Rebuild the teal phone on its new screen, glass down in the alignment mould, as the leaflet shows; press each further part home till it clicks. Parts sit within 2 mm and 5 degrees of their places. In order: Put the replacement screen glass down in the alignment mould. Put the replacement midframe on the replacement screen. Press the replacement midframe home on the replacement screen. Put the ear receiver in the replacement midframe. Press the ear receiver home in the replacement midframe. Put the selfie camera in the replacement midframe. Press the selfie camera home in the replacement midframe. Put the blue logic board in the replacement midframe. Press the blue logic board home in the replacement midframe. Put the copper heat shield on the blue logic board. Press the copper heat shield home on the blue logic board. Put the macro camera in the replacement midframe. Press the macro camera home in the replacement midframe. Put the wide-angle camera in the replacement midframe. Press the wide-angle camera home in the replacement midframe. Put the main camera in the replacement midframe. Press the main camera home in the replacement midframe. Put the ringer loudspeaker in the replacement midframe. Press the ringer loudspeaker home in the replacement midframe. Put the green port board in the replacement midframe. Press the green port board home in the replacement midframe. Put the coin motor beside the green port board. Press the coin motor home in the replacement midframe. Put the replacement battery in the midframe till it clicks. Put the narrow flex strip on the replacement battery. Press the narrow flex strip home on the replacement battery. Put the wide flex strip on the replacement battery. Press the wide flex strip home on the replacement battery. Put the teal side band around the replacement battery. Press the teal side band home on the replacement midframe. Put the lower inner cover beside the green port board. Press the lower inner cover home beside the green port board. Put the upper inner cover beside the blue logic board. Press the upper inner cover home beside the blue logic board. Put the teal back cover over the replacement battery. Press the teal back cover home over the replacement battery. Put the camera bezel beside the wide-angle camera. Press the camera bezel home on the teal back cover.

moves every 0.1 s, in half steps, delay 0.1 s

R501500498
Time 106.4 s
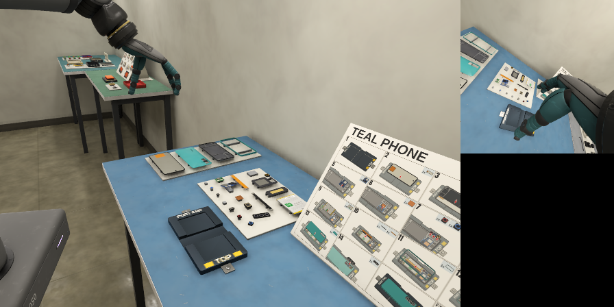C524 R459539430500600500598500518081t513490603i518589604m503590605e388497359

R501504498
R501516498e500516500
R501534498e500534500
R503554499e500550500
R503566499e500558500
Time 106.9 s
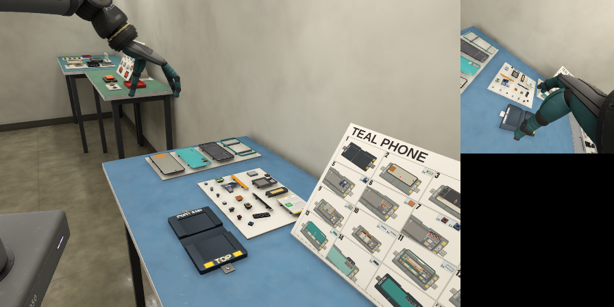C524 R459541430500600500598500518081t513490603i518589604m503590605e388499359

R501566498e500560500
R502564497e500560500
R502560497e500560500
R501560498e500560500
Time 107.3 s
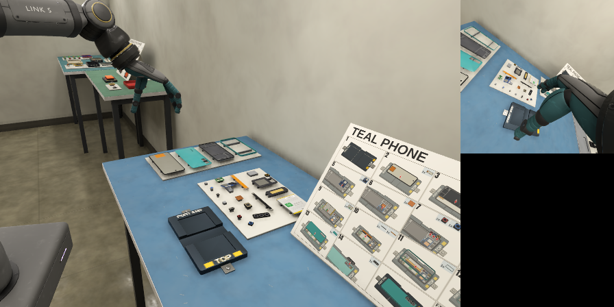C524 R459551430500600500598500518081t513490603i518589604m503590605e388508358

R501556498e500560500
R501546498e500560500
R501530498e500544500
hold
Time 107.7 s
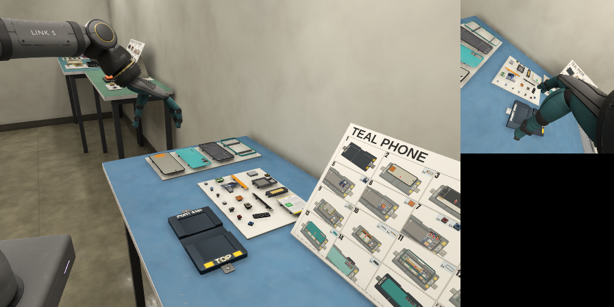C524 R459560430500600500598500518081t513490603i518589604m503590605e388517358

hold
hold
hold
R498510518500498500500t500502501i500498501m500498500
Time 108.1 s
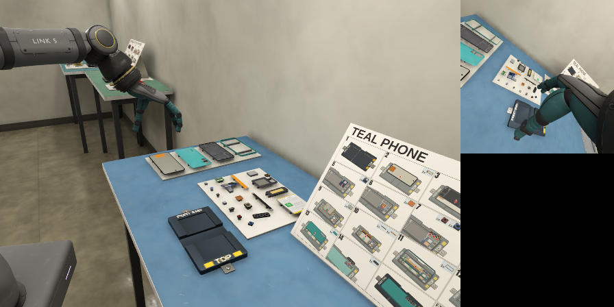C524 R459561430500600500598500518081t513490603i518589604m503590605e388520359

R496520538500496500500t500505501i500497501
R489536570500492500500t500501500i500499500
R484550594500488500500
R480560610502484501500i500501500
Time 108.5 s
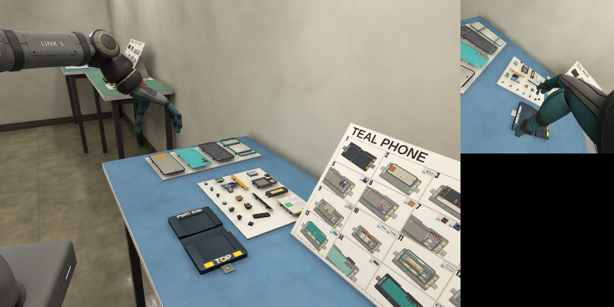C524 R458565436500600499598500520081t513493604i518587605m503588605e391520360

R478564621502482501500t500499500
R476566627502480501500
R475568628503478499500
R477570630503476499500
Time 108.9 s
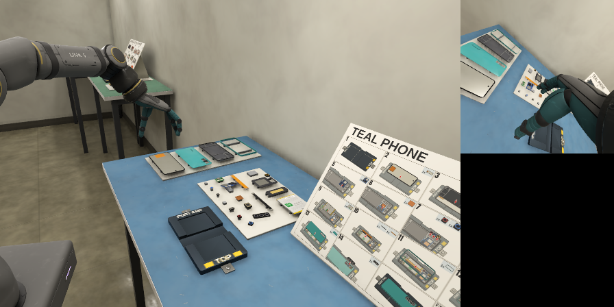C524 R455574454500600499596501529081t513491604i518588605m503588605e403523369

R476570627501476498500
R477568625500478500500
R479566616500480500500
R482564604503482499500
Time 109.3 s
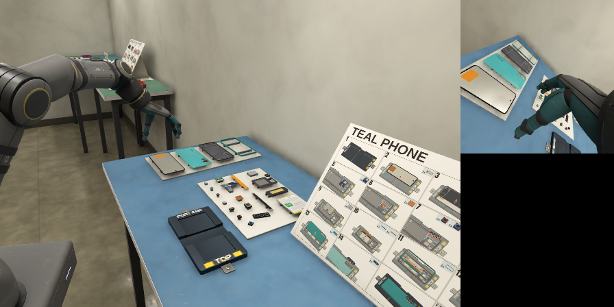C524 R452585474500600499591501540081t513491604i518588605m503588605e412531382

R484564591503484499500
R487562576503486499500
R488564564503488499500
R491566552501490498500
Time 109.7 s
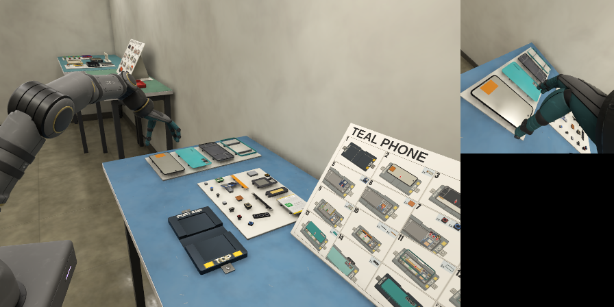C524 R449594488500600500588501548081t513491604i518588605m503588605e414541395

R495566540501492498500
R496560527500494500500
R497550515
R500532507
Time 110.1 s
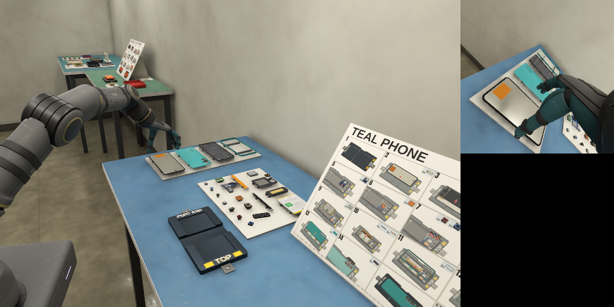C524 R448604494500600499586500551081t513491604i518588605m503588605e415548401

R501518503
hold
hold
hold
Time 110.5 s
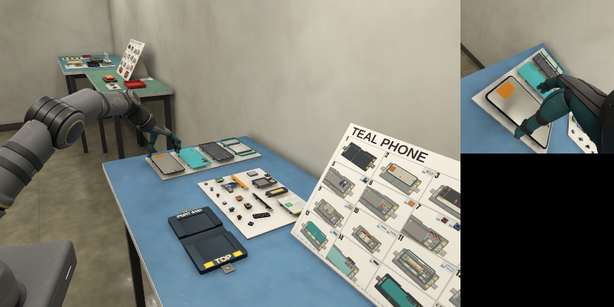C524 R448608495500600500586500552081t513491604i518588605m503588605e415550402

hold
hold
hold
R501498496
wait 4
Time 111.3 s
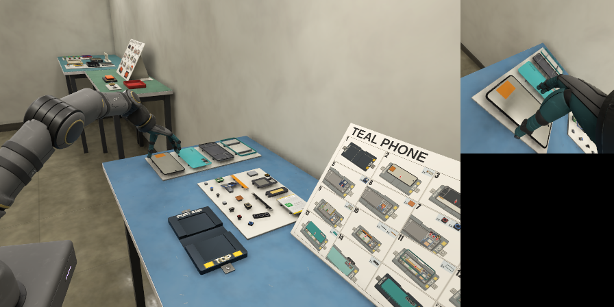C524 R448608495500600500586500552081t513491604i518588605m503588605e415550402

R504510498
R506522495503498499500
R509534494
R507536493
R506532495
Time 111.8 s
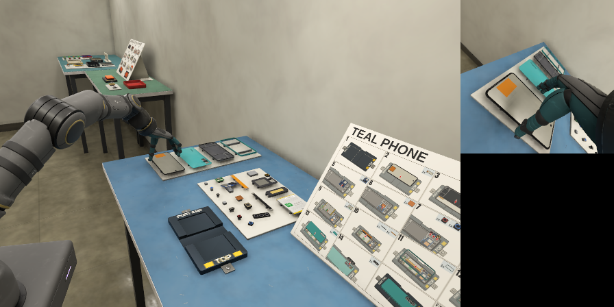C524 R449611495500600501585500552081t513491604i518588605m503588605e416550402

R502528497
R501518498
hold
R501504498
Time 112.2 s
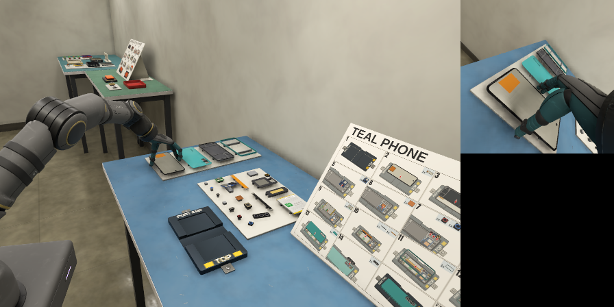C524 R449615494500600501585500553081t513491604i518588605m503588605e416550402

Rt500502501i500497501m500497500
Rt500504501i500495501m500495500
Rt500505501m500495500
Ri500497500m500495500
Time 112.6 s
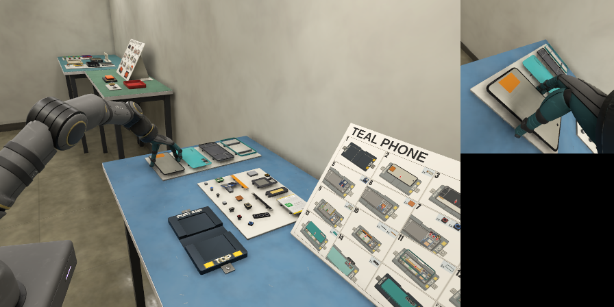C524 R449616494500600501585500553078t513493604i518584606m503584605e416550402

Rt500504500i500497499m500495500
Rt500498500i500497500m500495500
Rt500499500i500501500m500499500
Rt500504501i500499501m500499500
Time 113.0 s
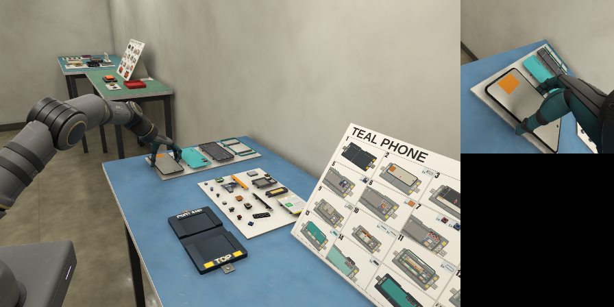C524 R449616494500600501585500553074t513494604i518581605m503580605e416550402

Rt500511502i500496501m500499500
Rt500512502i500493501m500497500
Rt500510502m500495500
Rm500494500
hold
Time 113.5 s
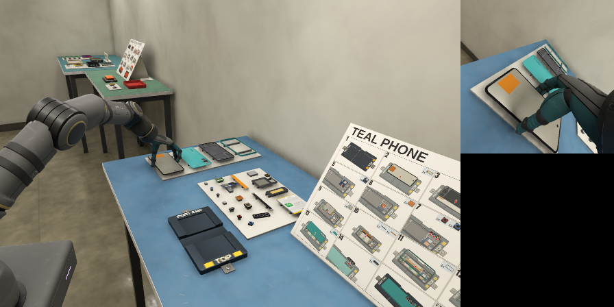C524 R449616494500600501585500553072t513496605i518581606m503581605e416550402

hold
R501486498
R501472498
R503456492
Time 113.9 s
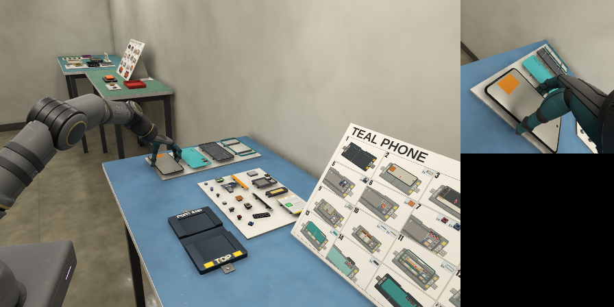C524 R449615494500600501585500553072t513496605i518580606m503580605e416550402

R506448485t500509501i500495500m500497500
R512446472t500505500i500497500
R517452461t500504499e510464464
R520462456t500492498i500502499m500495500
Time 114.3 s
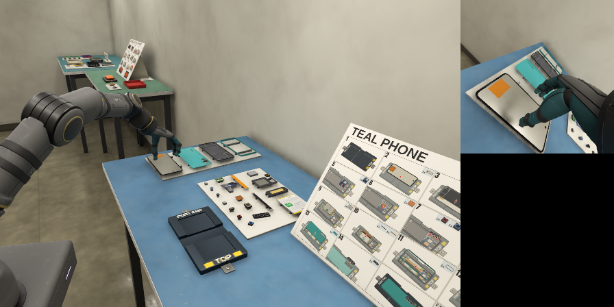C524 R450608492500600501585500553056t513507607i518574606m503576605e416547400

R515478467t500493498i500500499
R509488480t500495498m500495500
Rt500500499i500497500m500495500
Rt500503500i500496500m500495500
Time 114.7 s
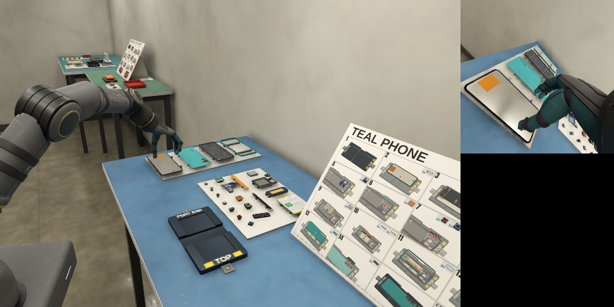C524 R452604487500600501585500553058t513502605i518574605m504571605e417543395

Rt500505500i500496500m500495500
Rt500505500i500496500m500495500
Rt500504500i500495500m500495500
Rt500505500m500495500
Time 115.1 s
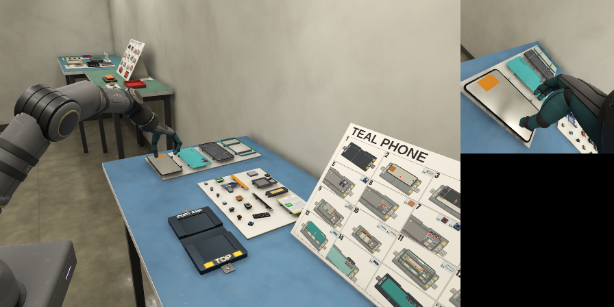C524 R452604487500600501585500553049t513506605i518569606m504565605e417542394

Rt500505500i500495500m500495500
Rt500505500i500495500m500495500
Rt500505500i500494500m500495500
Rt500505500i500494500m500495500
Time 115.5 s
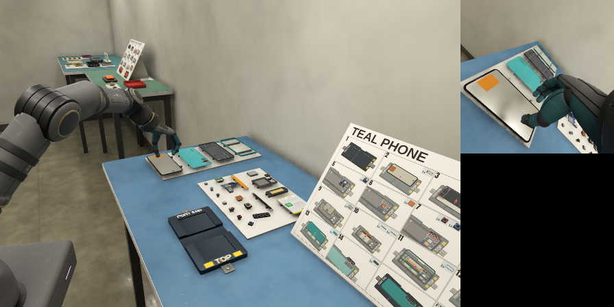C524 R452604487500600501585500553038t513511605i518563606m504559605e417542394

Rt500505500i500494500m500495500
Rt500505500i500494500m500495500
Rt500505500i500494500m500495500
Rt500505500i500494500m500495500
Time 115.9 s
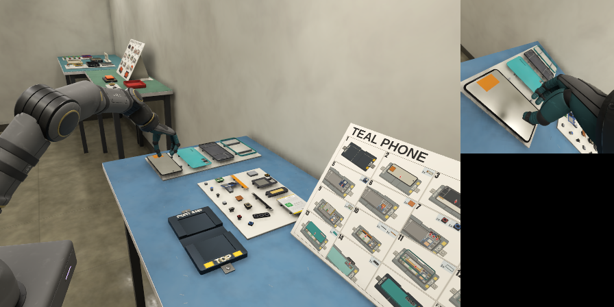C524 R452604487500600501585500553026t513517605i518556606m504553605e417542394

Rt500505500i500494500m500495500
Rt499505500i500494500m500495500
Rt499505500i500494500m500495500
Rt500506500i500493500m500495500
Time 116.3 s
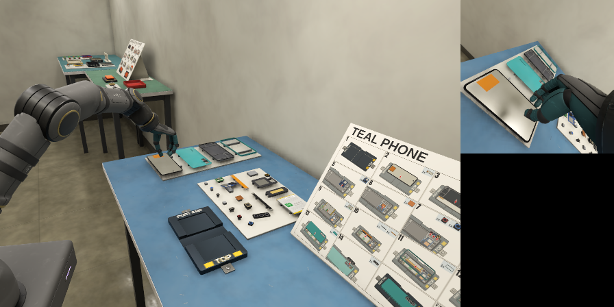C524 R452604487500600501585500553014t513522605i518549606m504548605e417542394

Rt500506500i500493500m500495500
Rt500506500
Rt500506500
R498500503t500506500
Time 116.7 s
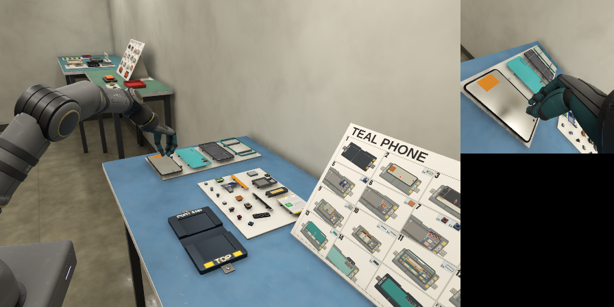C524 R452604487500600501585500553001t513529605i518542605m504542606e417542394

R489502512t500506500
R482506519500502500500t500499500i500509501m500507500
R479508524t500492500i501514501m500513500
R480512523t500486499i501518500m500518500
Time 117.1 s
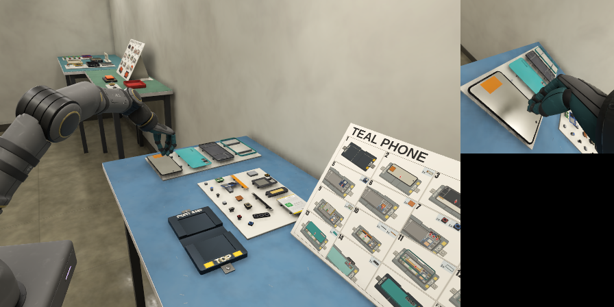C524 R450605489500600501585500552000t513532605i517543606m504545605e417543396

R484510520500502500500t500482499i500520499m500519500
R488512514t500481500i500521499m500519500
R492514509t500480500i499520500m500519500
R495512504t500480500i500519500m500519500
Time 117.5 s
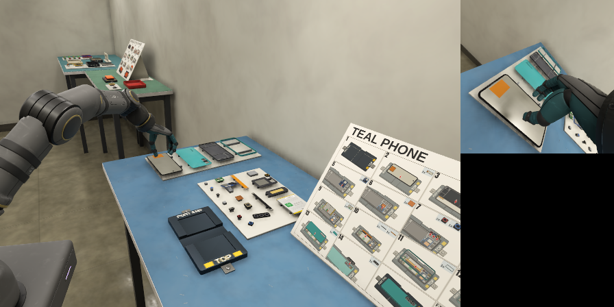C524 R448606492500600500586500551042t513513605i518567606m504567606e416546399

Rt500482499i500517499m500518500
R500504500
Ri500506499
hold
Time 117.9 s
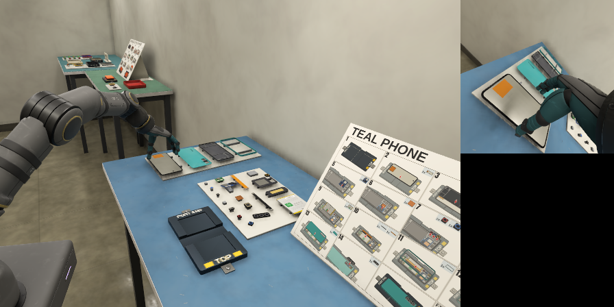C524 R447608493500600500586500551081t512492604i518586605m504587606e415547400

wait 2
R501508498
R501520498499498502500
R502532501
R502538501
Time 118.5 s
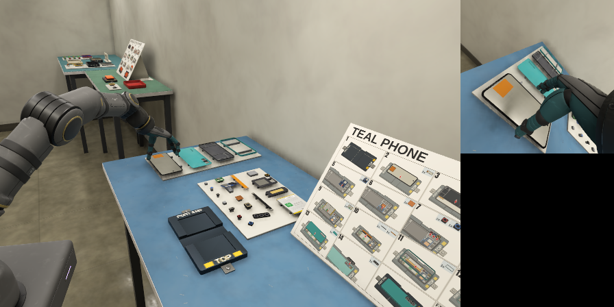C524 R447609493500600500586500551081t512492604i518588605m504588606e416547400

R502536501
R501528498
R501518498
hold
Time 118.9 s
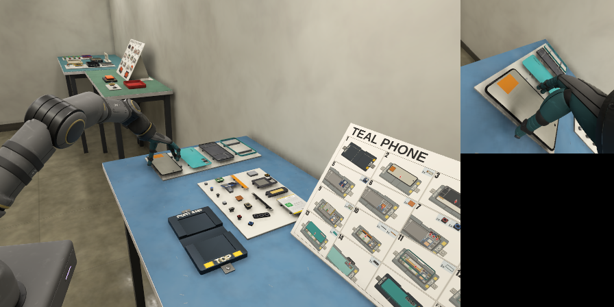C524 R448615493499600500585501552081t512492604i518588605m504588606e416549401

hold
Rt500504501i500497501m500498500
Rt500507501i500495501m500496500
hold
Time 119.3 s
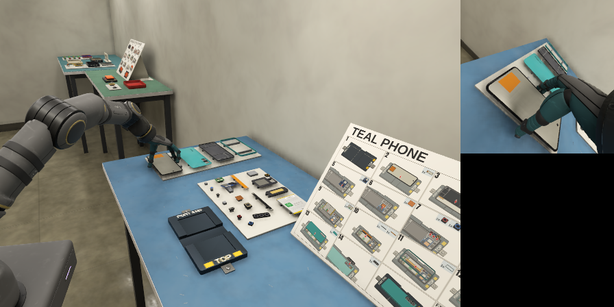C524 R448616493499600500585501552081t512493604i518586605m504587606e416550401

Ri500497500m500496500
Rt500498500i500502500m500496500
Rm500496500
Rt500501500i500499500m500501500
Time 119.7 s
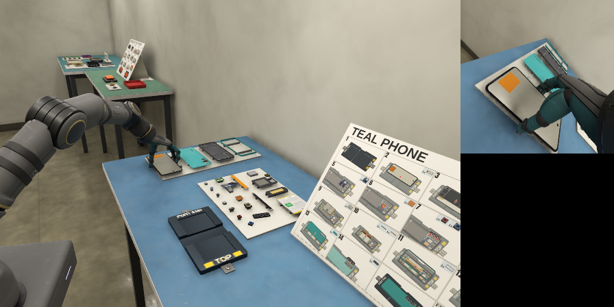C524 R448616493499600500585501552076t512495605i518585605m504583605e416550401

Rt500506501i500495501m500501500
Rt500511501i500493501m500499500
Rt500512501i500493501m500496500
Rt500510501i499492501
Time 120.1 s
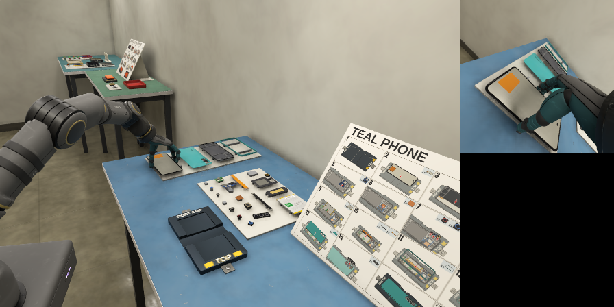C524 R448616493499600500585501552073t512498605i518583606m504583605e416550401

hold
hold
R499486497i500493501
R499472497t500510501
R503456492
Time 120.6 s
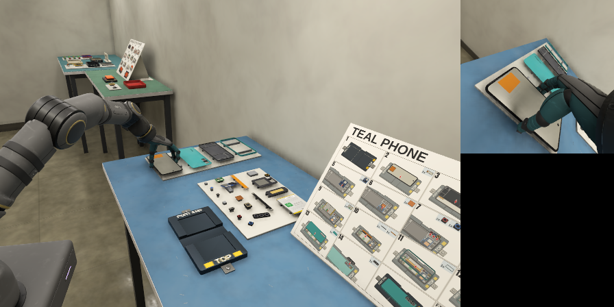C524 R448616493499600500585501552072t512498605i517582606m504582605e416549401

R507446486
R514446473
R518450459
R524460446
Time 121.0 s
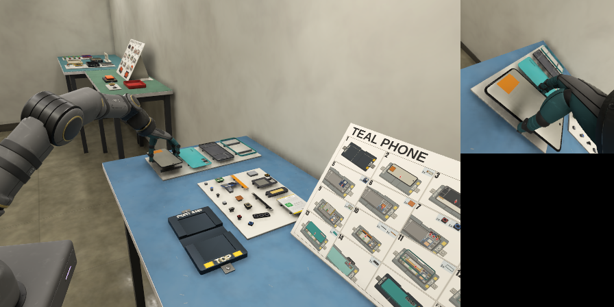C524 R448609492499600500585500552071t512498605i518582606m504582605e416546399

R531468434498502499500
R536476418
R543482406
R550488391
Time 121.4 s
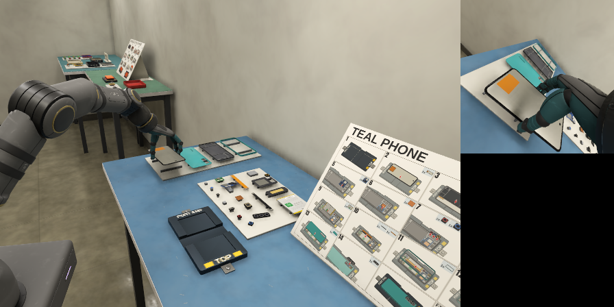C524 R452603483500600500586500552071t512498605i518582606m504582605e416539391

R553494384e495450415
R556496379
R556498376
R557498374500502500500
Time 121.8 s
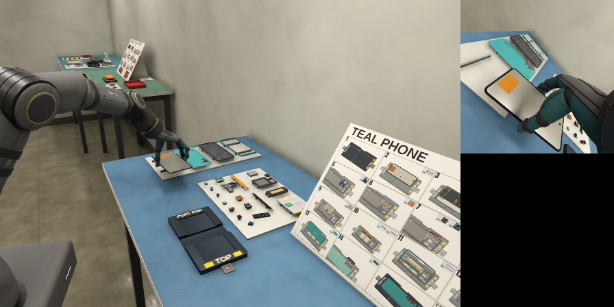C524 R460602466500600500586500551071t512498605i518582606m504582605e415531379

R557500374
R557500374
R557500374499502502500
R557498374
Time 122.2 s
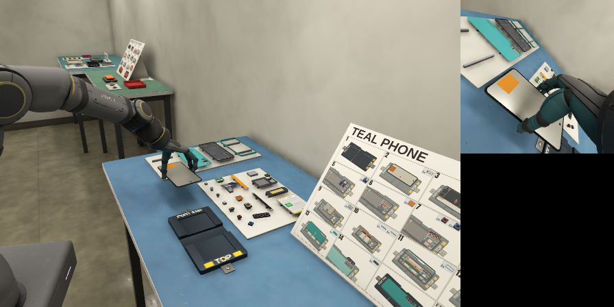C524 R468602447500600500586500551071t512498605i518582606m504582605e411525368

R557498374
R557500377500502500500
R556502379
R552506385
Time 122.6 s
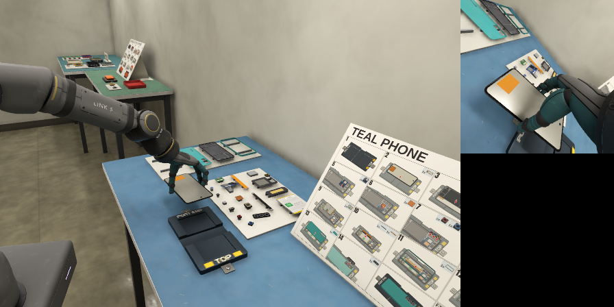C524 R477602428500600500586500550071t512498605i518582606m504582605e406523361

R549510393500502500500t502510501
R543516406
R537524421
R528532437
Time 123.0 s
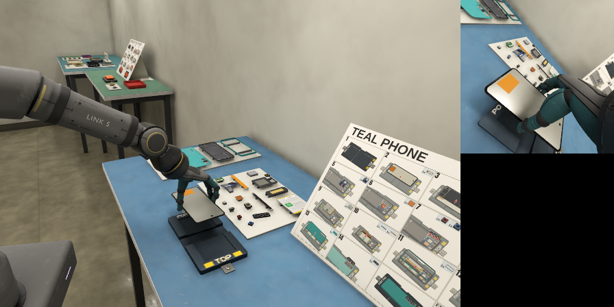C524 R484604412500600500587500550071t513498605i518582606m504582605e405522357

R521538451
R515540467
R509538480t499510501
R504526491
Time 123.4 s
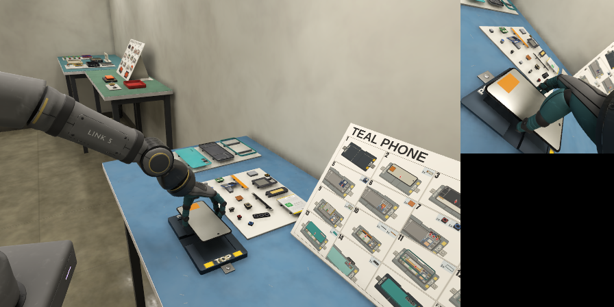C524 R488609403500600500587500549071t513498605i518582606m504582605e408523354

R501516496
hold
hold
hold
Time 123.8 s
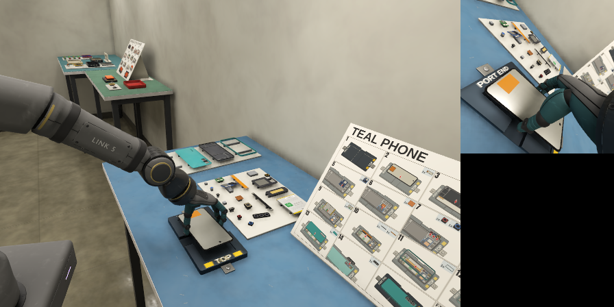C524 R488612402500600500587500549071t512498605i518582606m504582605e410523354

hold
R504504498
R505510496501502498500
R508514496
R508516496501502496500
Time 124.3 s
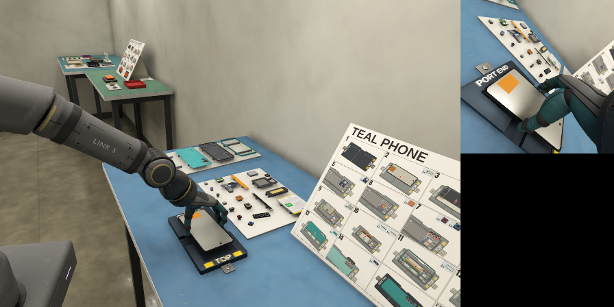C524 R489613402500600500587500549071t512498605i518582606m504582605e410523354

R508516496
R505514496
R502512497
R501512498
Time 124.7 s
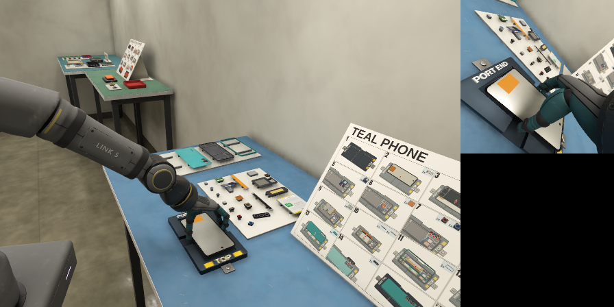C524 R490616401502600500587498549071t512498605i518582606m504582605e411524355

R498508499
R496504502
R494502501
R492502502
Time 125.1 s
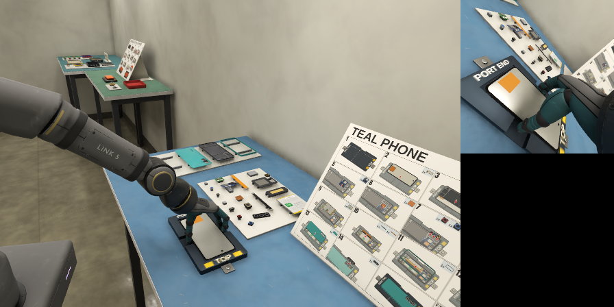C524 R489617402502600500587498548071t512498605i518582606m504582605e412524355

hold
Rt500507501i500494501m500498500
R498500499t500502500i500498500m500499500
Rt501499500i500500501m500501500
Rt501498500i500501500
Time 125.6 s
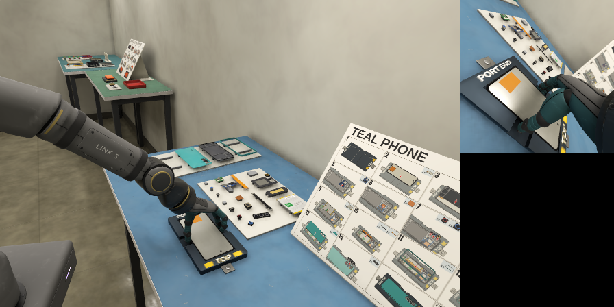C524 R489617402502600500587498548072t512498605i518583605m503583605e411524355

Rt501498500i500501500m500502500
Rt500497500i500501500m500502500
hold
Rt500498499
Rt500499500i500501500
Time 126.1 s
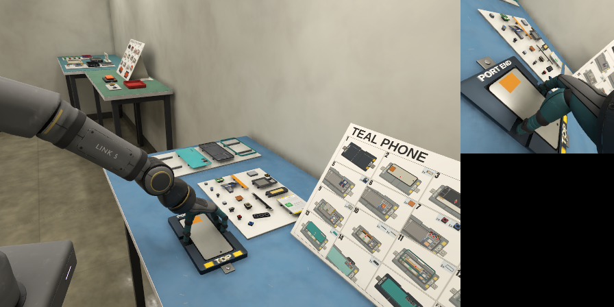C524 R488617402502600500587498548078t512494605i518585606m503586605e411524355

Ri500501500
hold
hold
R501484498i500499500
R501466498t501499500
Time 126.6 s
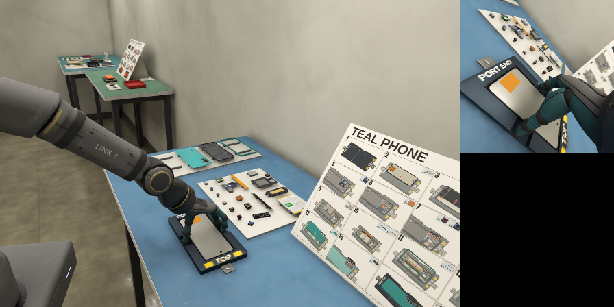C524 R488617402502600500587498548080t512493604i518586605m503586605e411524355

R501444498
R500430500501500503500
R500430500499500504500
R502440501
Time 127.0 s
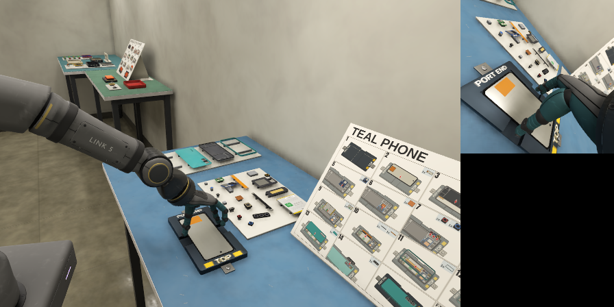C524 R488611402502600500588498548079t513493604i518582606m503586605e408523354

R500460500i500504499
hold
hold
hold
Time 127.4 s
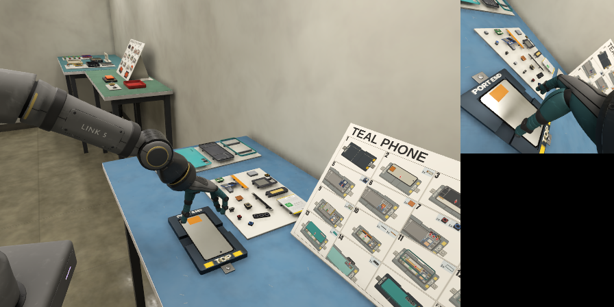C524 R488603402500600500587500548080t513493604i518584606m503586605e404522354

hold
hold
B501503503
B505511510
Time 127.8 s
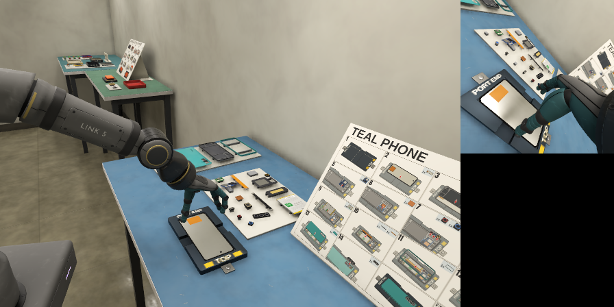C524 R488603402500600500587500549081t513493604i518586605m503586605e404522355

R502500501 B510524521
B515537532
B519547541
B522554547
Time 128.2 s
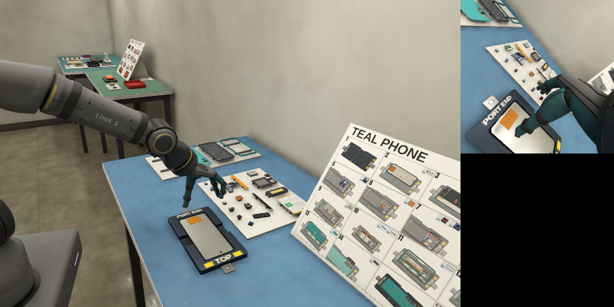C524 R487603421500600500584500554081t513493604i518586605m503586605e406522365

B524559552
B524561554
B523560552
B521555547
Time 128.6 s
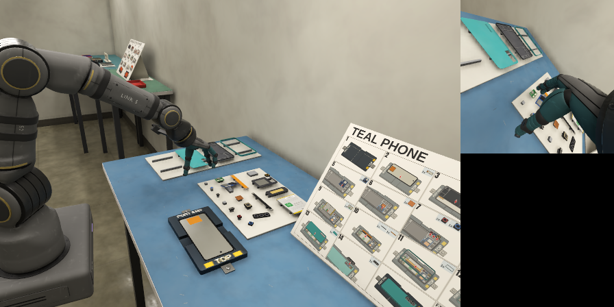C524 R480603463500600500575500566081t513493604i518586605m503586605e408522395

B519547541
B515536532
B510524522
B505511510
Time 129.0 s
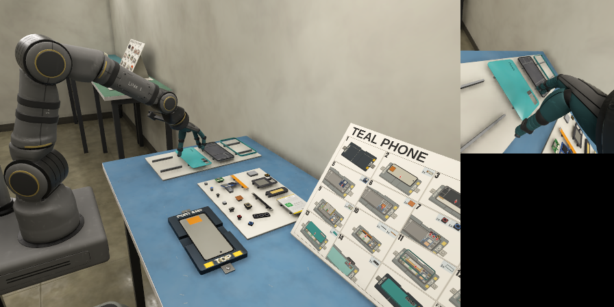C524 R471603493500600500567500574081t513493604i518586605m503586605e406522419

hold
hold
hold
hold
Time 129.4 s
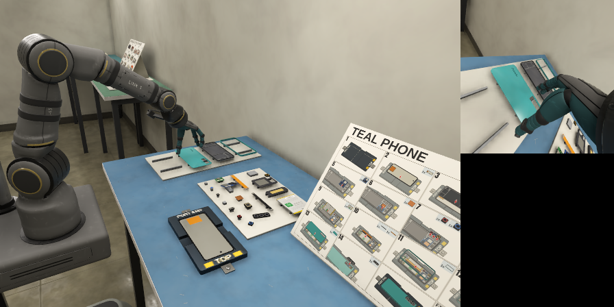C524 R470603495500600500567500574081t513493604i518586605m503586605e406522423

hold
R513500513500504500500
R527502531500508500500
R546504556500518500500
R561506573500526500500
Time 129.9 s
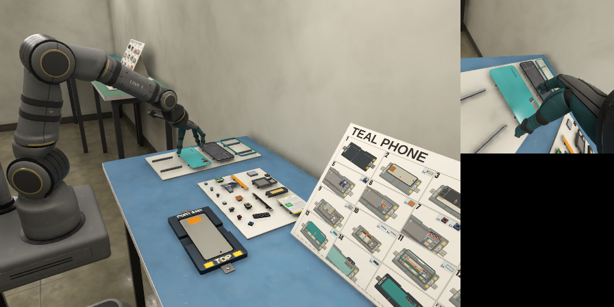C524 R471603497500600500568500574081t513493604i518586605m503586605e408522423

R570508582500530500500
R570510582501532498500
R565510576499530497500
R557510568499526497500
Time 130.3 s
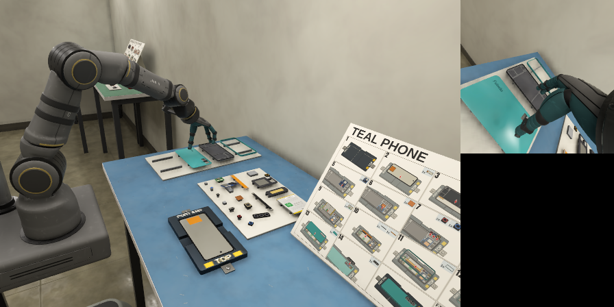C524 R480604508499600500577501564081t513493604i518586605m503586605e418527432

R548512557499520497500
R540514547501514498500
R528516534
R520516521
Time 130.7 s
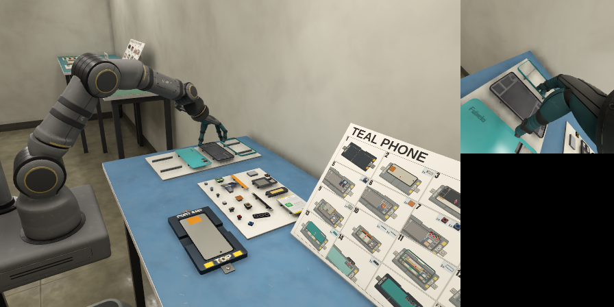C524 R488606518500600499584501554081t513493604i518586605m503586605e424534441

R511512512
hold
hold
hold
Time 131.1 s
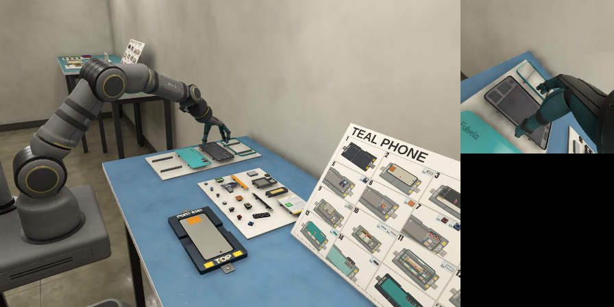C524 R491608521500600500585500552081t513493604i518586605m503586605e426537444

hold
R502510497500502500500
R503522495500504500500
R503532495
R503534495
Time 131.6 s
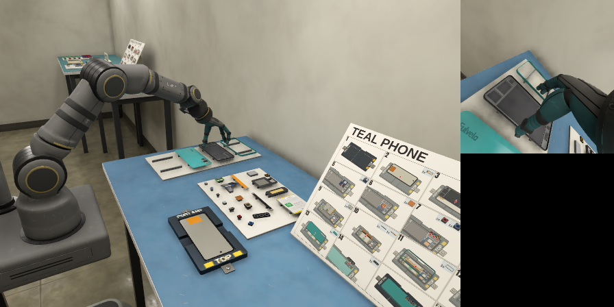C524 R491609520500600500586500552081t513493604i518586605m503586605e426537444

R502532497500502500500
R502526497
R501518498
hold
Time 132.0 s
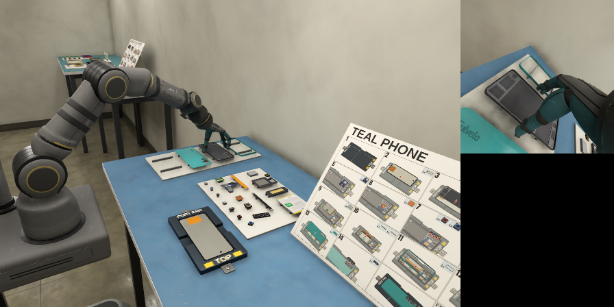C524 R492614520500600500586500551081t513493604i518586605m503586605e427538446

hold
Rt500503500i500499500m500498500
Rt500506500i500497500m500495500
Ri500497500
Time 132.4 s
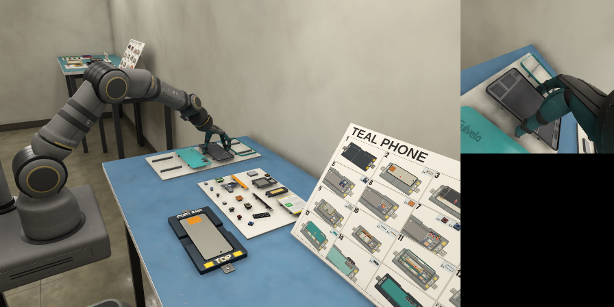C524 R492615520500600500586500550080t513493604i518585606m503586605e427539446

Rt500505500i500496500m500495500
Rt500505500i500496500m500495500
Rt500501500i500496500m500500499
Rt500504501i501500500m500499500
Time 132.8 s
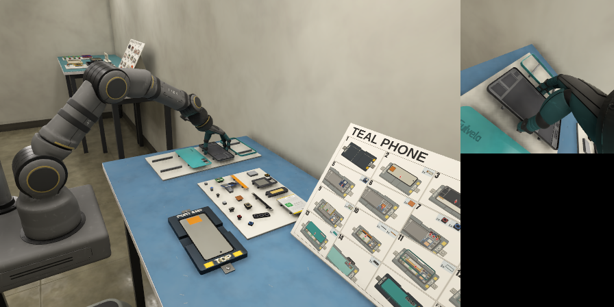C524 R491615520500600500586500550070t513499604i518581606m503581605e427539446

Rt500509501i500498501m500498500
Rt500514501i500495501m500496500
Rt500514500i499492501m500495500
hold
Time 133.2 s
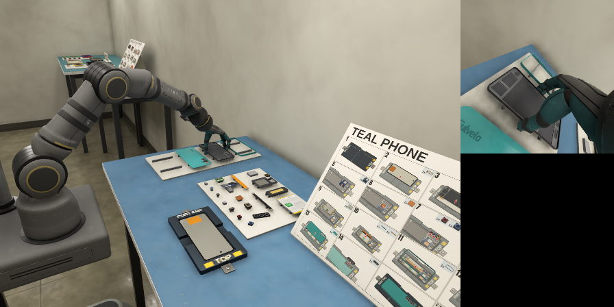C524 R492615520500600500586500550068t513501605i518581606m503581605e427539446

hold
Ri500492501
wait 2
R501482498
R501466496
R501448488
R500442476
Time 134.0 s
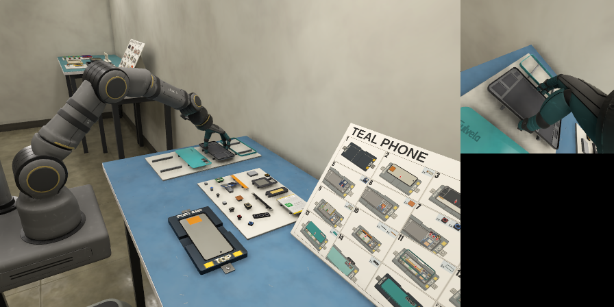C524 R492614520500600500586500551067t513501604i518581606m503581605e427538446

R501444457
R499452434
R500462408
R500472384
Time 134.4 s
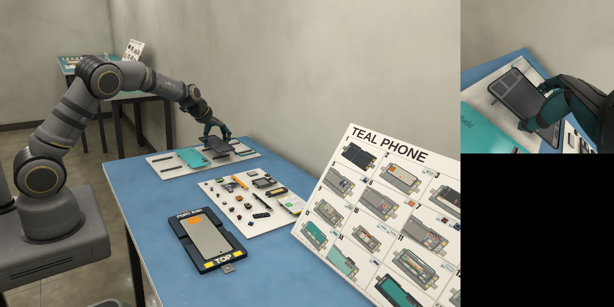C524 R491606515500600500586500550067t513501604i518581606m503581605e424534441

R499482364
R498490351
R498494344499502502500
R497498341
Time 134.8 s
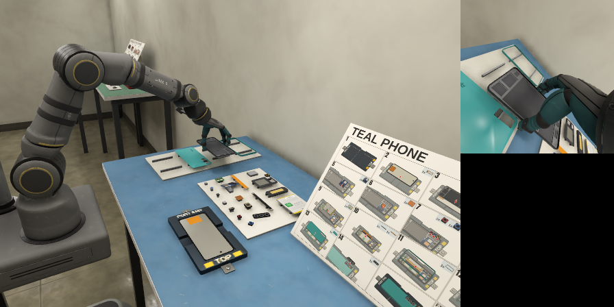C524 R491602496500600500586500551067t513501604i518581606m503581605e417526430

R499500339
R499500339
R497500338500502500500
R499500339
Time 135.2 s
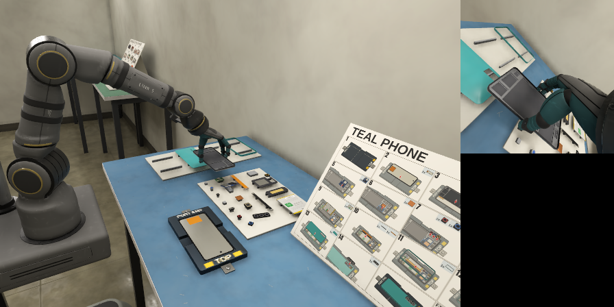C524 R491602472500600500587500550067t513501604i518581606m503581605e408522421

R499500339
R499500339
R499498339
R499498339498502499500
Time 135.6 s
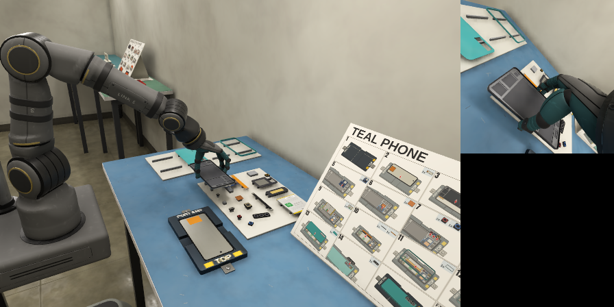C524 R490602447500600501587500549067t513501604i518581606m503581605e400520418

R497500341
R498506344
R499514356
R499522374499500502500
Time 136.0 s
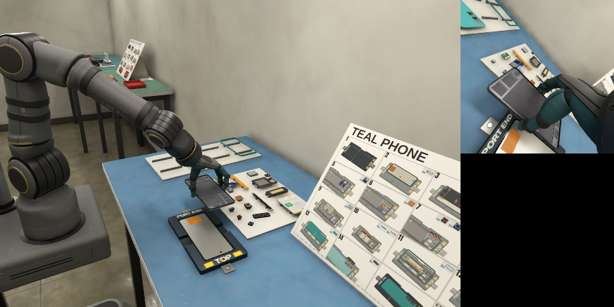C524 R490602423500600500588499548067t513501604i518581606m503581605e399520416

R500534398
R498544421
R500548447
R500548468
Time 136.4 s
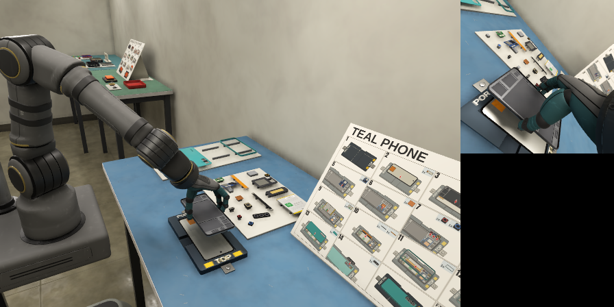C524 R489606406500600500588500548067t513501604i518581606m503581605e403521412

R500534483
R500520493
hold
hold
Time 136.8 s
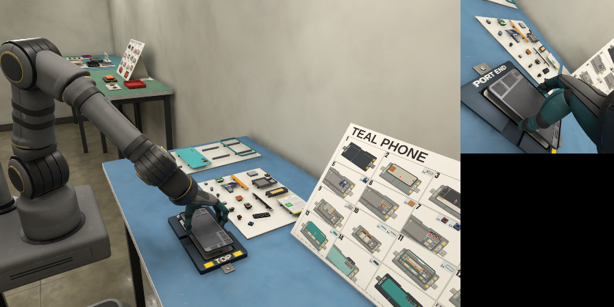C524 R489612402500600500588500548067t513501604i518581606m503581605e407522409

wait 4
R501500503
hold
hold
hold
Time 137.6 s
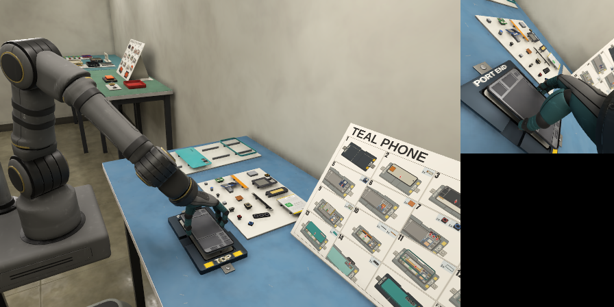C524 R489613402500600500588500548067t513501604i518581606m503581605e407522409

hold
R500508500
R499516502502502501500
R499520502
R499518502t501509501i499494501m500496500
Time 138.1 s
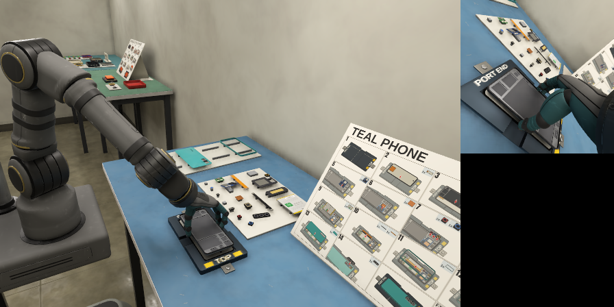C524 R489614402500600500588500548067t513501604i518581606m503581605e407522409

R500512500t500503500i500498500m500499500
Rt500499500i500501500m500501500
Rt500499500m500502500
Rt500498500i500502500m500502500
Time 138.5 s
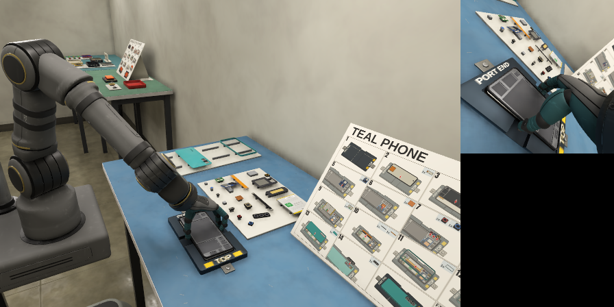C524 R489616402500600501588500548070t513499604i517582605m503582605e408523408

Rt500498500i500502500m500503500
Rt500494500i500505499m500504500
hold
Ri500502500m500501500
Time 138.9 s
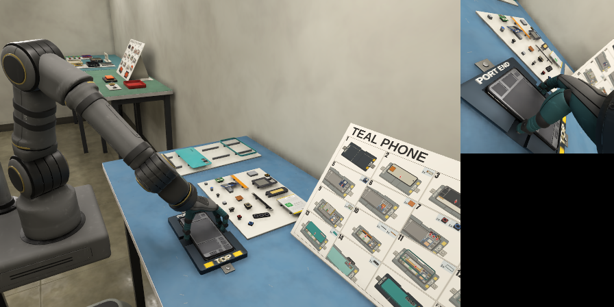C524 R489616402499600501588500548078t513495604i518586605m503586605e408523408

Ri500499500
Ri500498501
hold
hold
R506488499
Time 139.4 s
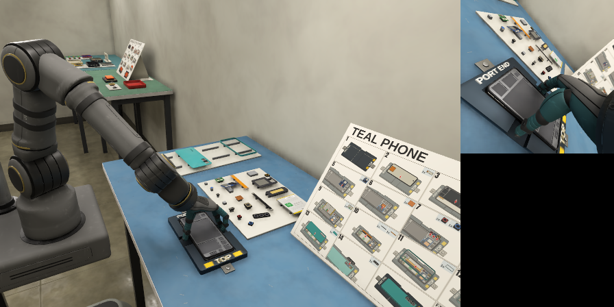C524 R489616402499600501588500548081t513492604i518586605m503586605e408523408

R508478498499500497500t500504500i500499500m500497500
R508476498t500509500i500493500m500491500
Rt500513500i500490500m500487500
Rt500512500i500490500m500487501
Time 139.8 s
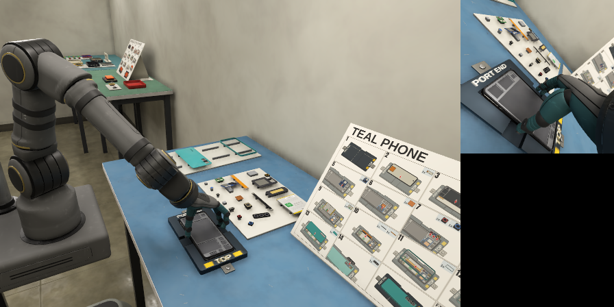C524 R490613402500600500588500548070t513498605i517581606m503581605e407522408

Rt500512500i500490499m500488500
Rt500506500i500490500m500495500
Rt500506500i500496500m500495500
R502500501t499500500i500499500m500499500
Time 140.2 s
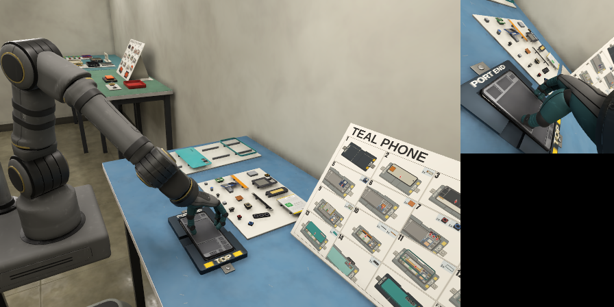C524 R490613402501600500588499548046t513510605i517569605m503569605e407522409

Rt500510499i500495499m500496499
Rt500501500i500498500m500498500
Rt501508499i500494499m500496499
Rt500497500i500500501m500500501
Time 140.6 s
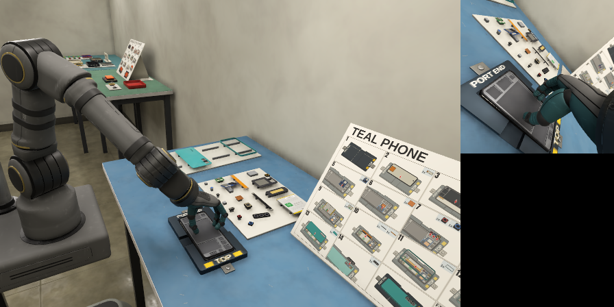C524 R490613402501600500588499548036t513516604i517564605m503565605e407522409

hold
R500504500i500502500
R500508500
R500512500
R502512501
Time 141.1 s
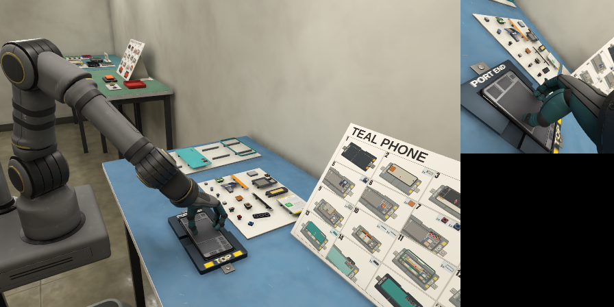C524 R490613402501600500588499548040t513513604i517566605m503566606e407522408

R502512501
R502512501e503504488
R500512500
R500514500
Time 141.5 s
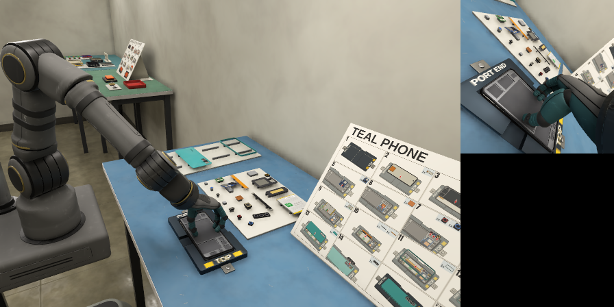C524 R490615402501600500588499548040t513513604i517566605m503565605e408523408

R500518500m500501500
R500520500
Rt500500501
hold
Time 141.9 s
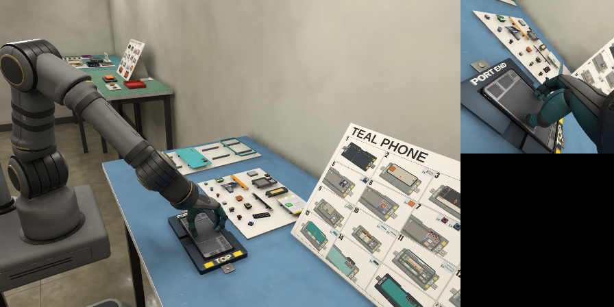C524 R490615402501600500588499548040t513513604i517566605m503565605e408523407

Rt500500501
Ri501499501
hold
hold
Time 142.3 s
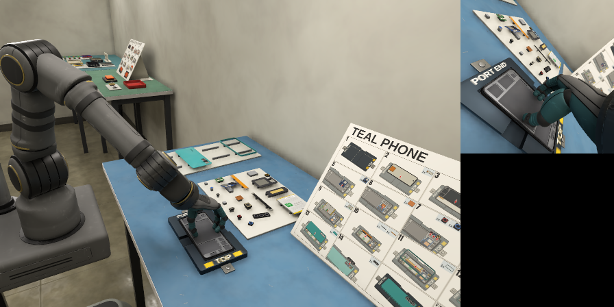C524 R490615402500600500588500547040t513513604i518566605m503566605e408523407

R502506501
R502496501
R502482501
R502470501
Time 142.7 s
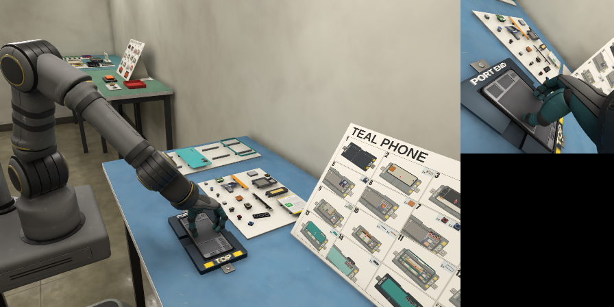C524 R490615402500600500588500548040t513513605i518565606m503566605e408523407

R500456500
R500454500
R500466500
hold
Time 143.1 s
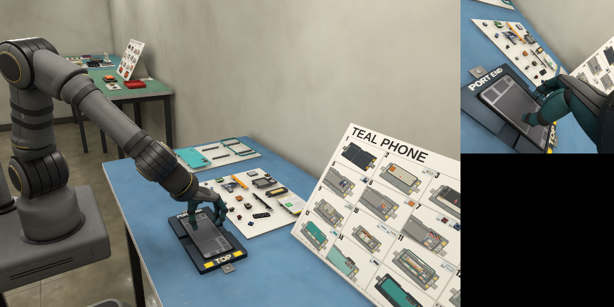C524 R490609402501600500588499548040t513513605i518565606m503566605e405522409

hold
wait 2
Ri499501500
Rt500498500i499504500m500496498
Rt500491501i498512501m500483489
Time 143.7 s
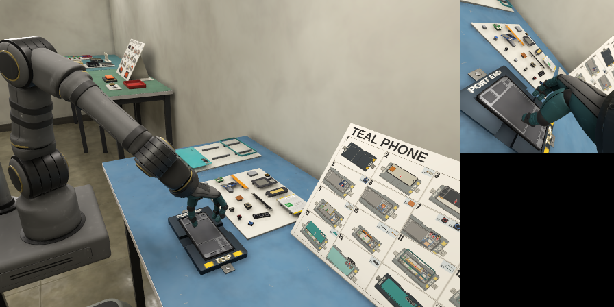C524 R490607402501600500588499548040t513513605i518565606m503566605e404522410

Rt500482500i496519500m501472473
Rt500479498i496519497m502476465
Rm502486471
Ri498507498m501497482
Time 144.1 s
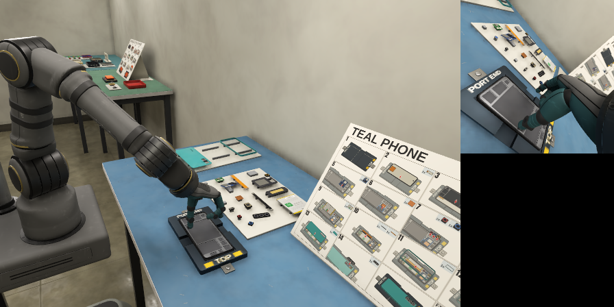C524 R490607402501600500588499548051t513498605i515583606m504540581e404522410

Rm500499492
Rm500500496
R502498501t500505501i500494502
R511500515t500509499i500488497m500500499
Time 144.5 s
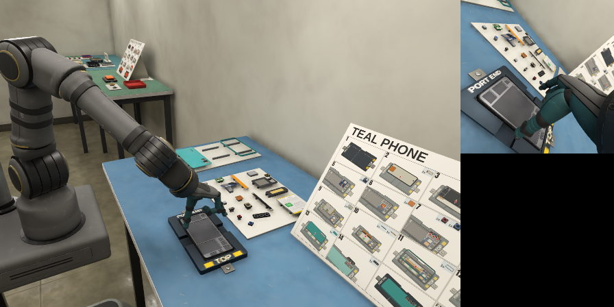C524 R490607402501600500588499548060t512490603i513590604m505537564e404522410

R524500536t500513494
R540504561t500514488i500489490
R556506584499502502500t500511488i500490489
R561508595t501511491i501489491
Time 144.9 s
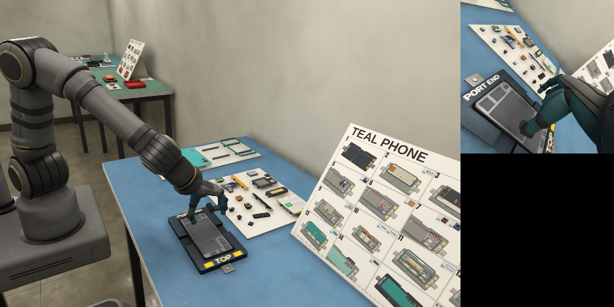C524 R493607406500600500588499548040t513504599i513576600m505537563e406522410

R561510595500504500500t501511496i501490495
R553512585t501510498i501491498
R545514569t501511500i501489500
R533516551t500502499i500497499m500500499
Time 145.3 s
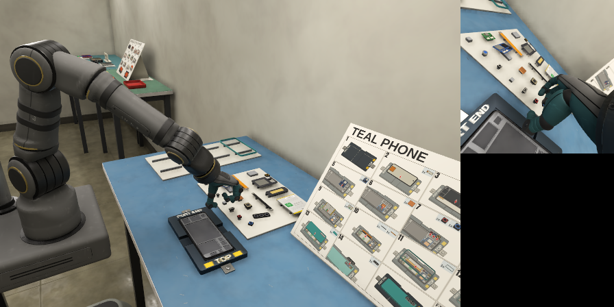C524 R501609419500600500589500546021t513516591i514563592m505537563e412524410

R522518535t500495500i500499500m500500499
R513514521t500498500i500497500m500501500
Rt500501500m500500501
hold
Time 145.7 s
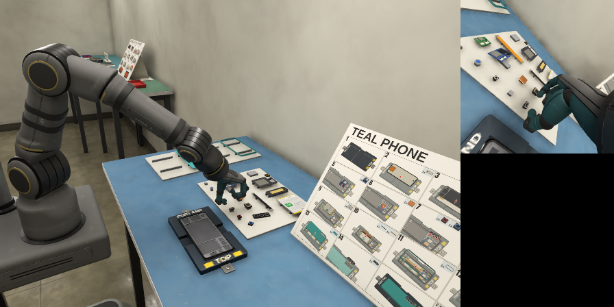C524 R506611426500600500589500546018t514517591i514558591m505537562e416525410

Rt500504500
Rt500504499i500498499
Rt501509497i502491496m500500498
Rt501502500i500499500m500500499
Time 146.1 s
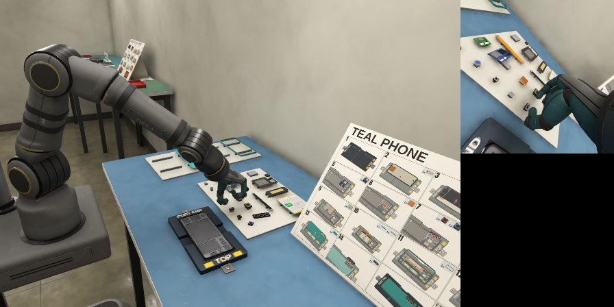C524 R506612427500600500589500546012t514522591i514555592m505537563e417525410

Rt501504499i501496499m500500499
Rt500498502i499505502m500500501
hold
hold
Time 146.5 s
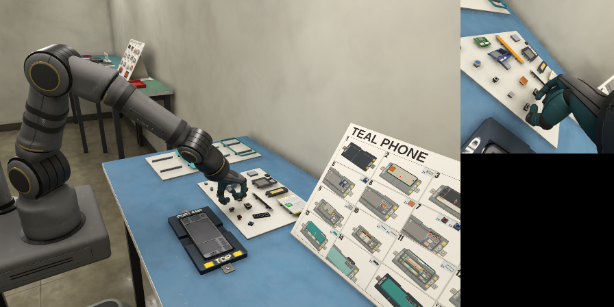C524 R506612427500600500589500546005t515526590i515551590m505536562e417525410

R501508498
R503516499
R503524499499502502500
R503530499
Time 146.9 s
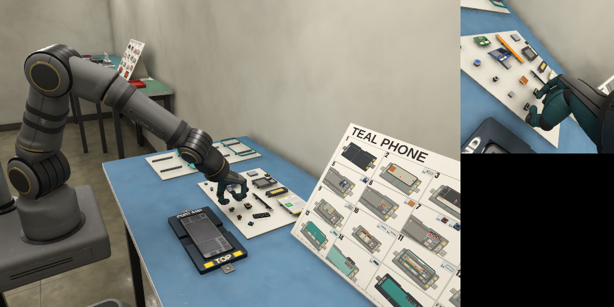C524 R506613426500600500589500546009t514524591i515555591m505537562e417526410

R500528500
R500524500
R500516500
hold
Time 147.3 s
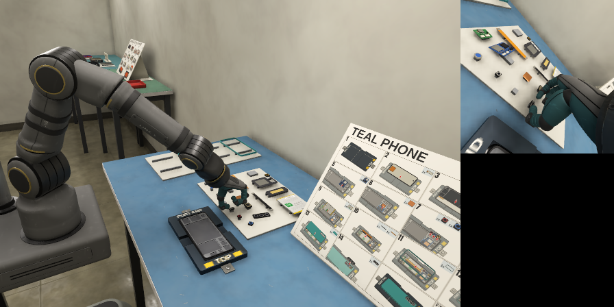C524 R506617426500600500589501545009t514524591i515555591m505537562e419527409

hold
Rt500502500i500498500
Rt500505500i500495500
hold
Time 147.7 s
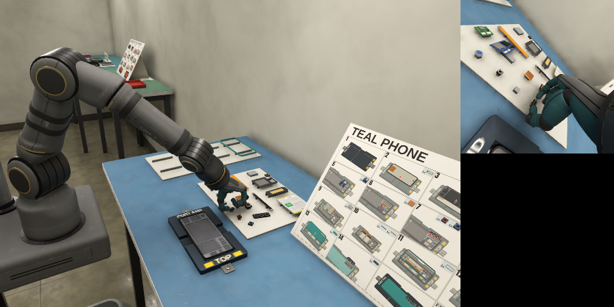C524 R506618426499600500589501545009t514524591i515555592m505537562e420527409

Ri500495500
Rt500498499i500499499
Rt501500498i501497498m500500498
Rm500500497
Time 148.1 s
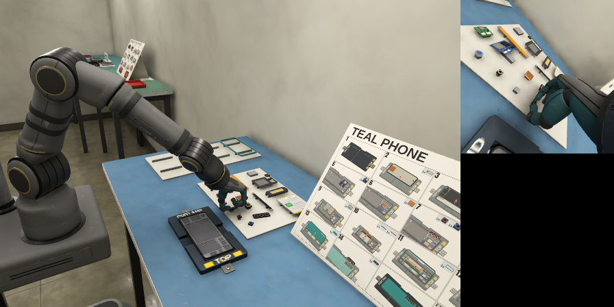C524 R506618426500600500589501545004t514527591i515551592m505536562e420527409

Rt500503499
Ri500498500m500500497
Rm500500497
Rt500503499
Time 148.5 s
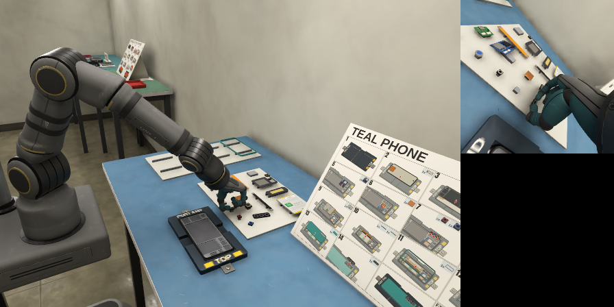C524 R506618426500600500589501545004t515527590i515550591m505537559e420527409

Ri500497499m500500498
hold
hold
R501492498
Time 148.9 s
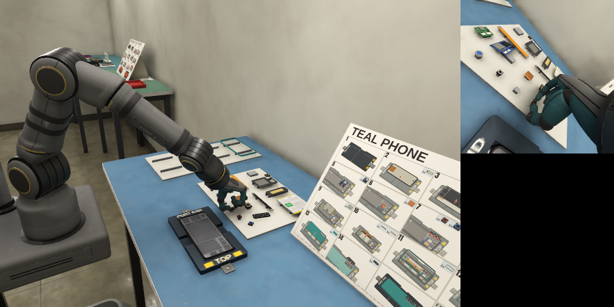C524 R506618426500600500589501545004t514527590i515550591m505537557e420527409

R499480497
R498470492
R495468482
R493470468
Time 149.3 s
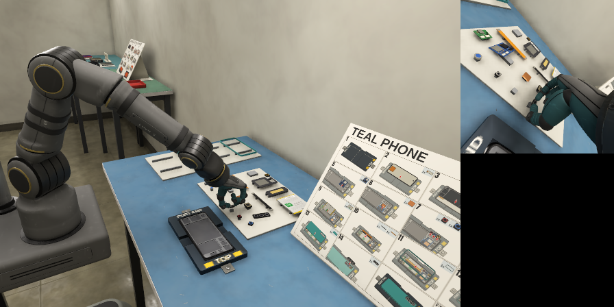C524 R506615426500600500589501545004t514527590i515550592m505537556e418526410

R490474454
R487480438
R481484424
R478488408
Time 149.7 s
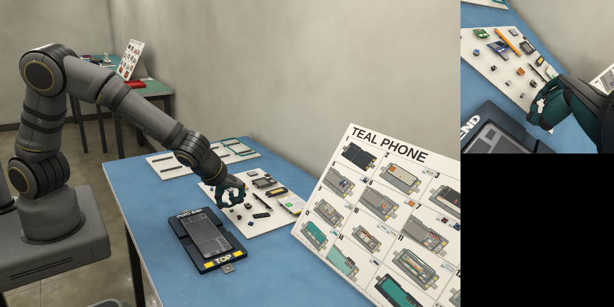C524 R504611419500600500589500545004t514527590i515550592m505537556e415525409

R475492395
R474498390
R475502388
R476506397
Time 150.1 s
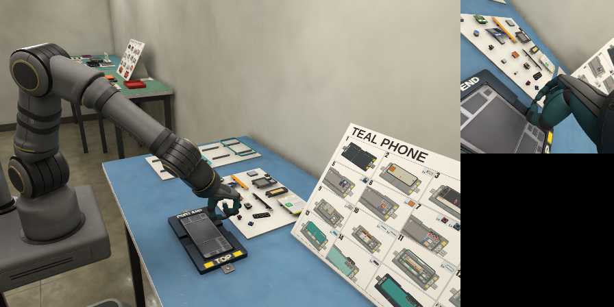C524 R501610403500600500589500545004t514527590i515550592m505537556e413525406

R478510408500502500500
R481514424
R486518439
R489524456
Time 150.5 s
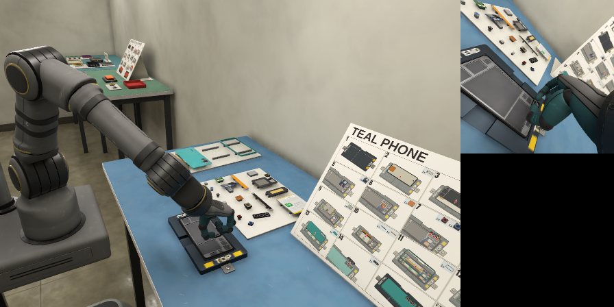C524 R497612390500600500589500545004t514527590i515550592m505537556e413525402

R493526471
R495522482
hold
hold
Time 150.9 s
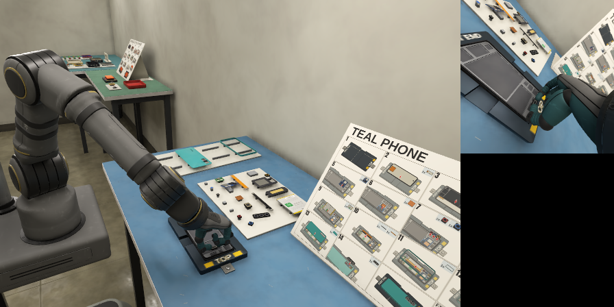C524 R496615385500600500590500544004t514527590i515550592m505537556e414527399

hold
hold
R500502500
R501504498
R501506498500502500500
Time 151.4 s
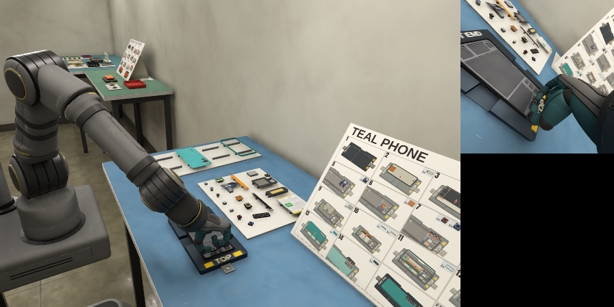C524 R496616385500600500590500544004t514527590i515550592m505537556e414527399

R501508498
R501508498
R501508498t501502499m500500499
Rt500501500i500499500m500500499
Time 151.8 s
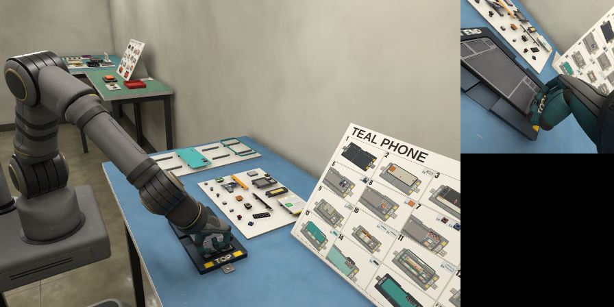C524 R496617384500600500590500544004t514527590i515550592m505537556e414527398

Rt500499500i500501500m500500501
Rt500498500i500502500m500500501
Rt500497500i500503500
Rt500498500i500504500m500500502
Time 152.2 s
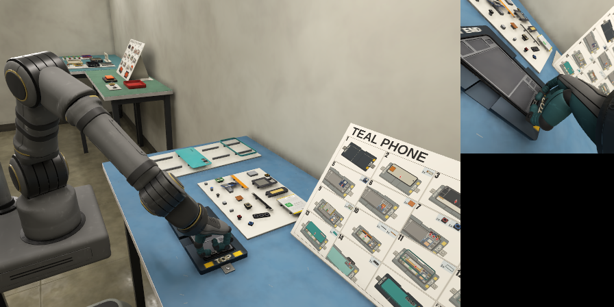C524 R496617384500600500590500544005t515526590i515551592m505537557e415527398

Rm500500504
Rm500500504
Rm500500504
R502496501
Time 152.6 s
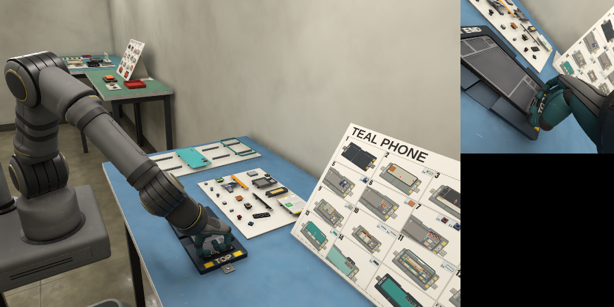C524 R496617384500600500590500544008t515524590i515554592m505536560e415527398

R502494501t500502500i500497500
Rt500505500i500495500
hold
Ri500495500
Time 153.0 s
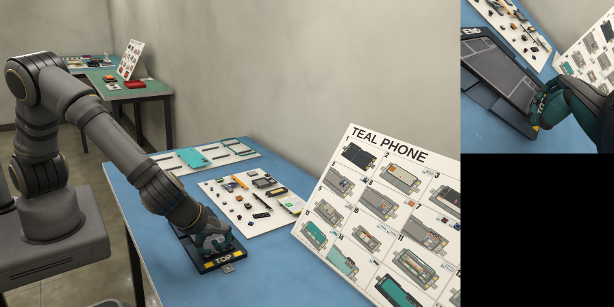C524 R496617384500600500590500544004t515527590i515551592m505536562e415527398

Ri501495500
Ri501495500
Rt500502500i501495500
Rt500503500i500495499
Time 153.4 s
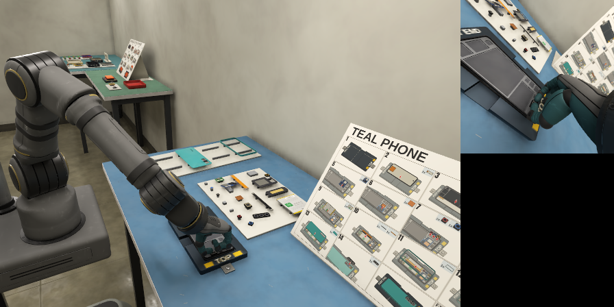C524 R496617384500600500590500544000t515529590i516546592m505536562e414527398

Rt500504500
Rt500504500i500498500
Rt500504500
R500504500t500504500
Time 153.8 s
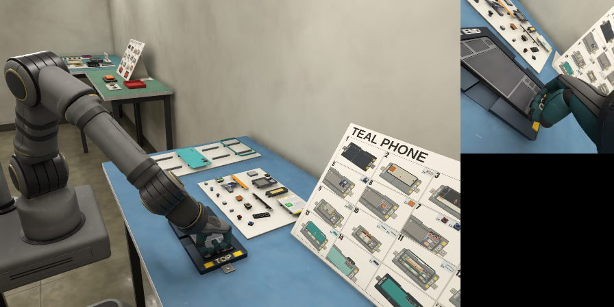C524 R496617384500600500590500544000t515533591i516543592m505536562e414527398

R500508500t500501499i500497499
R500512500t501502498i501496498m500500498
R500514500t501503498m500500497
R500516500i501497498
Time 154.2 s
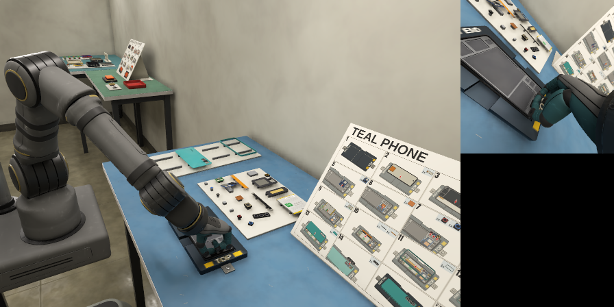C524 R496617384500600500590500544000t515533590i516542591m505536561e415527398

R500516500m500500497
R500520500m500500497
R500522500
Rm500500498
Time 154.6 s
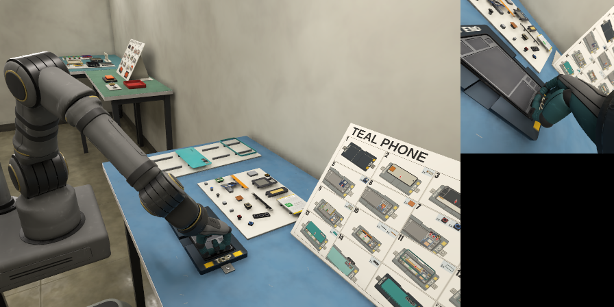C524 R496618384500600500590500543000t515534589i517543591m505536558e415527398

hold
hold
R499502502
R501488503
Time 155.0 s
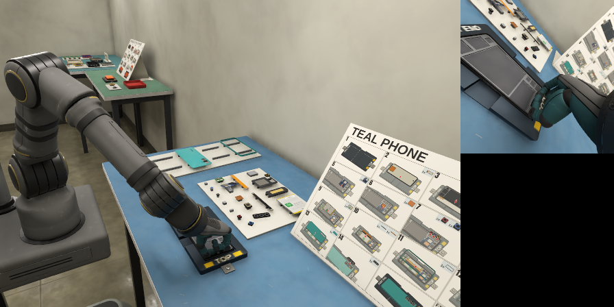C524 R496618384500600500590500543000t515534589i517542590m505536556e415528397

R500474510t500501500i500500501m500500501
R500462517t500497501i499505501m500500504
R501458530t500494500i499508500m500500505
R499460543i499508500m500500505
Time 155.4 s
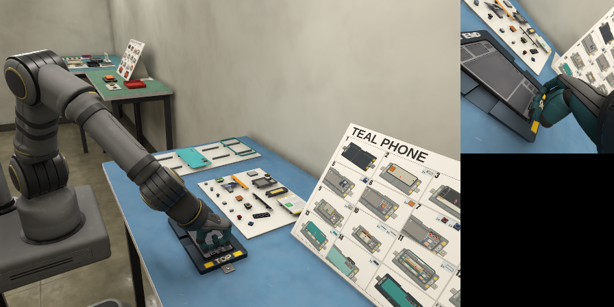C524 R496614385500600500590500544000t515533590i516545591m505536558e414527399

R501468559i499505500
R501472569
R501480583
R502486593500502500500
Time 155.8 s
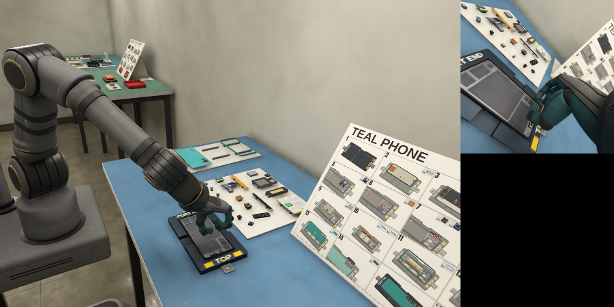C524 R496609394500600500590500544003t515528590i515551591m505536562e411524404

R500492609
R501496622
R501498634500502500500
R501500641
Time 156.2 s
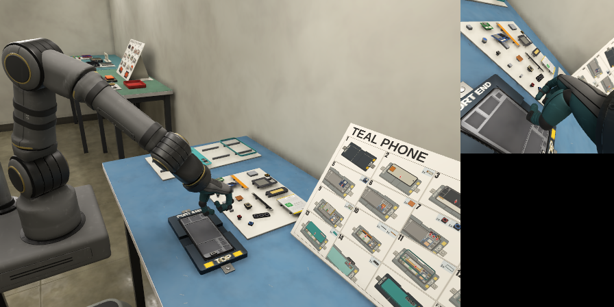C524 R496608410500600500590500543003t515528590i515551591m505536562e408522409

R501502644500502500500
R501504641
R502508625501502498500
R501512605
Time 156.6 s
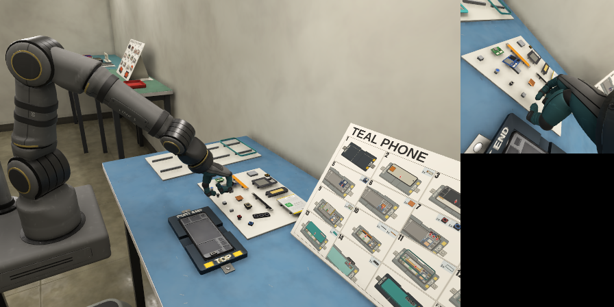C524 R496609432500600499591501542003t515528590i515551591m505536562e407522414

R501516576
R501518552
R501516527
hold
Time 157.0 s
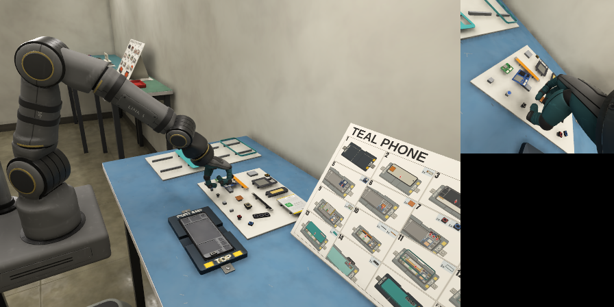C524 R497611443500600500591500541003t515528590i515551591m505536562e409522416

hold
hold
hold
R500508500
R500516500502500501500
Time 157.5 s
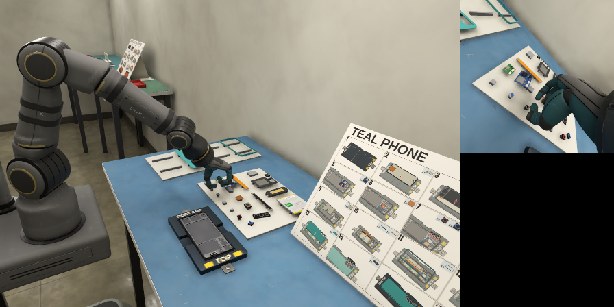C524 R497612444500600500591500541003t515528590i515551591m505536562e410523417

R500526500
R501530498
R501528498
R500520500
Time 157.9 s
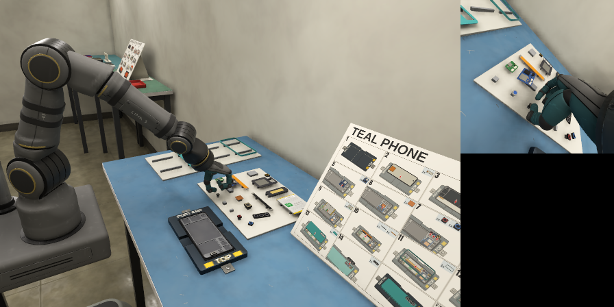C524 R496616444500600500591500541003t515528590i515551591m505536562e412523416

R500512500
hold
hold
Rt500503500i500498500
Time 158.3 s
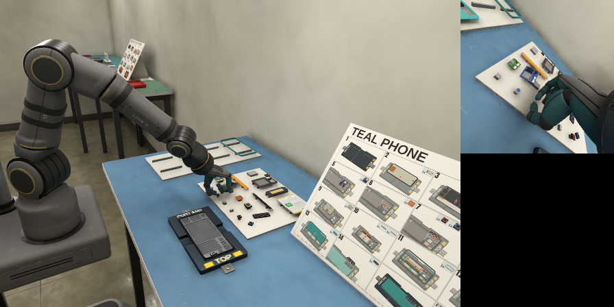C524 R496618444500600500591500541003t515528590i515551591m505536562e413524415

Rt500506500i500495500
hold
Ri501495500
Rt500499500i500499500
Rt501501498i501497498m500500499
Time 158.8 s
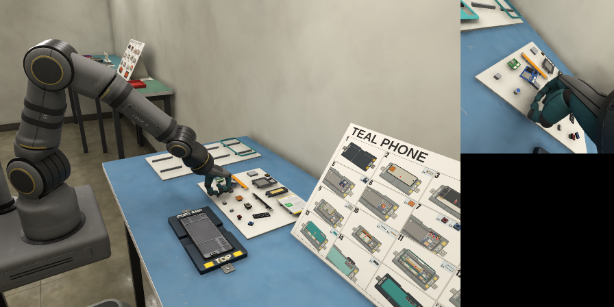C524 R496617444500600500591500541000t515532591i515548592m505536562e413524415

Rm500500497
Rt500503498i500497498
Ri500497499m500500497
Rm500500497
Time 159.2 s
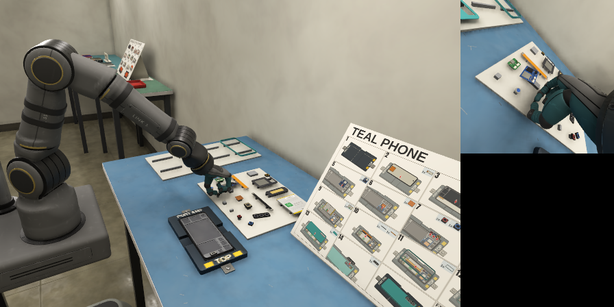C524 R496618444500600500591500541000t515530590i516547591m506536560e413524415

hold
Rm500500498
hold
hold
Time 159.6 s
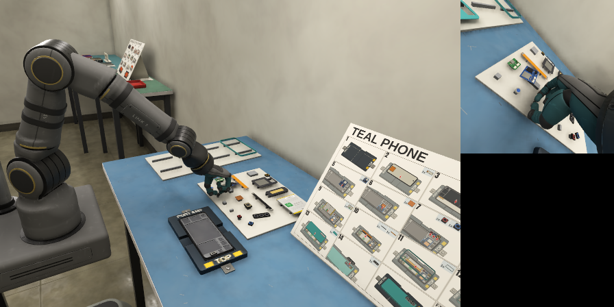C524 R496618444500600500591500541000t514531590i515547592m506536557e413524415

R501490498
R502478497
R502468487
R501466477
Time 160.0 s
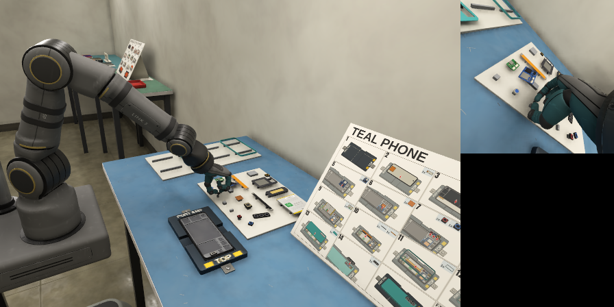C524 R496616444500600501591500541000t514531590i515547592m506536556e412523416

R504468459
R504472445
R505480426
R506484410499502502500
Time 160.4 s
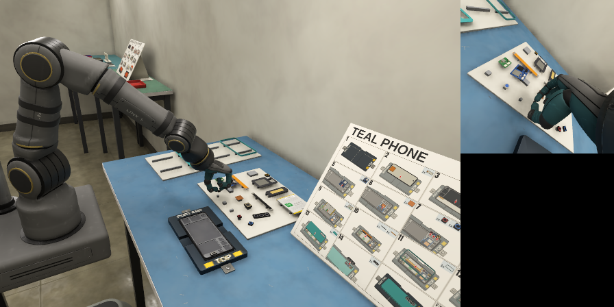C524 R497611438500600501591500541000t514531590i515547592m506536556e409522415

R507490394
R508494382
R509496370
R509498363
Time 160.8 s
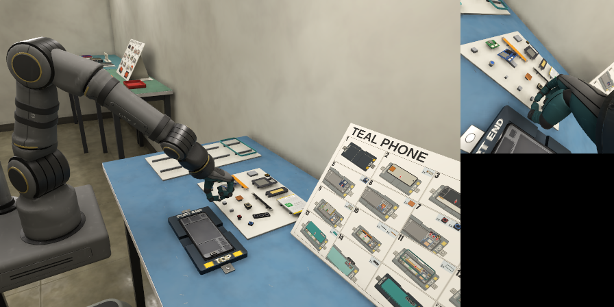C524 R498610422499600500591501541000t514531590i515547592m506536556e408522412

R508500365
R508504372e517512454
R507508386498502499500e517514454
R506512400
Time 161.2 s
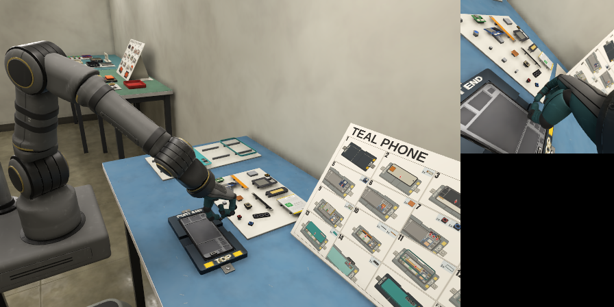C524 R499610402499600500591501541000t514531590i515547592m506536556e410524407

R505518419
R504522435
R503528453
R501528470
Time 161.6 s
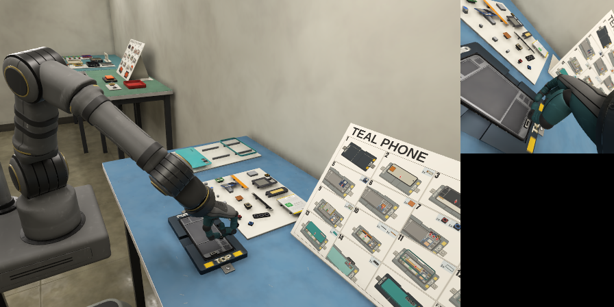C524 R499612389500600500592500540000t514531590i515547592m506536556e413526400

R501522484
hold
hold
hold
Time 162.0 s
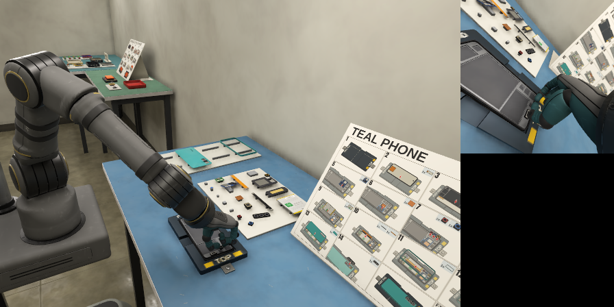C524 R499615386500600500592500540000t514531590i515547592m506536556e415527397

hold
R502504501
R500506500
R500510500
R501510498501500498500t501503499
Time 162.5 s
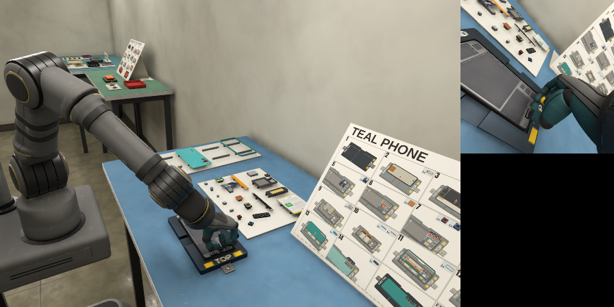C524 R499616386500600500592500540000t514531590i515547592m506536556e415528397

Rt500501500i500499500
Rt500499500i500501500
Rt500498500i500502500
Rt500497500i500503500
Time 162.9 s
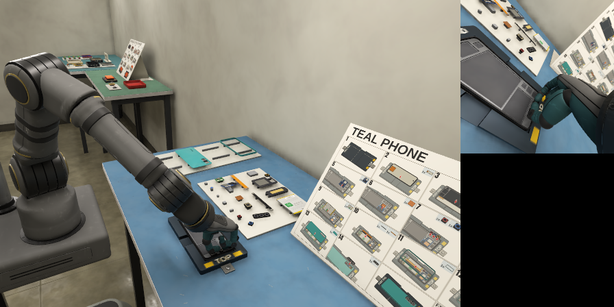C524 R500617386500600500592500540000t514530590i515547592m506536556e415528396

Rt500498500i500503500m500500502
Rm500500504
Rm500500505
hold
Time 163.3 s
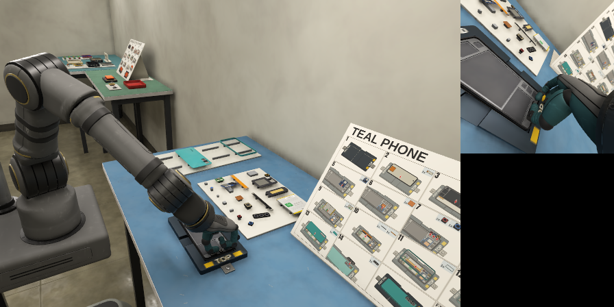C524 R500617386500600500592500540003t514528590i515551592m506536559e415528396

R502498501
R503496499500498500500t500503500i500497500m500500501
R503494499t500505500i500495500
Ri500495500
Rt500504500i500495499
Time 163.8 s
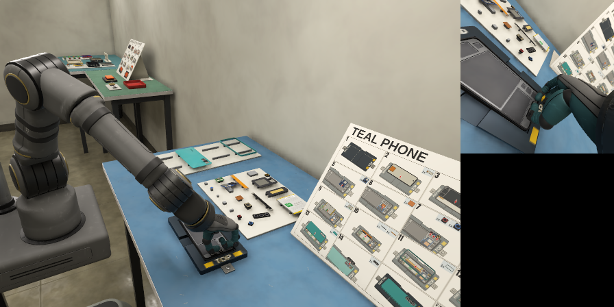C524 R500617386501600500591499540000t514530590i515549592m506536562e415528396

Rt500503500i500495499
Rt500503500i500496499
Rt500503500
R502504501t500501499i500498499
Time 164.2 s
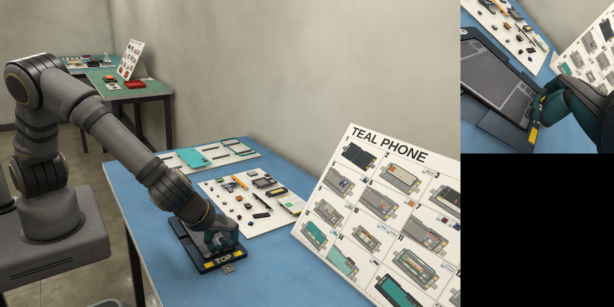C524 R500617386501600500591499541000t514534591i516544592m506536562e415528396

R502506501t501502498i501497498m500500498
R502510501
R499510502t501502499m500500497
R499508502502490501500t500503499i500497499
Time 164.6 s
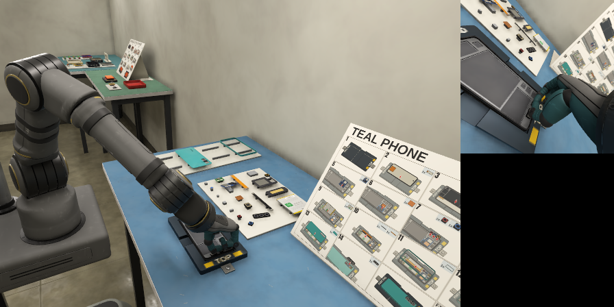C524 R500617386501600500591499541000t515534590i516543591m506536560e416528396

R499508502501482503500m500500497
R500506500501472503500
R500506500499470502500
R500506500500476500500m500501498
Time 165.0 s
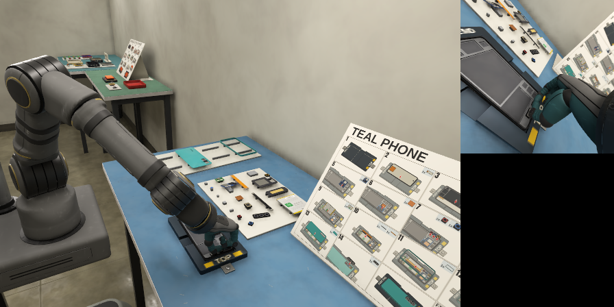C524 R500617386500600500587500549000t514534590i516543591m506536557e416529395

R500506500500488500500
R500506500500504500500
R500506500500516500500
R500506500500526500500
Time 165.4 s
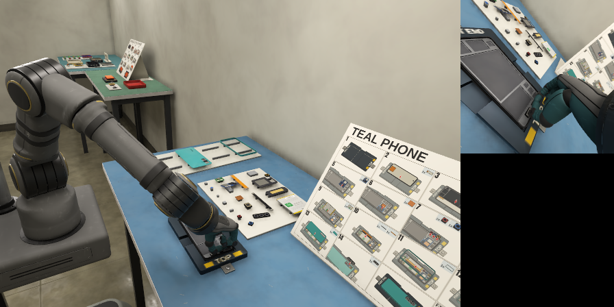C524 R500617386500600500584500554000t514534590i516543591m506537556e417530394

R500506500500528500500
R500506500500522500500t501503499
R500508500
R500510500
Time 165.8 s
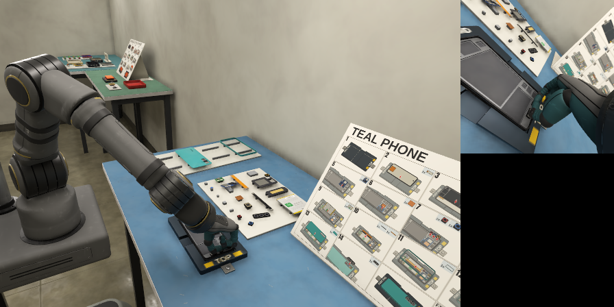C524 R500617386500600500591500542000t514534590i516543591m506537556e416529396

R500512500
R500514500
R500516500
R500518500
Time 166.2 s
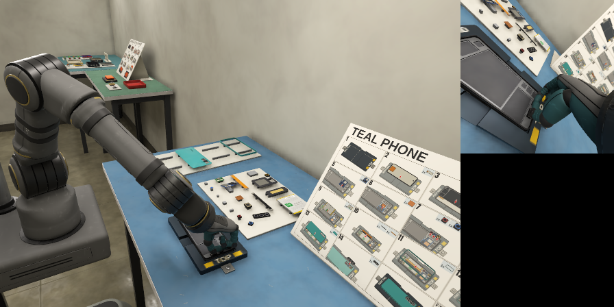C524 R500618386501600500591499541000t514534590i516543591m506537556e416528396

R500520500
hold
hold
hold
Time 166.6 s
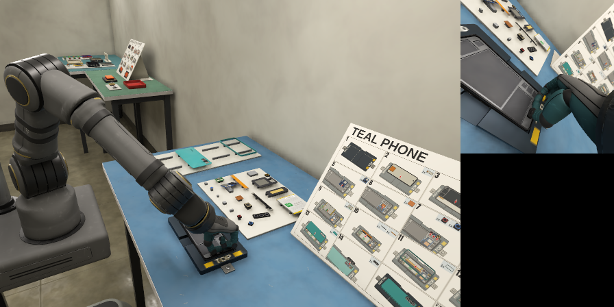C524 R500618386501600500591499541000t514534589i516543590m506537556e416529396

R499498502
R499480504t500497502i499504502m500500501
R500464514499494502500t498486503i498516502m500499503
R502452526498490499500t498479502i497524501m500500503
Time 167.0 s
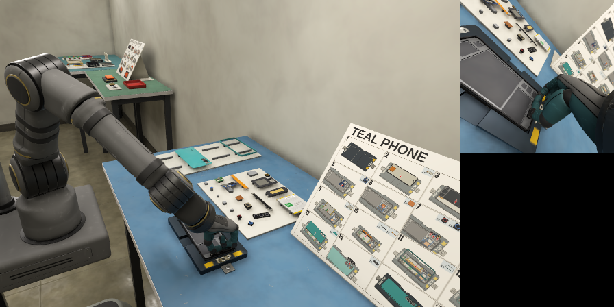C524 R500617387500600500591500541000t514533590i516544591m506537556e416528396

R503452541497482498500t497480501i497521500
R504460554495476497500t499487499m499500505
R503468570494468498500
R505476581492462497500
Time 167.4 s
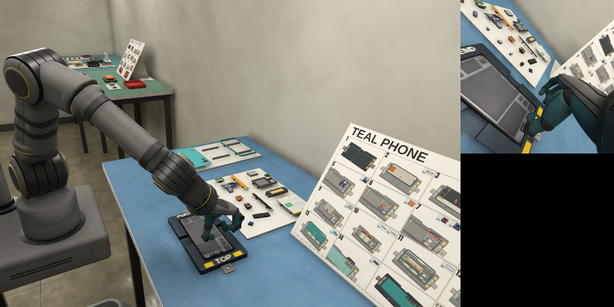C524 R500610392502600498587500549027t512512591i513567592m505537560e413526400

R504484590489456498500t501499499m500500501
R506490594489452498500
R505496595488450497500
R506498594488450497500
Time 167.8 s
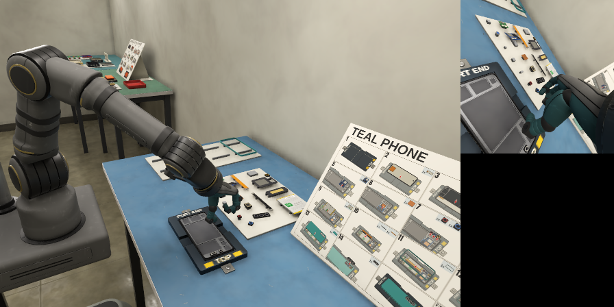C524 R501608406504600494574502568029t513511591i513568592m505537563e413525403

R506500591487450498500
R504500590488450499500
R503500587487450501500
R505500588487450501500
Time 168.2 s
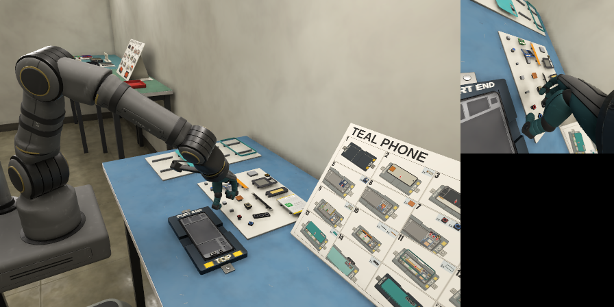C524 R502608419507599488553506584029t513511591i513568592m505537563e416526405

R504500590484450501500
R506500591484450501500
R504500593484450501500
R505500595483450503500
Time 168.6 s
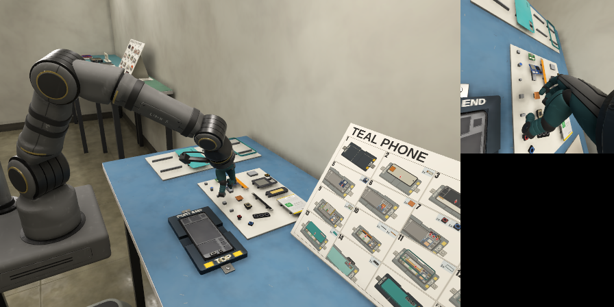C524 R503607433510598483529514595029t513511591i513568592m505537563e421528407

R506502601485450504500
R505504605485452504500
R505508603485456504500
R504514597488464504500
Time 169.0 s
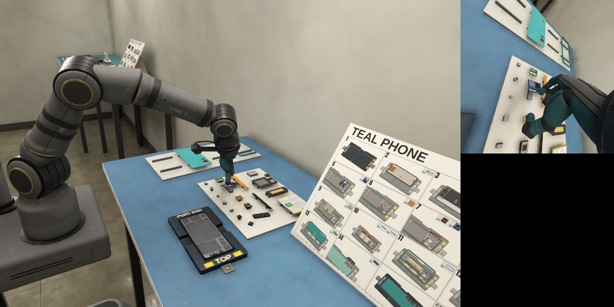C524 R504608448513597478504522597029t513511591i513568592m505537563e428531411

R504518575491474503500
R502522554
R501516530
R500510514
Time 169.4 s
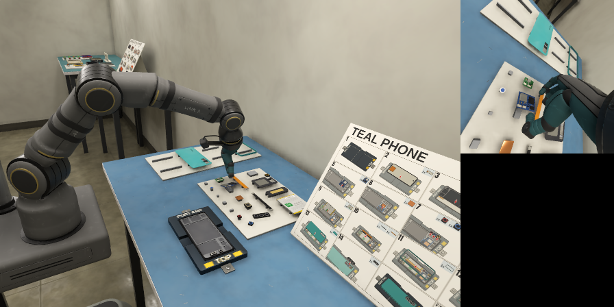C524 R504611459515596475490527596029t513511591i513568592m505537563e434536416

hold
hold
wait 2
R501500498501506498500t500502500i500498499
R501500498503516495500t500504500i501496499m500500498
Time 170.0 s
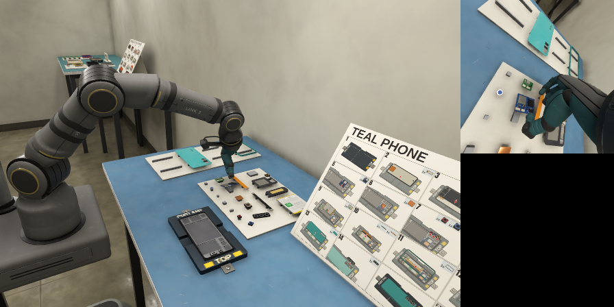C524 R504611460515596475489527596029t513511591i513568592m505537563e435537417

R501500498503528492500t500501500i500498500m500500499
R501498498505536489500i500501500m501500500
R500498500506544487500i500502500m500500501
R500498500509548487500i500501500
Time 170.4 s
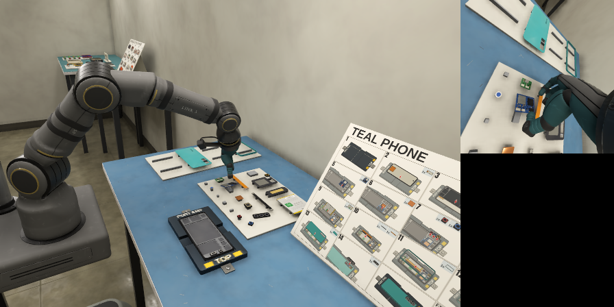C524 R504612460515595474501526597026t513513591i513565591m505537562e432535417

R500500500509550487500
R500500500509550487500
R501498498509550487500
R500498500507550486500
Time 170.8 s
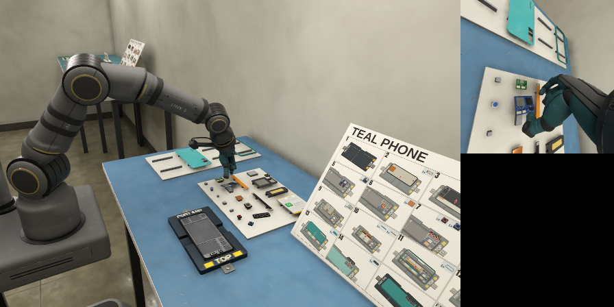C524 R504612460515596475527521594027t513512591i513567591m505537562e427531418

R501498498507550486500
R500500500506550487500
R500500500506550487500
R500500500507550486500
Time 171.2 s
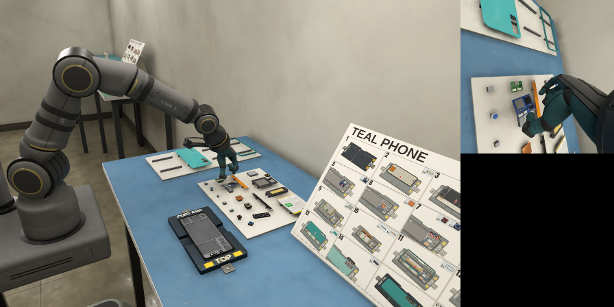C524 R504612460515595474552514584027t513512591i513567591m505537562e422528421

R500498500507550486500
R500498500509550487500
R500498500509550487500
R500498500509550487500
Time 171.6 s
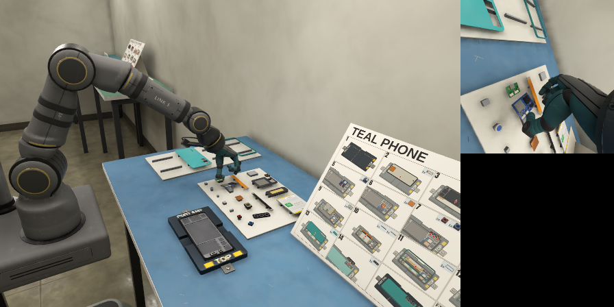C524 R504612460515595474573507568027t513512591i513567591m505537562e417526426

R500498500507550486500
R501498498507550486500
R503498499509550484500
R503498499509550484500
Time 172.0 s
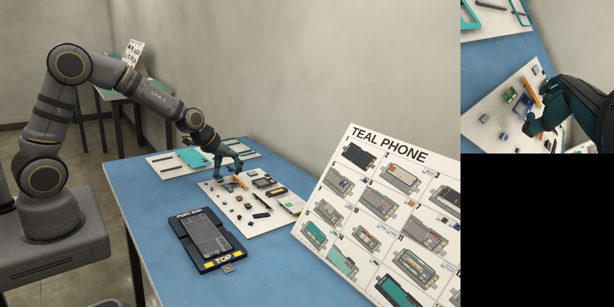C524 R504612460514595474588499547027t513512591i513567591m505537562e413526434

R502496501509552484500
R502498501507552486500
R502496501507552486500
R503498499507550486500
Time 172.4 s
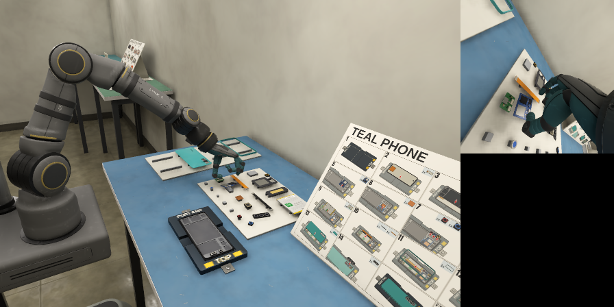C524 R504612460515595474597491522027t513512591i513567591m505537562e409528443

R503496499509550484500
R500498500509550484500
R500498500507550486500
R500500500507550486500
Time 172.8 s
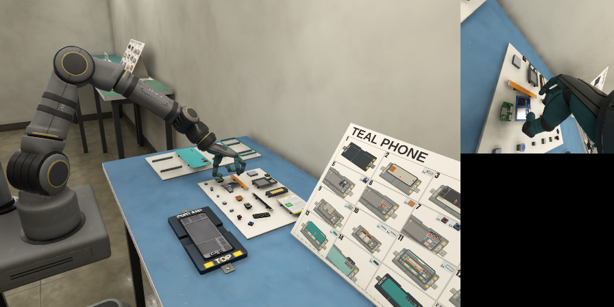C524 R504611460515595474598483495027t513512591i513567591m505537562e406531451

R501500498507550486500
R500500500507550486500
R501500498507550486500
R501500498507552486500
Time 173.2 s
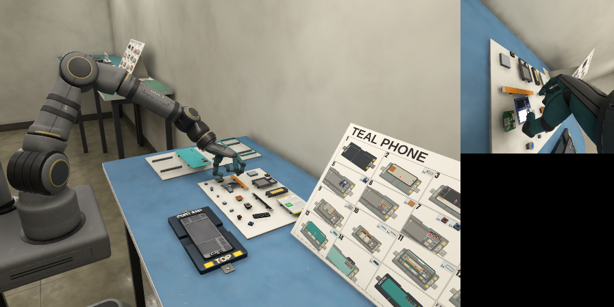C524 R504611460515595474592477469027t513512591i513567591m505537562e406536457

R501500498509550487500
R500500500509550487500
R500500500509550487500
R501502498506550487500
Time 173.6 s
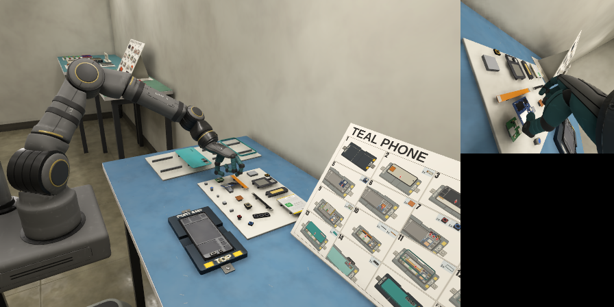C524 R504611460516595474578472444027t513512591i513567591m505537562e407541462

R501502498506550487500
R501500498506550487500
R501500498509550487500
R500500500509550487500
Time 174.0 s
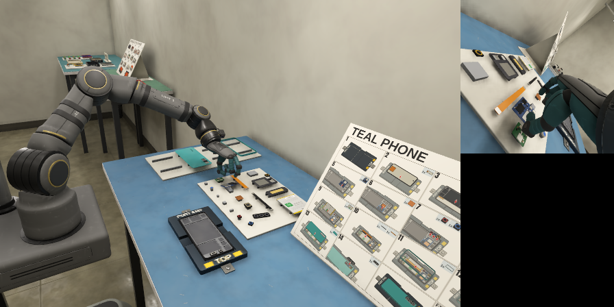C524 R505611460515595474559470425027t513512591i513567591m505537562e410546466

R501500498509548487500
R498500499508544488500
R499500497506534492500
R501500498505526493500
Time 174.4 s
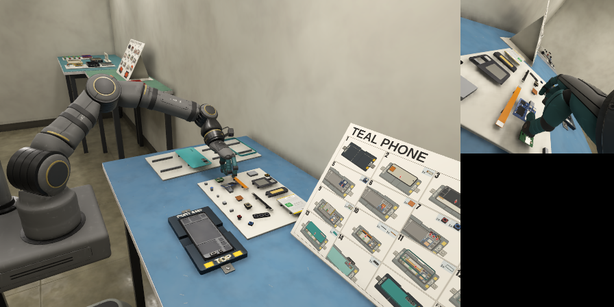C524 R504611460516595474535470411027t513512591i513567591m505537562e415552468

R501500498
hold
hold
hold
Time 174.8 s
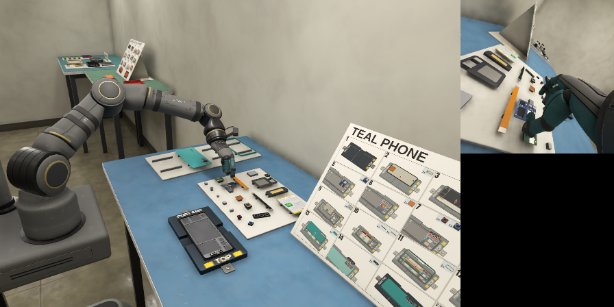C524 R504611460515595474524471408027t513512591i513567591m505537562e417554468

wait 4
R501498498
hold
hold
R499508497
R499520497
R498530496
R499534497497502501500
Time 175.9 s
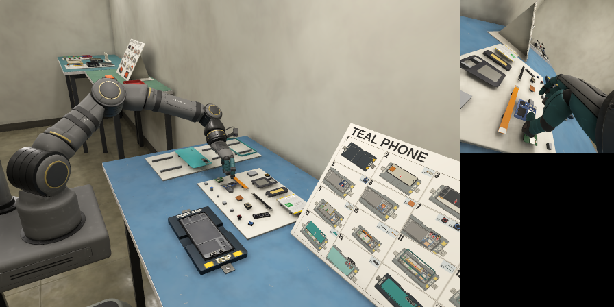C524 R504612459515595474524471407027t513512591i513567591m505537562e417554468

R499532497
R499526497
R501516498500500500500
hold
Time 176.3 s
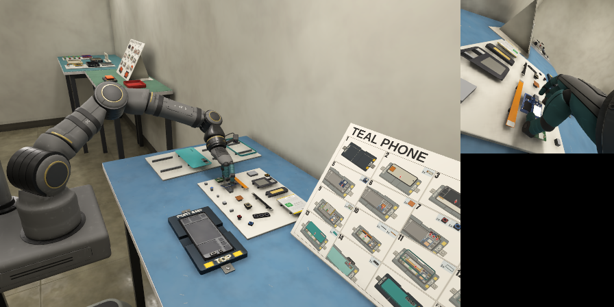C524 R504617459515595473524470408027t513512591i513567591m505537562e418557469

hold
Rt500502500i500497500
Rt501504500i501495500
Rt501504500
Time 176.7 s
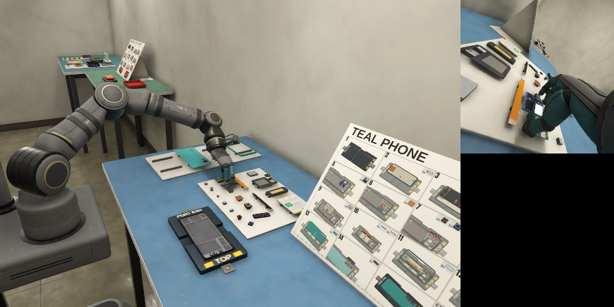C524 R504618459515595473524470408026t513513590i513565591m505537562e418557469

Rt501504500i501495500
Ri500495500
Ri500495500
Rt499497500i500495500
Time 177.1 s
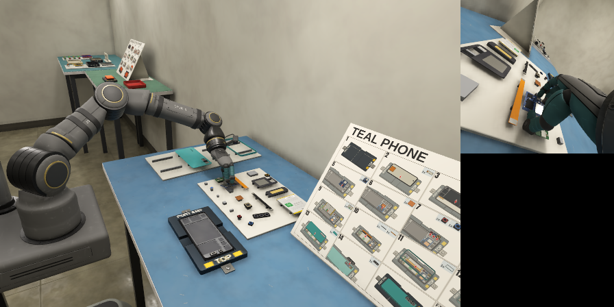C524 R504618459515595473524470408020t514516590i514559591m505537562e418557470

Rt500497500i501495500
Ri501495500
Ri501495500
Ri500495500
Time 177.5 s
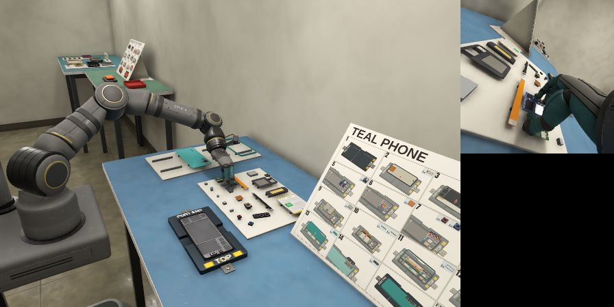C524 R504618459515595473524470408018t513514590i515554591m505537562e418557469

Ri500495500
Ri500495500
Ri501495500
Ri501495500
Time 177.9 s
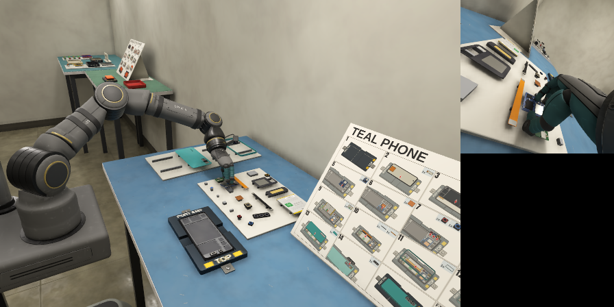C524 R504618459515595473524470408016t513514590i515548592m505537562e418557469

Ri501495500
Rt500501500i500499499
Rt500504500i500497498m500500498
Rm500500497
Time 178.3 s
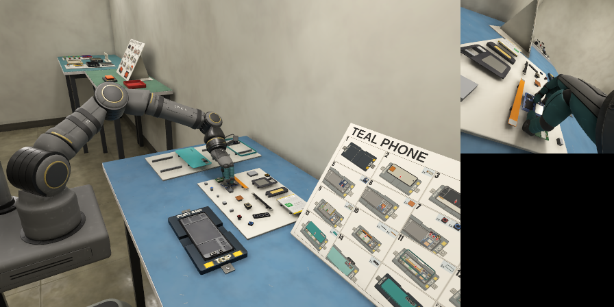C524 R504618459515595473524470408013t513514590i516544591m505537562e418557469

Rt500504500
Rt500504499i500497499m500500497
Rm500500497
Rt501503499i501497499
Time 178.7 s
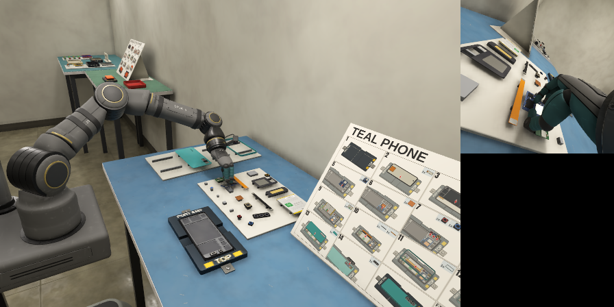C524 R504618459515595473524470408007t513519590i516541590m505537559e418557470

Rt500503500i500498500m500500497
hold
Rt501503500m500500498
Rt501503500m500501498
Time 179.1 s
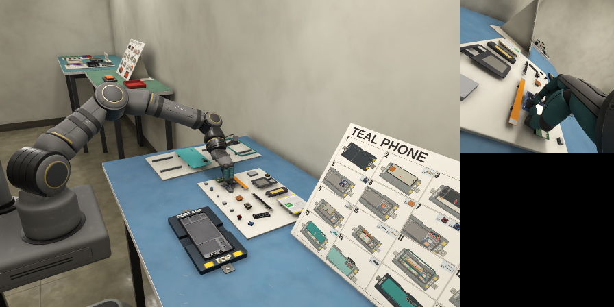C524 R504618459515595473524470408003t514522590i517539590m505537556e418557470

Rt501503500
Rt500503500
hold
hold
Rt500502500
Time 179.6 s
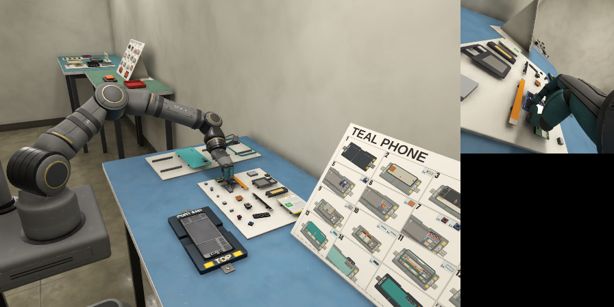C524 R504618459515595473524470408000t514526590i517539590m505538554e418557470

hold
hold
Rt500502500
hold
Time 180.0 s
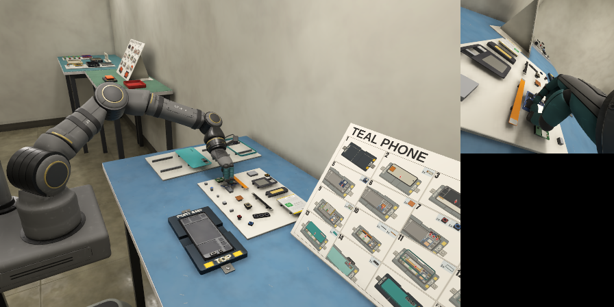C524 R504618459515595473524470408000t514527590i517539590m505538554e418557470

Rt500497501i499507502m500500502
Rt499490501i497519502m500500503
Rt499487501i497526502m500499504
Rt498486501i497524500
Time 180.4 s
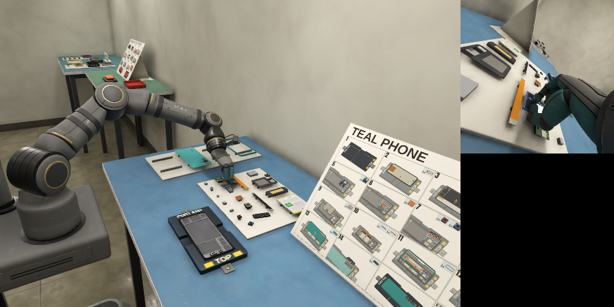C524 R504618459515595473524470408003t514526590i516544591m505538555e418557470

Rt498487501i498519499m500500505
Rt499490500m500500505
Ri500501500
Ri500497500
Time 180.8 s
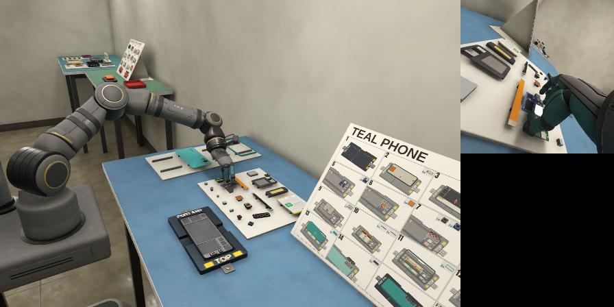C524 R504618459515595473524470408028t512513591i513570591m505537561e418557469

Rt500494499i500496501
Rt501495499
hold
Rt502495499i500499500
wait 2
R499490502
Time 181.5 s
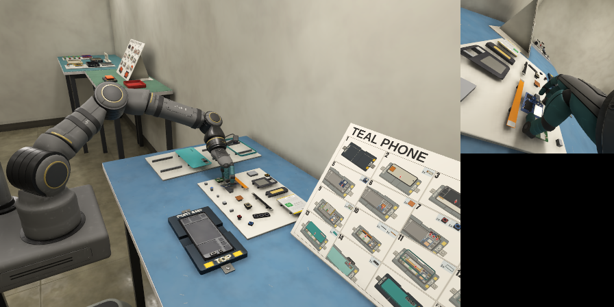C524 R504617459515595473524470407028t513511591i513567592m505537562e418557469

R499476502t501494499i500502500
R500466500t501495498
R501462498t500501499
R501472498499492502500t499503499
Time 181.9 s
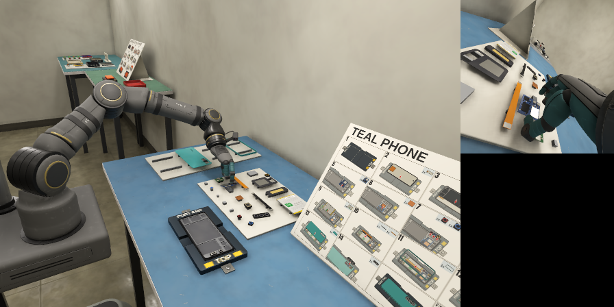C524 R504614459515595473524470408033t514507591i513568592m505537562e418556469

R500482500497484505500
R500492500496472509500t499502500
R500496500495464511500
R500498500494458513500
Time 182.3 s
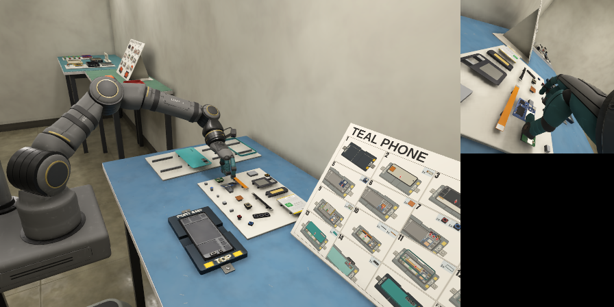C524 R504611459515595473533470410030t513510591i513568592m505537562e416553468

R501500498492454512500
R500500500491450513500
R501500498493450514500
R500500500493450514500
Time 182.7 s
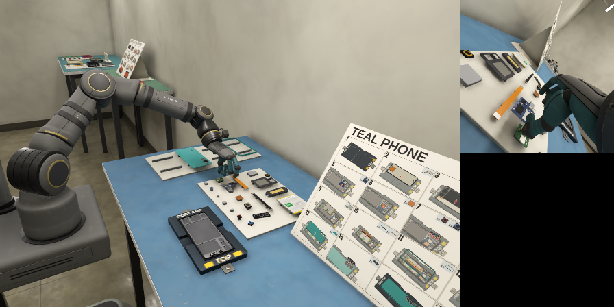C524 R504611459515595473555469422030t513510591i513568592m505537562e412548467

R501500498493450514500
R500500500493450514500
R500498500493450514500
R500498500493450514500
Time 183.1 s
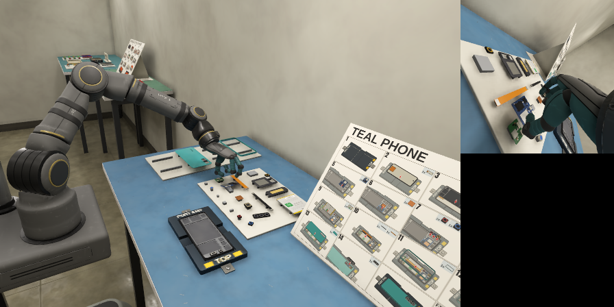C524 R504611459515595473576472441030t513510591i513568592m505537562e408543464

R500498500493450514500
R501500498493450514500
R500500500494450513500
R500500500494450513500
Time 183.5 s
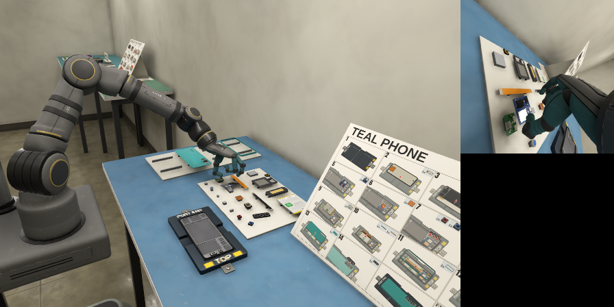C524 R504611459515595473590476464030t513510591i513568592m505537562e406537459

R500500500494450513500
R501500498493450514500
R501500498491450513500
R501498498493450514500
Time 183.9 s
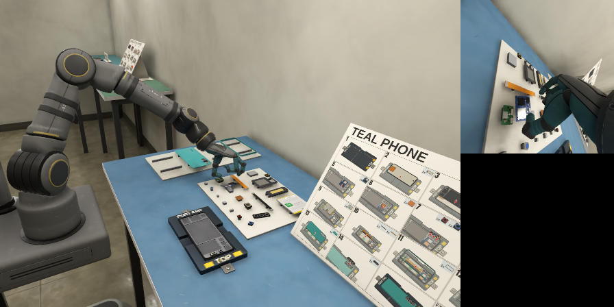C524 R504611459515595473598482490030t513510591i513568592m505537562e406533453

R501498498493450514500
R500498500493450514500
R500500500493448514500
R500498500493450514500
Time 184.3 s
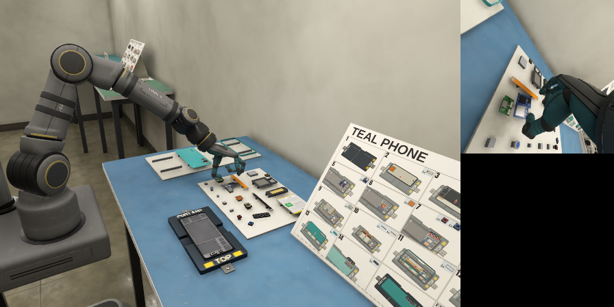C524 R504612459515595473598489517030t513510591i513569592m505537562e408529446

R501498498493450514500
R501498498493450514500
R502498501494450513500
R500498500494448513500
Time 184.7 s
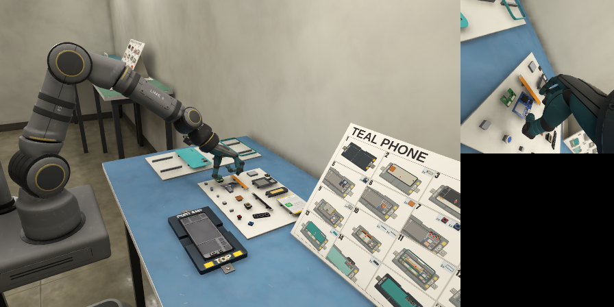C524 R504612459514595473591498542030t513510591i513569592m505537562e411526437

R502496501494448513500
R501496498493448514500
R503496499493450514500
R502498501493450514500
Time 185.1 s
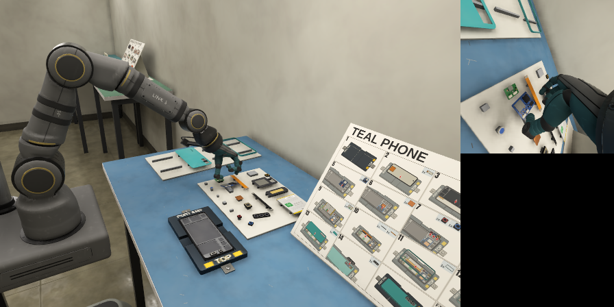C524 R504612459515595473576506564030t513510591i513569592m505537562e415526428

R502498501493448514500
R500498500493448514500
R500498500494448513500
R500498500494448513500
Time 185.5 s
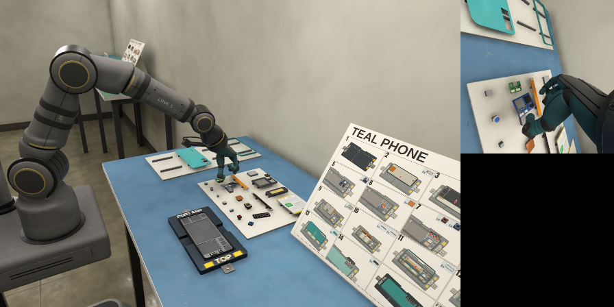C524 R504611460515595473556515581030t513510591i513569592m505537562e420527422

R502498501494450513500
R503500499493450514500
R501500498493450514500
R501500498493450514500
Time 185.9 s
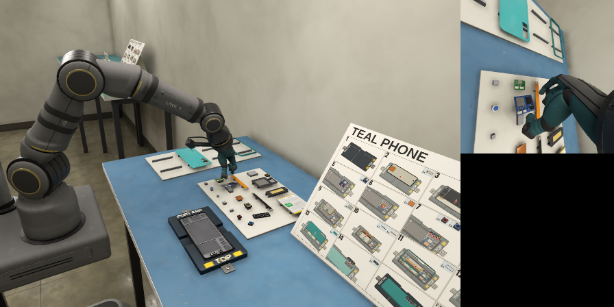C524 R504611460515595473532521593030t513510591i513569592m505537562e425529419

R500500500493450514500
R500500500493452514500
R500500500494456513500
R501500498495466511500
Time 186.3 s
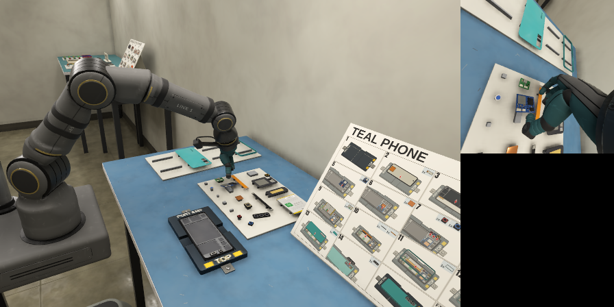C524 R504611460515595474505526596030t513510591i513569592m505537562e430533417

R500500500495474507500
hold
hold
hold
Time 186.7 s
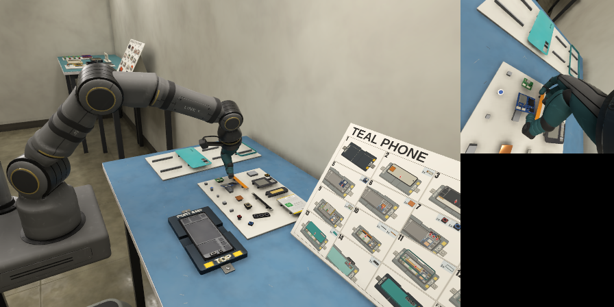C524 R504611460515595474491528596030t513510591i513569592m505537562e434536417

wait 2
R500508500
R500518500
R500530500499500502500
R500536500
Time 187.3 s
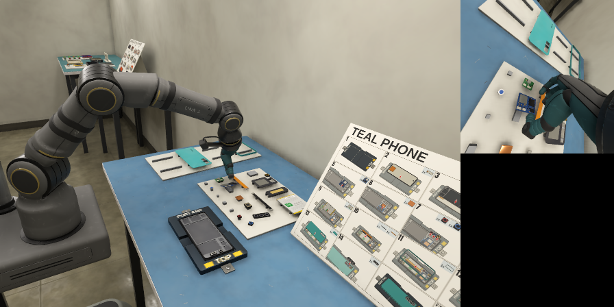C524 R504612460516595474490528595030t513510591i513569592m505537562e434536417

R502534501
R502526501
R500516500
hold
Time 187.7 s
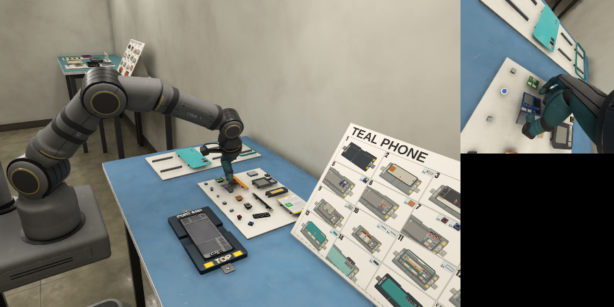C524 R504617460515595473490529595030t513510591i513569592m505537562e436538417

hold
R501504498t500503500i500497501
Rt501506500i500495501
hold
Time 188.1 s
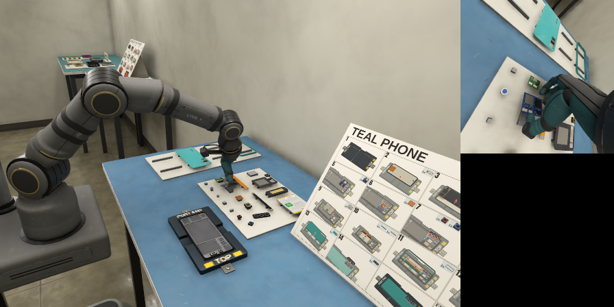C524 R504618460515595473490528595028t513511591i513567591m505537562e436538417

Ri501495500
Ri501495500
Rt500501500i500495500
Rt500496499i501495500
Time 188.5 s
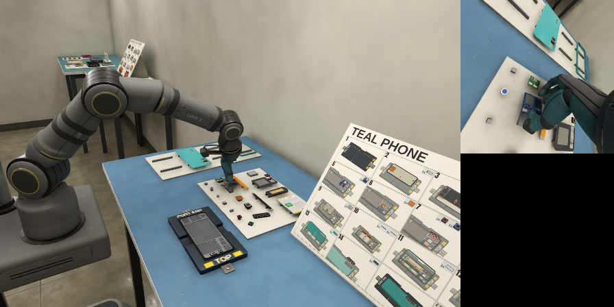C524 R504618460515595473490528595021t514516591i514562591m505537562e437538417

Ri501495500
Rt500496500i501495501
Ri500496500
Ri500495500
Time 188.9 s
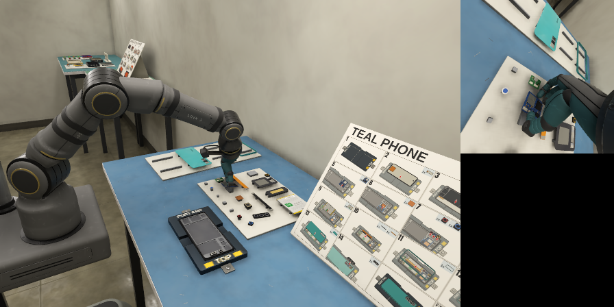C524 R504618460515595473490528595022t514513590i515557592m505537562e437538417

Ri500495500
Ri501495500
Rt500504499i500499499m500500499
Rt500507499i500497498m500500497
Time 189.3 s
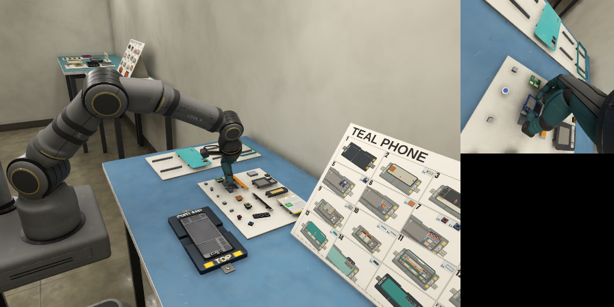C524 R504618460515595473490529595019t513512591i515552592m505537562e437538417

Rt500505500i500495500m500499500
Rt500505500i500496501m500500501
Rt501505500i500497501m500500502
Rt501505500i501495500
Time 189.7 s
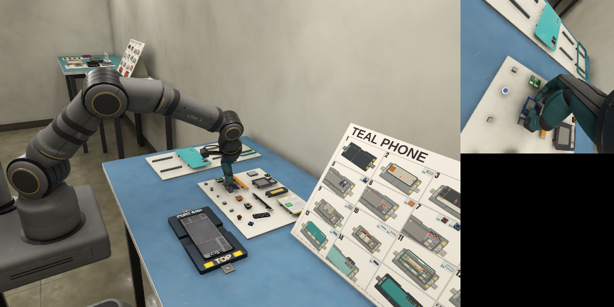C524 R504618460515595473490529595011t514519590i515548592m505536562e437538417

Rt501505500
Rt501505500i501495500
Rt500505500
Rt500505500i499500500
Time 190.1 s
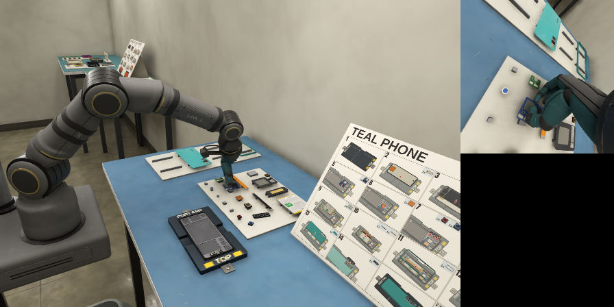C524 R504618460515595473490529595003t515525591i516544592m505537562e437538417

Rt500505500
Rt500505500
Rt500505500i500500499
Rt500505500
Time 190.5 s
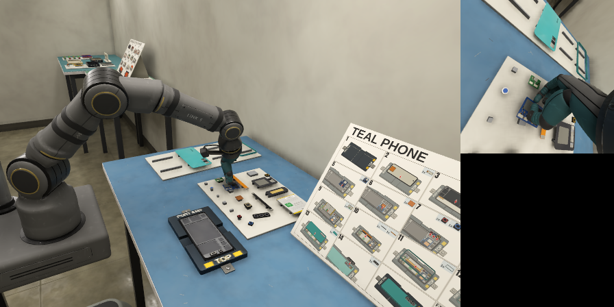C524 R504618460515595473490529595000t514529590i516545593m505537563e436538417

hold
Rt500504501
Rt500503501
Rt500504500
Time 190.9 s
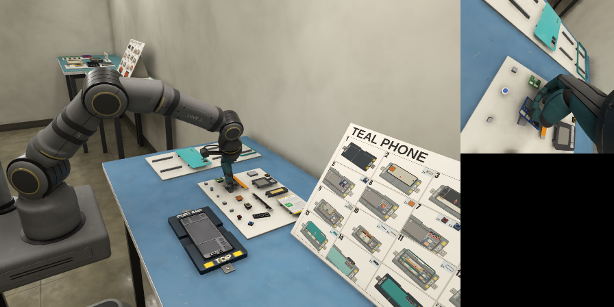C524 R504618460515595473490529595000t514534590i516545592m505537563e437538417

Rt501501499i501497499m500500499
Rt501502498i501495498m500500497
Rt501502498
Rm500500497
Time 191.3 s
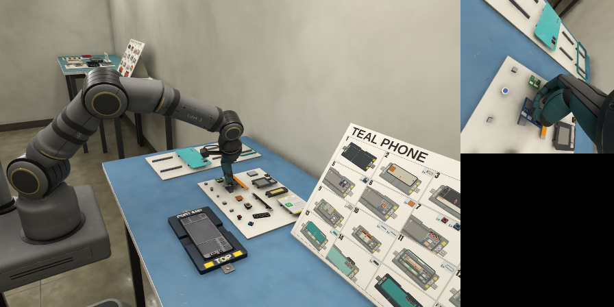C524 R504618460515595473490529595000t515535590i516544591m505537561e437538417

Rm500500497
hold
Rm500500497
hold
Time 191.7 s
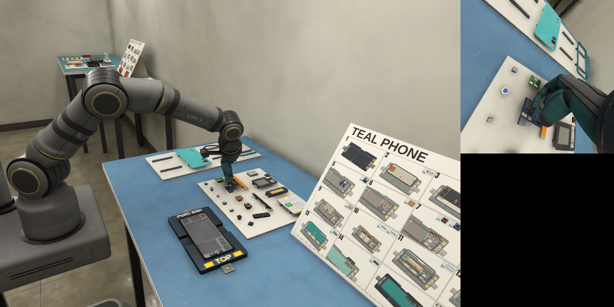C524 R504618460515595473490529595000t515535590i516544591m506537558e437538417

hold
Rt500496501i500503500m500500501
Rt499485502i498516501m500499503
Rt498479502i497524500m500500505
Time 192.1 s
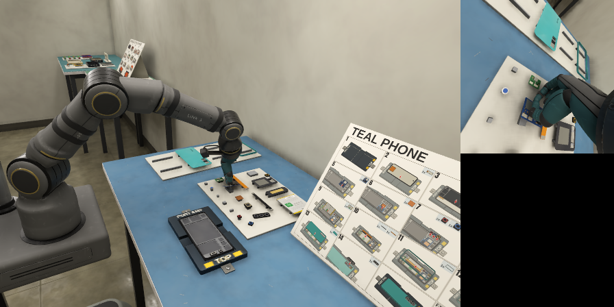C524 R504618460515595473490529595000t515534590i516545591m506537557e437538417

Rt497478502i497521500m500500505
Rt498481499
Rt499491499i499509500
Rt501498499i499508500
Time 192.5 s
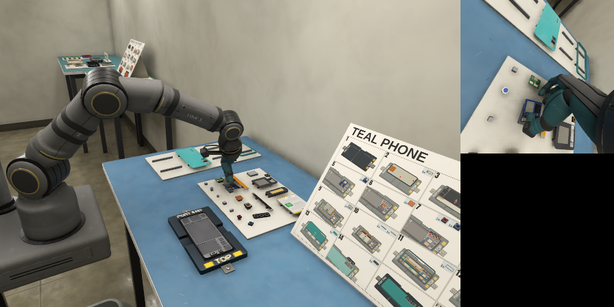C524 R504618460515595473490528595028t512510591i514564591m506537562e436538417

hold
Ri499507501
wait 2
R499490502
R501478503
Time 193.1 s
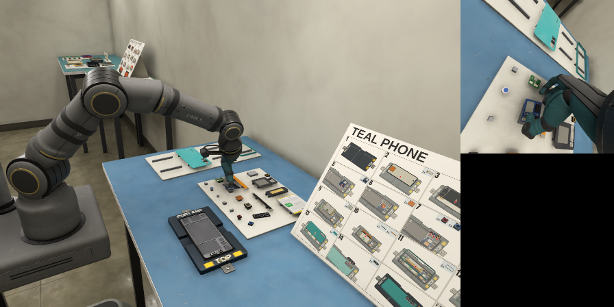C524 R504618460515595473490528595030t513510591i513568590m506537562e436538417

R501476503i499504501e490490510
Ri500499500e488490521
Ri501496500e487490533
Re486490539
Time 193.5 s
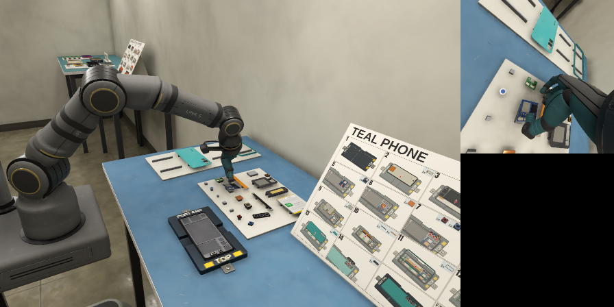C524 R504615460515595473490529595032t513510591i512572592m506537562e435537418

Rt500502500e487492540
R501490498i500499500
R501478498t500505499i500497499m500500499
R502478497502496504500t500502500i500496500m500500501
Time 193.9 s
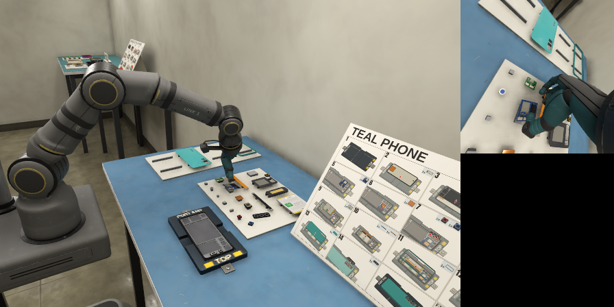C524 R504614460515595473490529595029t513512591i513569592m506537562e434536424

R502484497503490509500t500502500i500497500m499500500
R503492495504482519500t500499500i500499500m500500501
R505496493506474526500
R506498492509468533500
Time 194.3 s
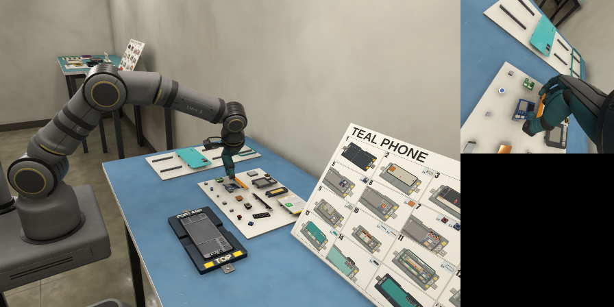C524 R504612460511596475483526595025t513513591i513566591m505537562e435537424

R507498490512464535500
R507500490514462536500
R507500490515460535500t500501500
R507500490516462533500
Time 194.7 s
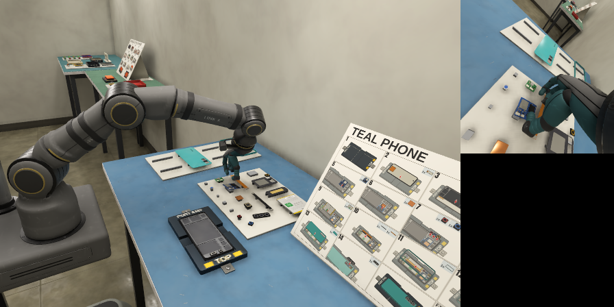C524 R505612459498598482462516591026t513513590i513566591m506537563e444547424

R506500492517464531500
R503500492515472525500
R498502492511478520500e532634527
R496502492e517602524
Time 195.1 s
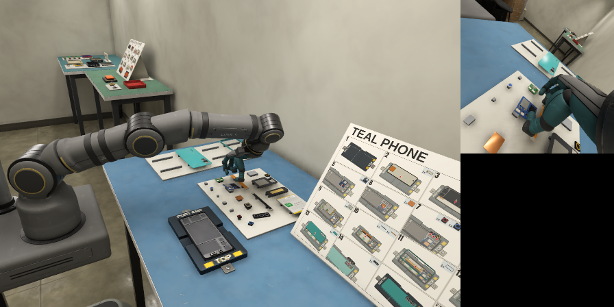C524 R506611458485598489445501583025t513513590i513566591m506537563e453565426

hold
hold
hold
hold
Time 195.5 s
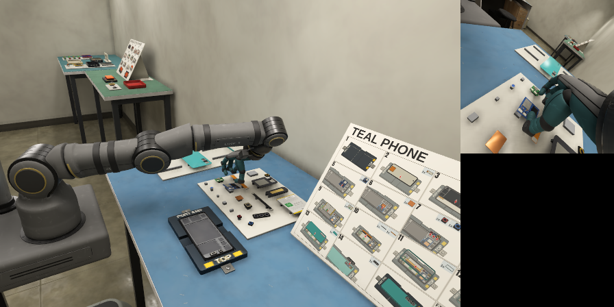C524 R505612457482598490441497581025t513514590i513566591m506537563e455577429

hold
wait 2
R503506502502500497500e500472490
R504516501505500493500e496446478
R504524501504500491500e491432467
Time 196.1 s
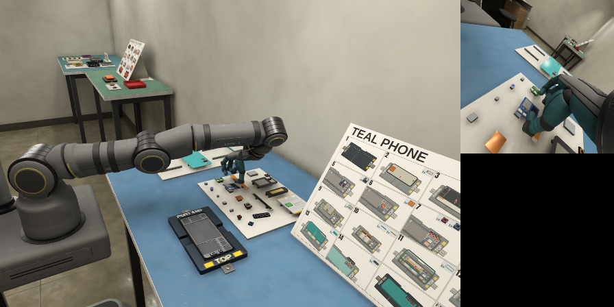C524 R505612457482598490441497581025t513514590i513566591m506537563e455577429

R501532498503500488500e489432466
R500530500
R500526500
R500518500
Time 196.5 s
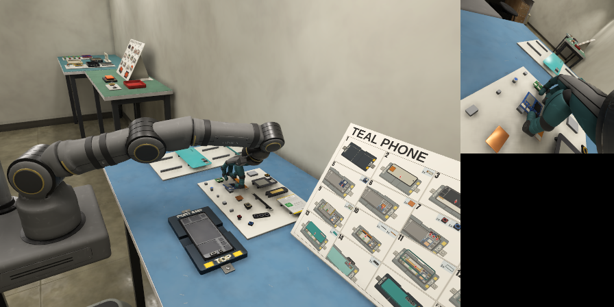C524 R506617457487599492441499581025t513514590i513566591m506537563e454568424

R501510498501500498500
hold
R500500500t500502500i500497500
Rt501504500i501495500
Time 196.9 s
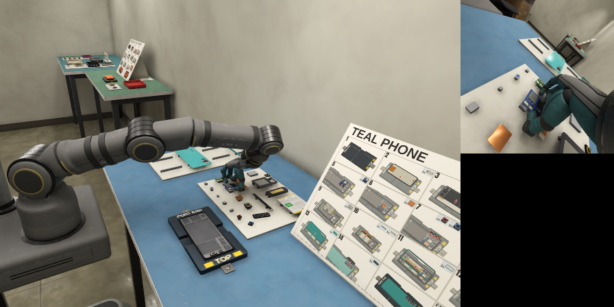C524 R506619457488599492441499581025t513514590i513566591m506537563e454567423

hold
Ri501495500
Ri500495500
Rt500497500i499500500
Rt500500499i500499500m500500499
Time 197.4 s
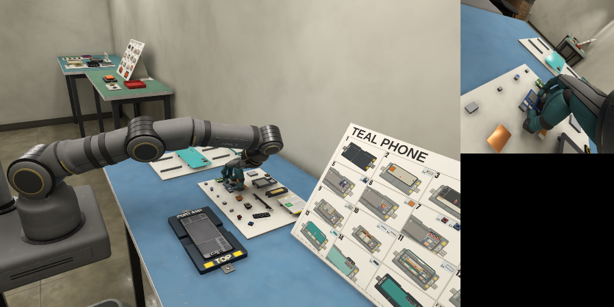C524 R506619457488599492441499581019t514517591i514560591m506537563e454567423

Rt500502499i501498499m500500497
Rt500504500i501496499
Rm500500497
Ri500495499m500500497
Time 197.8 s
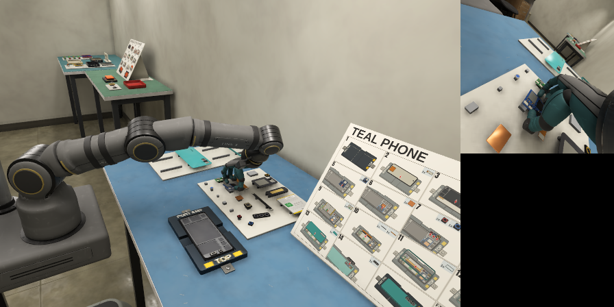C524 R506619457488599492441499581019t514517590i514560591m506537560e454567423

Rt500504499
Rm500500497
hold
hold
R499486497m500500498
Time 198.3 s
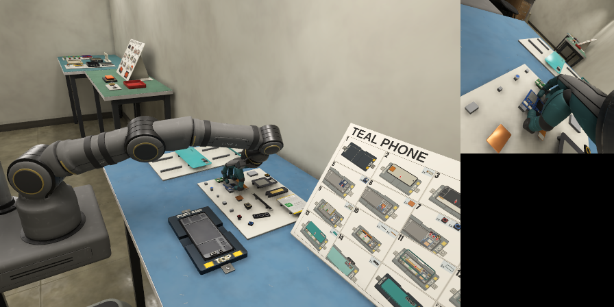C524 R506618457488599492441499581019t514517591i514560592m506537556e454567423

R499474494
R498464489500508500500
R496462481499516497500
R495466472498528496500
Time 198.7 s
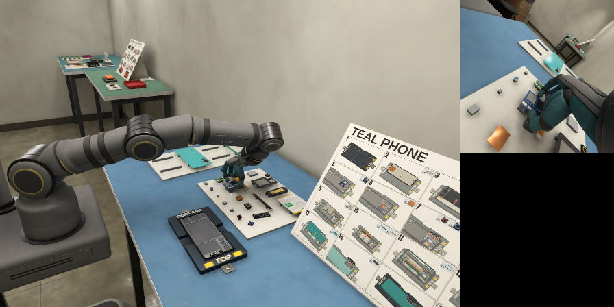C524 R506616457488599492441499581019t514517591i514560592m506537555e453565423

R493472464496540495500
R492478458496546495500
R492482456496552495500
R492486456496552495500
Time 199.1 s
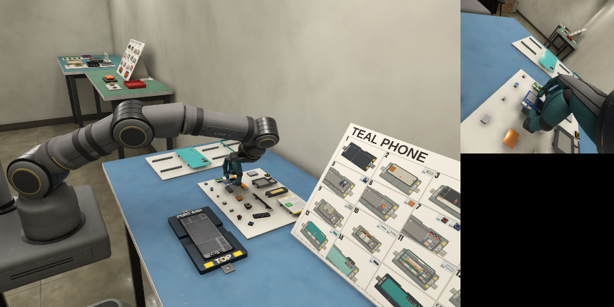C524 R505611452489599493456502590019t514517591i514560592m506537555e449554417

R492490456496554495500
R492492458496554495500
R492494458496554495500
R493494461496554495500
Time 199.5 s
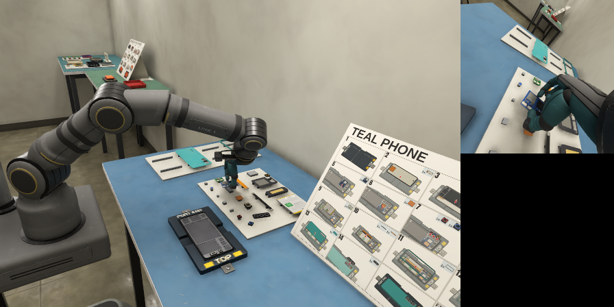C524 R504610446490599494483504598019t514517591i514560592m506537555e441543411

R493496461496554495500
R494498462496554495500
R494498462496552495500
R493498464496552495500
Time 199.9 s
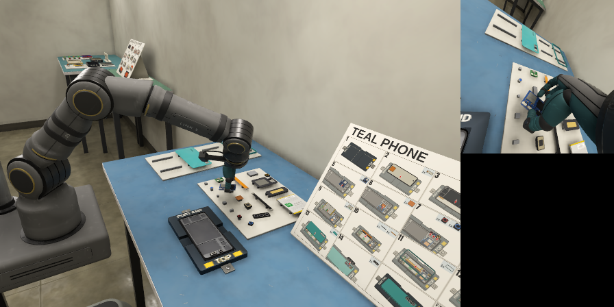C524 R502609440491599494512507599019t514517591i514560592m506537555e433536409

R495498465496552495500
R493498464496554495500
R494498467498554496500
R494500467498554496500
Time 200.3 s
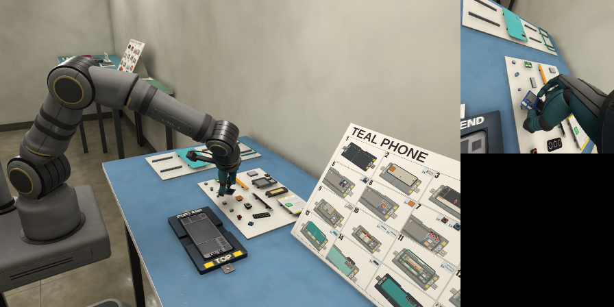C524 R502609434492600495538508592019t514517591i514560592m506537555e426530409

R494500467498554496500
R494500467498554496500
R494500467498554496500
R494500467498552496500
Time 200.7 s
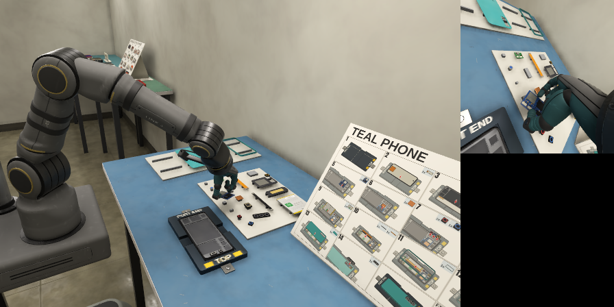C524 R501609429493600496563507577019t514517591i514560592m506537555e419526411

R495498468496552495500
R495498468496554495500
R495498468498554496500
R494500469498554496500
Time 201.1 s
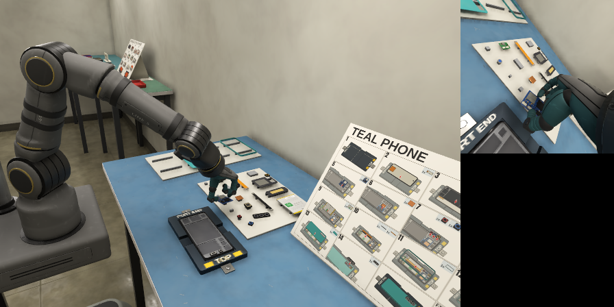C524 R500609424494600496582507556019t514517591i514560592m506537555e413524413

R495500468498554496500
R494500469498552496500
R495500468498552496500
R495498468498554496500
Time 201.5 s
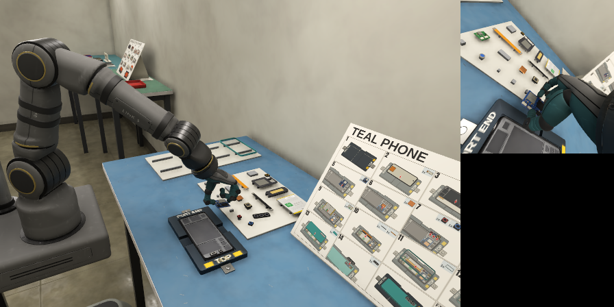C524 R499609420495600497595506531019t514517591i514560592m506537555e409522414

R495498468499554497500
R494498467499554497500
R495500465499554497500
R495500465499554497500
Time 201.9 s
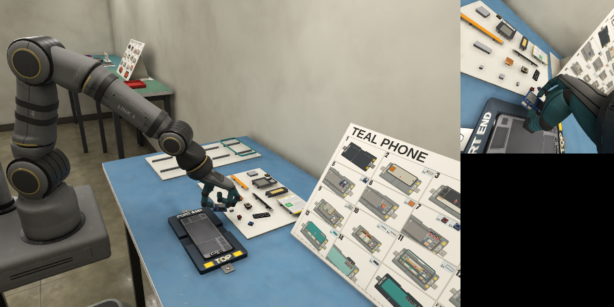C524 R498609415496600497600504503019t514517591i514560592m506537555e406522416

R495500465498554496500
R495500465498554496500
R496500463498554496500
R496500463499556497500
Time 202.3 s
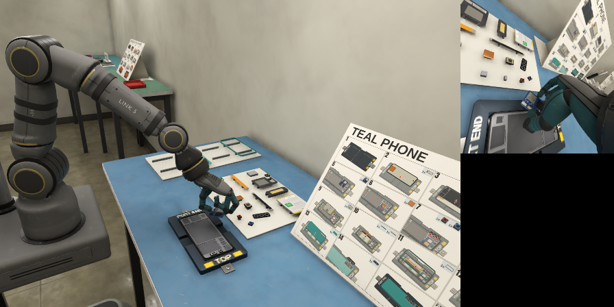C524 R497609409497600498597503476019t514517591i514560592m506537555e405521417

R494502462501556496500
R495502461501556496500
R494504459501554496500
R495504458499554497500
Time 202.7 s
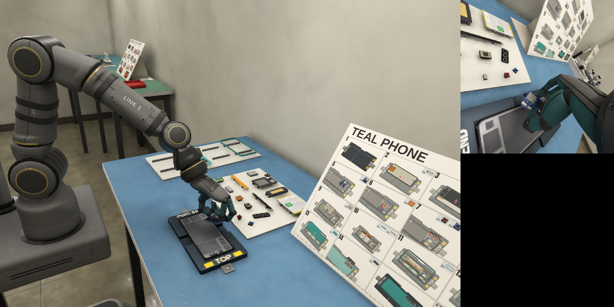C524 R496609404498600499586501449019t514517591i514560592m506537555e406521418

R493506457499554497500
R493510457499554497500
R493514457499552497500
R494520459501548498500
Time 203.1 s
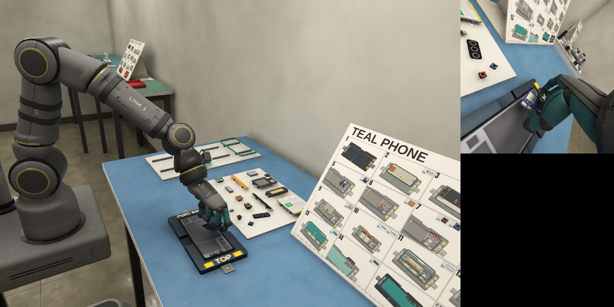C524 R494610397499600500568500427019t514517591i514560592m506537555e408522419

R495522465500542500500
R496528473500530500500
R496528481
R498522489
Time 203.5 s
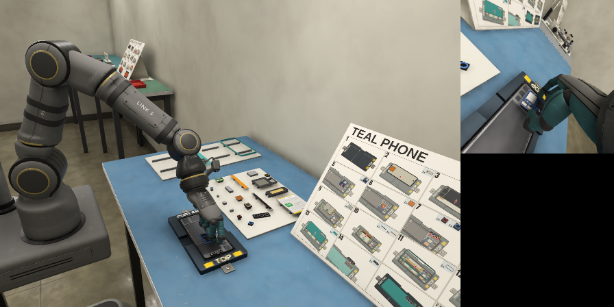C524 R494613392500600500549500413019t514517591i514560592m506537555e413524420

hold
hold
hold
hold
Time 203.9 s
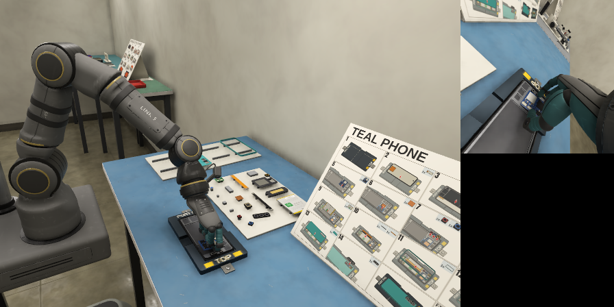C524 R493616390500600500547500411019t514517591i514560592m506537555e415524420

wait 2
R500500500501500498500
R500500500502500494500
R501500498504498491500
R501502498503498488500
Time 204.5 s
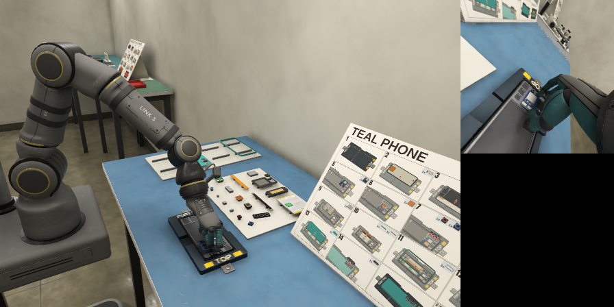C524 R493616390501600500546500411019t514517591i514560592m506537555e414524420

R498502499505496486500
R498502499503496485500
R498502499503496485500
R498502499503496488500
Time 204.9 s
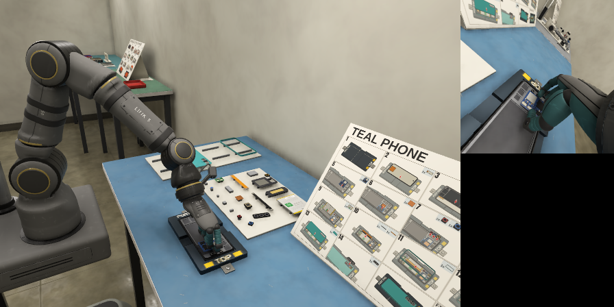C524 R493617390509600502548498412019t514517591i514560592m506537555e412524420

R498504499504498491500
R498504499t500502499i501497499
Rt500501500i500499500
Rt500499500i500501500
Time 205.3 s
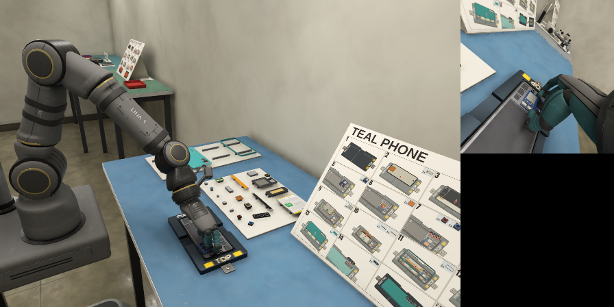C524 R493617390513599504549497413019t514517591i514560592m506537555e411523419

Rt500498500
Rt500497500i500503500
R501500498t499497500i499505500m500500503
Rm500500505
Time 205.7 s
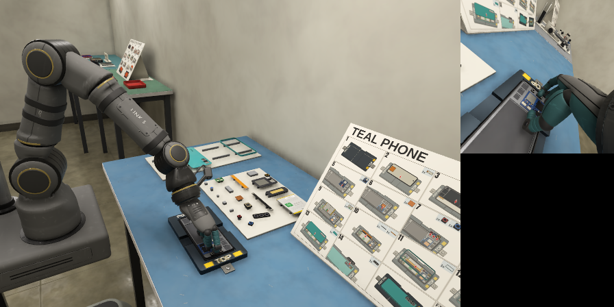C524 R493617390514599504549497413022t514515591i514562592m506537555e411523419

Rt500499500m500500505
Rm500500505
hold
hold
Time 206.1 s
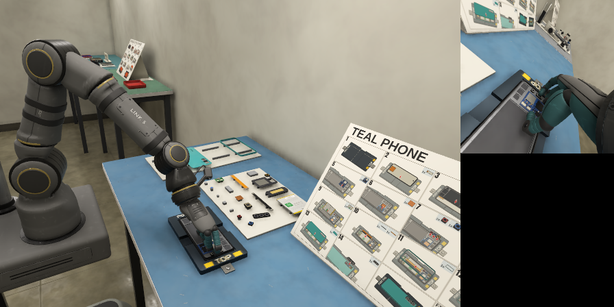C524 R493617390514599504549497413025t513514591i513565592m506537561e411523419

R500498500497500508500
R500496500494500515500m500500501
R500496500493500522500
R500498500491500523500
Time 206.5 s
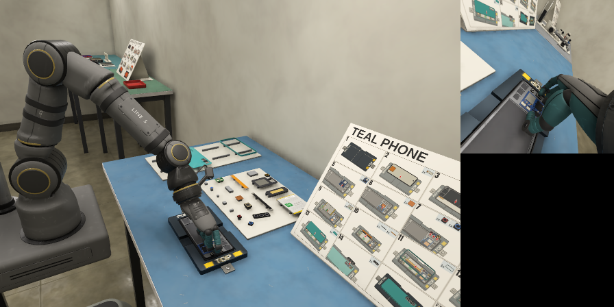C524 R493617390510599503549498413025t514514591i513565592m506537562e412523419

R500498500495500518500
hold
hold
Rt500503500i500497500
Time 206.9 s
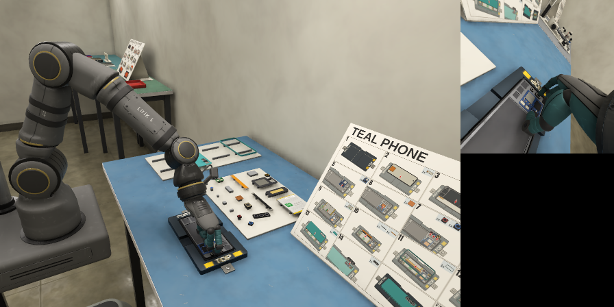C524 R492617389501600500549500413025t514514591i513565592m506537562e414524420

Rt501508500i501491500
Rt501512500i502488500
Ri501495500
Ri501495500
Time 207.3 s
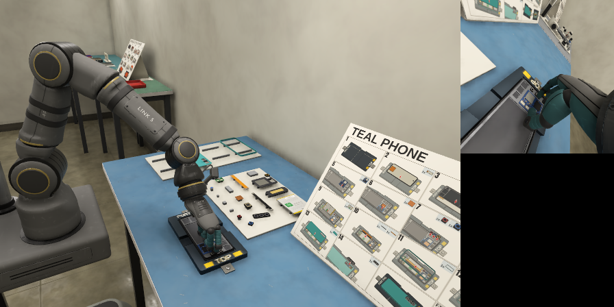C524 R492617389500600500549500413012t514522591i514556592m506537562e414524420

Rt499495499i500498499
Ri500497500
Rt500499500
Ri500499500
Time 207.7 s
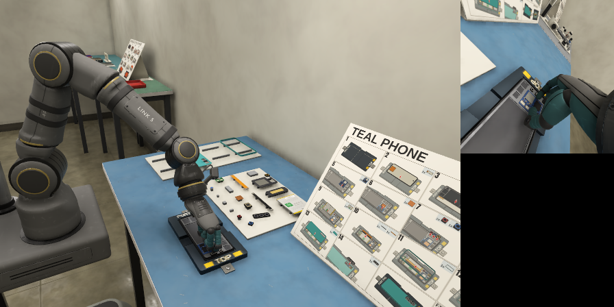C524 R492617389500600500549500413012t514520590i515553592m506537562e414524420

hold
Rt501504500
Rt500501499i500498499
Rt500501499i500499500
R500504500i500499499
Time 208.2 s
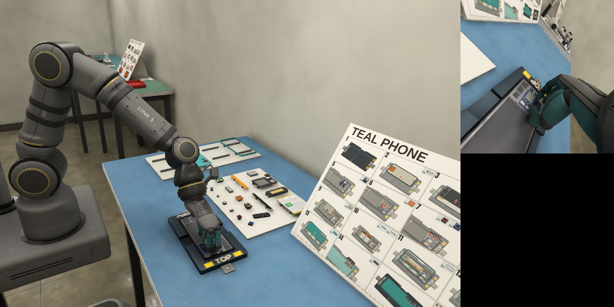C524 R492617389500600500549500413007t515525591i515552591m506537562e414524420

R500510500t500503499i500497499m500500498
R500512500t500501500i500501500m499500500
R502512501
R502510501m500500501
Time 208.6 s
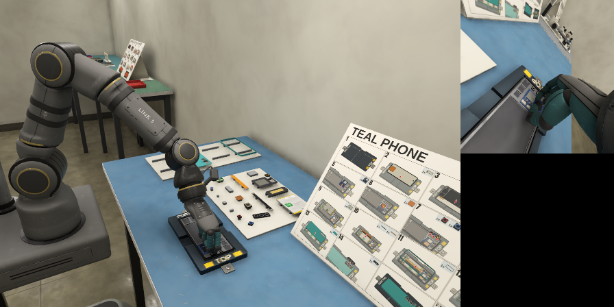C524 R492618389500600500549500413005t515526590i515551590m505536562e414524420

R503514499t500499501
R503516499i499502502
R503518499t500499502i499503503
hold
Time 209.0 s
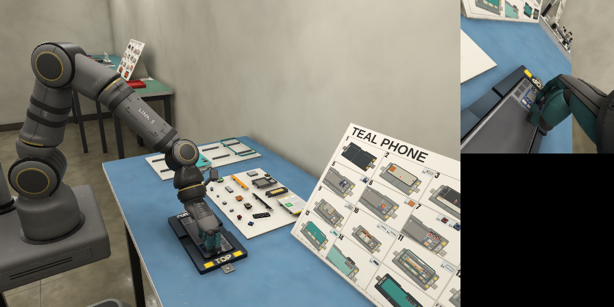C524 R492618390501600500549499413005t514527589i515551590m505536562e415524420

Ri499504503
R500516500t501499503
Rt501498503i499504504
Ri499505504
hold
Rt501497504
Ri499506505
R501514498t501493504i498510505
R502500501t501491504i498511504
R503484502t500490504i497512504
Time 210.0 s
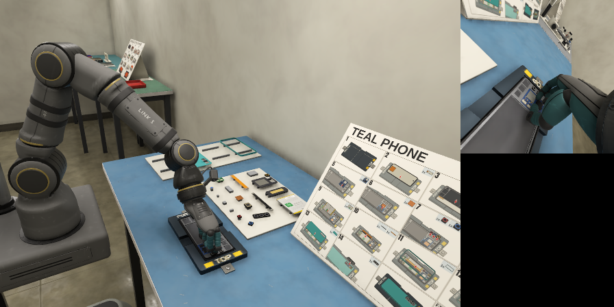C524 R492618390501600500549499413004t514527590i515552591m505537562e415524420

R505470511499494502500t500490503i497512504
R508460517500486500500i498509502
R511458530500474500500t500499499i500502499
R515462542500466500500t500503498i501495498
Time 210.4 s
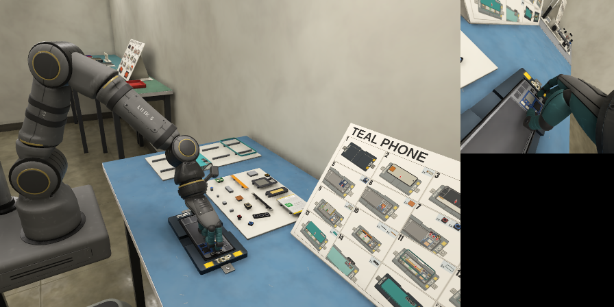C524 R493615391500600500551499414020t514518593i513563595m505537562e413524420

R518470551500458500500t500504498i501493498
R522476556500454500500t500504498i501494498
R523482559500450500500
R523488559500448500500
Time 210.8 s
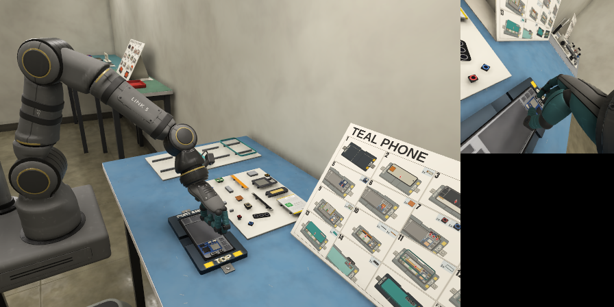C524 R495610397501600500567499426014t514521591i514558592m505537562e409522419

R522492556500448500500
R520496555500446500500
R520496552500446500500
R520498552500446500500
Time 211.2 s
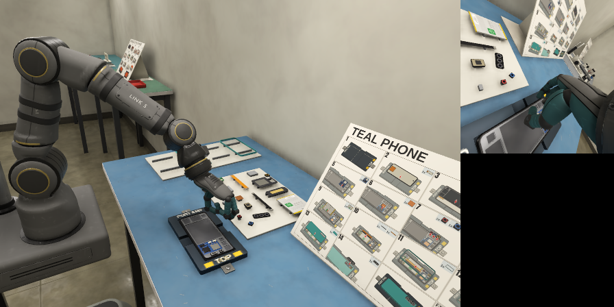C524 R499608406500600500585500447012t514522590i514557592m505537562e407522419

R520498552500448500500
R520500552500448500500
R520500552500448500500
R520500552502446501500
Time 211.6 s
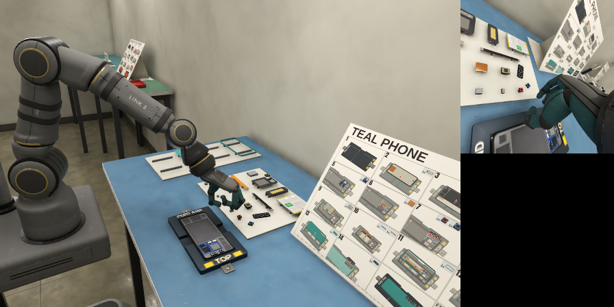C524 R502608414500600499596500472012t514522590i514557592m505537562e408522419

R520500552502446501500
R522500554501446498500
R522502556501446498500
R523502559501446498500
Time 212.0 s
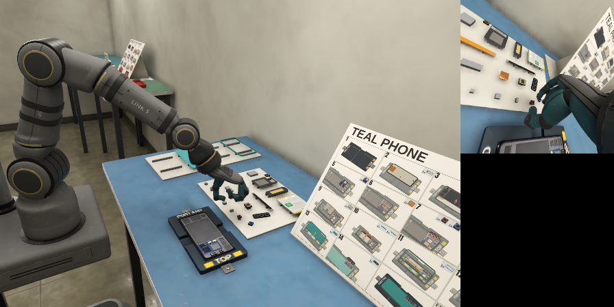C524 R504608422500600500600500500012t514522590i514557592m505537562e410523417

R523504562500446500500
R524504565500448500500
R524508565500452500500
R523512562502456501500
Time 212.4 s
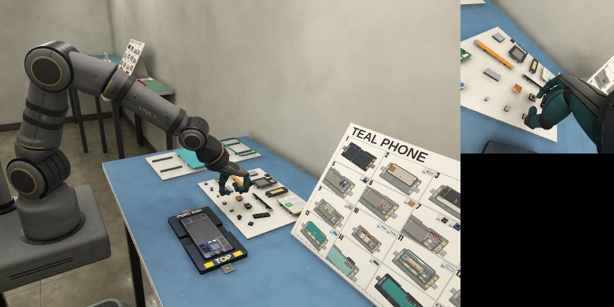C524 R508609431500600499596500527012t514522590i514557592m505537562e415524414

R519518550503468499500
R514522536
R507518522
hold
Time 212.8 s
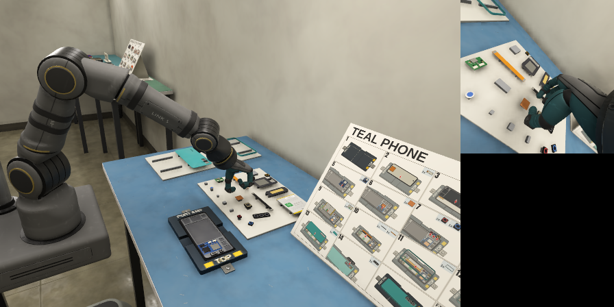C524 R511611440500600500589500546012t514522590i514557592m505537562e421527412

R502504504
hold
hold
hold
R500508500
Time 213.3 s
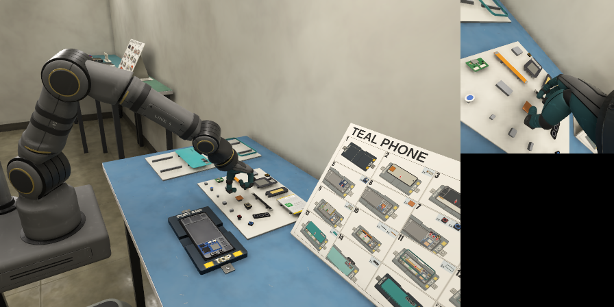C524 R511612441500600501589500546012t514522590i514557592m505537562e422528412

R500516500497498501500
R500526500
R500530500
R500528500
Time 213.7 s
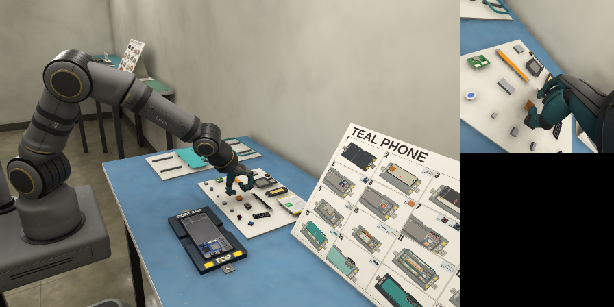C524 R511615441500600500588500547012t514522590i514557592m505537562e423528412

R500522500
hold
hold
hold
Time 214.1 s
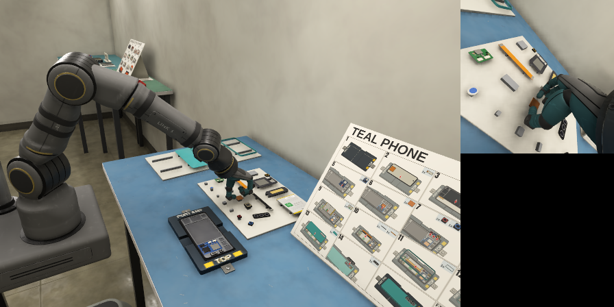C524 R511618441500600499588500547012t514522590i514557592m505537562e425530412

Ri500497500
Rt500502500i501495500
Rt500503500
Rt500504500i500495500
Ri500495500
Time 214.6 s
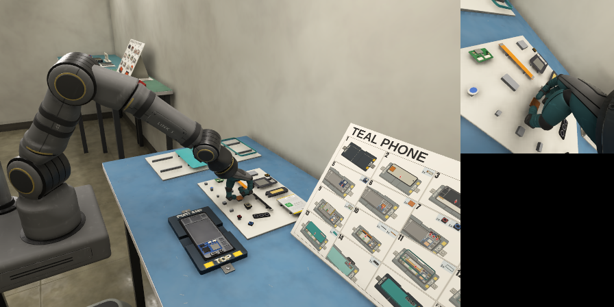C524 R511618441500600499588500547009t514524590i515553592m505537562e425530412

Rt500499500i500499500
Rt500501498i500497498m500500499
Rt500502498m500500497
Rt501504499i501497499
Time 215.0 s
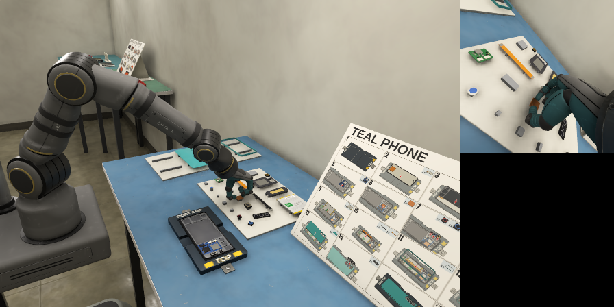C524 R511618441500600499588500547008t514524591i515551592m505537562e425530412

Rm500500497
Ri501496499m500500497
hold
Rm500500498
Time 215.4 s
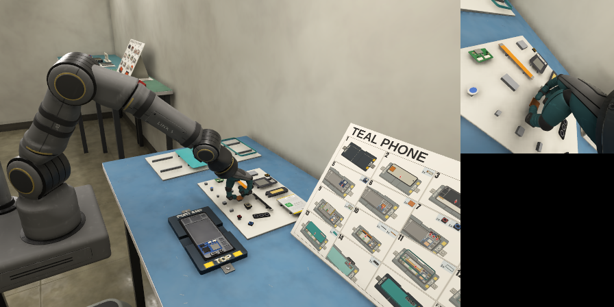C524 R511618441500600499588500547007t515524591i515551592m506537558e425530412

hold
hold
R501488498
R499474494
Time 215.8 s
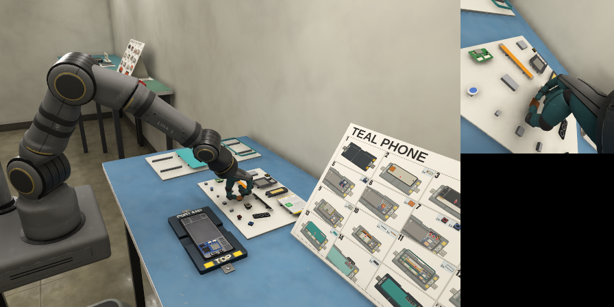C524 R511618441500600499588500547007t515524591i515551592m506537557e425530412

R496464485
R490460472
R483464454
R477470438
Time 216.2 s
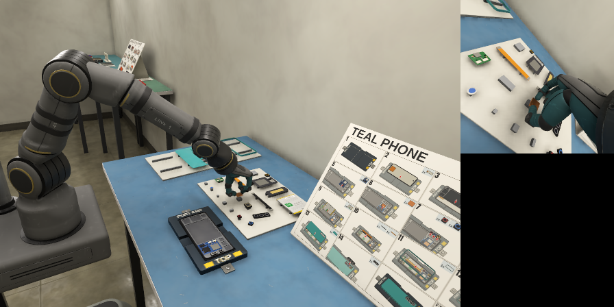C524 R511614439500600499588500547007t515524591i515551592m506537557e422528411

R470478419502502501500
R465484403
R456492383
R451494370500502500500
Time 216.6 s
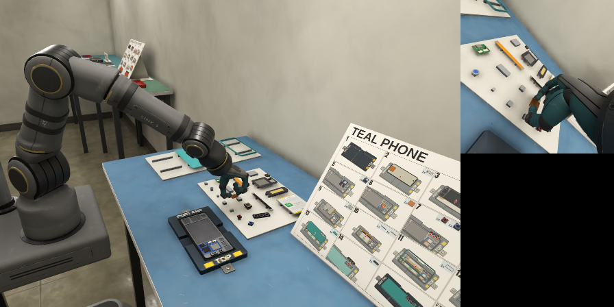C524 R507610428500600500588500547007t515524591i515551592m506537557e416526408

R449498361500504500500
R447502362
R450506371
R456512383
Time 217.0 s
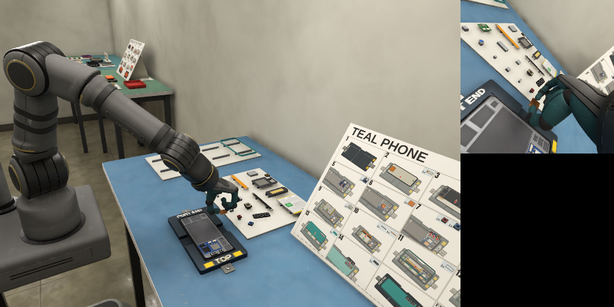C524 R499609408500600500589500545007t515524591i515551592m506537557e410524405

R465516403500502500500e490504469
R473522423
R480526448
R487530467
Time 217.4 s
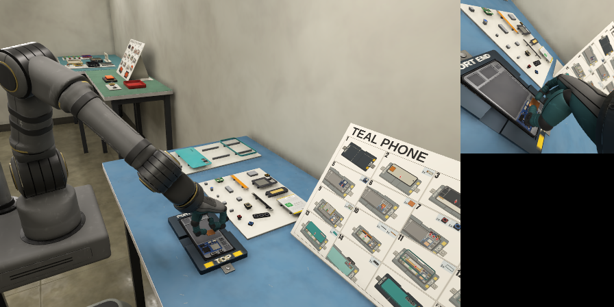C524 R493611392500600500590499544007t515524591i515551592m506537557e408524401

R492522483499500502500
R497514493
hold
hold
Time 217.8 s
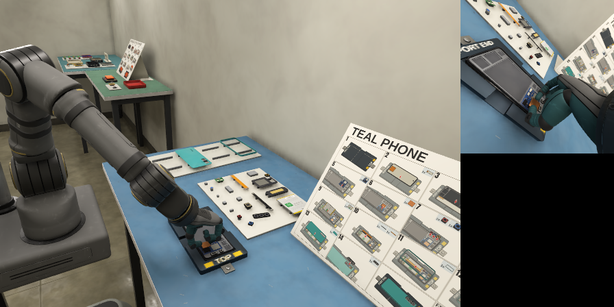C524 R491615388500600500590500544007t515524591i515551592m506537557e408525398

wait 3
R502500501
hold
hold
R503502502
R504504501
R504508501
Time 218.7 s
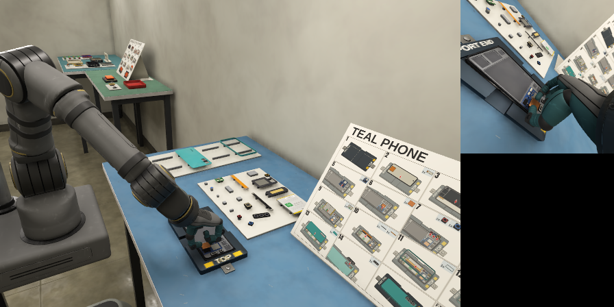C524 R491615388500600500590500544007t515524591i515551592m506537557e409525398

R504508501
R503508499
R503508499t499502499i500498499m500500499
Rt500501500i500499500
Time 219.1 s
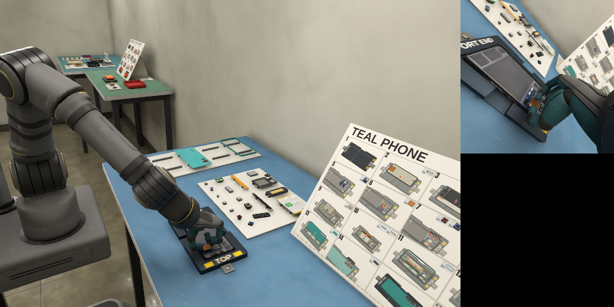C524 R492617388500600500590500544007t515524591i515551592m506537557e409526397

Rt500499500i500501500m500500501
Rt500498500i500502500m500500501
Rt500497500i500503500
Rt500497500i500503500
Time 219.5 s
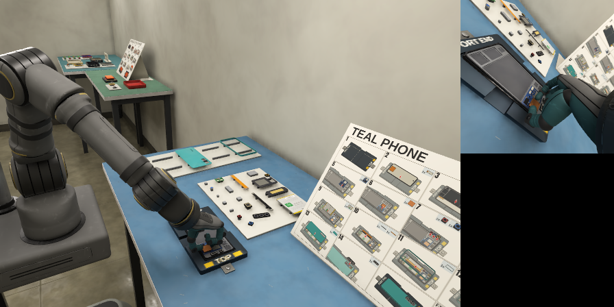C524 R492617388500600500590500544009t515523591i515552592m506537557e410526396

Rt500497500i500503500
hold
Rt500498500
hold
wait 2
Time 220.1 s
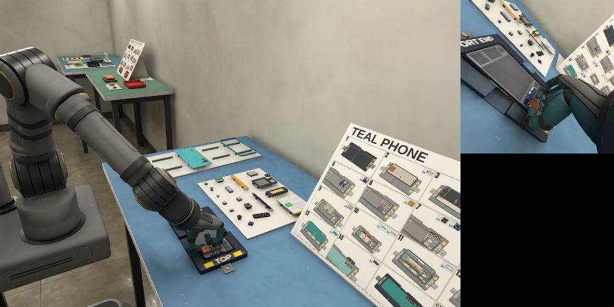C524 R492617388500600500590500544014t515519591i515555592m506537557e410526396

R499496497
R499494494t499502500i499497500m500500506
Rt500505500i500494500
R499496497
Rt500505500
Rt500504500
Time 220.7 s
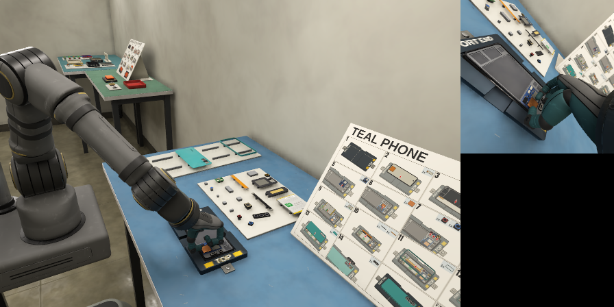C524 R492617387500600500590500544008t515523591i515551592m506536562e409526397

hold
Rt500503500
Rt500503500
Rt500500499i500498499m500500499
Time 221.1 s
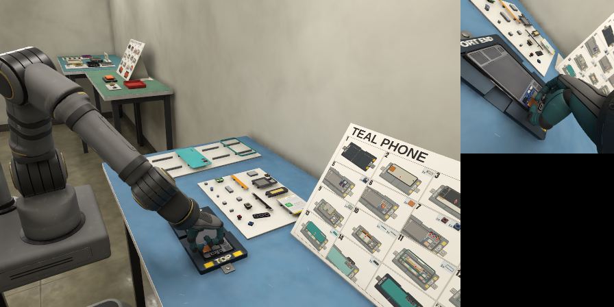C524 R492617387500600500590500544004t515527591i515550592m506537563e409526397

Rt500501500i500500499
Rt500501500
R502504501i500501500
R502508501m500500501
R500512500
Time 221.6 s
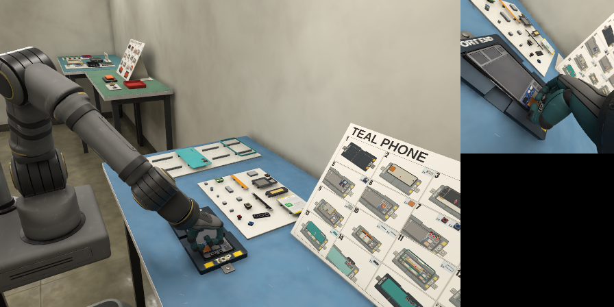C524 R492617387500600500590500544002t515529591i515549591m506537562e409526397

R500512500
R500514500
R500516500
R500518500
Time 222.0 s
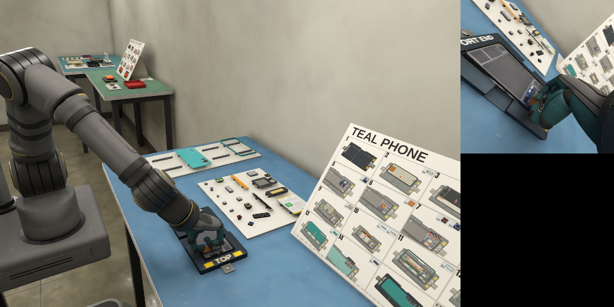C524 R492617387500600500590500544001t515529590i515550591m506537563e410526396

R500520500t500502500i500498500m500500499
Rt500505499i500496499m500500497
Rt501506498i501495499
Rm500500497
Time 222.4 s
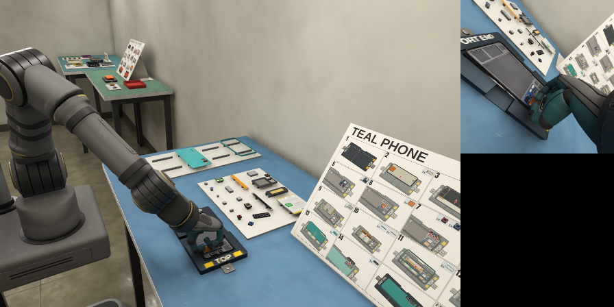C524 R492618387500600500590500544000t515530589i516548589m506537561e410526396

Rm500500497
hold
hold
R499498502t500500501m500500497
R501482503i500499502
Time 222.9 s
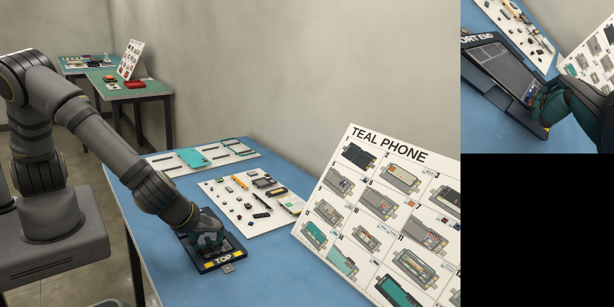C524 R492618387500600500590500544000t515534587i516546588m506537558e410526395

R503468509t499498502i499501502m499500500
R509458516t500495502i499504502m500500504
R515460525t499493503i498506502m500500505
R520466531t500494502
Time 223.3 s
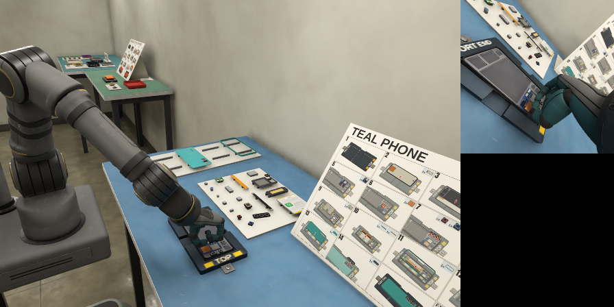C524 R492614389500600500590500544000t515532589i516548591m505536558e409525398

R527472542500502500500
R534478553m500500502
R539484563t500499500i500501500
R545490569500504500500
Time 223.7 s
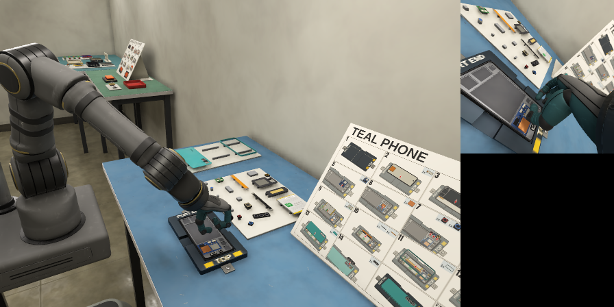C524 R496610395500600500590500544005t515527591i515552592m506537561e409524401

R553494582
R558500593500504500500
R558504596
R554508588501502498500
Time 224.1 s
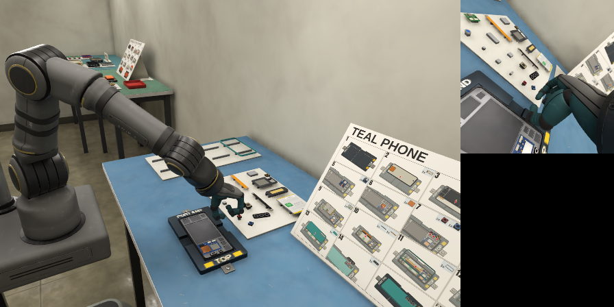C524 R504609407499600500591501542005t515526591i515552592m506537562e413525403

R541514567
R529516546
R516514526
hold
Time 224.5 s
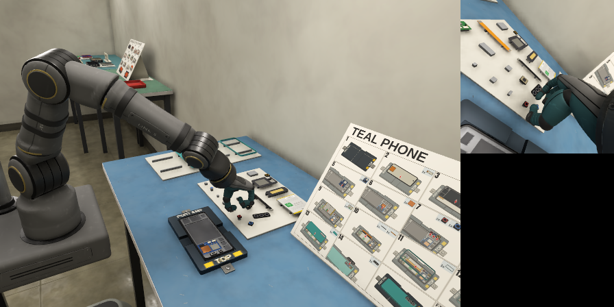C524 R510611417500600500591500541005t515526591i515552592m506537562e419527404

hold
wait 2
R500508500
R500516500
R500526500
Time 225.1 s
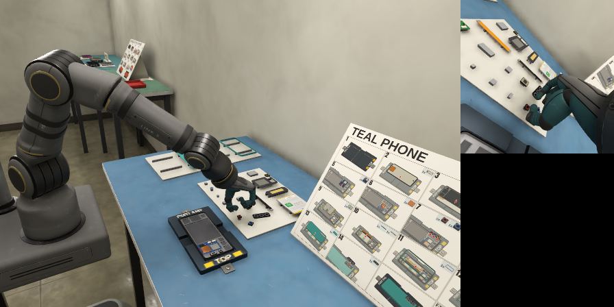C524 R511612418500600500591500541005t515526591i515552592m506537562e420528404

R500530500
R500528500
R500522500
hold
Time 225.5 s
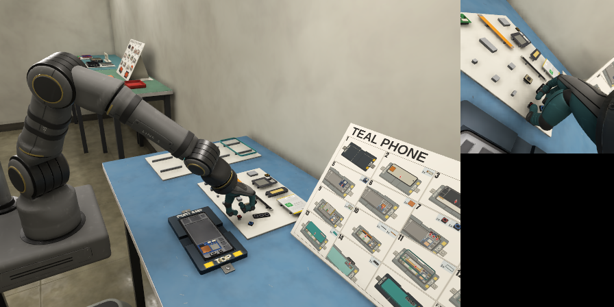C524 R511616418500600500591500541005t515526591i515552592m506537562e421529403

hold
hold
Rt500503500i500497500
Rt500505500i501495500
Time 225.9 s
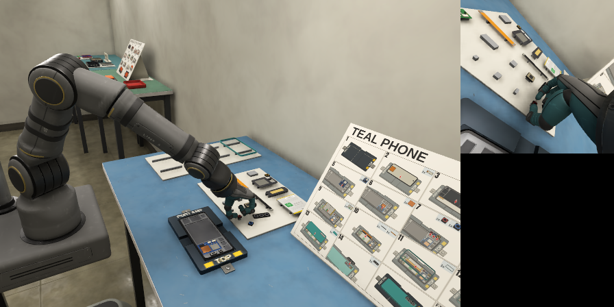C524 R511618418500600500591500541005t515526591i515552592m506537562e422529403

Rt500505500i501495500
Ri501495500
Rt500499499i500499499
Rt500501498i500497498m500500499
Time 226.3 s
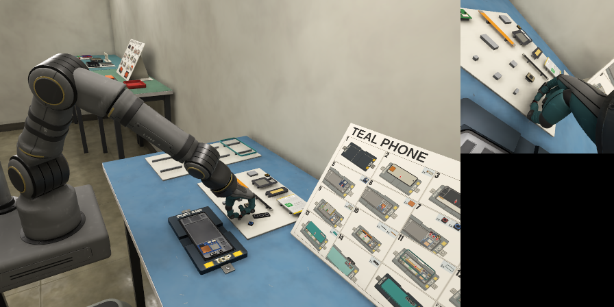C524 R511617418500600500591500541000t515530591i516548593m506537562e422529403

Rm500500497
Rt500503499i500497499
Rm500500497
Rm500500497
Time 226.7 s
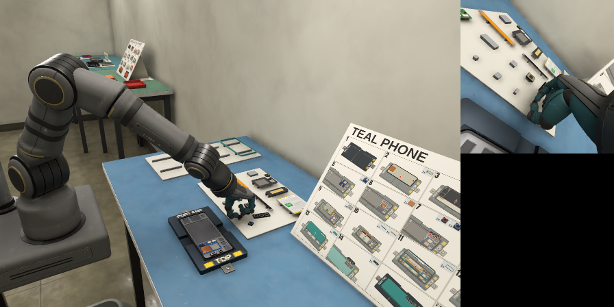C524 R511618418500600500591500541000t514529590i515548592m506537559e422529403

Rt501503499
Rm500500498
hold
hold
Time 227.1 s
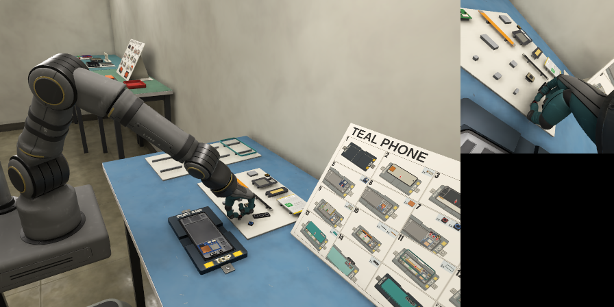C524 R511618418500600500591500541000t515529590i515548592m506537557e422529403

R500490500
R499478497
R497470493
R493468485
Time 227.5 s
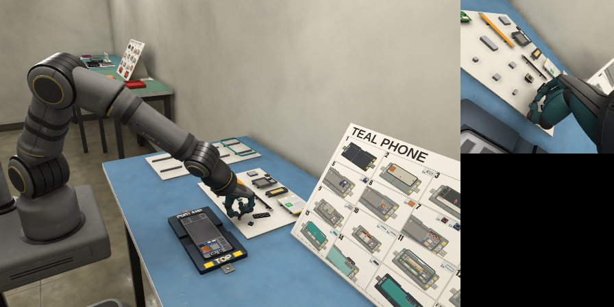C524 R511616418500600500591500542000t515529591i515548592m506537556e422529403

R489472478
R484478467499502502500
R479482456
R475488449
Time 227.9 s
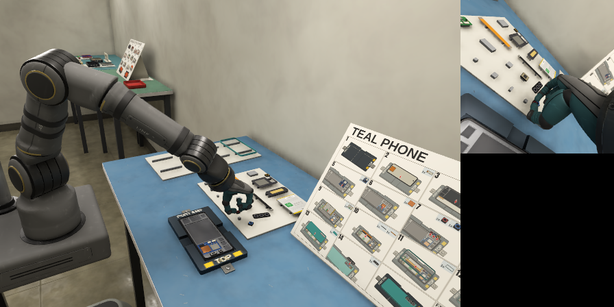C524 R509612414500600500591500541000t515529591i515548592m506537556e418527403

R470494441
R466498436
R468504437500502500500
R472506442
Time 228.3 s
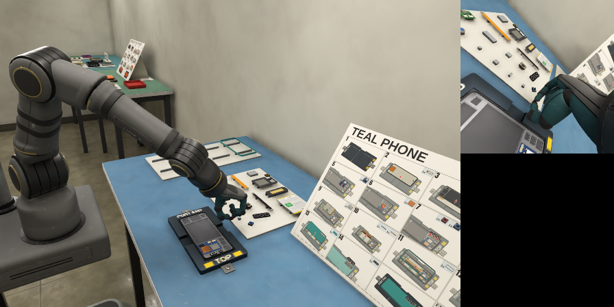C524 R504611405500600500591500540000t515529591i515548592m506537556e415526402

R475512451
R479518459
R486522471
R491524482
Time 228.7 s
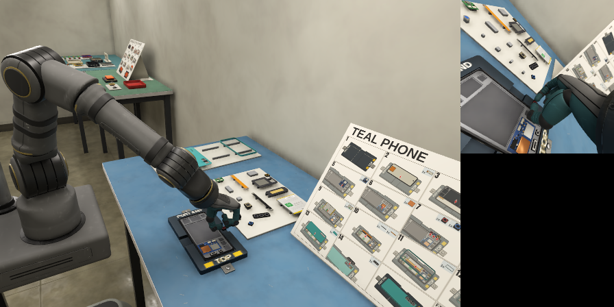C524 R501613398500600500592500540000t515529591i515548592m506537556e412526400

R496518492
R498512496
hold
hold
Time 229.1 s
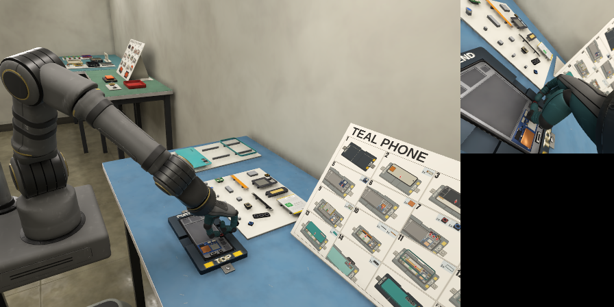C524 R500615396500600500592500540000t515529591i515548592m506537556e413526399

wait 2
R500502500500498500500
R501506498
R501510498
R503510499
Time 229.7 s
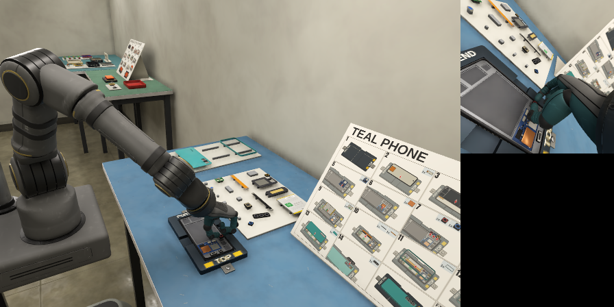C524 R500616396500600500591500540000t515529591i515548592m506537556e413527398

Rt500501500i500499500
R502504501t500499500i500501500
Rt500498500i500502500
Rt500497500i500503500
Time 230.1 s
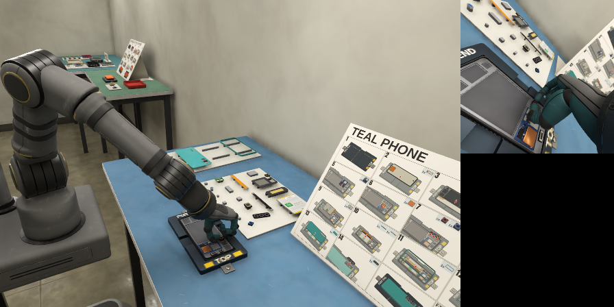C524 R500617396500600500591500541001t515529591i515548592m506537556e414527397

hold
Rt500499500i499503500
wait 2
R501498498500498500500
R501494496t500504500i500498501m500500506
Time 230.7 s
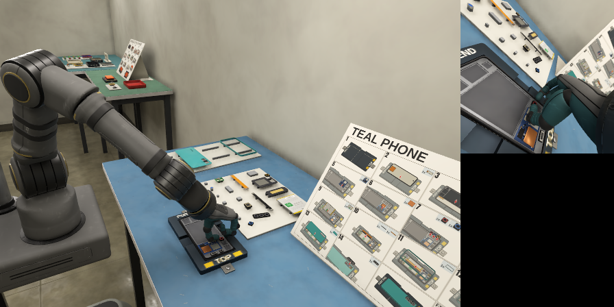C524 R500617396500600500591500541005t515527591i515551591m506537556e414527397

Rt500506500i501496500
Ri501495500
Rt500504500i501494500
Rt500503500i500495500
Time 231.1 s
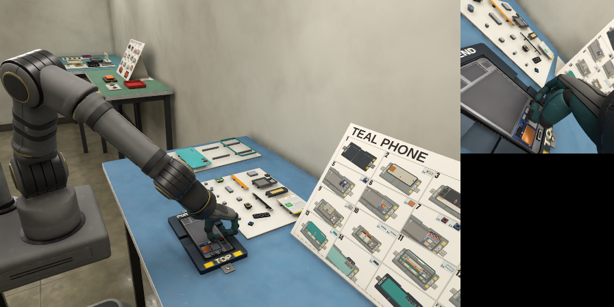C524 R500617395500600500591500541000t515531591i516548592m506536562e413527397

Rt500503500i500495500
Rt500504499i500497499
R502504501t500500499
R502506501t500502498i501497498m500500499
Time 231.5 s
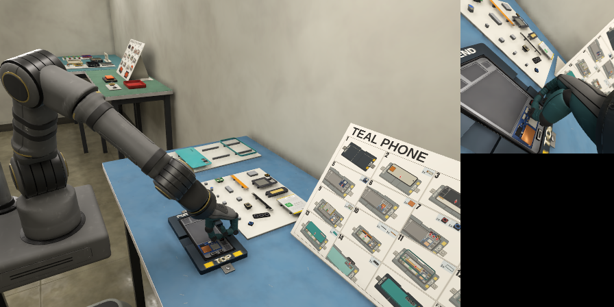C524 R500617395500600500591500541000t515534591i516543592m506537562e413527397

R502510501m500500497
R502510501500498500500
R500508500500486500500m500500497
R499508502500474500500t500503499i500497499m500500497
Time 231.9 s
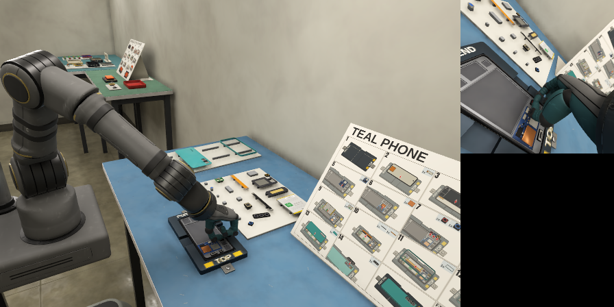C524 R500617395500600500591500542000t515534590i517542591m506537560e414527397

R499506502500476500500
R500506500500486500500m500500498
R500506500500508500500
R500506500500524500500m500500499
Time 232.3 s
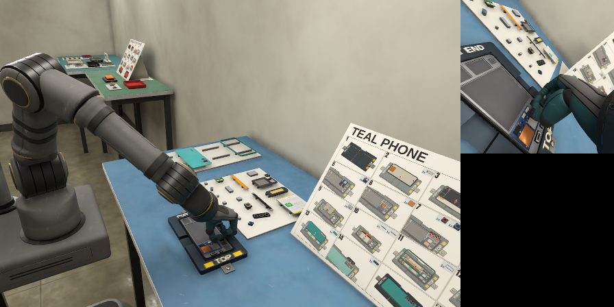C524 R500617396500600500586500551000t514534590i516542591m506537557e415528395

R498506499500526500500
Rt501503499
R500508500
R500512500
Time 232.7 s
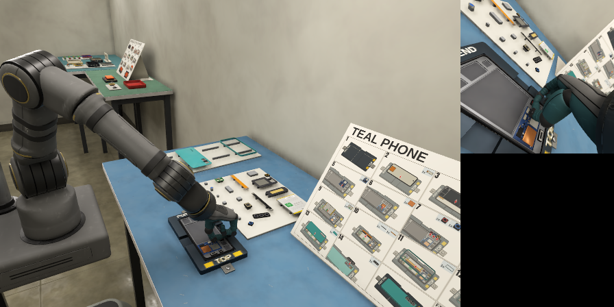C524 R500617396501600500591499541000t514534590i516542591m506537556e414527397

R500514500
R500516500
R500518500
R500518500
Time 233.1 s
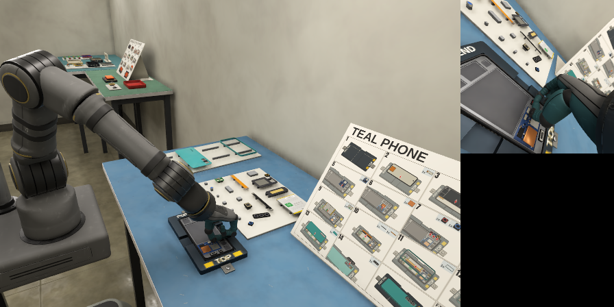C524 R500618396501600500592499540000t514533589i516542590m506537556e414527397

R500518500
hold
R500518500
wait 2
R500502500
R502488501
R504476505499498502500t501501501i500501501m500500501
R509466508500494500500t500496501i499507501m500499503
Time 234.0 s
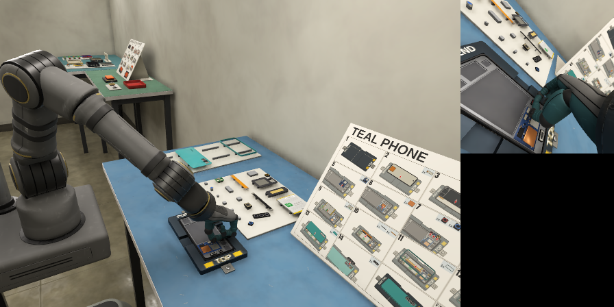C524 R500618396500600500591500540000t514533590i516542590m506537556e414527397

R514462512500488500500t500493501i499510501m500498504
R518466517500482500500t500492500i499509500
R523472520500476500500t500495500i499506500m499501504
R528478526500472500500
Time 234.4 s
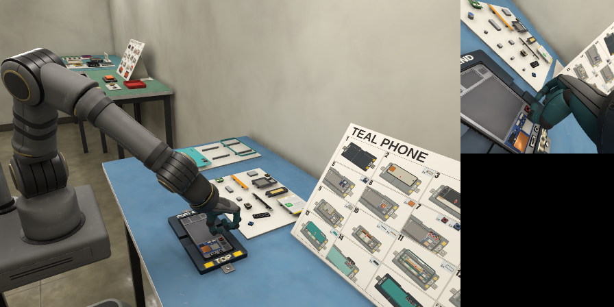C524 R501613397500600500589500545002t515528591i515551592m506535560e413527398

R532484531500466500500
R537490535500460500500e538526473
R541494540500456500500
R544498542500452500500
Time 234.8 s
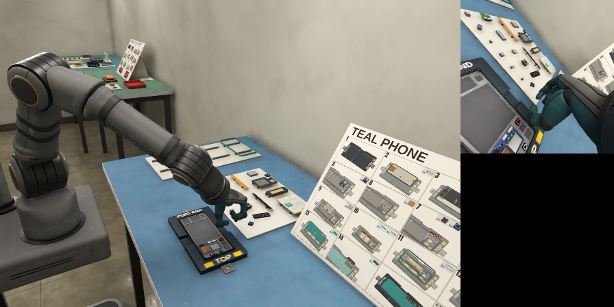C524 R506610401500600500581500559007t515526591i515554592m505536562e417529397

R546500543500454500500
R544502545500454500500
R542506541500462500500
R537510538500470500500
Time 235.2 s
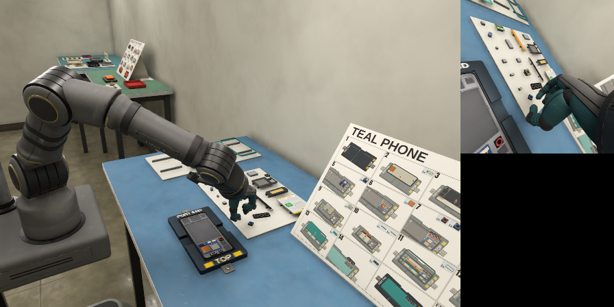C524 R512609408500600500564500577007t515526591i515554592m505537562e425535393

R529514529
R520516521500490500500
R511514512
hold
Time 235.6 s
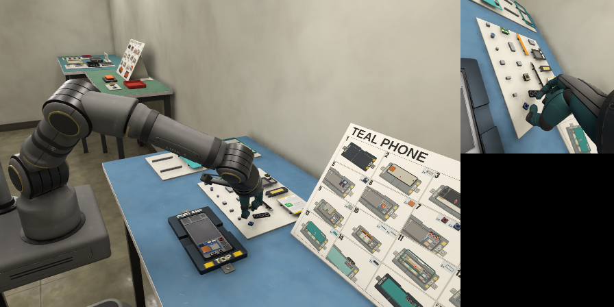C524 R517611413500600500553500585007t515526591i515554592m505537562e432540393

R503504502
hold
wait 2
R500508500
R500520500
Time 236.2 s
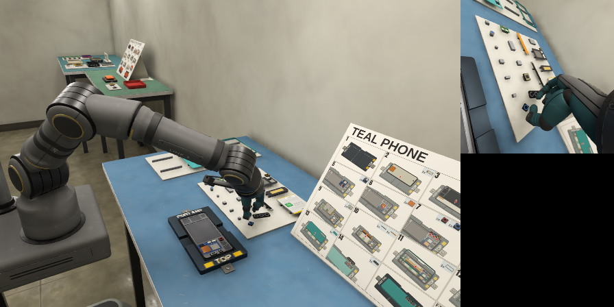C524 R518612413500600500553500585007t515526591i515554592m505537562e433541393

R500530500
R500536500
R502532501
R502526501
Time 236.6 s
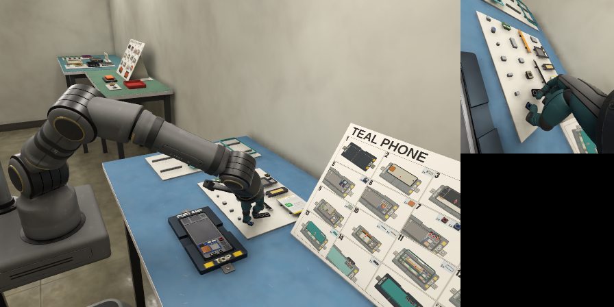C524 R518616413500600500553500585007t515526591i515554592m505537562e434542392

R500516500
R500508500
R500504500501500498500
Rt500504500i500497500
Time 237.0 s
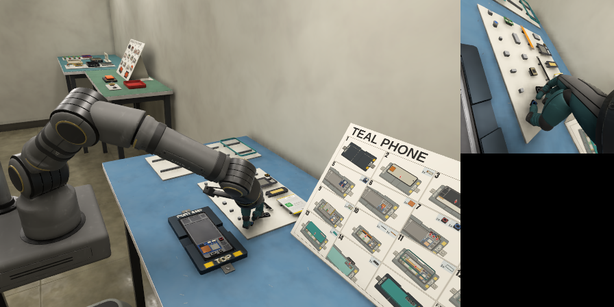C524 R518619413500600500553500585007t515526591i515554592m505537562e434543391

Rt500506500i501495500
hold
Ri501495500
Rt500498499i500499499
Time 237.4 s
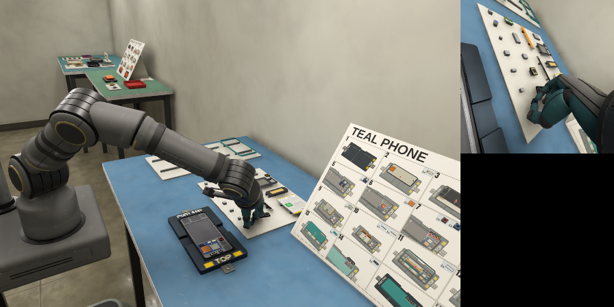C524 R518619413500600500553499585001t515530591i515551592m505537562e434543391

R500500500t500500498i500497498m500500498
Rm500500497
Rt500503499i500497499
Rt501503499m500500497
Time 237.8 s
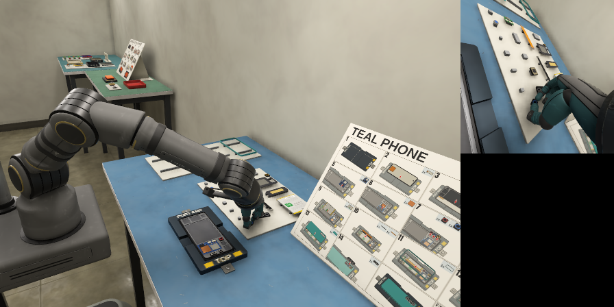C524 R518619413500600500553499585002t514529590i515549591m505537561e434543391

hold
Rm500500497
hold
Rm500500498
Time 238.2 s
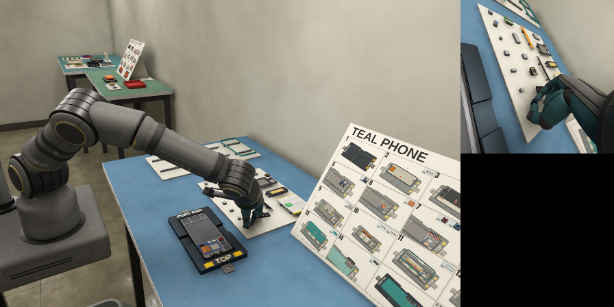C524 R518619413500600500553499585002t515529590i515549592m505537558e434543391

R500498500
R500488500
R498476499
R496466495500502500500
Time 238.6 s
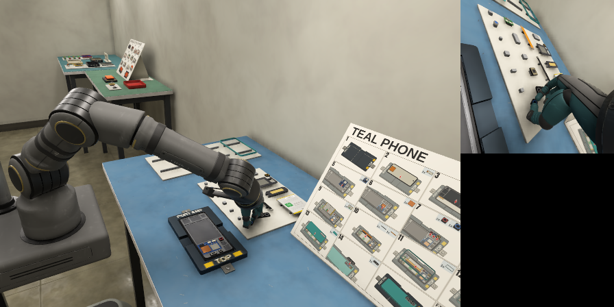C524 R518619413500600500553499585002t515529590i515549592m505537556e434543391

R492464490500506500500
R487466484500512500500
R481472478499518502500
R474476470499526502500
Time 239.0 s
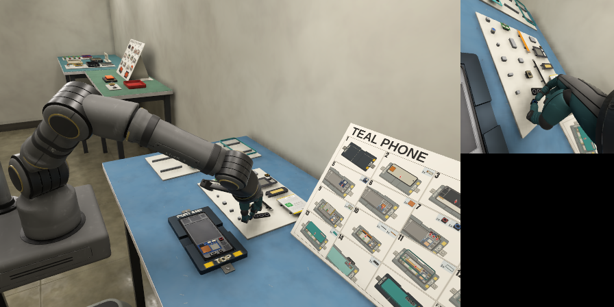C524 R517613412501600500556499583002t515529590i515549592m505537556e432540392

R470482462499532502500
R464488456500540500500
R461494454500544500500
R460498453500548500500
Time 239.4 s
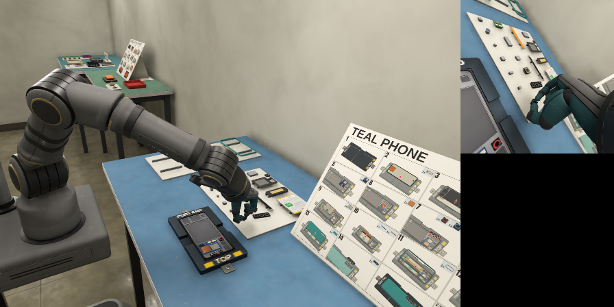C524 R512611406500600500569500572002t515529590i515549592m505537556e426535393

R458500452500548500500
R461504451499546502500
R464508454499540502500
R468514461499532502500
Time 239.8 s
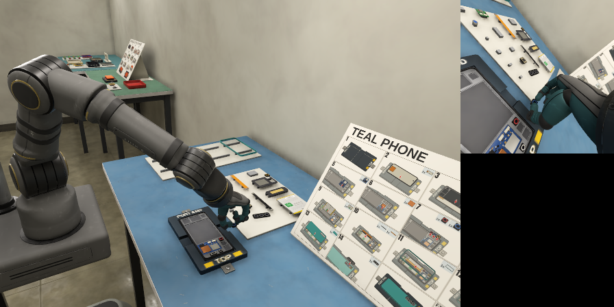C524 R506611399500600500585500553002t515529590i515549592m505537556e418529395

R474518468500526500500
R480522476
R487522484
R493518493
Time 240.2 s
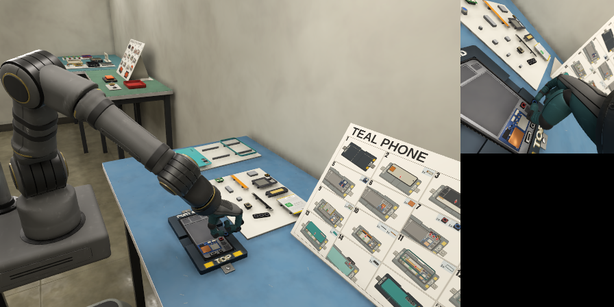C524 R502614394500600500591500542002t515529590i515549592m505537556e414527397

hold
hold
hold
hold
R500502500
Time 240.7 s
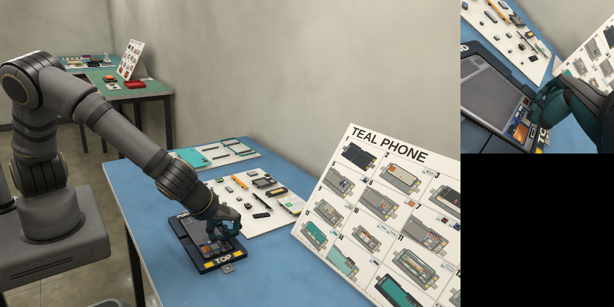C524 R501615393500600500591500541002t515529590i515549592m505537556e414527396

R499504497
R499506497
R499508497
R500508500
R500508500t500502500
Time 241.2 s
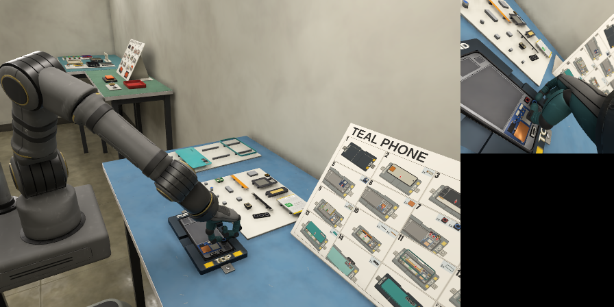C524 R501616393500600500591500541002t515529590i515549592m505537556e414528395

Rt500501500i500499500
Rt500499500i500501500
Rt500498500i500502500
Rt500497500i500503500
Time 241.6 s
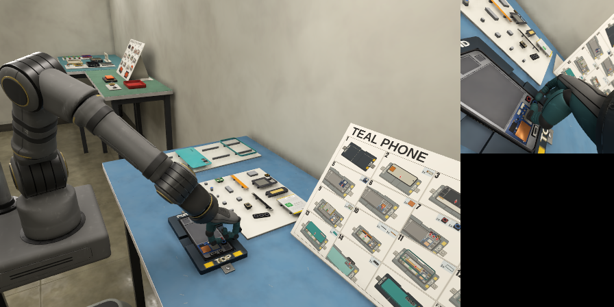C524 R501617393500600500591500541002t515529591i515549592m505537556e414528395

Rt500498500
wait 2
Ri499501500
R503498499
R504496498t500504500i500498500m500500506
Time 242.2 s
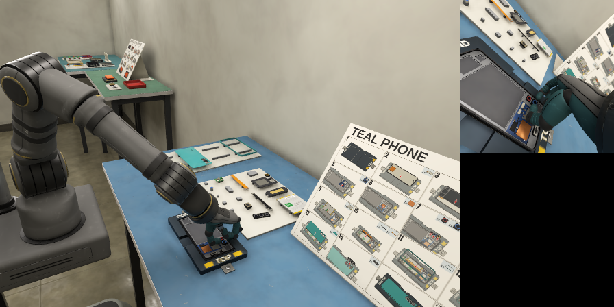C524 R501617393500600500591500541006t515526590i515552592m505537556e414528395

Rt500505500i501495500
Rm500500506
Rt500503500i501495500
Rt500503500i500495500
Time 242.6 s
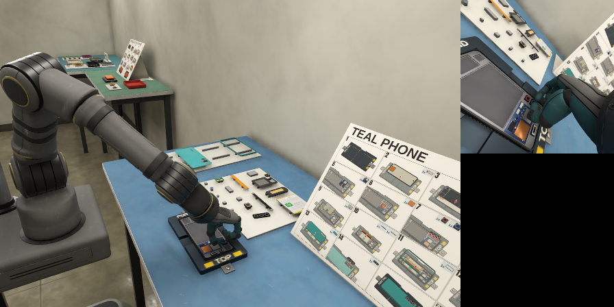C524 R501617392500600500591500541000t515530590i516548592m505536562e415528395

Ri500495500
Rt500503500
Rt500503500
Rt500504500
R502502501t500501499i501498499
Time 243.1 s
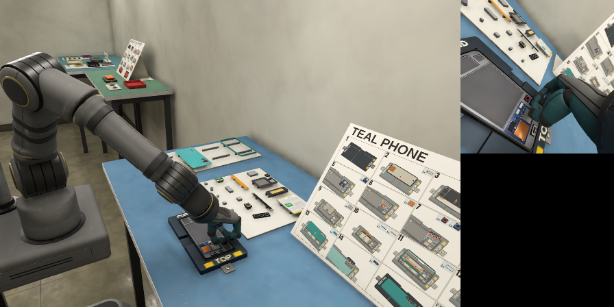C524 R501617392500600500591500541000t515533591i516544592m505536562e415528395

R502504501t500502498i501496498m500500498
R500508500m500500497
R500510500500496500500
R500508500500486500500m500500497
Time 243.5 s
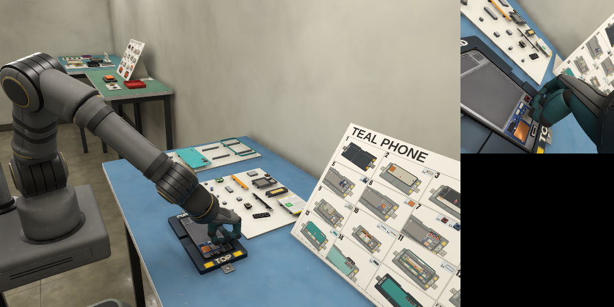C524 R501617393500600500591500541000t515534590i516542591m505536560e415528395

R500508500499478502500t500503499i500497499
R500508500499478502500i500497499m500500498
R500508500501488503500m500500498
R500506500502504501500
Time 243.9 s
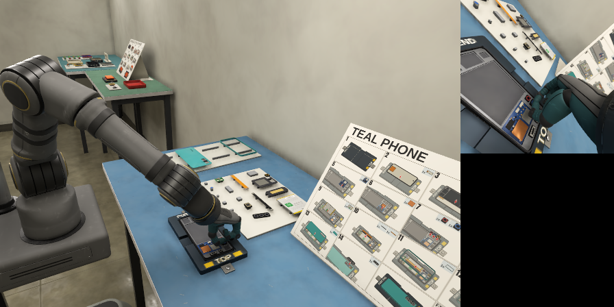C524 R501617393500600500587500549000t514534590i516542591m505536558e416529393

R498506499500518500500m500501498
R498506499500520500500
hold
R500510500
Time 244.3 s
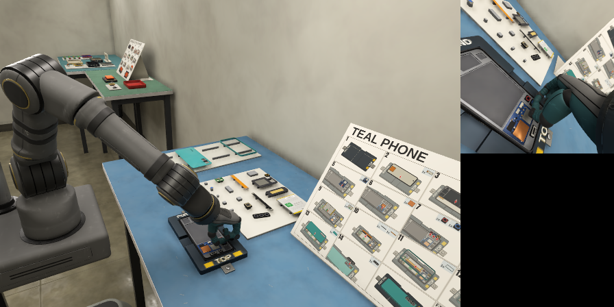C524 R501617393500600500590500543000t514534590i516542591m505537556e415529394

R500512500t501503499
R500514500
R500516500
R500518500
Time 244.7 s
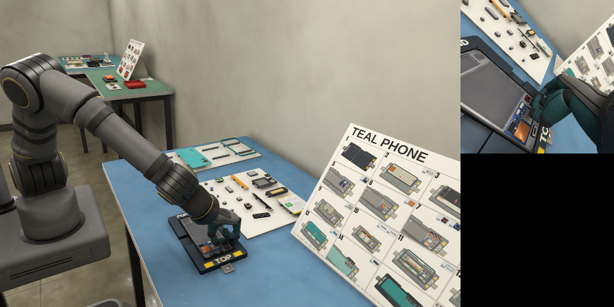C524 R501618393500600500591500542000t514534590i516542591m505538556e415528394

R500520500
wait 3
R499500502
R501480503t501500501i500501501m500500501
R504464512t500495501i499507501m500499503
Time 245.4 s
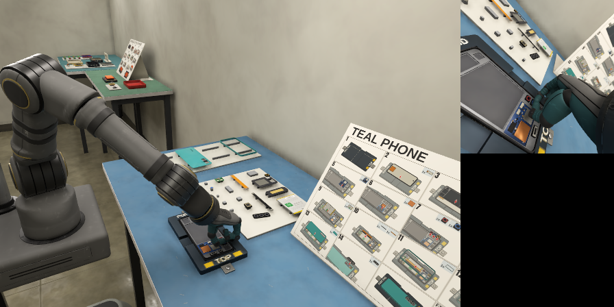C524 R502618393500600500591500542000t514533589i516542590m505538556e415529394

R509450523t500491501i498512501m500500503
R516448537t500492501
R522454554t500495500m500500502
R529464568500498500500t500498500m500500502
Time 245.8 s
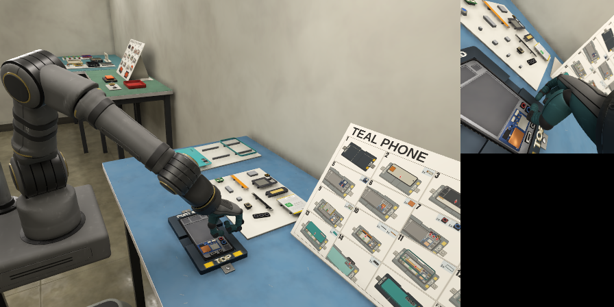C524 R502612395500600500591500542005t514527591i515552592m505537559e414527398

R535472584i500501500
R542482601m500500502
R547490615500498500500
R551496627
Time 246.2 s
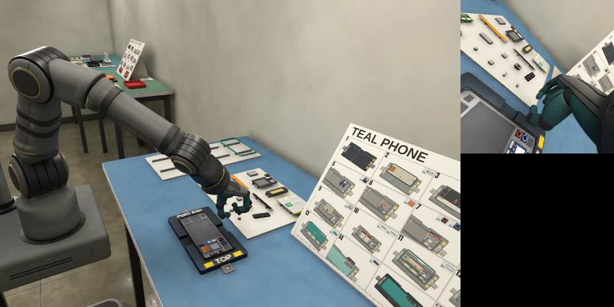C524 R507607406500600500591500542008t514525590i515554592m505537561e415526402

R554498634500496500500m500500501
R555498639
R557500640501496498500
R557500643501496498500
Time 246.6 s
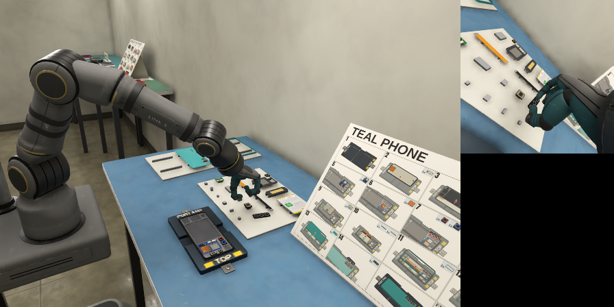C524 R515607426499600500590501544009t514525591i515555592m505537562e422528407

R557500643501496498500
R557500643
R555500642
R555504639499496497500
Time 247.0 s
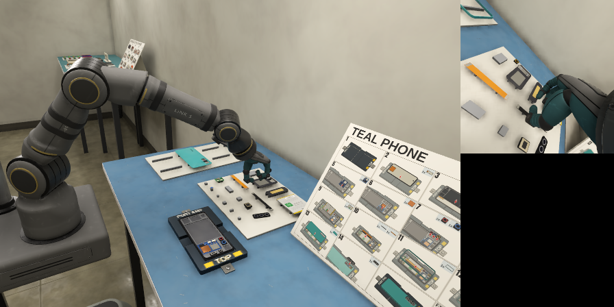C524 R524607447499600500589501546008t514525591i515555592m505537562e431533416

R552508633
R545514618
R539520599
R528526572
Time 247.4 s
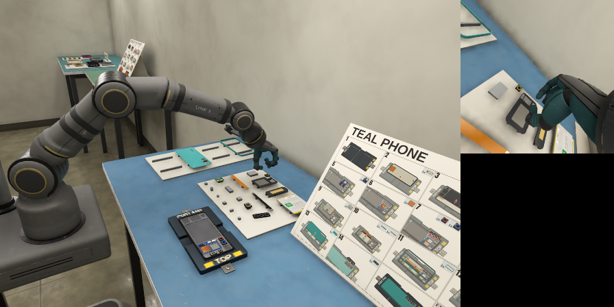C524 R532608468500600500588500547008t514525591i515555592m505537562e439542427

R519528547
R510522524
hold
hold
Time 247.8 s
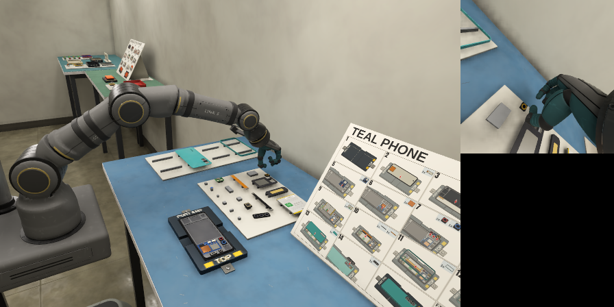C524 R536611477500600500588500547008t514525591i515555592m505537562e443549433

hold
R500500500
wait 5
R499498497
hold
hold
hold
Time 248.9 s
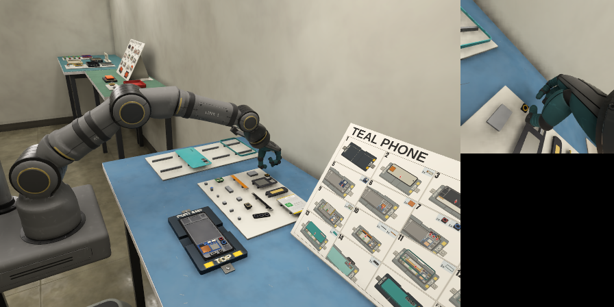C524 R536612477500600500588500547008t514525591i515555592m505537562e444549433

R500510500
R497520501
R497532501501498503500
R497536501
R498534499
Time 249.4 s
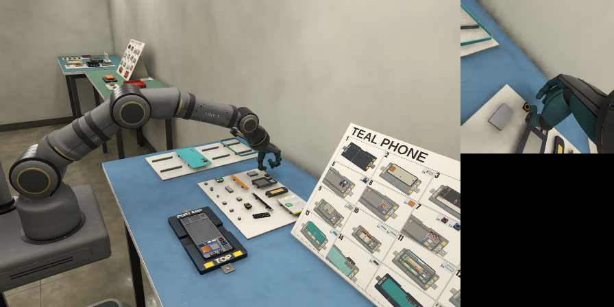C524 R536614477500600500588500547008t514525591i515555592m505537562e444550433

R500526500
R500516500
hold
hold
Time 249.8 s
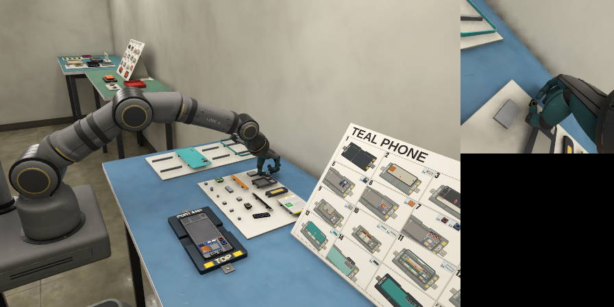C524 R536619477499600500588501548008t514525591i515555592m505537562e445551433

Rt500502500i500497500
Rt500504500i500495500
R500500500t500504500
Ri501495500
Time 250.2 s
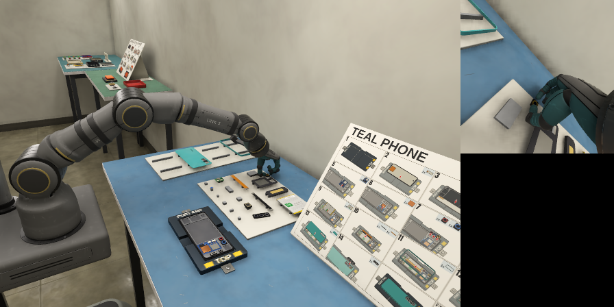C524 R536619477499600500588501548006t514526591i515553592m505537562e445551433

Rt500502500i501495500
Rt500499499i500498499
Rt500500498i500497497m500500498
Rm500500497
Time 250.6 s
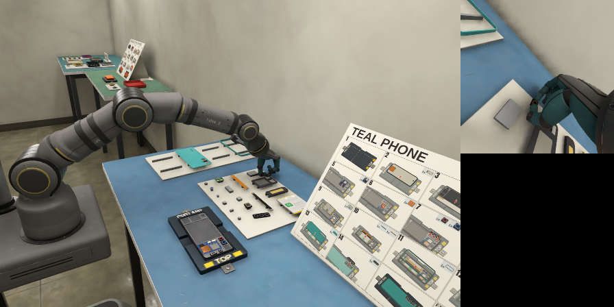C524 R536619478499600500588501548003t514527591i515550593m505537562e445551433

Rt501504499i501496499
Rm500500497
Rm500500497
hold
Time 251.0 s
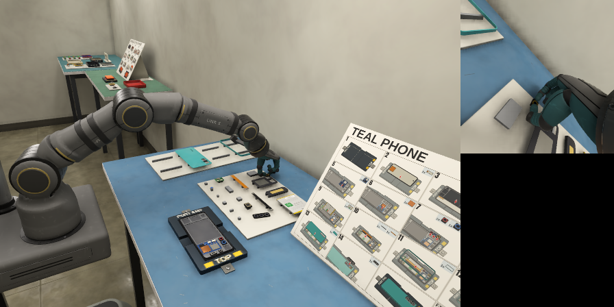C524 R536619478499600500588501548004t514527590i515549592m505537559e445551433

Rm500500498
R500498500
R499486497
R499470494
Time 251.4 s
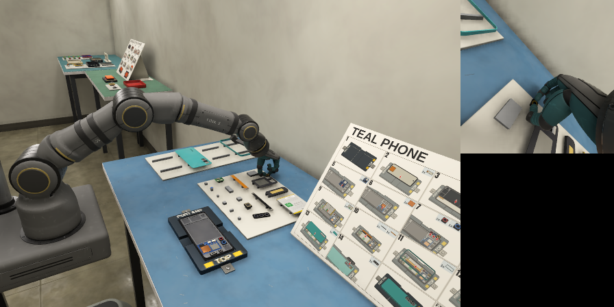C524 R536619478499600500588501548004t515527591i516549592m505537556e445551433

R496456485
R491450474
R484452455
R477460438
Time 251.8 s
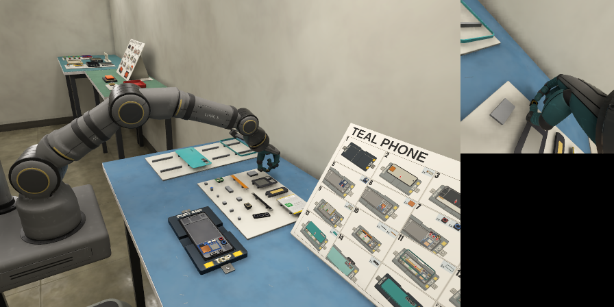C524 R535613475499600500588500548004t515527591i516549592m505537556e444549432

R470468419500502500500
R465476403
R457484386
R453492371500502500500
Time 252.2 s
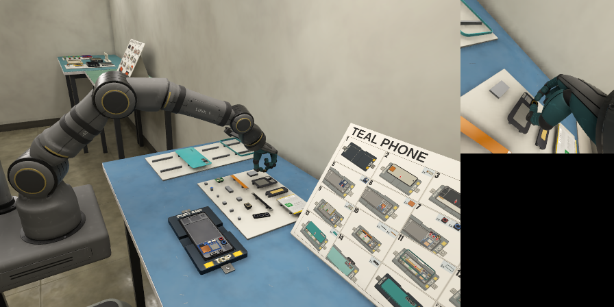C524 R531608463500600500588500547004t515527591i516549592m505537556e439541425

R448496360
R447498355499502502500
R445500353499504502500
R446500352
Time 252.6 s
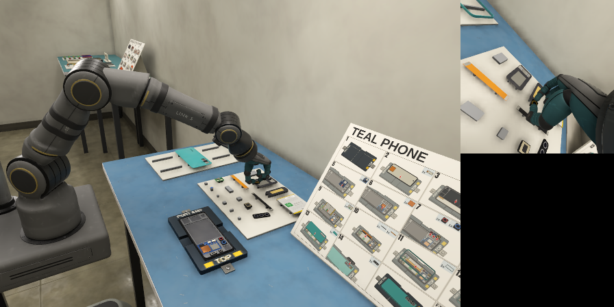C524 R523608443500600500589500546004t515527591i516549592m505537556e431533414

R445500351
R445500351500502500500
R445500353500502500500
R446502356
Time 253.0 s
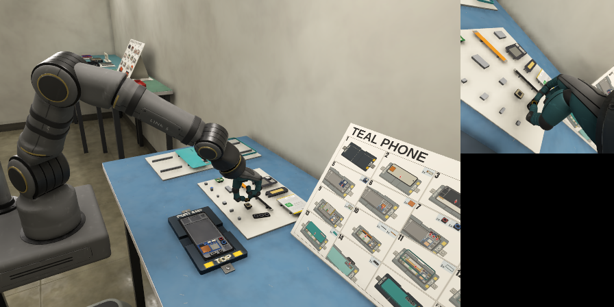C524 R514608420500600500589500545004t515527591i516549592m505537556e422529405

R450508364499502502500
R454512376
R462522396499502502500
R467528417
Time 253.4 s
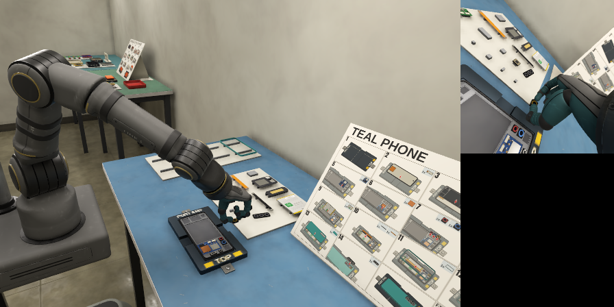C524 R507609399500600500590500544004t515527591i516549592m505537556e416527399

R479536442e495512465
R486536464
R494528481
hold
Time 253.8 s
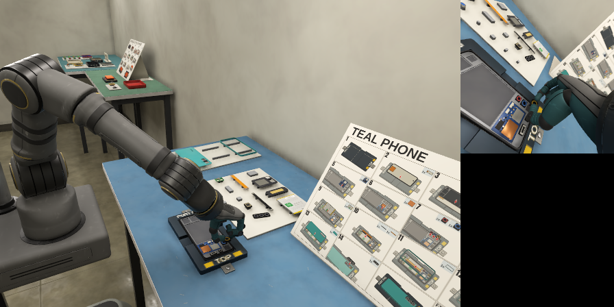C524 R503614390500600500590500544004t515527591i516549592m505537556e415529394

hold
hold
hold
R503504499500502500500
R504506498
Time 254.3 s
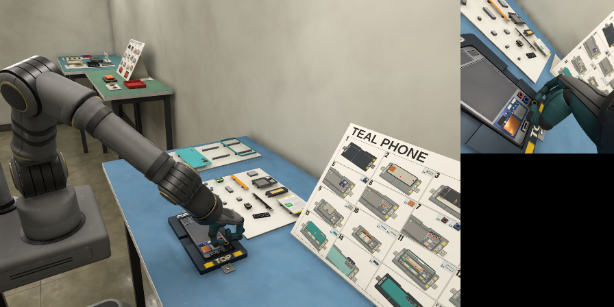C524 R503615390500600500590500544004t515527591i516549592m505537556e415529392

R504508498
R503508499500502500500
R503508499
R502508501t501503499i500497499
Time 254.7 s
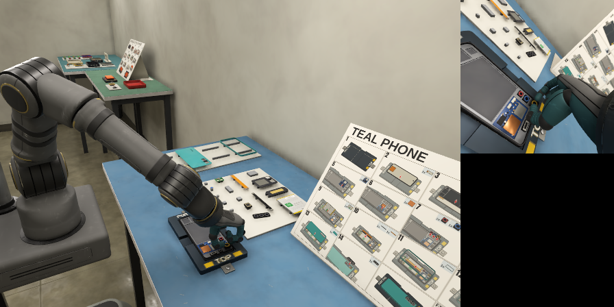C524 R503616389500600500590500543004t515527591i516549592m505537556e415530392

Rt500501500i500499500
Rt500499500i500501500
Rt500498500i500502500
Rt500497500i500503500
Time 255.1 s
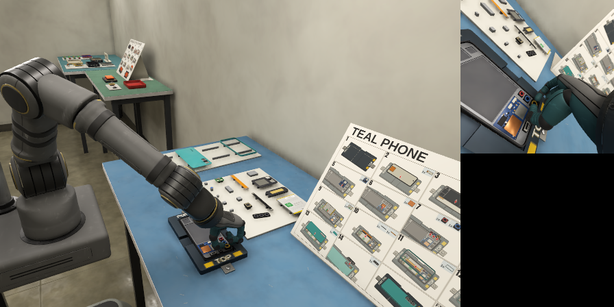C524 R503617389500600500591500542004t515526591i516549592m505537556e416530392

Rt500497500i500504500
Ri500504501
Rt500500499i500504501
Rt500501500i499504501
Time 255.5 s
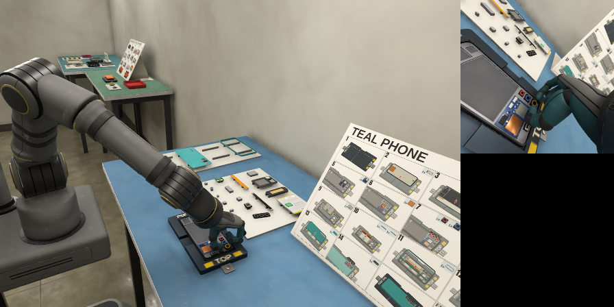C524 R503617389500600500591500542008t515524591i516551592m505537556e416530392

R503498499
R501496498t500503500i499498500m500500506
Rt500505500i500495500
hold
Ri501495500
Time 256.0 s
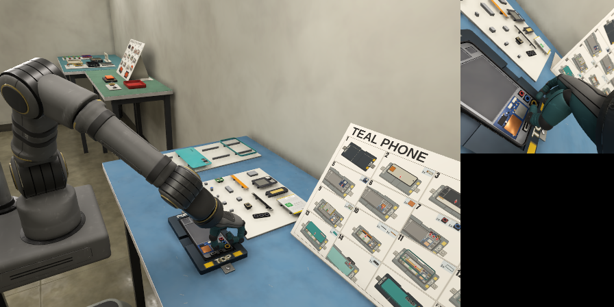C524 R503617389500600500591500542005t515526591i515551592m505537560e416530392

Rt500503500i501495500m500500501
Ri501495500
Rt500503500i501495500
Rt500504500
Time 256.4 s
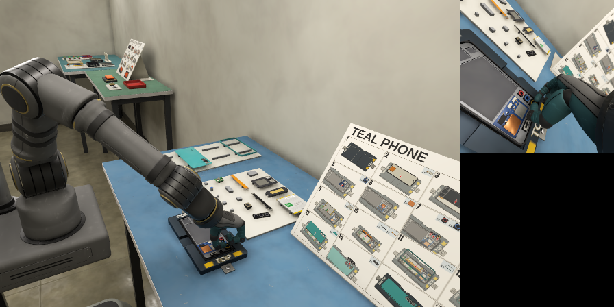C524 R503617389500600500591500542000t515530591i516545592m505537562e416530392

Rt500504500
R502504501t500505499i500499499
R502508501t500501499i500498499
R502512501t500502498i500497498m500500498
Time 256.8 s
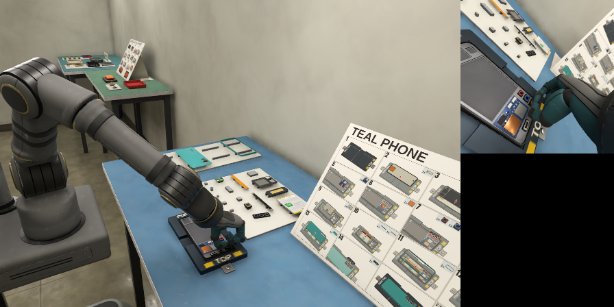C524 R503617389500600500591500542000t515533591i517543592m505537562e416530392

R500514500t500503498i500496498m500500497
R500516500
R500518500m500500497
R500520500t501503499m500500497
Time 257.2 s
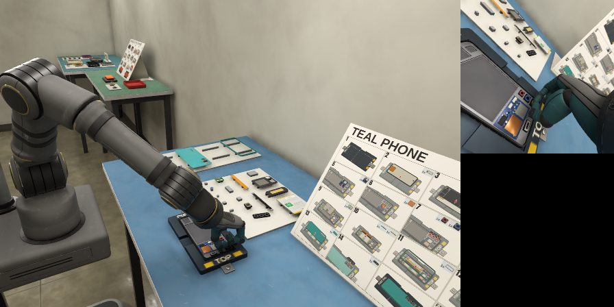C524 R503617389500600500591500542000t514533590i516542591m505537560e416530391

R500520500
Rm500500498
R498520499
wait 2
R500504500
R501488503t501503500m500500499
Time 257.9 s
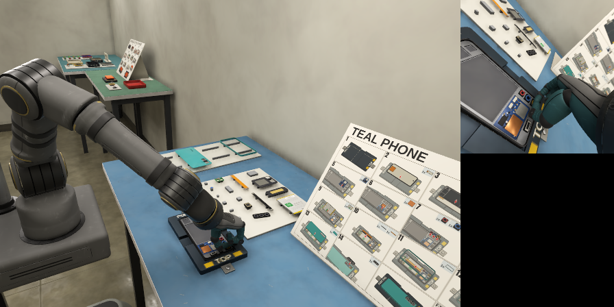C524 R503618389500600500591500542000t514533589i516542590m506537556e416531391

R502474508t501500501i500501501m500500501
R504464515t500494501i499508501m500500504
R509460526t500491501i498513501
R512464535498498499500
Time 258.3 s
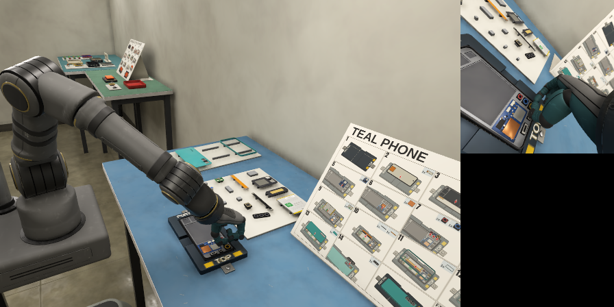C524 R504615390500600500591500542000t515531590i516546591m506537558e415530393

R516470547t500494500i499507500m500500502
R518476558500498500500m500500502
R521482568500498500500
R526486579500496500500
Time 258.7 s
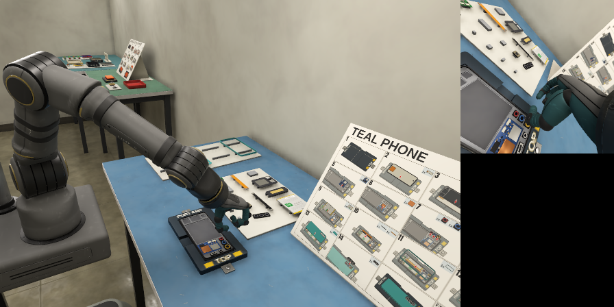C524 R506610397500600500590500543010t515524591i515555592m506537561e415528397

R529490592500496500500
R533494605500496500500
R536500614500496500500
R538504618
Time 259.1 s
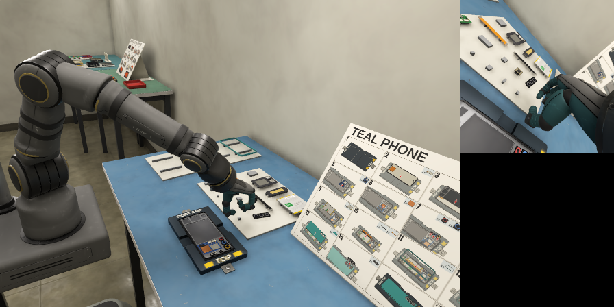C524 R510609411500600500589501545010t515523590i514555591m506537562e418528401

R535508609501496498500
R529510592
R520514567
R514516543
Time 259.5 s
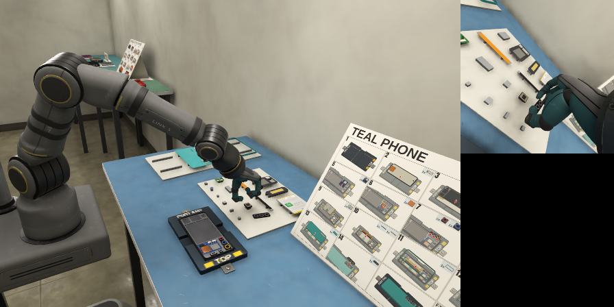C524 R516610427500600500589500546010t515523590i514555591m506537562e423529405

R507514524
hold
hold
hold
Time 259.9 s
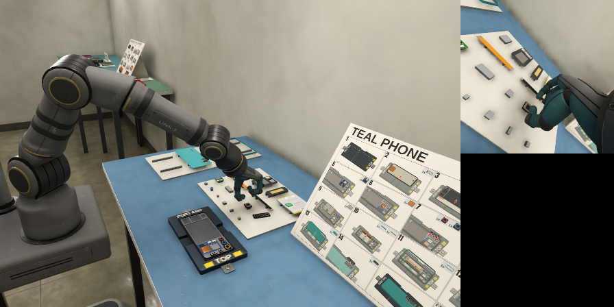C524 R517612431500600500588500547010t515523590i514555591m506537562e425530407

hold
R503508499
R503518499501498503500
R503526499
R501530498
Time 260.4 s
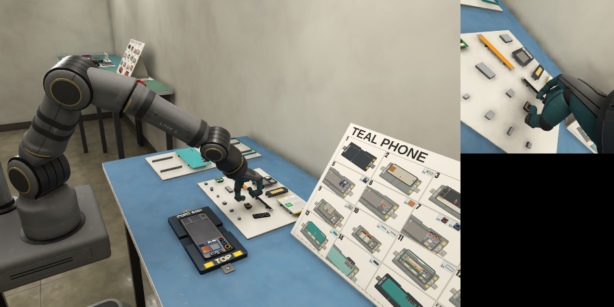C524 R517613431500600500588500547010t515523590i514555591m506537562e426531407

R500528500500498500500
R500522500
R500514500
hold
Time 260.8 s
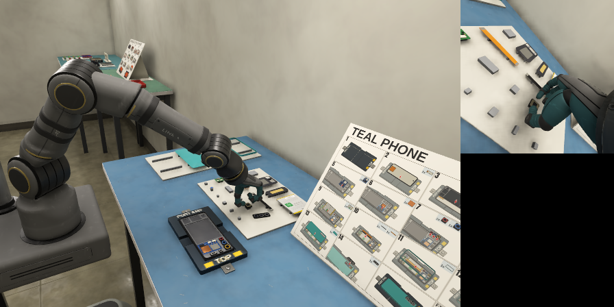C524 R517617431499600500588501548010t515523590i514555591m506537562e428532406

hold
Rt500503500i500497500
Rt500505500i500495500
Ri501495500
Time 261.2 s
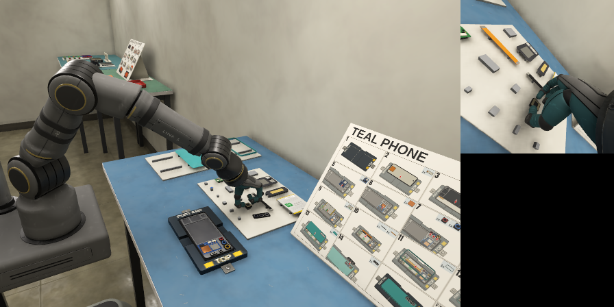C524 R517618431499600500588500548008t515524591i515554592m506537562e428533406

Ri501495500
Rt500498499i500499499
Rt500501498i500497498m500500499
Rt500502498m500500497
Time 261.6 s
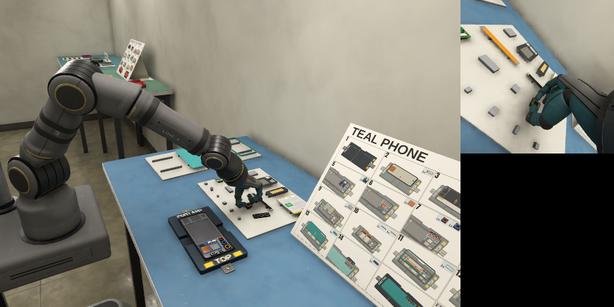C524 R517618431499600500588500548005t514526591i515551592m506537562e428533406

Rt501503499
Rt501504499i501497499m500500497
Rm500500497
hold
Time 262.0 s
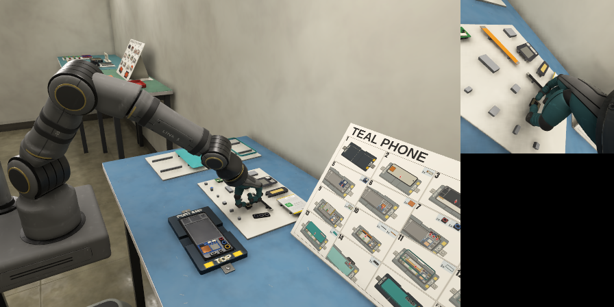C524 R517618431499600500588500548005t515526590i515550591m506537558e428533406

Rm500500497
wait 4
R502502501
hold
hold
hold
R500490500
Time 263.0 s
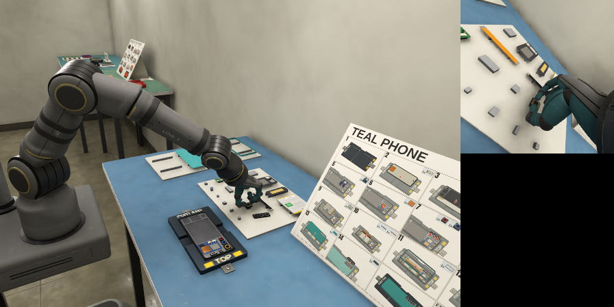C524 R517618431499600500588500548005t515526590i516550591m506537555e428533406

R497480501
R491470496
R481466492
R469470486
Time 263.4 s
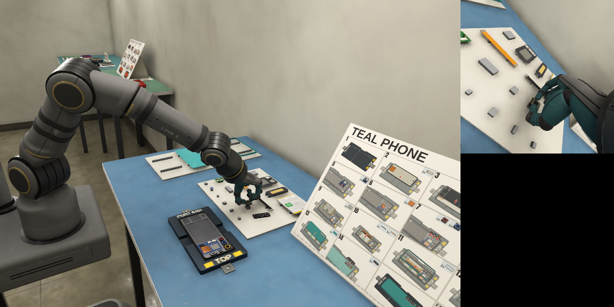C524 R516615431500600500588500548005t515526590i516550591m506537555e427532406

R458474481
R442480472
R428484468500502500500
R413488460
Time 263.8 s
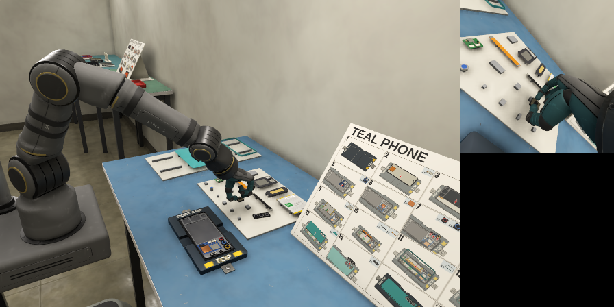C524 R510611428500600500588500548005t515526590i516550591m506537555e421528406

R404492456
R398498454
R396504453499502502500
R403508458
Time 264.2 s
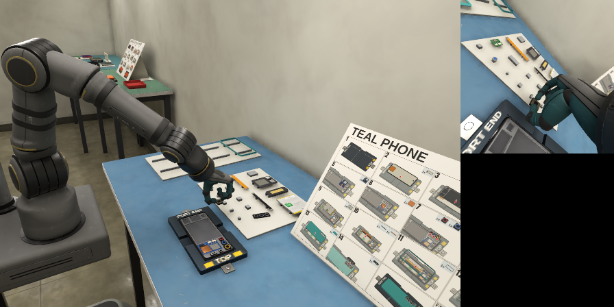C524 R495610422500600500588500547005t515526590i516550591m506537555e408523408

R411512461
R424516465
R439520473
R456524480
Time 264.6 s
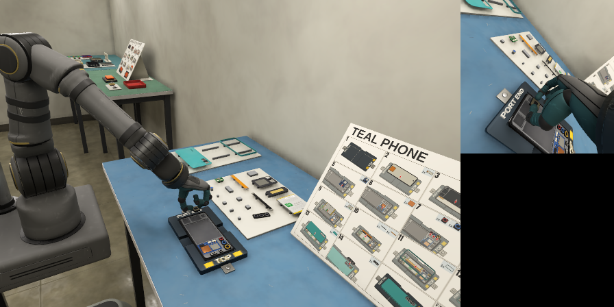C524 R482612416500600500589500546005t515526590i516550591m506537555e398520416

R472526488
R485520494
hold
R498506499
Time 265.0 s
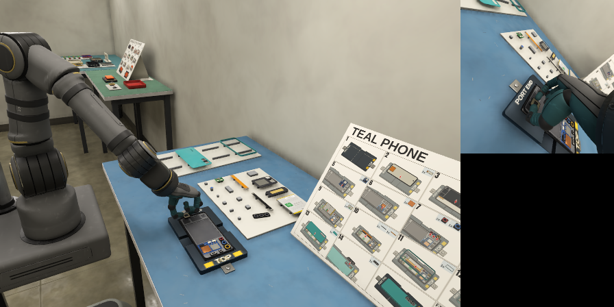C524 R477615414500600500589500546005t515526590i516550591m506537555e397520418

hold
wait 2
R501502498
R502504497
R502506497
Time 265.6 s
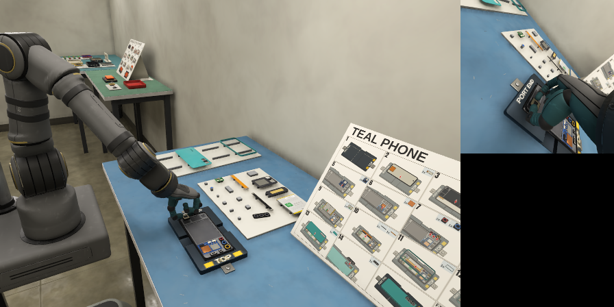C524 R477616414500600500589500546005t515526590i516550591m506537555e397520418

R502508497
R501508498501500498500
R501508498t501503499i500497499m500500499
Rt500501500i500499500
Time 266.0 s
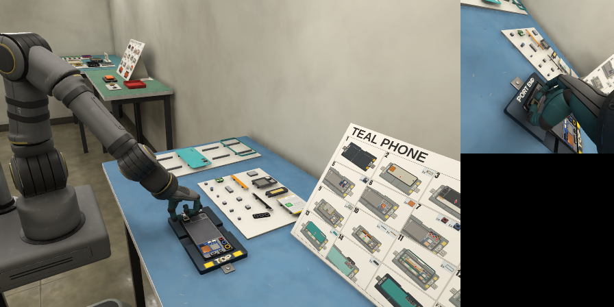C524 R477617413500600500589500546005t515526590i516550591m506537555e398520416

Rt500499500i500501500m500500501
Rt500498500i500502500m500500501
Rt500497500i500503500
Ri500503500m500500501
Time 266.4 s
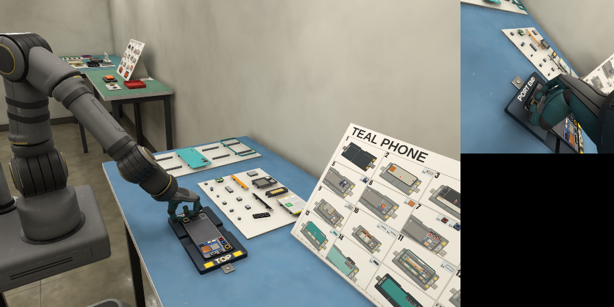C524 R477617413500600500589499546006t515526590i516551591m506537555e398520416

hold
hold
hold
R504496498499500502500
R505494496t499503500i499497500m499500506
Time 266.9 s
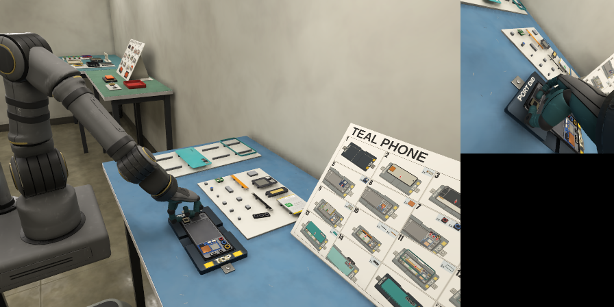C524 R477617413500600500589500546009t515523590i516554592m506537556e398520416

R505494496t500505500i500495500
R504496498
Rm500500502
Rt500502500
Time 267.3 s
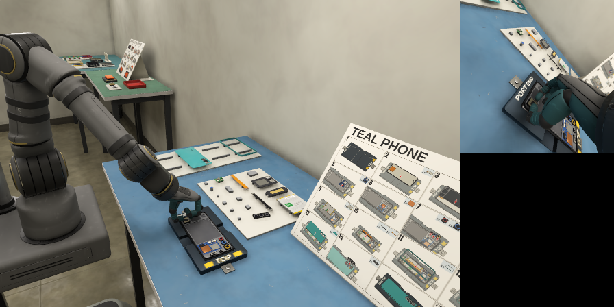C524 R478617413500600500589500546003t515527590i515550592m505537562e398520416

hold
Rt499500500
Rt500500499i500497499
Rt500501500i499500500
R500504500t500501499i500499499
R500510500t500501501i500501501
R500512500
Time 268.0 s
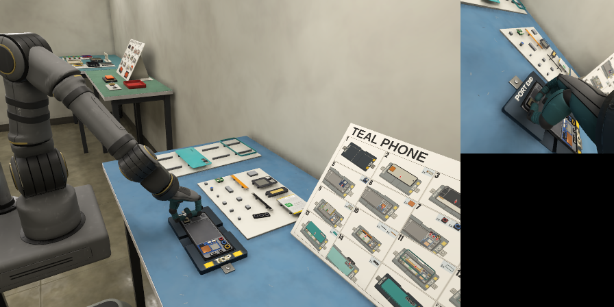C524 R478617413500600500589500546000t515529590i515548591m505536562e398520416

R502512501
R502514501
R502516501
R500518500
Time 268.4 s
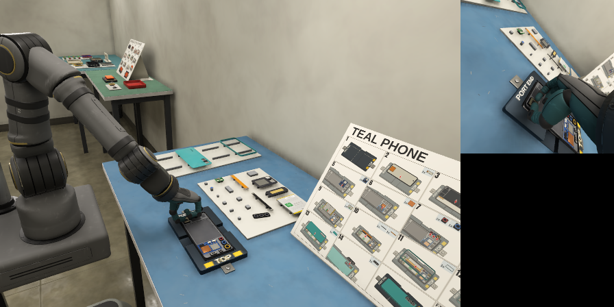C524 R478617413500600500589500546000t515530590i516548591m505536562e399520415

R500520500
Rt500502500i500498500m500500499
Rt500504499i500496499m500500497
Rt501505499i501495499
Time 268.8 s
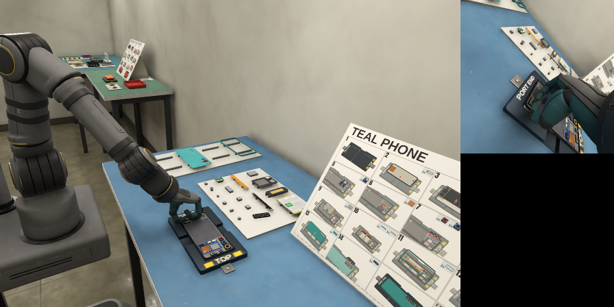C524 R478618413500600500589500546000t515530589i516548590m505536562e399520415

Rm500500497
Rm500500497
Ri500497501
hold
Rt500501501m500500497
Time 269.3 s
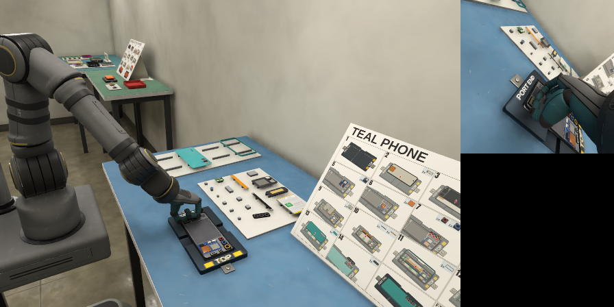C524 R478618413500600500589500546000t515534587i516546588m505537557e400520414

R498512499i500498501m500500498
R499496502t500497502i499502502m501500500
R501478503t499490504i498509503m500499503
R504464508t499487502i498514503m500500506
R514452515t499486502i498513502
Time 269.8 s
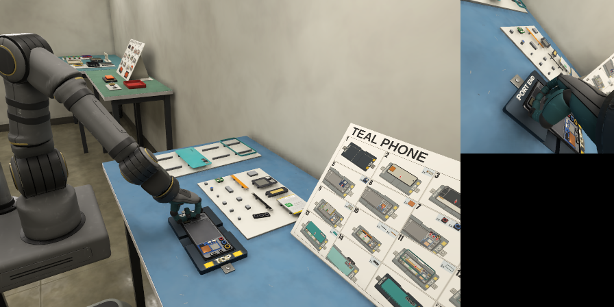C524 R478618413500600500589500546000t515532588i516547589m506536556e399520415

R525452524m500501504
R536458536t500496501
R545470550
R555478562
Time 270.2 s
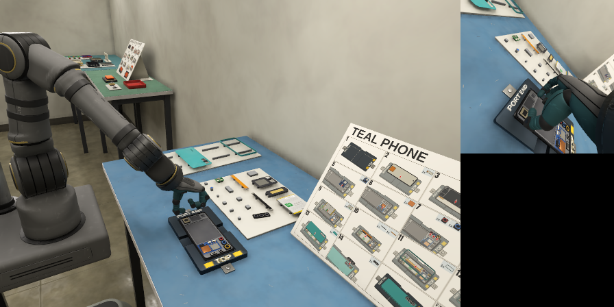C524 R481611416500600500589500546017t514519590i514560591m505537562e397520418

R561488571
R563492577
R560496582
R553498585501498498500
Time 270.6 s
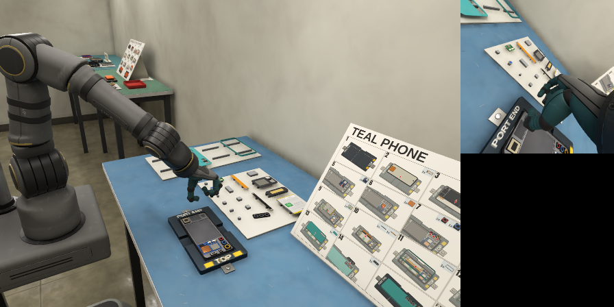C524 R489608425499600500589501546017t514519591i514560591m505537562e401521415

R543500590
R533500593
R524500596
R514500597
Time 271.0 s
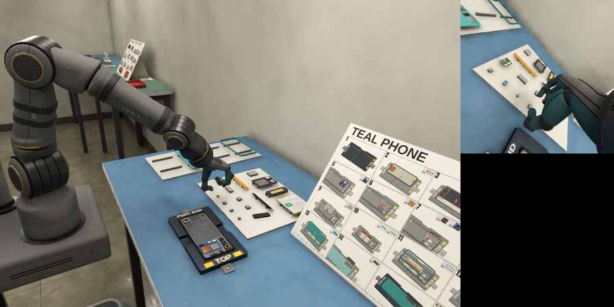C524 R496608438499600500588501547017t514519591i514560591m505537562e408522412

R505502603
R499502608
R494508605
R494512593
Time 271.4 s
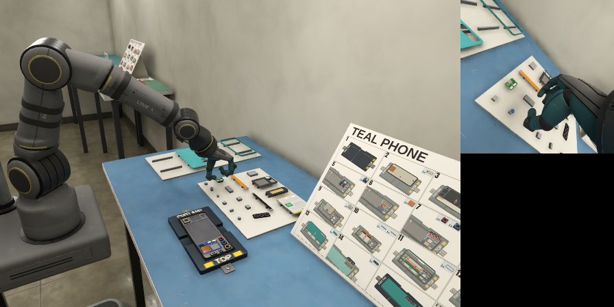C524 R498608454499600500588501547017t514519591i514560591m505537562e412523416

R496520570
R496522548
R497520525
hold
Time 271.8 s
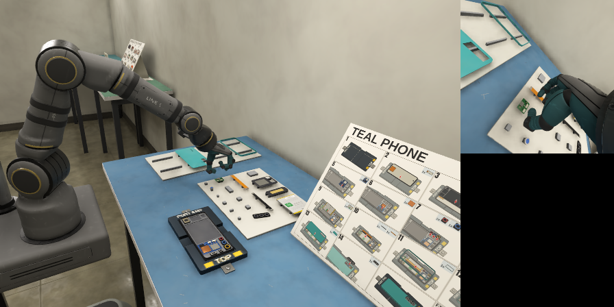C524 R497611466500600500588500547017t514519591i514560591m505537562e415524420

R499506504500498500500
hold
hold
hold
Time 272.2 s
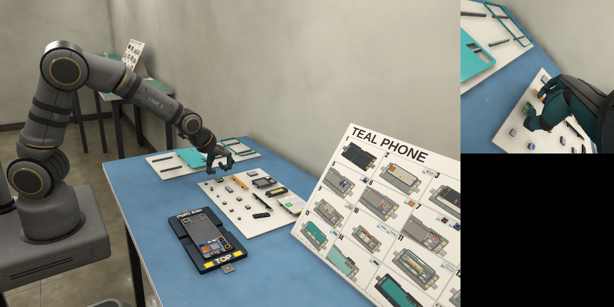C524 R497612468500600500588500548017t514519591i514560591m505537562e416525421

hold
R501508498
R501516496
R501524496500502500500
R501524496
R499524497
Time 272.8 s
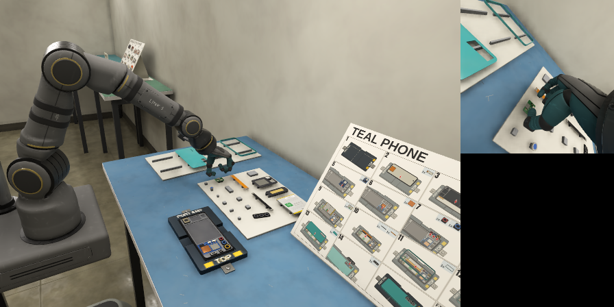C524 R497614467500600500588500548017t514519591i514560591m505537562e417525421

R500520500
R500514500
hold
hold
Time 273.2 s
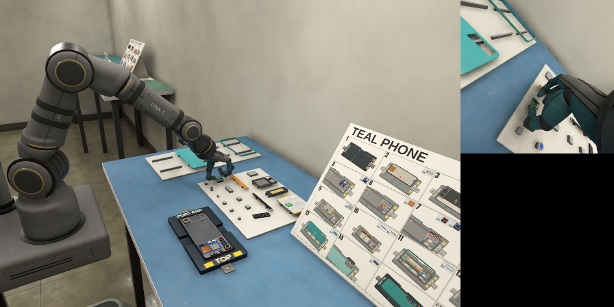C524 R497617467500600500588500547017t514519591i514560591m505537562e418526422

Rt500503500i500497500
Rt501505500i501495500
hold
Rt500503500i500495500
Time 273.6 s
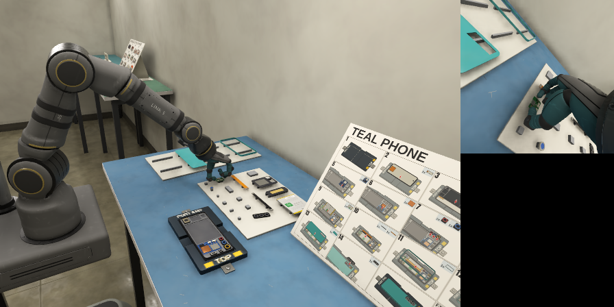C524 R497618467500600500588500547013t514522591i514557591m505537562e418526422

Rt500498500i500499500
Rt499500499i500497499m500500499
Rt500502498i501497498m500500497
Rt500504498i501496498
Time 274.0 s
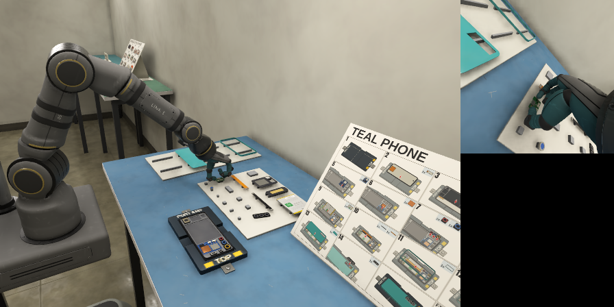C524 R497618467500600500588500547012t514521591i514556592m505537562e418526422

Rm500500497
Rm500500497
Ri500495499
Rm500500497
hold
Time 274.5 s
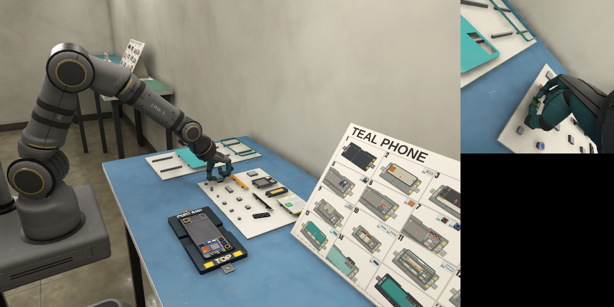C524 R497618467500600500588500547012t514522590i515556591m505537557e418526422

R501498498
R501488498
R501476496
R497466486
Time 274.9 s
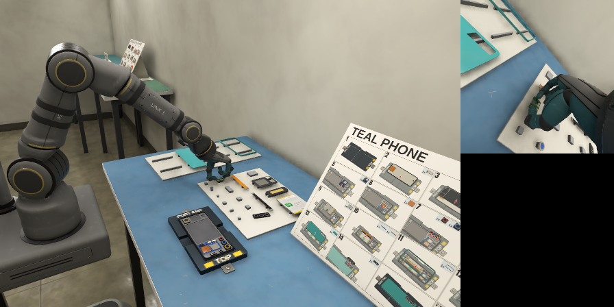C524 R497617467500600500588500547012t514522590i514556592m506537555e418526422

R494466474
R489468456
R483474440
R479480420
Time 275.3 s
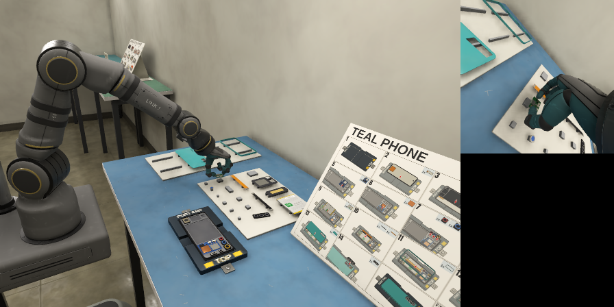C524 R496613464500600500588500547012t514522590i514556592m506537555e415524419

R476486408
R472492389
R467496375500502500500
R463500366
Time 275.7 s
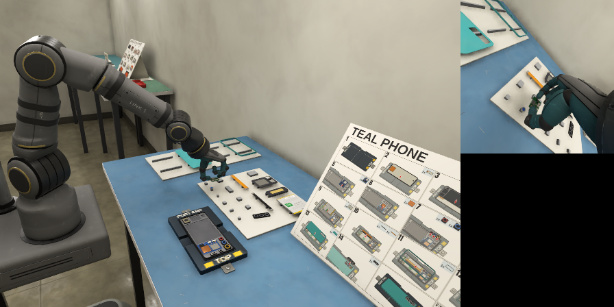C524 R492610451500600500588500547012t514522590i514556592m506537555e407522416

R465502367
R467506378
R471510393
R476516411
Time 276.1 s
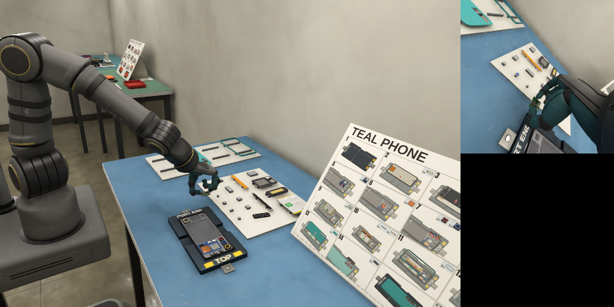C524 R487610431500600500589500546012t514522590i514556592m506537555e399520417

R481522429
R486528449
R491530467
R495524482
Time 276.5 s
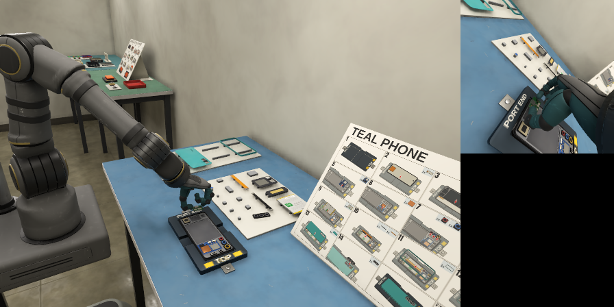C524 R483613419500600500589500546012t514522590i514556592m506537555e399520416

hold
hold
hold
hold
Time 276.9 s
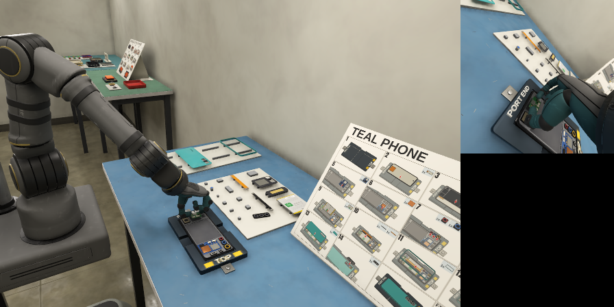C524 R482616417500600500589500546012t514522590i514556592m506537555e400520414

R503502499499498502500t500503499i501494497m500501499
R502504497499496502500
R502506497
R502506497500496500500
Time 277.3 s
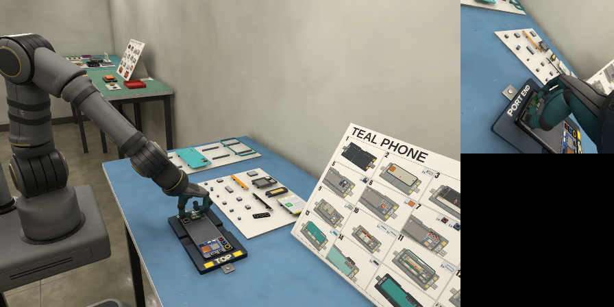C524 R483616416500600500588500547012t514522591i514556592m505538554e401521414

R503508499
R502508501t500503499i501496498
Rt500501500i500499500
Rt500499500i500501500
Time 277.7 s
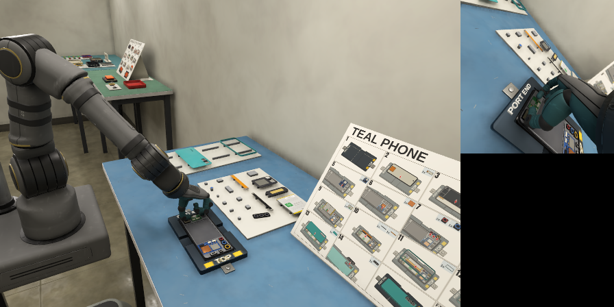C524 R483617416500600500588500548013t514522591i515555592m505538554e402521412

Rt500498500i500502500
Rt500497500i500502500
Rt500496500i500503500
hold
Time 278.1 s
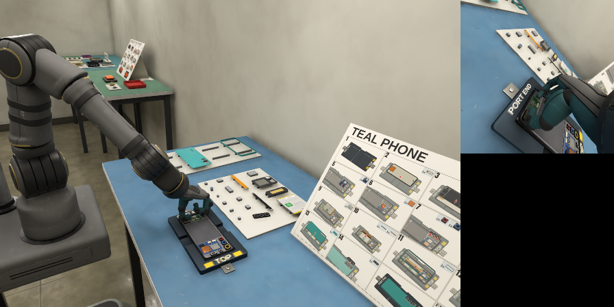C524 R483618416500600500588500548014t514521590i514557592m505538554e402521412

Rt500497501
Rt500497501
hold
Rt500497502
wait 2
R503500495
R506498492t500501501i500497500m500499508
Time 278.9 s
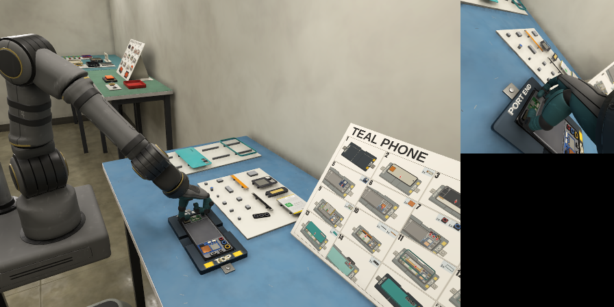C524 R483617416500600500587501548018t514518591i514559592m505538554e402521412

R506496492t500504500i500495500
Ri500495500
Rt500505499i500495500
Ri500495500
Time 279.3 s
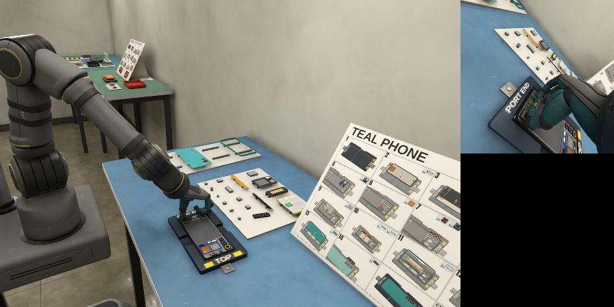C524 R483617415500600500588500548012t514521591i514555592m505537562e402521412

Rt500503500i500495500
Rt500502500i501495500
Rt500503500i501495500
Rt500503500i501495500
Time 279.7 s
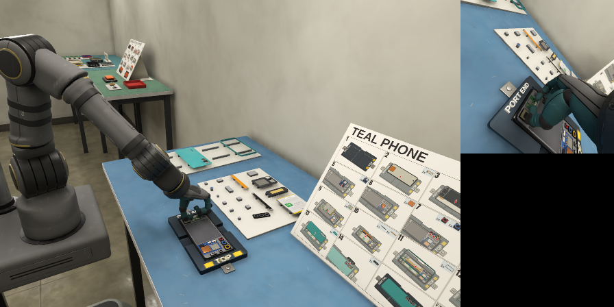C524 R483617415500600500588500548006t514525591i515549592m506537562e402521412

Rt500504500i500495500
Ri500495499
Rt500504500
Rt500504500
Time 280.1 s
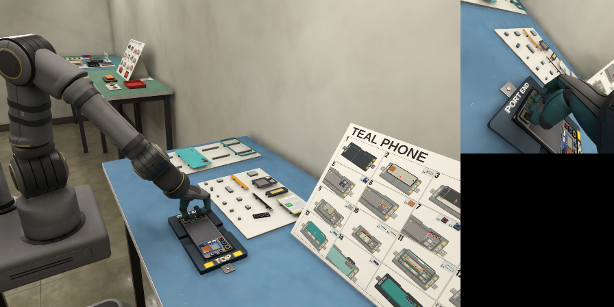C524 R483617415500600500588500548000t514528591i516543592m506537562e402521412

Rt500505500i500499500
R500502500t500505500
R500506500t500505500
R500510500t500501499
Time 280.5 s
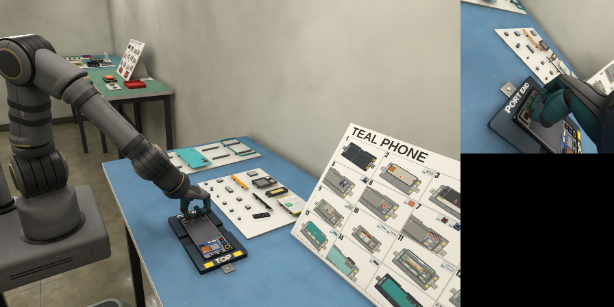C524 R483617415500600500588500548000t514533591i516543592m506537562e402521412

R502512501t501502498i501497498m500500499
R502514501t501503498i501496498m500500497
R500514500t501506497i501494497
R500516500i501494497m500500497
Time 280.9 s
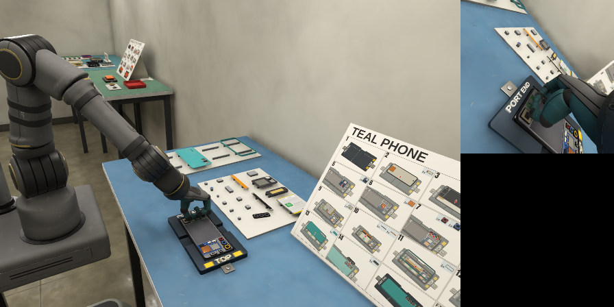C524 R483618415500600500588500548000t515533590i517542591m506537561e403521411

R500518500m500500497
R500520500
R500520500m500500497
hold
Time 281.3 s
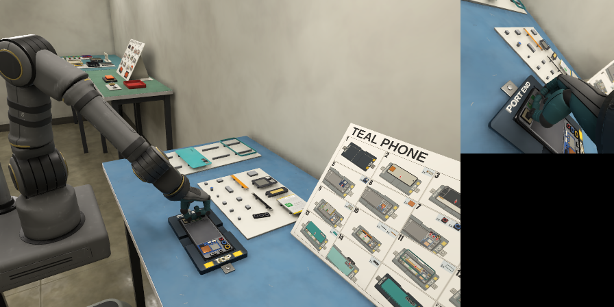C524 R483618415500600500588500548000t514533589i516542590m506537557e403521411

hold
Rm500500498
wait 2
R500502500t501505499i501496499
R501484503t501500500i500502501m500500502
R502470511500498500500t500495501i498508502m500500505
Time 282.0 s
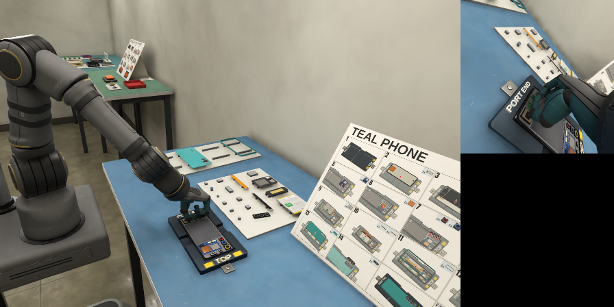C524 R483618415500600500588500548000t515534589i517542590m506537554e403521411

R504458519500496500500t500493501i498510501
R507458532500494500500m500500505
R511464541500492500500m499500504
R513472555500490500500
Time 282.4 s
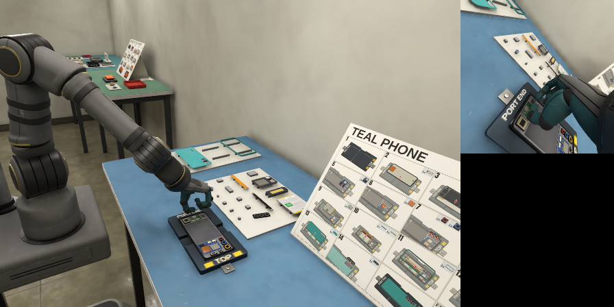C524 R484613418500600500587500550004t515528590i515551591m506537560e400521414

R514478565500488500500
R516484576500486500500m500500501
R519488586500484500500
R524494603502480501500
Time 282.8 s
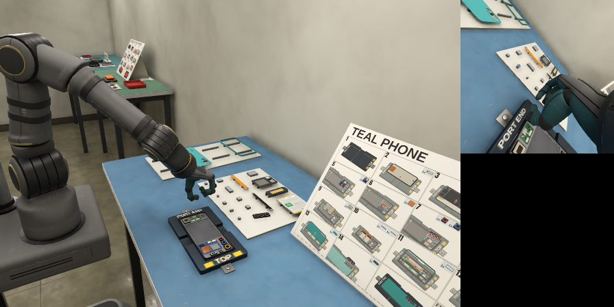C524 R486609428500600500583500555005t515526590i515552591m505537562e400520416

R526500615502478501500
R526504615502480501500
R522508602501484498500
R516514579
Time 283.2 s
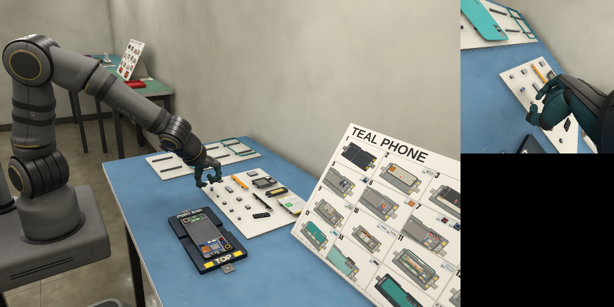C524 R490609445499600500577501564005t515526590i515552591m505537562e405521414

R512516554501494498500
R507514529
R504508515
hold
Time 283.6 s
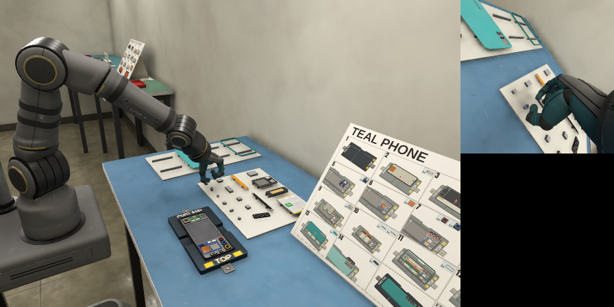C524 R491612453500600500575500567005t515526590i515552591m505537562e411523413

hold
hold
R501508498
R501518498
R502526497
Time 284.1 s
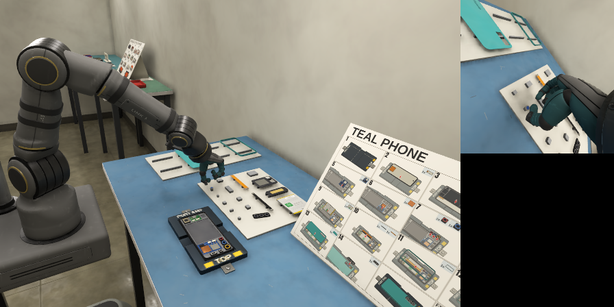C524 R491612453500600500575500567005t515526590i515552591m505537562e411523413

R501530498
R501526498
R500522500
hold
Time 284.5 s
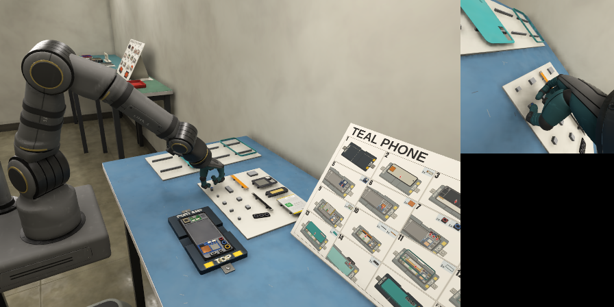C524 R492616453500600500574500567005t515526590i515552591m505537562e414524412

R500508500
hold
Rt500503500i500498500
Rt500505500i500496500
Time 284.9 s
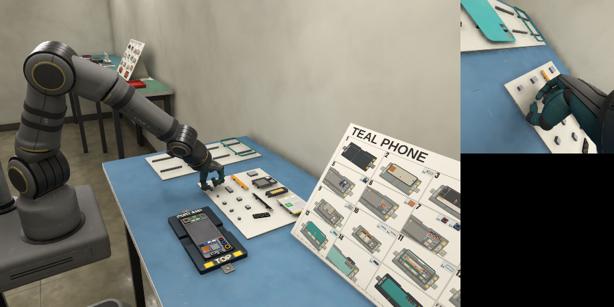C524 R492618453500600500575500567005t515526590i515552591m505537562e415525411

hold
Ri500496500
Rt500503500i501495500
Rt500499499i500499499
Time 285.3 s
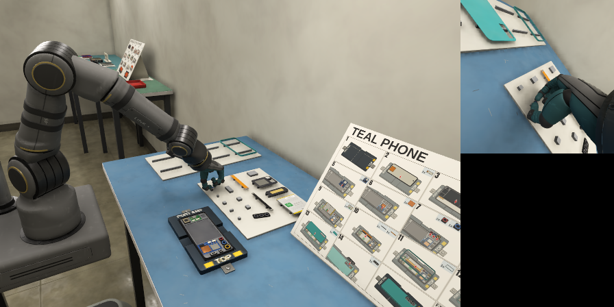C524 R492618453500600500575500567000t515530591i515549592m505537562e415525411

Rt500501498i500498498m500500498
Ri500498498m500500497
Rt501504499i501497499
Rm500500497
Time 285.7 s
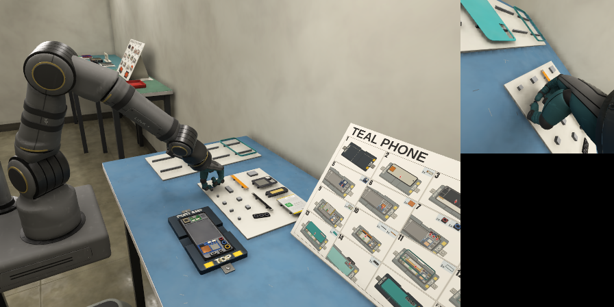C524 R492618453500600500575500567000t515530590i515548591m505537560e415525411

Rt500503500i500498500m500500497
Rt500502499
Ri500497499
R501498498
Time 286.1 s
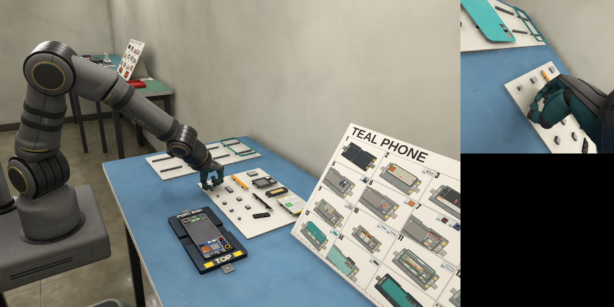C524 R492618453500600500575500567000t515530591i515548592m505537557e415525411

R501488498
R501476496
R499470487500498500500
R499468477
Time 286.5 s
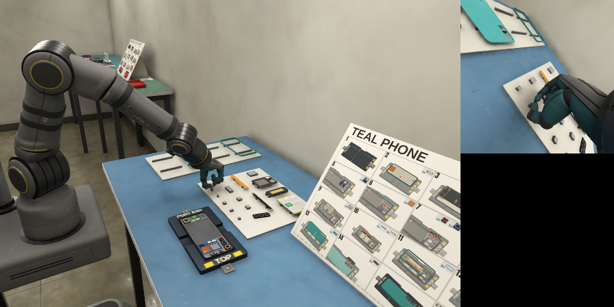C524 R492616453500600500574500567000t515530591i515548592m505537557e414524411

R497472462500494500500
R495476451500492500500
R492482434500488500500
R492488419500486500500
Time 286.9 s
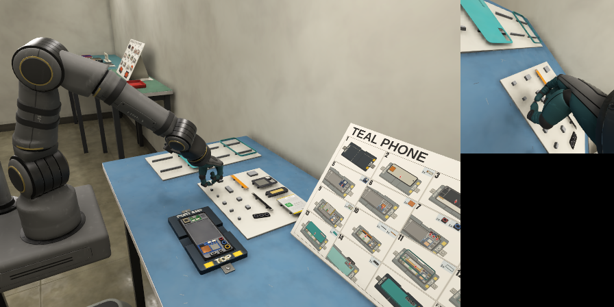C524 R491611447500600500573500569000t515530591i515548592m505537557e410523412

R489494406500482500500
R490498398500480500500
R490504401500480500500
R490508408499482502500
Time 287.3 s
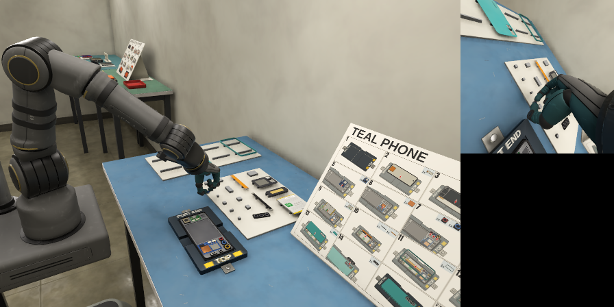C524 R489610433501600500566499575000t515530591i515548592m505537557e408522409

R491514424499486502500e509508462
R494518438499490502500e510510464
R496524456
R498526472500496500500
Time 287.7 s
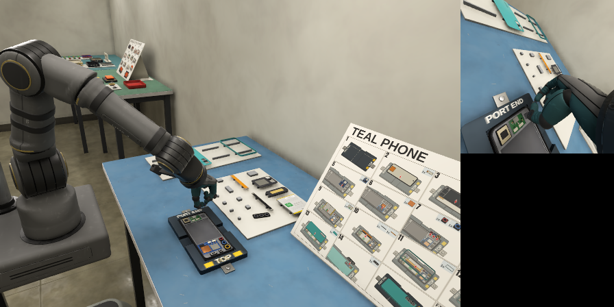C524 R488613422500600500560500580000t515530591i515548592m505537557e409523404

R497520486
hold
hold
hold
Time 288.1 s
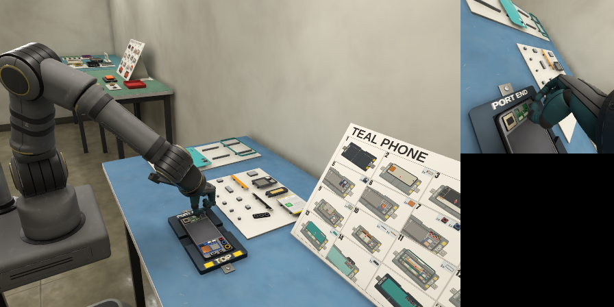C524 R487616419500600500559500581000t515530591i515548592m505537557e410525401

hold
R501504498
R502506497
R502508497
R501508498
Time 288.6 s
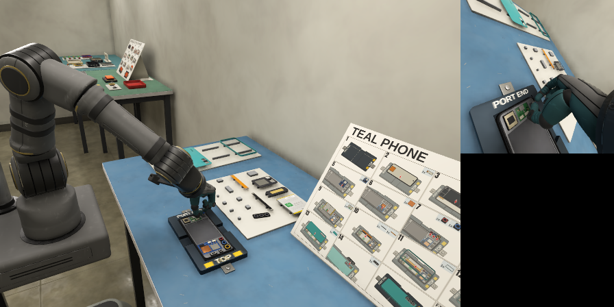C524 R487616419500600500559500581000t515530591i515548592m505537557e410525401

R501508498
R500508500i500498499
Rt500501500i500499500
Rt500499500i500501500
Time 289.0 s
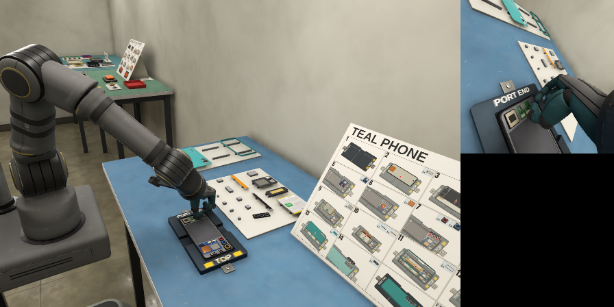C524 R488617418500600500559500581000t515530591i515548592m505537557e411525400

Rt500498500i500502500
Rt500497500i500503500
Ri499503501
Ri499503501
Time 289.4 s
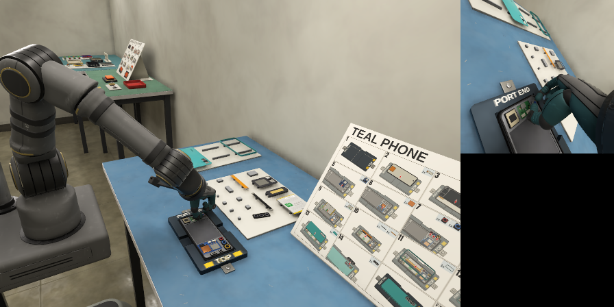C524 R487617418500600500559500581002t515528591i516549591m505537557e411525400

Ri499503501
Ri499504501
R504500501500498500500
R504498501t500504500i500499501m500500505
Rt500506500i500496501
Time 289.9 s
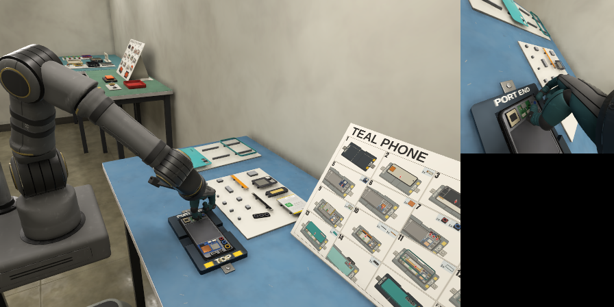C524 R488617418500600500559500581005t515527591i515551591m505537557e411525400

R503498499m500500505
Rt500504500i501495500
Rt500498500
Rt500501498i500497498m500500499
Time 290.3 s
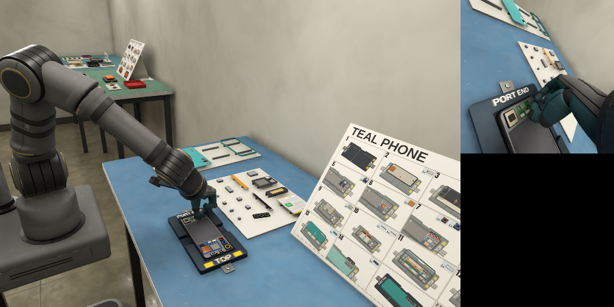C524 R488617418500600500558500581000t514531591i515548593m505536562e411525400

Rt500503497m500500497
R500504500t501505498i501497498
R500508500i500498499m500500497
R500512500t500500501i500499501m500500502
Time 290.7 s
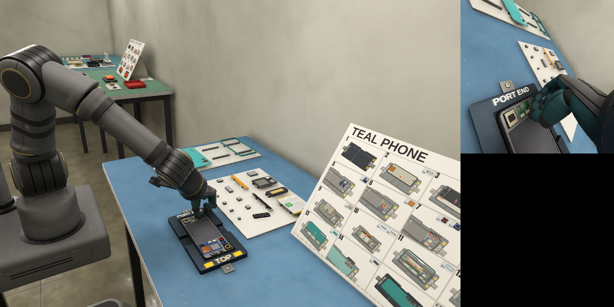C524 R488617418500600500558500581000t515533589i516545590m505537560e411525399

Rt500503501i500498501m500500503
R502510501
R502500501
Rt500501501i500500501
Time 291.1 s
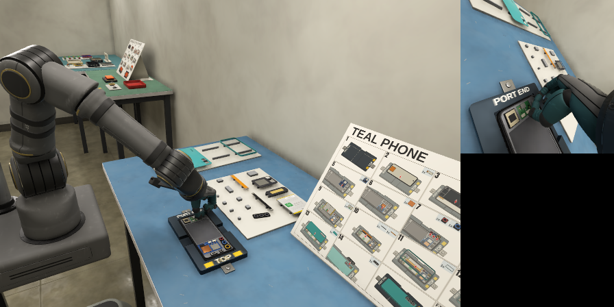C524 R488618418500600500558500581000t515534590i516544591m505536562e412526399

Rt500501500i500499500m500500499
Rt500502499i500497499m500500497
hold
R502500501m500500497
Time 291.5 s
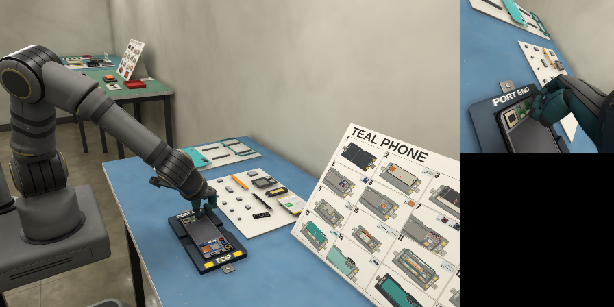C524 R488617419500600500558500581000t515534590i516543591m505536560e411526399

Rm500500497
hold
Rm500500498
hold
Rt500500499i500501499m500500501
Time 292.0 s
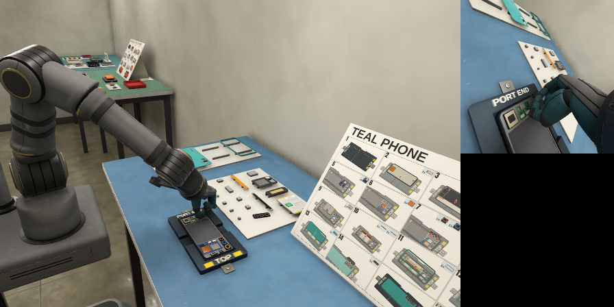C524 R488617419500600500558500581000t514534590i516543591m506537557e411525400

Rt500496500i499506500m500499503
Rt500493500i499509500
Ri499508501m500499503
Rt500495501m500500502
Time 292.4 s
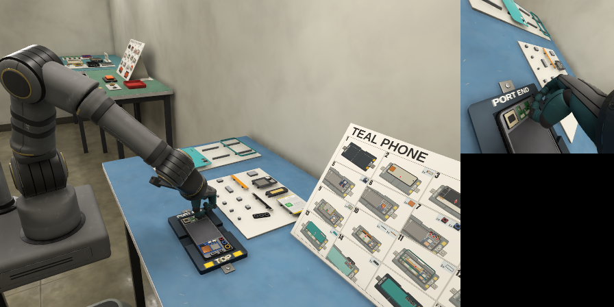C524 R488617419500600500558500581000t514531590i516547591m506536559e411525399

hold
Rm500501501
Rm500501501
hold
Ri499502501
Rm500500501
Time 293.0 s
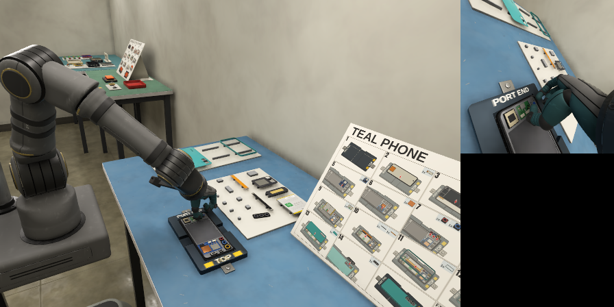C524 R488617419500600500558500581005t514526591i515552591m506536562e411525399

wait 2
R501500498
R501498498t500503500i500498501
Rt500505500i500496501
R501498498i500495500
Rt500504500i501494500
Ri501494499
Rt500503499i501495499
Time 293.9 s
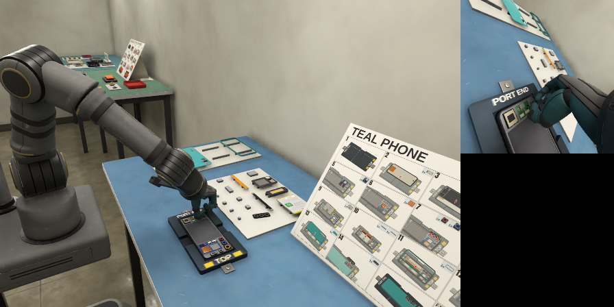C524 R488617418500600500558500581000t514531591i515548592m506536562e411525400

R500500500t500503499i500496499
R500504500t500504500i500498500
R500510500t500504500
R500512500t501501499i501498499
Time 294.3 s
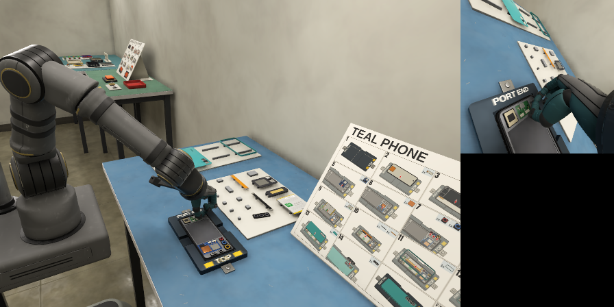C524 R488617418500600500558500581000t514533591i516543592m506536562e411525400

R500514500t501503498i501496498m500500498
R502516501t501505497i501494497m500500497
R500518500t501506497i501493497
R500520500m500500497
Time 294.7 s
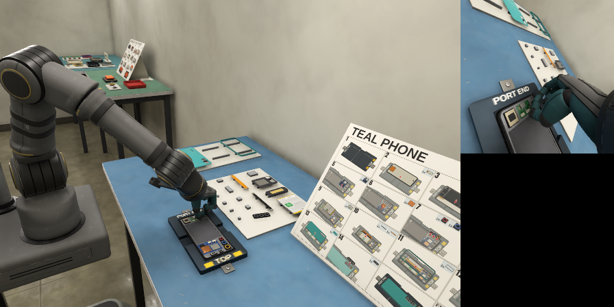C524 R488618418500600500559500581000t514534590i517543590m506536561e412526399

R500522500i501494498m500500497
hold
hold
Rm500500497
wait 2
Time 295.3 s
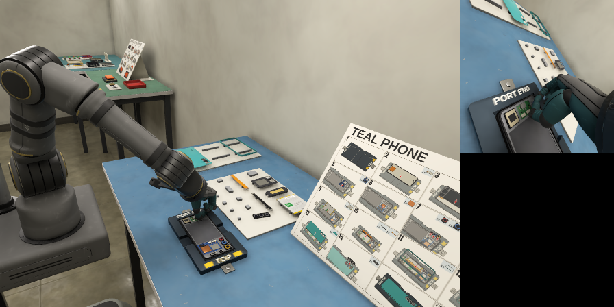C524 R488618418501600500559499581000t514534589i516542590m506536556e412526399

R500508500m500500498
R500492500
R500470500
R498450499m500501499
R500438500i501495497
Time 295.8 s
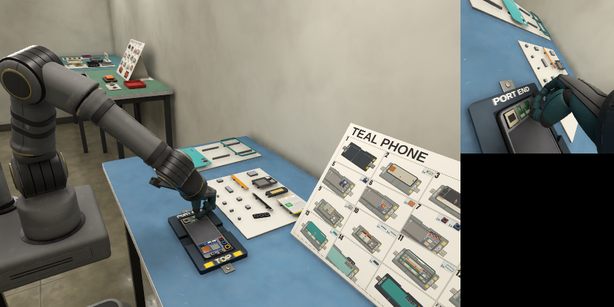C524 R488617418500600500558500581000t514534590i516542591m506536554e411526400

R500442500
R502460501
hold
R502490501
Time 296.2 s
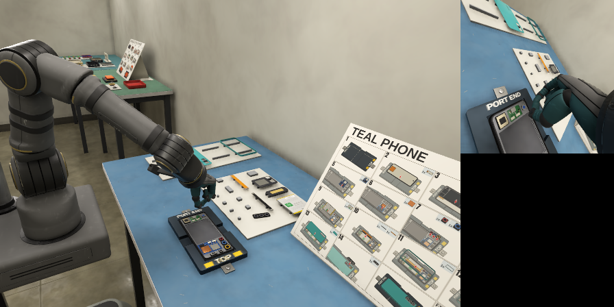C524 R488609418500600500559500581000t514534590i516542591m506537553e408523404

hold
Rt501503499i500498499
Rt501502499i501499499m500500501
Ri500499499m500500502
Rt501499502i500503504m500499503
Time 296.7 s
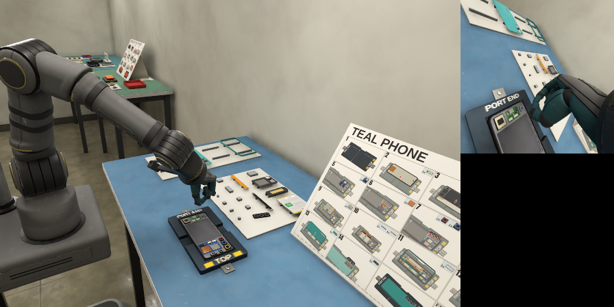C524 R488607418500600500558500581000t514533590i516542591m506537553e407523405

Rt499487511i498519514m499498519
Rt498470515i500535515m498517542
Rt497460511i502543508m498546548
Rt498468504m499548534
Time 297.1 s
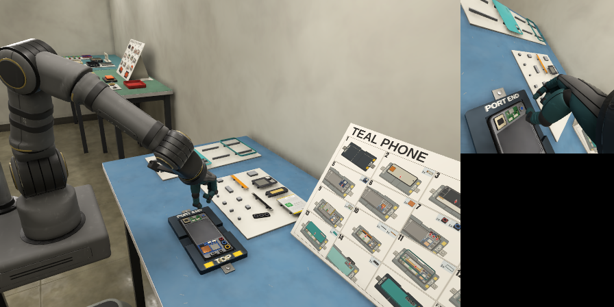C524 R488607418500600500558500581024t513516603i515567607m504539583e407523405

Rt500481498i502514497m500536512
Rt501492498i501504498m500515500
Rm500510499
hold
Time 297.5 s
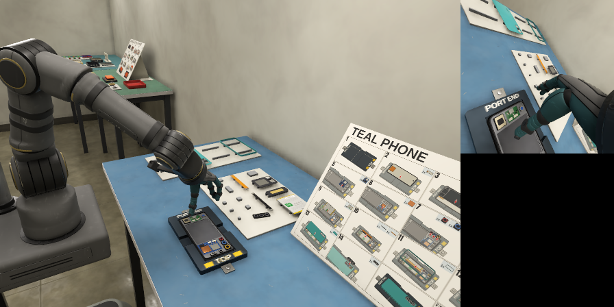C524 R488607418500600500558500581081t513491604i517586605m504583605e407523405

R501492498
R504482501t500505501i500501500m500497500
R517480504t500509501i500495500m500491500
R535484509500502500500t500509501i500490500m500487500
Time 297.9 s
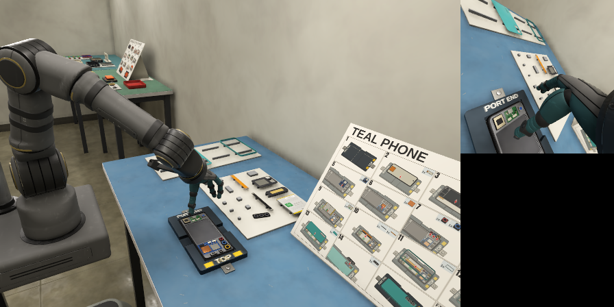C524 R488606418500600500559500581081t513492604i517586605m504587605e407523405

R564492517500508500500t499506500i500490499m500489500
R589496522500514500500t499506500i500497499m500495500
R612498528500520500500t500503500m500499500
R627498534500526500500t500509500i500496500m500497500
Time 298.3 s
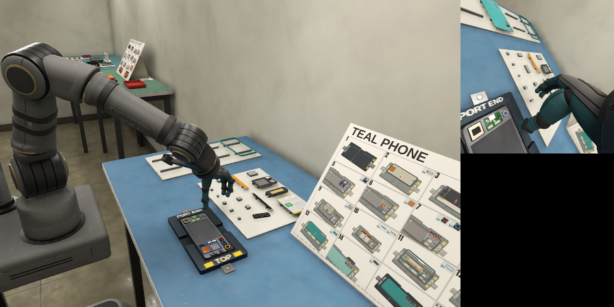C524 R497604421500600500562500579062t513501604i517576605m504576605e411525402

R635500537500532500500t500502500i500498500m500499500
R639500537498534499500t500501500
R639502537499536497500
R639502537499536497500
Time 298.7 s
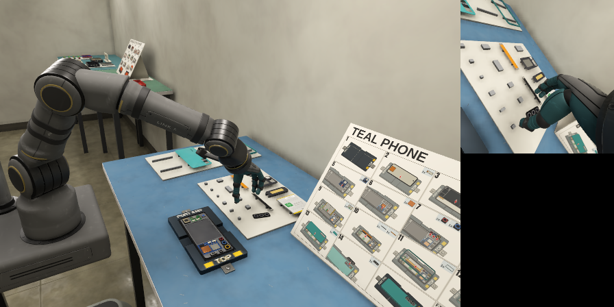C524 R517604426499600500573501568057t513504604i517574605m504574605e425531401

R633504535499534497500
R627506534499530497500
R611510530499524497500
R594514526499518497500
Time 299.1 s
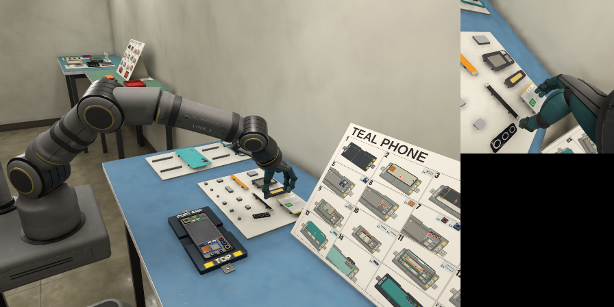C524 R538605431499600500584501555058t513504604i517574605m504574605e439542407

R569520520499512497500
R544524513
R524520507
R512512503
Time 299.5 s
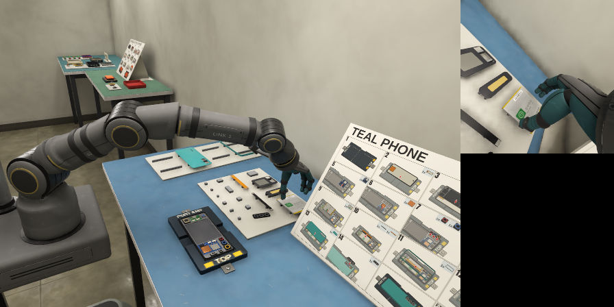C524 R548608434500600500587500549058t513504604i517574605m504574605e449554412

hold
hold
hold
R500512500
R500524500499502502500
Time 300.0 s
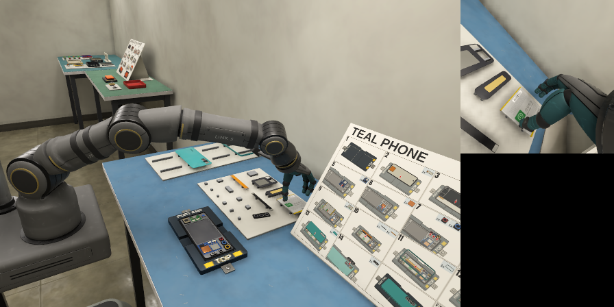C524 R549609434500600500587500549058t513504604i517574605m504574605e450556413

R500530500
R500528500
R500520500500500500500
hold
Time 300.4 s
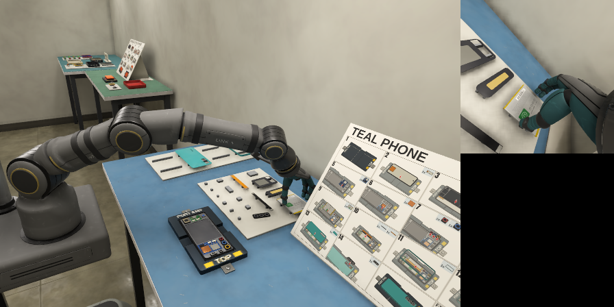C524 R549613434500600500587501548058t513504604i517574605m504574605e450557413

R500504500
Rt500503500i500496500m500497500
Rt500505500i500494500m500495500
Rt500505500i500494500
Rt500505500i500499500m499500500
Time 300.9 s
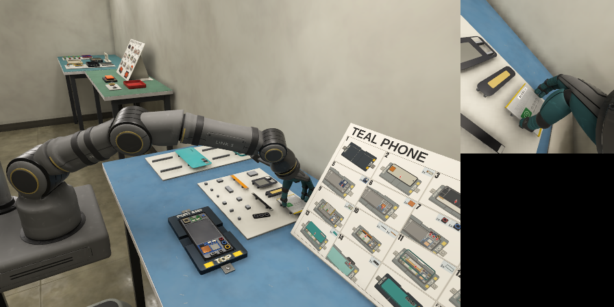C524 R549614434500600500587500549055t513505604i517572605m504573605e450558413

Rt500506500m500501500
hold
Rt500506500
hold
Rt500505500
Rt500503500i500497500m500499500
Rt501508500i500494500m500497500
Rt501509500i500493500
Rt501511499m500497500
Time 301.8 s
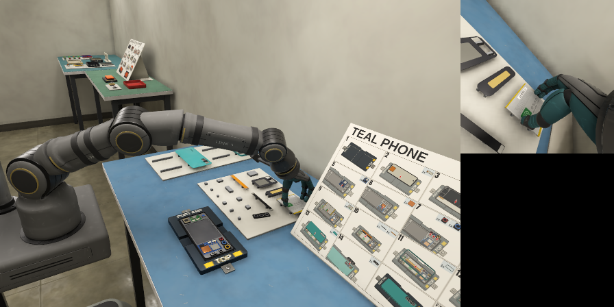C524 R549614434500600500587500549050t512509604i517570605m504572605e450557413

Rt501511499i500494500m500497500
Rt501512499
Rt501513499i500493500m500496500
Rt501514498
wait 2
R500502500
hold
R500500500
R502496501
R502486501
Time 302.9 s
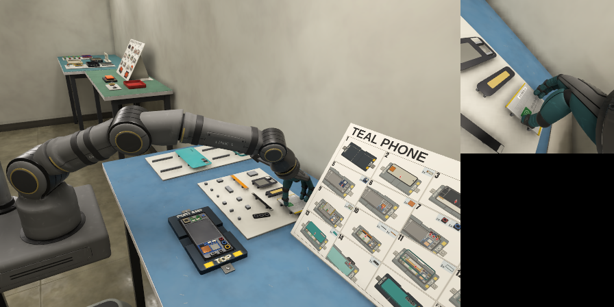C524 R549614434500600500587500549047t513510604i518569605m504572605e450557413

R500476500
R495466497
R491462492
R485464487
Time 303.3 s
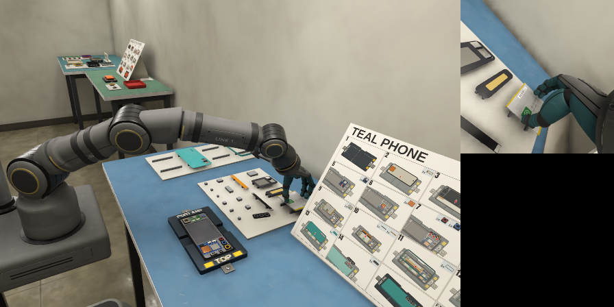C524 R549610434500600500587500549047t513511604i518569606m504572606e450557413

R476468481
R468472473
R459476465
R449480458
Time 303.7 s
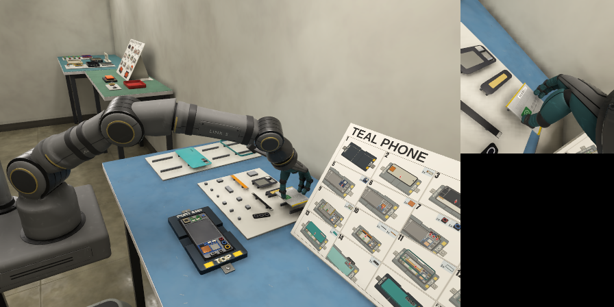C524 R545606431500600500587500549047t513511604i518569606m504572606e447552411

R439484451
R430490443
R422494437
R415496430
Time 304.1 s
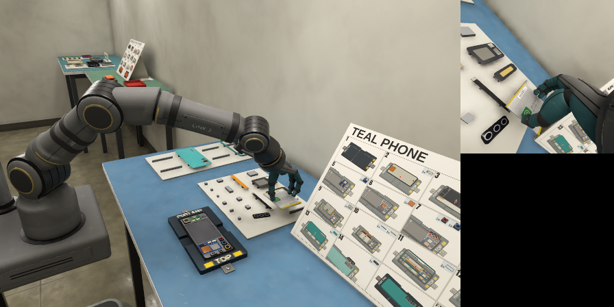C524 R536603423500600500587500549047t513511604i518569606m504572606e439542407

R408498425
R404498420
R404500420
R408500422
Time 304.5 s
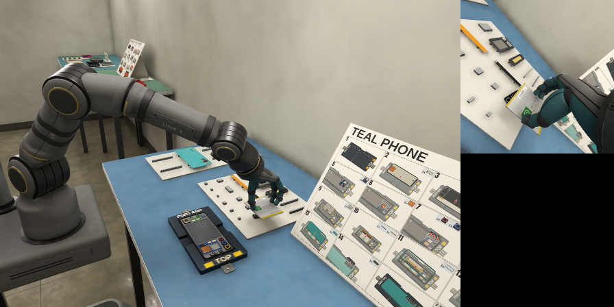C524 R523603412500600500587500549047t513511604i518569606m504572606e428533402

R412500427
R425500439
R441500452
R461500468
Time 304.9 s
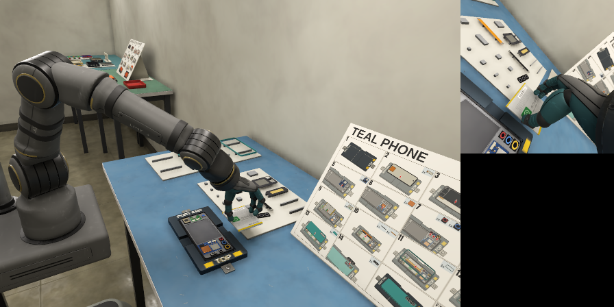C524 R510603401500600500587500549047t513511604i518569606m504572606e417528400

hold
hold
hold
hold
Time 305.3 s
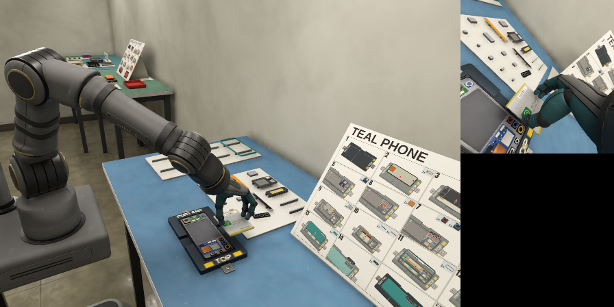C524 R506603398500600500587500549047t513511604i518569606m504572606e414526400

hold
B500501500
B500510500
B500524499
B501537499
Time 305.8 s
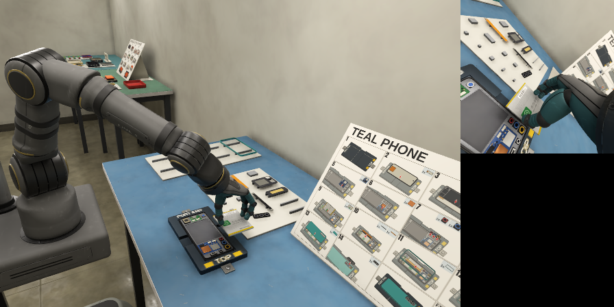C524 R505603400500600500587500549047t513511604i518569606m504572606e414526401

B501540499
B500532499
B500516499
hold
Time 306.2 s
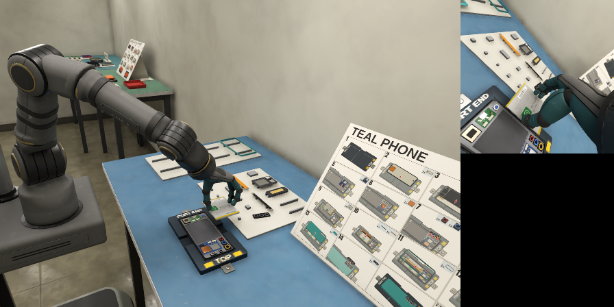C524 R497603413500600500588500548047t513511604i518569606m504572606e407526413

hold
hold
hold
hold
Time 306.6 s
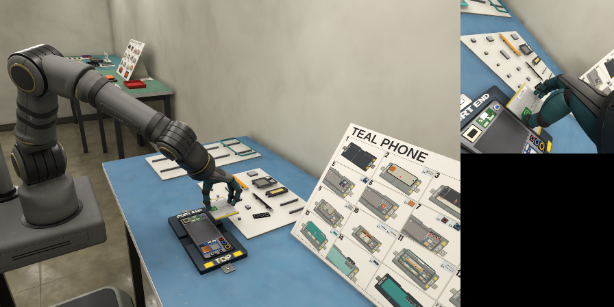C524 R498603412500600500588500548047t513511604i518569606m504572606e406526414

hold
R490502490
R478506483
R469510474
R468512473
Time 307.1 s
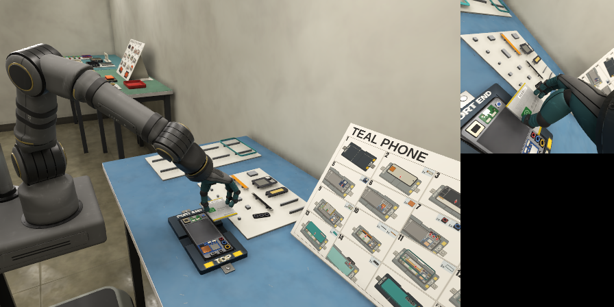C524 R496604411500600500588500548047t513511604i518569606m504572606e405526414

R469514474
R471516478
R475518480
R480518484
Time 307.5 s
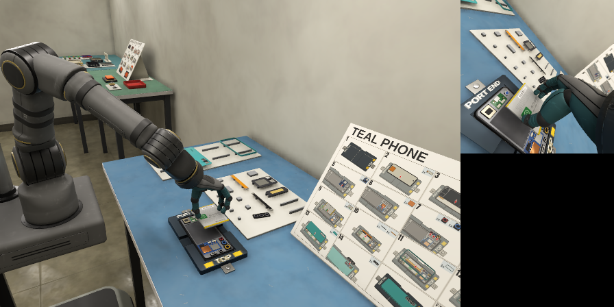C524 R491606407500600500588500548047t513511604i518569606m504572606e403525414

R485520487
R488522489
R493524493
R496522495
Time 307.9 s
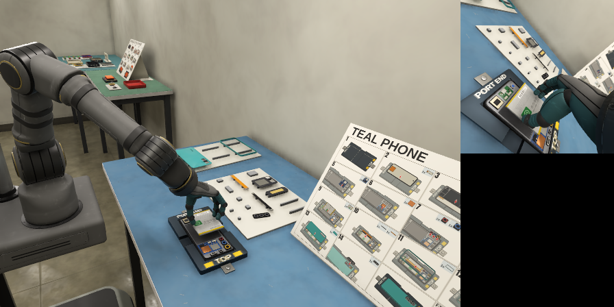C524 R489609405500600500588500548047t513511604i518569606m504572606e402525413

R498516499
hold
hold
hold
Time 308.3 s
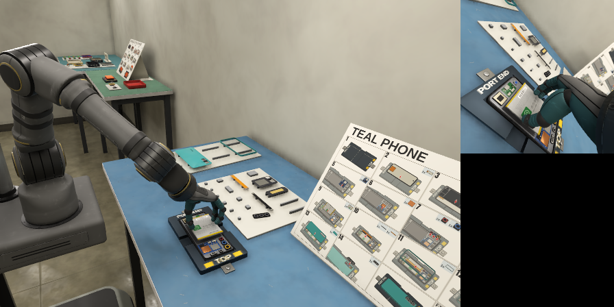C524 R488612405500600500588500548047t513511604i518569606m504572606e403526412

R500500500
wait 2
R500502500501502498500
R498506499
R498508499501504498500
R499510497
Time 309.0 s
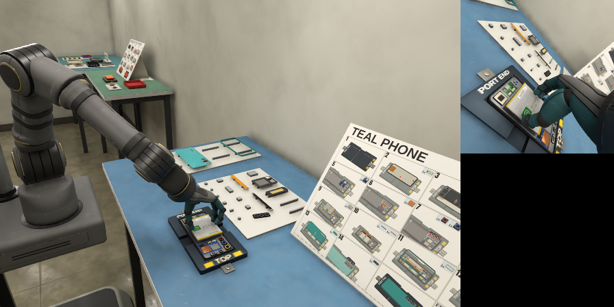C524 R488612405500600500588500548047t513511604i518569606m504572606e403526412

R500510500
R500508500
R500508500
R500508500
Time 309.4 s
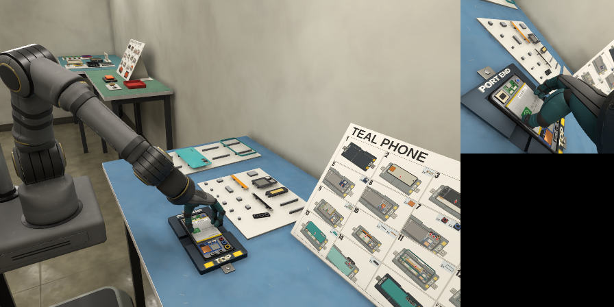C524 R488614404501600500588499547047t513511604i518569606m504572606e403526411

R500508500
R500510500
R500512500
R500514500
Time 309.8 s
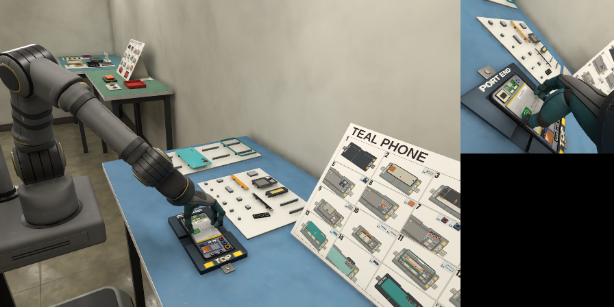C524 R488614404501600500588499547047t512511604i518569606m504572605e403526411

R500516500
R500518500
hold
hold
R500516500499500502500
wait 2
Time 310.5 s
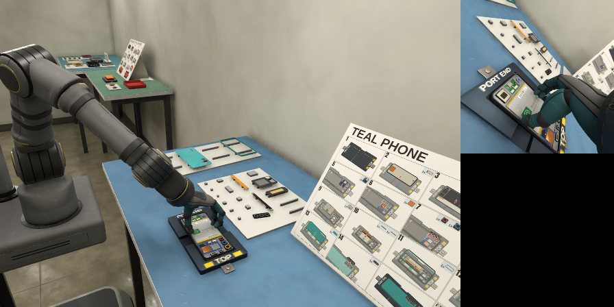C524 R488614404502600501589498546048t513511604i518570606m504572605e403526411

hold
R500508500
R500502500i500492499
R502500501t501509500i500494500m500496500
Rt500502500i500498500m499498500
Rt500497500i500501500m499499500
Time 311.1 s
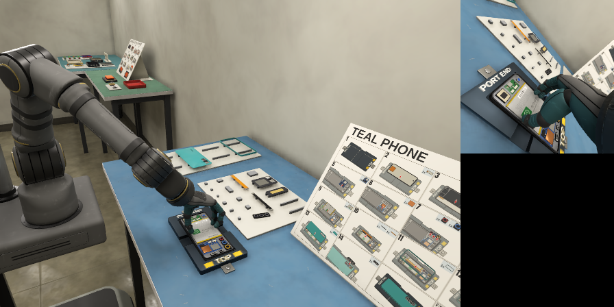C524 R488614404501600500589499546048t513511604i518570605m504572605e403526411

R500498500t500497500i500502500
R500488500t500497500
R500474500t500496500m500499500
R500462500t500497500
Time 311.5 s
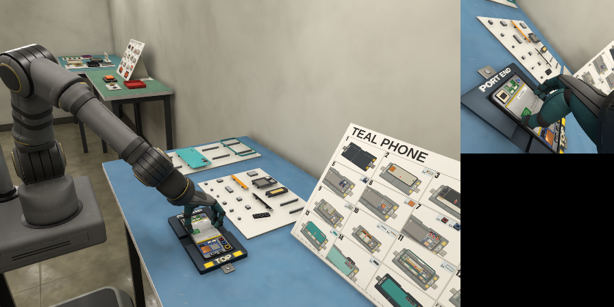C524 R488614404501600500588499547049t513509604i518571606m503572605e403526411

R500456500t500499500
R500466500
Rt500501500
hold
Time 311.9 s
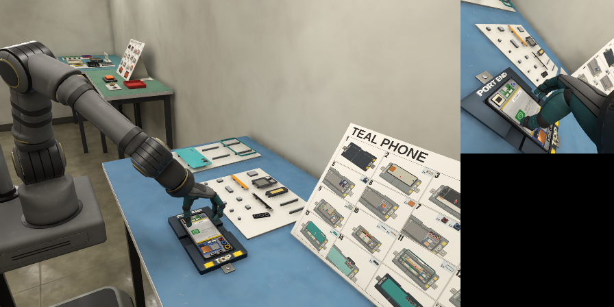C524 R488608404501600500589499546052t512507604i518571606m503571605e401525414

hold
R502498501
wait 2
Rt500498500i499503500m500496499
Rt500493501i498509501m500484491
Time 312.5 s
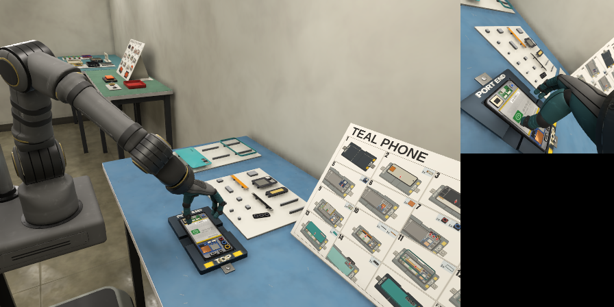C524 R488607404501600500589499546051t512507604i518571606m503571605e401524415

Rt500487500i496514499m501469474
Rt500485499i496514498m502471462
Rt501488498m502482467
Rm501494480
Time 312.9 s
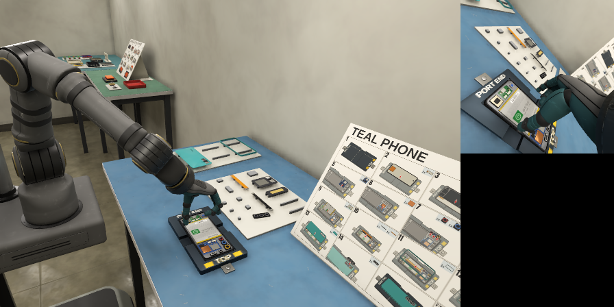C524 R488607404501600500589499546055t512496605i514584605m504542582e401524415

Rt500497499m500499493
hold
R503500502t500502501i500498501m500500499
R520502509t500508501i500492501
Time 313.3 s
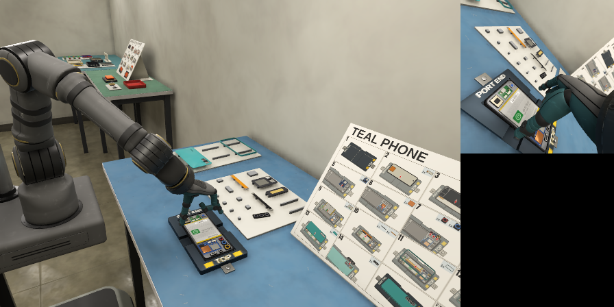C524 R488607404501600500589499546061t513489603i513589604m505537563e401524415

R541502521t500511498i499489496
R570502536t500512494i500488492
R595500548i500488487
R615502559i500490489
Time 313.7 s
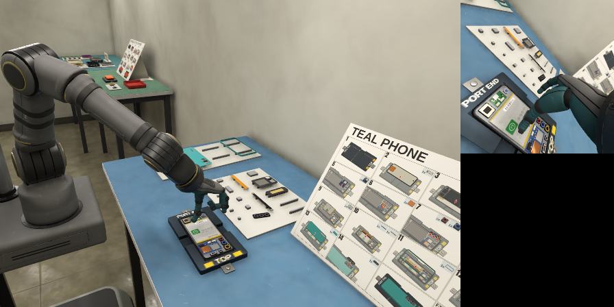C524 R494607407501600500589499547040t513503602i513575600m505537562e404526413

R624502563t497499492i501490494
R627504565500502500500i501490498
R626504564t499499487i502489500
R615508559t499505492i501488500
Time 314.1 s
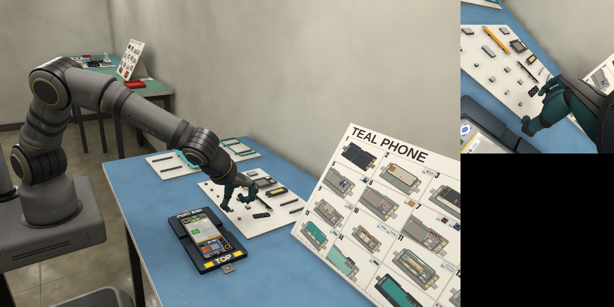C524 R512607416500600500589500546030t513507597i514562592m505537562e416532412

R602510553t501510495i501495500
R584514543t501510497i500495500
R569518537t501509499
R550522527t501510499
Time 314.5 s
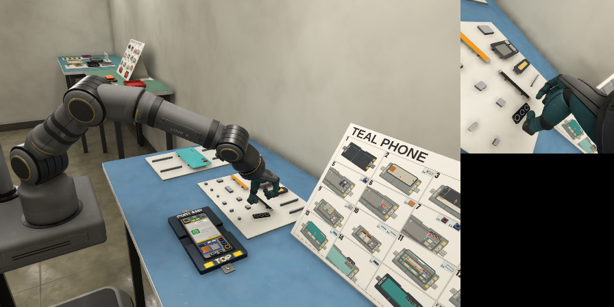C524 R528609424500600500589500546016t514516591i515554592m505537562e429542415

R532522517t501509500
R519516508t500500499i500498499
R508510503t500500499i501495498m500500498
Rt500501500i500499500m500500501
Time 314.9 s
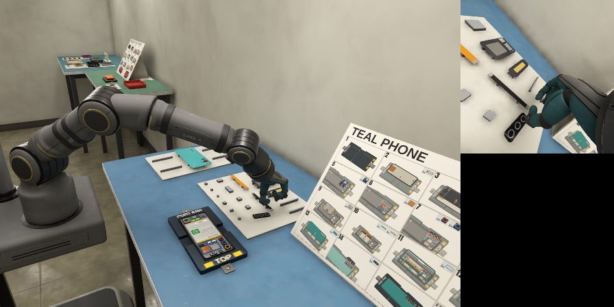C524 R533612427500600500589500546008t514523590i515551591m505537562e435548417

Rm500500501
Rt500504500m500500501
Rt500500499i500500499
Rt501503498i501496498m500500498
Rt500499500i500501500m500501500
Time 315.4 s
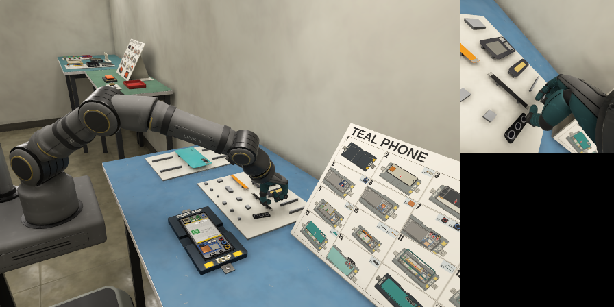C524 R533613427500600500589500546005t514526590i515551591m505536562e435548417

Rt500503500i500498500m500500499
Rt500505499i500497499m500500498
Rt501506498i501495498
R500508500t500500501i499503501m500500501
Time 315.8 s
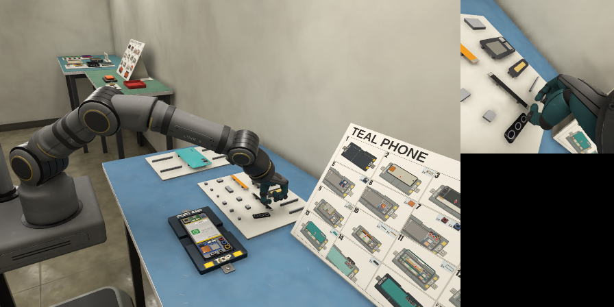C524 R533613427500600500589500546001t515529589i516548590m505537560e435548417

R500516500i499504502
R500524500499502502500
R500526500
R500524500i500501500
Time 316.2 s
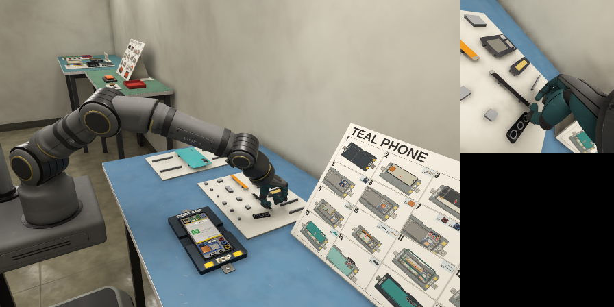C524 R533615427500600500589500546003t515528590i515551592m505537562e435548417

R500520500
R500514500
hold
hold
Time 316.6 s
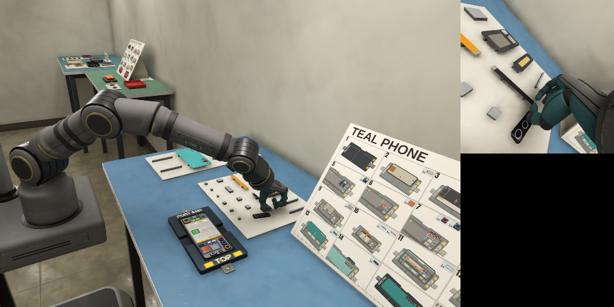C524 R533618427500600500589501545004t515527591i515551592m505537562e436549417

Rt500503500i500497500
Rt500505500i500495500
Rt500505500
Rt500504500i501495500
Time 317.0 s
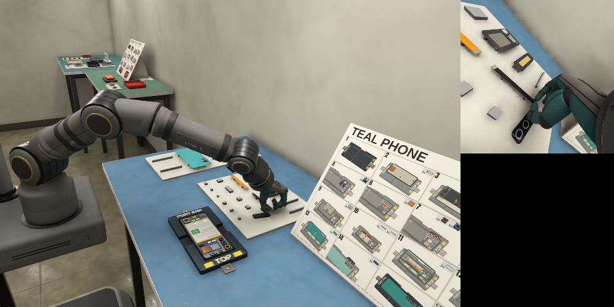C524 R533618427500600500589500545000t515530591i515548592m505537562e436550417

Rt500503500i501495500
Rt500500499i500498499
Rt500501498i500498498m500500498
Rm500500497
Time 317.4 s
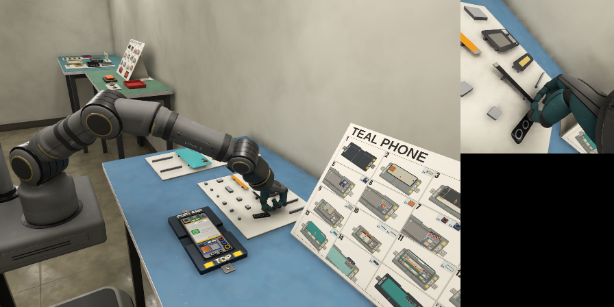C524 R533618427500600500589500545000t515531591i515546593m505537562e436550417

Rt501503498i501497498
Rm500500497
hold
hold
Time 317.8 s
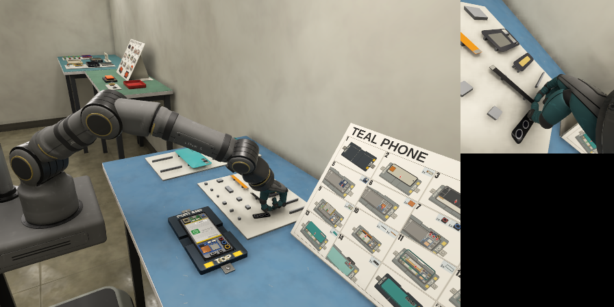C524 R533618427500600500589500545000t515531590i516546592m505537559e436550417

R498486499
R497474498
R491466492
R481464485
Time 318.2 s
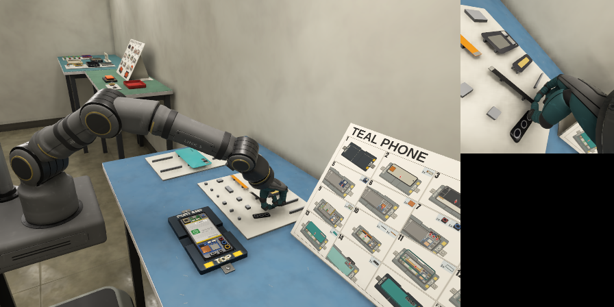C524 R533616427500600500589500545000t515531590i516546592m505537558e436549417

R469466474
R457472463
R443476452
R433482442
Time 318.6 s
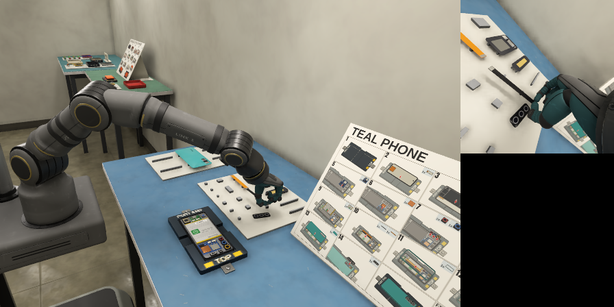C524 R528611423500600500589500545000t515531590i516546592m505537558e432545415

R416488431
R404492420
R396498412
R394500411
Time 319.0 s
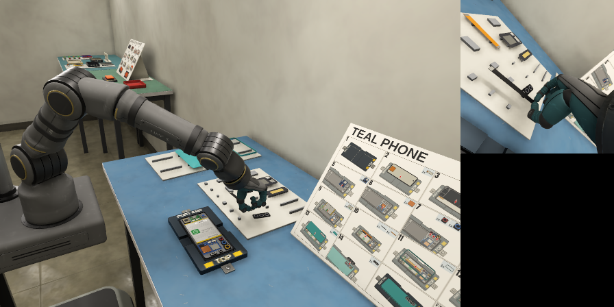C524 R516610412500600500589500545000t515531590i516546592m505537558e423537411

R399506417
R410508426
R424516438
R440520449
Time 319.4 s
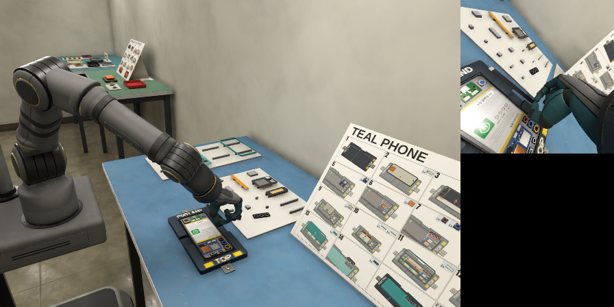C524 R501610400500600500589500545000t515531590i516546592m505537558e412531407

R457524463
R473526476
R485520487
hold
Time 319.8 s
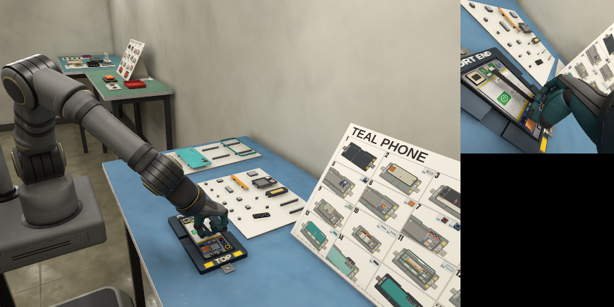C524 R494614394500600500589500545000t515531590i516546592m505537558e408530405

hold
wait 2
R502502501500502500500
R500504500503504499500
R500506500503508499500
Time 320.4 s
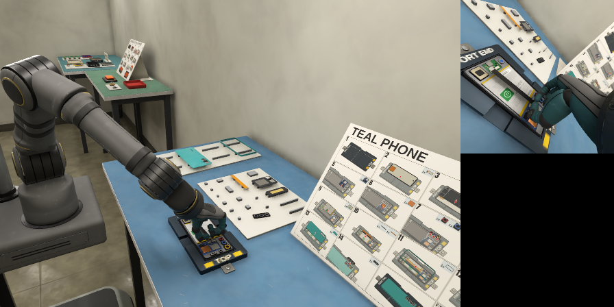C524 R493615393500600500589500545000t515531590i516546592m505537558e408531405

R500508500503508499500
R500508500503508499500
R500510500501508498500
R500510500
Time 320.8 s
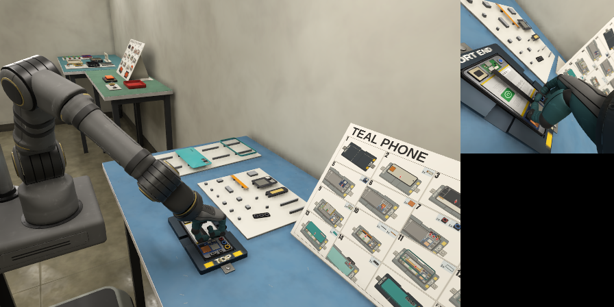C524 R493616393500600501591499542000t515531590i516546592m505537558e407531405

R499510502t501502499i500498499
Rt500501500i500499500
Rt500499500i500501500
Rt500498500i500502500
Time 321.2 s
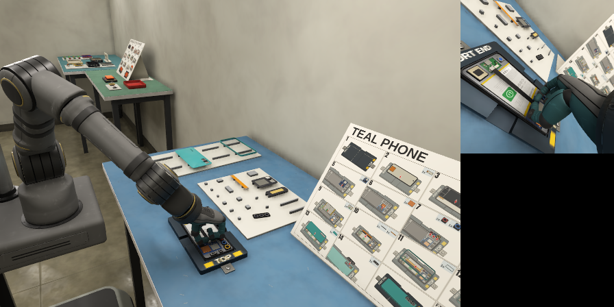C524 R493618393501600501592499539000t515531590i516546592m505537558e407531404

Rt500497500i500503500
Rt500497500i500503500
Ri500503500m500500501
Ri499502500m500500502
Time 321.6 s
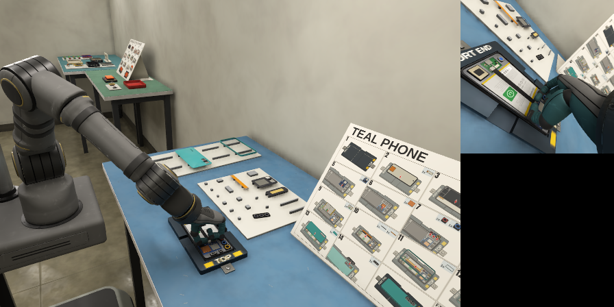C524 R493618393501600501592499539001t515529590i516548592m505537558e407531404

Rm500500503
Rm500500503
hold
Rm500500502
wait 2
R501494503
R499488504t500503500i500497500
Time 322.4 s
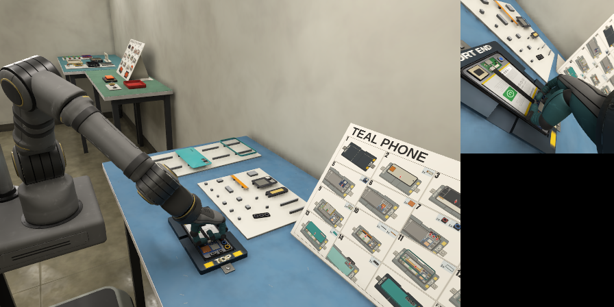C524 R493618393501600501592499539003t515528590i515551592m506536562e407531404

R495484511t500505500i501495500
R490486518499500502500
R486490527t500504500i501495500
R482494534i500495500
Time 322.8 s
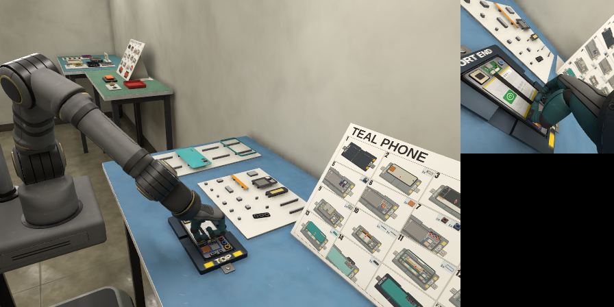C524 R492616394501600501592499539000t515531590i516547592m506536562e406530406

R480496540499500502500t500503501
R479500541t500503500
R482506536t500504500
R487508525t501502498i501497498m500500499
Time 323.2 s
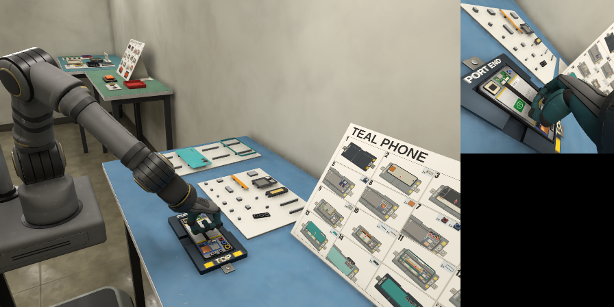C524 R489615400500600501592500539000t515534591i516543592m506536562e404527409

R493512514m500500498
R495514507m500500497
R501514503t500502499i500497498m500500497
R501512503
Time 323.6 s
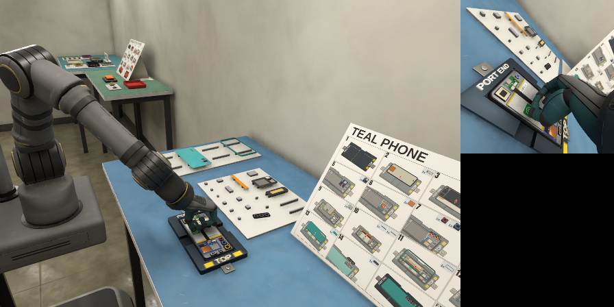C524 R488617403500600501592500539000t515534590i516543592m506537560e403527411

R500512500m500500498
R500514500t501505498i501496498
R500518500t501506497i501494497m500500498
R500520500499500502500m500500497
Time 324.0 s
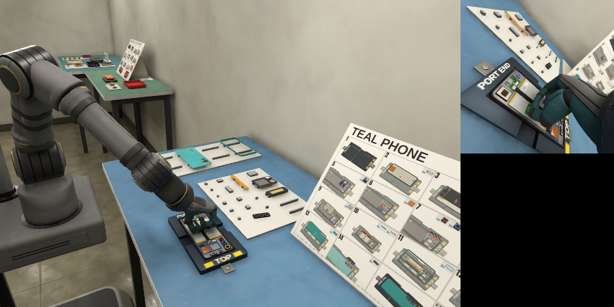C524 R488617403500600501592500539000t515534590i516542590m506537558e404527410

hold
Rm500500498
Rm500500498
Rm500501498
hold
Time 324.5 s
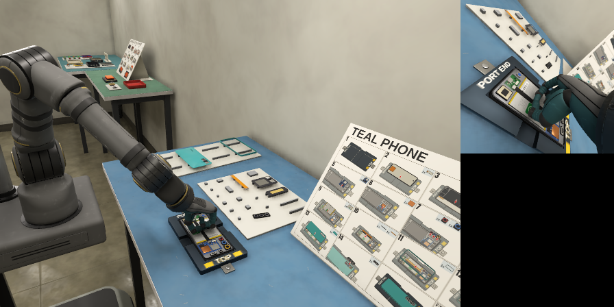C524 R488618403500600500592500539000t515534589i518542590m506537554e404527410

hold
R501500503
R501486503
R503472509t500503499i499498499m500500502
R509462516t500497500i499505500m500499506
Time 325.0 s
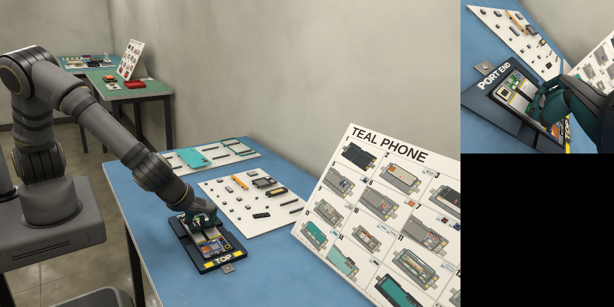C524 R488617403499600500592501539000t515534590i517541590m506538553e404527410

R516458526500498500500t500493501i498510501m500500507
R523462537t500493501i498510501
R531468548m500500505
R534474560500498500500
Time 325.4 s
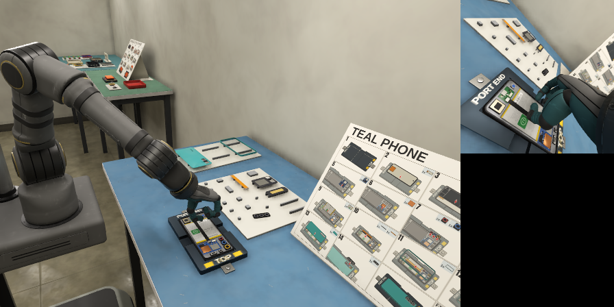C524 R490611407499600500592501540003t515528590i515551591m506537560e403525414

R542482573m500500501
R551486585500496500500t500499500m499500500
R561492602501494498500
R569494612
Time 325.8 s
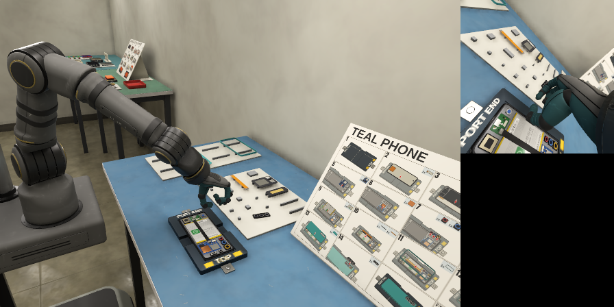C524 R496608418499600500591501541006t515526591i515553592m505537562e405525416

R573498620499494497500
R572500625
R572504622498494499500
R567506614
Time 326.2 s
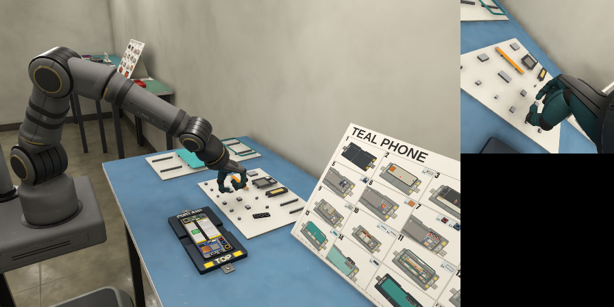C524 R507608436500600500590500544006t515526590i515553592m505537562e413528419

R557512597501496498500
R547516580
R532520556501498498500
R521522536
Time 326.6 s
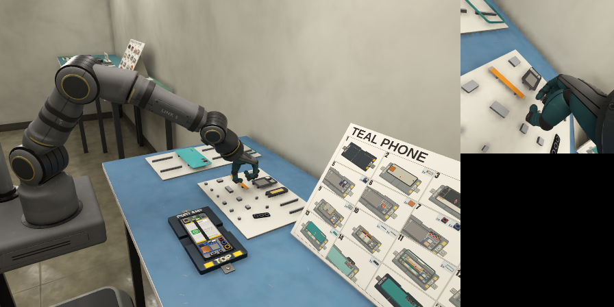C524 R516610450500600500589500545006t515526590i515553592m505537562e422533425

R511516520
hold
R502504504
hold
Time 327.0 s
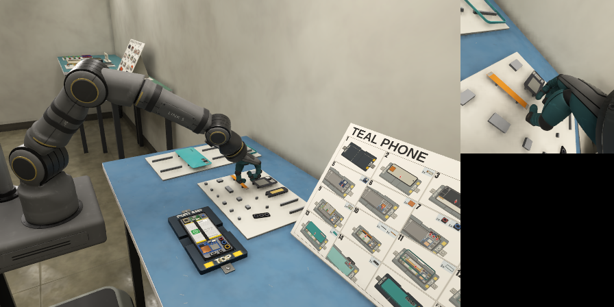C524 R518612454500600500589500546006t515526590i515553592m505537562e425535427

hold
hold
R500508500
R500516500
R500526500
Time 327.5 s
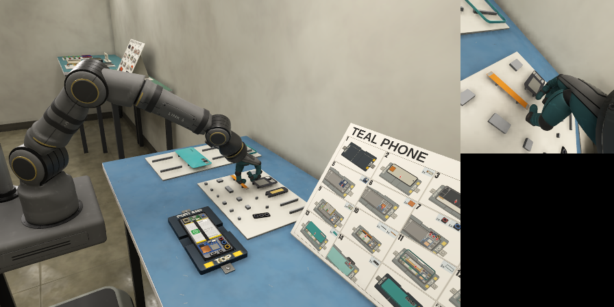C524 R518613454500600500589500546006t515526590i515553592m505537562e425535427

R500528500
R500526500
R500520500
R500514500
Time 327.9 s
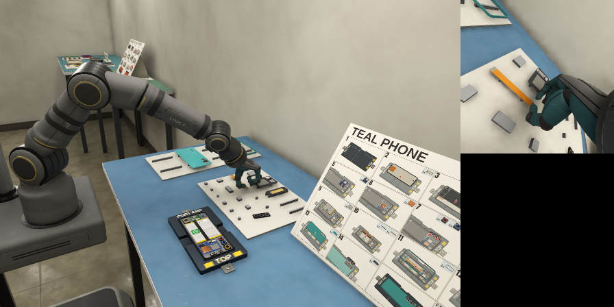C524 R518617454500600500589500546006t515526590i515553592m505537562e426536426

hold
hold
Rt500503500i500497500
Rt500505500i501495500
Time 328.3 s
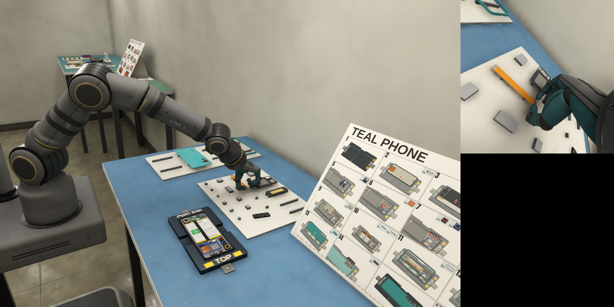C524 R518618454500600500589500546006t515526590i515553592m505537562e427537426

hold
Ri501495500
Rt500502500i500495500
Rt500499499i500498499
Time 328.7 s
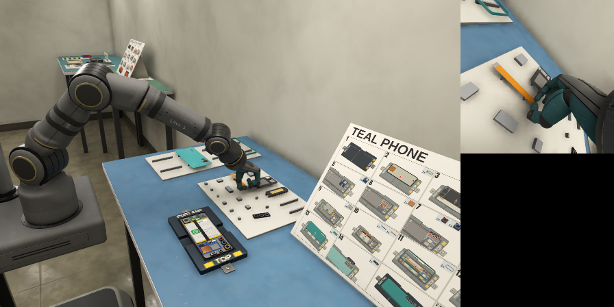C524 R518618454500600500589500546000t515530591i516548592m505537562e427537426

Rt500500498m501500498
Rt500501498m501500497
Rt500503499i500497499
Rm500500497
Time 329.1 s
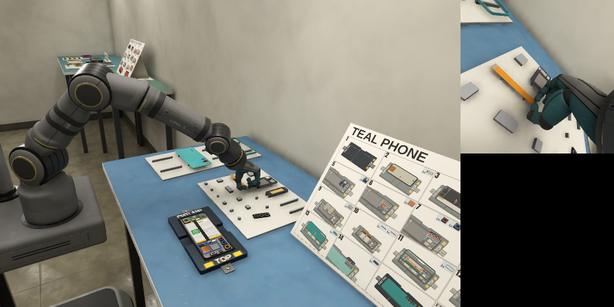C524 R518618454500600500589500546001t515529590i516547592m506537560e427537426

hold
hold
R499486497
R498474496
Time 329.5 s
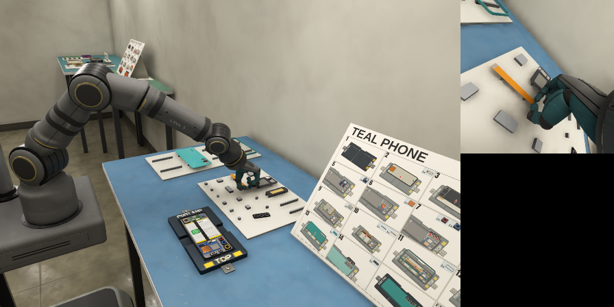C524 R518618454500600500589500546000t514529590i515547592m505537558e427537426

R496464488
R491462477
R485464461
R481470446
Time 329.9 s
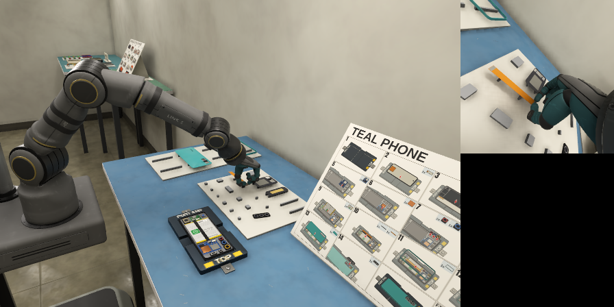C524 R517613452500600500589500546000t514529590i515547592m505537557e425535426

R476476433
R470482419
R465488403
R459492387
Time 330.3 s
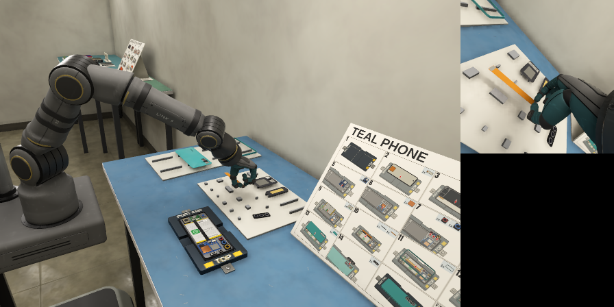C524 R513610442500600500589500546000t514529590i515547592m505537557e420532422

R452496375
R449498366
R450500364e460494448
R451502367
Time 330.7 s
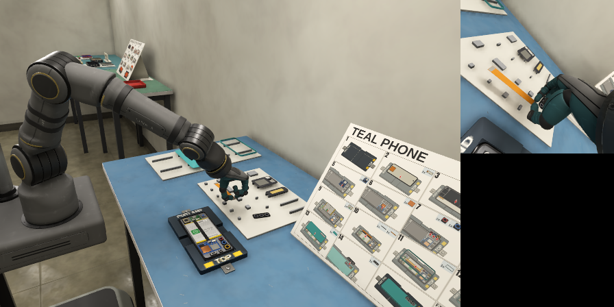C524 R506609423500600500589500546000t514529590i515547592m505537557e414530415

R454506376499502502500
R457510389
R465516406
R471522422
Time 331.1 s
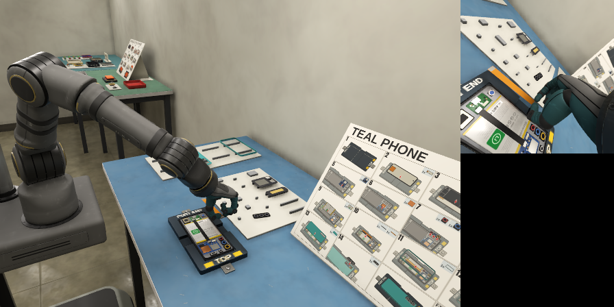C524 R499610404500600500589500545000t514529590i515547592m505537557e409530408

R480526445
R486528464500500500500
R494522481
hold
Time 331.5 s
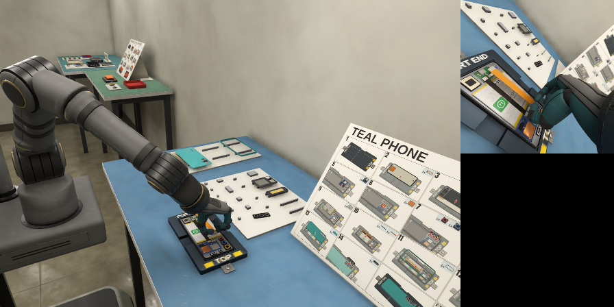C524 R496614395500600500589500545000t514529590i515547592m505537557e408531404

hold
hold
hold
R500502500500504500500
R500504500501506498500
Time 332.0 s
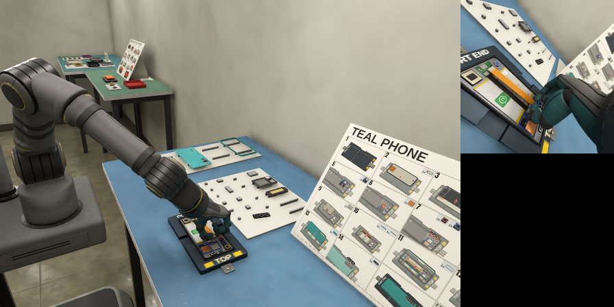C524 R496615395500600500589500545000t514529590i515547592m505537557e408532403

R500508500502510497500
R500508500502510497500
R500512500502508497500
R500512500501506498500t501502500
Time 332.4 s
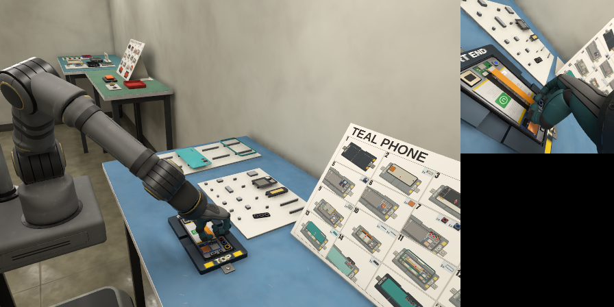C524 R495616395501600501591498541000t514529590i515547592m505537557e408532403

Rt500501500i500499500
Rt500499500i500501500
R501502503t500498500i500502500
Rt500497500i500503500
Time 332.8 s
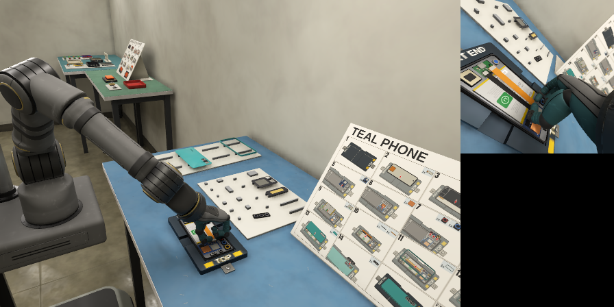C524 R495617395502600501592498539000t514529591i515547592m505537557e407532402

Rt500496500i500503500
Rt500496500i499503500
Rt500496500i499503500
Ri499503500
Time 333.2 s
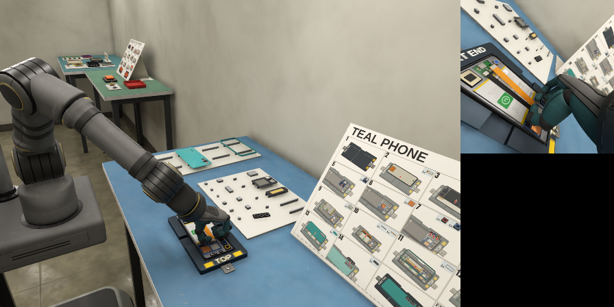C524 R495617395502600501592498539005t514526590i515550592m505537557e408532402

Rt500497501
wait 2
R500488500
R500476500t501501501m500500505
R500468500t500501500i500498499m500500504
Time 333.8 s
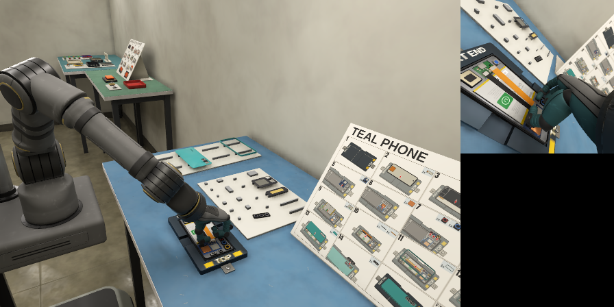C524 R495617395502600501592498539008t514524590i515552592m505537557e407532403

R500470500t500502499m500500502
R502478501t500502500i500501500m500500502
hold
hold
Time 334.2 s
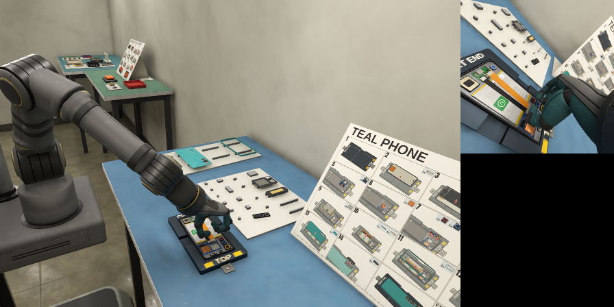C524 R495613395502600501592498539006t514525590i515551591m505537561e406530404

hold
hold
R498506499
R498514499499498502500
R497520498498498503500
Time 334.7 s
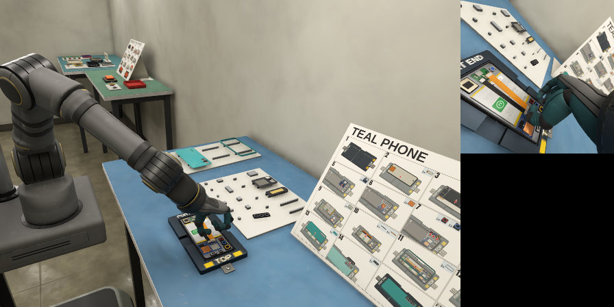C524 R495612395502600501592498539006t515526591i515553592m505536562e406530405

R498522499
R500522500498498503500
R500520500
hold
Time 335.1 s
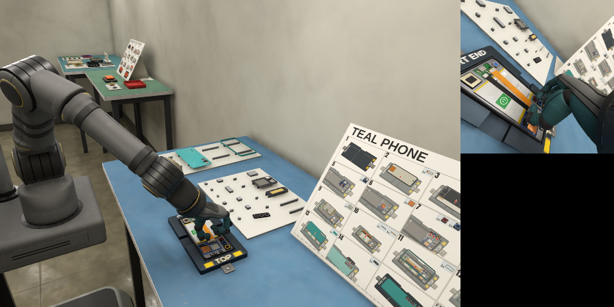C524 R495615395501600500592499540006t515526591i515553592m505536562e407531404

hold
hold
Rt500501500i500497500
Rt500504500i500495500
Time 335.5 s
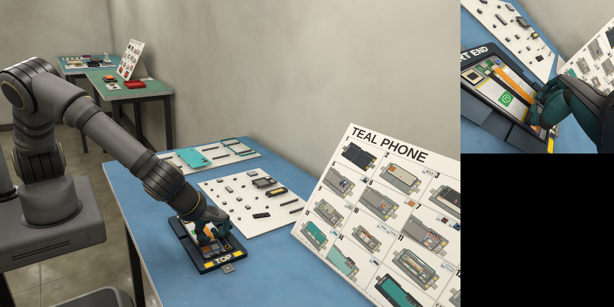C524 R495617394500600500592500540006t515526591i515553592m505536562e408532403

hold
Ri501495500
Rt500503500i501495500
Rt500498499i500499499
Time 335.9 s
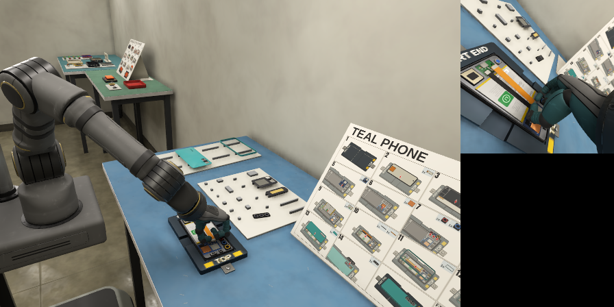C524 R495617394500600500591500540000t515529591i515548592m506536562e408532403

Rt500501498i500498498m500500498
Rm500500497
Rt500503499i500497499
Rm500500497
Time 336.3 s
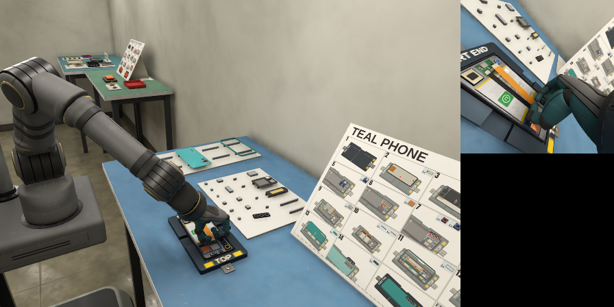C524 R495617394500600500591500540001t515529590i515547591m506537560e408532403

hold
Rm500500498
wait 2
R500496500
R500492500
R500490500
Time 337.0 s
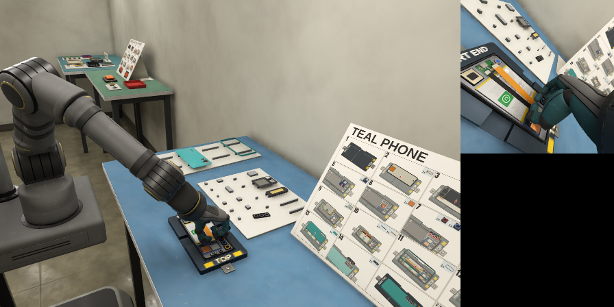C524 R495617394500600500591500540000t515529591i515547592m506537558e408532403

R502488501
hold
R502494501
hold
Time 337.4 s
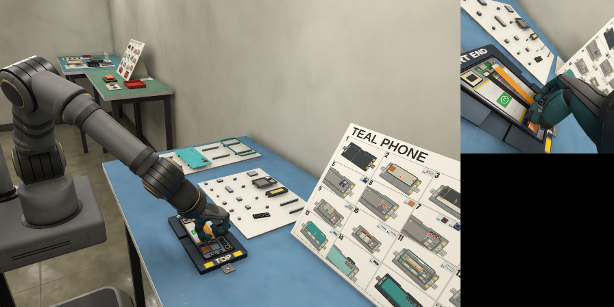C524 R495616394500600500592500540001t515529591i515547592m506537558e407531404

hold
hold
R502502501498498499500
R503504502497496498500
R503504502494494498500
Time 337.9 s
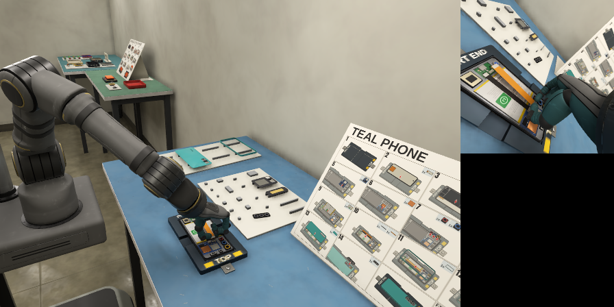C524 R495615394500600500591500540001t515529591i515547592m506537558e407531404

R502504504494492498500
R502504504
R502506504496494499500
R502508501
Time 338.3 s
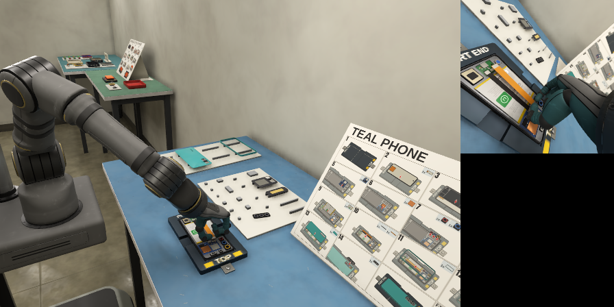C524 R495616395501600497590500544001t515529591i515547592m506537558e408531404

R502508501t500502499i500498499
Rt500501500i500499500
Rt500499500i500501500
Rt500498500i500502500
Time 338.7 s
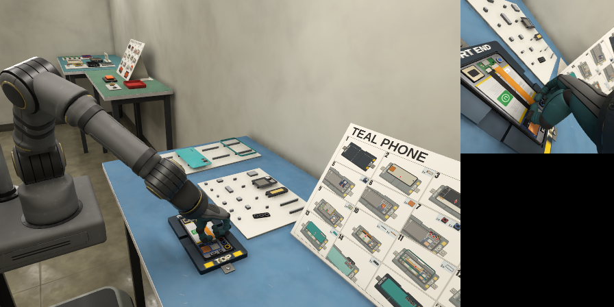C524 R496617395501600496589501545001t514529591i515547592m506537558e408532403

Rt500497500i500503500
Rt500497500i499503500
Rt500497500
hold
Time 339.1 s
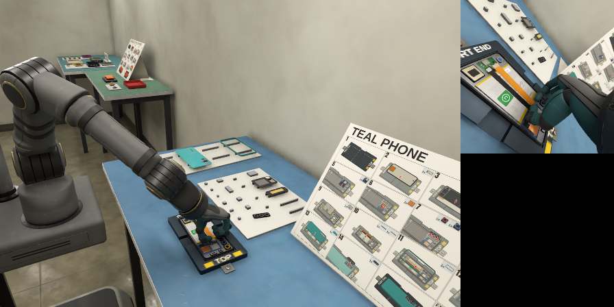C524 R496617395501600496589501545004t514526591i515550592m506537558e408532403

Rt500499500i500502500m500500501
Rt500501500m500500503
Rm500500504
hold
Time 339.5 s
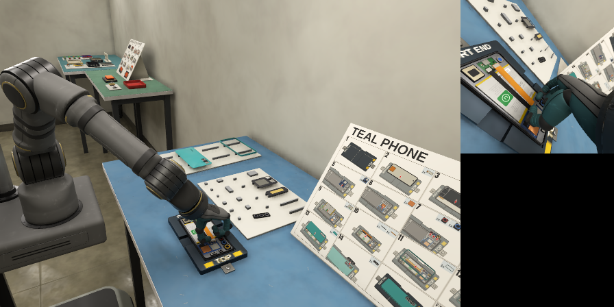C524 R496617395501600496589501545007t514525591i515552592m506536559e408532403

Rt500501500
Rm500500501
hold
hold
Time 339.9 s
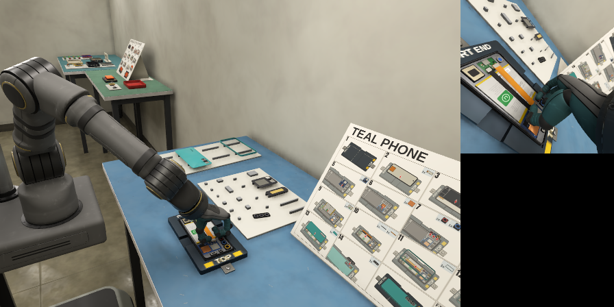C524 R496617395501600496589501545006t514526591i515552592m506536562e408532403

R499494504
R497488508502500501500t500502500i500497500
R490486518t500504500i500495500
R485488529504500501500t500504500i500495500
R476494542506500502500t500504500i501495500
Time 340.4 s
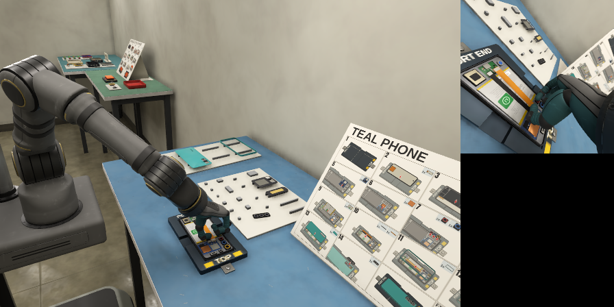C524 R495616396501600496589501545002t514528591i515549592m506536562e408531404

R474498548506500502500t500503500i501495500
R475504544506500502500t500503500i501495500
R483508532t500503500i500496499
R489512519t500504500
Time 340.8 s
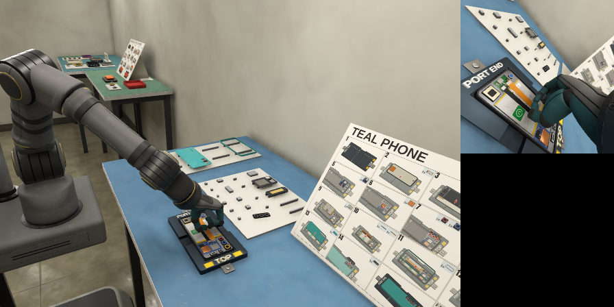C524 R491616403501600499589500545000t515532591i516544592m506536562e405528407

R495514511t500504499
R499514504t500501499i500498499
R501512503t501502498i501496498m500500498
R501514503t501502498
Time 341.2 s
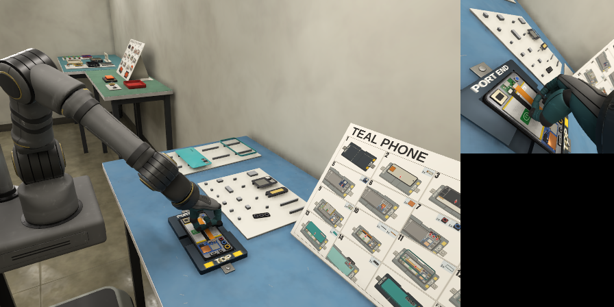C524 R490617405501600500589499545000t514534591i516543591m506536562e404528407

R499516502t501505497i501494497m500500497
R499518502t501506497i501494497m500500497
R499520502
Rm500500497
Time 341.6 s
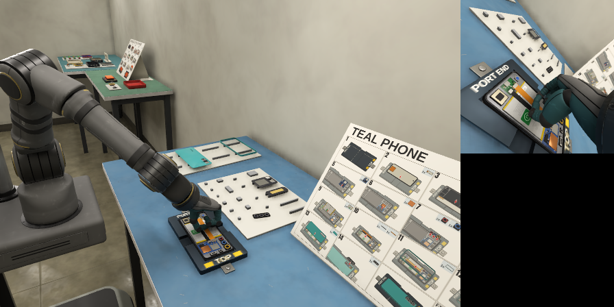C524 R490618405501600500589499545000t515534589i516542590m506536558e405528407

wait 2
R499496502t501505499i501495499m500500498
R499474504t501497508i499504508m499500500
R501450513t499477516i496527517m500500504
R504432522t499462514i498545513m500499506
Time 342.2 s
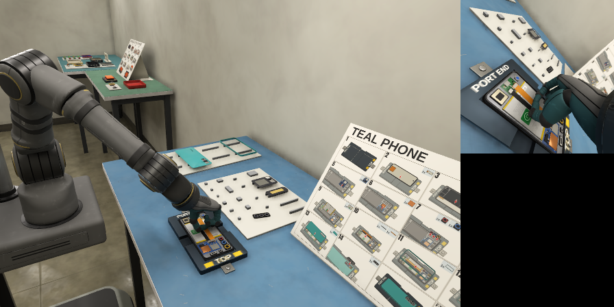C524 R490617405500600500589500545000t515533591i517542592m506537555e404528407

R507430536t499461507i497539506m500500505
R509436550500498500500t498473500i499525498m500500504
R511448568
R515460585
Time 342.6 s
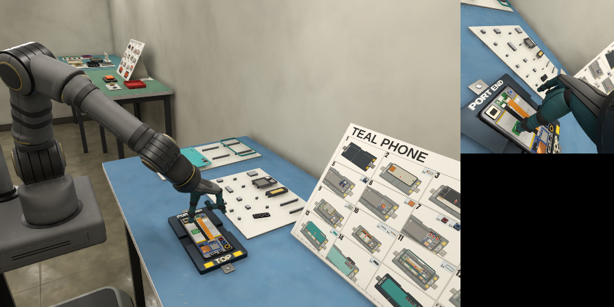C524 R491607409501600500589500545054t514494605i513586605m505536561e402525413

R518472605
R521482621502498501500t500499500
R523490637
R524496645500496500500
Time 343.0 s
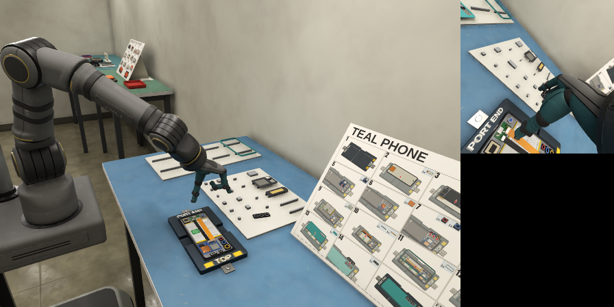C524 R493602423500600500589500546060t512490603i513587604m506536563e401523419

R525498651
R526500653500496500500
R528500655
R526500656500496500500
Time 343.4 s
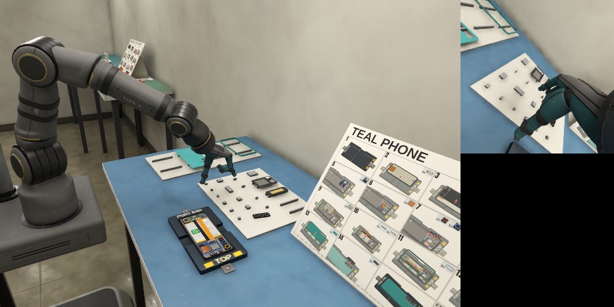C524 R497602445500600500588500547060t513489603i513587604m506536563e404524424

R526498656
R525500655501496498500
R526500653
R526500653
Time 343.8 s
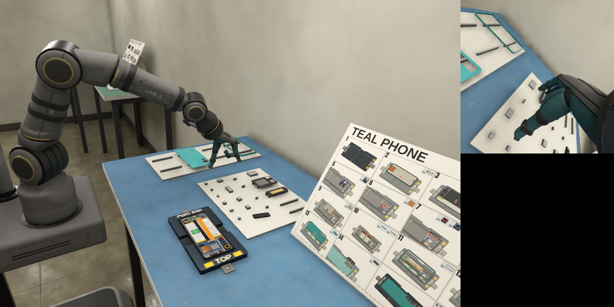C524 R501602469499600500587501549060t513489603i513587604m506536563e411526430

R526500653501498498500
R525500655
R525500655501498498500
R526500653501496498500
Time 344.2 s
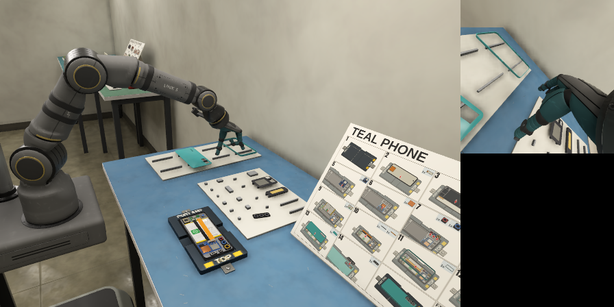C524 R506602492499600500587500550060t513489603i513587604m506536563e419531440

R524502652
R525508648
R522516634
R520524613
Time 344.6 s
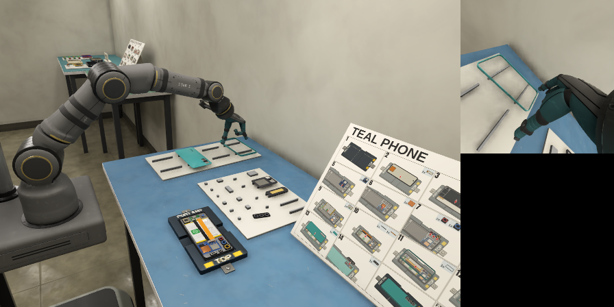C524 R510602516500600500586500551060t513489603i513587604m506536563e427541453

R512530581
R508534552
R504526527
R504516512500498500500
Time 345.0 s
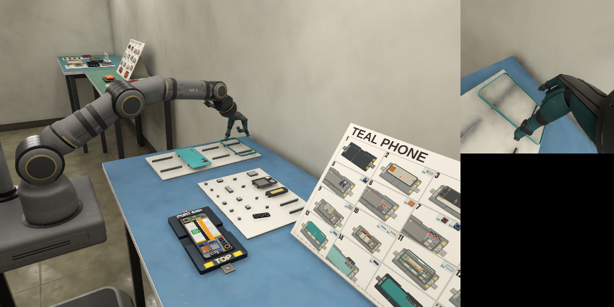C524 R512606530500600500586500551060t513489603i513587604m506536563e431554464

hold
hold
hold
hold
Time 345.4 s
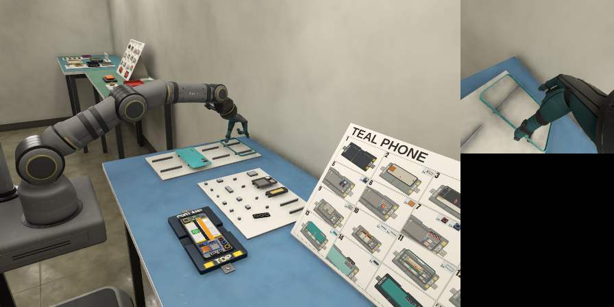C524 R512608532500600500585500552060t513489603i513587604m506536563e432557465

hold
hold
R499498497
R499496497
R501496496
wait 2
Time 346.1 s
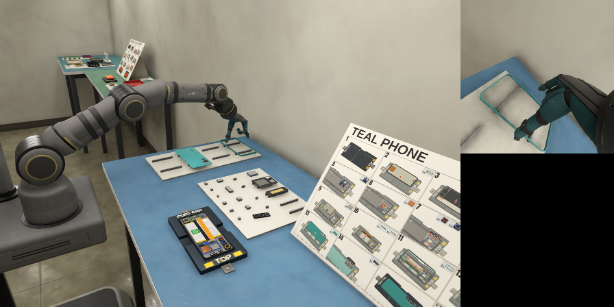C524 R512608532500600500585500552060t513489603i513587604m506536563e432557465

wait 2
Ri501502499m499500503
Ri502502499m499505518
Ri504502500m498524537
Rm498544538
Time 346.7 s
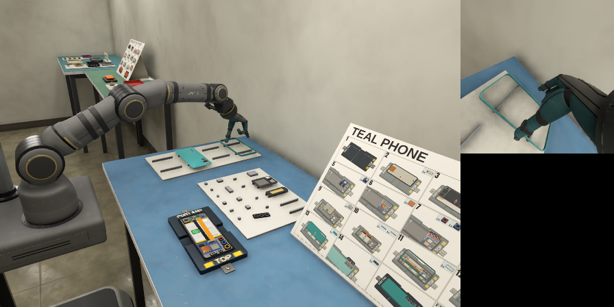C524 R513608532500600500585500552059t513489603i514587605m505536567e432557465

Ri503503499m498545525
Rm501534508
Rm501518501
hold
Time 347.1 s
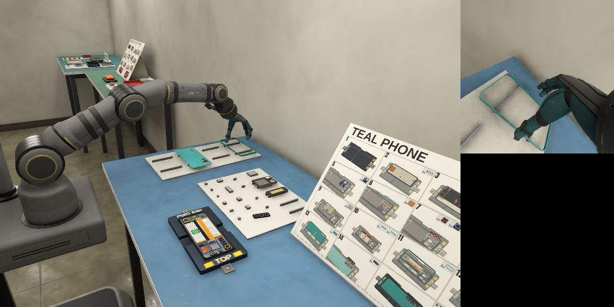C524 R513608532500600500585500552081t513489603i517589604m503581606e432557465

R500500500t500502501i500498501m500502500
R500510500
R498520499
R498532499
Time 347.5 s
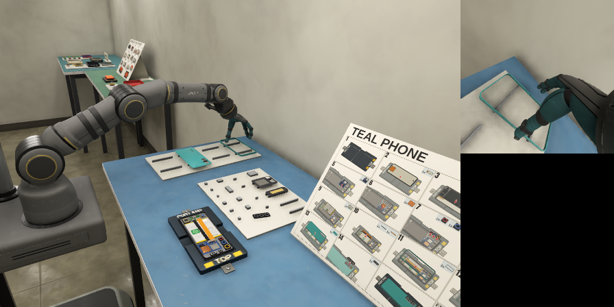C524 R513608532500600500585500552081t513490604i518588604m504588606e432557465

R499536497501502498500
R501534498
R501528498
R500518500500500500500
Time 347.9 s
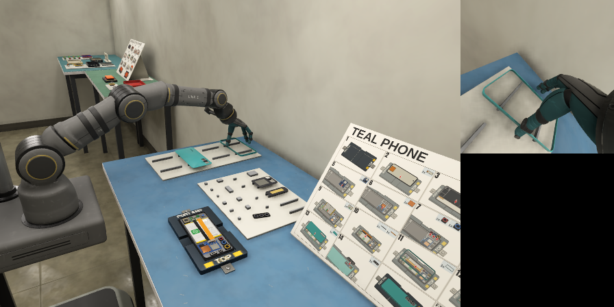C524 R512613532500600500586500552081t513491604i518587605m503588606e432557465

hold
hold
Rt500502501i500497501m500498500
Rt500505501i500495501m500496500
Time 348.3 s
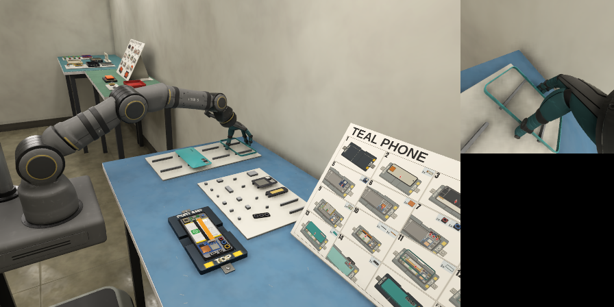C524 R512615532500600500586500552081t513491604i518587605m503588606e432558465

Ri500496500
Rt500505500i500497500m500496500
Rt500499500i500503500m500496500
Rm500496500
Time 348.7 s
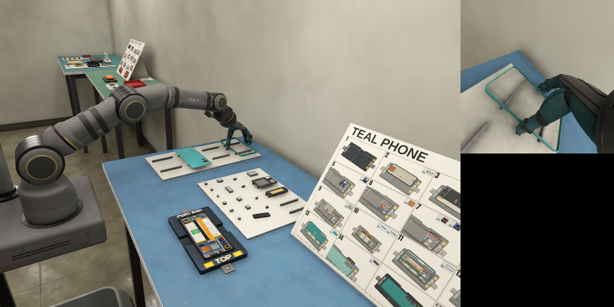C524 R512615532500600500586500552076t513496605i518583605m503584606e432558465

Rm500501500
Rt500507501i500495501m500501500
Rt500512502i500491502m500499500
Rt500515502i500490502m500496500
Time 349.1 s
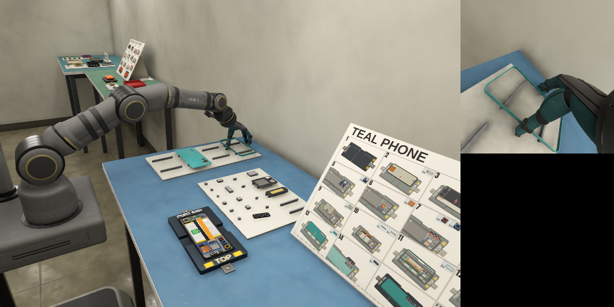C524 R512615532500600500586500552077t513494605i518585605m503583606e432558465

Rt500512501m500495500
hold
hold
R501484498
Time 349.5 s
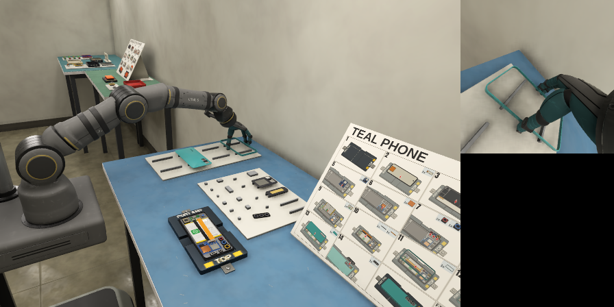C524 R512615532500600500586500552072t513498605i518583606m504583605e432558465

R501468496
R498450489
R496440478
R494442459
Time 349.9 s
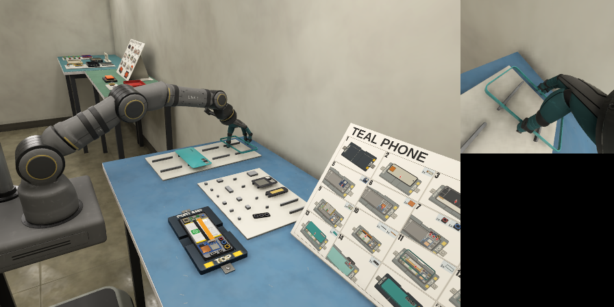C524 R512612531500600500586500552072t513498605i518583606m504583605e432556465

R490446440
R487458416e479426435
R482468398
R480480380500502500500
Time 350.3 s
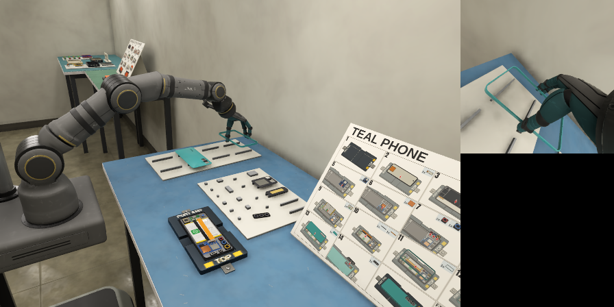C524 R511604524500600500586499552072t513498605i518583606m504583605e429548459

R478488366
R474494357
R475496352499502502500
R473498351
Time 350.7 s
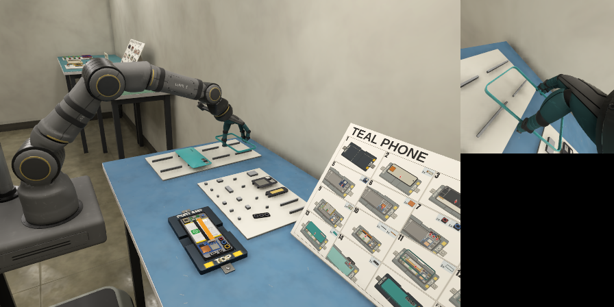C524 R508601505501600501586499551072t513498605i518583606m504583605e424536446

R475500349
R475500349
R475500349499502502500
R475500349t502511501i499492501
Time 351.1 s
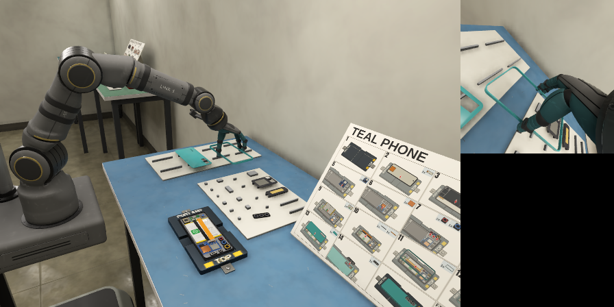C524 R504601482501600501586499550072t513498605i518583606m504583605e416529434

R473500351
R475500352
R475500352499502502500
R475500352
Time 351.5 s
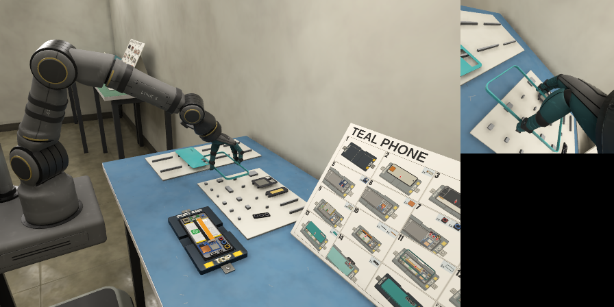C524 R500601460501600500587499550072t514498605i517582606m503582605e408525426

R475500349t499512501i500493501
R475500349
R475500352500502500500
R476502355
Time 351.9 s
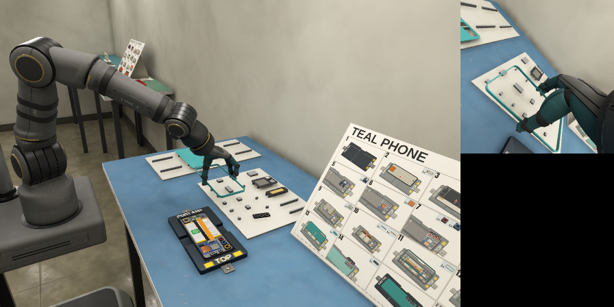C524 R496601437500600500587500549072t514498605i517582606m503582605e403524422

R477506360e489506459
R479516372
R480524387
R484536409
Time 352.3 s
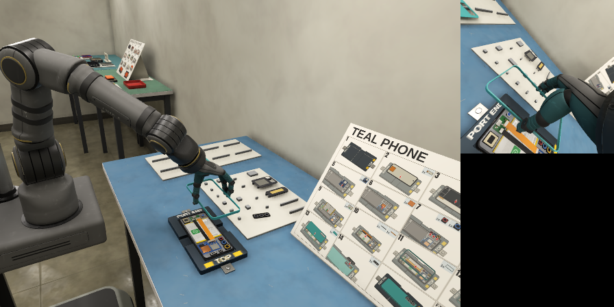C524 R492602416500600501588499548072t513498605i517582606m503582605e400524416

R488546429
R493550454
R496546471
R499532487
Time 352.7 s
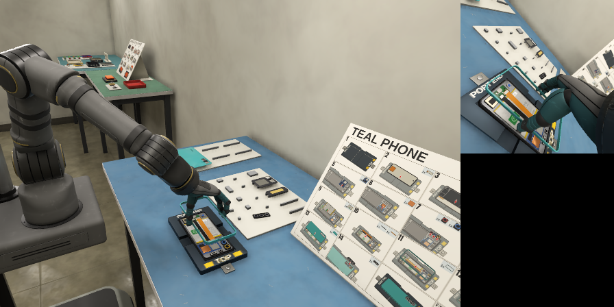C524 R490608403500600501588500548072t513498605i517582606m503582605e402527409

R499518494
hold
hold
hold
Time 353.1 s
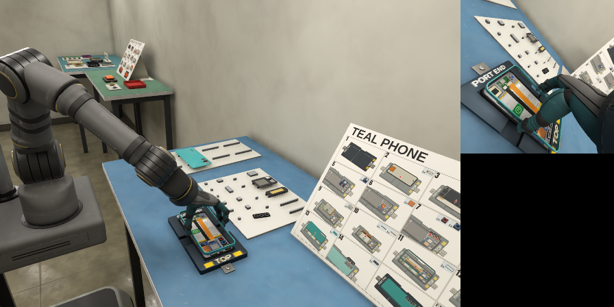C524 R489612401500600500588500548072t513498605i517582606m503582605e403528407

hold
hold
R501500503t499511501
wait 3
R502500501
hold
hold
R499506502499502502500
R499512502497502501500
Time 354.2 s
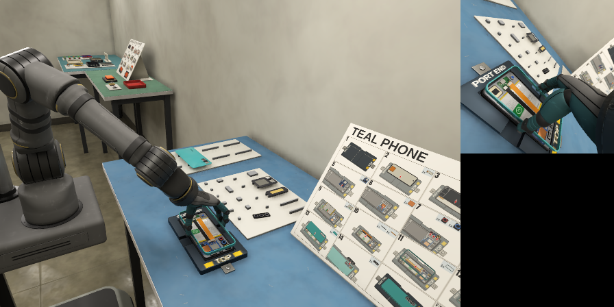C524 R489612402500600500588500548072t512498605i517582606m503582605e403528407

R498518503496502502500
R499520502
R499516502
R500512500t500509501i500495501m500497500
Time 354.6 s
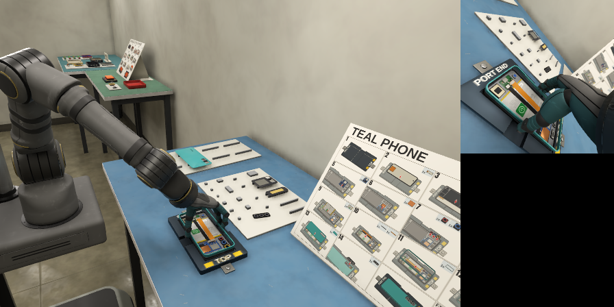C524 R489615402499600499588501547072t512498605i517582606m503582605e403528407

Rt500503500i500498500m500499500
R502504501t500499500i500501500m500501500
Rt500499500i500501500m500501500
Rt500498500i500502500m500502500
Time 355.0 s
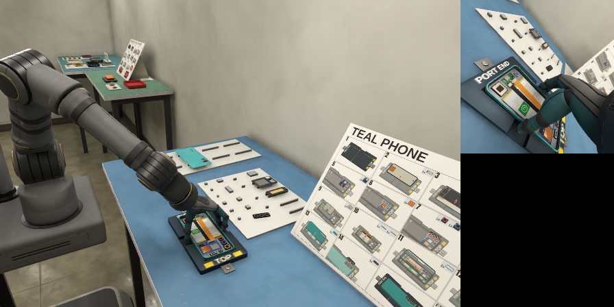C524 R489616402499600499588501547074t512497604i517583605m503583605e404528407

Rt500498500i500502500m500503500
R500500500t500497500i500503500m500503500
Ri500501500
Rt500498500m500502500
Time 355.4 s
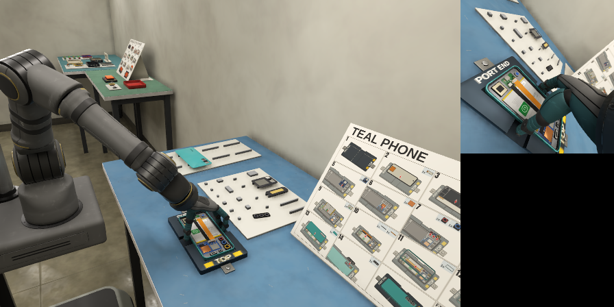C524 R489616402499600499588501547080t512494604i518586605m503586605e404528407

Ri500501500m500501500
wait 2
R503484499t501499500
R507470497501500498500t501504501i500499500m500498500
R507470497t500507501i500493500m500492500
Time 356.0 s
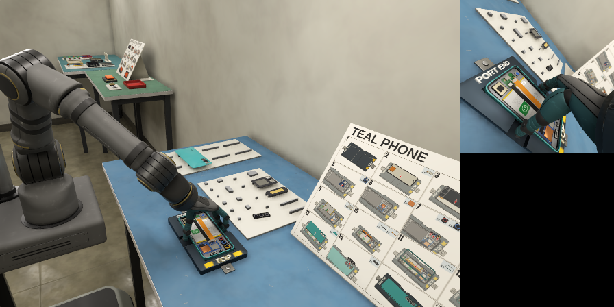C524 R489616402499600499588501547081t512492604i518586605m503587605e404528407

R504480498503500499500t500508501i500491500m500490500
Rt500503501i500498500m500499500
Rt500516501i500494501m500497500
Rt500500499i500499500m500497500
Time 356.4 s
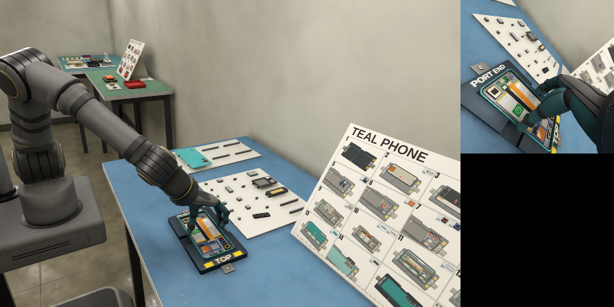C524 R490612401500600499588500547068t513498605i517578606m503580605e403528408

Ri500499499
Rt500494498i500501499
Rt500502500i501500500m500498500
Rt501521499i500488500m500492499
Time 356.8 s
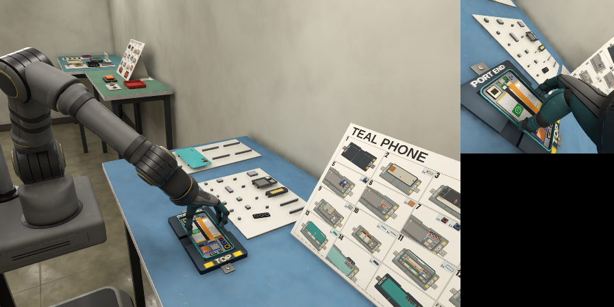C524 R490612401500600500588500547064t513500605i517577606m503577605e403528408

Rt500505500i500498500m500498500
R502504501t500513500i500491500m500496500
R502510501t499490499i500506499m500505500
R500514500t500491500m500504500
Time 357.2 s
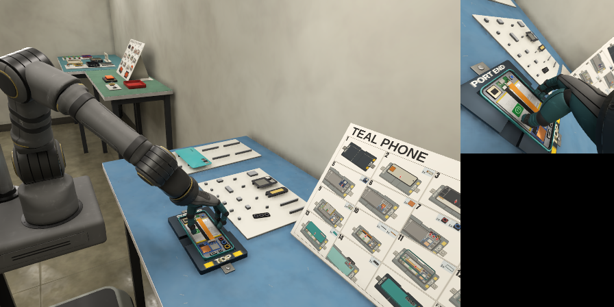C524 R490612401500600500588500547049t513511605i518572606m503573605e403528408

R500514500
R500514500i500504500
R502516501
R500518500t500498500m500503501
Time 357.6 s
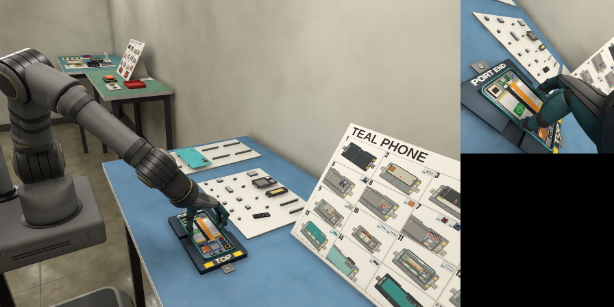C524 R490613401500600500588500547059t513503605i518576605m504575605e403528407

R500522500
Rt500497499m500504501
hold
Rm499505502
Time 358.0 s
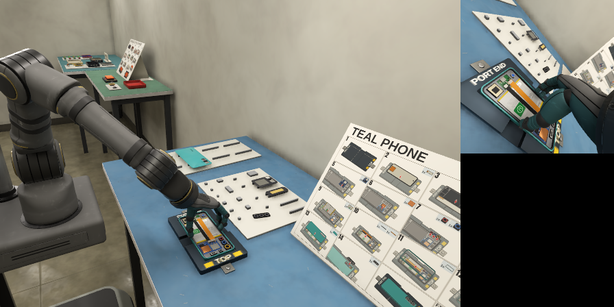C524 R490614401501600500588500547060t513503604i518577605m504574604e403528407

Ri500499500m499506502
hold
Rm499507503
hold
Rt500499501m499508503
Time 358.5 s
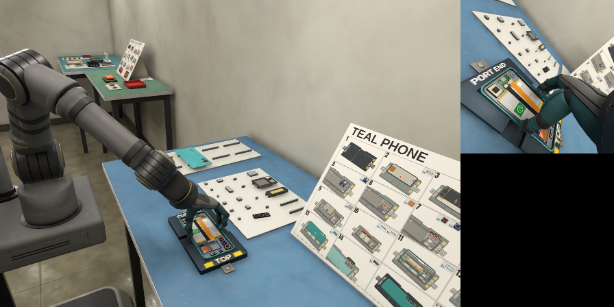C524 R490614401502600500588499547061t513501604i518576605m504574604e403528406

Rm499509503
R500512500i500501500
R500508500m499510502
R502502501
R501496503m498511501
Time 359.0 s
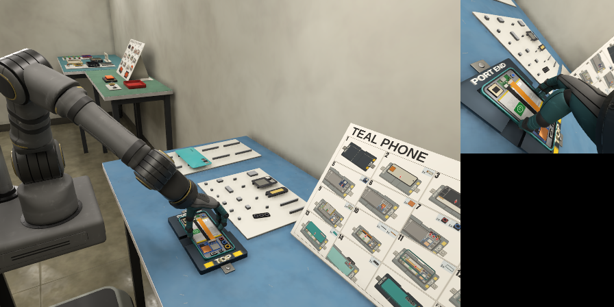C524 R490614401501600500588499547061t513502605i518577605m504575606e403528406

R501486503
R502474501i500499500m499506500
R503464502t500506500i500495500m500499499
R502462501t501518500i500488500m501488498
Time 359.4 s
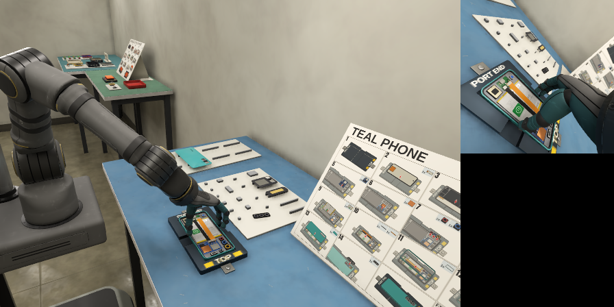C524 R490612401500600500588500547066t513501605i518577605m502582607e403528408

R502470501t502532497i499479499m501484498
Rt500496499i500504500m501500499
R500492500m500505500
Rt499480500
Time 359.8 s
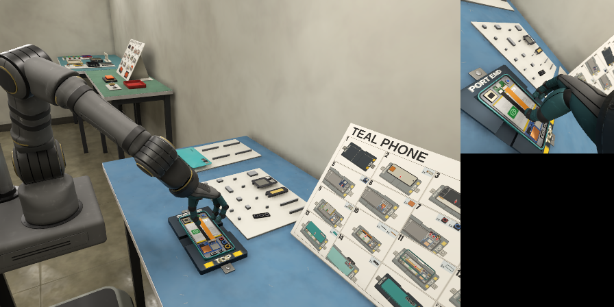C524 R490607401500600500588500547038t513517605i517566606m504571605e402526410

hold
hold
Ri500501500
Rt500498500i499503500m500496499
Rt500494500i498507500m500479492
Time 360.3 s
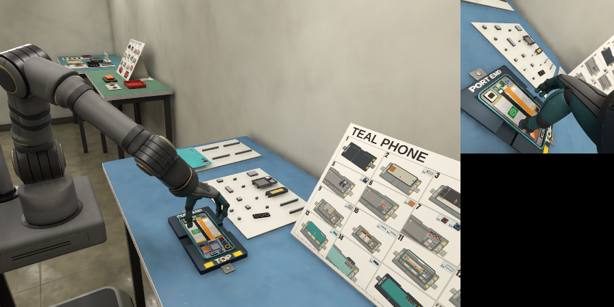C524 R490607401500600500588500547061t513502604i518576605m503576605e402526410

Rt500490500i496510499m501466477
Rt500489499i496510498m502467464
Rm502479469
Rm501492482
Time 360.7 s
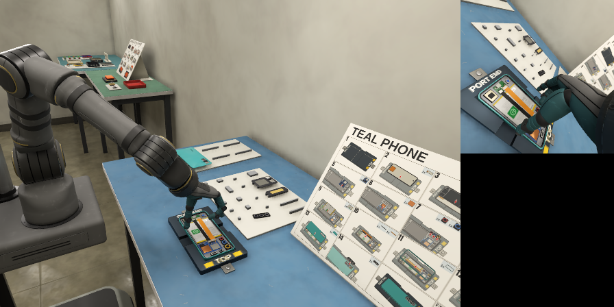C524 R490607401500600500588500547060t513493604i514586605m504544585e401526410

hold
Rm500499495
hold
Rm500500496
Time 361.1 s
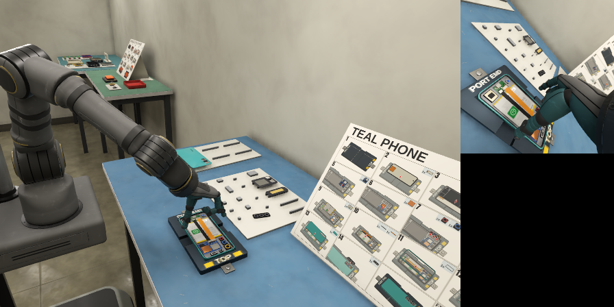C524 R490607401500600500588500547060t513490603i513589604m505536566e402526410

hold
hold
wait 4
R502484501t500502501i500493502
R502470501t500507501i500487495
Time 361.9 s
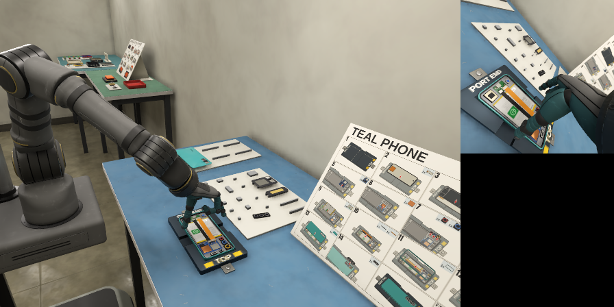C524 R490607401500600500588500547060t513490603i513589604m505536562e402526410

R502468501501500498500t500510498i500483489
Rt500512494i500487487
R500490500i500491491
Ri501490496
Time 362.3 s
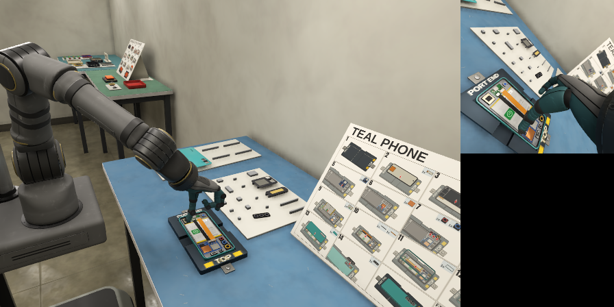C524 R490603402500600500588500547038t512502602i513570594m505536562e401525411

Rt497499492i501491499
Ri501495499
Rt499499487i500498500
Rt500505492i500499500 B502493500
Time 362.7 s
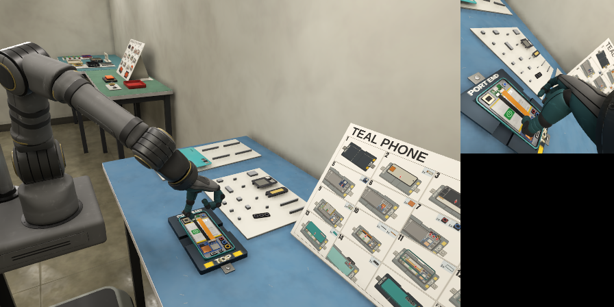C524 R489603401500600500588500547029t513507597i514561591m505536562e400525412

Rt501510495 B505479500
Rt501509498 B508463500
Rt500502500i501495498m500500499 B510451500
Rt499497499i500500501m500501500 B511444500
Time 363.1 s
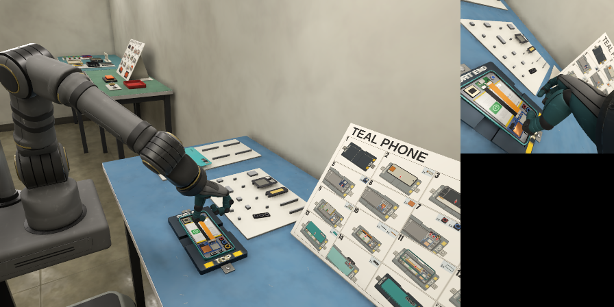C524 R496603394500600500588499547020t514515591i514560591m505536562e406525406

Rt500502499i500501500m500500501 B512444500
Rt500504498i500498499m500500501 B511450500
Rt501512497i502490496m500500498 B508462500
Rt500499500i500501500m500500499 B505477500
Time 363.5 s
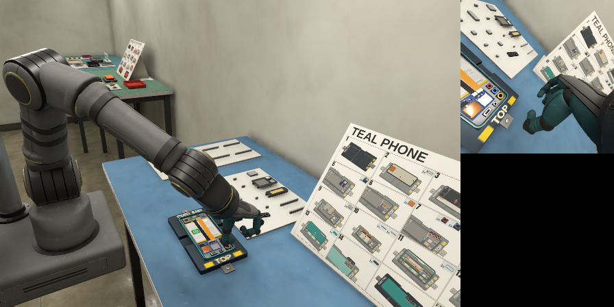C524 R511603377500600500588500547018t513517590i514558591m505537563e420525389

Rt500500501
Rm500500501
hold
hold
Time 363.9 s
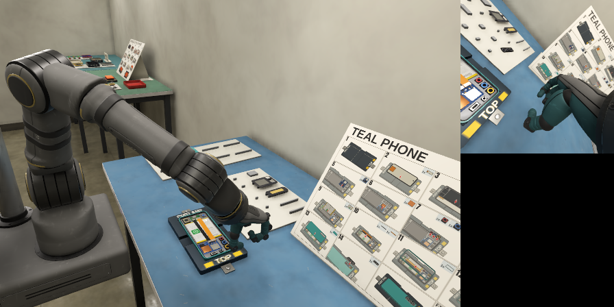C524 R514603374500600500588500547017t513518591i514560591m505537562e424525384

hold
hold
R506500519500508500500
R513502538500516500500
R522502563500526500500
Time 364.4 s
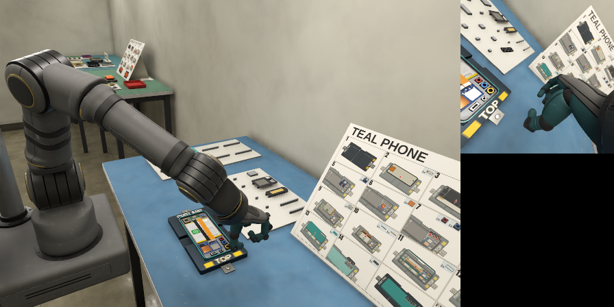C524 R514603375500600500588499547017t513519591i514560591m505537562e424525384

R526502579500536500500
R531502586500544500500
R529504588500548500500
R529504585500550500500
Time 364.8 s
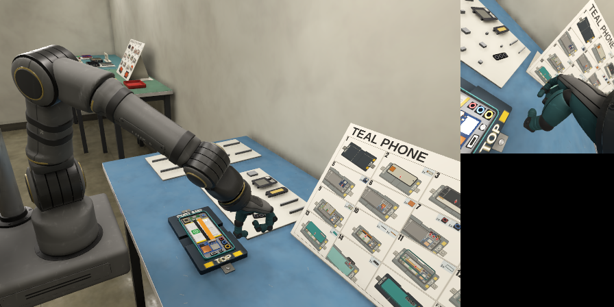C524 R517603385500600500595500532017t513519591i514560591m505537562e424524390

R528502582500550500500
R527502581500550500500
R528500580501550498500
R527500577501552498500
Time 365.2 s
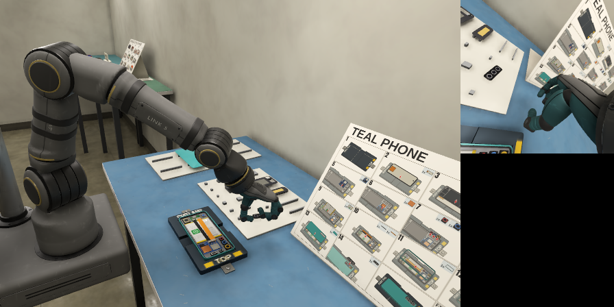C524 R521604397499600500600501506017t513519591i514560591m505537562e426523397

R527500574499552497500
R526500571499552497500
R526500571499552497500
R526502571498552499500
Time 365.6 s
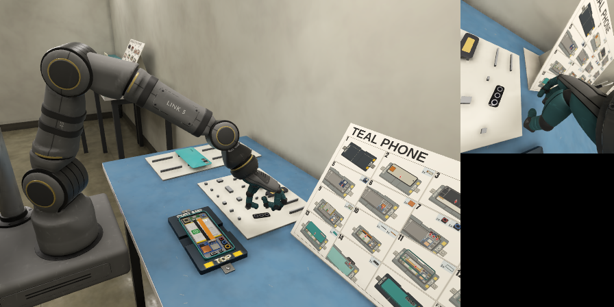C524 R525604409499600500598501480017t513519591i514560591m505537562e429524404

R526500571498552499500
R526500571498552499500
R525502573499552497500
R526502576499552497500
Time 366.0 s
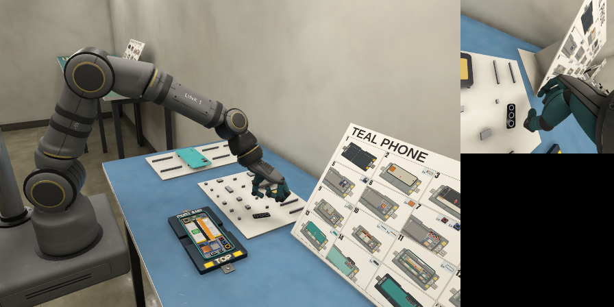C524 R529605419499600500589501454017t513519591i514560591m505537562e435526410

R526504579498552499500
R528506580500552500500
R528508582500552500500
R529512585500550500500
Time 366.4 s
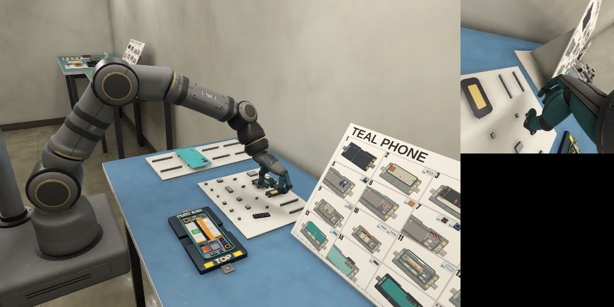C524 R533605431500600500573500432017t513519591i514560591m505537562e444533418

R529516585500546500500
R525522577500538500500
R521526565500532500500
R514530546
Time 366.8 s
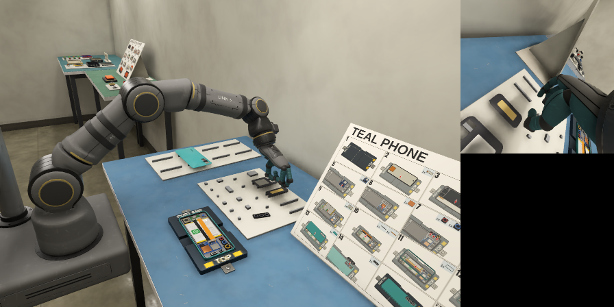C524 R538607444499600500554500416017t513519591i514560591m505537562e454545428

R509530530501512498500
R504524515
hold
hold
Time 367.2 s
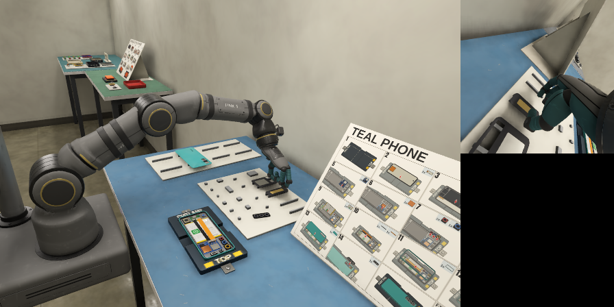C524 R540612450500600500546500411017t513519591i514560591m505537562e458555433

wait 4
R501498498
hold
hold
hold
R499508497
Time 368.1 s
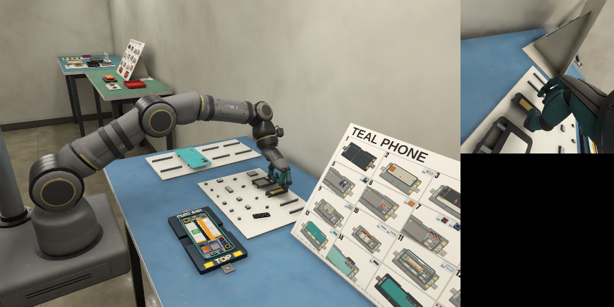C524 R540612450500600500546500411017t513519591i514560591m505537562e458555433

R499516497499500502500
R499524497
R499528497
R498526499
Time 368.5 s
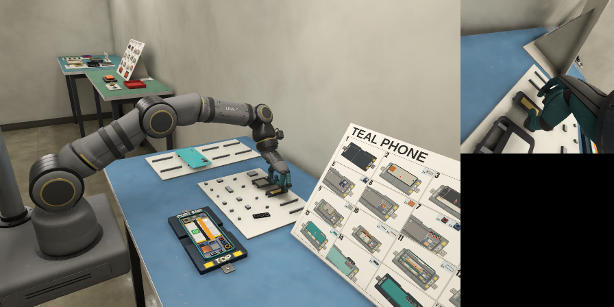C524 R540615450500600500546500411017t513519591i514560591m505537562e458556433

R500520500
R500512500
hold
hold
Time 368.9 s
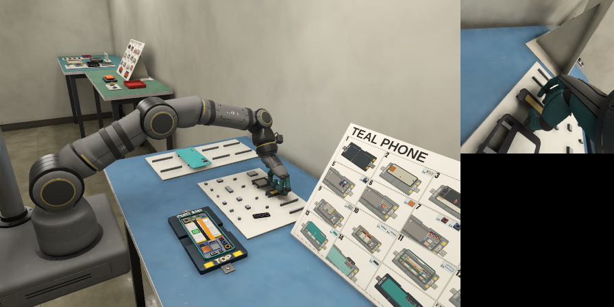C524 R540618450499600500546500411017t513519591i514560591m505537562e458557434

Rt501503500i500498501
Rt501505500i500496501
Ri500495500
Ri501495500
Rt500502500i501495500
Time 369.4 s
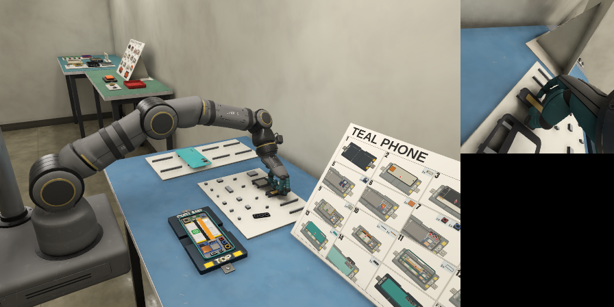C524 R540618450499600500546500411012t514522591i514557592m505537562e458557434

Rt500499499i501498499
Rt500501498i500497498m500500498
Rt500502498m500500497
Rt500505499i500496499
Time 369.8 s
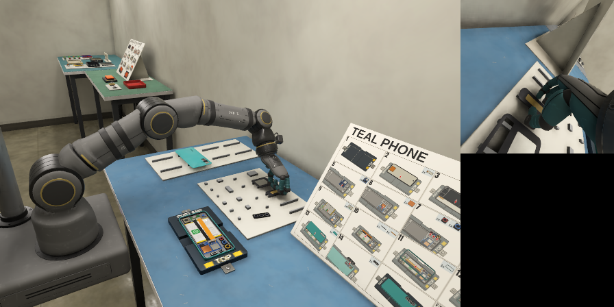C524 R540618450499600500546500411012t514521591i515555592m505537562e458557434

Rt501504499m500500497
Rm500500497
hold
hold
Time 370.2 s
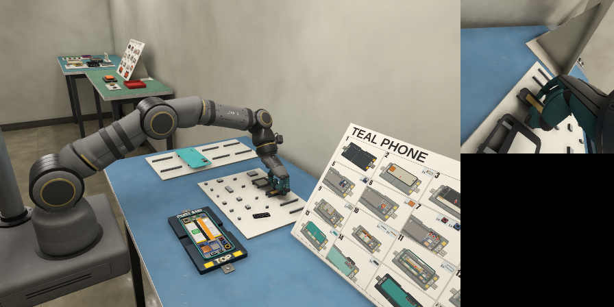C524 R540618450499600500546500411011t514522591i514555592m505537558e458557434

R501490498t500503499m500500498
R498482499
R495472497
R490468493
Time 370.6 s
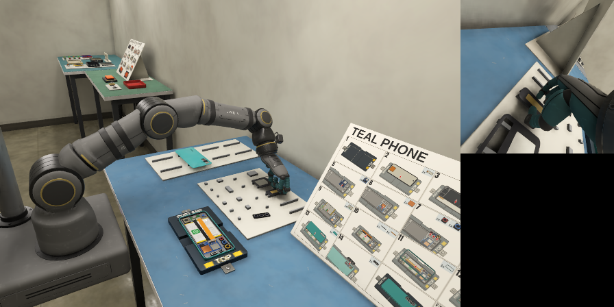C524 R540617450499600500546500411011t515522591i514555592m505537556e458556433

R483468489
R477472484
R469476481e477450477
R461480476
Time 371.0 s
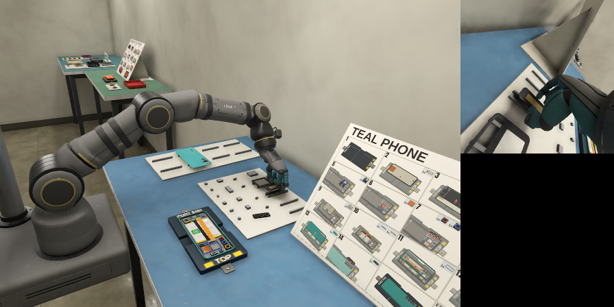C524 R538613449500600500546500411011t515522591i514555592m505537555e456552432

R454484471
R447486468
R442488465
R435490460500502500500
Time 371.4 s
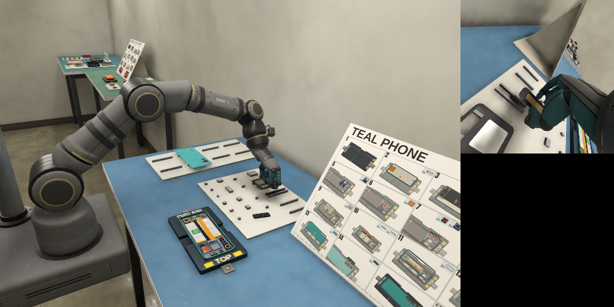C524 R531610445500600500546500411011t515522591i514555592m505537555e451543428

R428494456
R422496451
R417498448
R414498449
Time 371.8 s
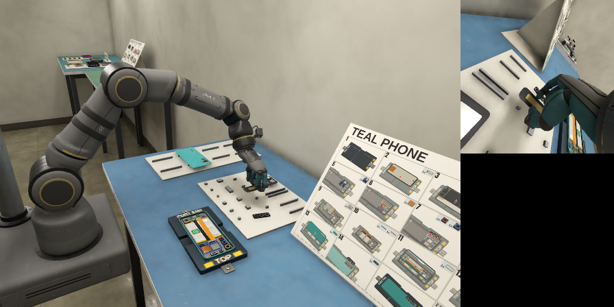C524 R521609439500600500545500411011t515522591i514555592m505537555e443534424

R412500447
R412500447
R415500447
R417500448
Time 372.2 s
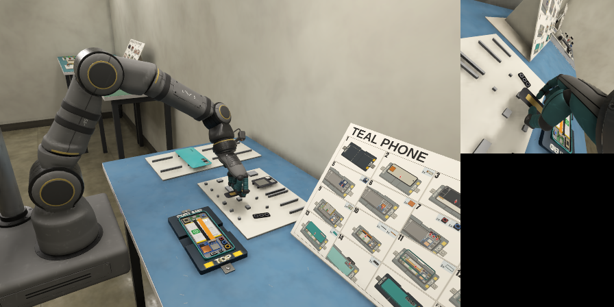C524 R508609431500600500545500411011t515522591i514555592m505537555e432526418

R420502450
R425504454
R430506457
R437510462
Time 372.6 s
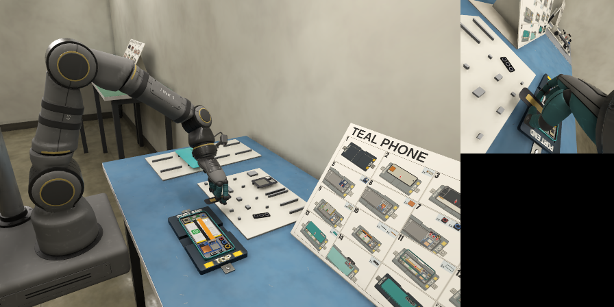C524 R495609424500600500545500411011t515522591i514555592m505537555e422522413

R445512467
R454514471
R463518477
R471520482
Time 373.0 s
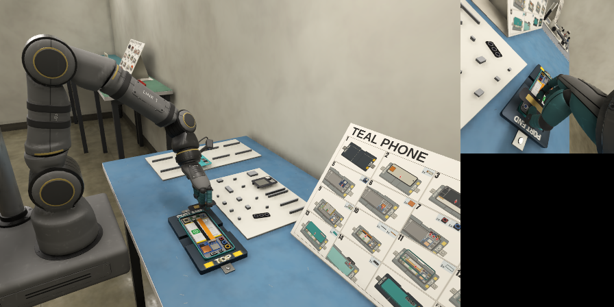C524 R486611418500600500545500411011t515522591i514555592m505537555e414520409

R480522486
R488522492
R493516495
hold
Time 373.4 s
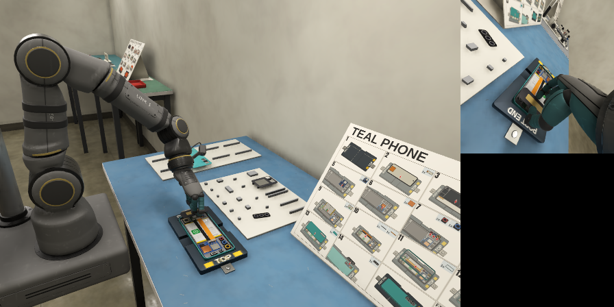C524 R482614416500600500545500411011t515522591i514555592m505537555e413520408

hold
hold
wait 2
R503502499
R503506499499496502500
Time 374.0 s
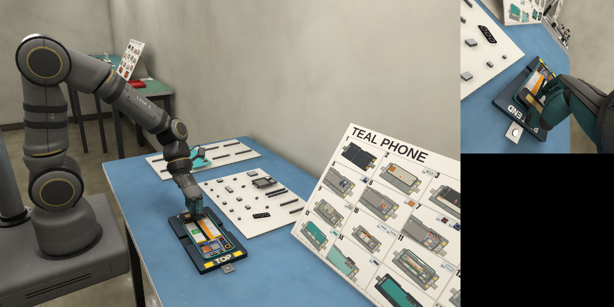C524 R481615416500600500545500411011t515522591i514555592m505537555e413520408

R503508499499494502500
R501510498499492502500
R501510498
R501510498i501497499
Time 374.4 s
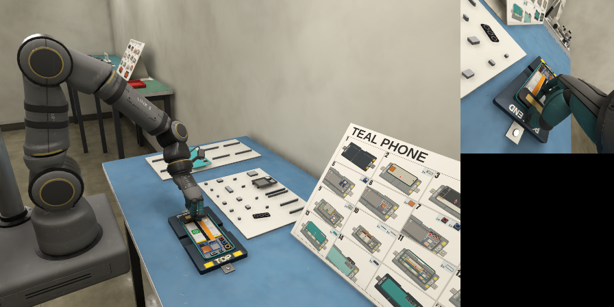C524 R481616415499600499548500412011t515522591i514555592m505537555e414520408

Rt500501500i500499500
Rt500499500i500501500
Rt500498500i500502500
Rt500497500i500503500
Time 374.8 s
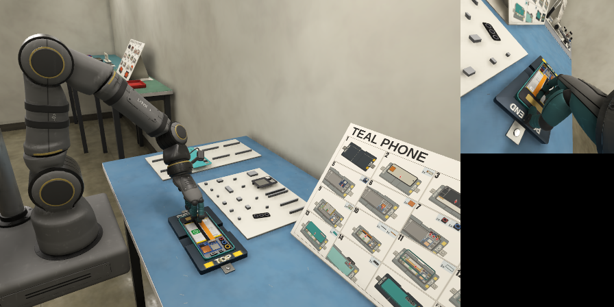C524 R482617415499600499549500413011t515522591i515555592m505537555e414520408

Rt499496500i499503500
R502502501t499496500i499504500
Rt499496500i499504500
Rt500497501
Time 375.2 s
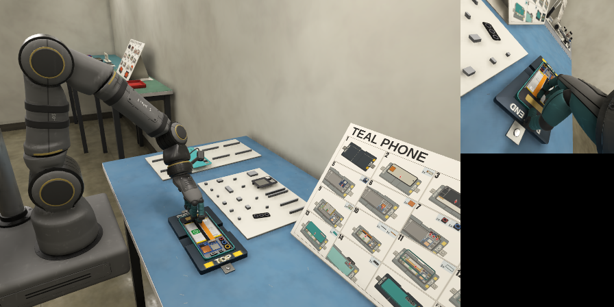C524 R482617415499600499549500413016t514519590i514558591m505537555e414520408

Ri499503501
Rt500501501
Rt500502500
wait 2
R501490498t500496500i499509501m500500503
R501480498500494500500i499510500m500500505
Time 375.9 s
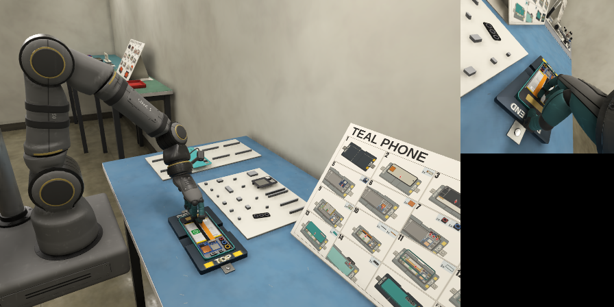C524 R482617416499600499549500413017t514518591i514559591m505537555e414520408

R501478498502466501500i499509500m500500505
R500484500501432503500i500500499m500500504
R500492500501404503500i500497500m500500503
R504496501501404503500
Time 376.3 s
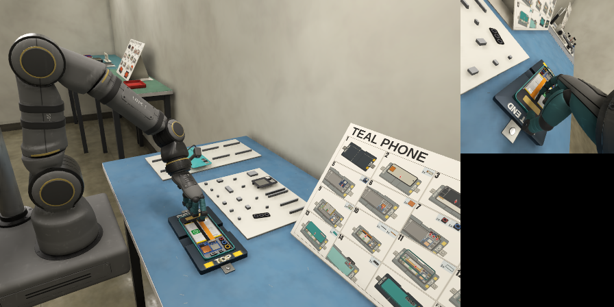C524 R482615415499600499559500420026t514514591i513569592m505537560e410520406

R504498501500432500500i500498500
hold
hold
hold
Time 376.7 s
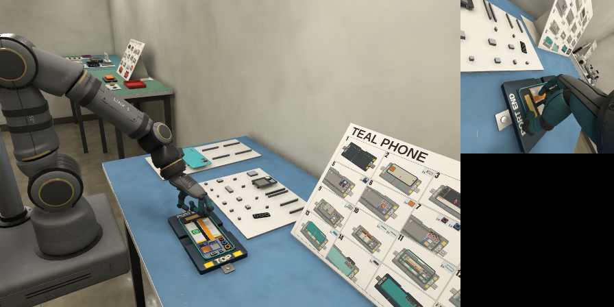C524 R482614416498600499587501450024t514514591i513565592m505537562e402520401

R502500501
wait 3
R502500501
hold
hold
R502502501
R503502499
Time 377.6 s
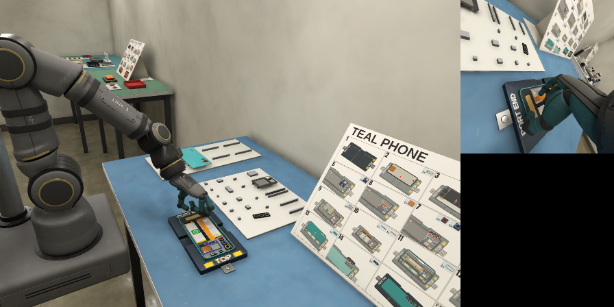C524 R482614416499600499588501452024t514514591i513565592m505537562e401520401

hold
R503502499
hold
hold
hold
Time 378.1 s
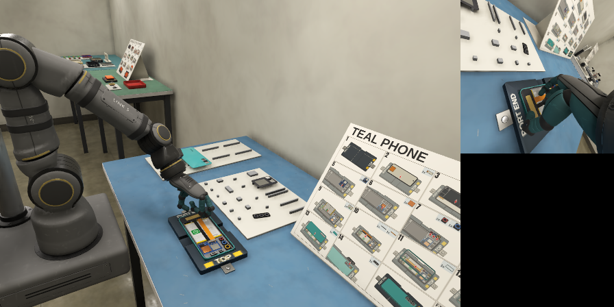C524 R482615416499600499588501452024t514514591i513565592m505537562e402520401

R501500498502500501500
R503502499
hold
hold
hold
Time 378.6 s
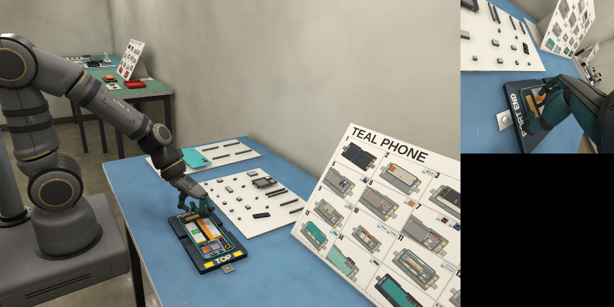C524 R482615416498600499588501452024t514514591i513565592m505537562e402520401

hold
hold
hold
hold
R501502498
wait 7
R503500499
hold
hold
hold
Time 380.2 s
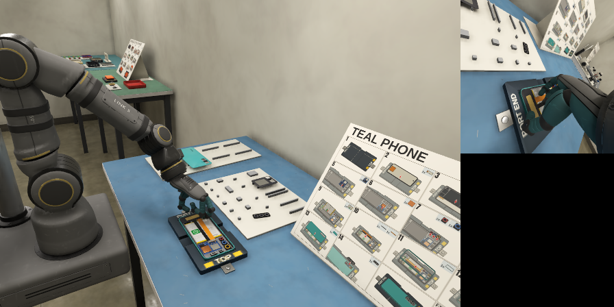C524 R483615416498600500588501452024t514514591i513565592m505537562e402520401

R504500501
R508500503 B497500500
R514500507 B493500500
R518500510 B490500500
R524500514 B488500500
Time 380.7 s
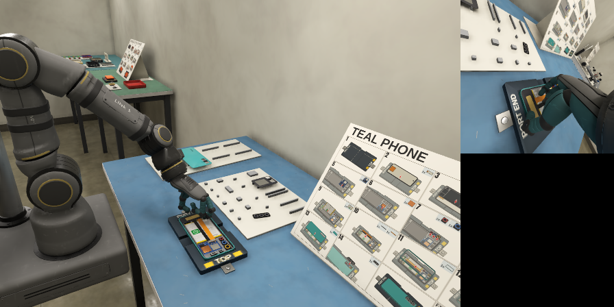C524 R482615415498600500588501452024t514514591i513565592m505537562e402520401

R530500516 B487500500
R532500517 B486500500
R534500518 B486500500
R531500519 B487500500
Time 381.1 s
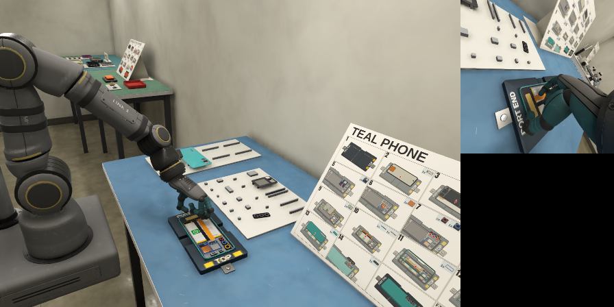C524 R482615415498600499588501452024t514514591i513565592m505537562e402520401

R526500515 B489500500
R521500512 B492500500
R514500507 B495500500
hold
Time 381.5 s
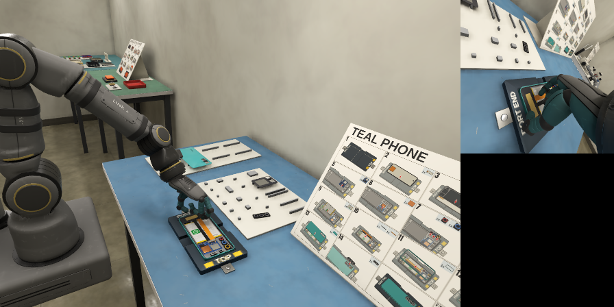C524 R482615415498600499587501452024t514514591i513565592m505537562e402520401

hold
hold
hold
hold
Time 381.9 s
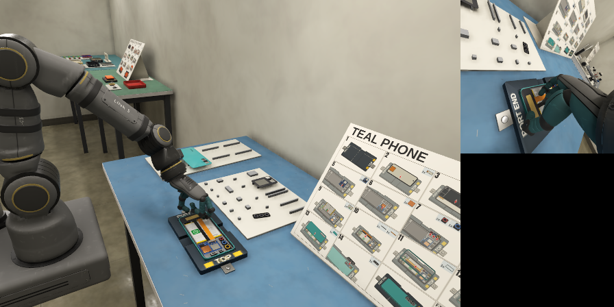C524 R482615415498600500588501452024t514514591i513565592m505537562e402520401

R500496500
R500492500500494500500
R500492500500462500500
R501494498502428501500
R501498498502410501500
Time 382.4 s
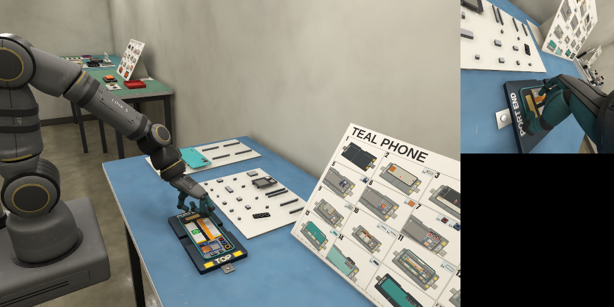C524 R482615416498600499591501459024t514514591i513565592m505537562e401520400

R501498498503410499500
R503498499503414499500e492502456
R503496499501418498500
R506496499501420498500
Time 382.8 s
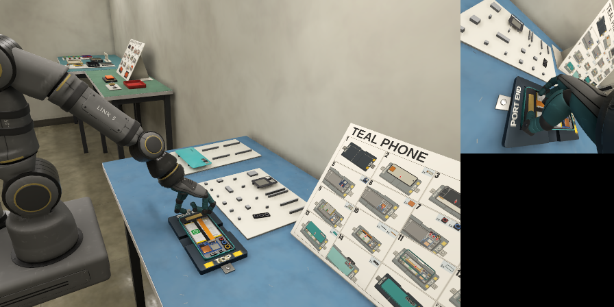C524 R482614416497600500600503505024t514514591i513565592m505537562e397520396

R504498498501422498500
R501506498501434498500e527520412
R498516499501456498500
R498520499
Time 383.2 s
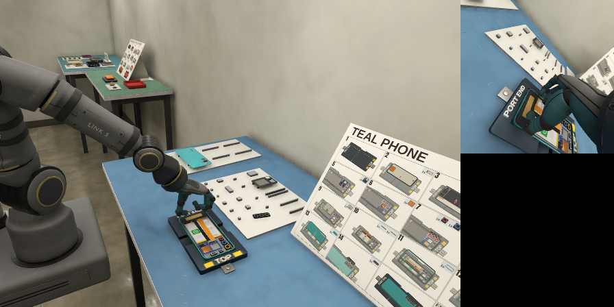C524 R482614416499600500591501542024t514514591i513565592m505537562e399522383

R498518499501490498500
R500514500
R500512500
R500510500500502500500
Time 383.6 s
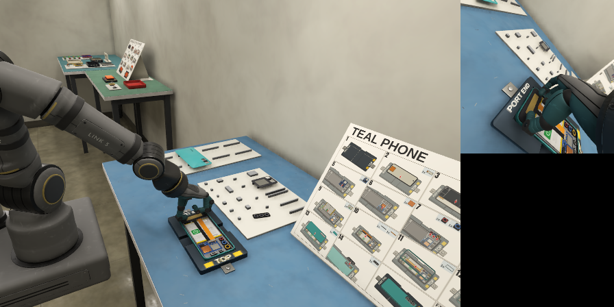C524 R482617415500600500588500548024t514514591i513565592m505537562e402523379

R500506500500508500500
hold
R500506500500508500500t500501500
R500504500
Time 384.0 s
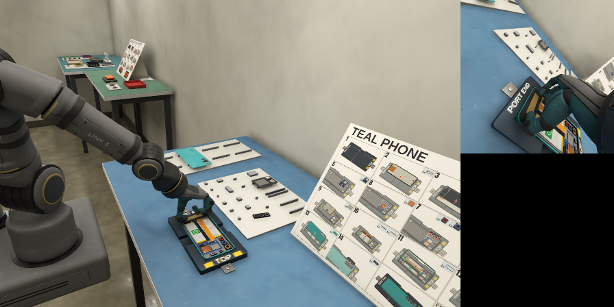C524 R482617416500600500589500546025t513514591i513565591m505537562e402523380

R500500500
R500496500
R500492500
R500492500
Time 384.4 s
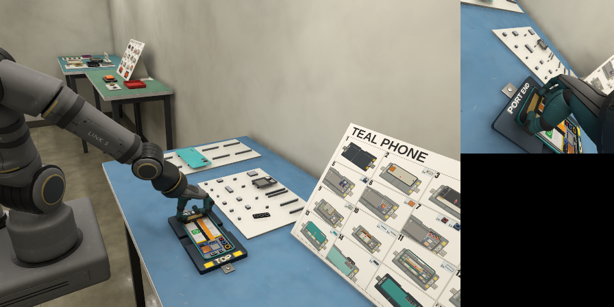C524 R482617416500600500590500545024t513514590i513565591m505537562e401522381

hold
hold
hold
hold
hold
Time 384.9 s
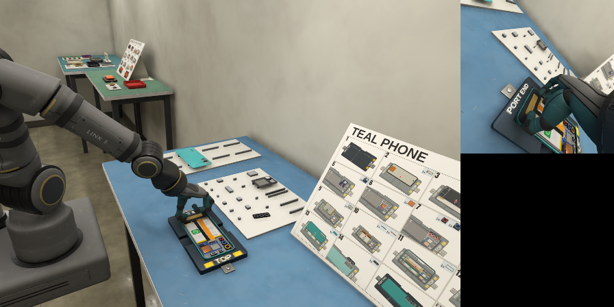C524 R482616415500600500590500544024t513514591i513565591m505537562e401522381

R501500498
R501502498497500501500
R501506498
R501508498
R500508500500500500500
R500508500
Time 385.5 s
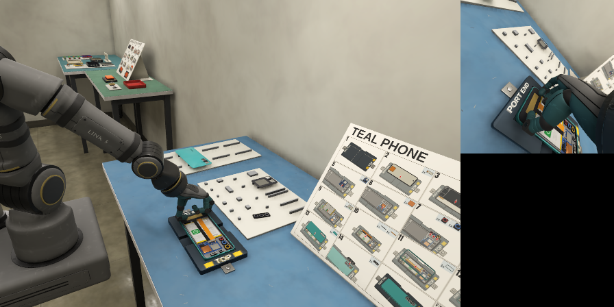C524 R482616415500600499590500544024t513514591i513565591m505537562e401522381

R500506500500502500500
R500506500500504500500
R500506500t500499500
hold
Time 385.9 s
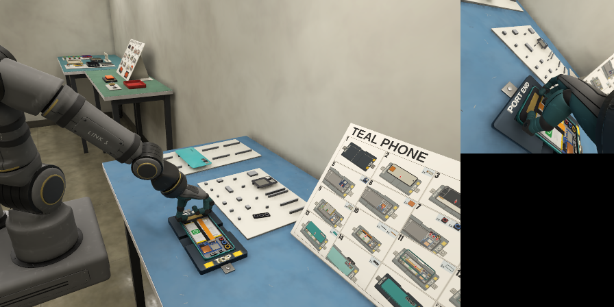C524 R482617415500600500590500544024t513514590i513565591m505537562e401522382

R500502500
R500498500i500500501
R500494500
R500492500i500500501
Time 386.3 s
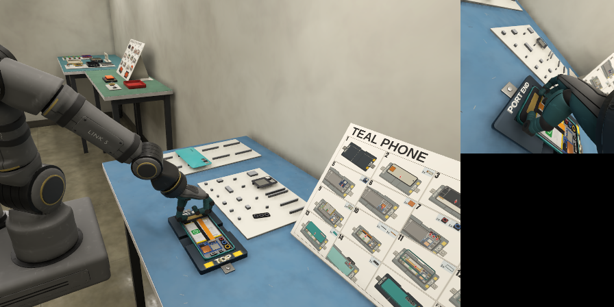C524 R482617415500600500590500543024t513514590i513565591m505537562e401522382

R500492500
hold
hold
hold
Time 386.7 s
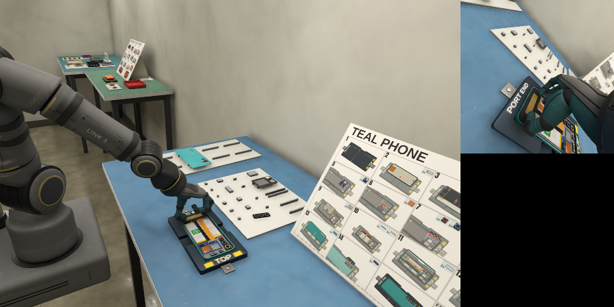C524 R482616415500600499590500543025t513514590i513565592m505537562e400522382

hold
hold
R502502501502500501500
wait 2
R503504499
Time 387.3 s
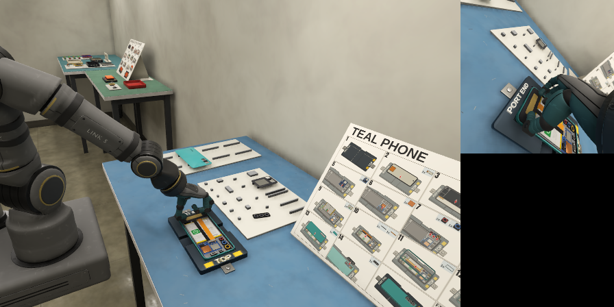C524 R482616415500600500590500543025t513514590i513565592m505537562e400522382

R503508499
R501512498
R500512500
R500512500t500501500
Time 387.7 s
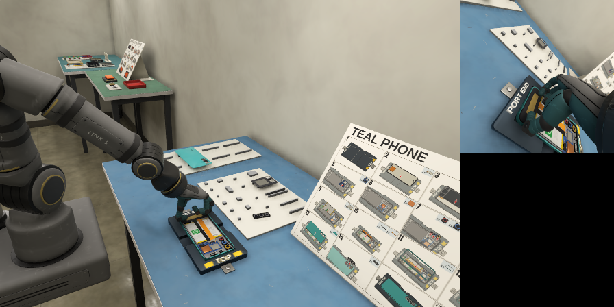C524 R482617415500600500590500543025t513513590i513565591m505537562e401522382

R500514500
R500518500
R500518500
R497518501
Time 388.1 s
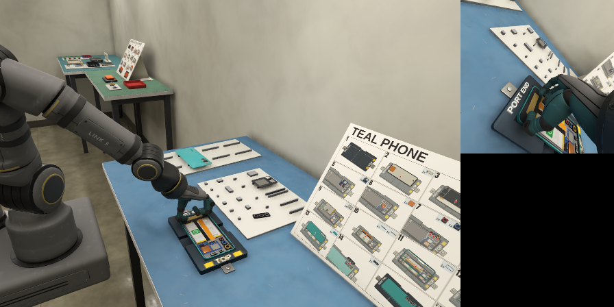C524 R483617415500600501590500543024t513514590i514564590m505537562e402522382

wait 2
Rt500500501
Ri499501502
hold
Ri499501503
hold
R497514501
R497496501
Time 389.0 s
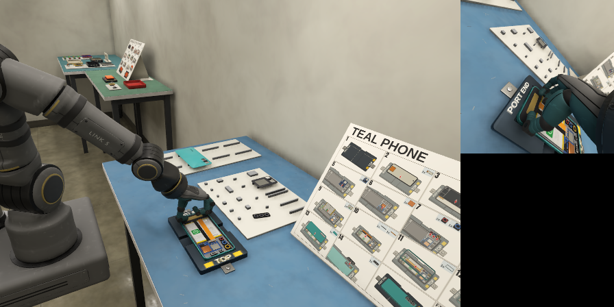C524 R483617415500600500590500543024t513514590i513564590m505537562e403522382

R497472501
R497446501t500501502i499502503
R498428499t500500501
R501440498t500500499i500499499
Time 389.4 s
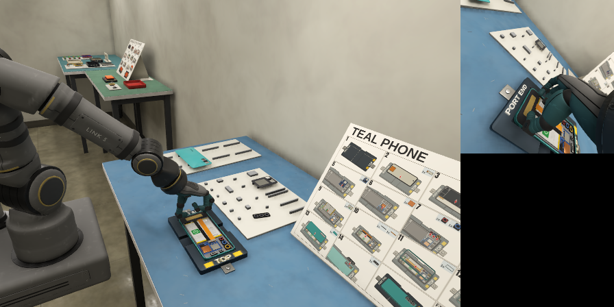C524 R482613416500600500590500543024t513514591i513566593m505537562e399522382

R501464498t500500499
Ri500499498
Ri500500499
hold
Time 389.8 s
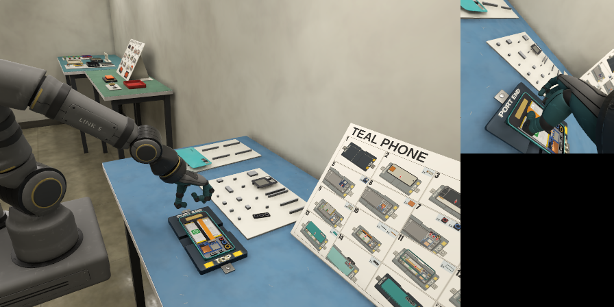C524 R482607415500600500590500543024t513514591i513565592m505537562e395522381

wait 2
Rt501498503i500503504m500500504
Rt501492510i501510511m499504519
Rt502483513i502519513m498524537
Rt502478510i503520508m498544538
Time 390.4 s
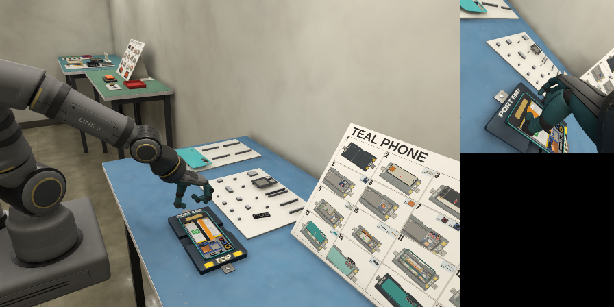C524 R482607415500600500590500543031t514510597i513572599m504537573e395522380

Rt499483504i504513502m499545525
Rt498491500i503505499m500533508
Rt498496499m500518501
hold
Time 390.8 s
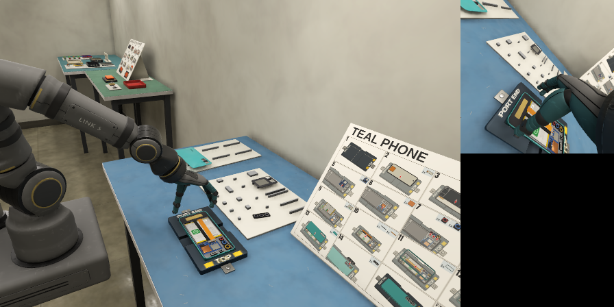C524 R482607415500600500590500543081t514491604i517588604m503584606e395522380

Rm500504500
R502498501
R502488501
R504480508t500507501i500492501m500497499
R511480522t500509501i500491501m500491499
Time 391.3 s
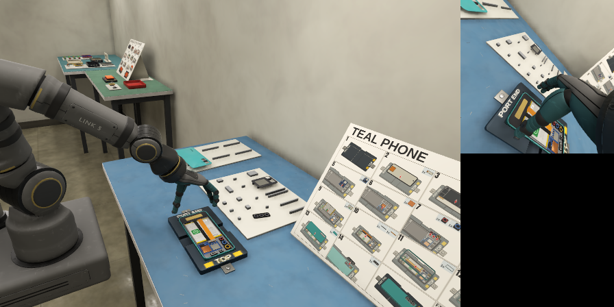C524 R482607415500600500590500543081t513490603i518589604m503590606e394522380

R523484545i500491501m500490500
R535492573t500505500m500495500
R545496597500498500500i500497500
R550498607t500508501i500495501m500498500
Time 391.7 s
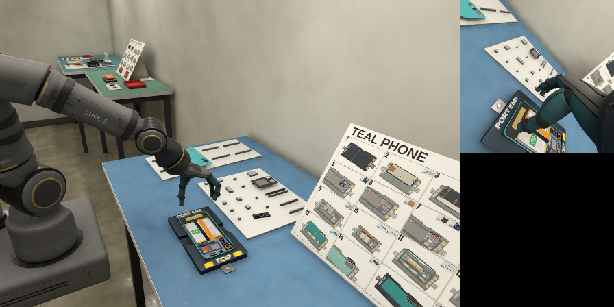C524 R485604420499600500590500543069t513498604i517579605m503581605e397521384

R555500608500496500500t499501500i501500500
R558498600i500501500
R560498592501496498500
R567498587t500498500
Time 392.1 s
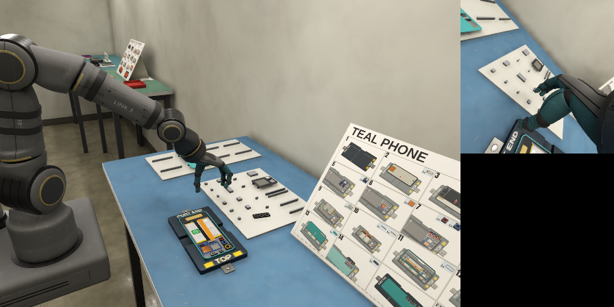C524 R493604436498600500590502544064t513502605i518577605m503579605e405520401

R571500580502496497500
R579502576501496498500
R585502570501494498500
R594502564
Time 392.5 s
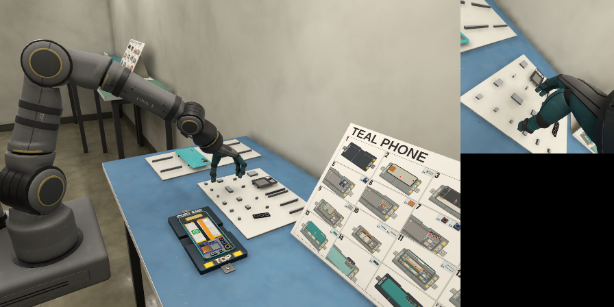C524 R503603449500600500589501546066t512500605i517578605m503579605e412524418

R600504559
R602506553501496498500
R598510548
R587516540
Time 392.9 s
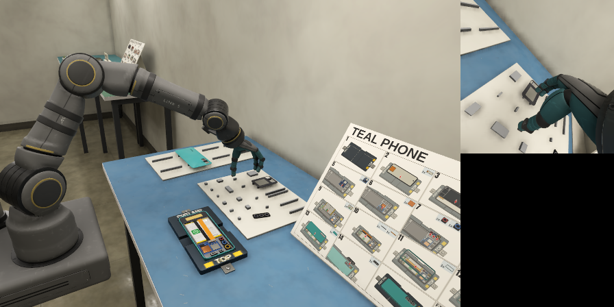C524 R518604458500600499588501548066t512500605i517578605m503579605e423533429

R571522531
R550526519
R531526511
R517520504
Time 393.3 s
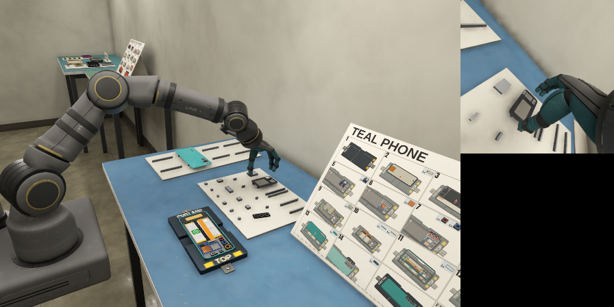C524 R529607464500600500587501549066t512500605i517578605m503579605e433543433

hold
hold
hold
hold
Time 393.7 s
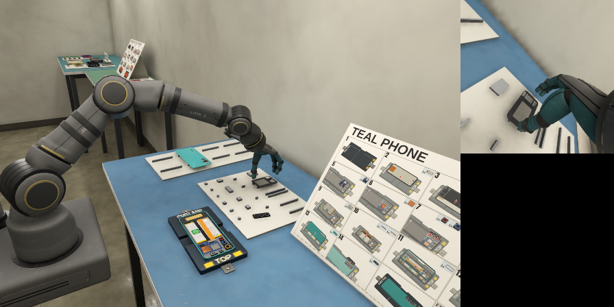C524 R531609465500600500587500549066t512500605i517578605m503579605e435545433

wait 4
R498498499
hold
hold
hold
R501500498
R503512499501498503500
R503524499
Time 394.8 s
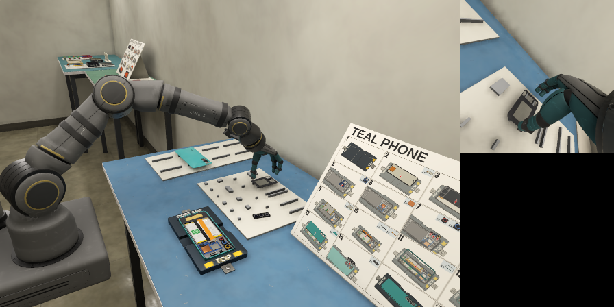C524 R531609465500600500587500548066t512500605i517578605m503579605e435544433

R502532501
R501530498
R500520500
R501512498
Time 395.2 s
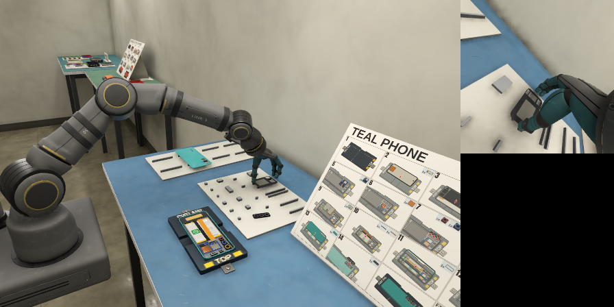C524 R531613465499600500587501549066t512500605i517578605m503579605e437546433

hold
Rt500502500i500497500m500497500
Rt500499500i500499500m500499500
Rt500504500i500497500m500499500
Rt500507501i500496501m500498500
hold
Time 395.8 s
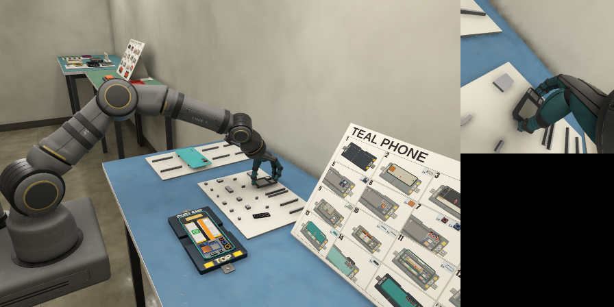C524 R532615465499600500587501549065t513500605i517577605m503578605e437546433

Rt500507500i500495500m500497500
R500502500i500495500
Rt500506500
Rt500507500i500494500m500496500
Rt501508500i500493500m500495500
hold
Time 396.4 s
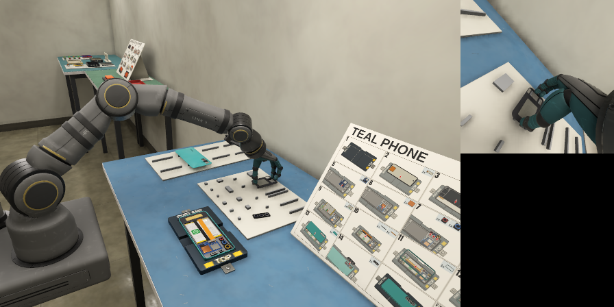C524 R531614465499600500587500549056t512506605i517573605m503576605e437546433

hold
R500502500
R500500500
R500498500
R500496500
R498488499
R498478499
R499468497
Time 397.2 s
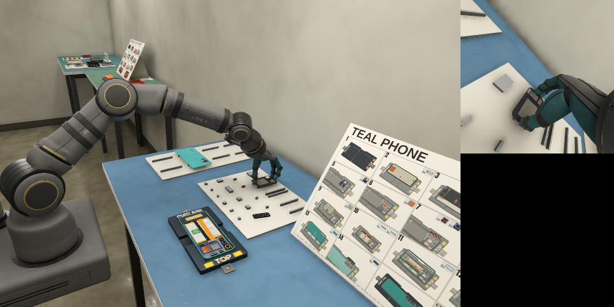C524 R531614465499600500587501549055t513506605i518573605m503575605e437546433

R499464494e490490500
R495464487e487486498
R492468480
R489472470
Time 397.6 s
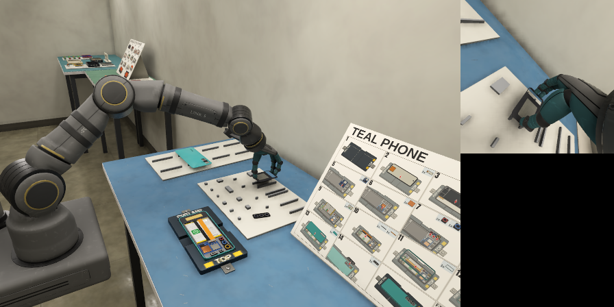C524 R531609464499600500587501549055t513506605i518573605m503575605e435544433

R486474464
R481480458
R478482451
R472486445
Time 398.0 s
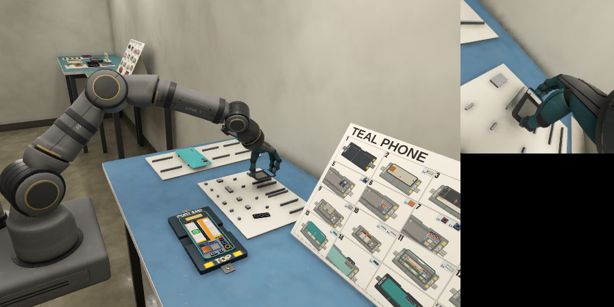C524 R529605458499600500587500549055t513506605i518573605m503575605e433541431

R471490436
R466492429
R464496422
R463496416
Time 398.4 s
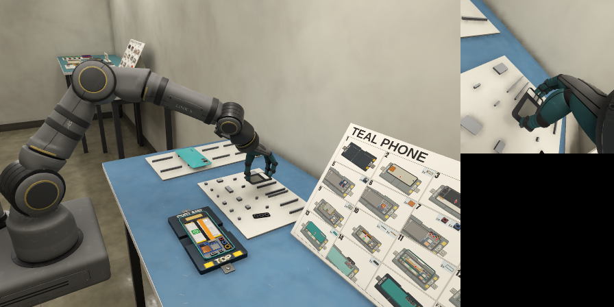C524 R524603449500600500587500549055t513506605i518573605m503575605e429535426

R461498412
R459500411
R459500411
R460500410
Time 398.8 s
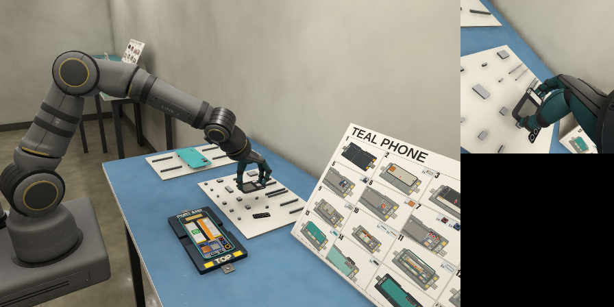C524 R518603436500600500587500549055t513506605i518572605m503575605e424529419

R459500411500502500500
R459500411
R459500411
R459500411
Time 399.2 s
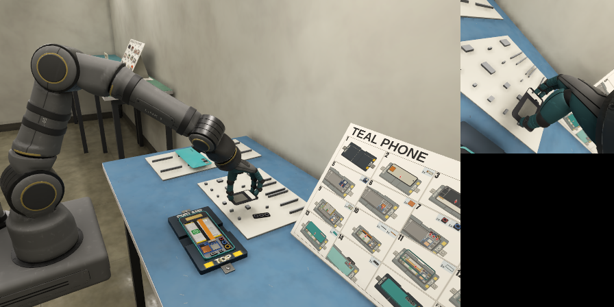C524 R511603422500600500587500549055t513506605i518572605m503575605e419525411

R459500411
R461500412
R463502416
R465504423
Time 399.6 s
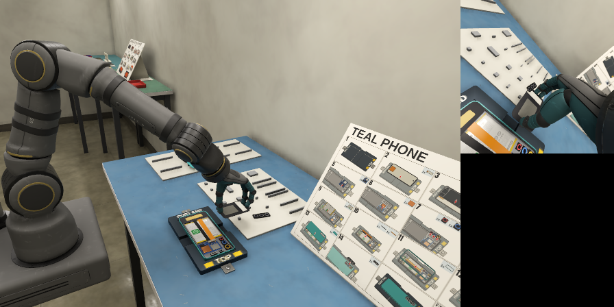C524 R505603409500600501587500548055t513506605i518572605m503575605e415522405

R468508430
R472510435
R475512441
R477516448
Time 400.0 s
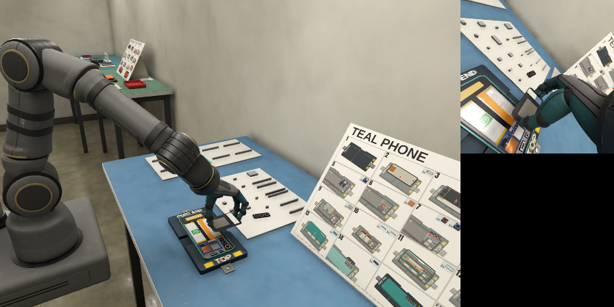C524 R500604398500600500587500548055t513506605i518572605m503575605e412521401

R480520455
R484524463
R488528472
R492528483
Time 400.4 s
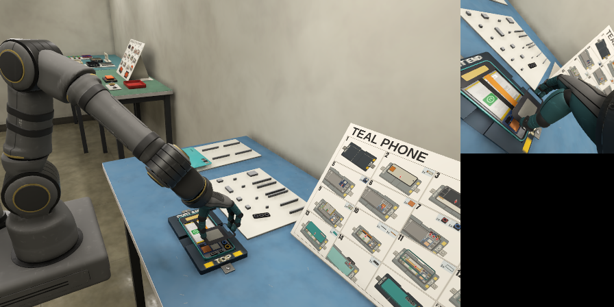C524 R497607391500600500587500548055t513506605i518572605m503575605e412521400

R495524489
R499518494
R499510497
hold
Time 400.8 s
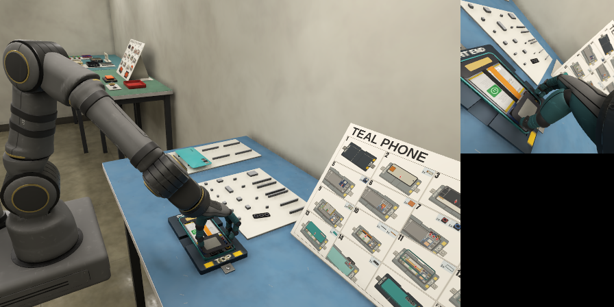C524 R496611390500600500587500548055t513506605i518572605m503575605e414522400

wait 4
R502500501
hold
hold
R502506501498502499500
R501510503
R501512503
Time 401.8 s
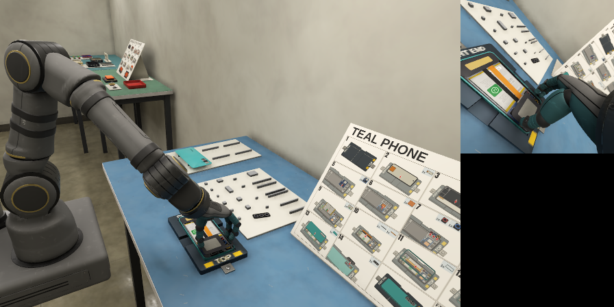C524 R496611390500600500588500548055t513506605i518572605m503575605e415522400

R502512501498500499500t500508500i500495500
Rt500505500i500497500m500498500
Rt500499500i500502500m500501500
Rt500496500i500505500m500503500
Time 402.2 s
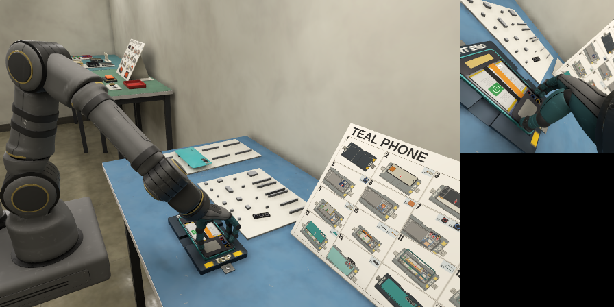C524 R496613390500600499588500548055t513506605i518572605m503575605e415522401

Rt500495500
Ri500504500
hold
hold
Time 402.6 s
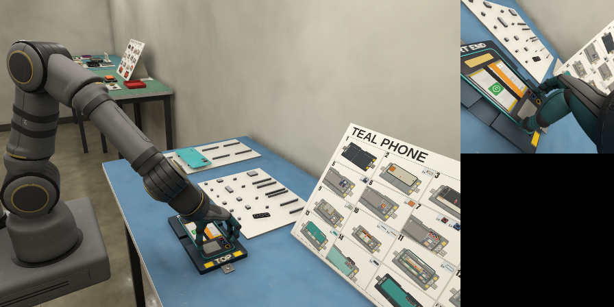C524 R496613390501600499588500548063t513502605i518577605m503577605e415522401

hold
R501496498t500503500i500498500m500499500
R502492497501500503500t500500499m500498500
Rt500505500i500493500m500492500
Rt500510500i500489500m500488500
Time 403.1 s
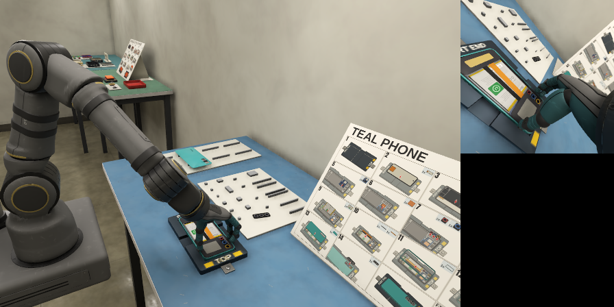C524 R496613390500600499588500548062t513502605i518576605m503577605e415522401

Rt500512500i500489500m500488500
Rt500511500i500489500m500488500
Rt500510500i500489500
Rt500509500i500494500m500495500
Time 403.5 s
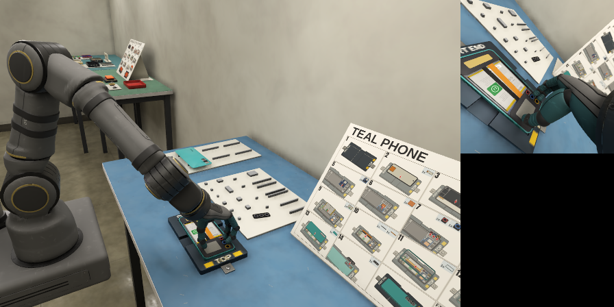C524 R496612389499600500588501548039t513513605i518565606m503564605e415522401

Rt500503500i500495500m500496500
Rt500504500
Rt500508498i500493498m500496499
Rt501519495i500488497m500494498
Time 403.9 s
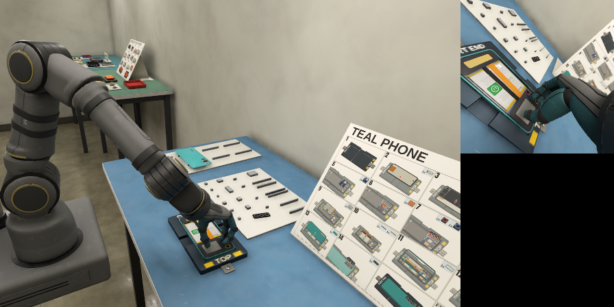C524 R496612389499600499588501548025t513519605i518557606m503558605e415522401

R500504500t500501500i500501500m500499500e506502509
R500508500m500502501
R502512501m500503501
R502512501
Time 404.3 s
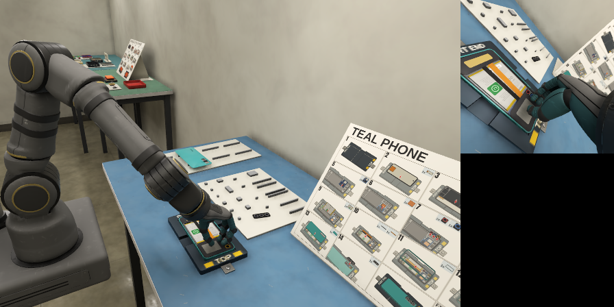C524 R496613389499600499588501548015t513527604i518554605m503555605e416522402

R500512500
R500514500500500500500t500497500
R500516500
R500518500i500503501m500502501
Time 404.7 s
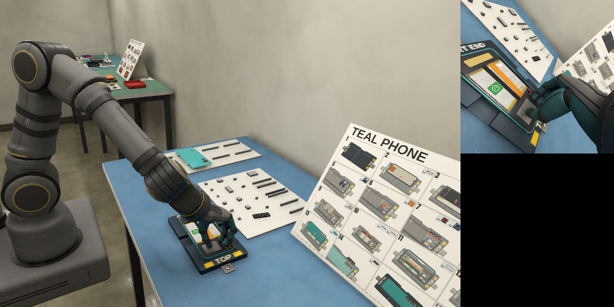C524 R496613390500600500588500548019t513524604i518555605m503556605e417523402

R500518500t499497501
hold
Rt499497501i500504501
Rt499496501
Ri501505501m500503501
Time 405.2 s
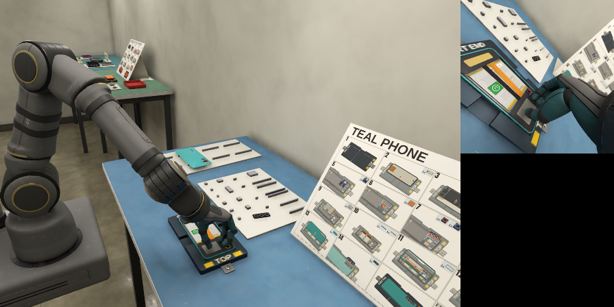C524 R496614389500600500588500548019t513523604i518555605m504556605e417523402

Rt499495501
hold
Ri500506501
R500514500
R500506500t499494502i500506502
R500494500t498490501i500510501m499507501
R501476503t498483501i500517501m499514501
R499460504t499475499i500517499m500518500
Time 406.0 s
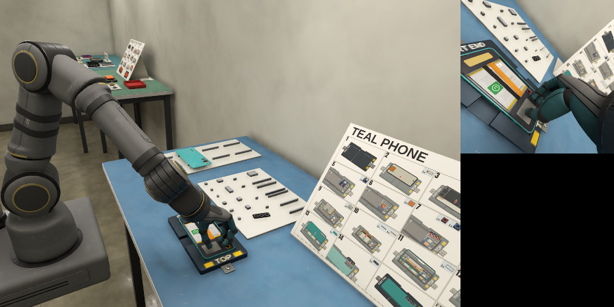C524 R496613389500600500588500548022t513523605i518558606m503558605e417523402

R496446517t500479498i500514499m500516499
R493446534t501486499i500512499m501514499
R488454557t501495500m500508500
R485464579i500504500
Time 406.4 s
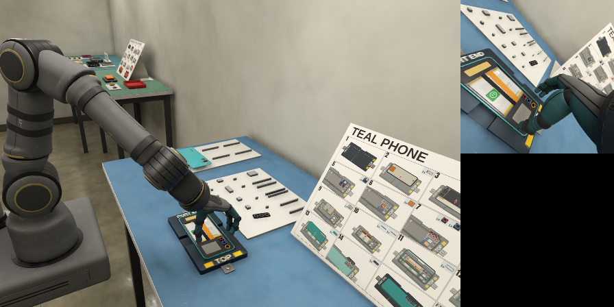C524 R496607391500600500588501548066t512498604i518577605m503577605e411521400

R479474602500498500500m500501500
R475482621
R471490635
R469494644
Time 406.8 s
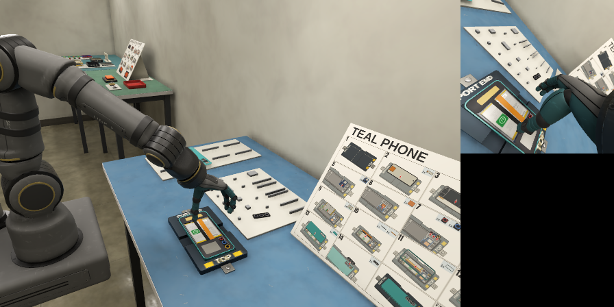C524 R493602405499600499588501548071t513497604i518581605m503581605e402520395

R468498646
R467498647503498499500
R467498647
R467498647
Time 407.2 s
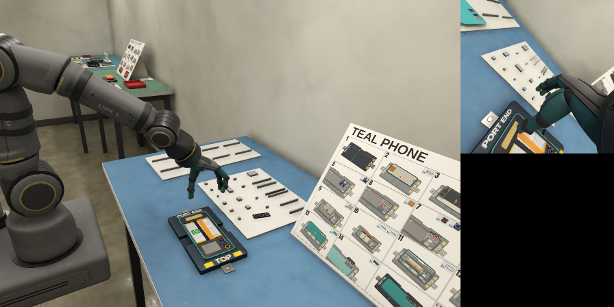C524 R489602427500600499587501549071t513497604i518581605m503581605e399520395

R467500647503498499500
R467500647502498501500
R467500647
R466500649
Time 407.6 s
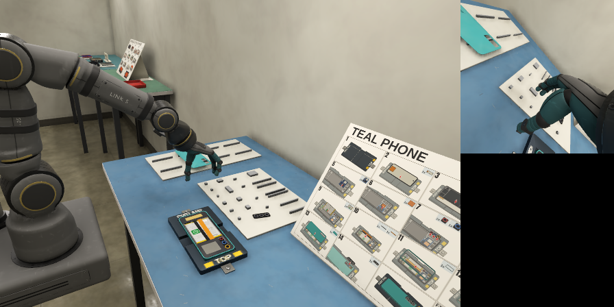C524 R484602449500600499587500550071t513497604i518581605m503581605e401520400

R466500649503498499500
R466500646
R467500647
R467502644
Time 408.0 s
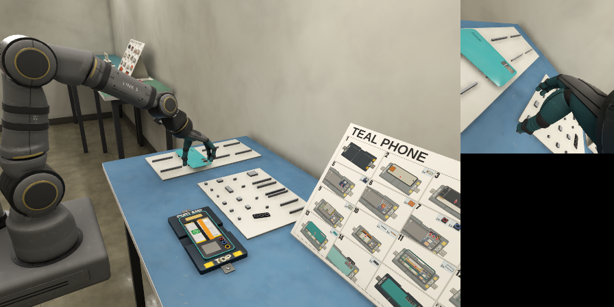C524 R479602472500600500586501551071t513497604i518581605m503581605e406521408

R468506643500498500500
R471512635
R474522616
R479530595
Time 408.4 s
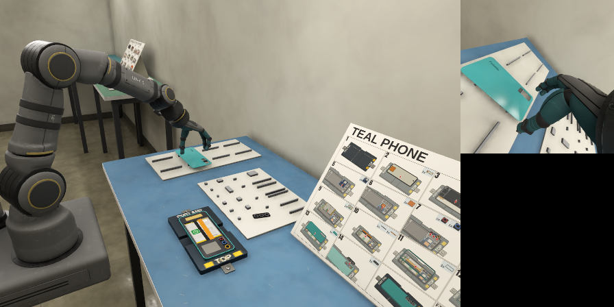C524 R474602493499600499586501551071t513497604i518581605m503581605e411524419

R486536563
R492536540
R496528519
hold
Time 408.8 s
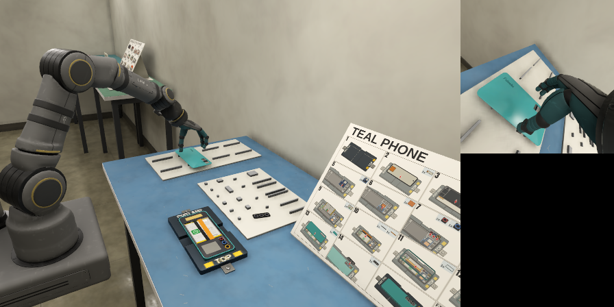C524 R471607506500600499586501551071t513497604i518581605m503581605e414529428

hold
hold
hold
hold
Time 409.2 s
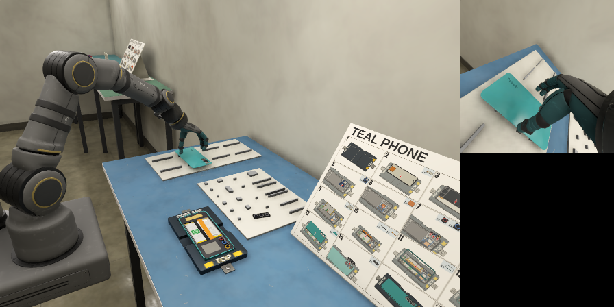C524 R471609507500600500586500552071t513497604i518581605m503581605e414530429

hold
hold
R501498498
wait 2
R502506497
R502514497501500498500
R502524497
R503526499
R502524501
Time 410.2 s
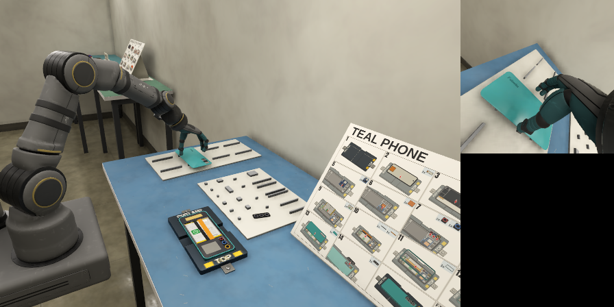C524 R471611507500600500586500552071t513497604i518581605m503581605e414530430

R503520499
hold
R501506498502500501500
hold
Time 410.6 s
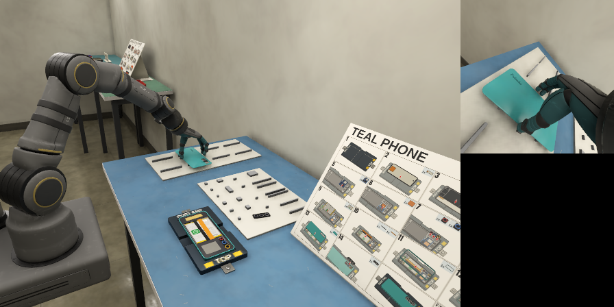C524 R471614507501600500586500552071t513497604i518581605m503581605e414531431

Ri500496500m500497500
Ri500494500m500495500
hold
Rt500502500i500499500m501500500
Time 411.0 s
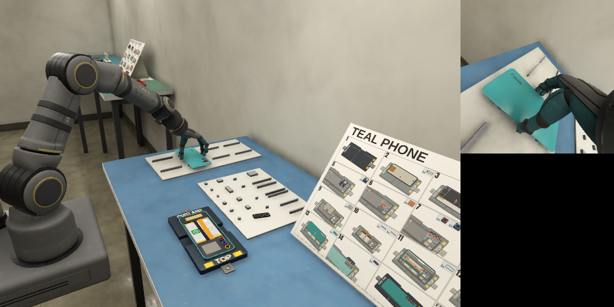C524 R471615507500600501586500552070t513497604i518579605m503579605e414531431

Rt500508501i500497501m500499500
Rt500509501i500496501
Rt500510501i500495501m500498500
Rm500498500
Rt500507500i500495500m500497500
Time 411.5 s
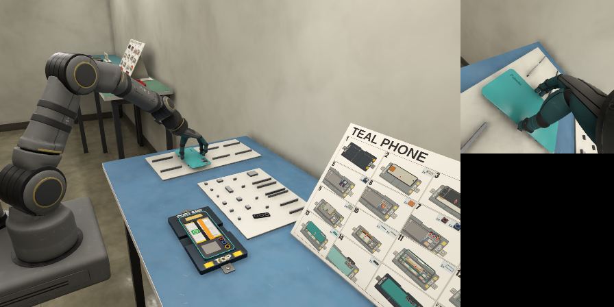C524 R471614507500600501586500552062t513502605i518576606m504578605e414531431

Rt500507500i500495500m500497500
Rt500508500i500495500m500497500
Rt501509500i500495500m500497500
Rt501510500i499494500m500497500
Rt501511500
hold
R501500498
R501498498
R501496498
R501486498
R501472498
R502460494
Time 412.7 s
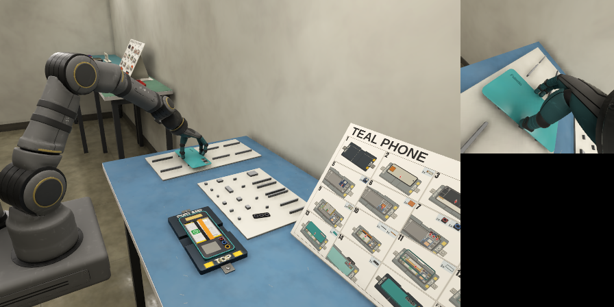C524 R471614507500600500586500552059t513504605i518574606m503576605e414531431

R505454486
R506454473
R509460458
R512466440
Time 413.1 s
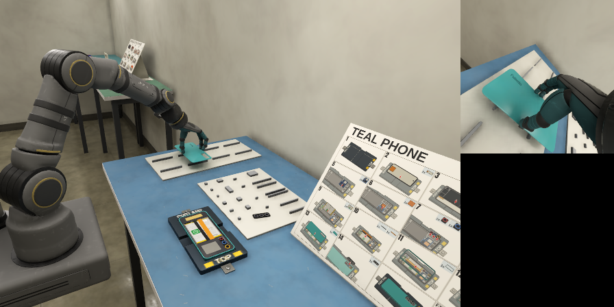C524 R472608505500600501586500552059t513504605i518574606m503576605e414529428

R514472427
R516480409
R520486397
R521492384
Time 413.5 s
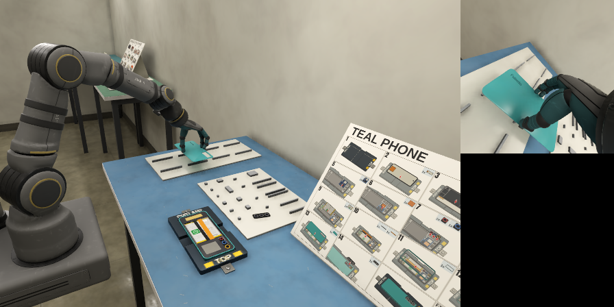C524 R473603495500600501586499552059t513504605i518574606m503576605e411525420

R522496379500502500500
R523498375
R524498376
R525498374497502501500
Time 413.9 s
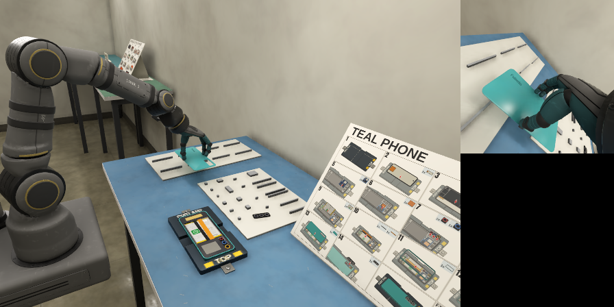C524 R476602478500600501586499551059t513504605i518574606m503576605e407521410

R524498376
R523500375497502501500
R523500375
R524500373499502502500
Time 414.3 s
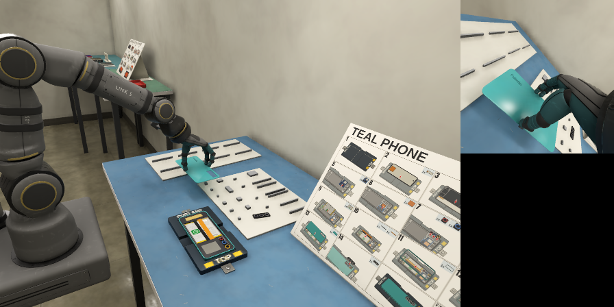C524 R480602459500600500586499551059t513504605i518574606m503576605e402520402

R524500373
R524500373500502500500
R523500375
R524500376498502499500
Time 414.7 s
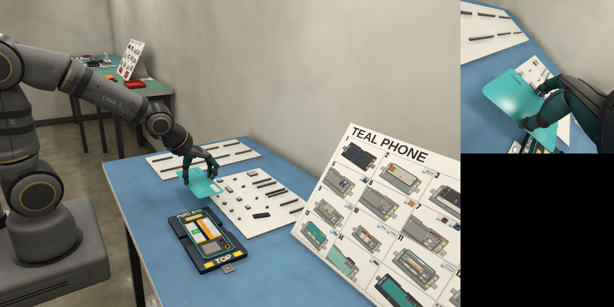C524 R483602440500600500587500550059t513504605i518574606m503576605e398520396

R524502376
R524504380e503504475
R521508388
R519514401499502502500
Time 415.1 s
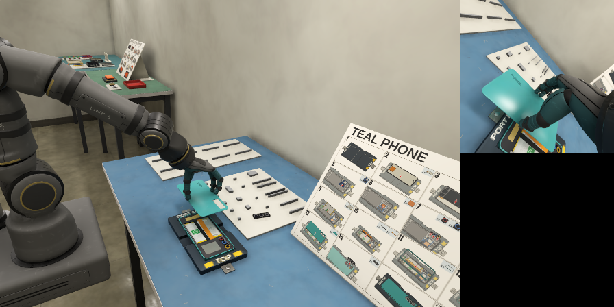C524 R486602421500600500587500549059t513504605i518574606m503576605e396520392

R517520415
R514528430
R511534445
R509536462
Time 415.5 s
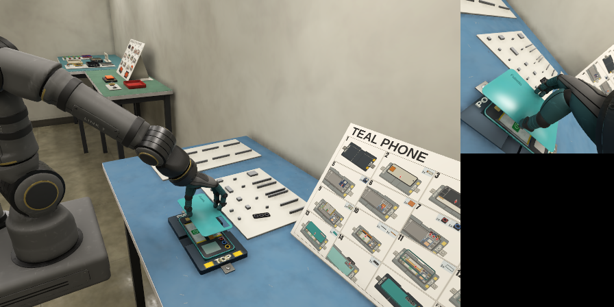C524 R489605407500600500588500548059t513504605i518574606m503576605e399520391

R506534477
R503524488
hold
R502506497
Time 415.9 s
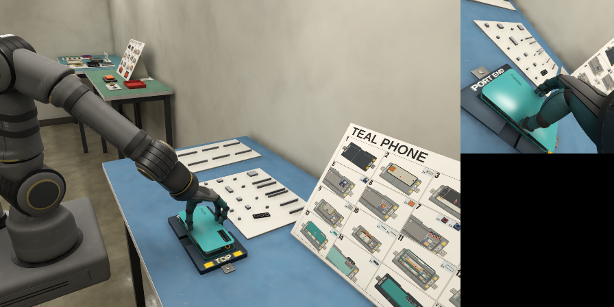C524 R489610402500600500588500548059t513504605i517574606m503576605e403520394

hold
hold
hold
hold
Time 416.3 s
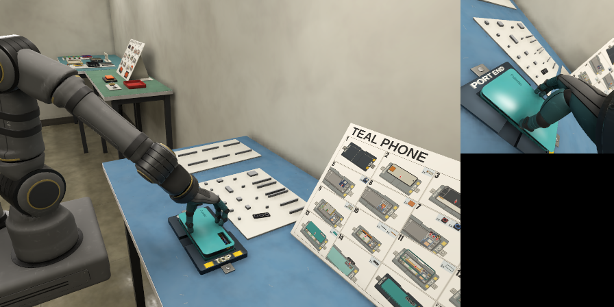C524 R490611402500600500588500548059t513504605i517574606m503576605e404520395

hold
hold
R501500503
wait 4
R500506500501500498500
R500510500
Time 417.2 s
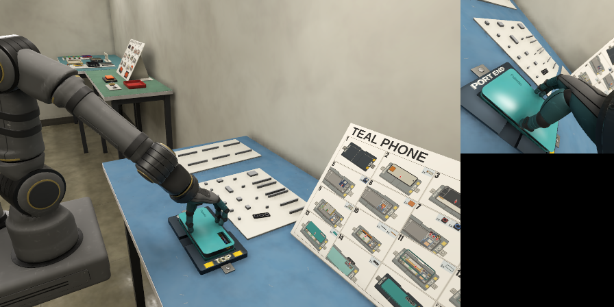C524 R490611402500600500588500548059t513504605i517574606m503576605e404520395

R500514500
R502512501
R502510501t500507500i500497500m500498500
Rt500500501i500502500m500501500
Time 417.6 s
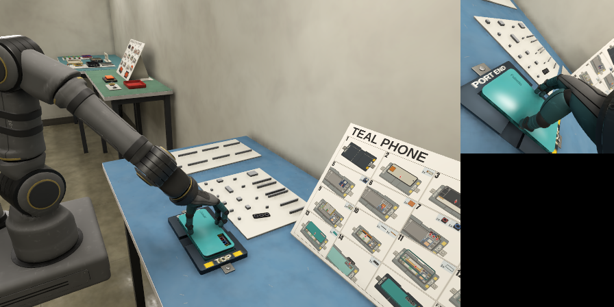C524 R489612402500600500588499548059t513504605i517574606m503576605e405520397

Rt500492500i500509500m500505500
Rt500490499i500510499
Rt500489498i500506499
Rt500490498
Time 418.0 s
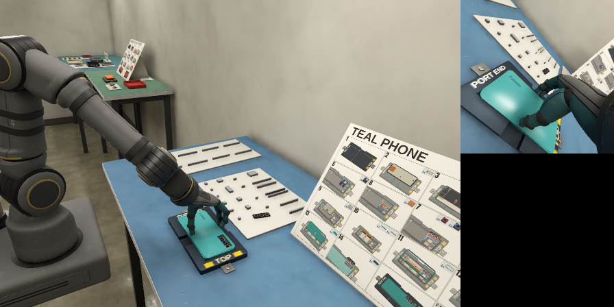C524 R490613402500600500588500548061t513505605i517578606m503579605e406520398

Rt500493499
hold
Rt500500501i500499500
Rt500503501
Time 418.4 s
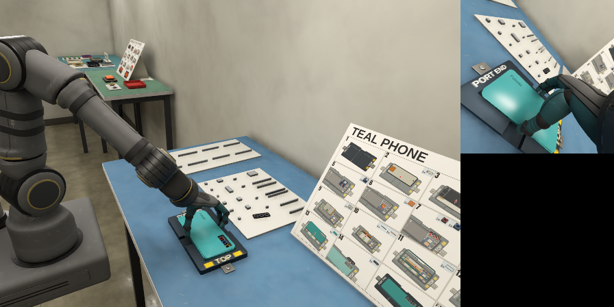C524 R490613402500600500588500548073t513495604i517581605m503580605e406520398

hold
Rt500503500
hold
R501494498
R502490497t500503500i500496500m500498500
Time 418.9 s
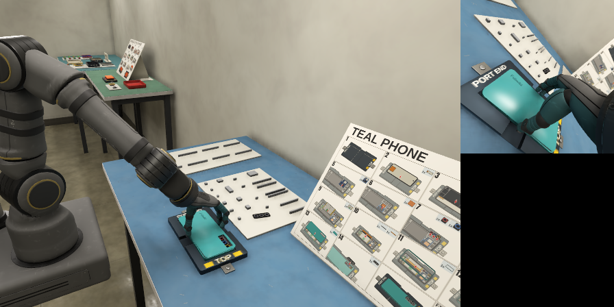C524 R490613402500600500588499548069t513498604i517580605m503580605e406520398

R503490495t500506500i500494500m500495500
Ri500494500
R501498498499500502500t500506500i500494500m500495500
Rt500506500m500495500
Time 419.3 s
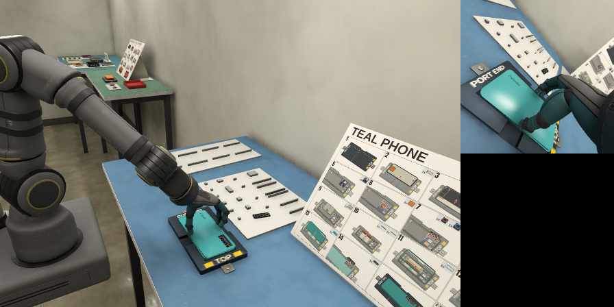C524 R490612401501600500588499548059t513503604i517574605m503576605e405520397

Ri500497500m500498500
Rt500501500m500499500
Rt500503500i500498500m500499500
Rt500501500i501500500m500498500
R500502500
R502506501i500501500
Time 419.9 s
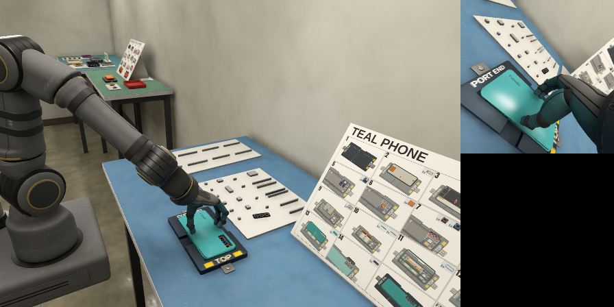C524 R490612401500600500588500548050t513508604i518570605m504571605e405520397

R502508501
R503510499
R501508498500504500500
R501506498500506500500
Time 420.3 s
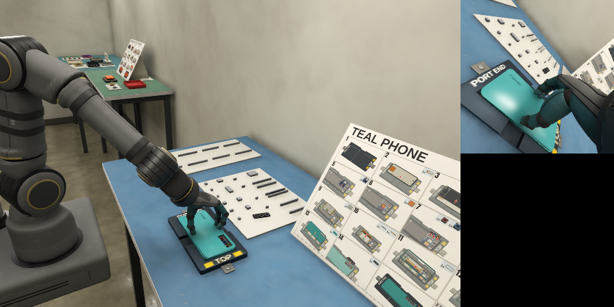C524 R490613402500600500588500548050t513508604i518571605m504570605e406520398

R500506500500506500500
R500504500
R500502500
R500498500
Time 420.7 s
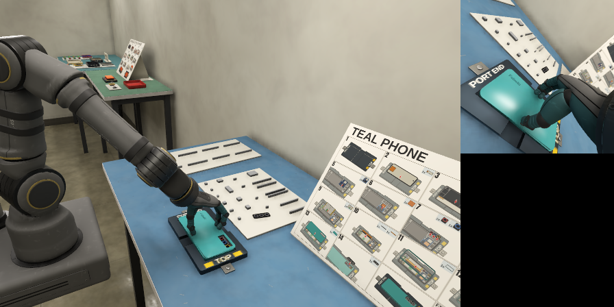C524 R490613402500600500589500546050t512508604i518571605m504570605e406520398

R500494500
R500490500
hold
hold
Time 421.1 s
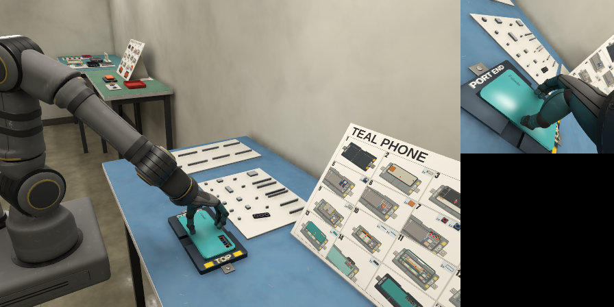C524 R490612402500600500589500546050t513508604i517571605m504571605e405520396

hold
hold
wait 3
R500504500
R500506500
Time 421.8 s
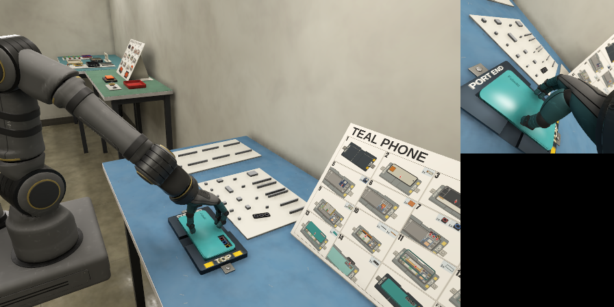C524 R490612402500600500589500546050t513508604i517571605m504571605e404520396

R500510500
R502510501
R503508499500504500500
R503504499500508500500
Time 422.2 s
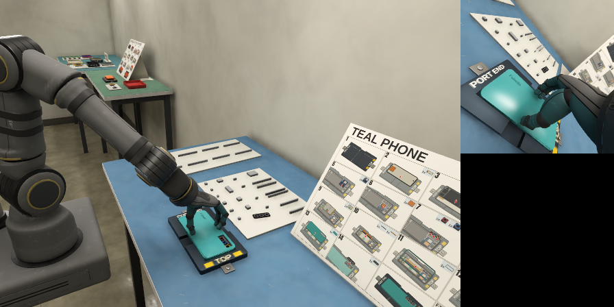C524 R490613402500600500589500546050t513508604i517571605m504570605e405520397

hold
hold
R500500500
R500496500
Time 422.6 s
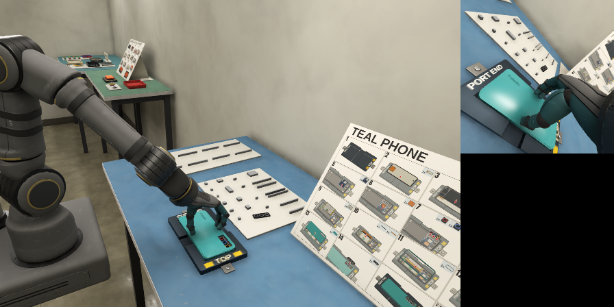C524 R490613401500600500590500543050t513508604i517571605m504570605e405520397

R500492500m499501501
R500490500
R502490501
hold
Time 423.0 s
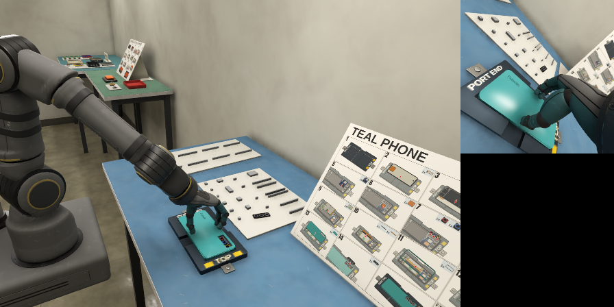C524 R490612402500600500590500543050t513508604i517571605m503571606e404520395

hold
Rm501499499
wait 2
R501502498
R499504497502500501500
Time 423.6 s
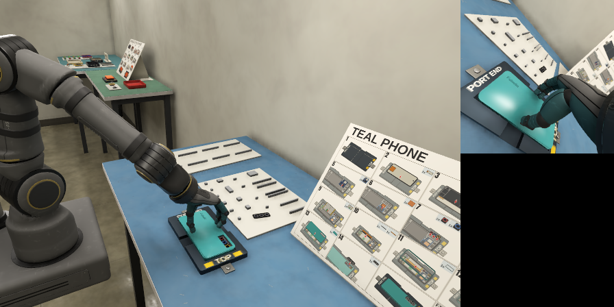C524 R490611402500600500590500543050t513508604i517571605m504570605e403520395

hold
hold
R500506500
R502510501
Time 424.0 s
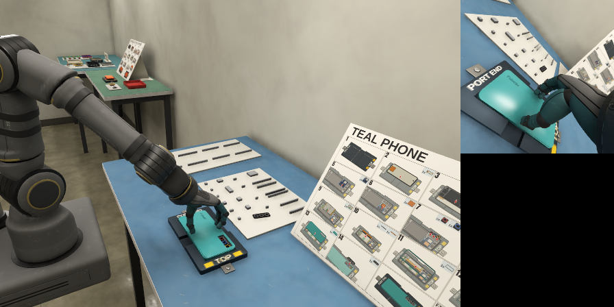C524 R490612401500600501591500543050t513508604i517571605m504570605e404520395

R502512501
R502512501
R500512500
R500514500m499501501
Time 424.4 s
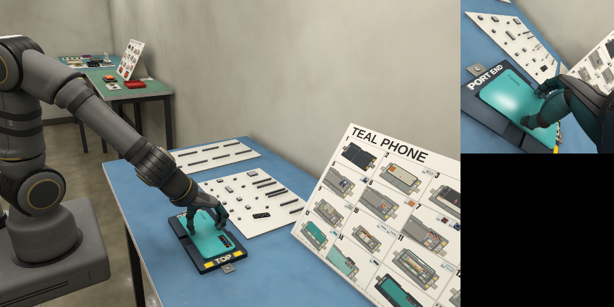C524 R490613401500600501590500543050t513508604i517571605m504570605e405520397

R500518500
R500520500m499502501
Ri500500501
R498518499
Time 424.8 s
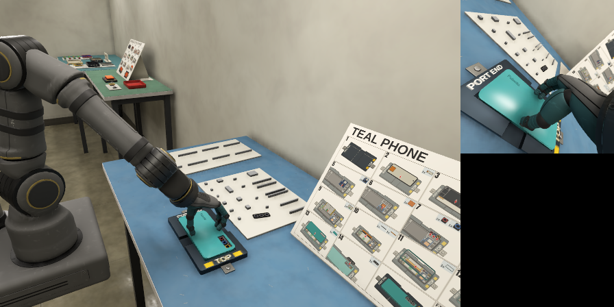C524 R490613402500600501590500543050t513507604i518570605m504569604e406520398

Rt499502501i500501501m499504502
Rt499503501i500502501
hold
Rm499504501
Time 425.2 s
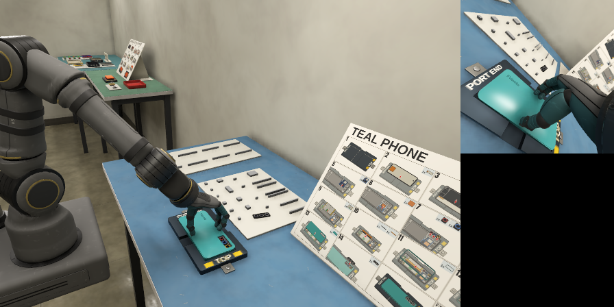C524 R490613401500600501590499543050t513506604i518569606m503569605e406520399

Rt499503500i500503500m499505501
Rt498504500
hold
R497514501m500505501
R497506501t498504500i500503500m500505501
R497500501m500506501
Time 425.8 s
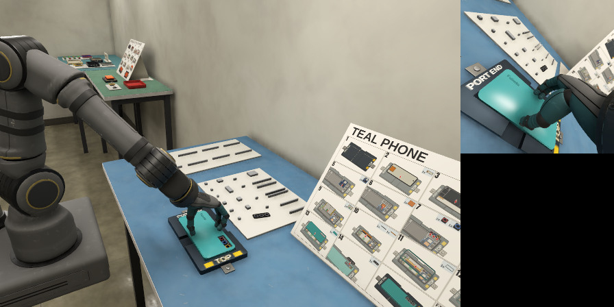C524 R490613401500600501590499543050t513507605i518570606m503570605e406520398

R497494501t498504500
R499484502
R502476501t499502500
R502468501t501498500i500499500m500499500e476500464
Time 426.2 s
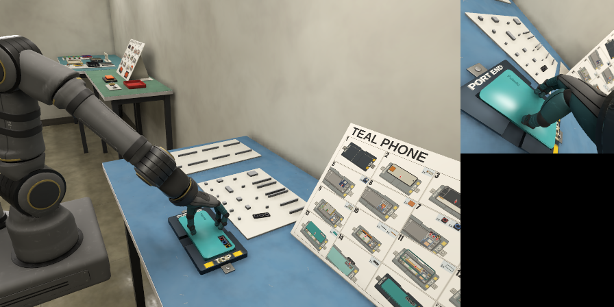C524 R490612401500600501590500543050t512511605i518572606m503575606e404520396

R501466498i500498500m500496500
R501474498m500496499
Rm500497499
hold
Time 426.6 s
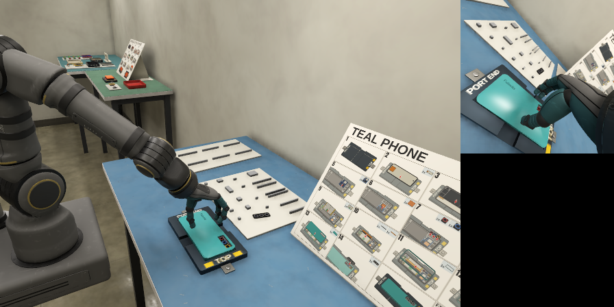C524 R490608401500600501590500543050t513509605i518571606m503572606e401520391

hold
R502498501
hold
hold
R500500500
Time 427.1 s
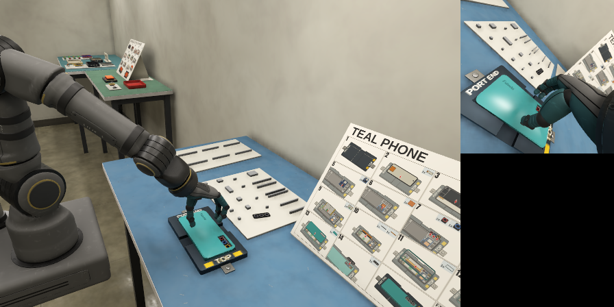C524 R490607401500600501590500543049t513509605i518571606m503571605e400520390

hold
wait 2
Rt500497500i499503500m500496499
Rt500492500i498509500m500482491
Rt500488500i496514499m501471476
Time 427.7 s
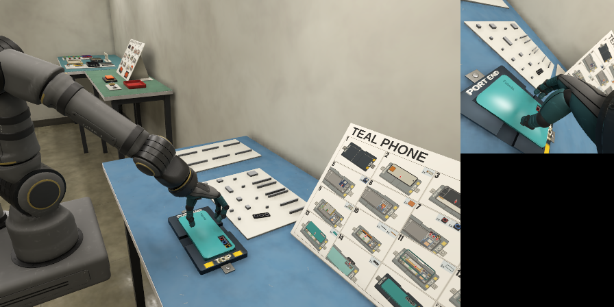C524 R490607401500600501590500543050t513508605i518572606m503569604e400520390

Rt501487500i496513499m502471464
Rm502482470
Rt500492498i498505499
Rm500498494
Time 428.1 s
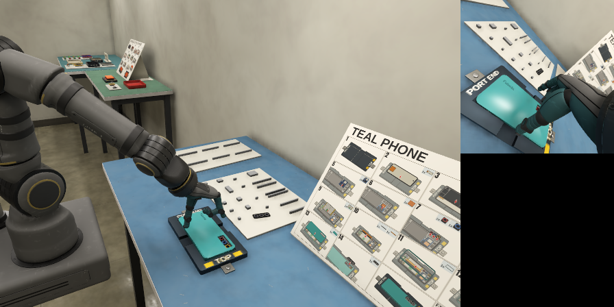C524 R490607401500600501590500543056t513494605i513587605m505537569e400520390

Rm500500495
hold
R508502506499496502500t500499500i500501500
R519502511499488502500t500503501i500499500
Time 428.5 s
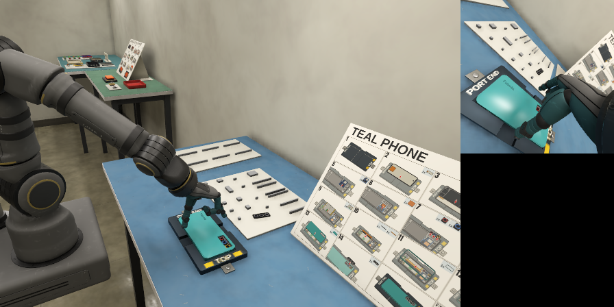C524 R490607401500600501590500543060t513490603i513588604m505537563e400520390

R531502519499476502500t500509499i500494501
R544500525500464500500t500514494i500489495
R551498528499456497500t500515489i500489491
R555498530501452496500t500512488i500492489e590532605
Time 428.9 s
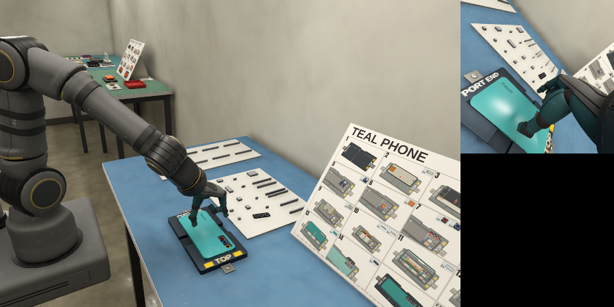C524 R494607404498600500585502553044t513501601i513578605m505537563e406520399

R552500531502448497500t500511492i500492489
R548502528501448498500t501511496i501490494
R546504529501448498500t501510498i501489496
R544504525500448500500t501505499i501491499
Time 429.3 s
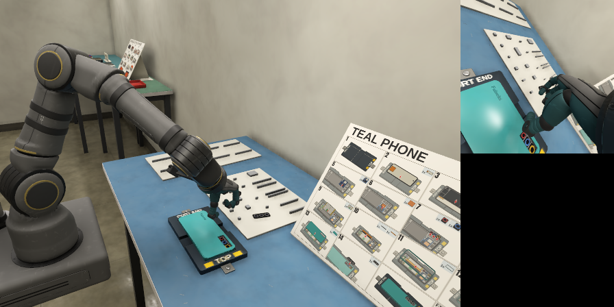C524 R502607408500600500567500574024t513515591i513566592m505537563e420525413

R544504525502448501500
R544504525502448501500i501496500
R542504527502448501500
R542504527501448498500t500501500
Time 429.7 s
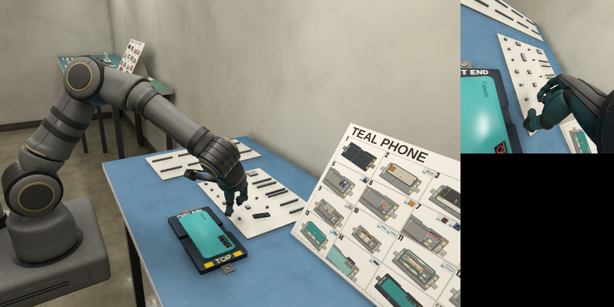C524 R508607412499600500545501589017t514518591i514559592m505537563e431532416

R542504527501448498500t500499500i500498500
R545504526501448498500t500505499i500494498m500500498
R547506527500448500500t500503500i499500500m500500499
R550508529500448500500t500501500
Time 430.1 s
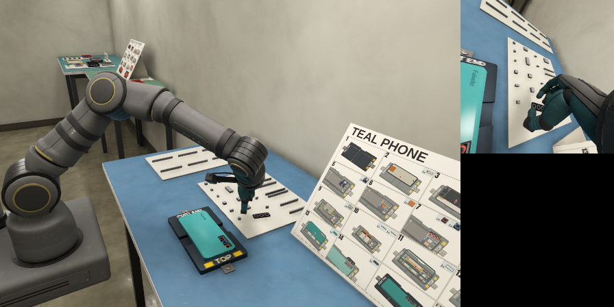C524 R515608416500600500518500598013t514520590i515555591m505537562e441539415

R548512528500454500500t500501500m500500501
R545516526500460500500i500501500
R534520521503472499500
R526522515
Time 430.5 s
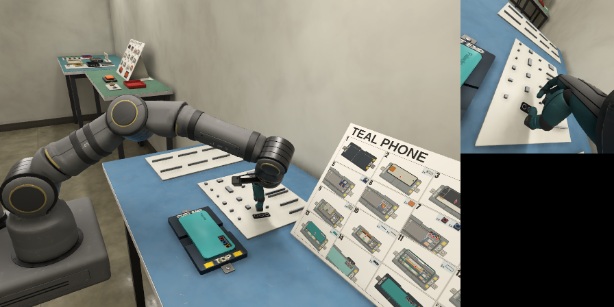C524 R522610420500600499494501600013t514522590i514557592m505537562e451550413

R515518510t500499500
R508512506500498500500
hold
hold
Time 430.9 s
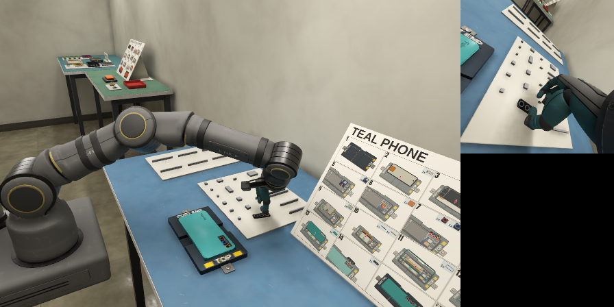C524 R525613422500600500489500599013t514521590i514557592m505537562e455556411

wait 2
R501504498500496500500t500501500
R501510498501492498500
R503516499501486498500
R502520501501482498500
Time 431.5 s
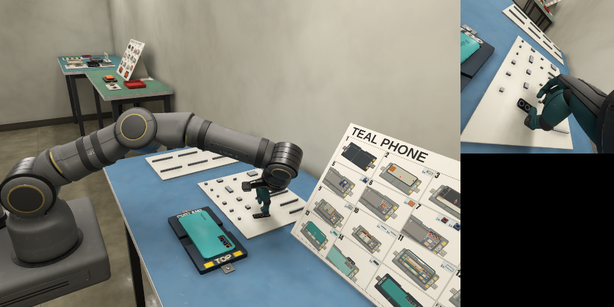C524 R525613422500600500488500599013t514522590i514557592m505537562e455557410

R502524501500480500500
R500526500500482500500
R500526500
R499524502
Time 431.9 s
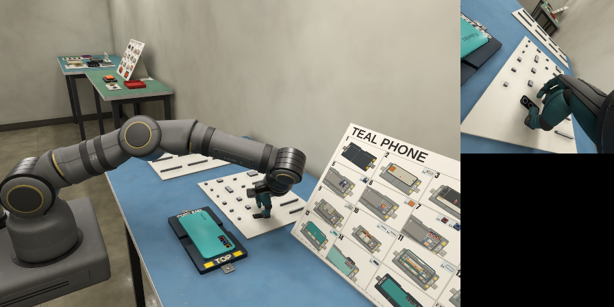C524 R525617422500600500478500598012t514522590i514557592m505537562e457561409

R500516500
R500510500500498500500
hold
Rt500502500i500497500
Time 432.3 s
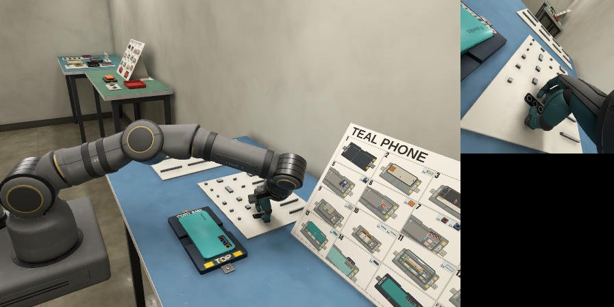C524 R525620422500600500476500597012t514522590i514557592m505537562e458563409

Rt501504500i501495500
hold
Rt501503500i501495500
Rt500502500i500495500
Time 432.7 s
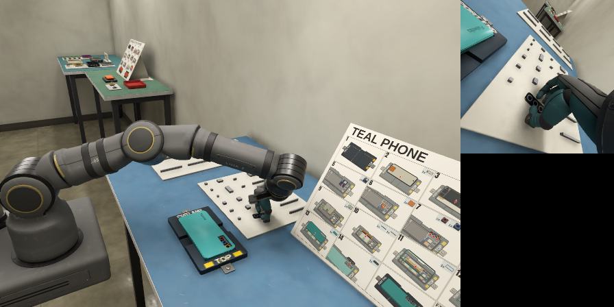C524 R525620422500600500475500597008t515525590i515554591m505537562e458563409

Rt500498500i500499500
Rt500501499i500498499m500500498
Rm500500497
Rt500503499i500497499
Rm500500497
Rm500500497
hold
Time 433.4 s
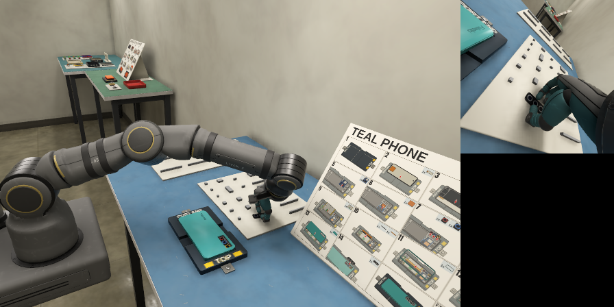C524 R525620422500600500475500597007t515525590i515552591m505537559e458563409

Rm500500498
Rm500500498
hold
R500498500
R500488500
R499476497e498496503
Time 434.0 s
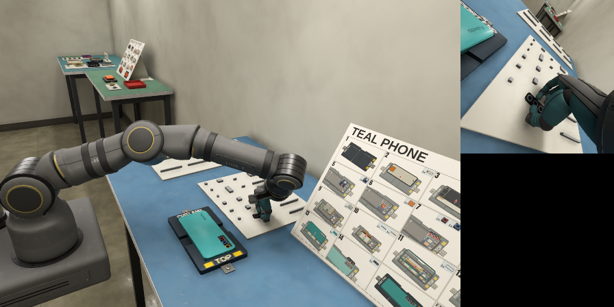C524 R525620422500600500475500597007t515525590i515552592m505537556e458563409

R495466494500504500500
R491464489500510500500
R485466480500522500500
R479468474500532500500
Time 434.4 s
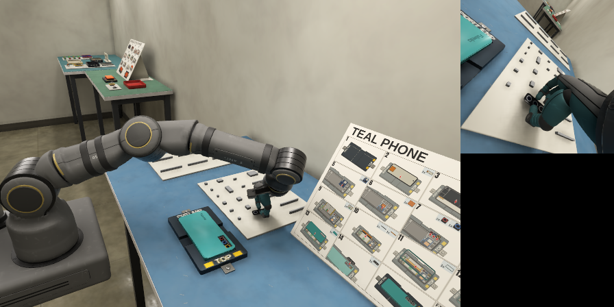C524 R524615421500600500478500597007t515525590i515552592m505537556e457561410

R474472468500540500500
R470478465500546500500
R470484462499550502500
R470488462499552502500
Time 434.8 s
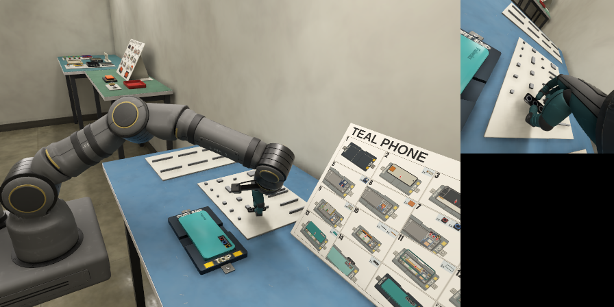C524 R521611417501600500499500600007t515525590i515552592m505537556e452551412

R469492464499552502500
R470494465500552500500e452452513
R470498465500552500500e453456512
R472498466500552500500e454460510
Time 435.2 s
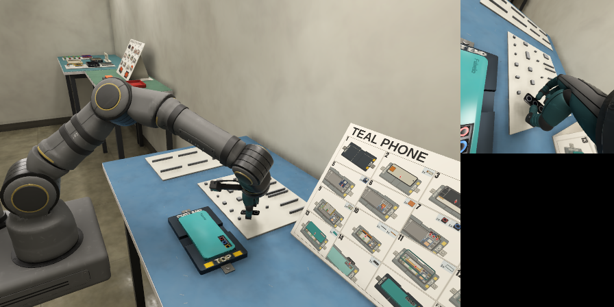C524 R516610411500600500526500597007t515525590i515552592m505537556e444542414

R472498466500552500500e454460507
R472500466500552500500
R472500466499550502500
R472502466499550502500
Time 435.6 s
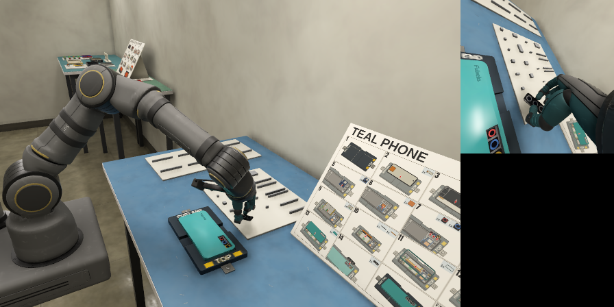C524 R512610406501600500551500586007t515525590i515552592m505537556e437536415

R470502465499552502500
R470502462500552500500
R469504460500552500500
R468506459500550500500
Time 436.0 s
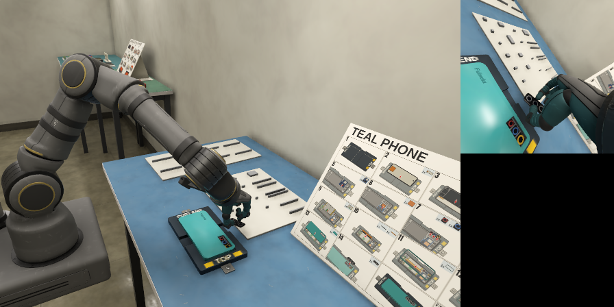C524 R507610401500600500572500569007t515525590i515552592m505537556e430531415

R470510462500544500500
R472514466500538500500e469484496
R478518473e484492499
R485520480499514502500
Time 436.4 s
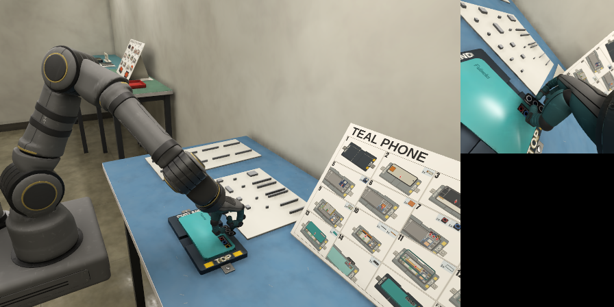C524 R503612395501600500586499550007t515525590i515551591m505537556e423527413

hold
R495510494
R499504497
hold
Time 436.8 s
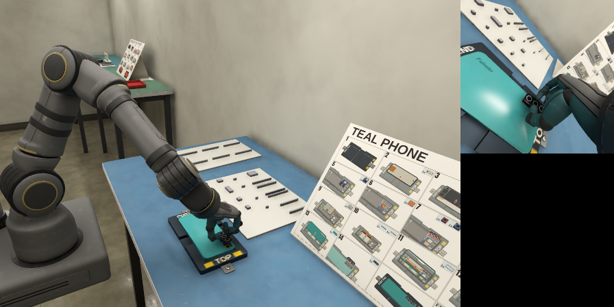C524 R501614393500600500588500547007t515525590i515551591m505537556e423526413

hold
hold
R500500500502498501500
R500502500505498503500
R501502498508496506500
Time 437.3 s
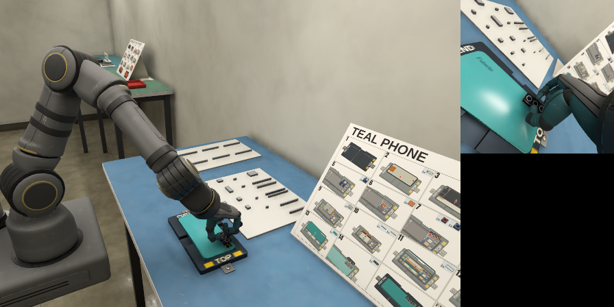C524 R501614393500600500588500547007t515525590i515551591m505537556e423527413

R501504498512496508500
R503504499513494509500
R501506498515494510500
R502504497513496509500
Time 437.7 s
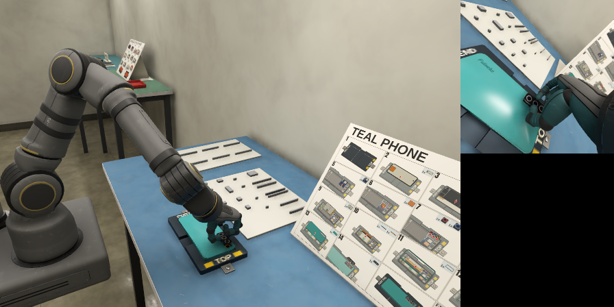C524 R501615393496600506587501549006t515525590i515551591m505537556e426528413

R502504497512496508500t500503499i501497498
R503506499508498506500
R503508499t500502499i500498499
Rt500501500i500499500
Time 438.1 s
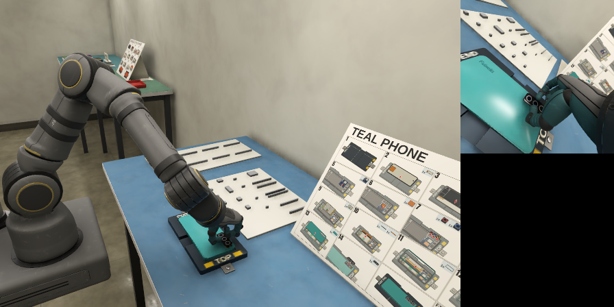C524 R501616393491599511586502551006t514525590i515551591m505537556e430530413

Rt500499500i500501501
Rt500498500i500502500
Rt500497500i500503500
hold
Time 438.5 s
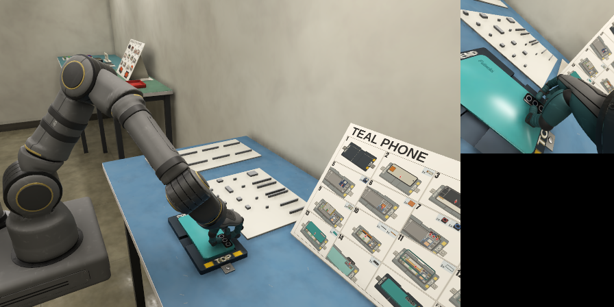C524 R501616393491599512586502551008t514524590i515552591m505537556e431531413

R500500500t500499500i499503500m500500502
Rm500500504
Ri499502500m500500505
Ri500501500m500500504
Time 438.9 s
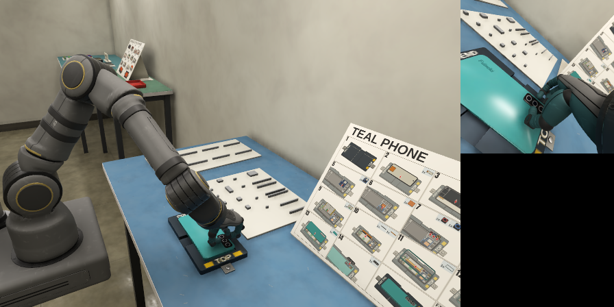C524 R501616393491599512586502551011t514522590i514555591m505537558e431531413

Rm500500503
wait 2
R500498500497498498500m500500501
R500498500493498495500
R500496500487500491500
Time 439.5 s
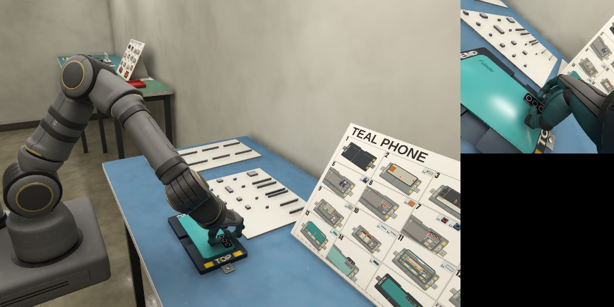C524 R501616393491599512586502551011t514522590i514556591m505536562e431531413

R502494501483500489500
R502494501483500489500
R502496501485500490500
R501496498
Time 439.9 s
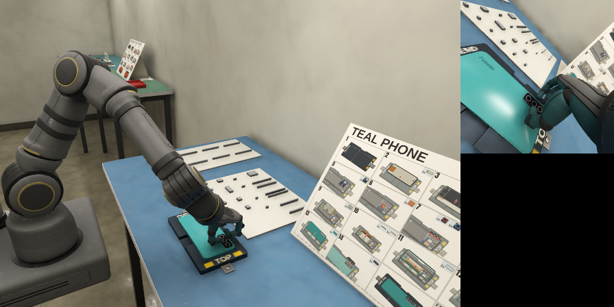C524 R501616393496600505586501551011t514522590i514556591m505536562e427529413

R501498498
hold
R500500500498500499500t500503500i500497500
R500500500t500505500i500495500
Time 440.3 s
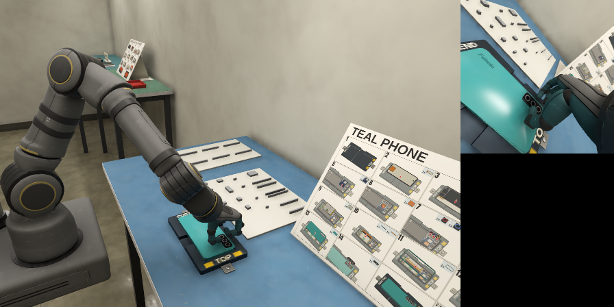C524 R502615393499600500586501551011t514522590i514556591m505536562e425528413

hold
Ri500495500
hold
Rt500501500i500497500
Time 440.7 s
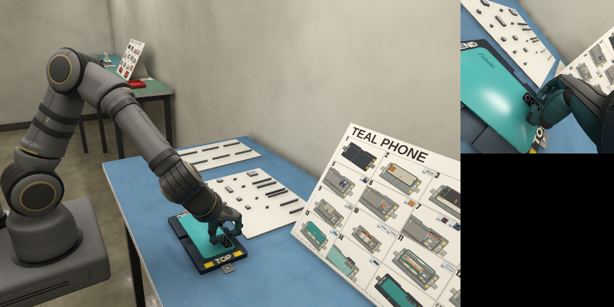C524 R502615393499600500586501551005t514527590i515551592m505536562e425528413

Rt500502500i500499500
hold
Rt500499500i500499500
Rt501501499i501497499m500500499
Rt500501500i500499500m500501500
R502504501t500502499i500498499m500500499
R502508501t500501500i500501500m500500501
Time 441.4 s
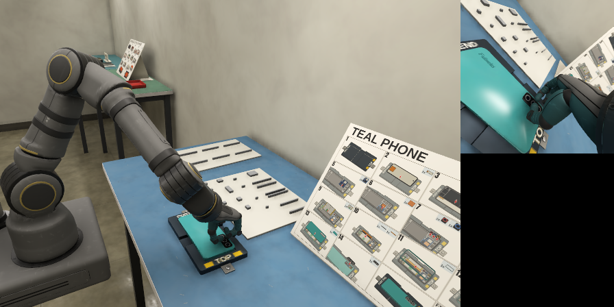C524 R502615393499600500586501551000t515529590i516548591m505537562e425528413

R503512499i500501500
R501512498
R501512498
R500514500t500500501i499502502
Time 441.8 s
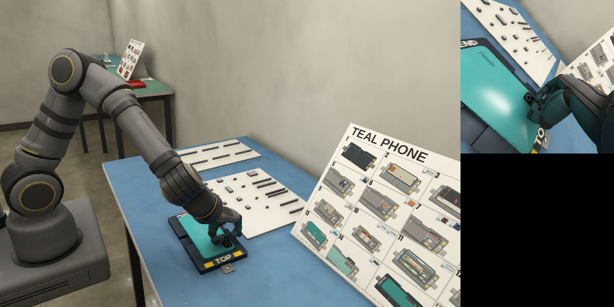C524 R502616393500600500586500551000t515530590i516548590m505536563e426528413

R500516500
R500518500t500501500i500500501m500500499
Rt500503500i500498500m500500498
Rt501505499i501496499m500500497
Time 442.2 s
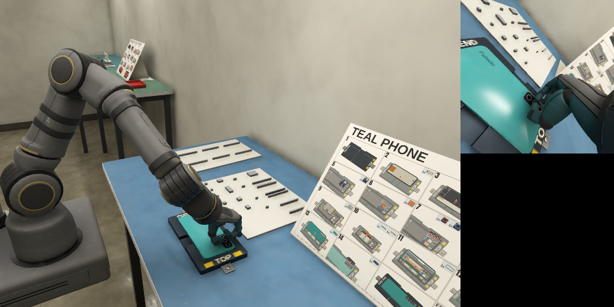C524 R502617393500600500586500551000t515530589i516548590m505537562e426528413

hold
Rm500500497
R498514499m500500497
hold
hold
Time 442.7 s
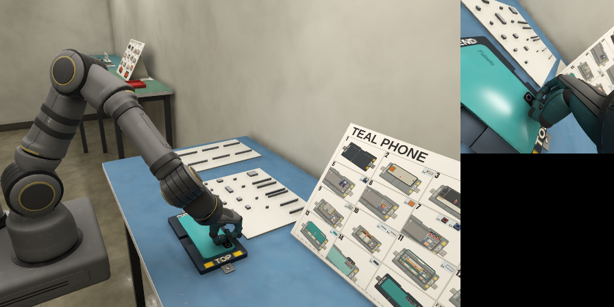C524 R502617393500600500586500551000t515534588i516546588m505537558e427528413

R497494498m500500497
R497474498t500500501i500499501
R495450497t499494503i499504502m500500499e468484493
R494430498t497485504i497515503m500500504e457478488
R491424496t497479502i497521502m500500505e451476483
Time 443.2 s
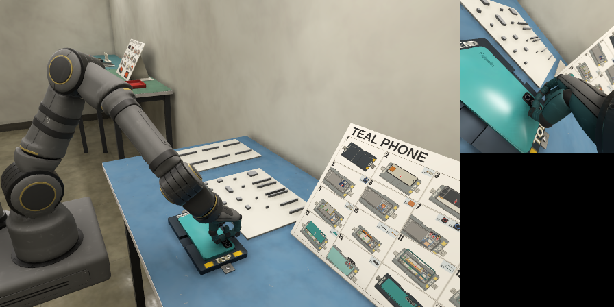C524 R502615392499600500586500551000t515533589i516546589m505537555e425527413

R487422494t498482501i497518501m500500505e446474476
R483422489t499488500m500500504e442476468
R479424488t500494499e439476458
R476426486500500500500e436478449
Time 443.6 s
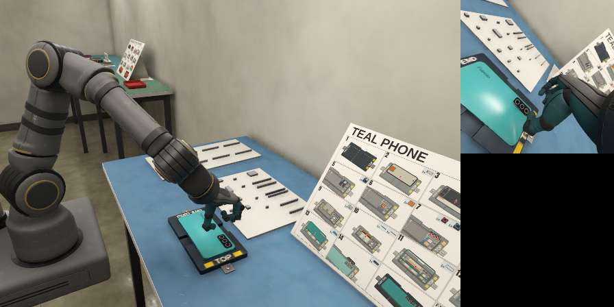C524 R500603392500600500586500551026t512513591i513566592m505536561e417523410

R472432484e444484462
R472440481e462492496
R472446484
R477458487
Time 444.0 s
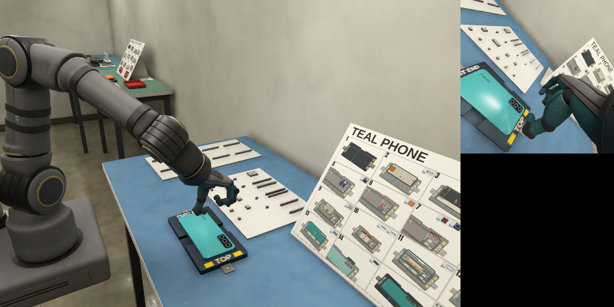C524 R496592389500600500586500551029t513510591i513568592m505536562e407521404

R486470493
hold
hold
hold
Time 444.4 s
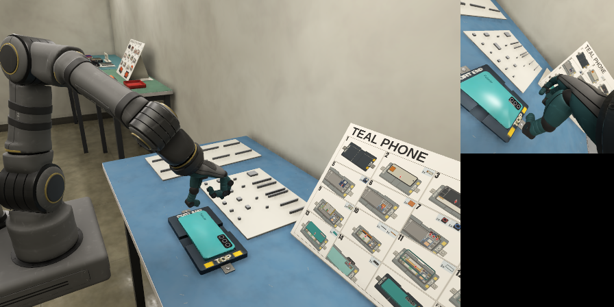C524 R493586388500600500586500551029t513510591i513568592m505536562e406521409

hold
hold
hold
hold
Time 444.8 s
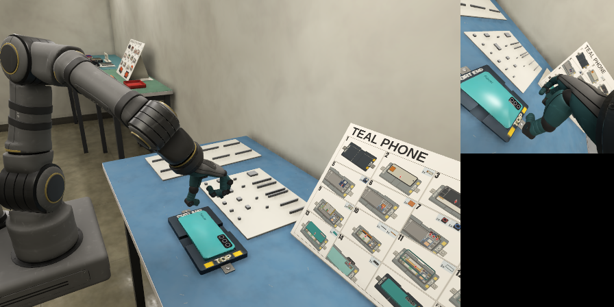C524 R493586388500600500586500551029t513510591i513568592m505536562e406521410

hold
hold
hold
hold
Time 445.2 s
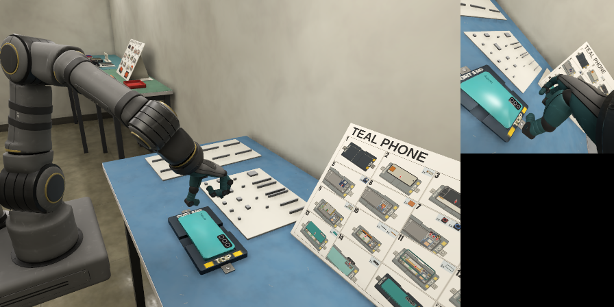C524 R493586388500600500586500551029t513510591i513568592m505536562e406521409

done
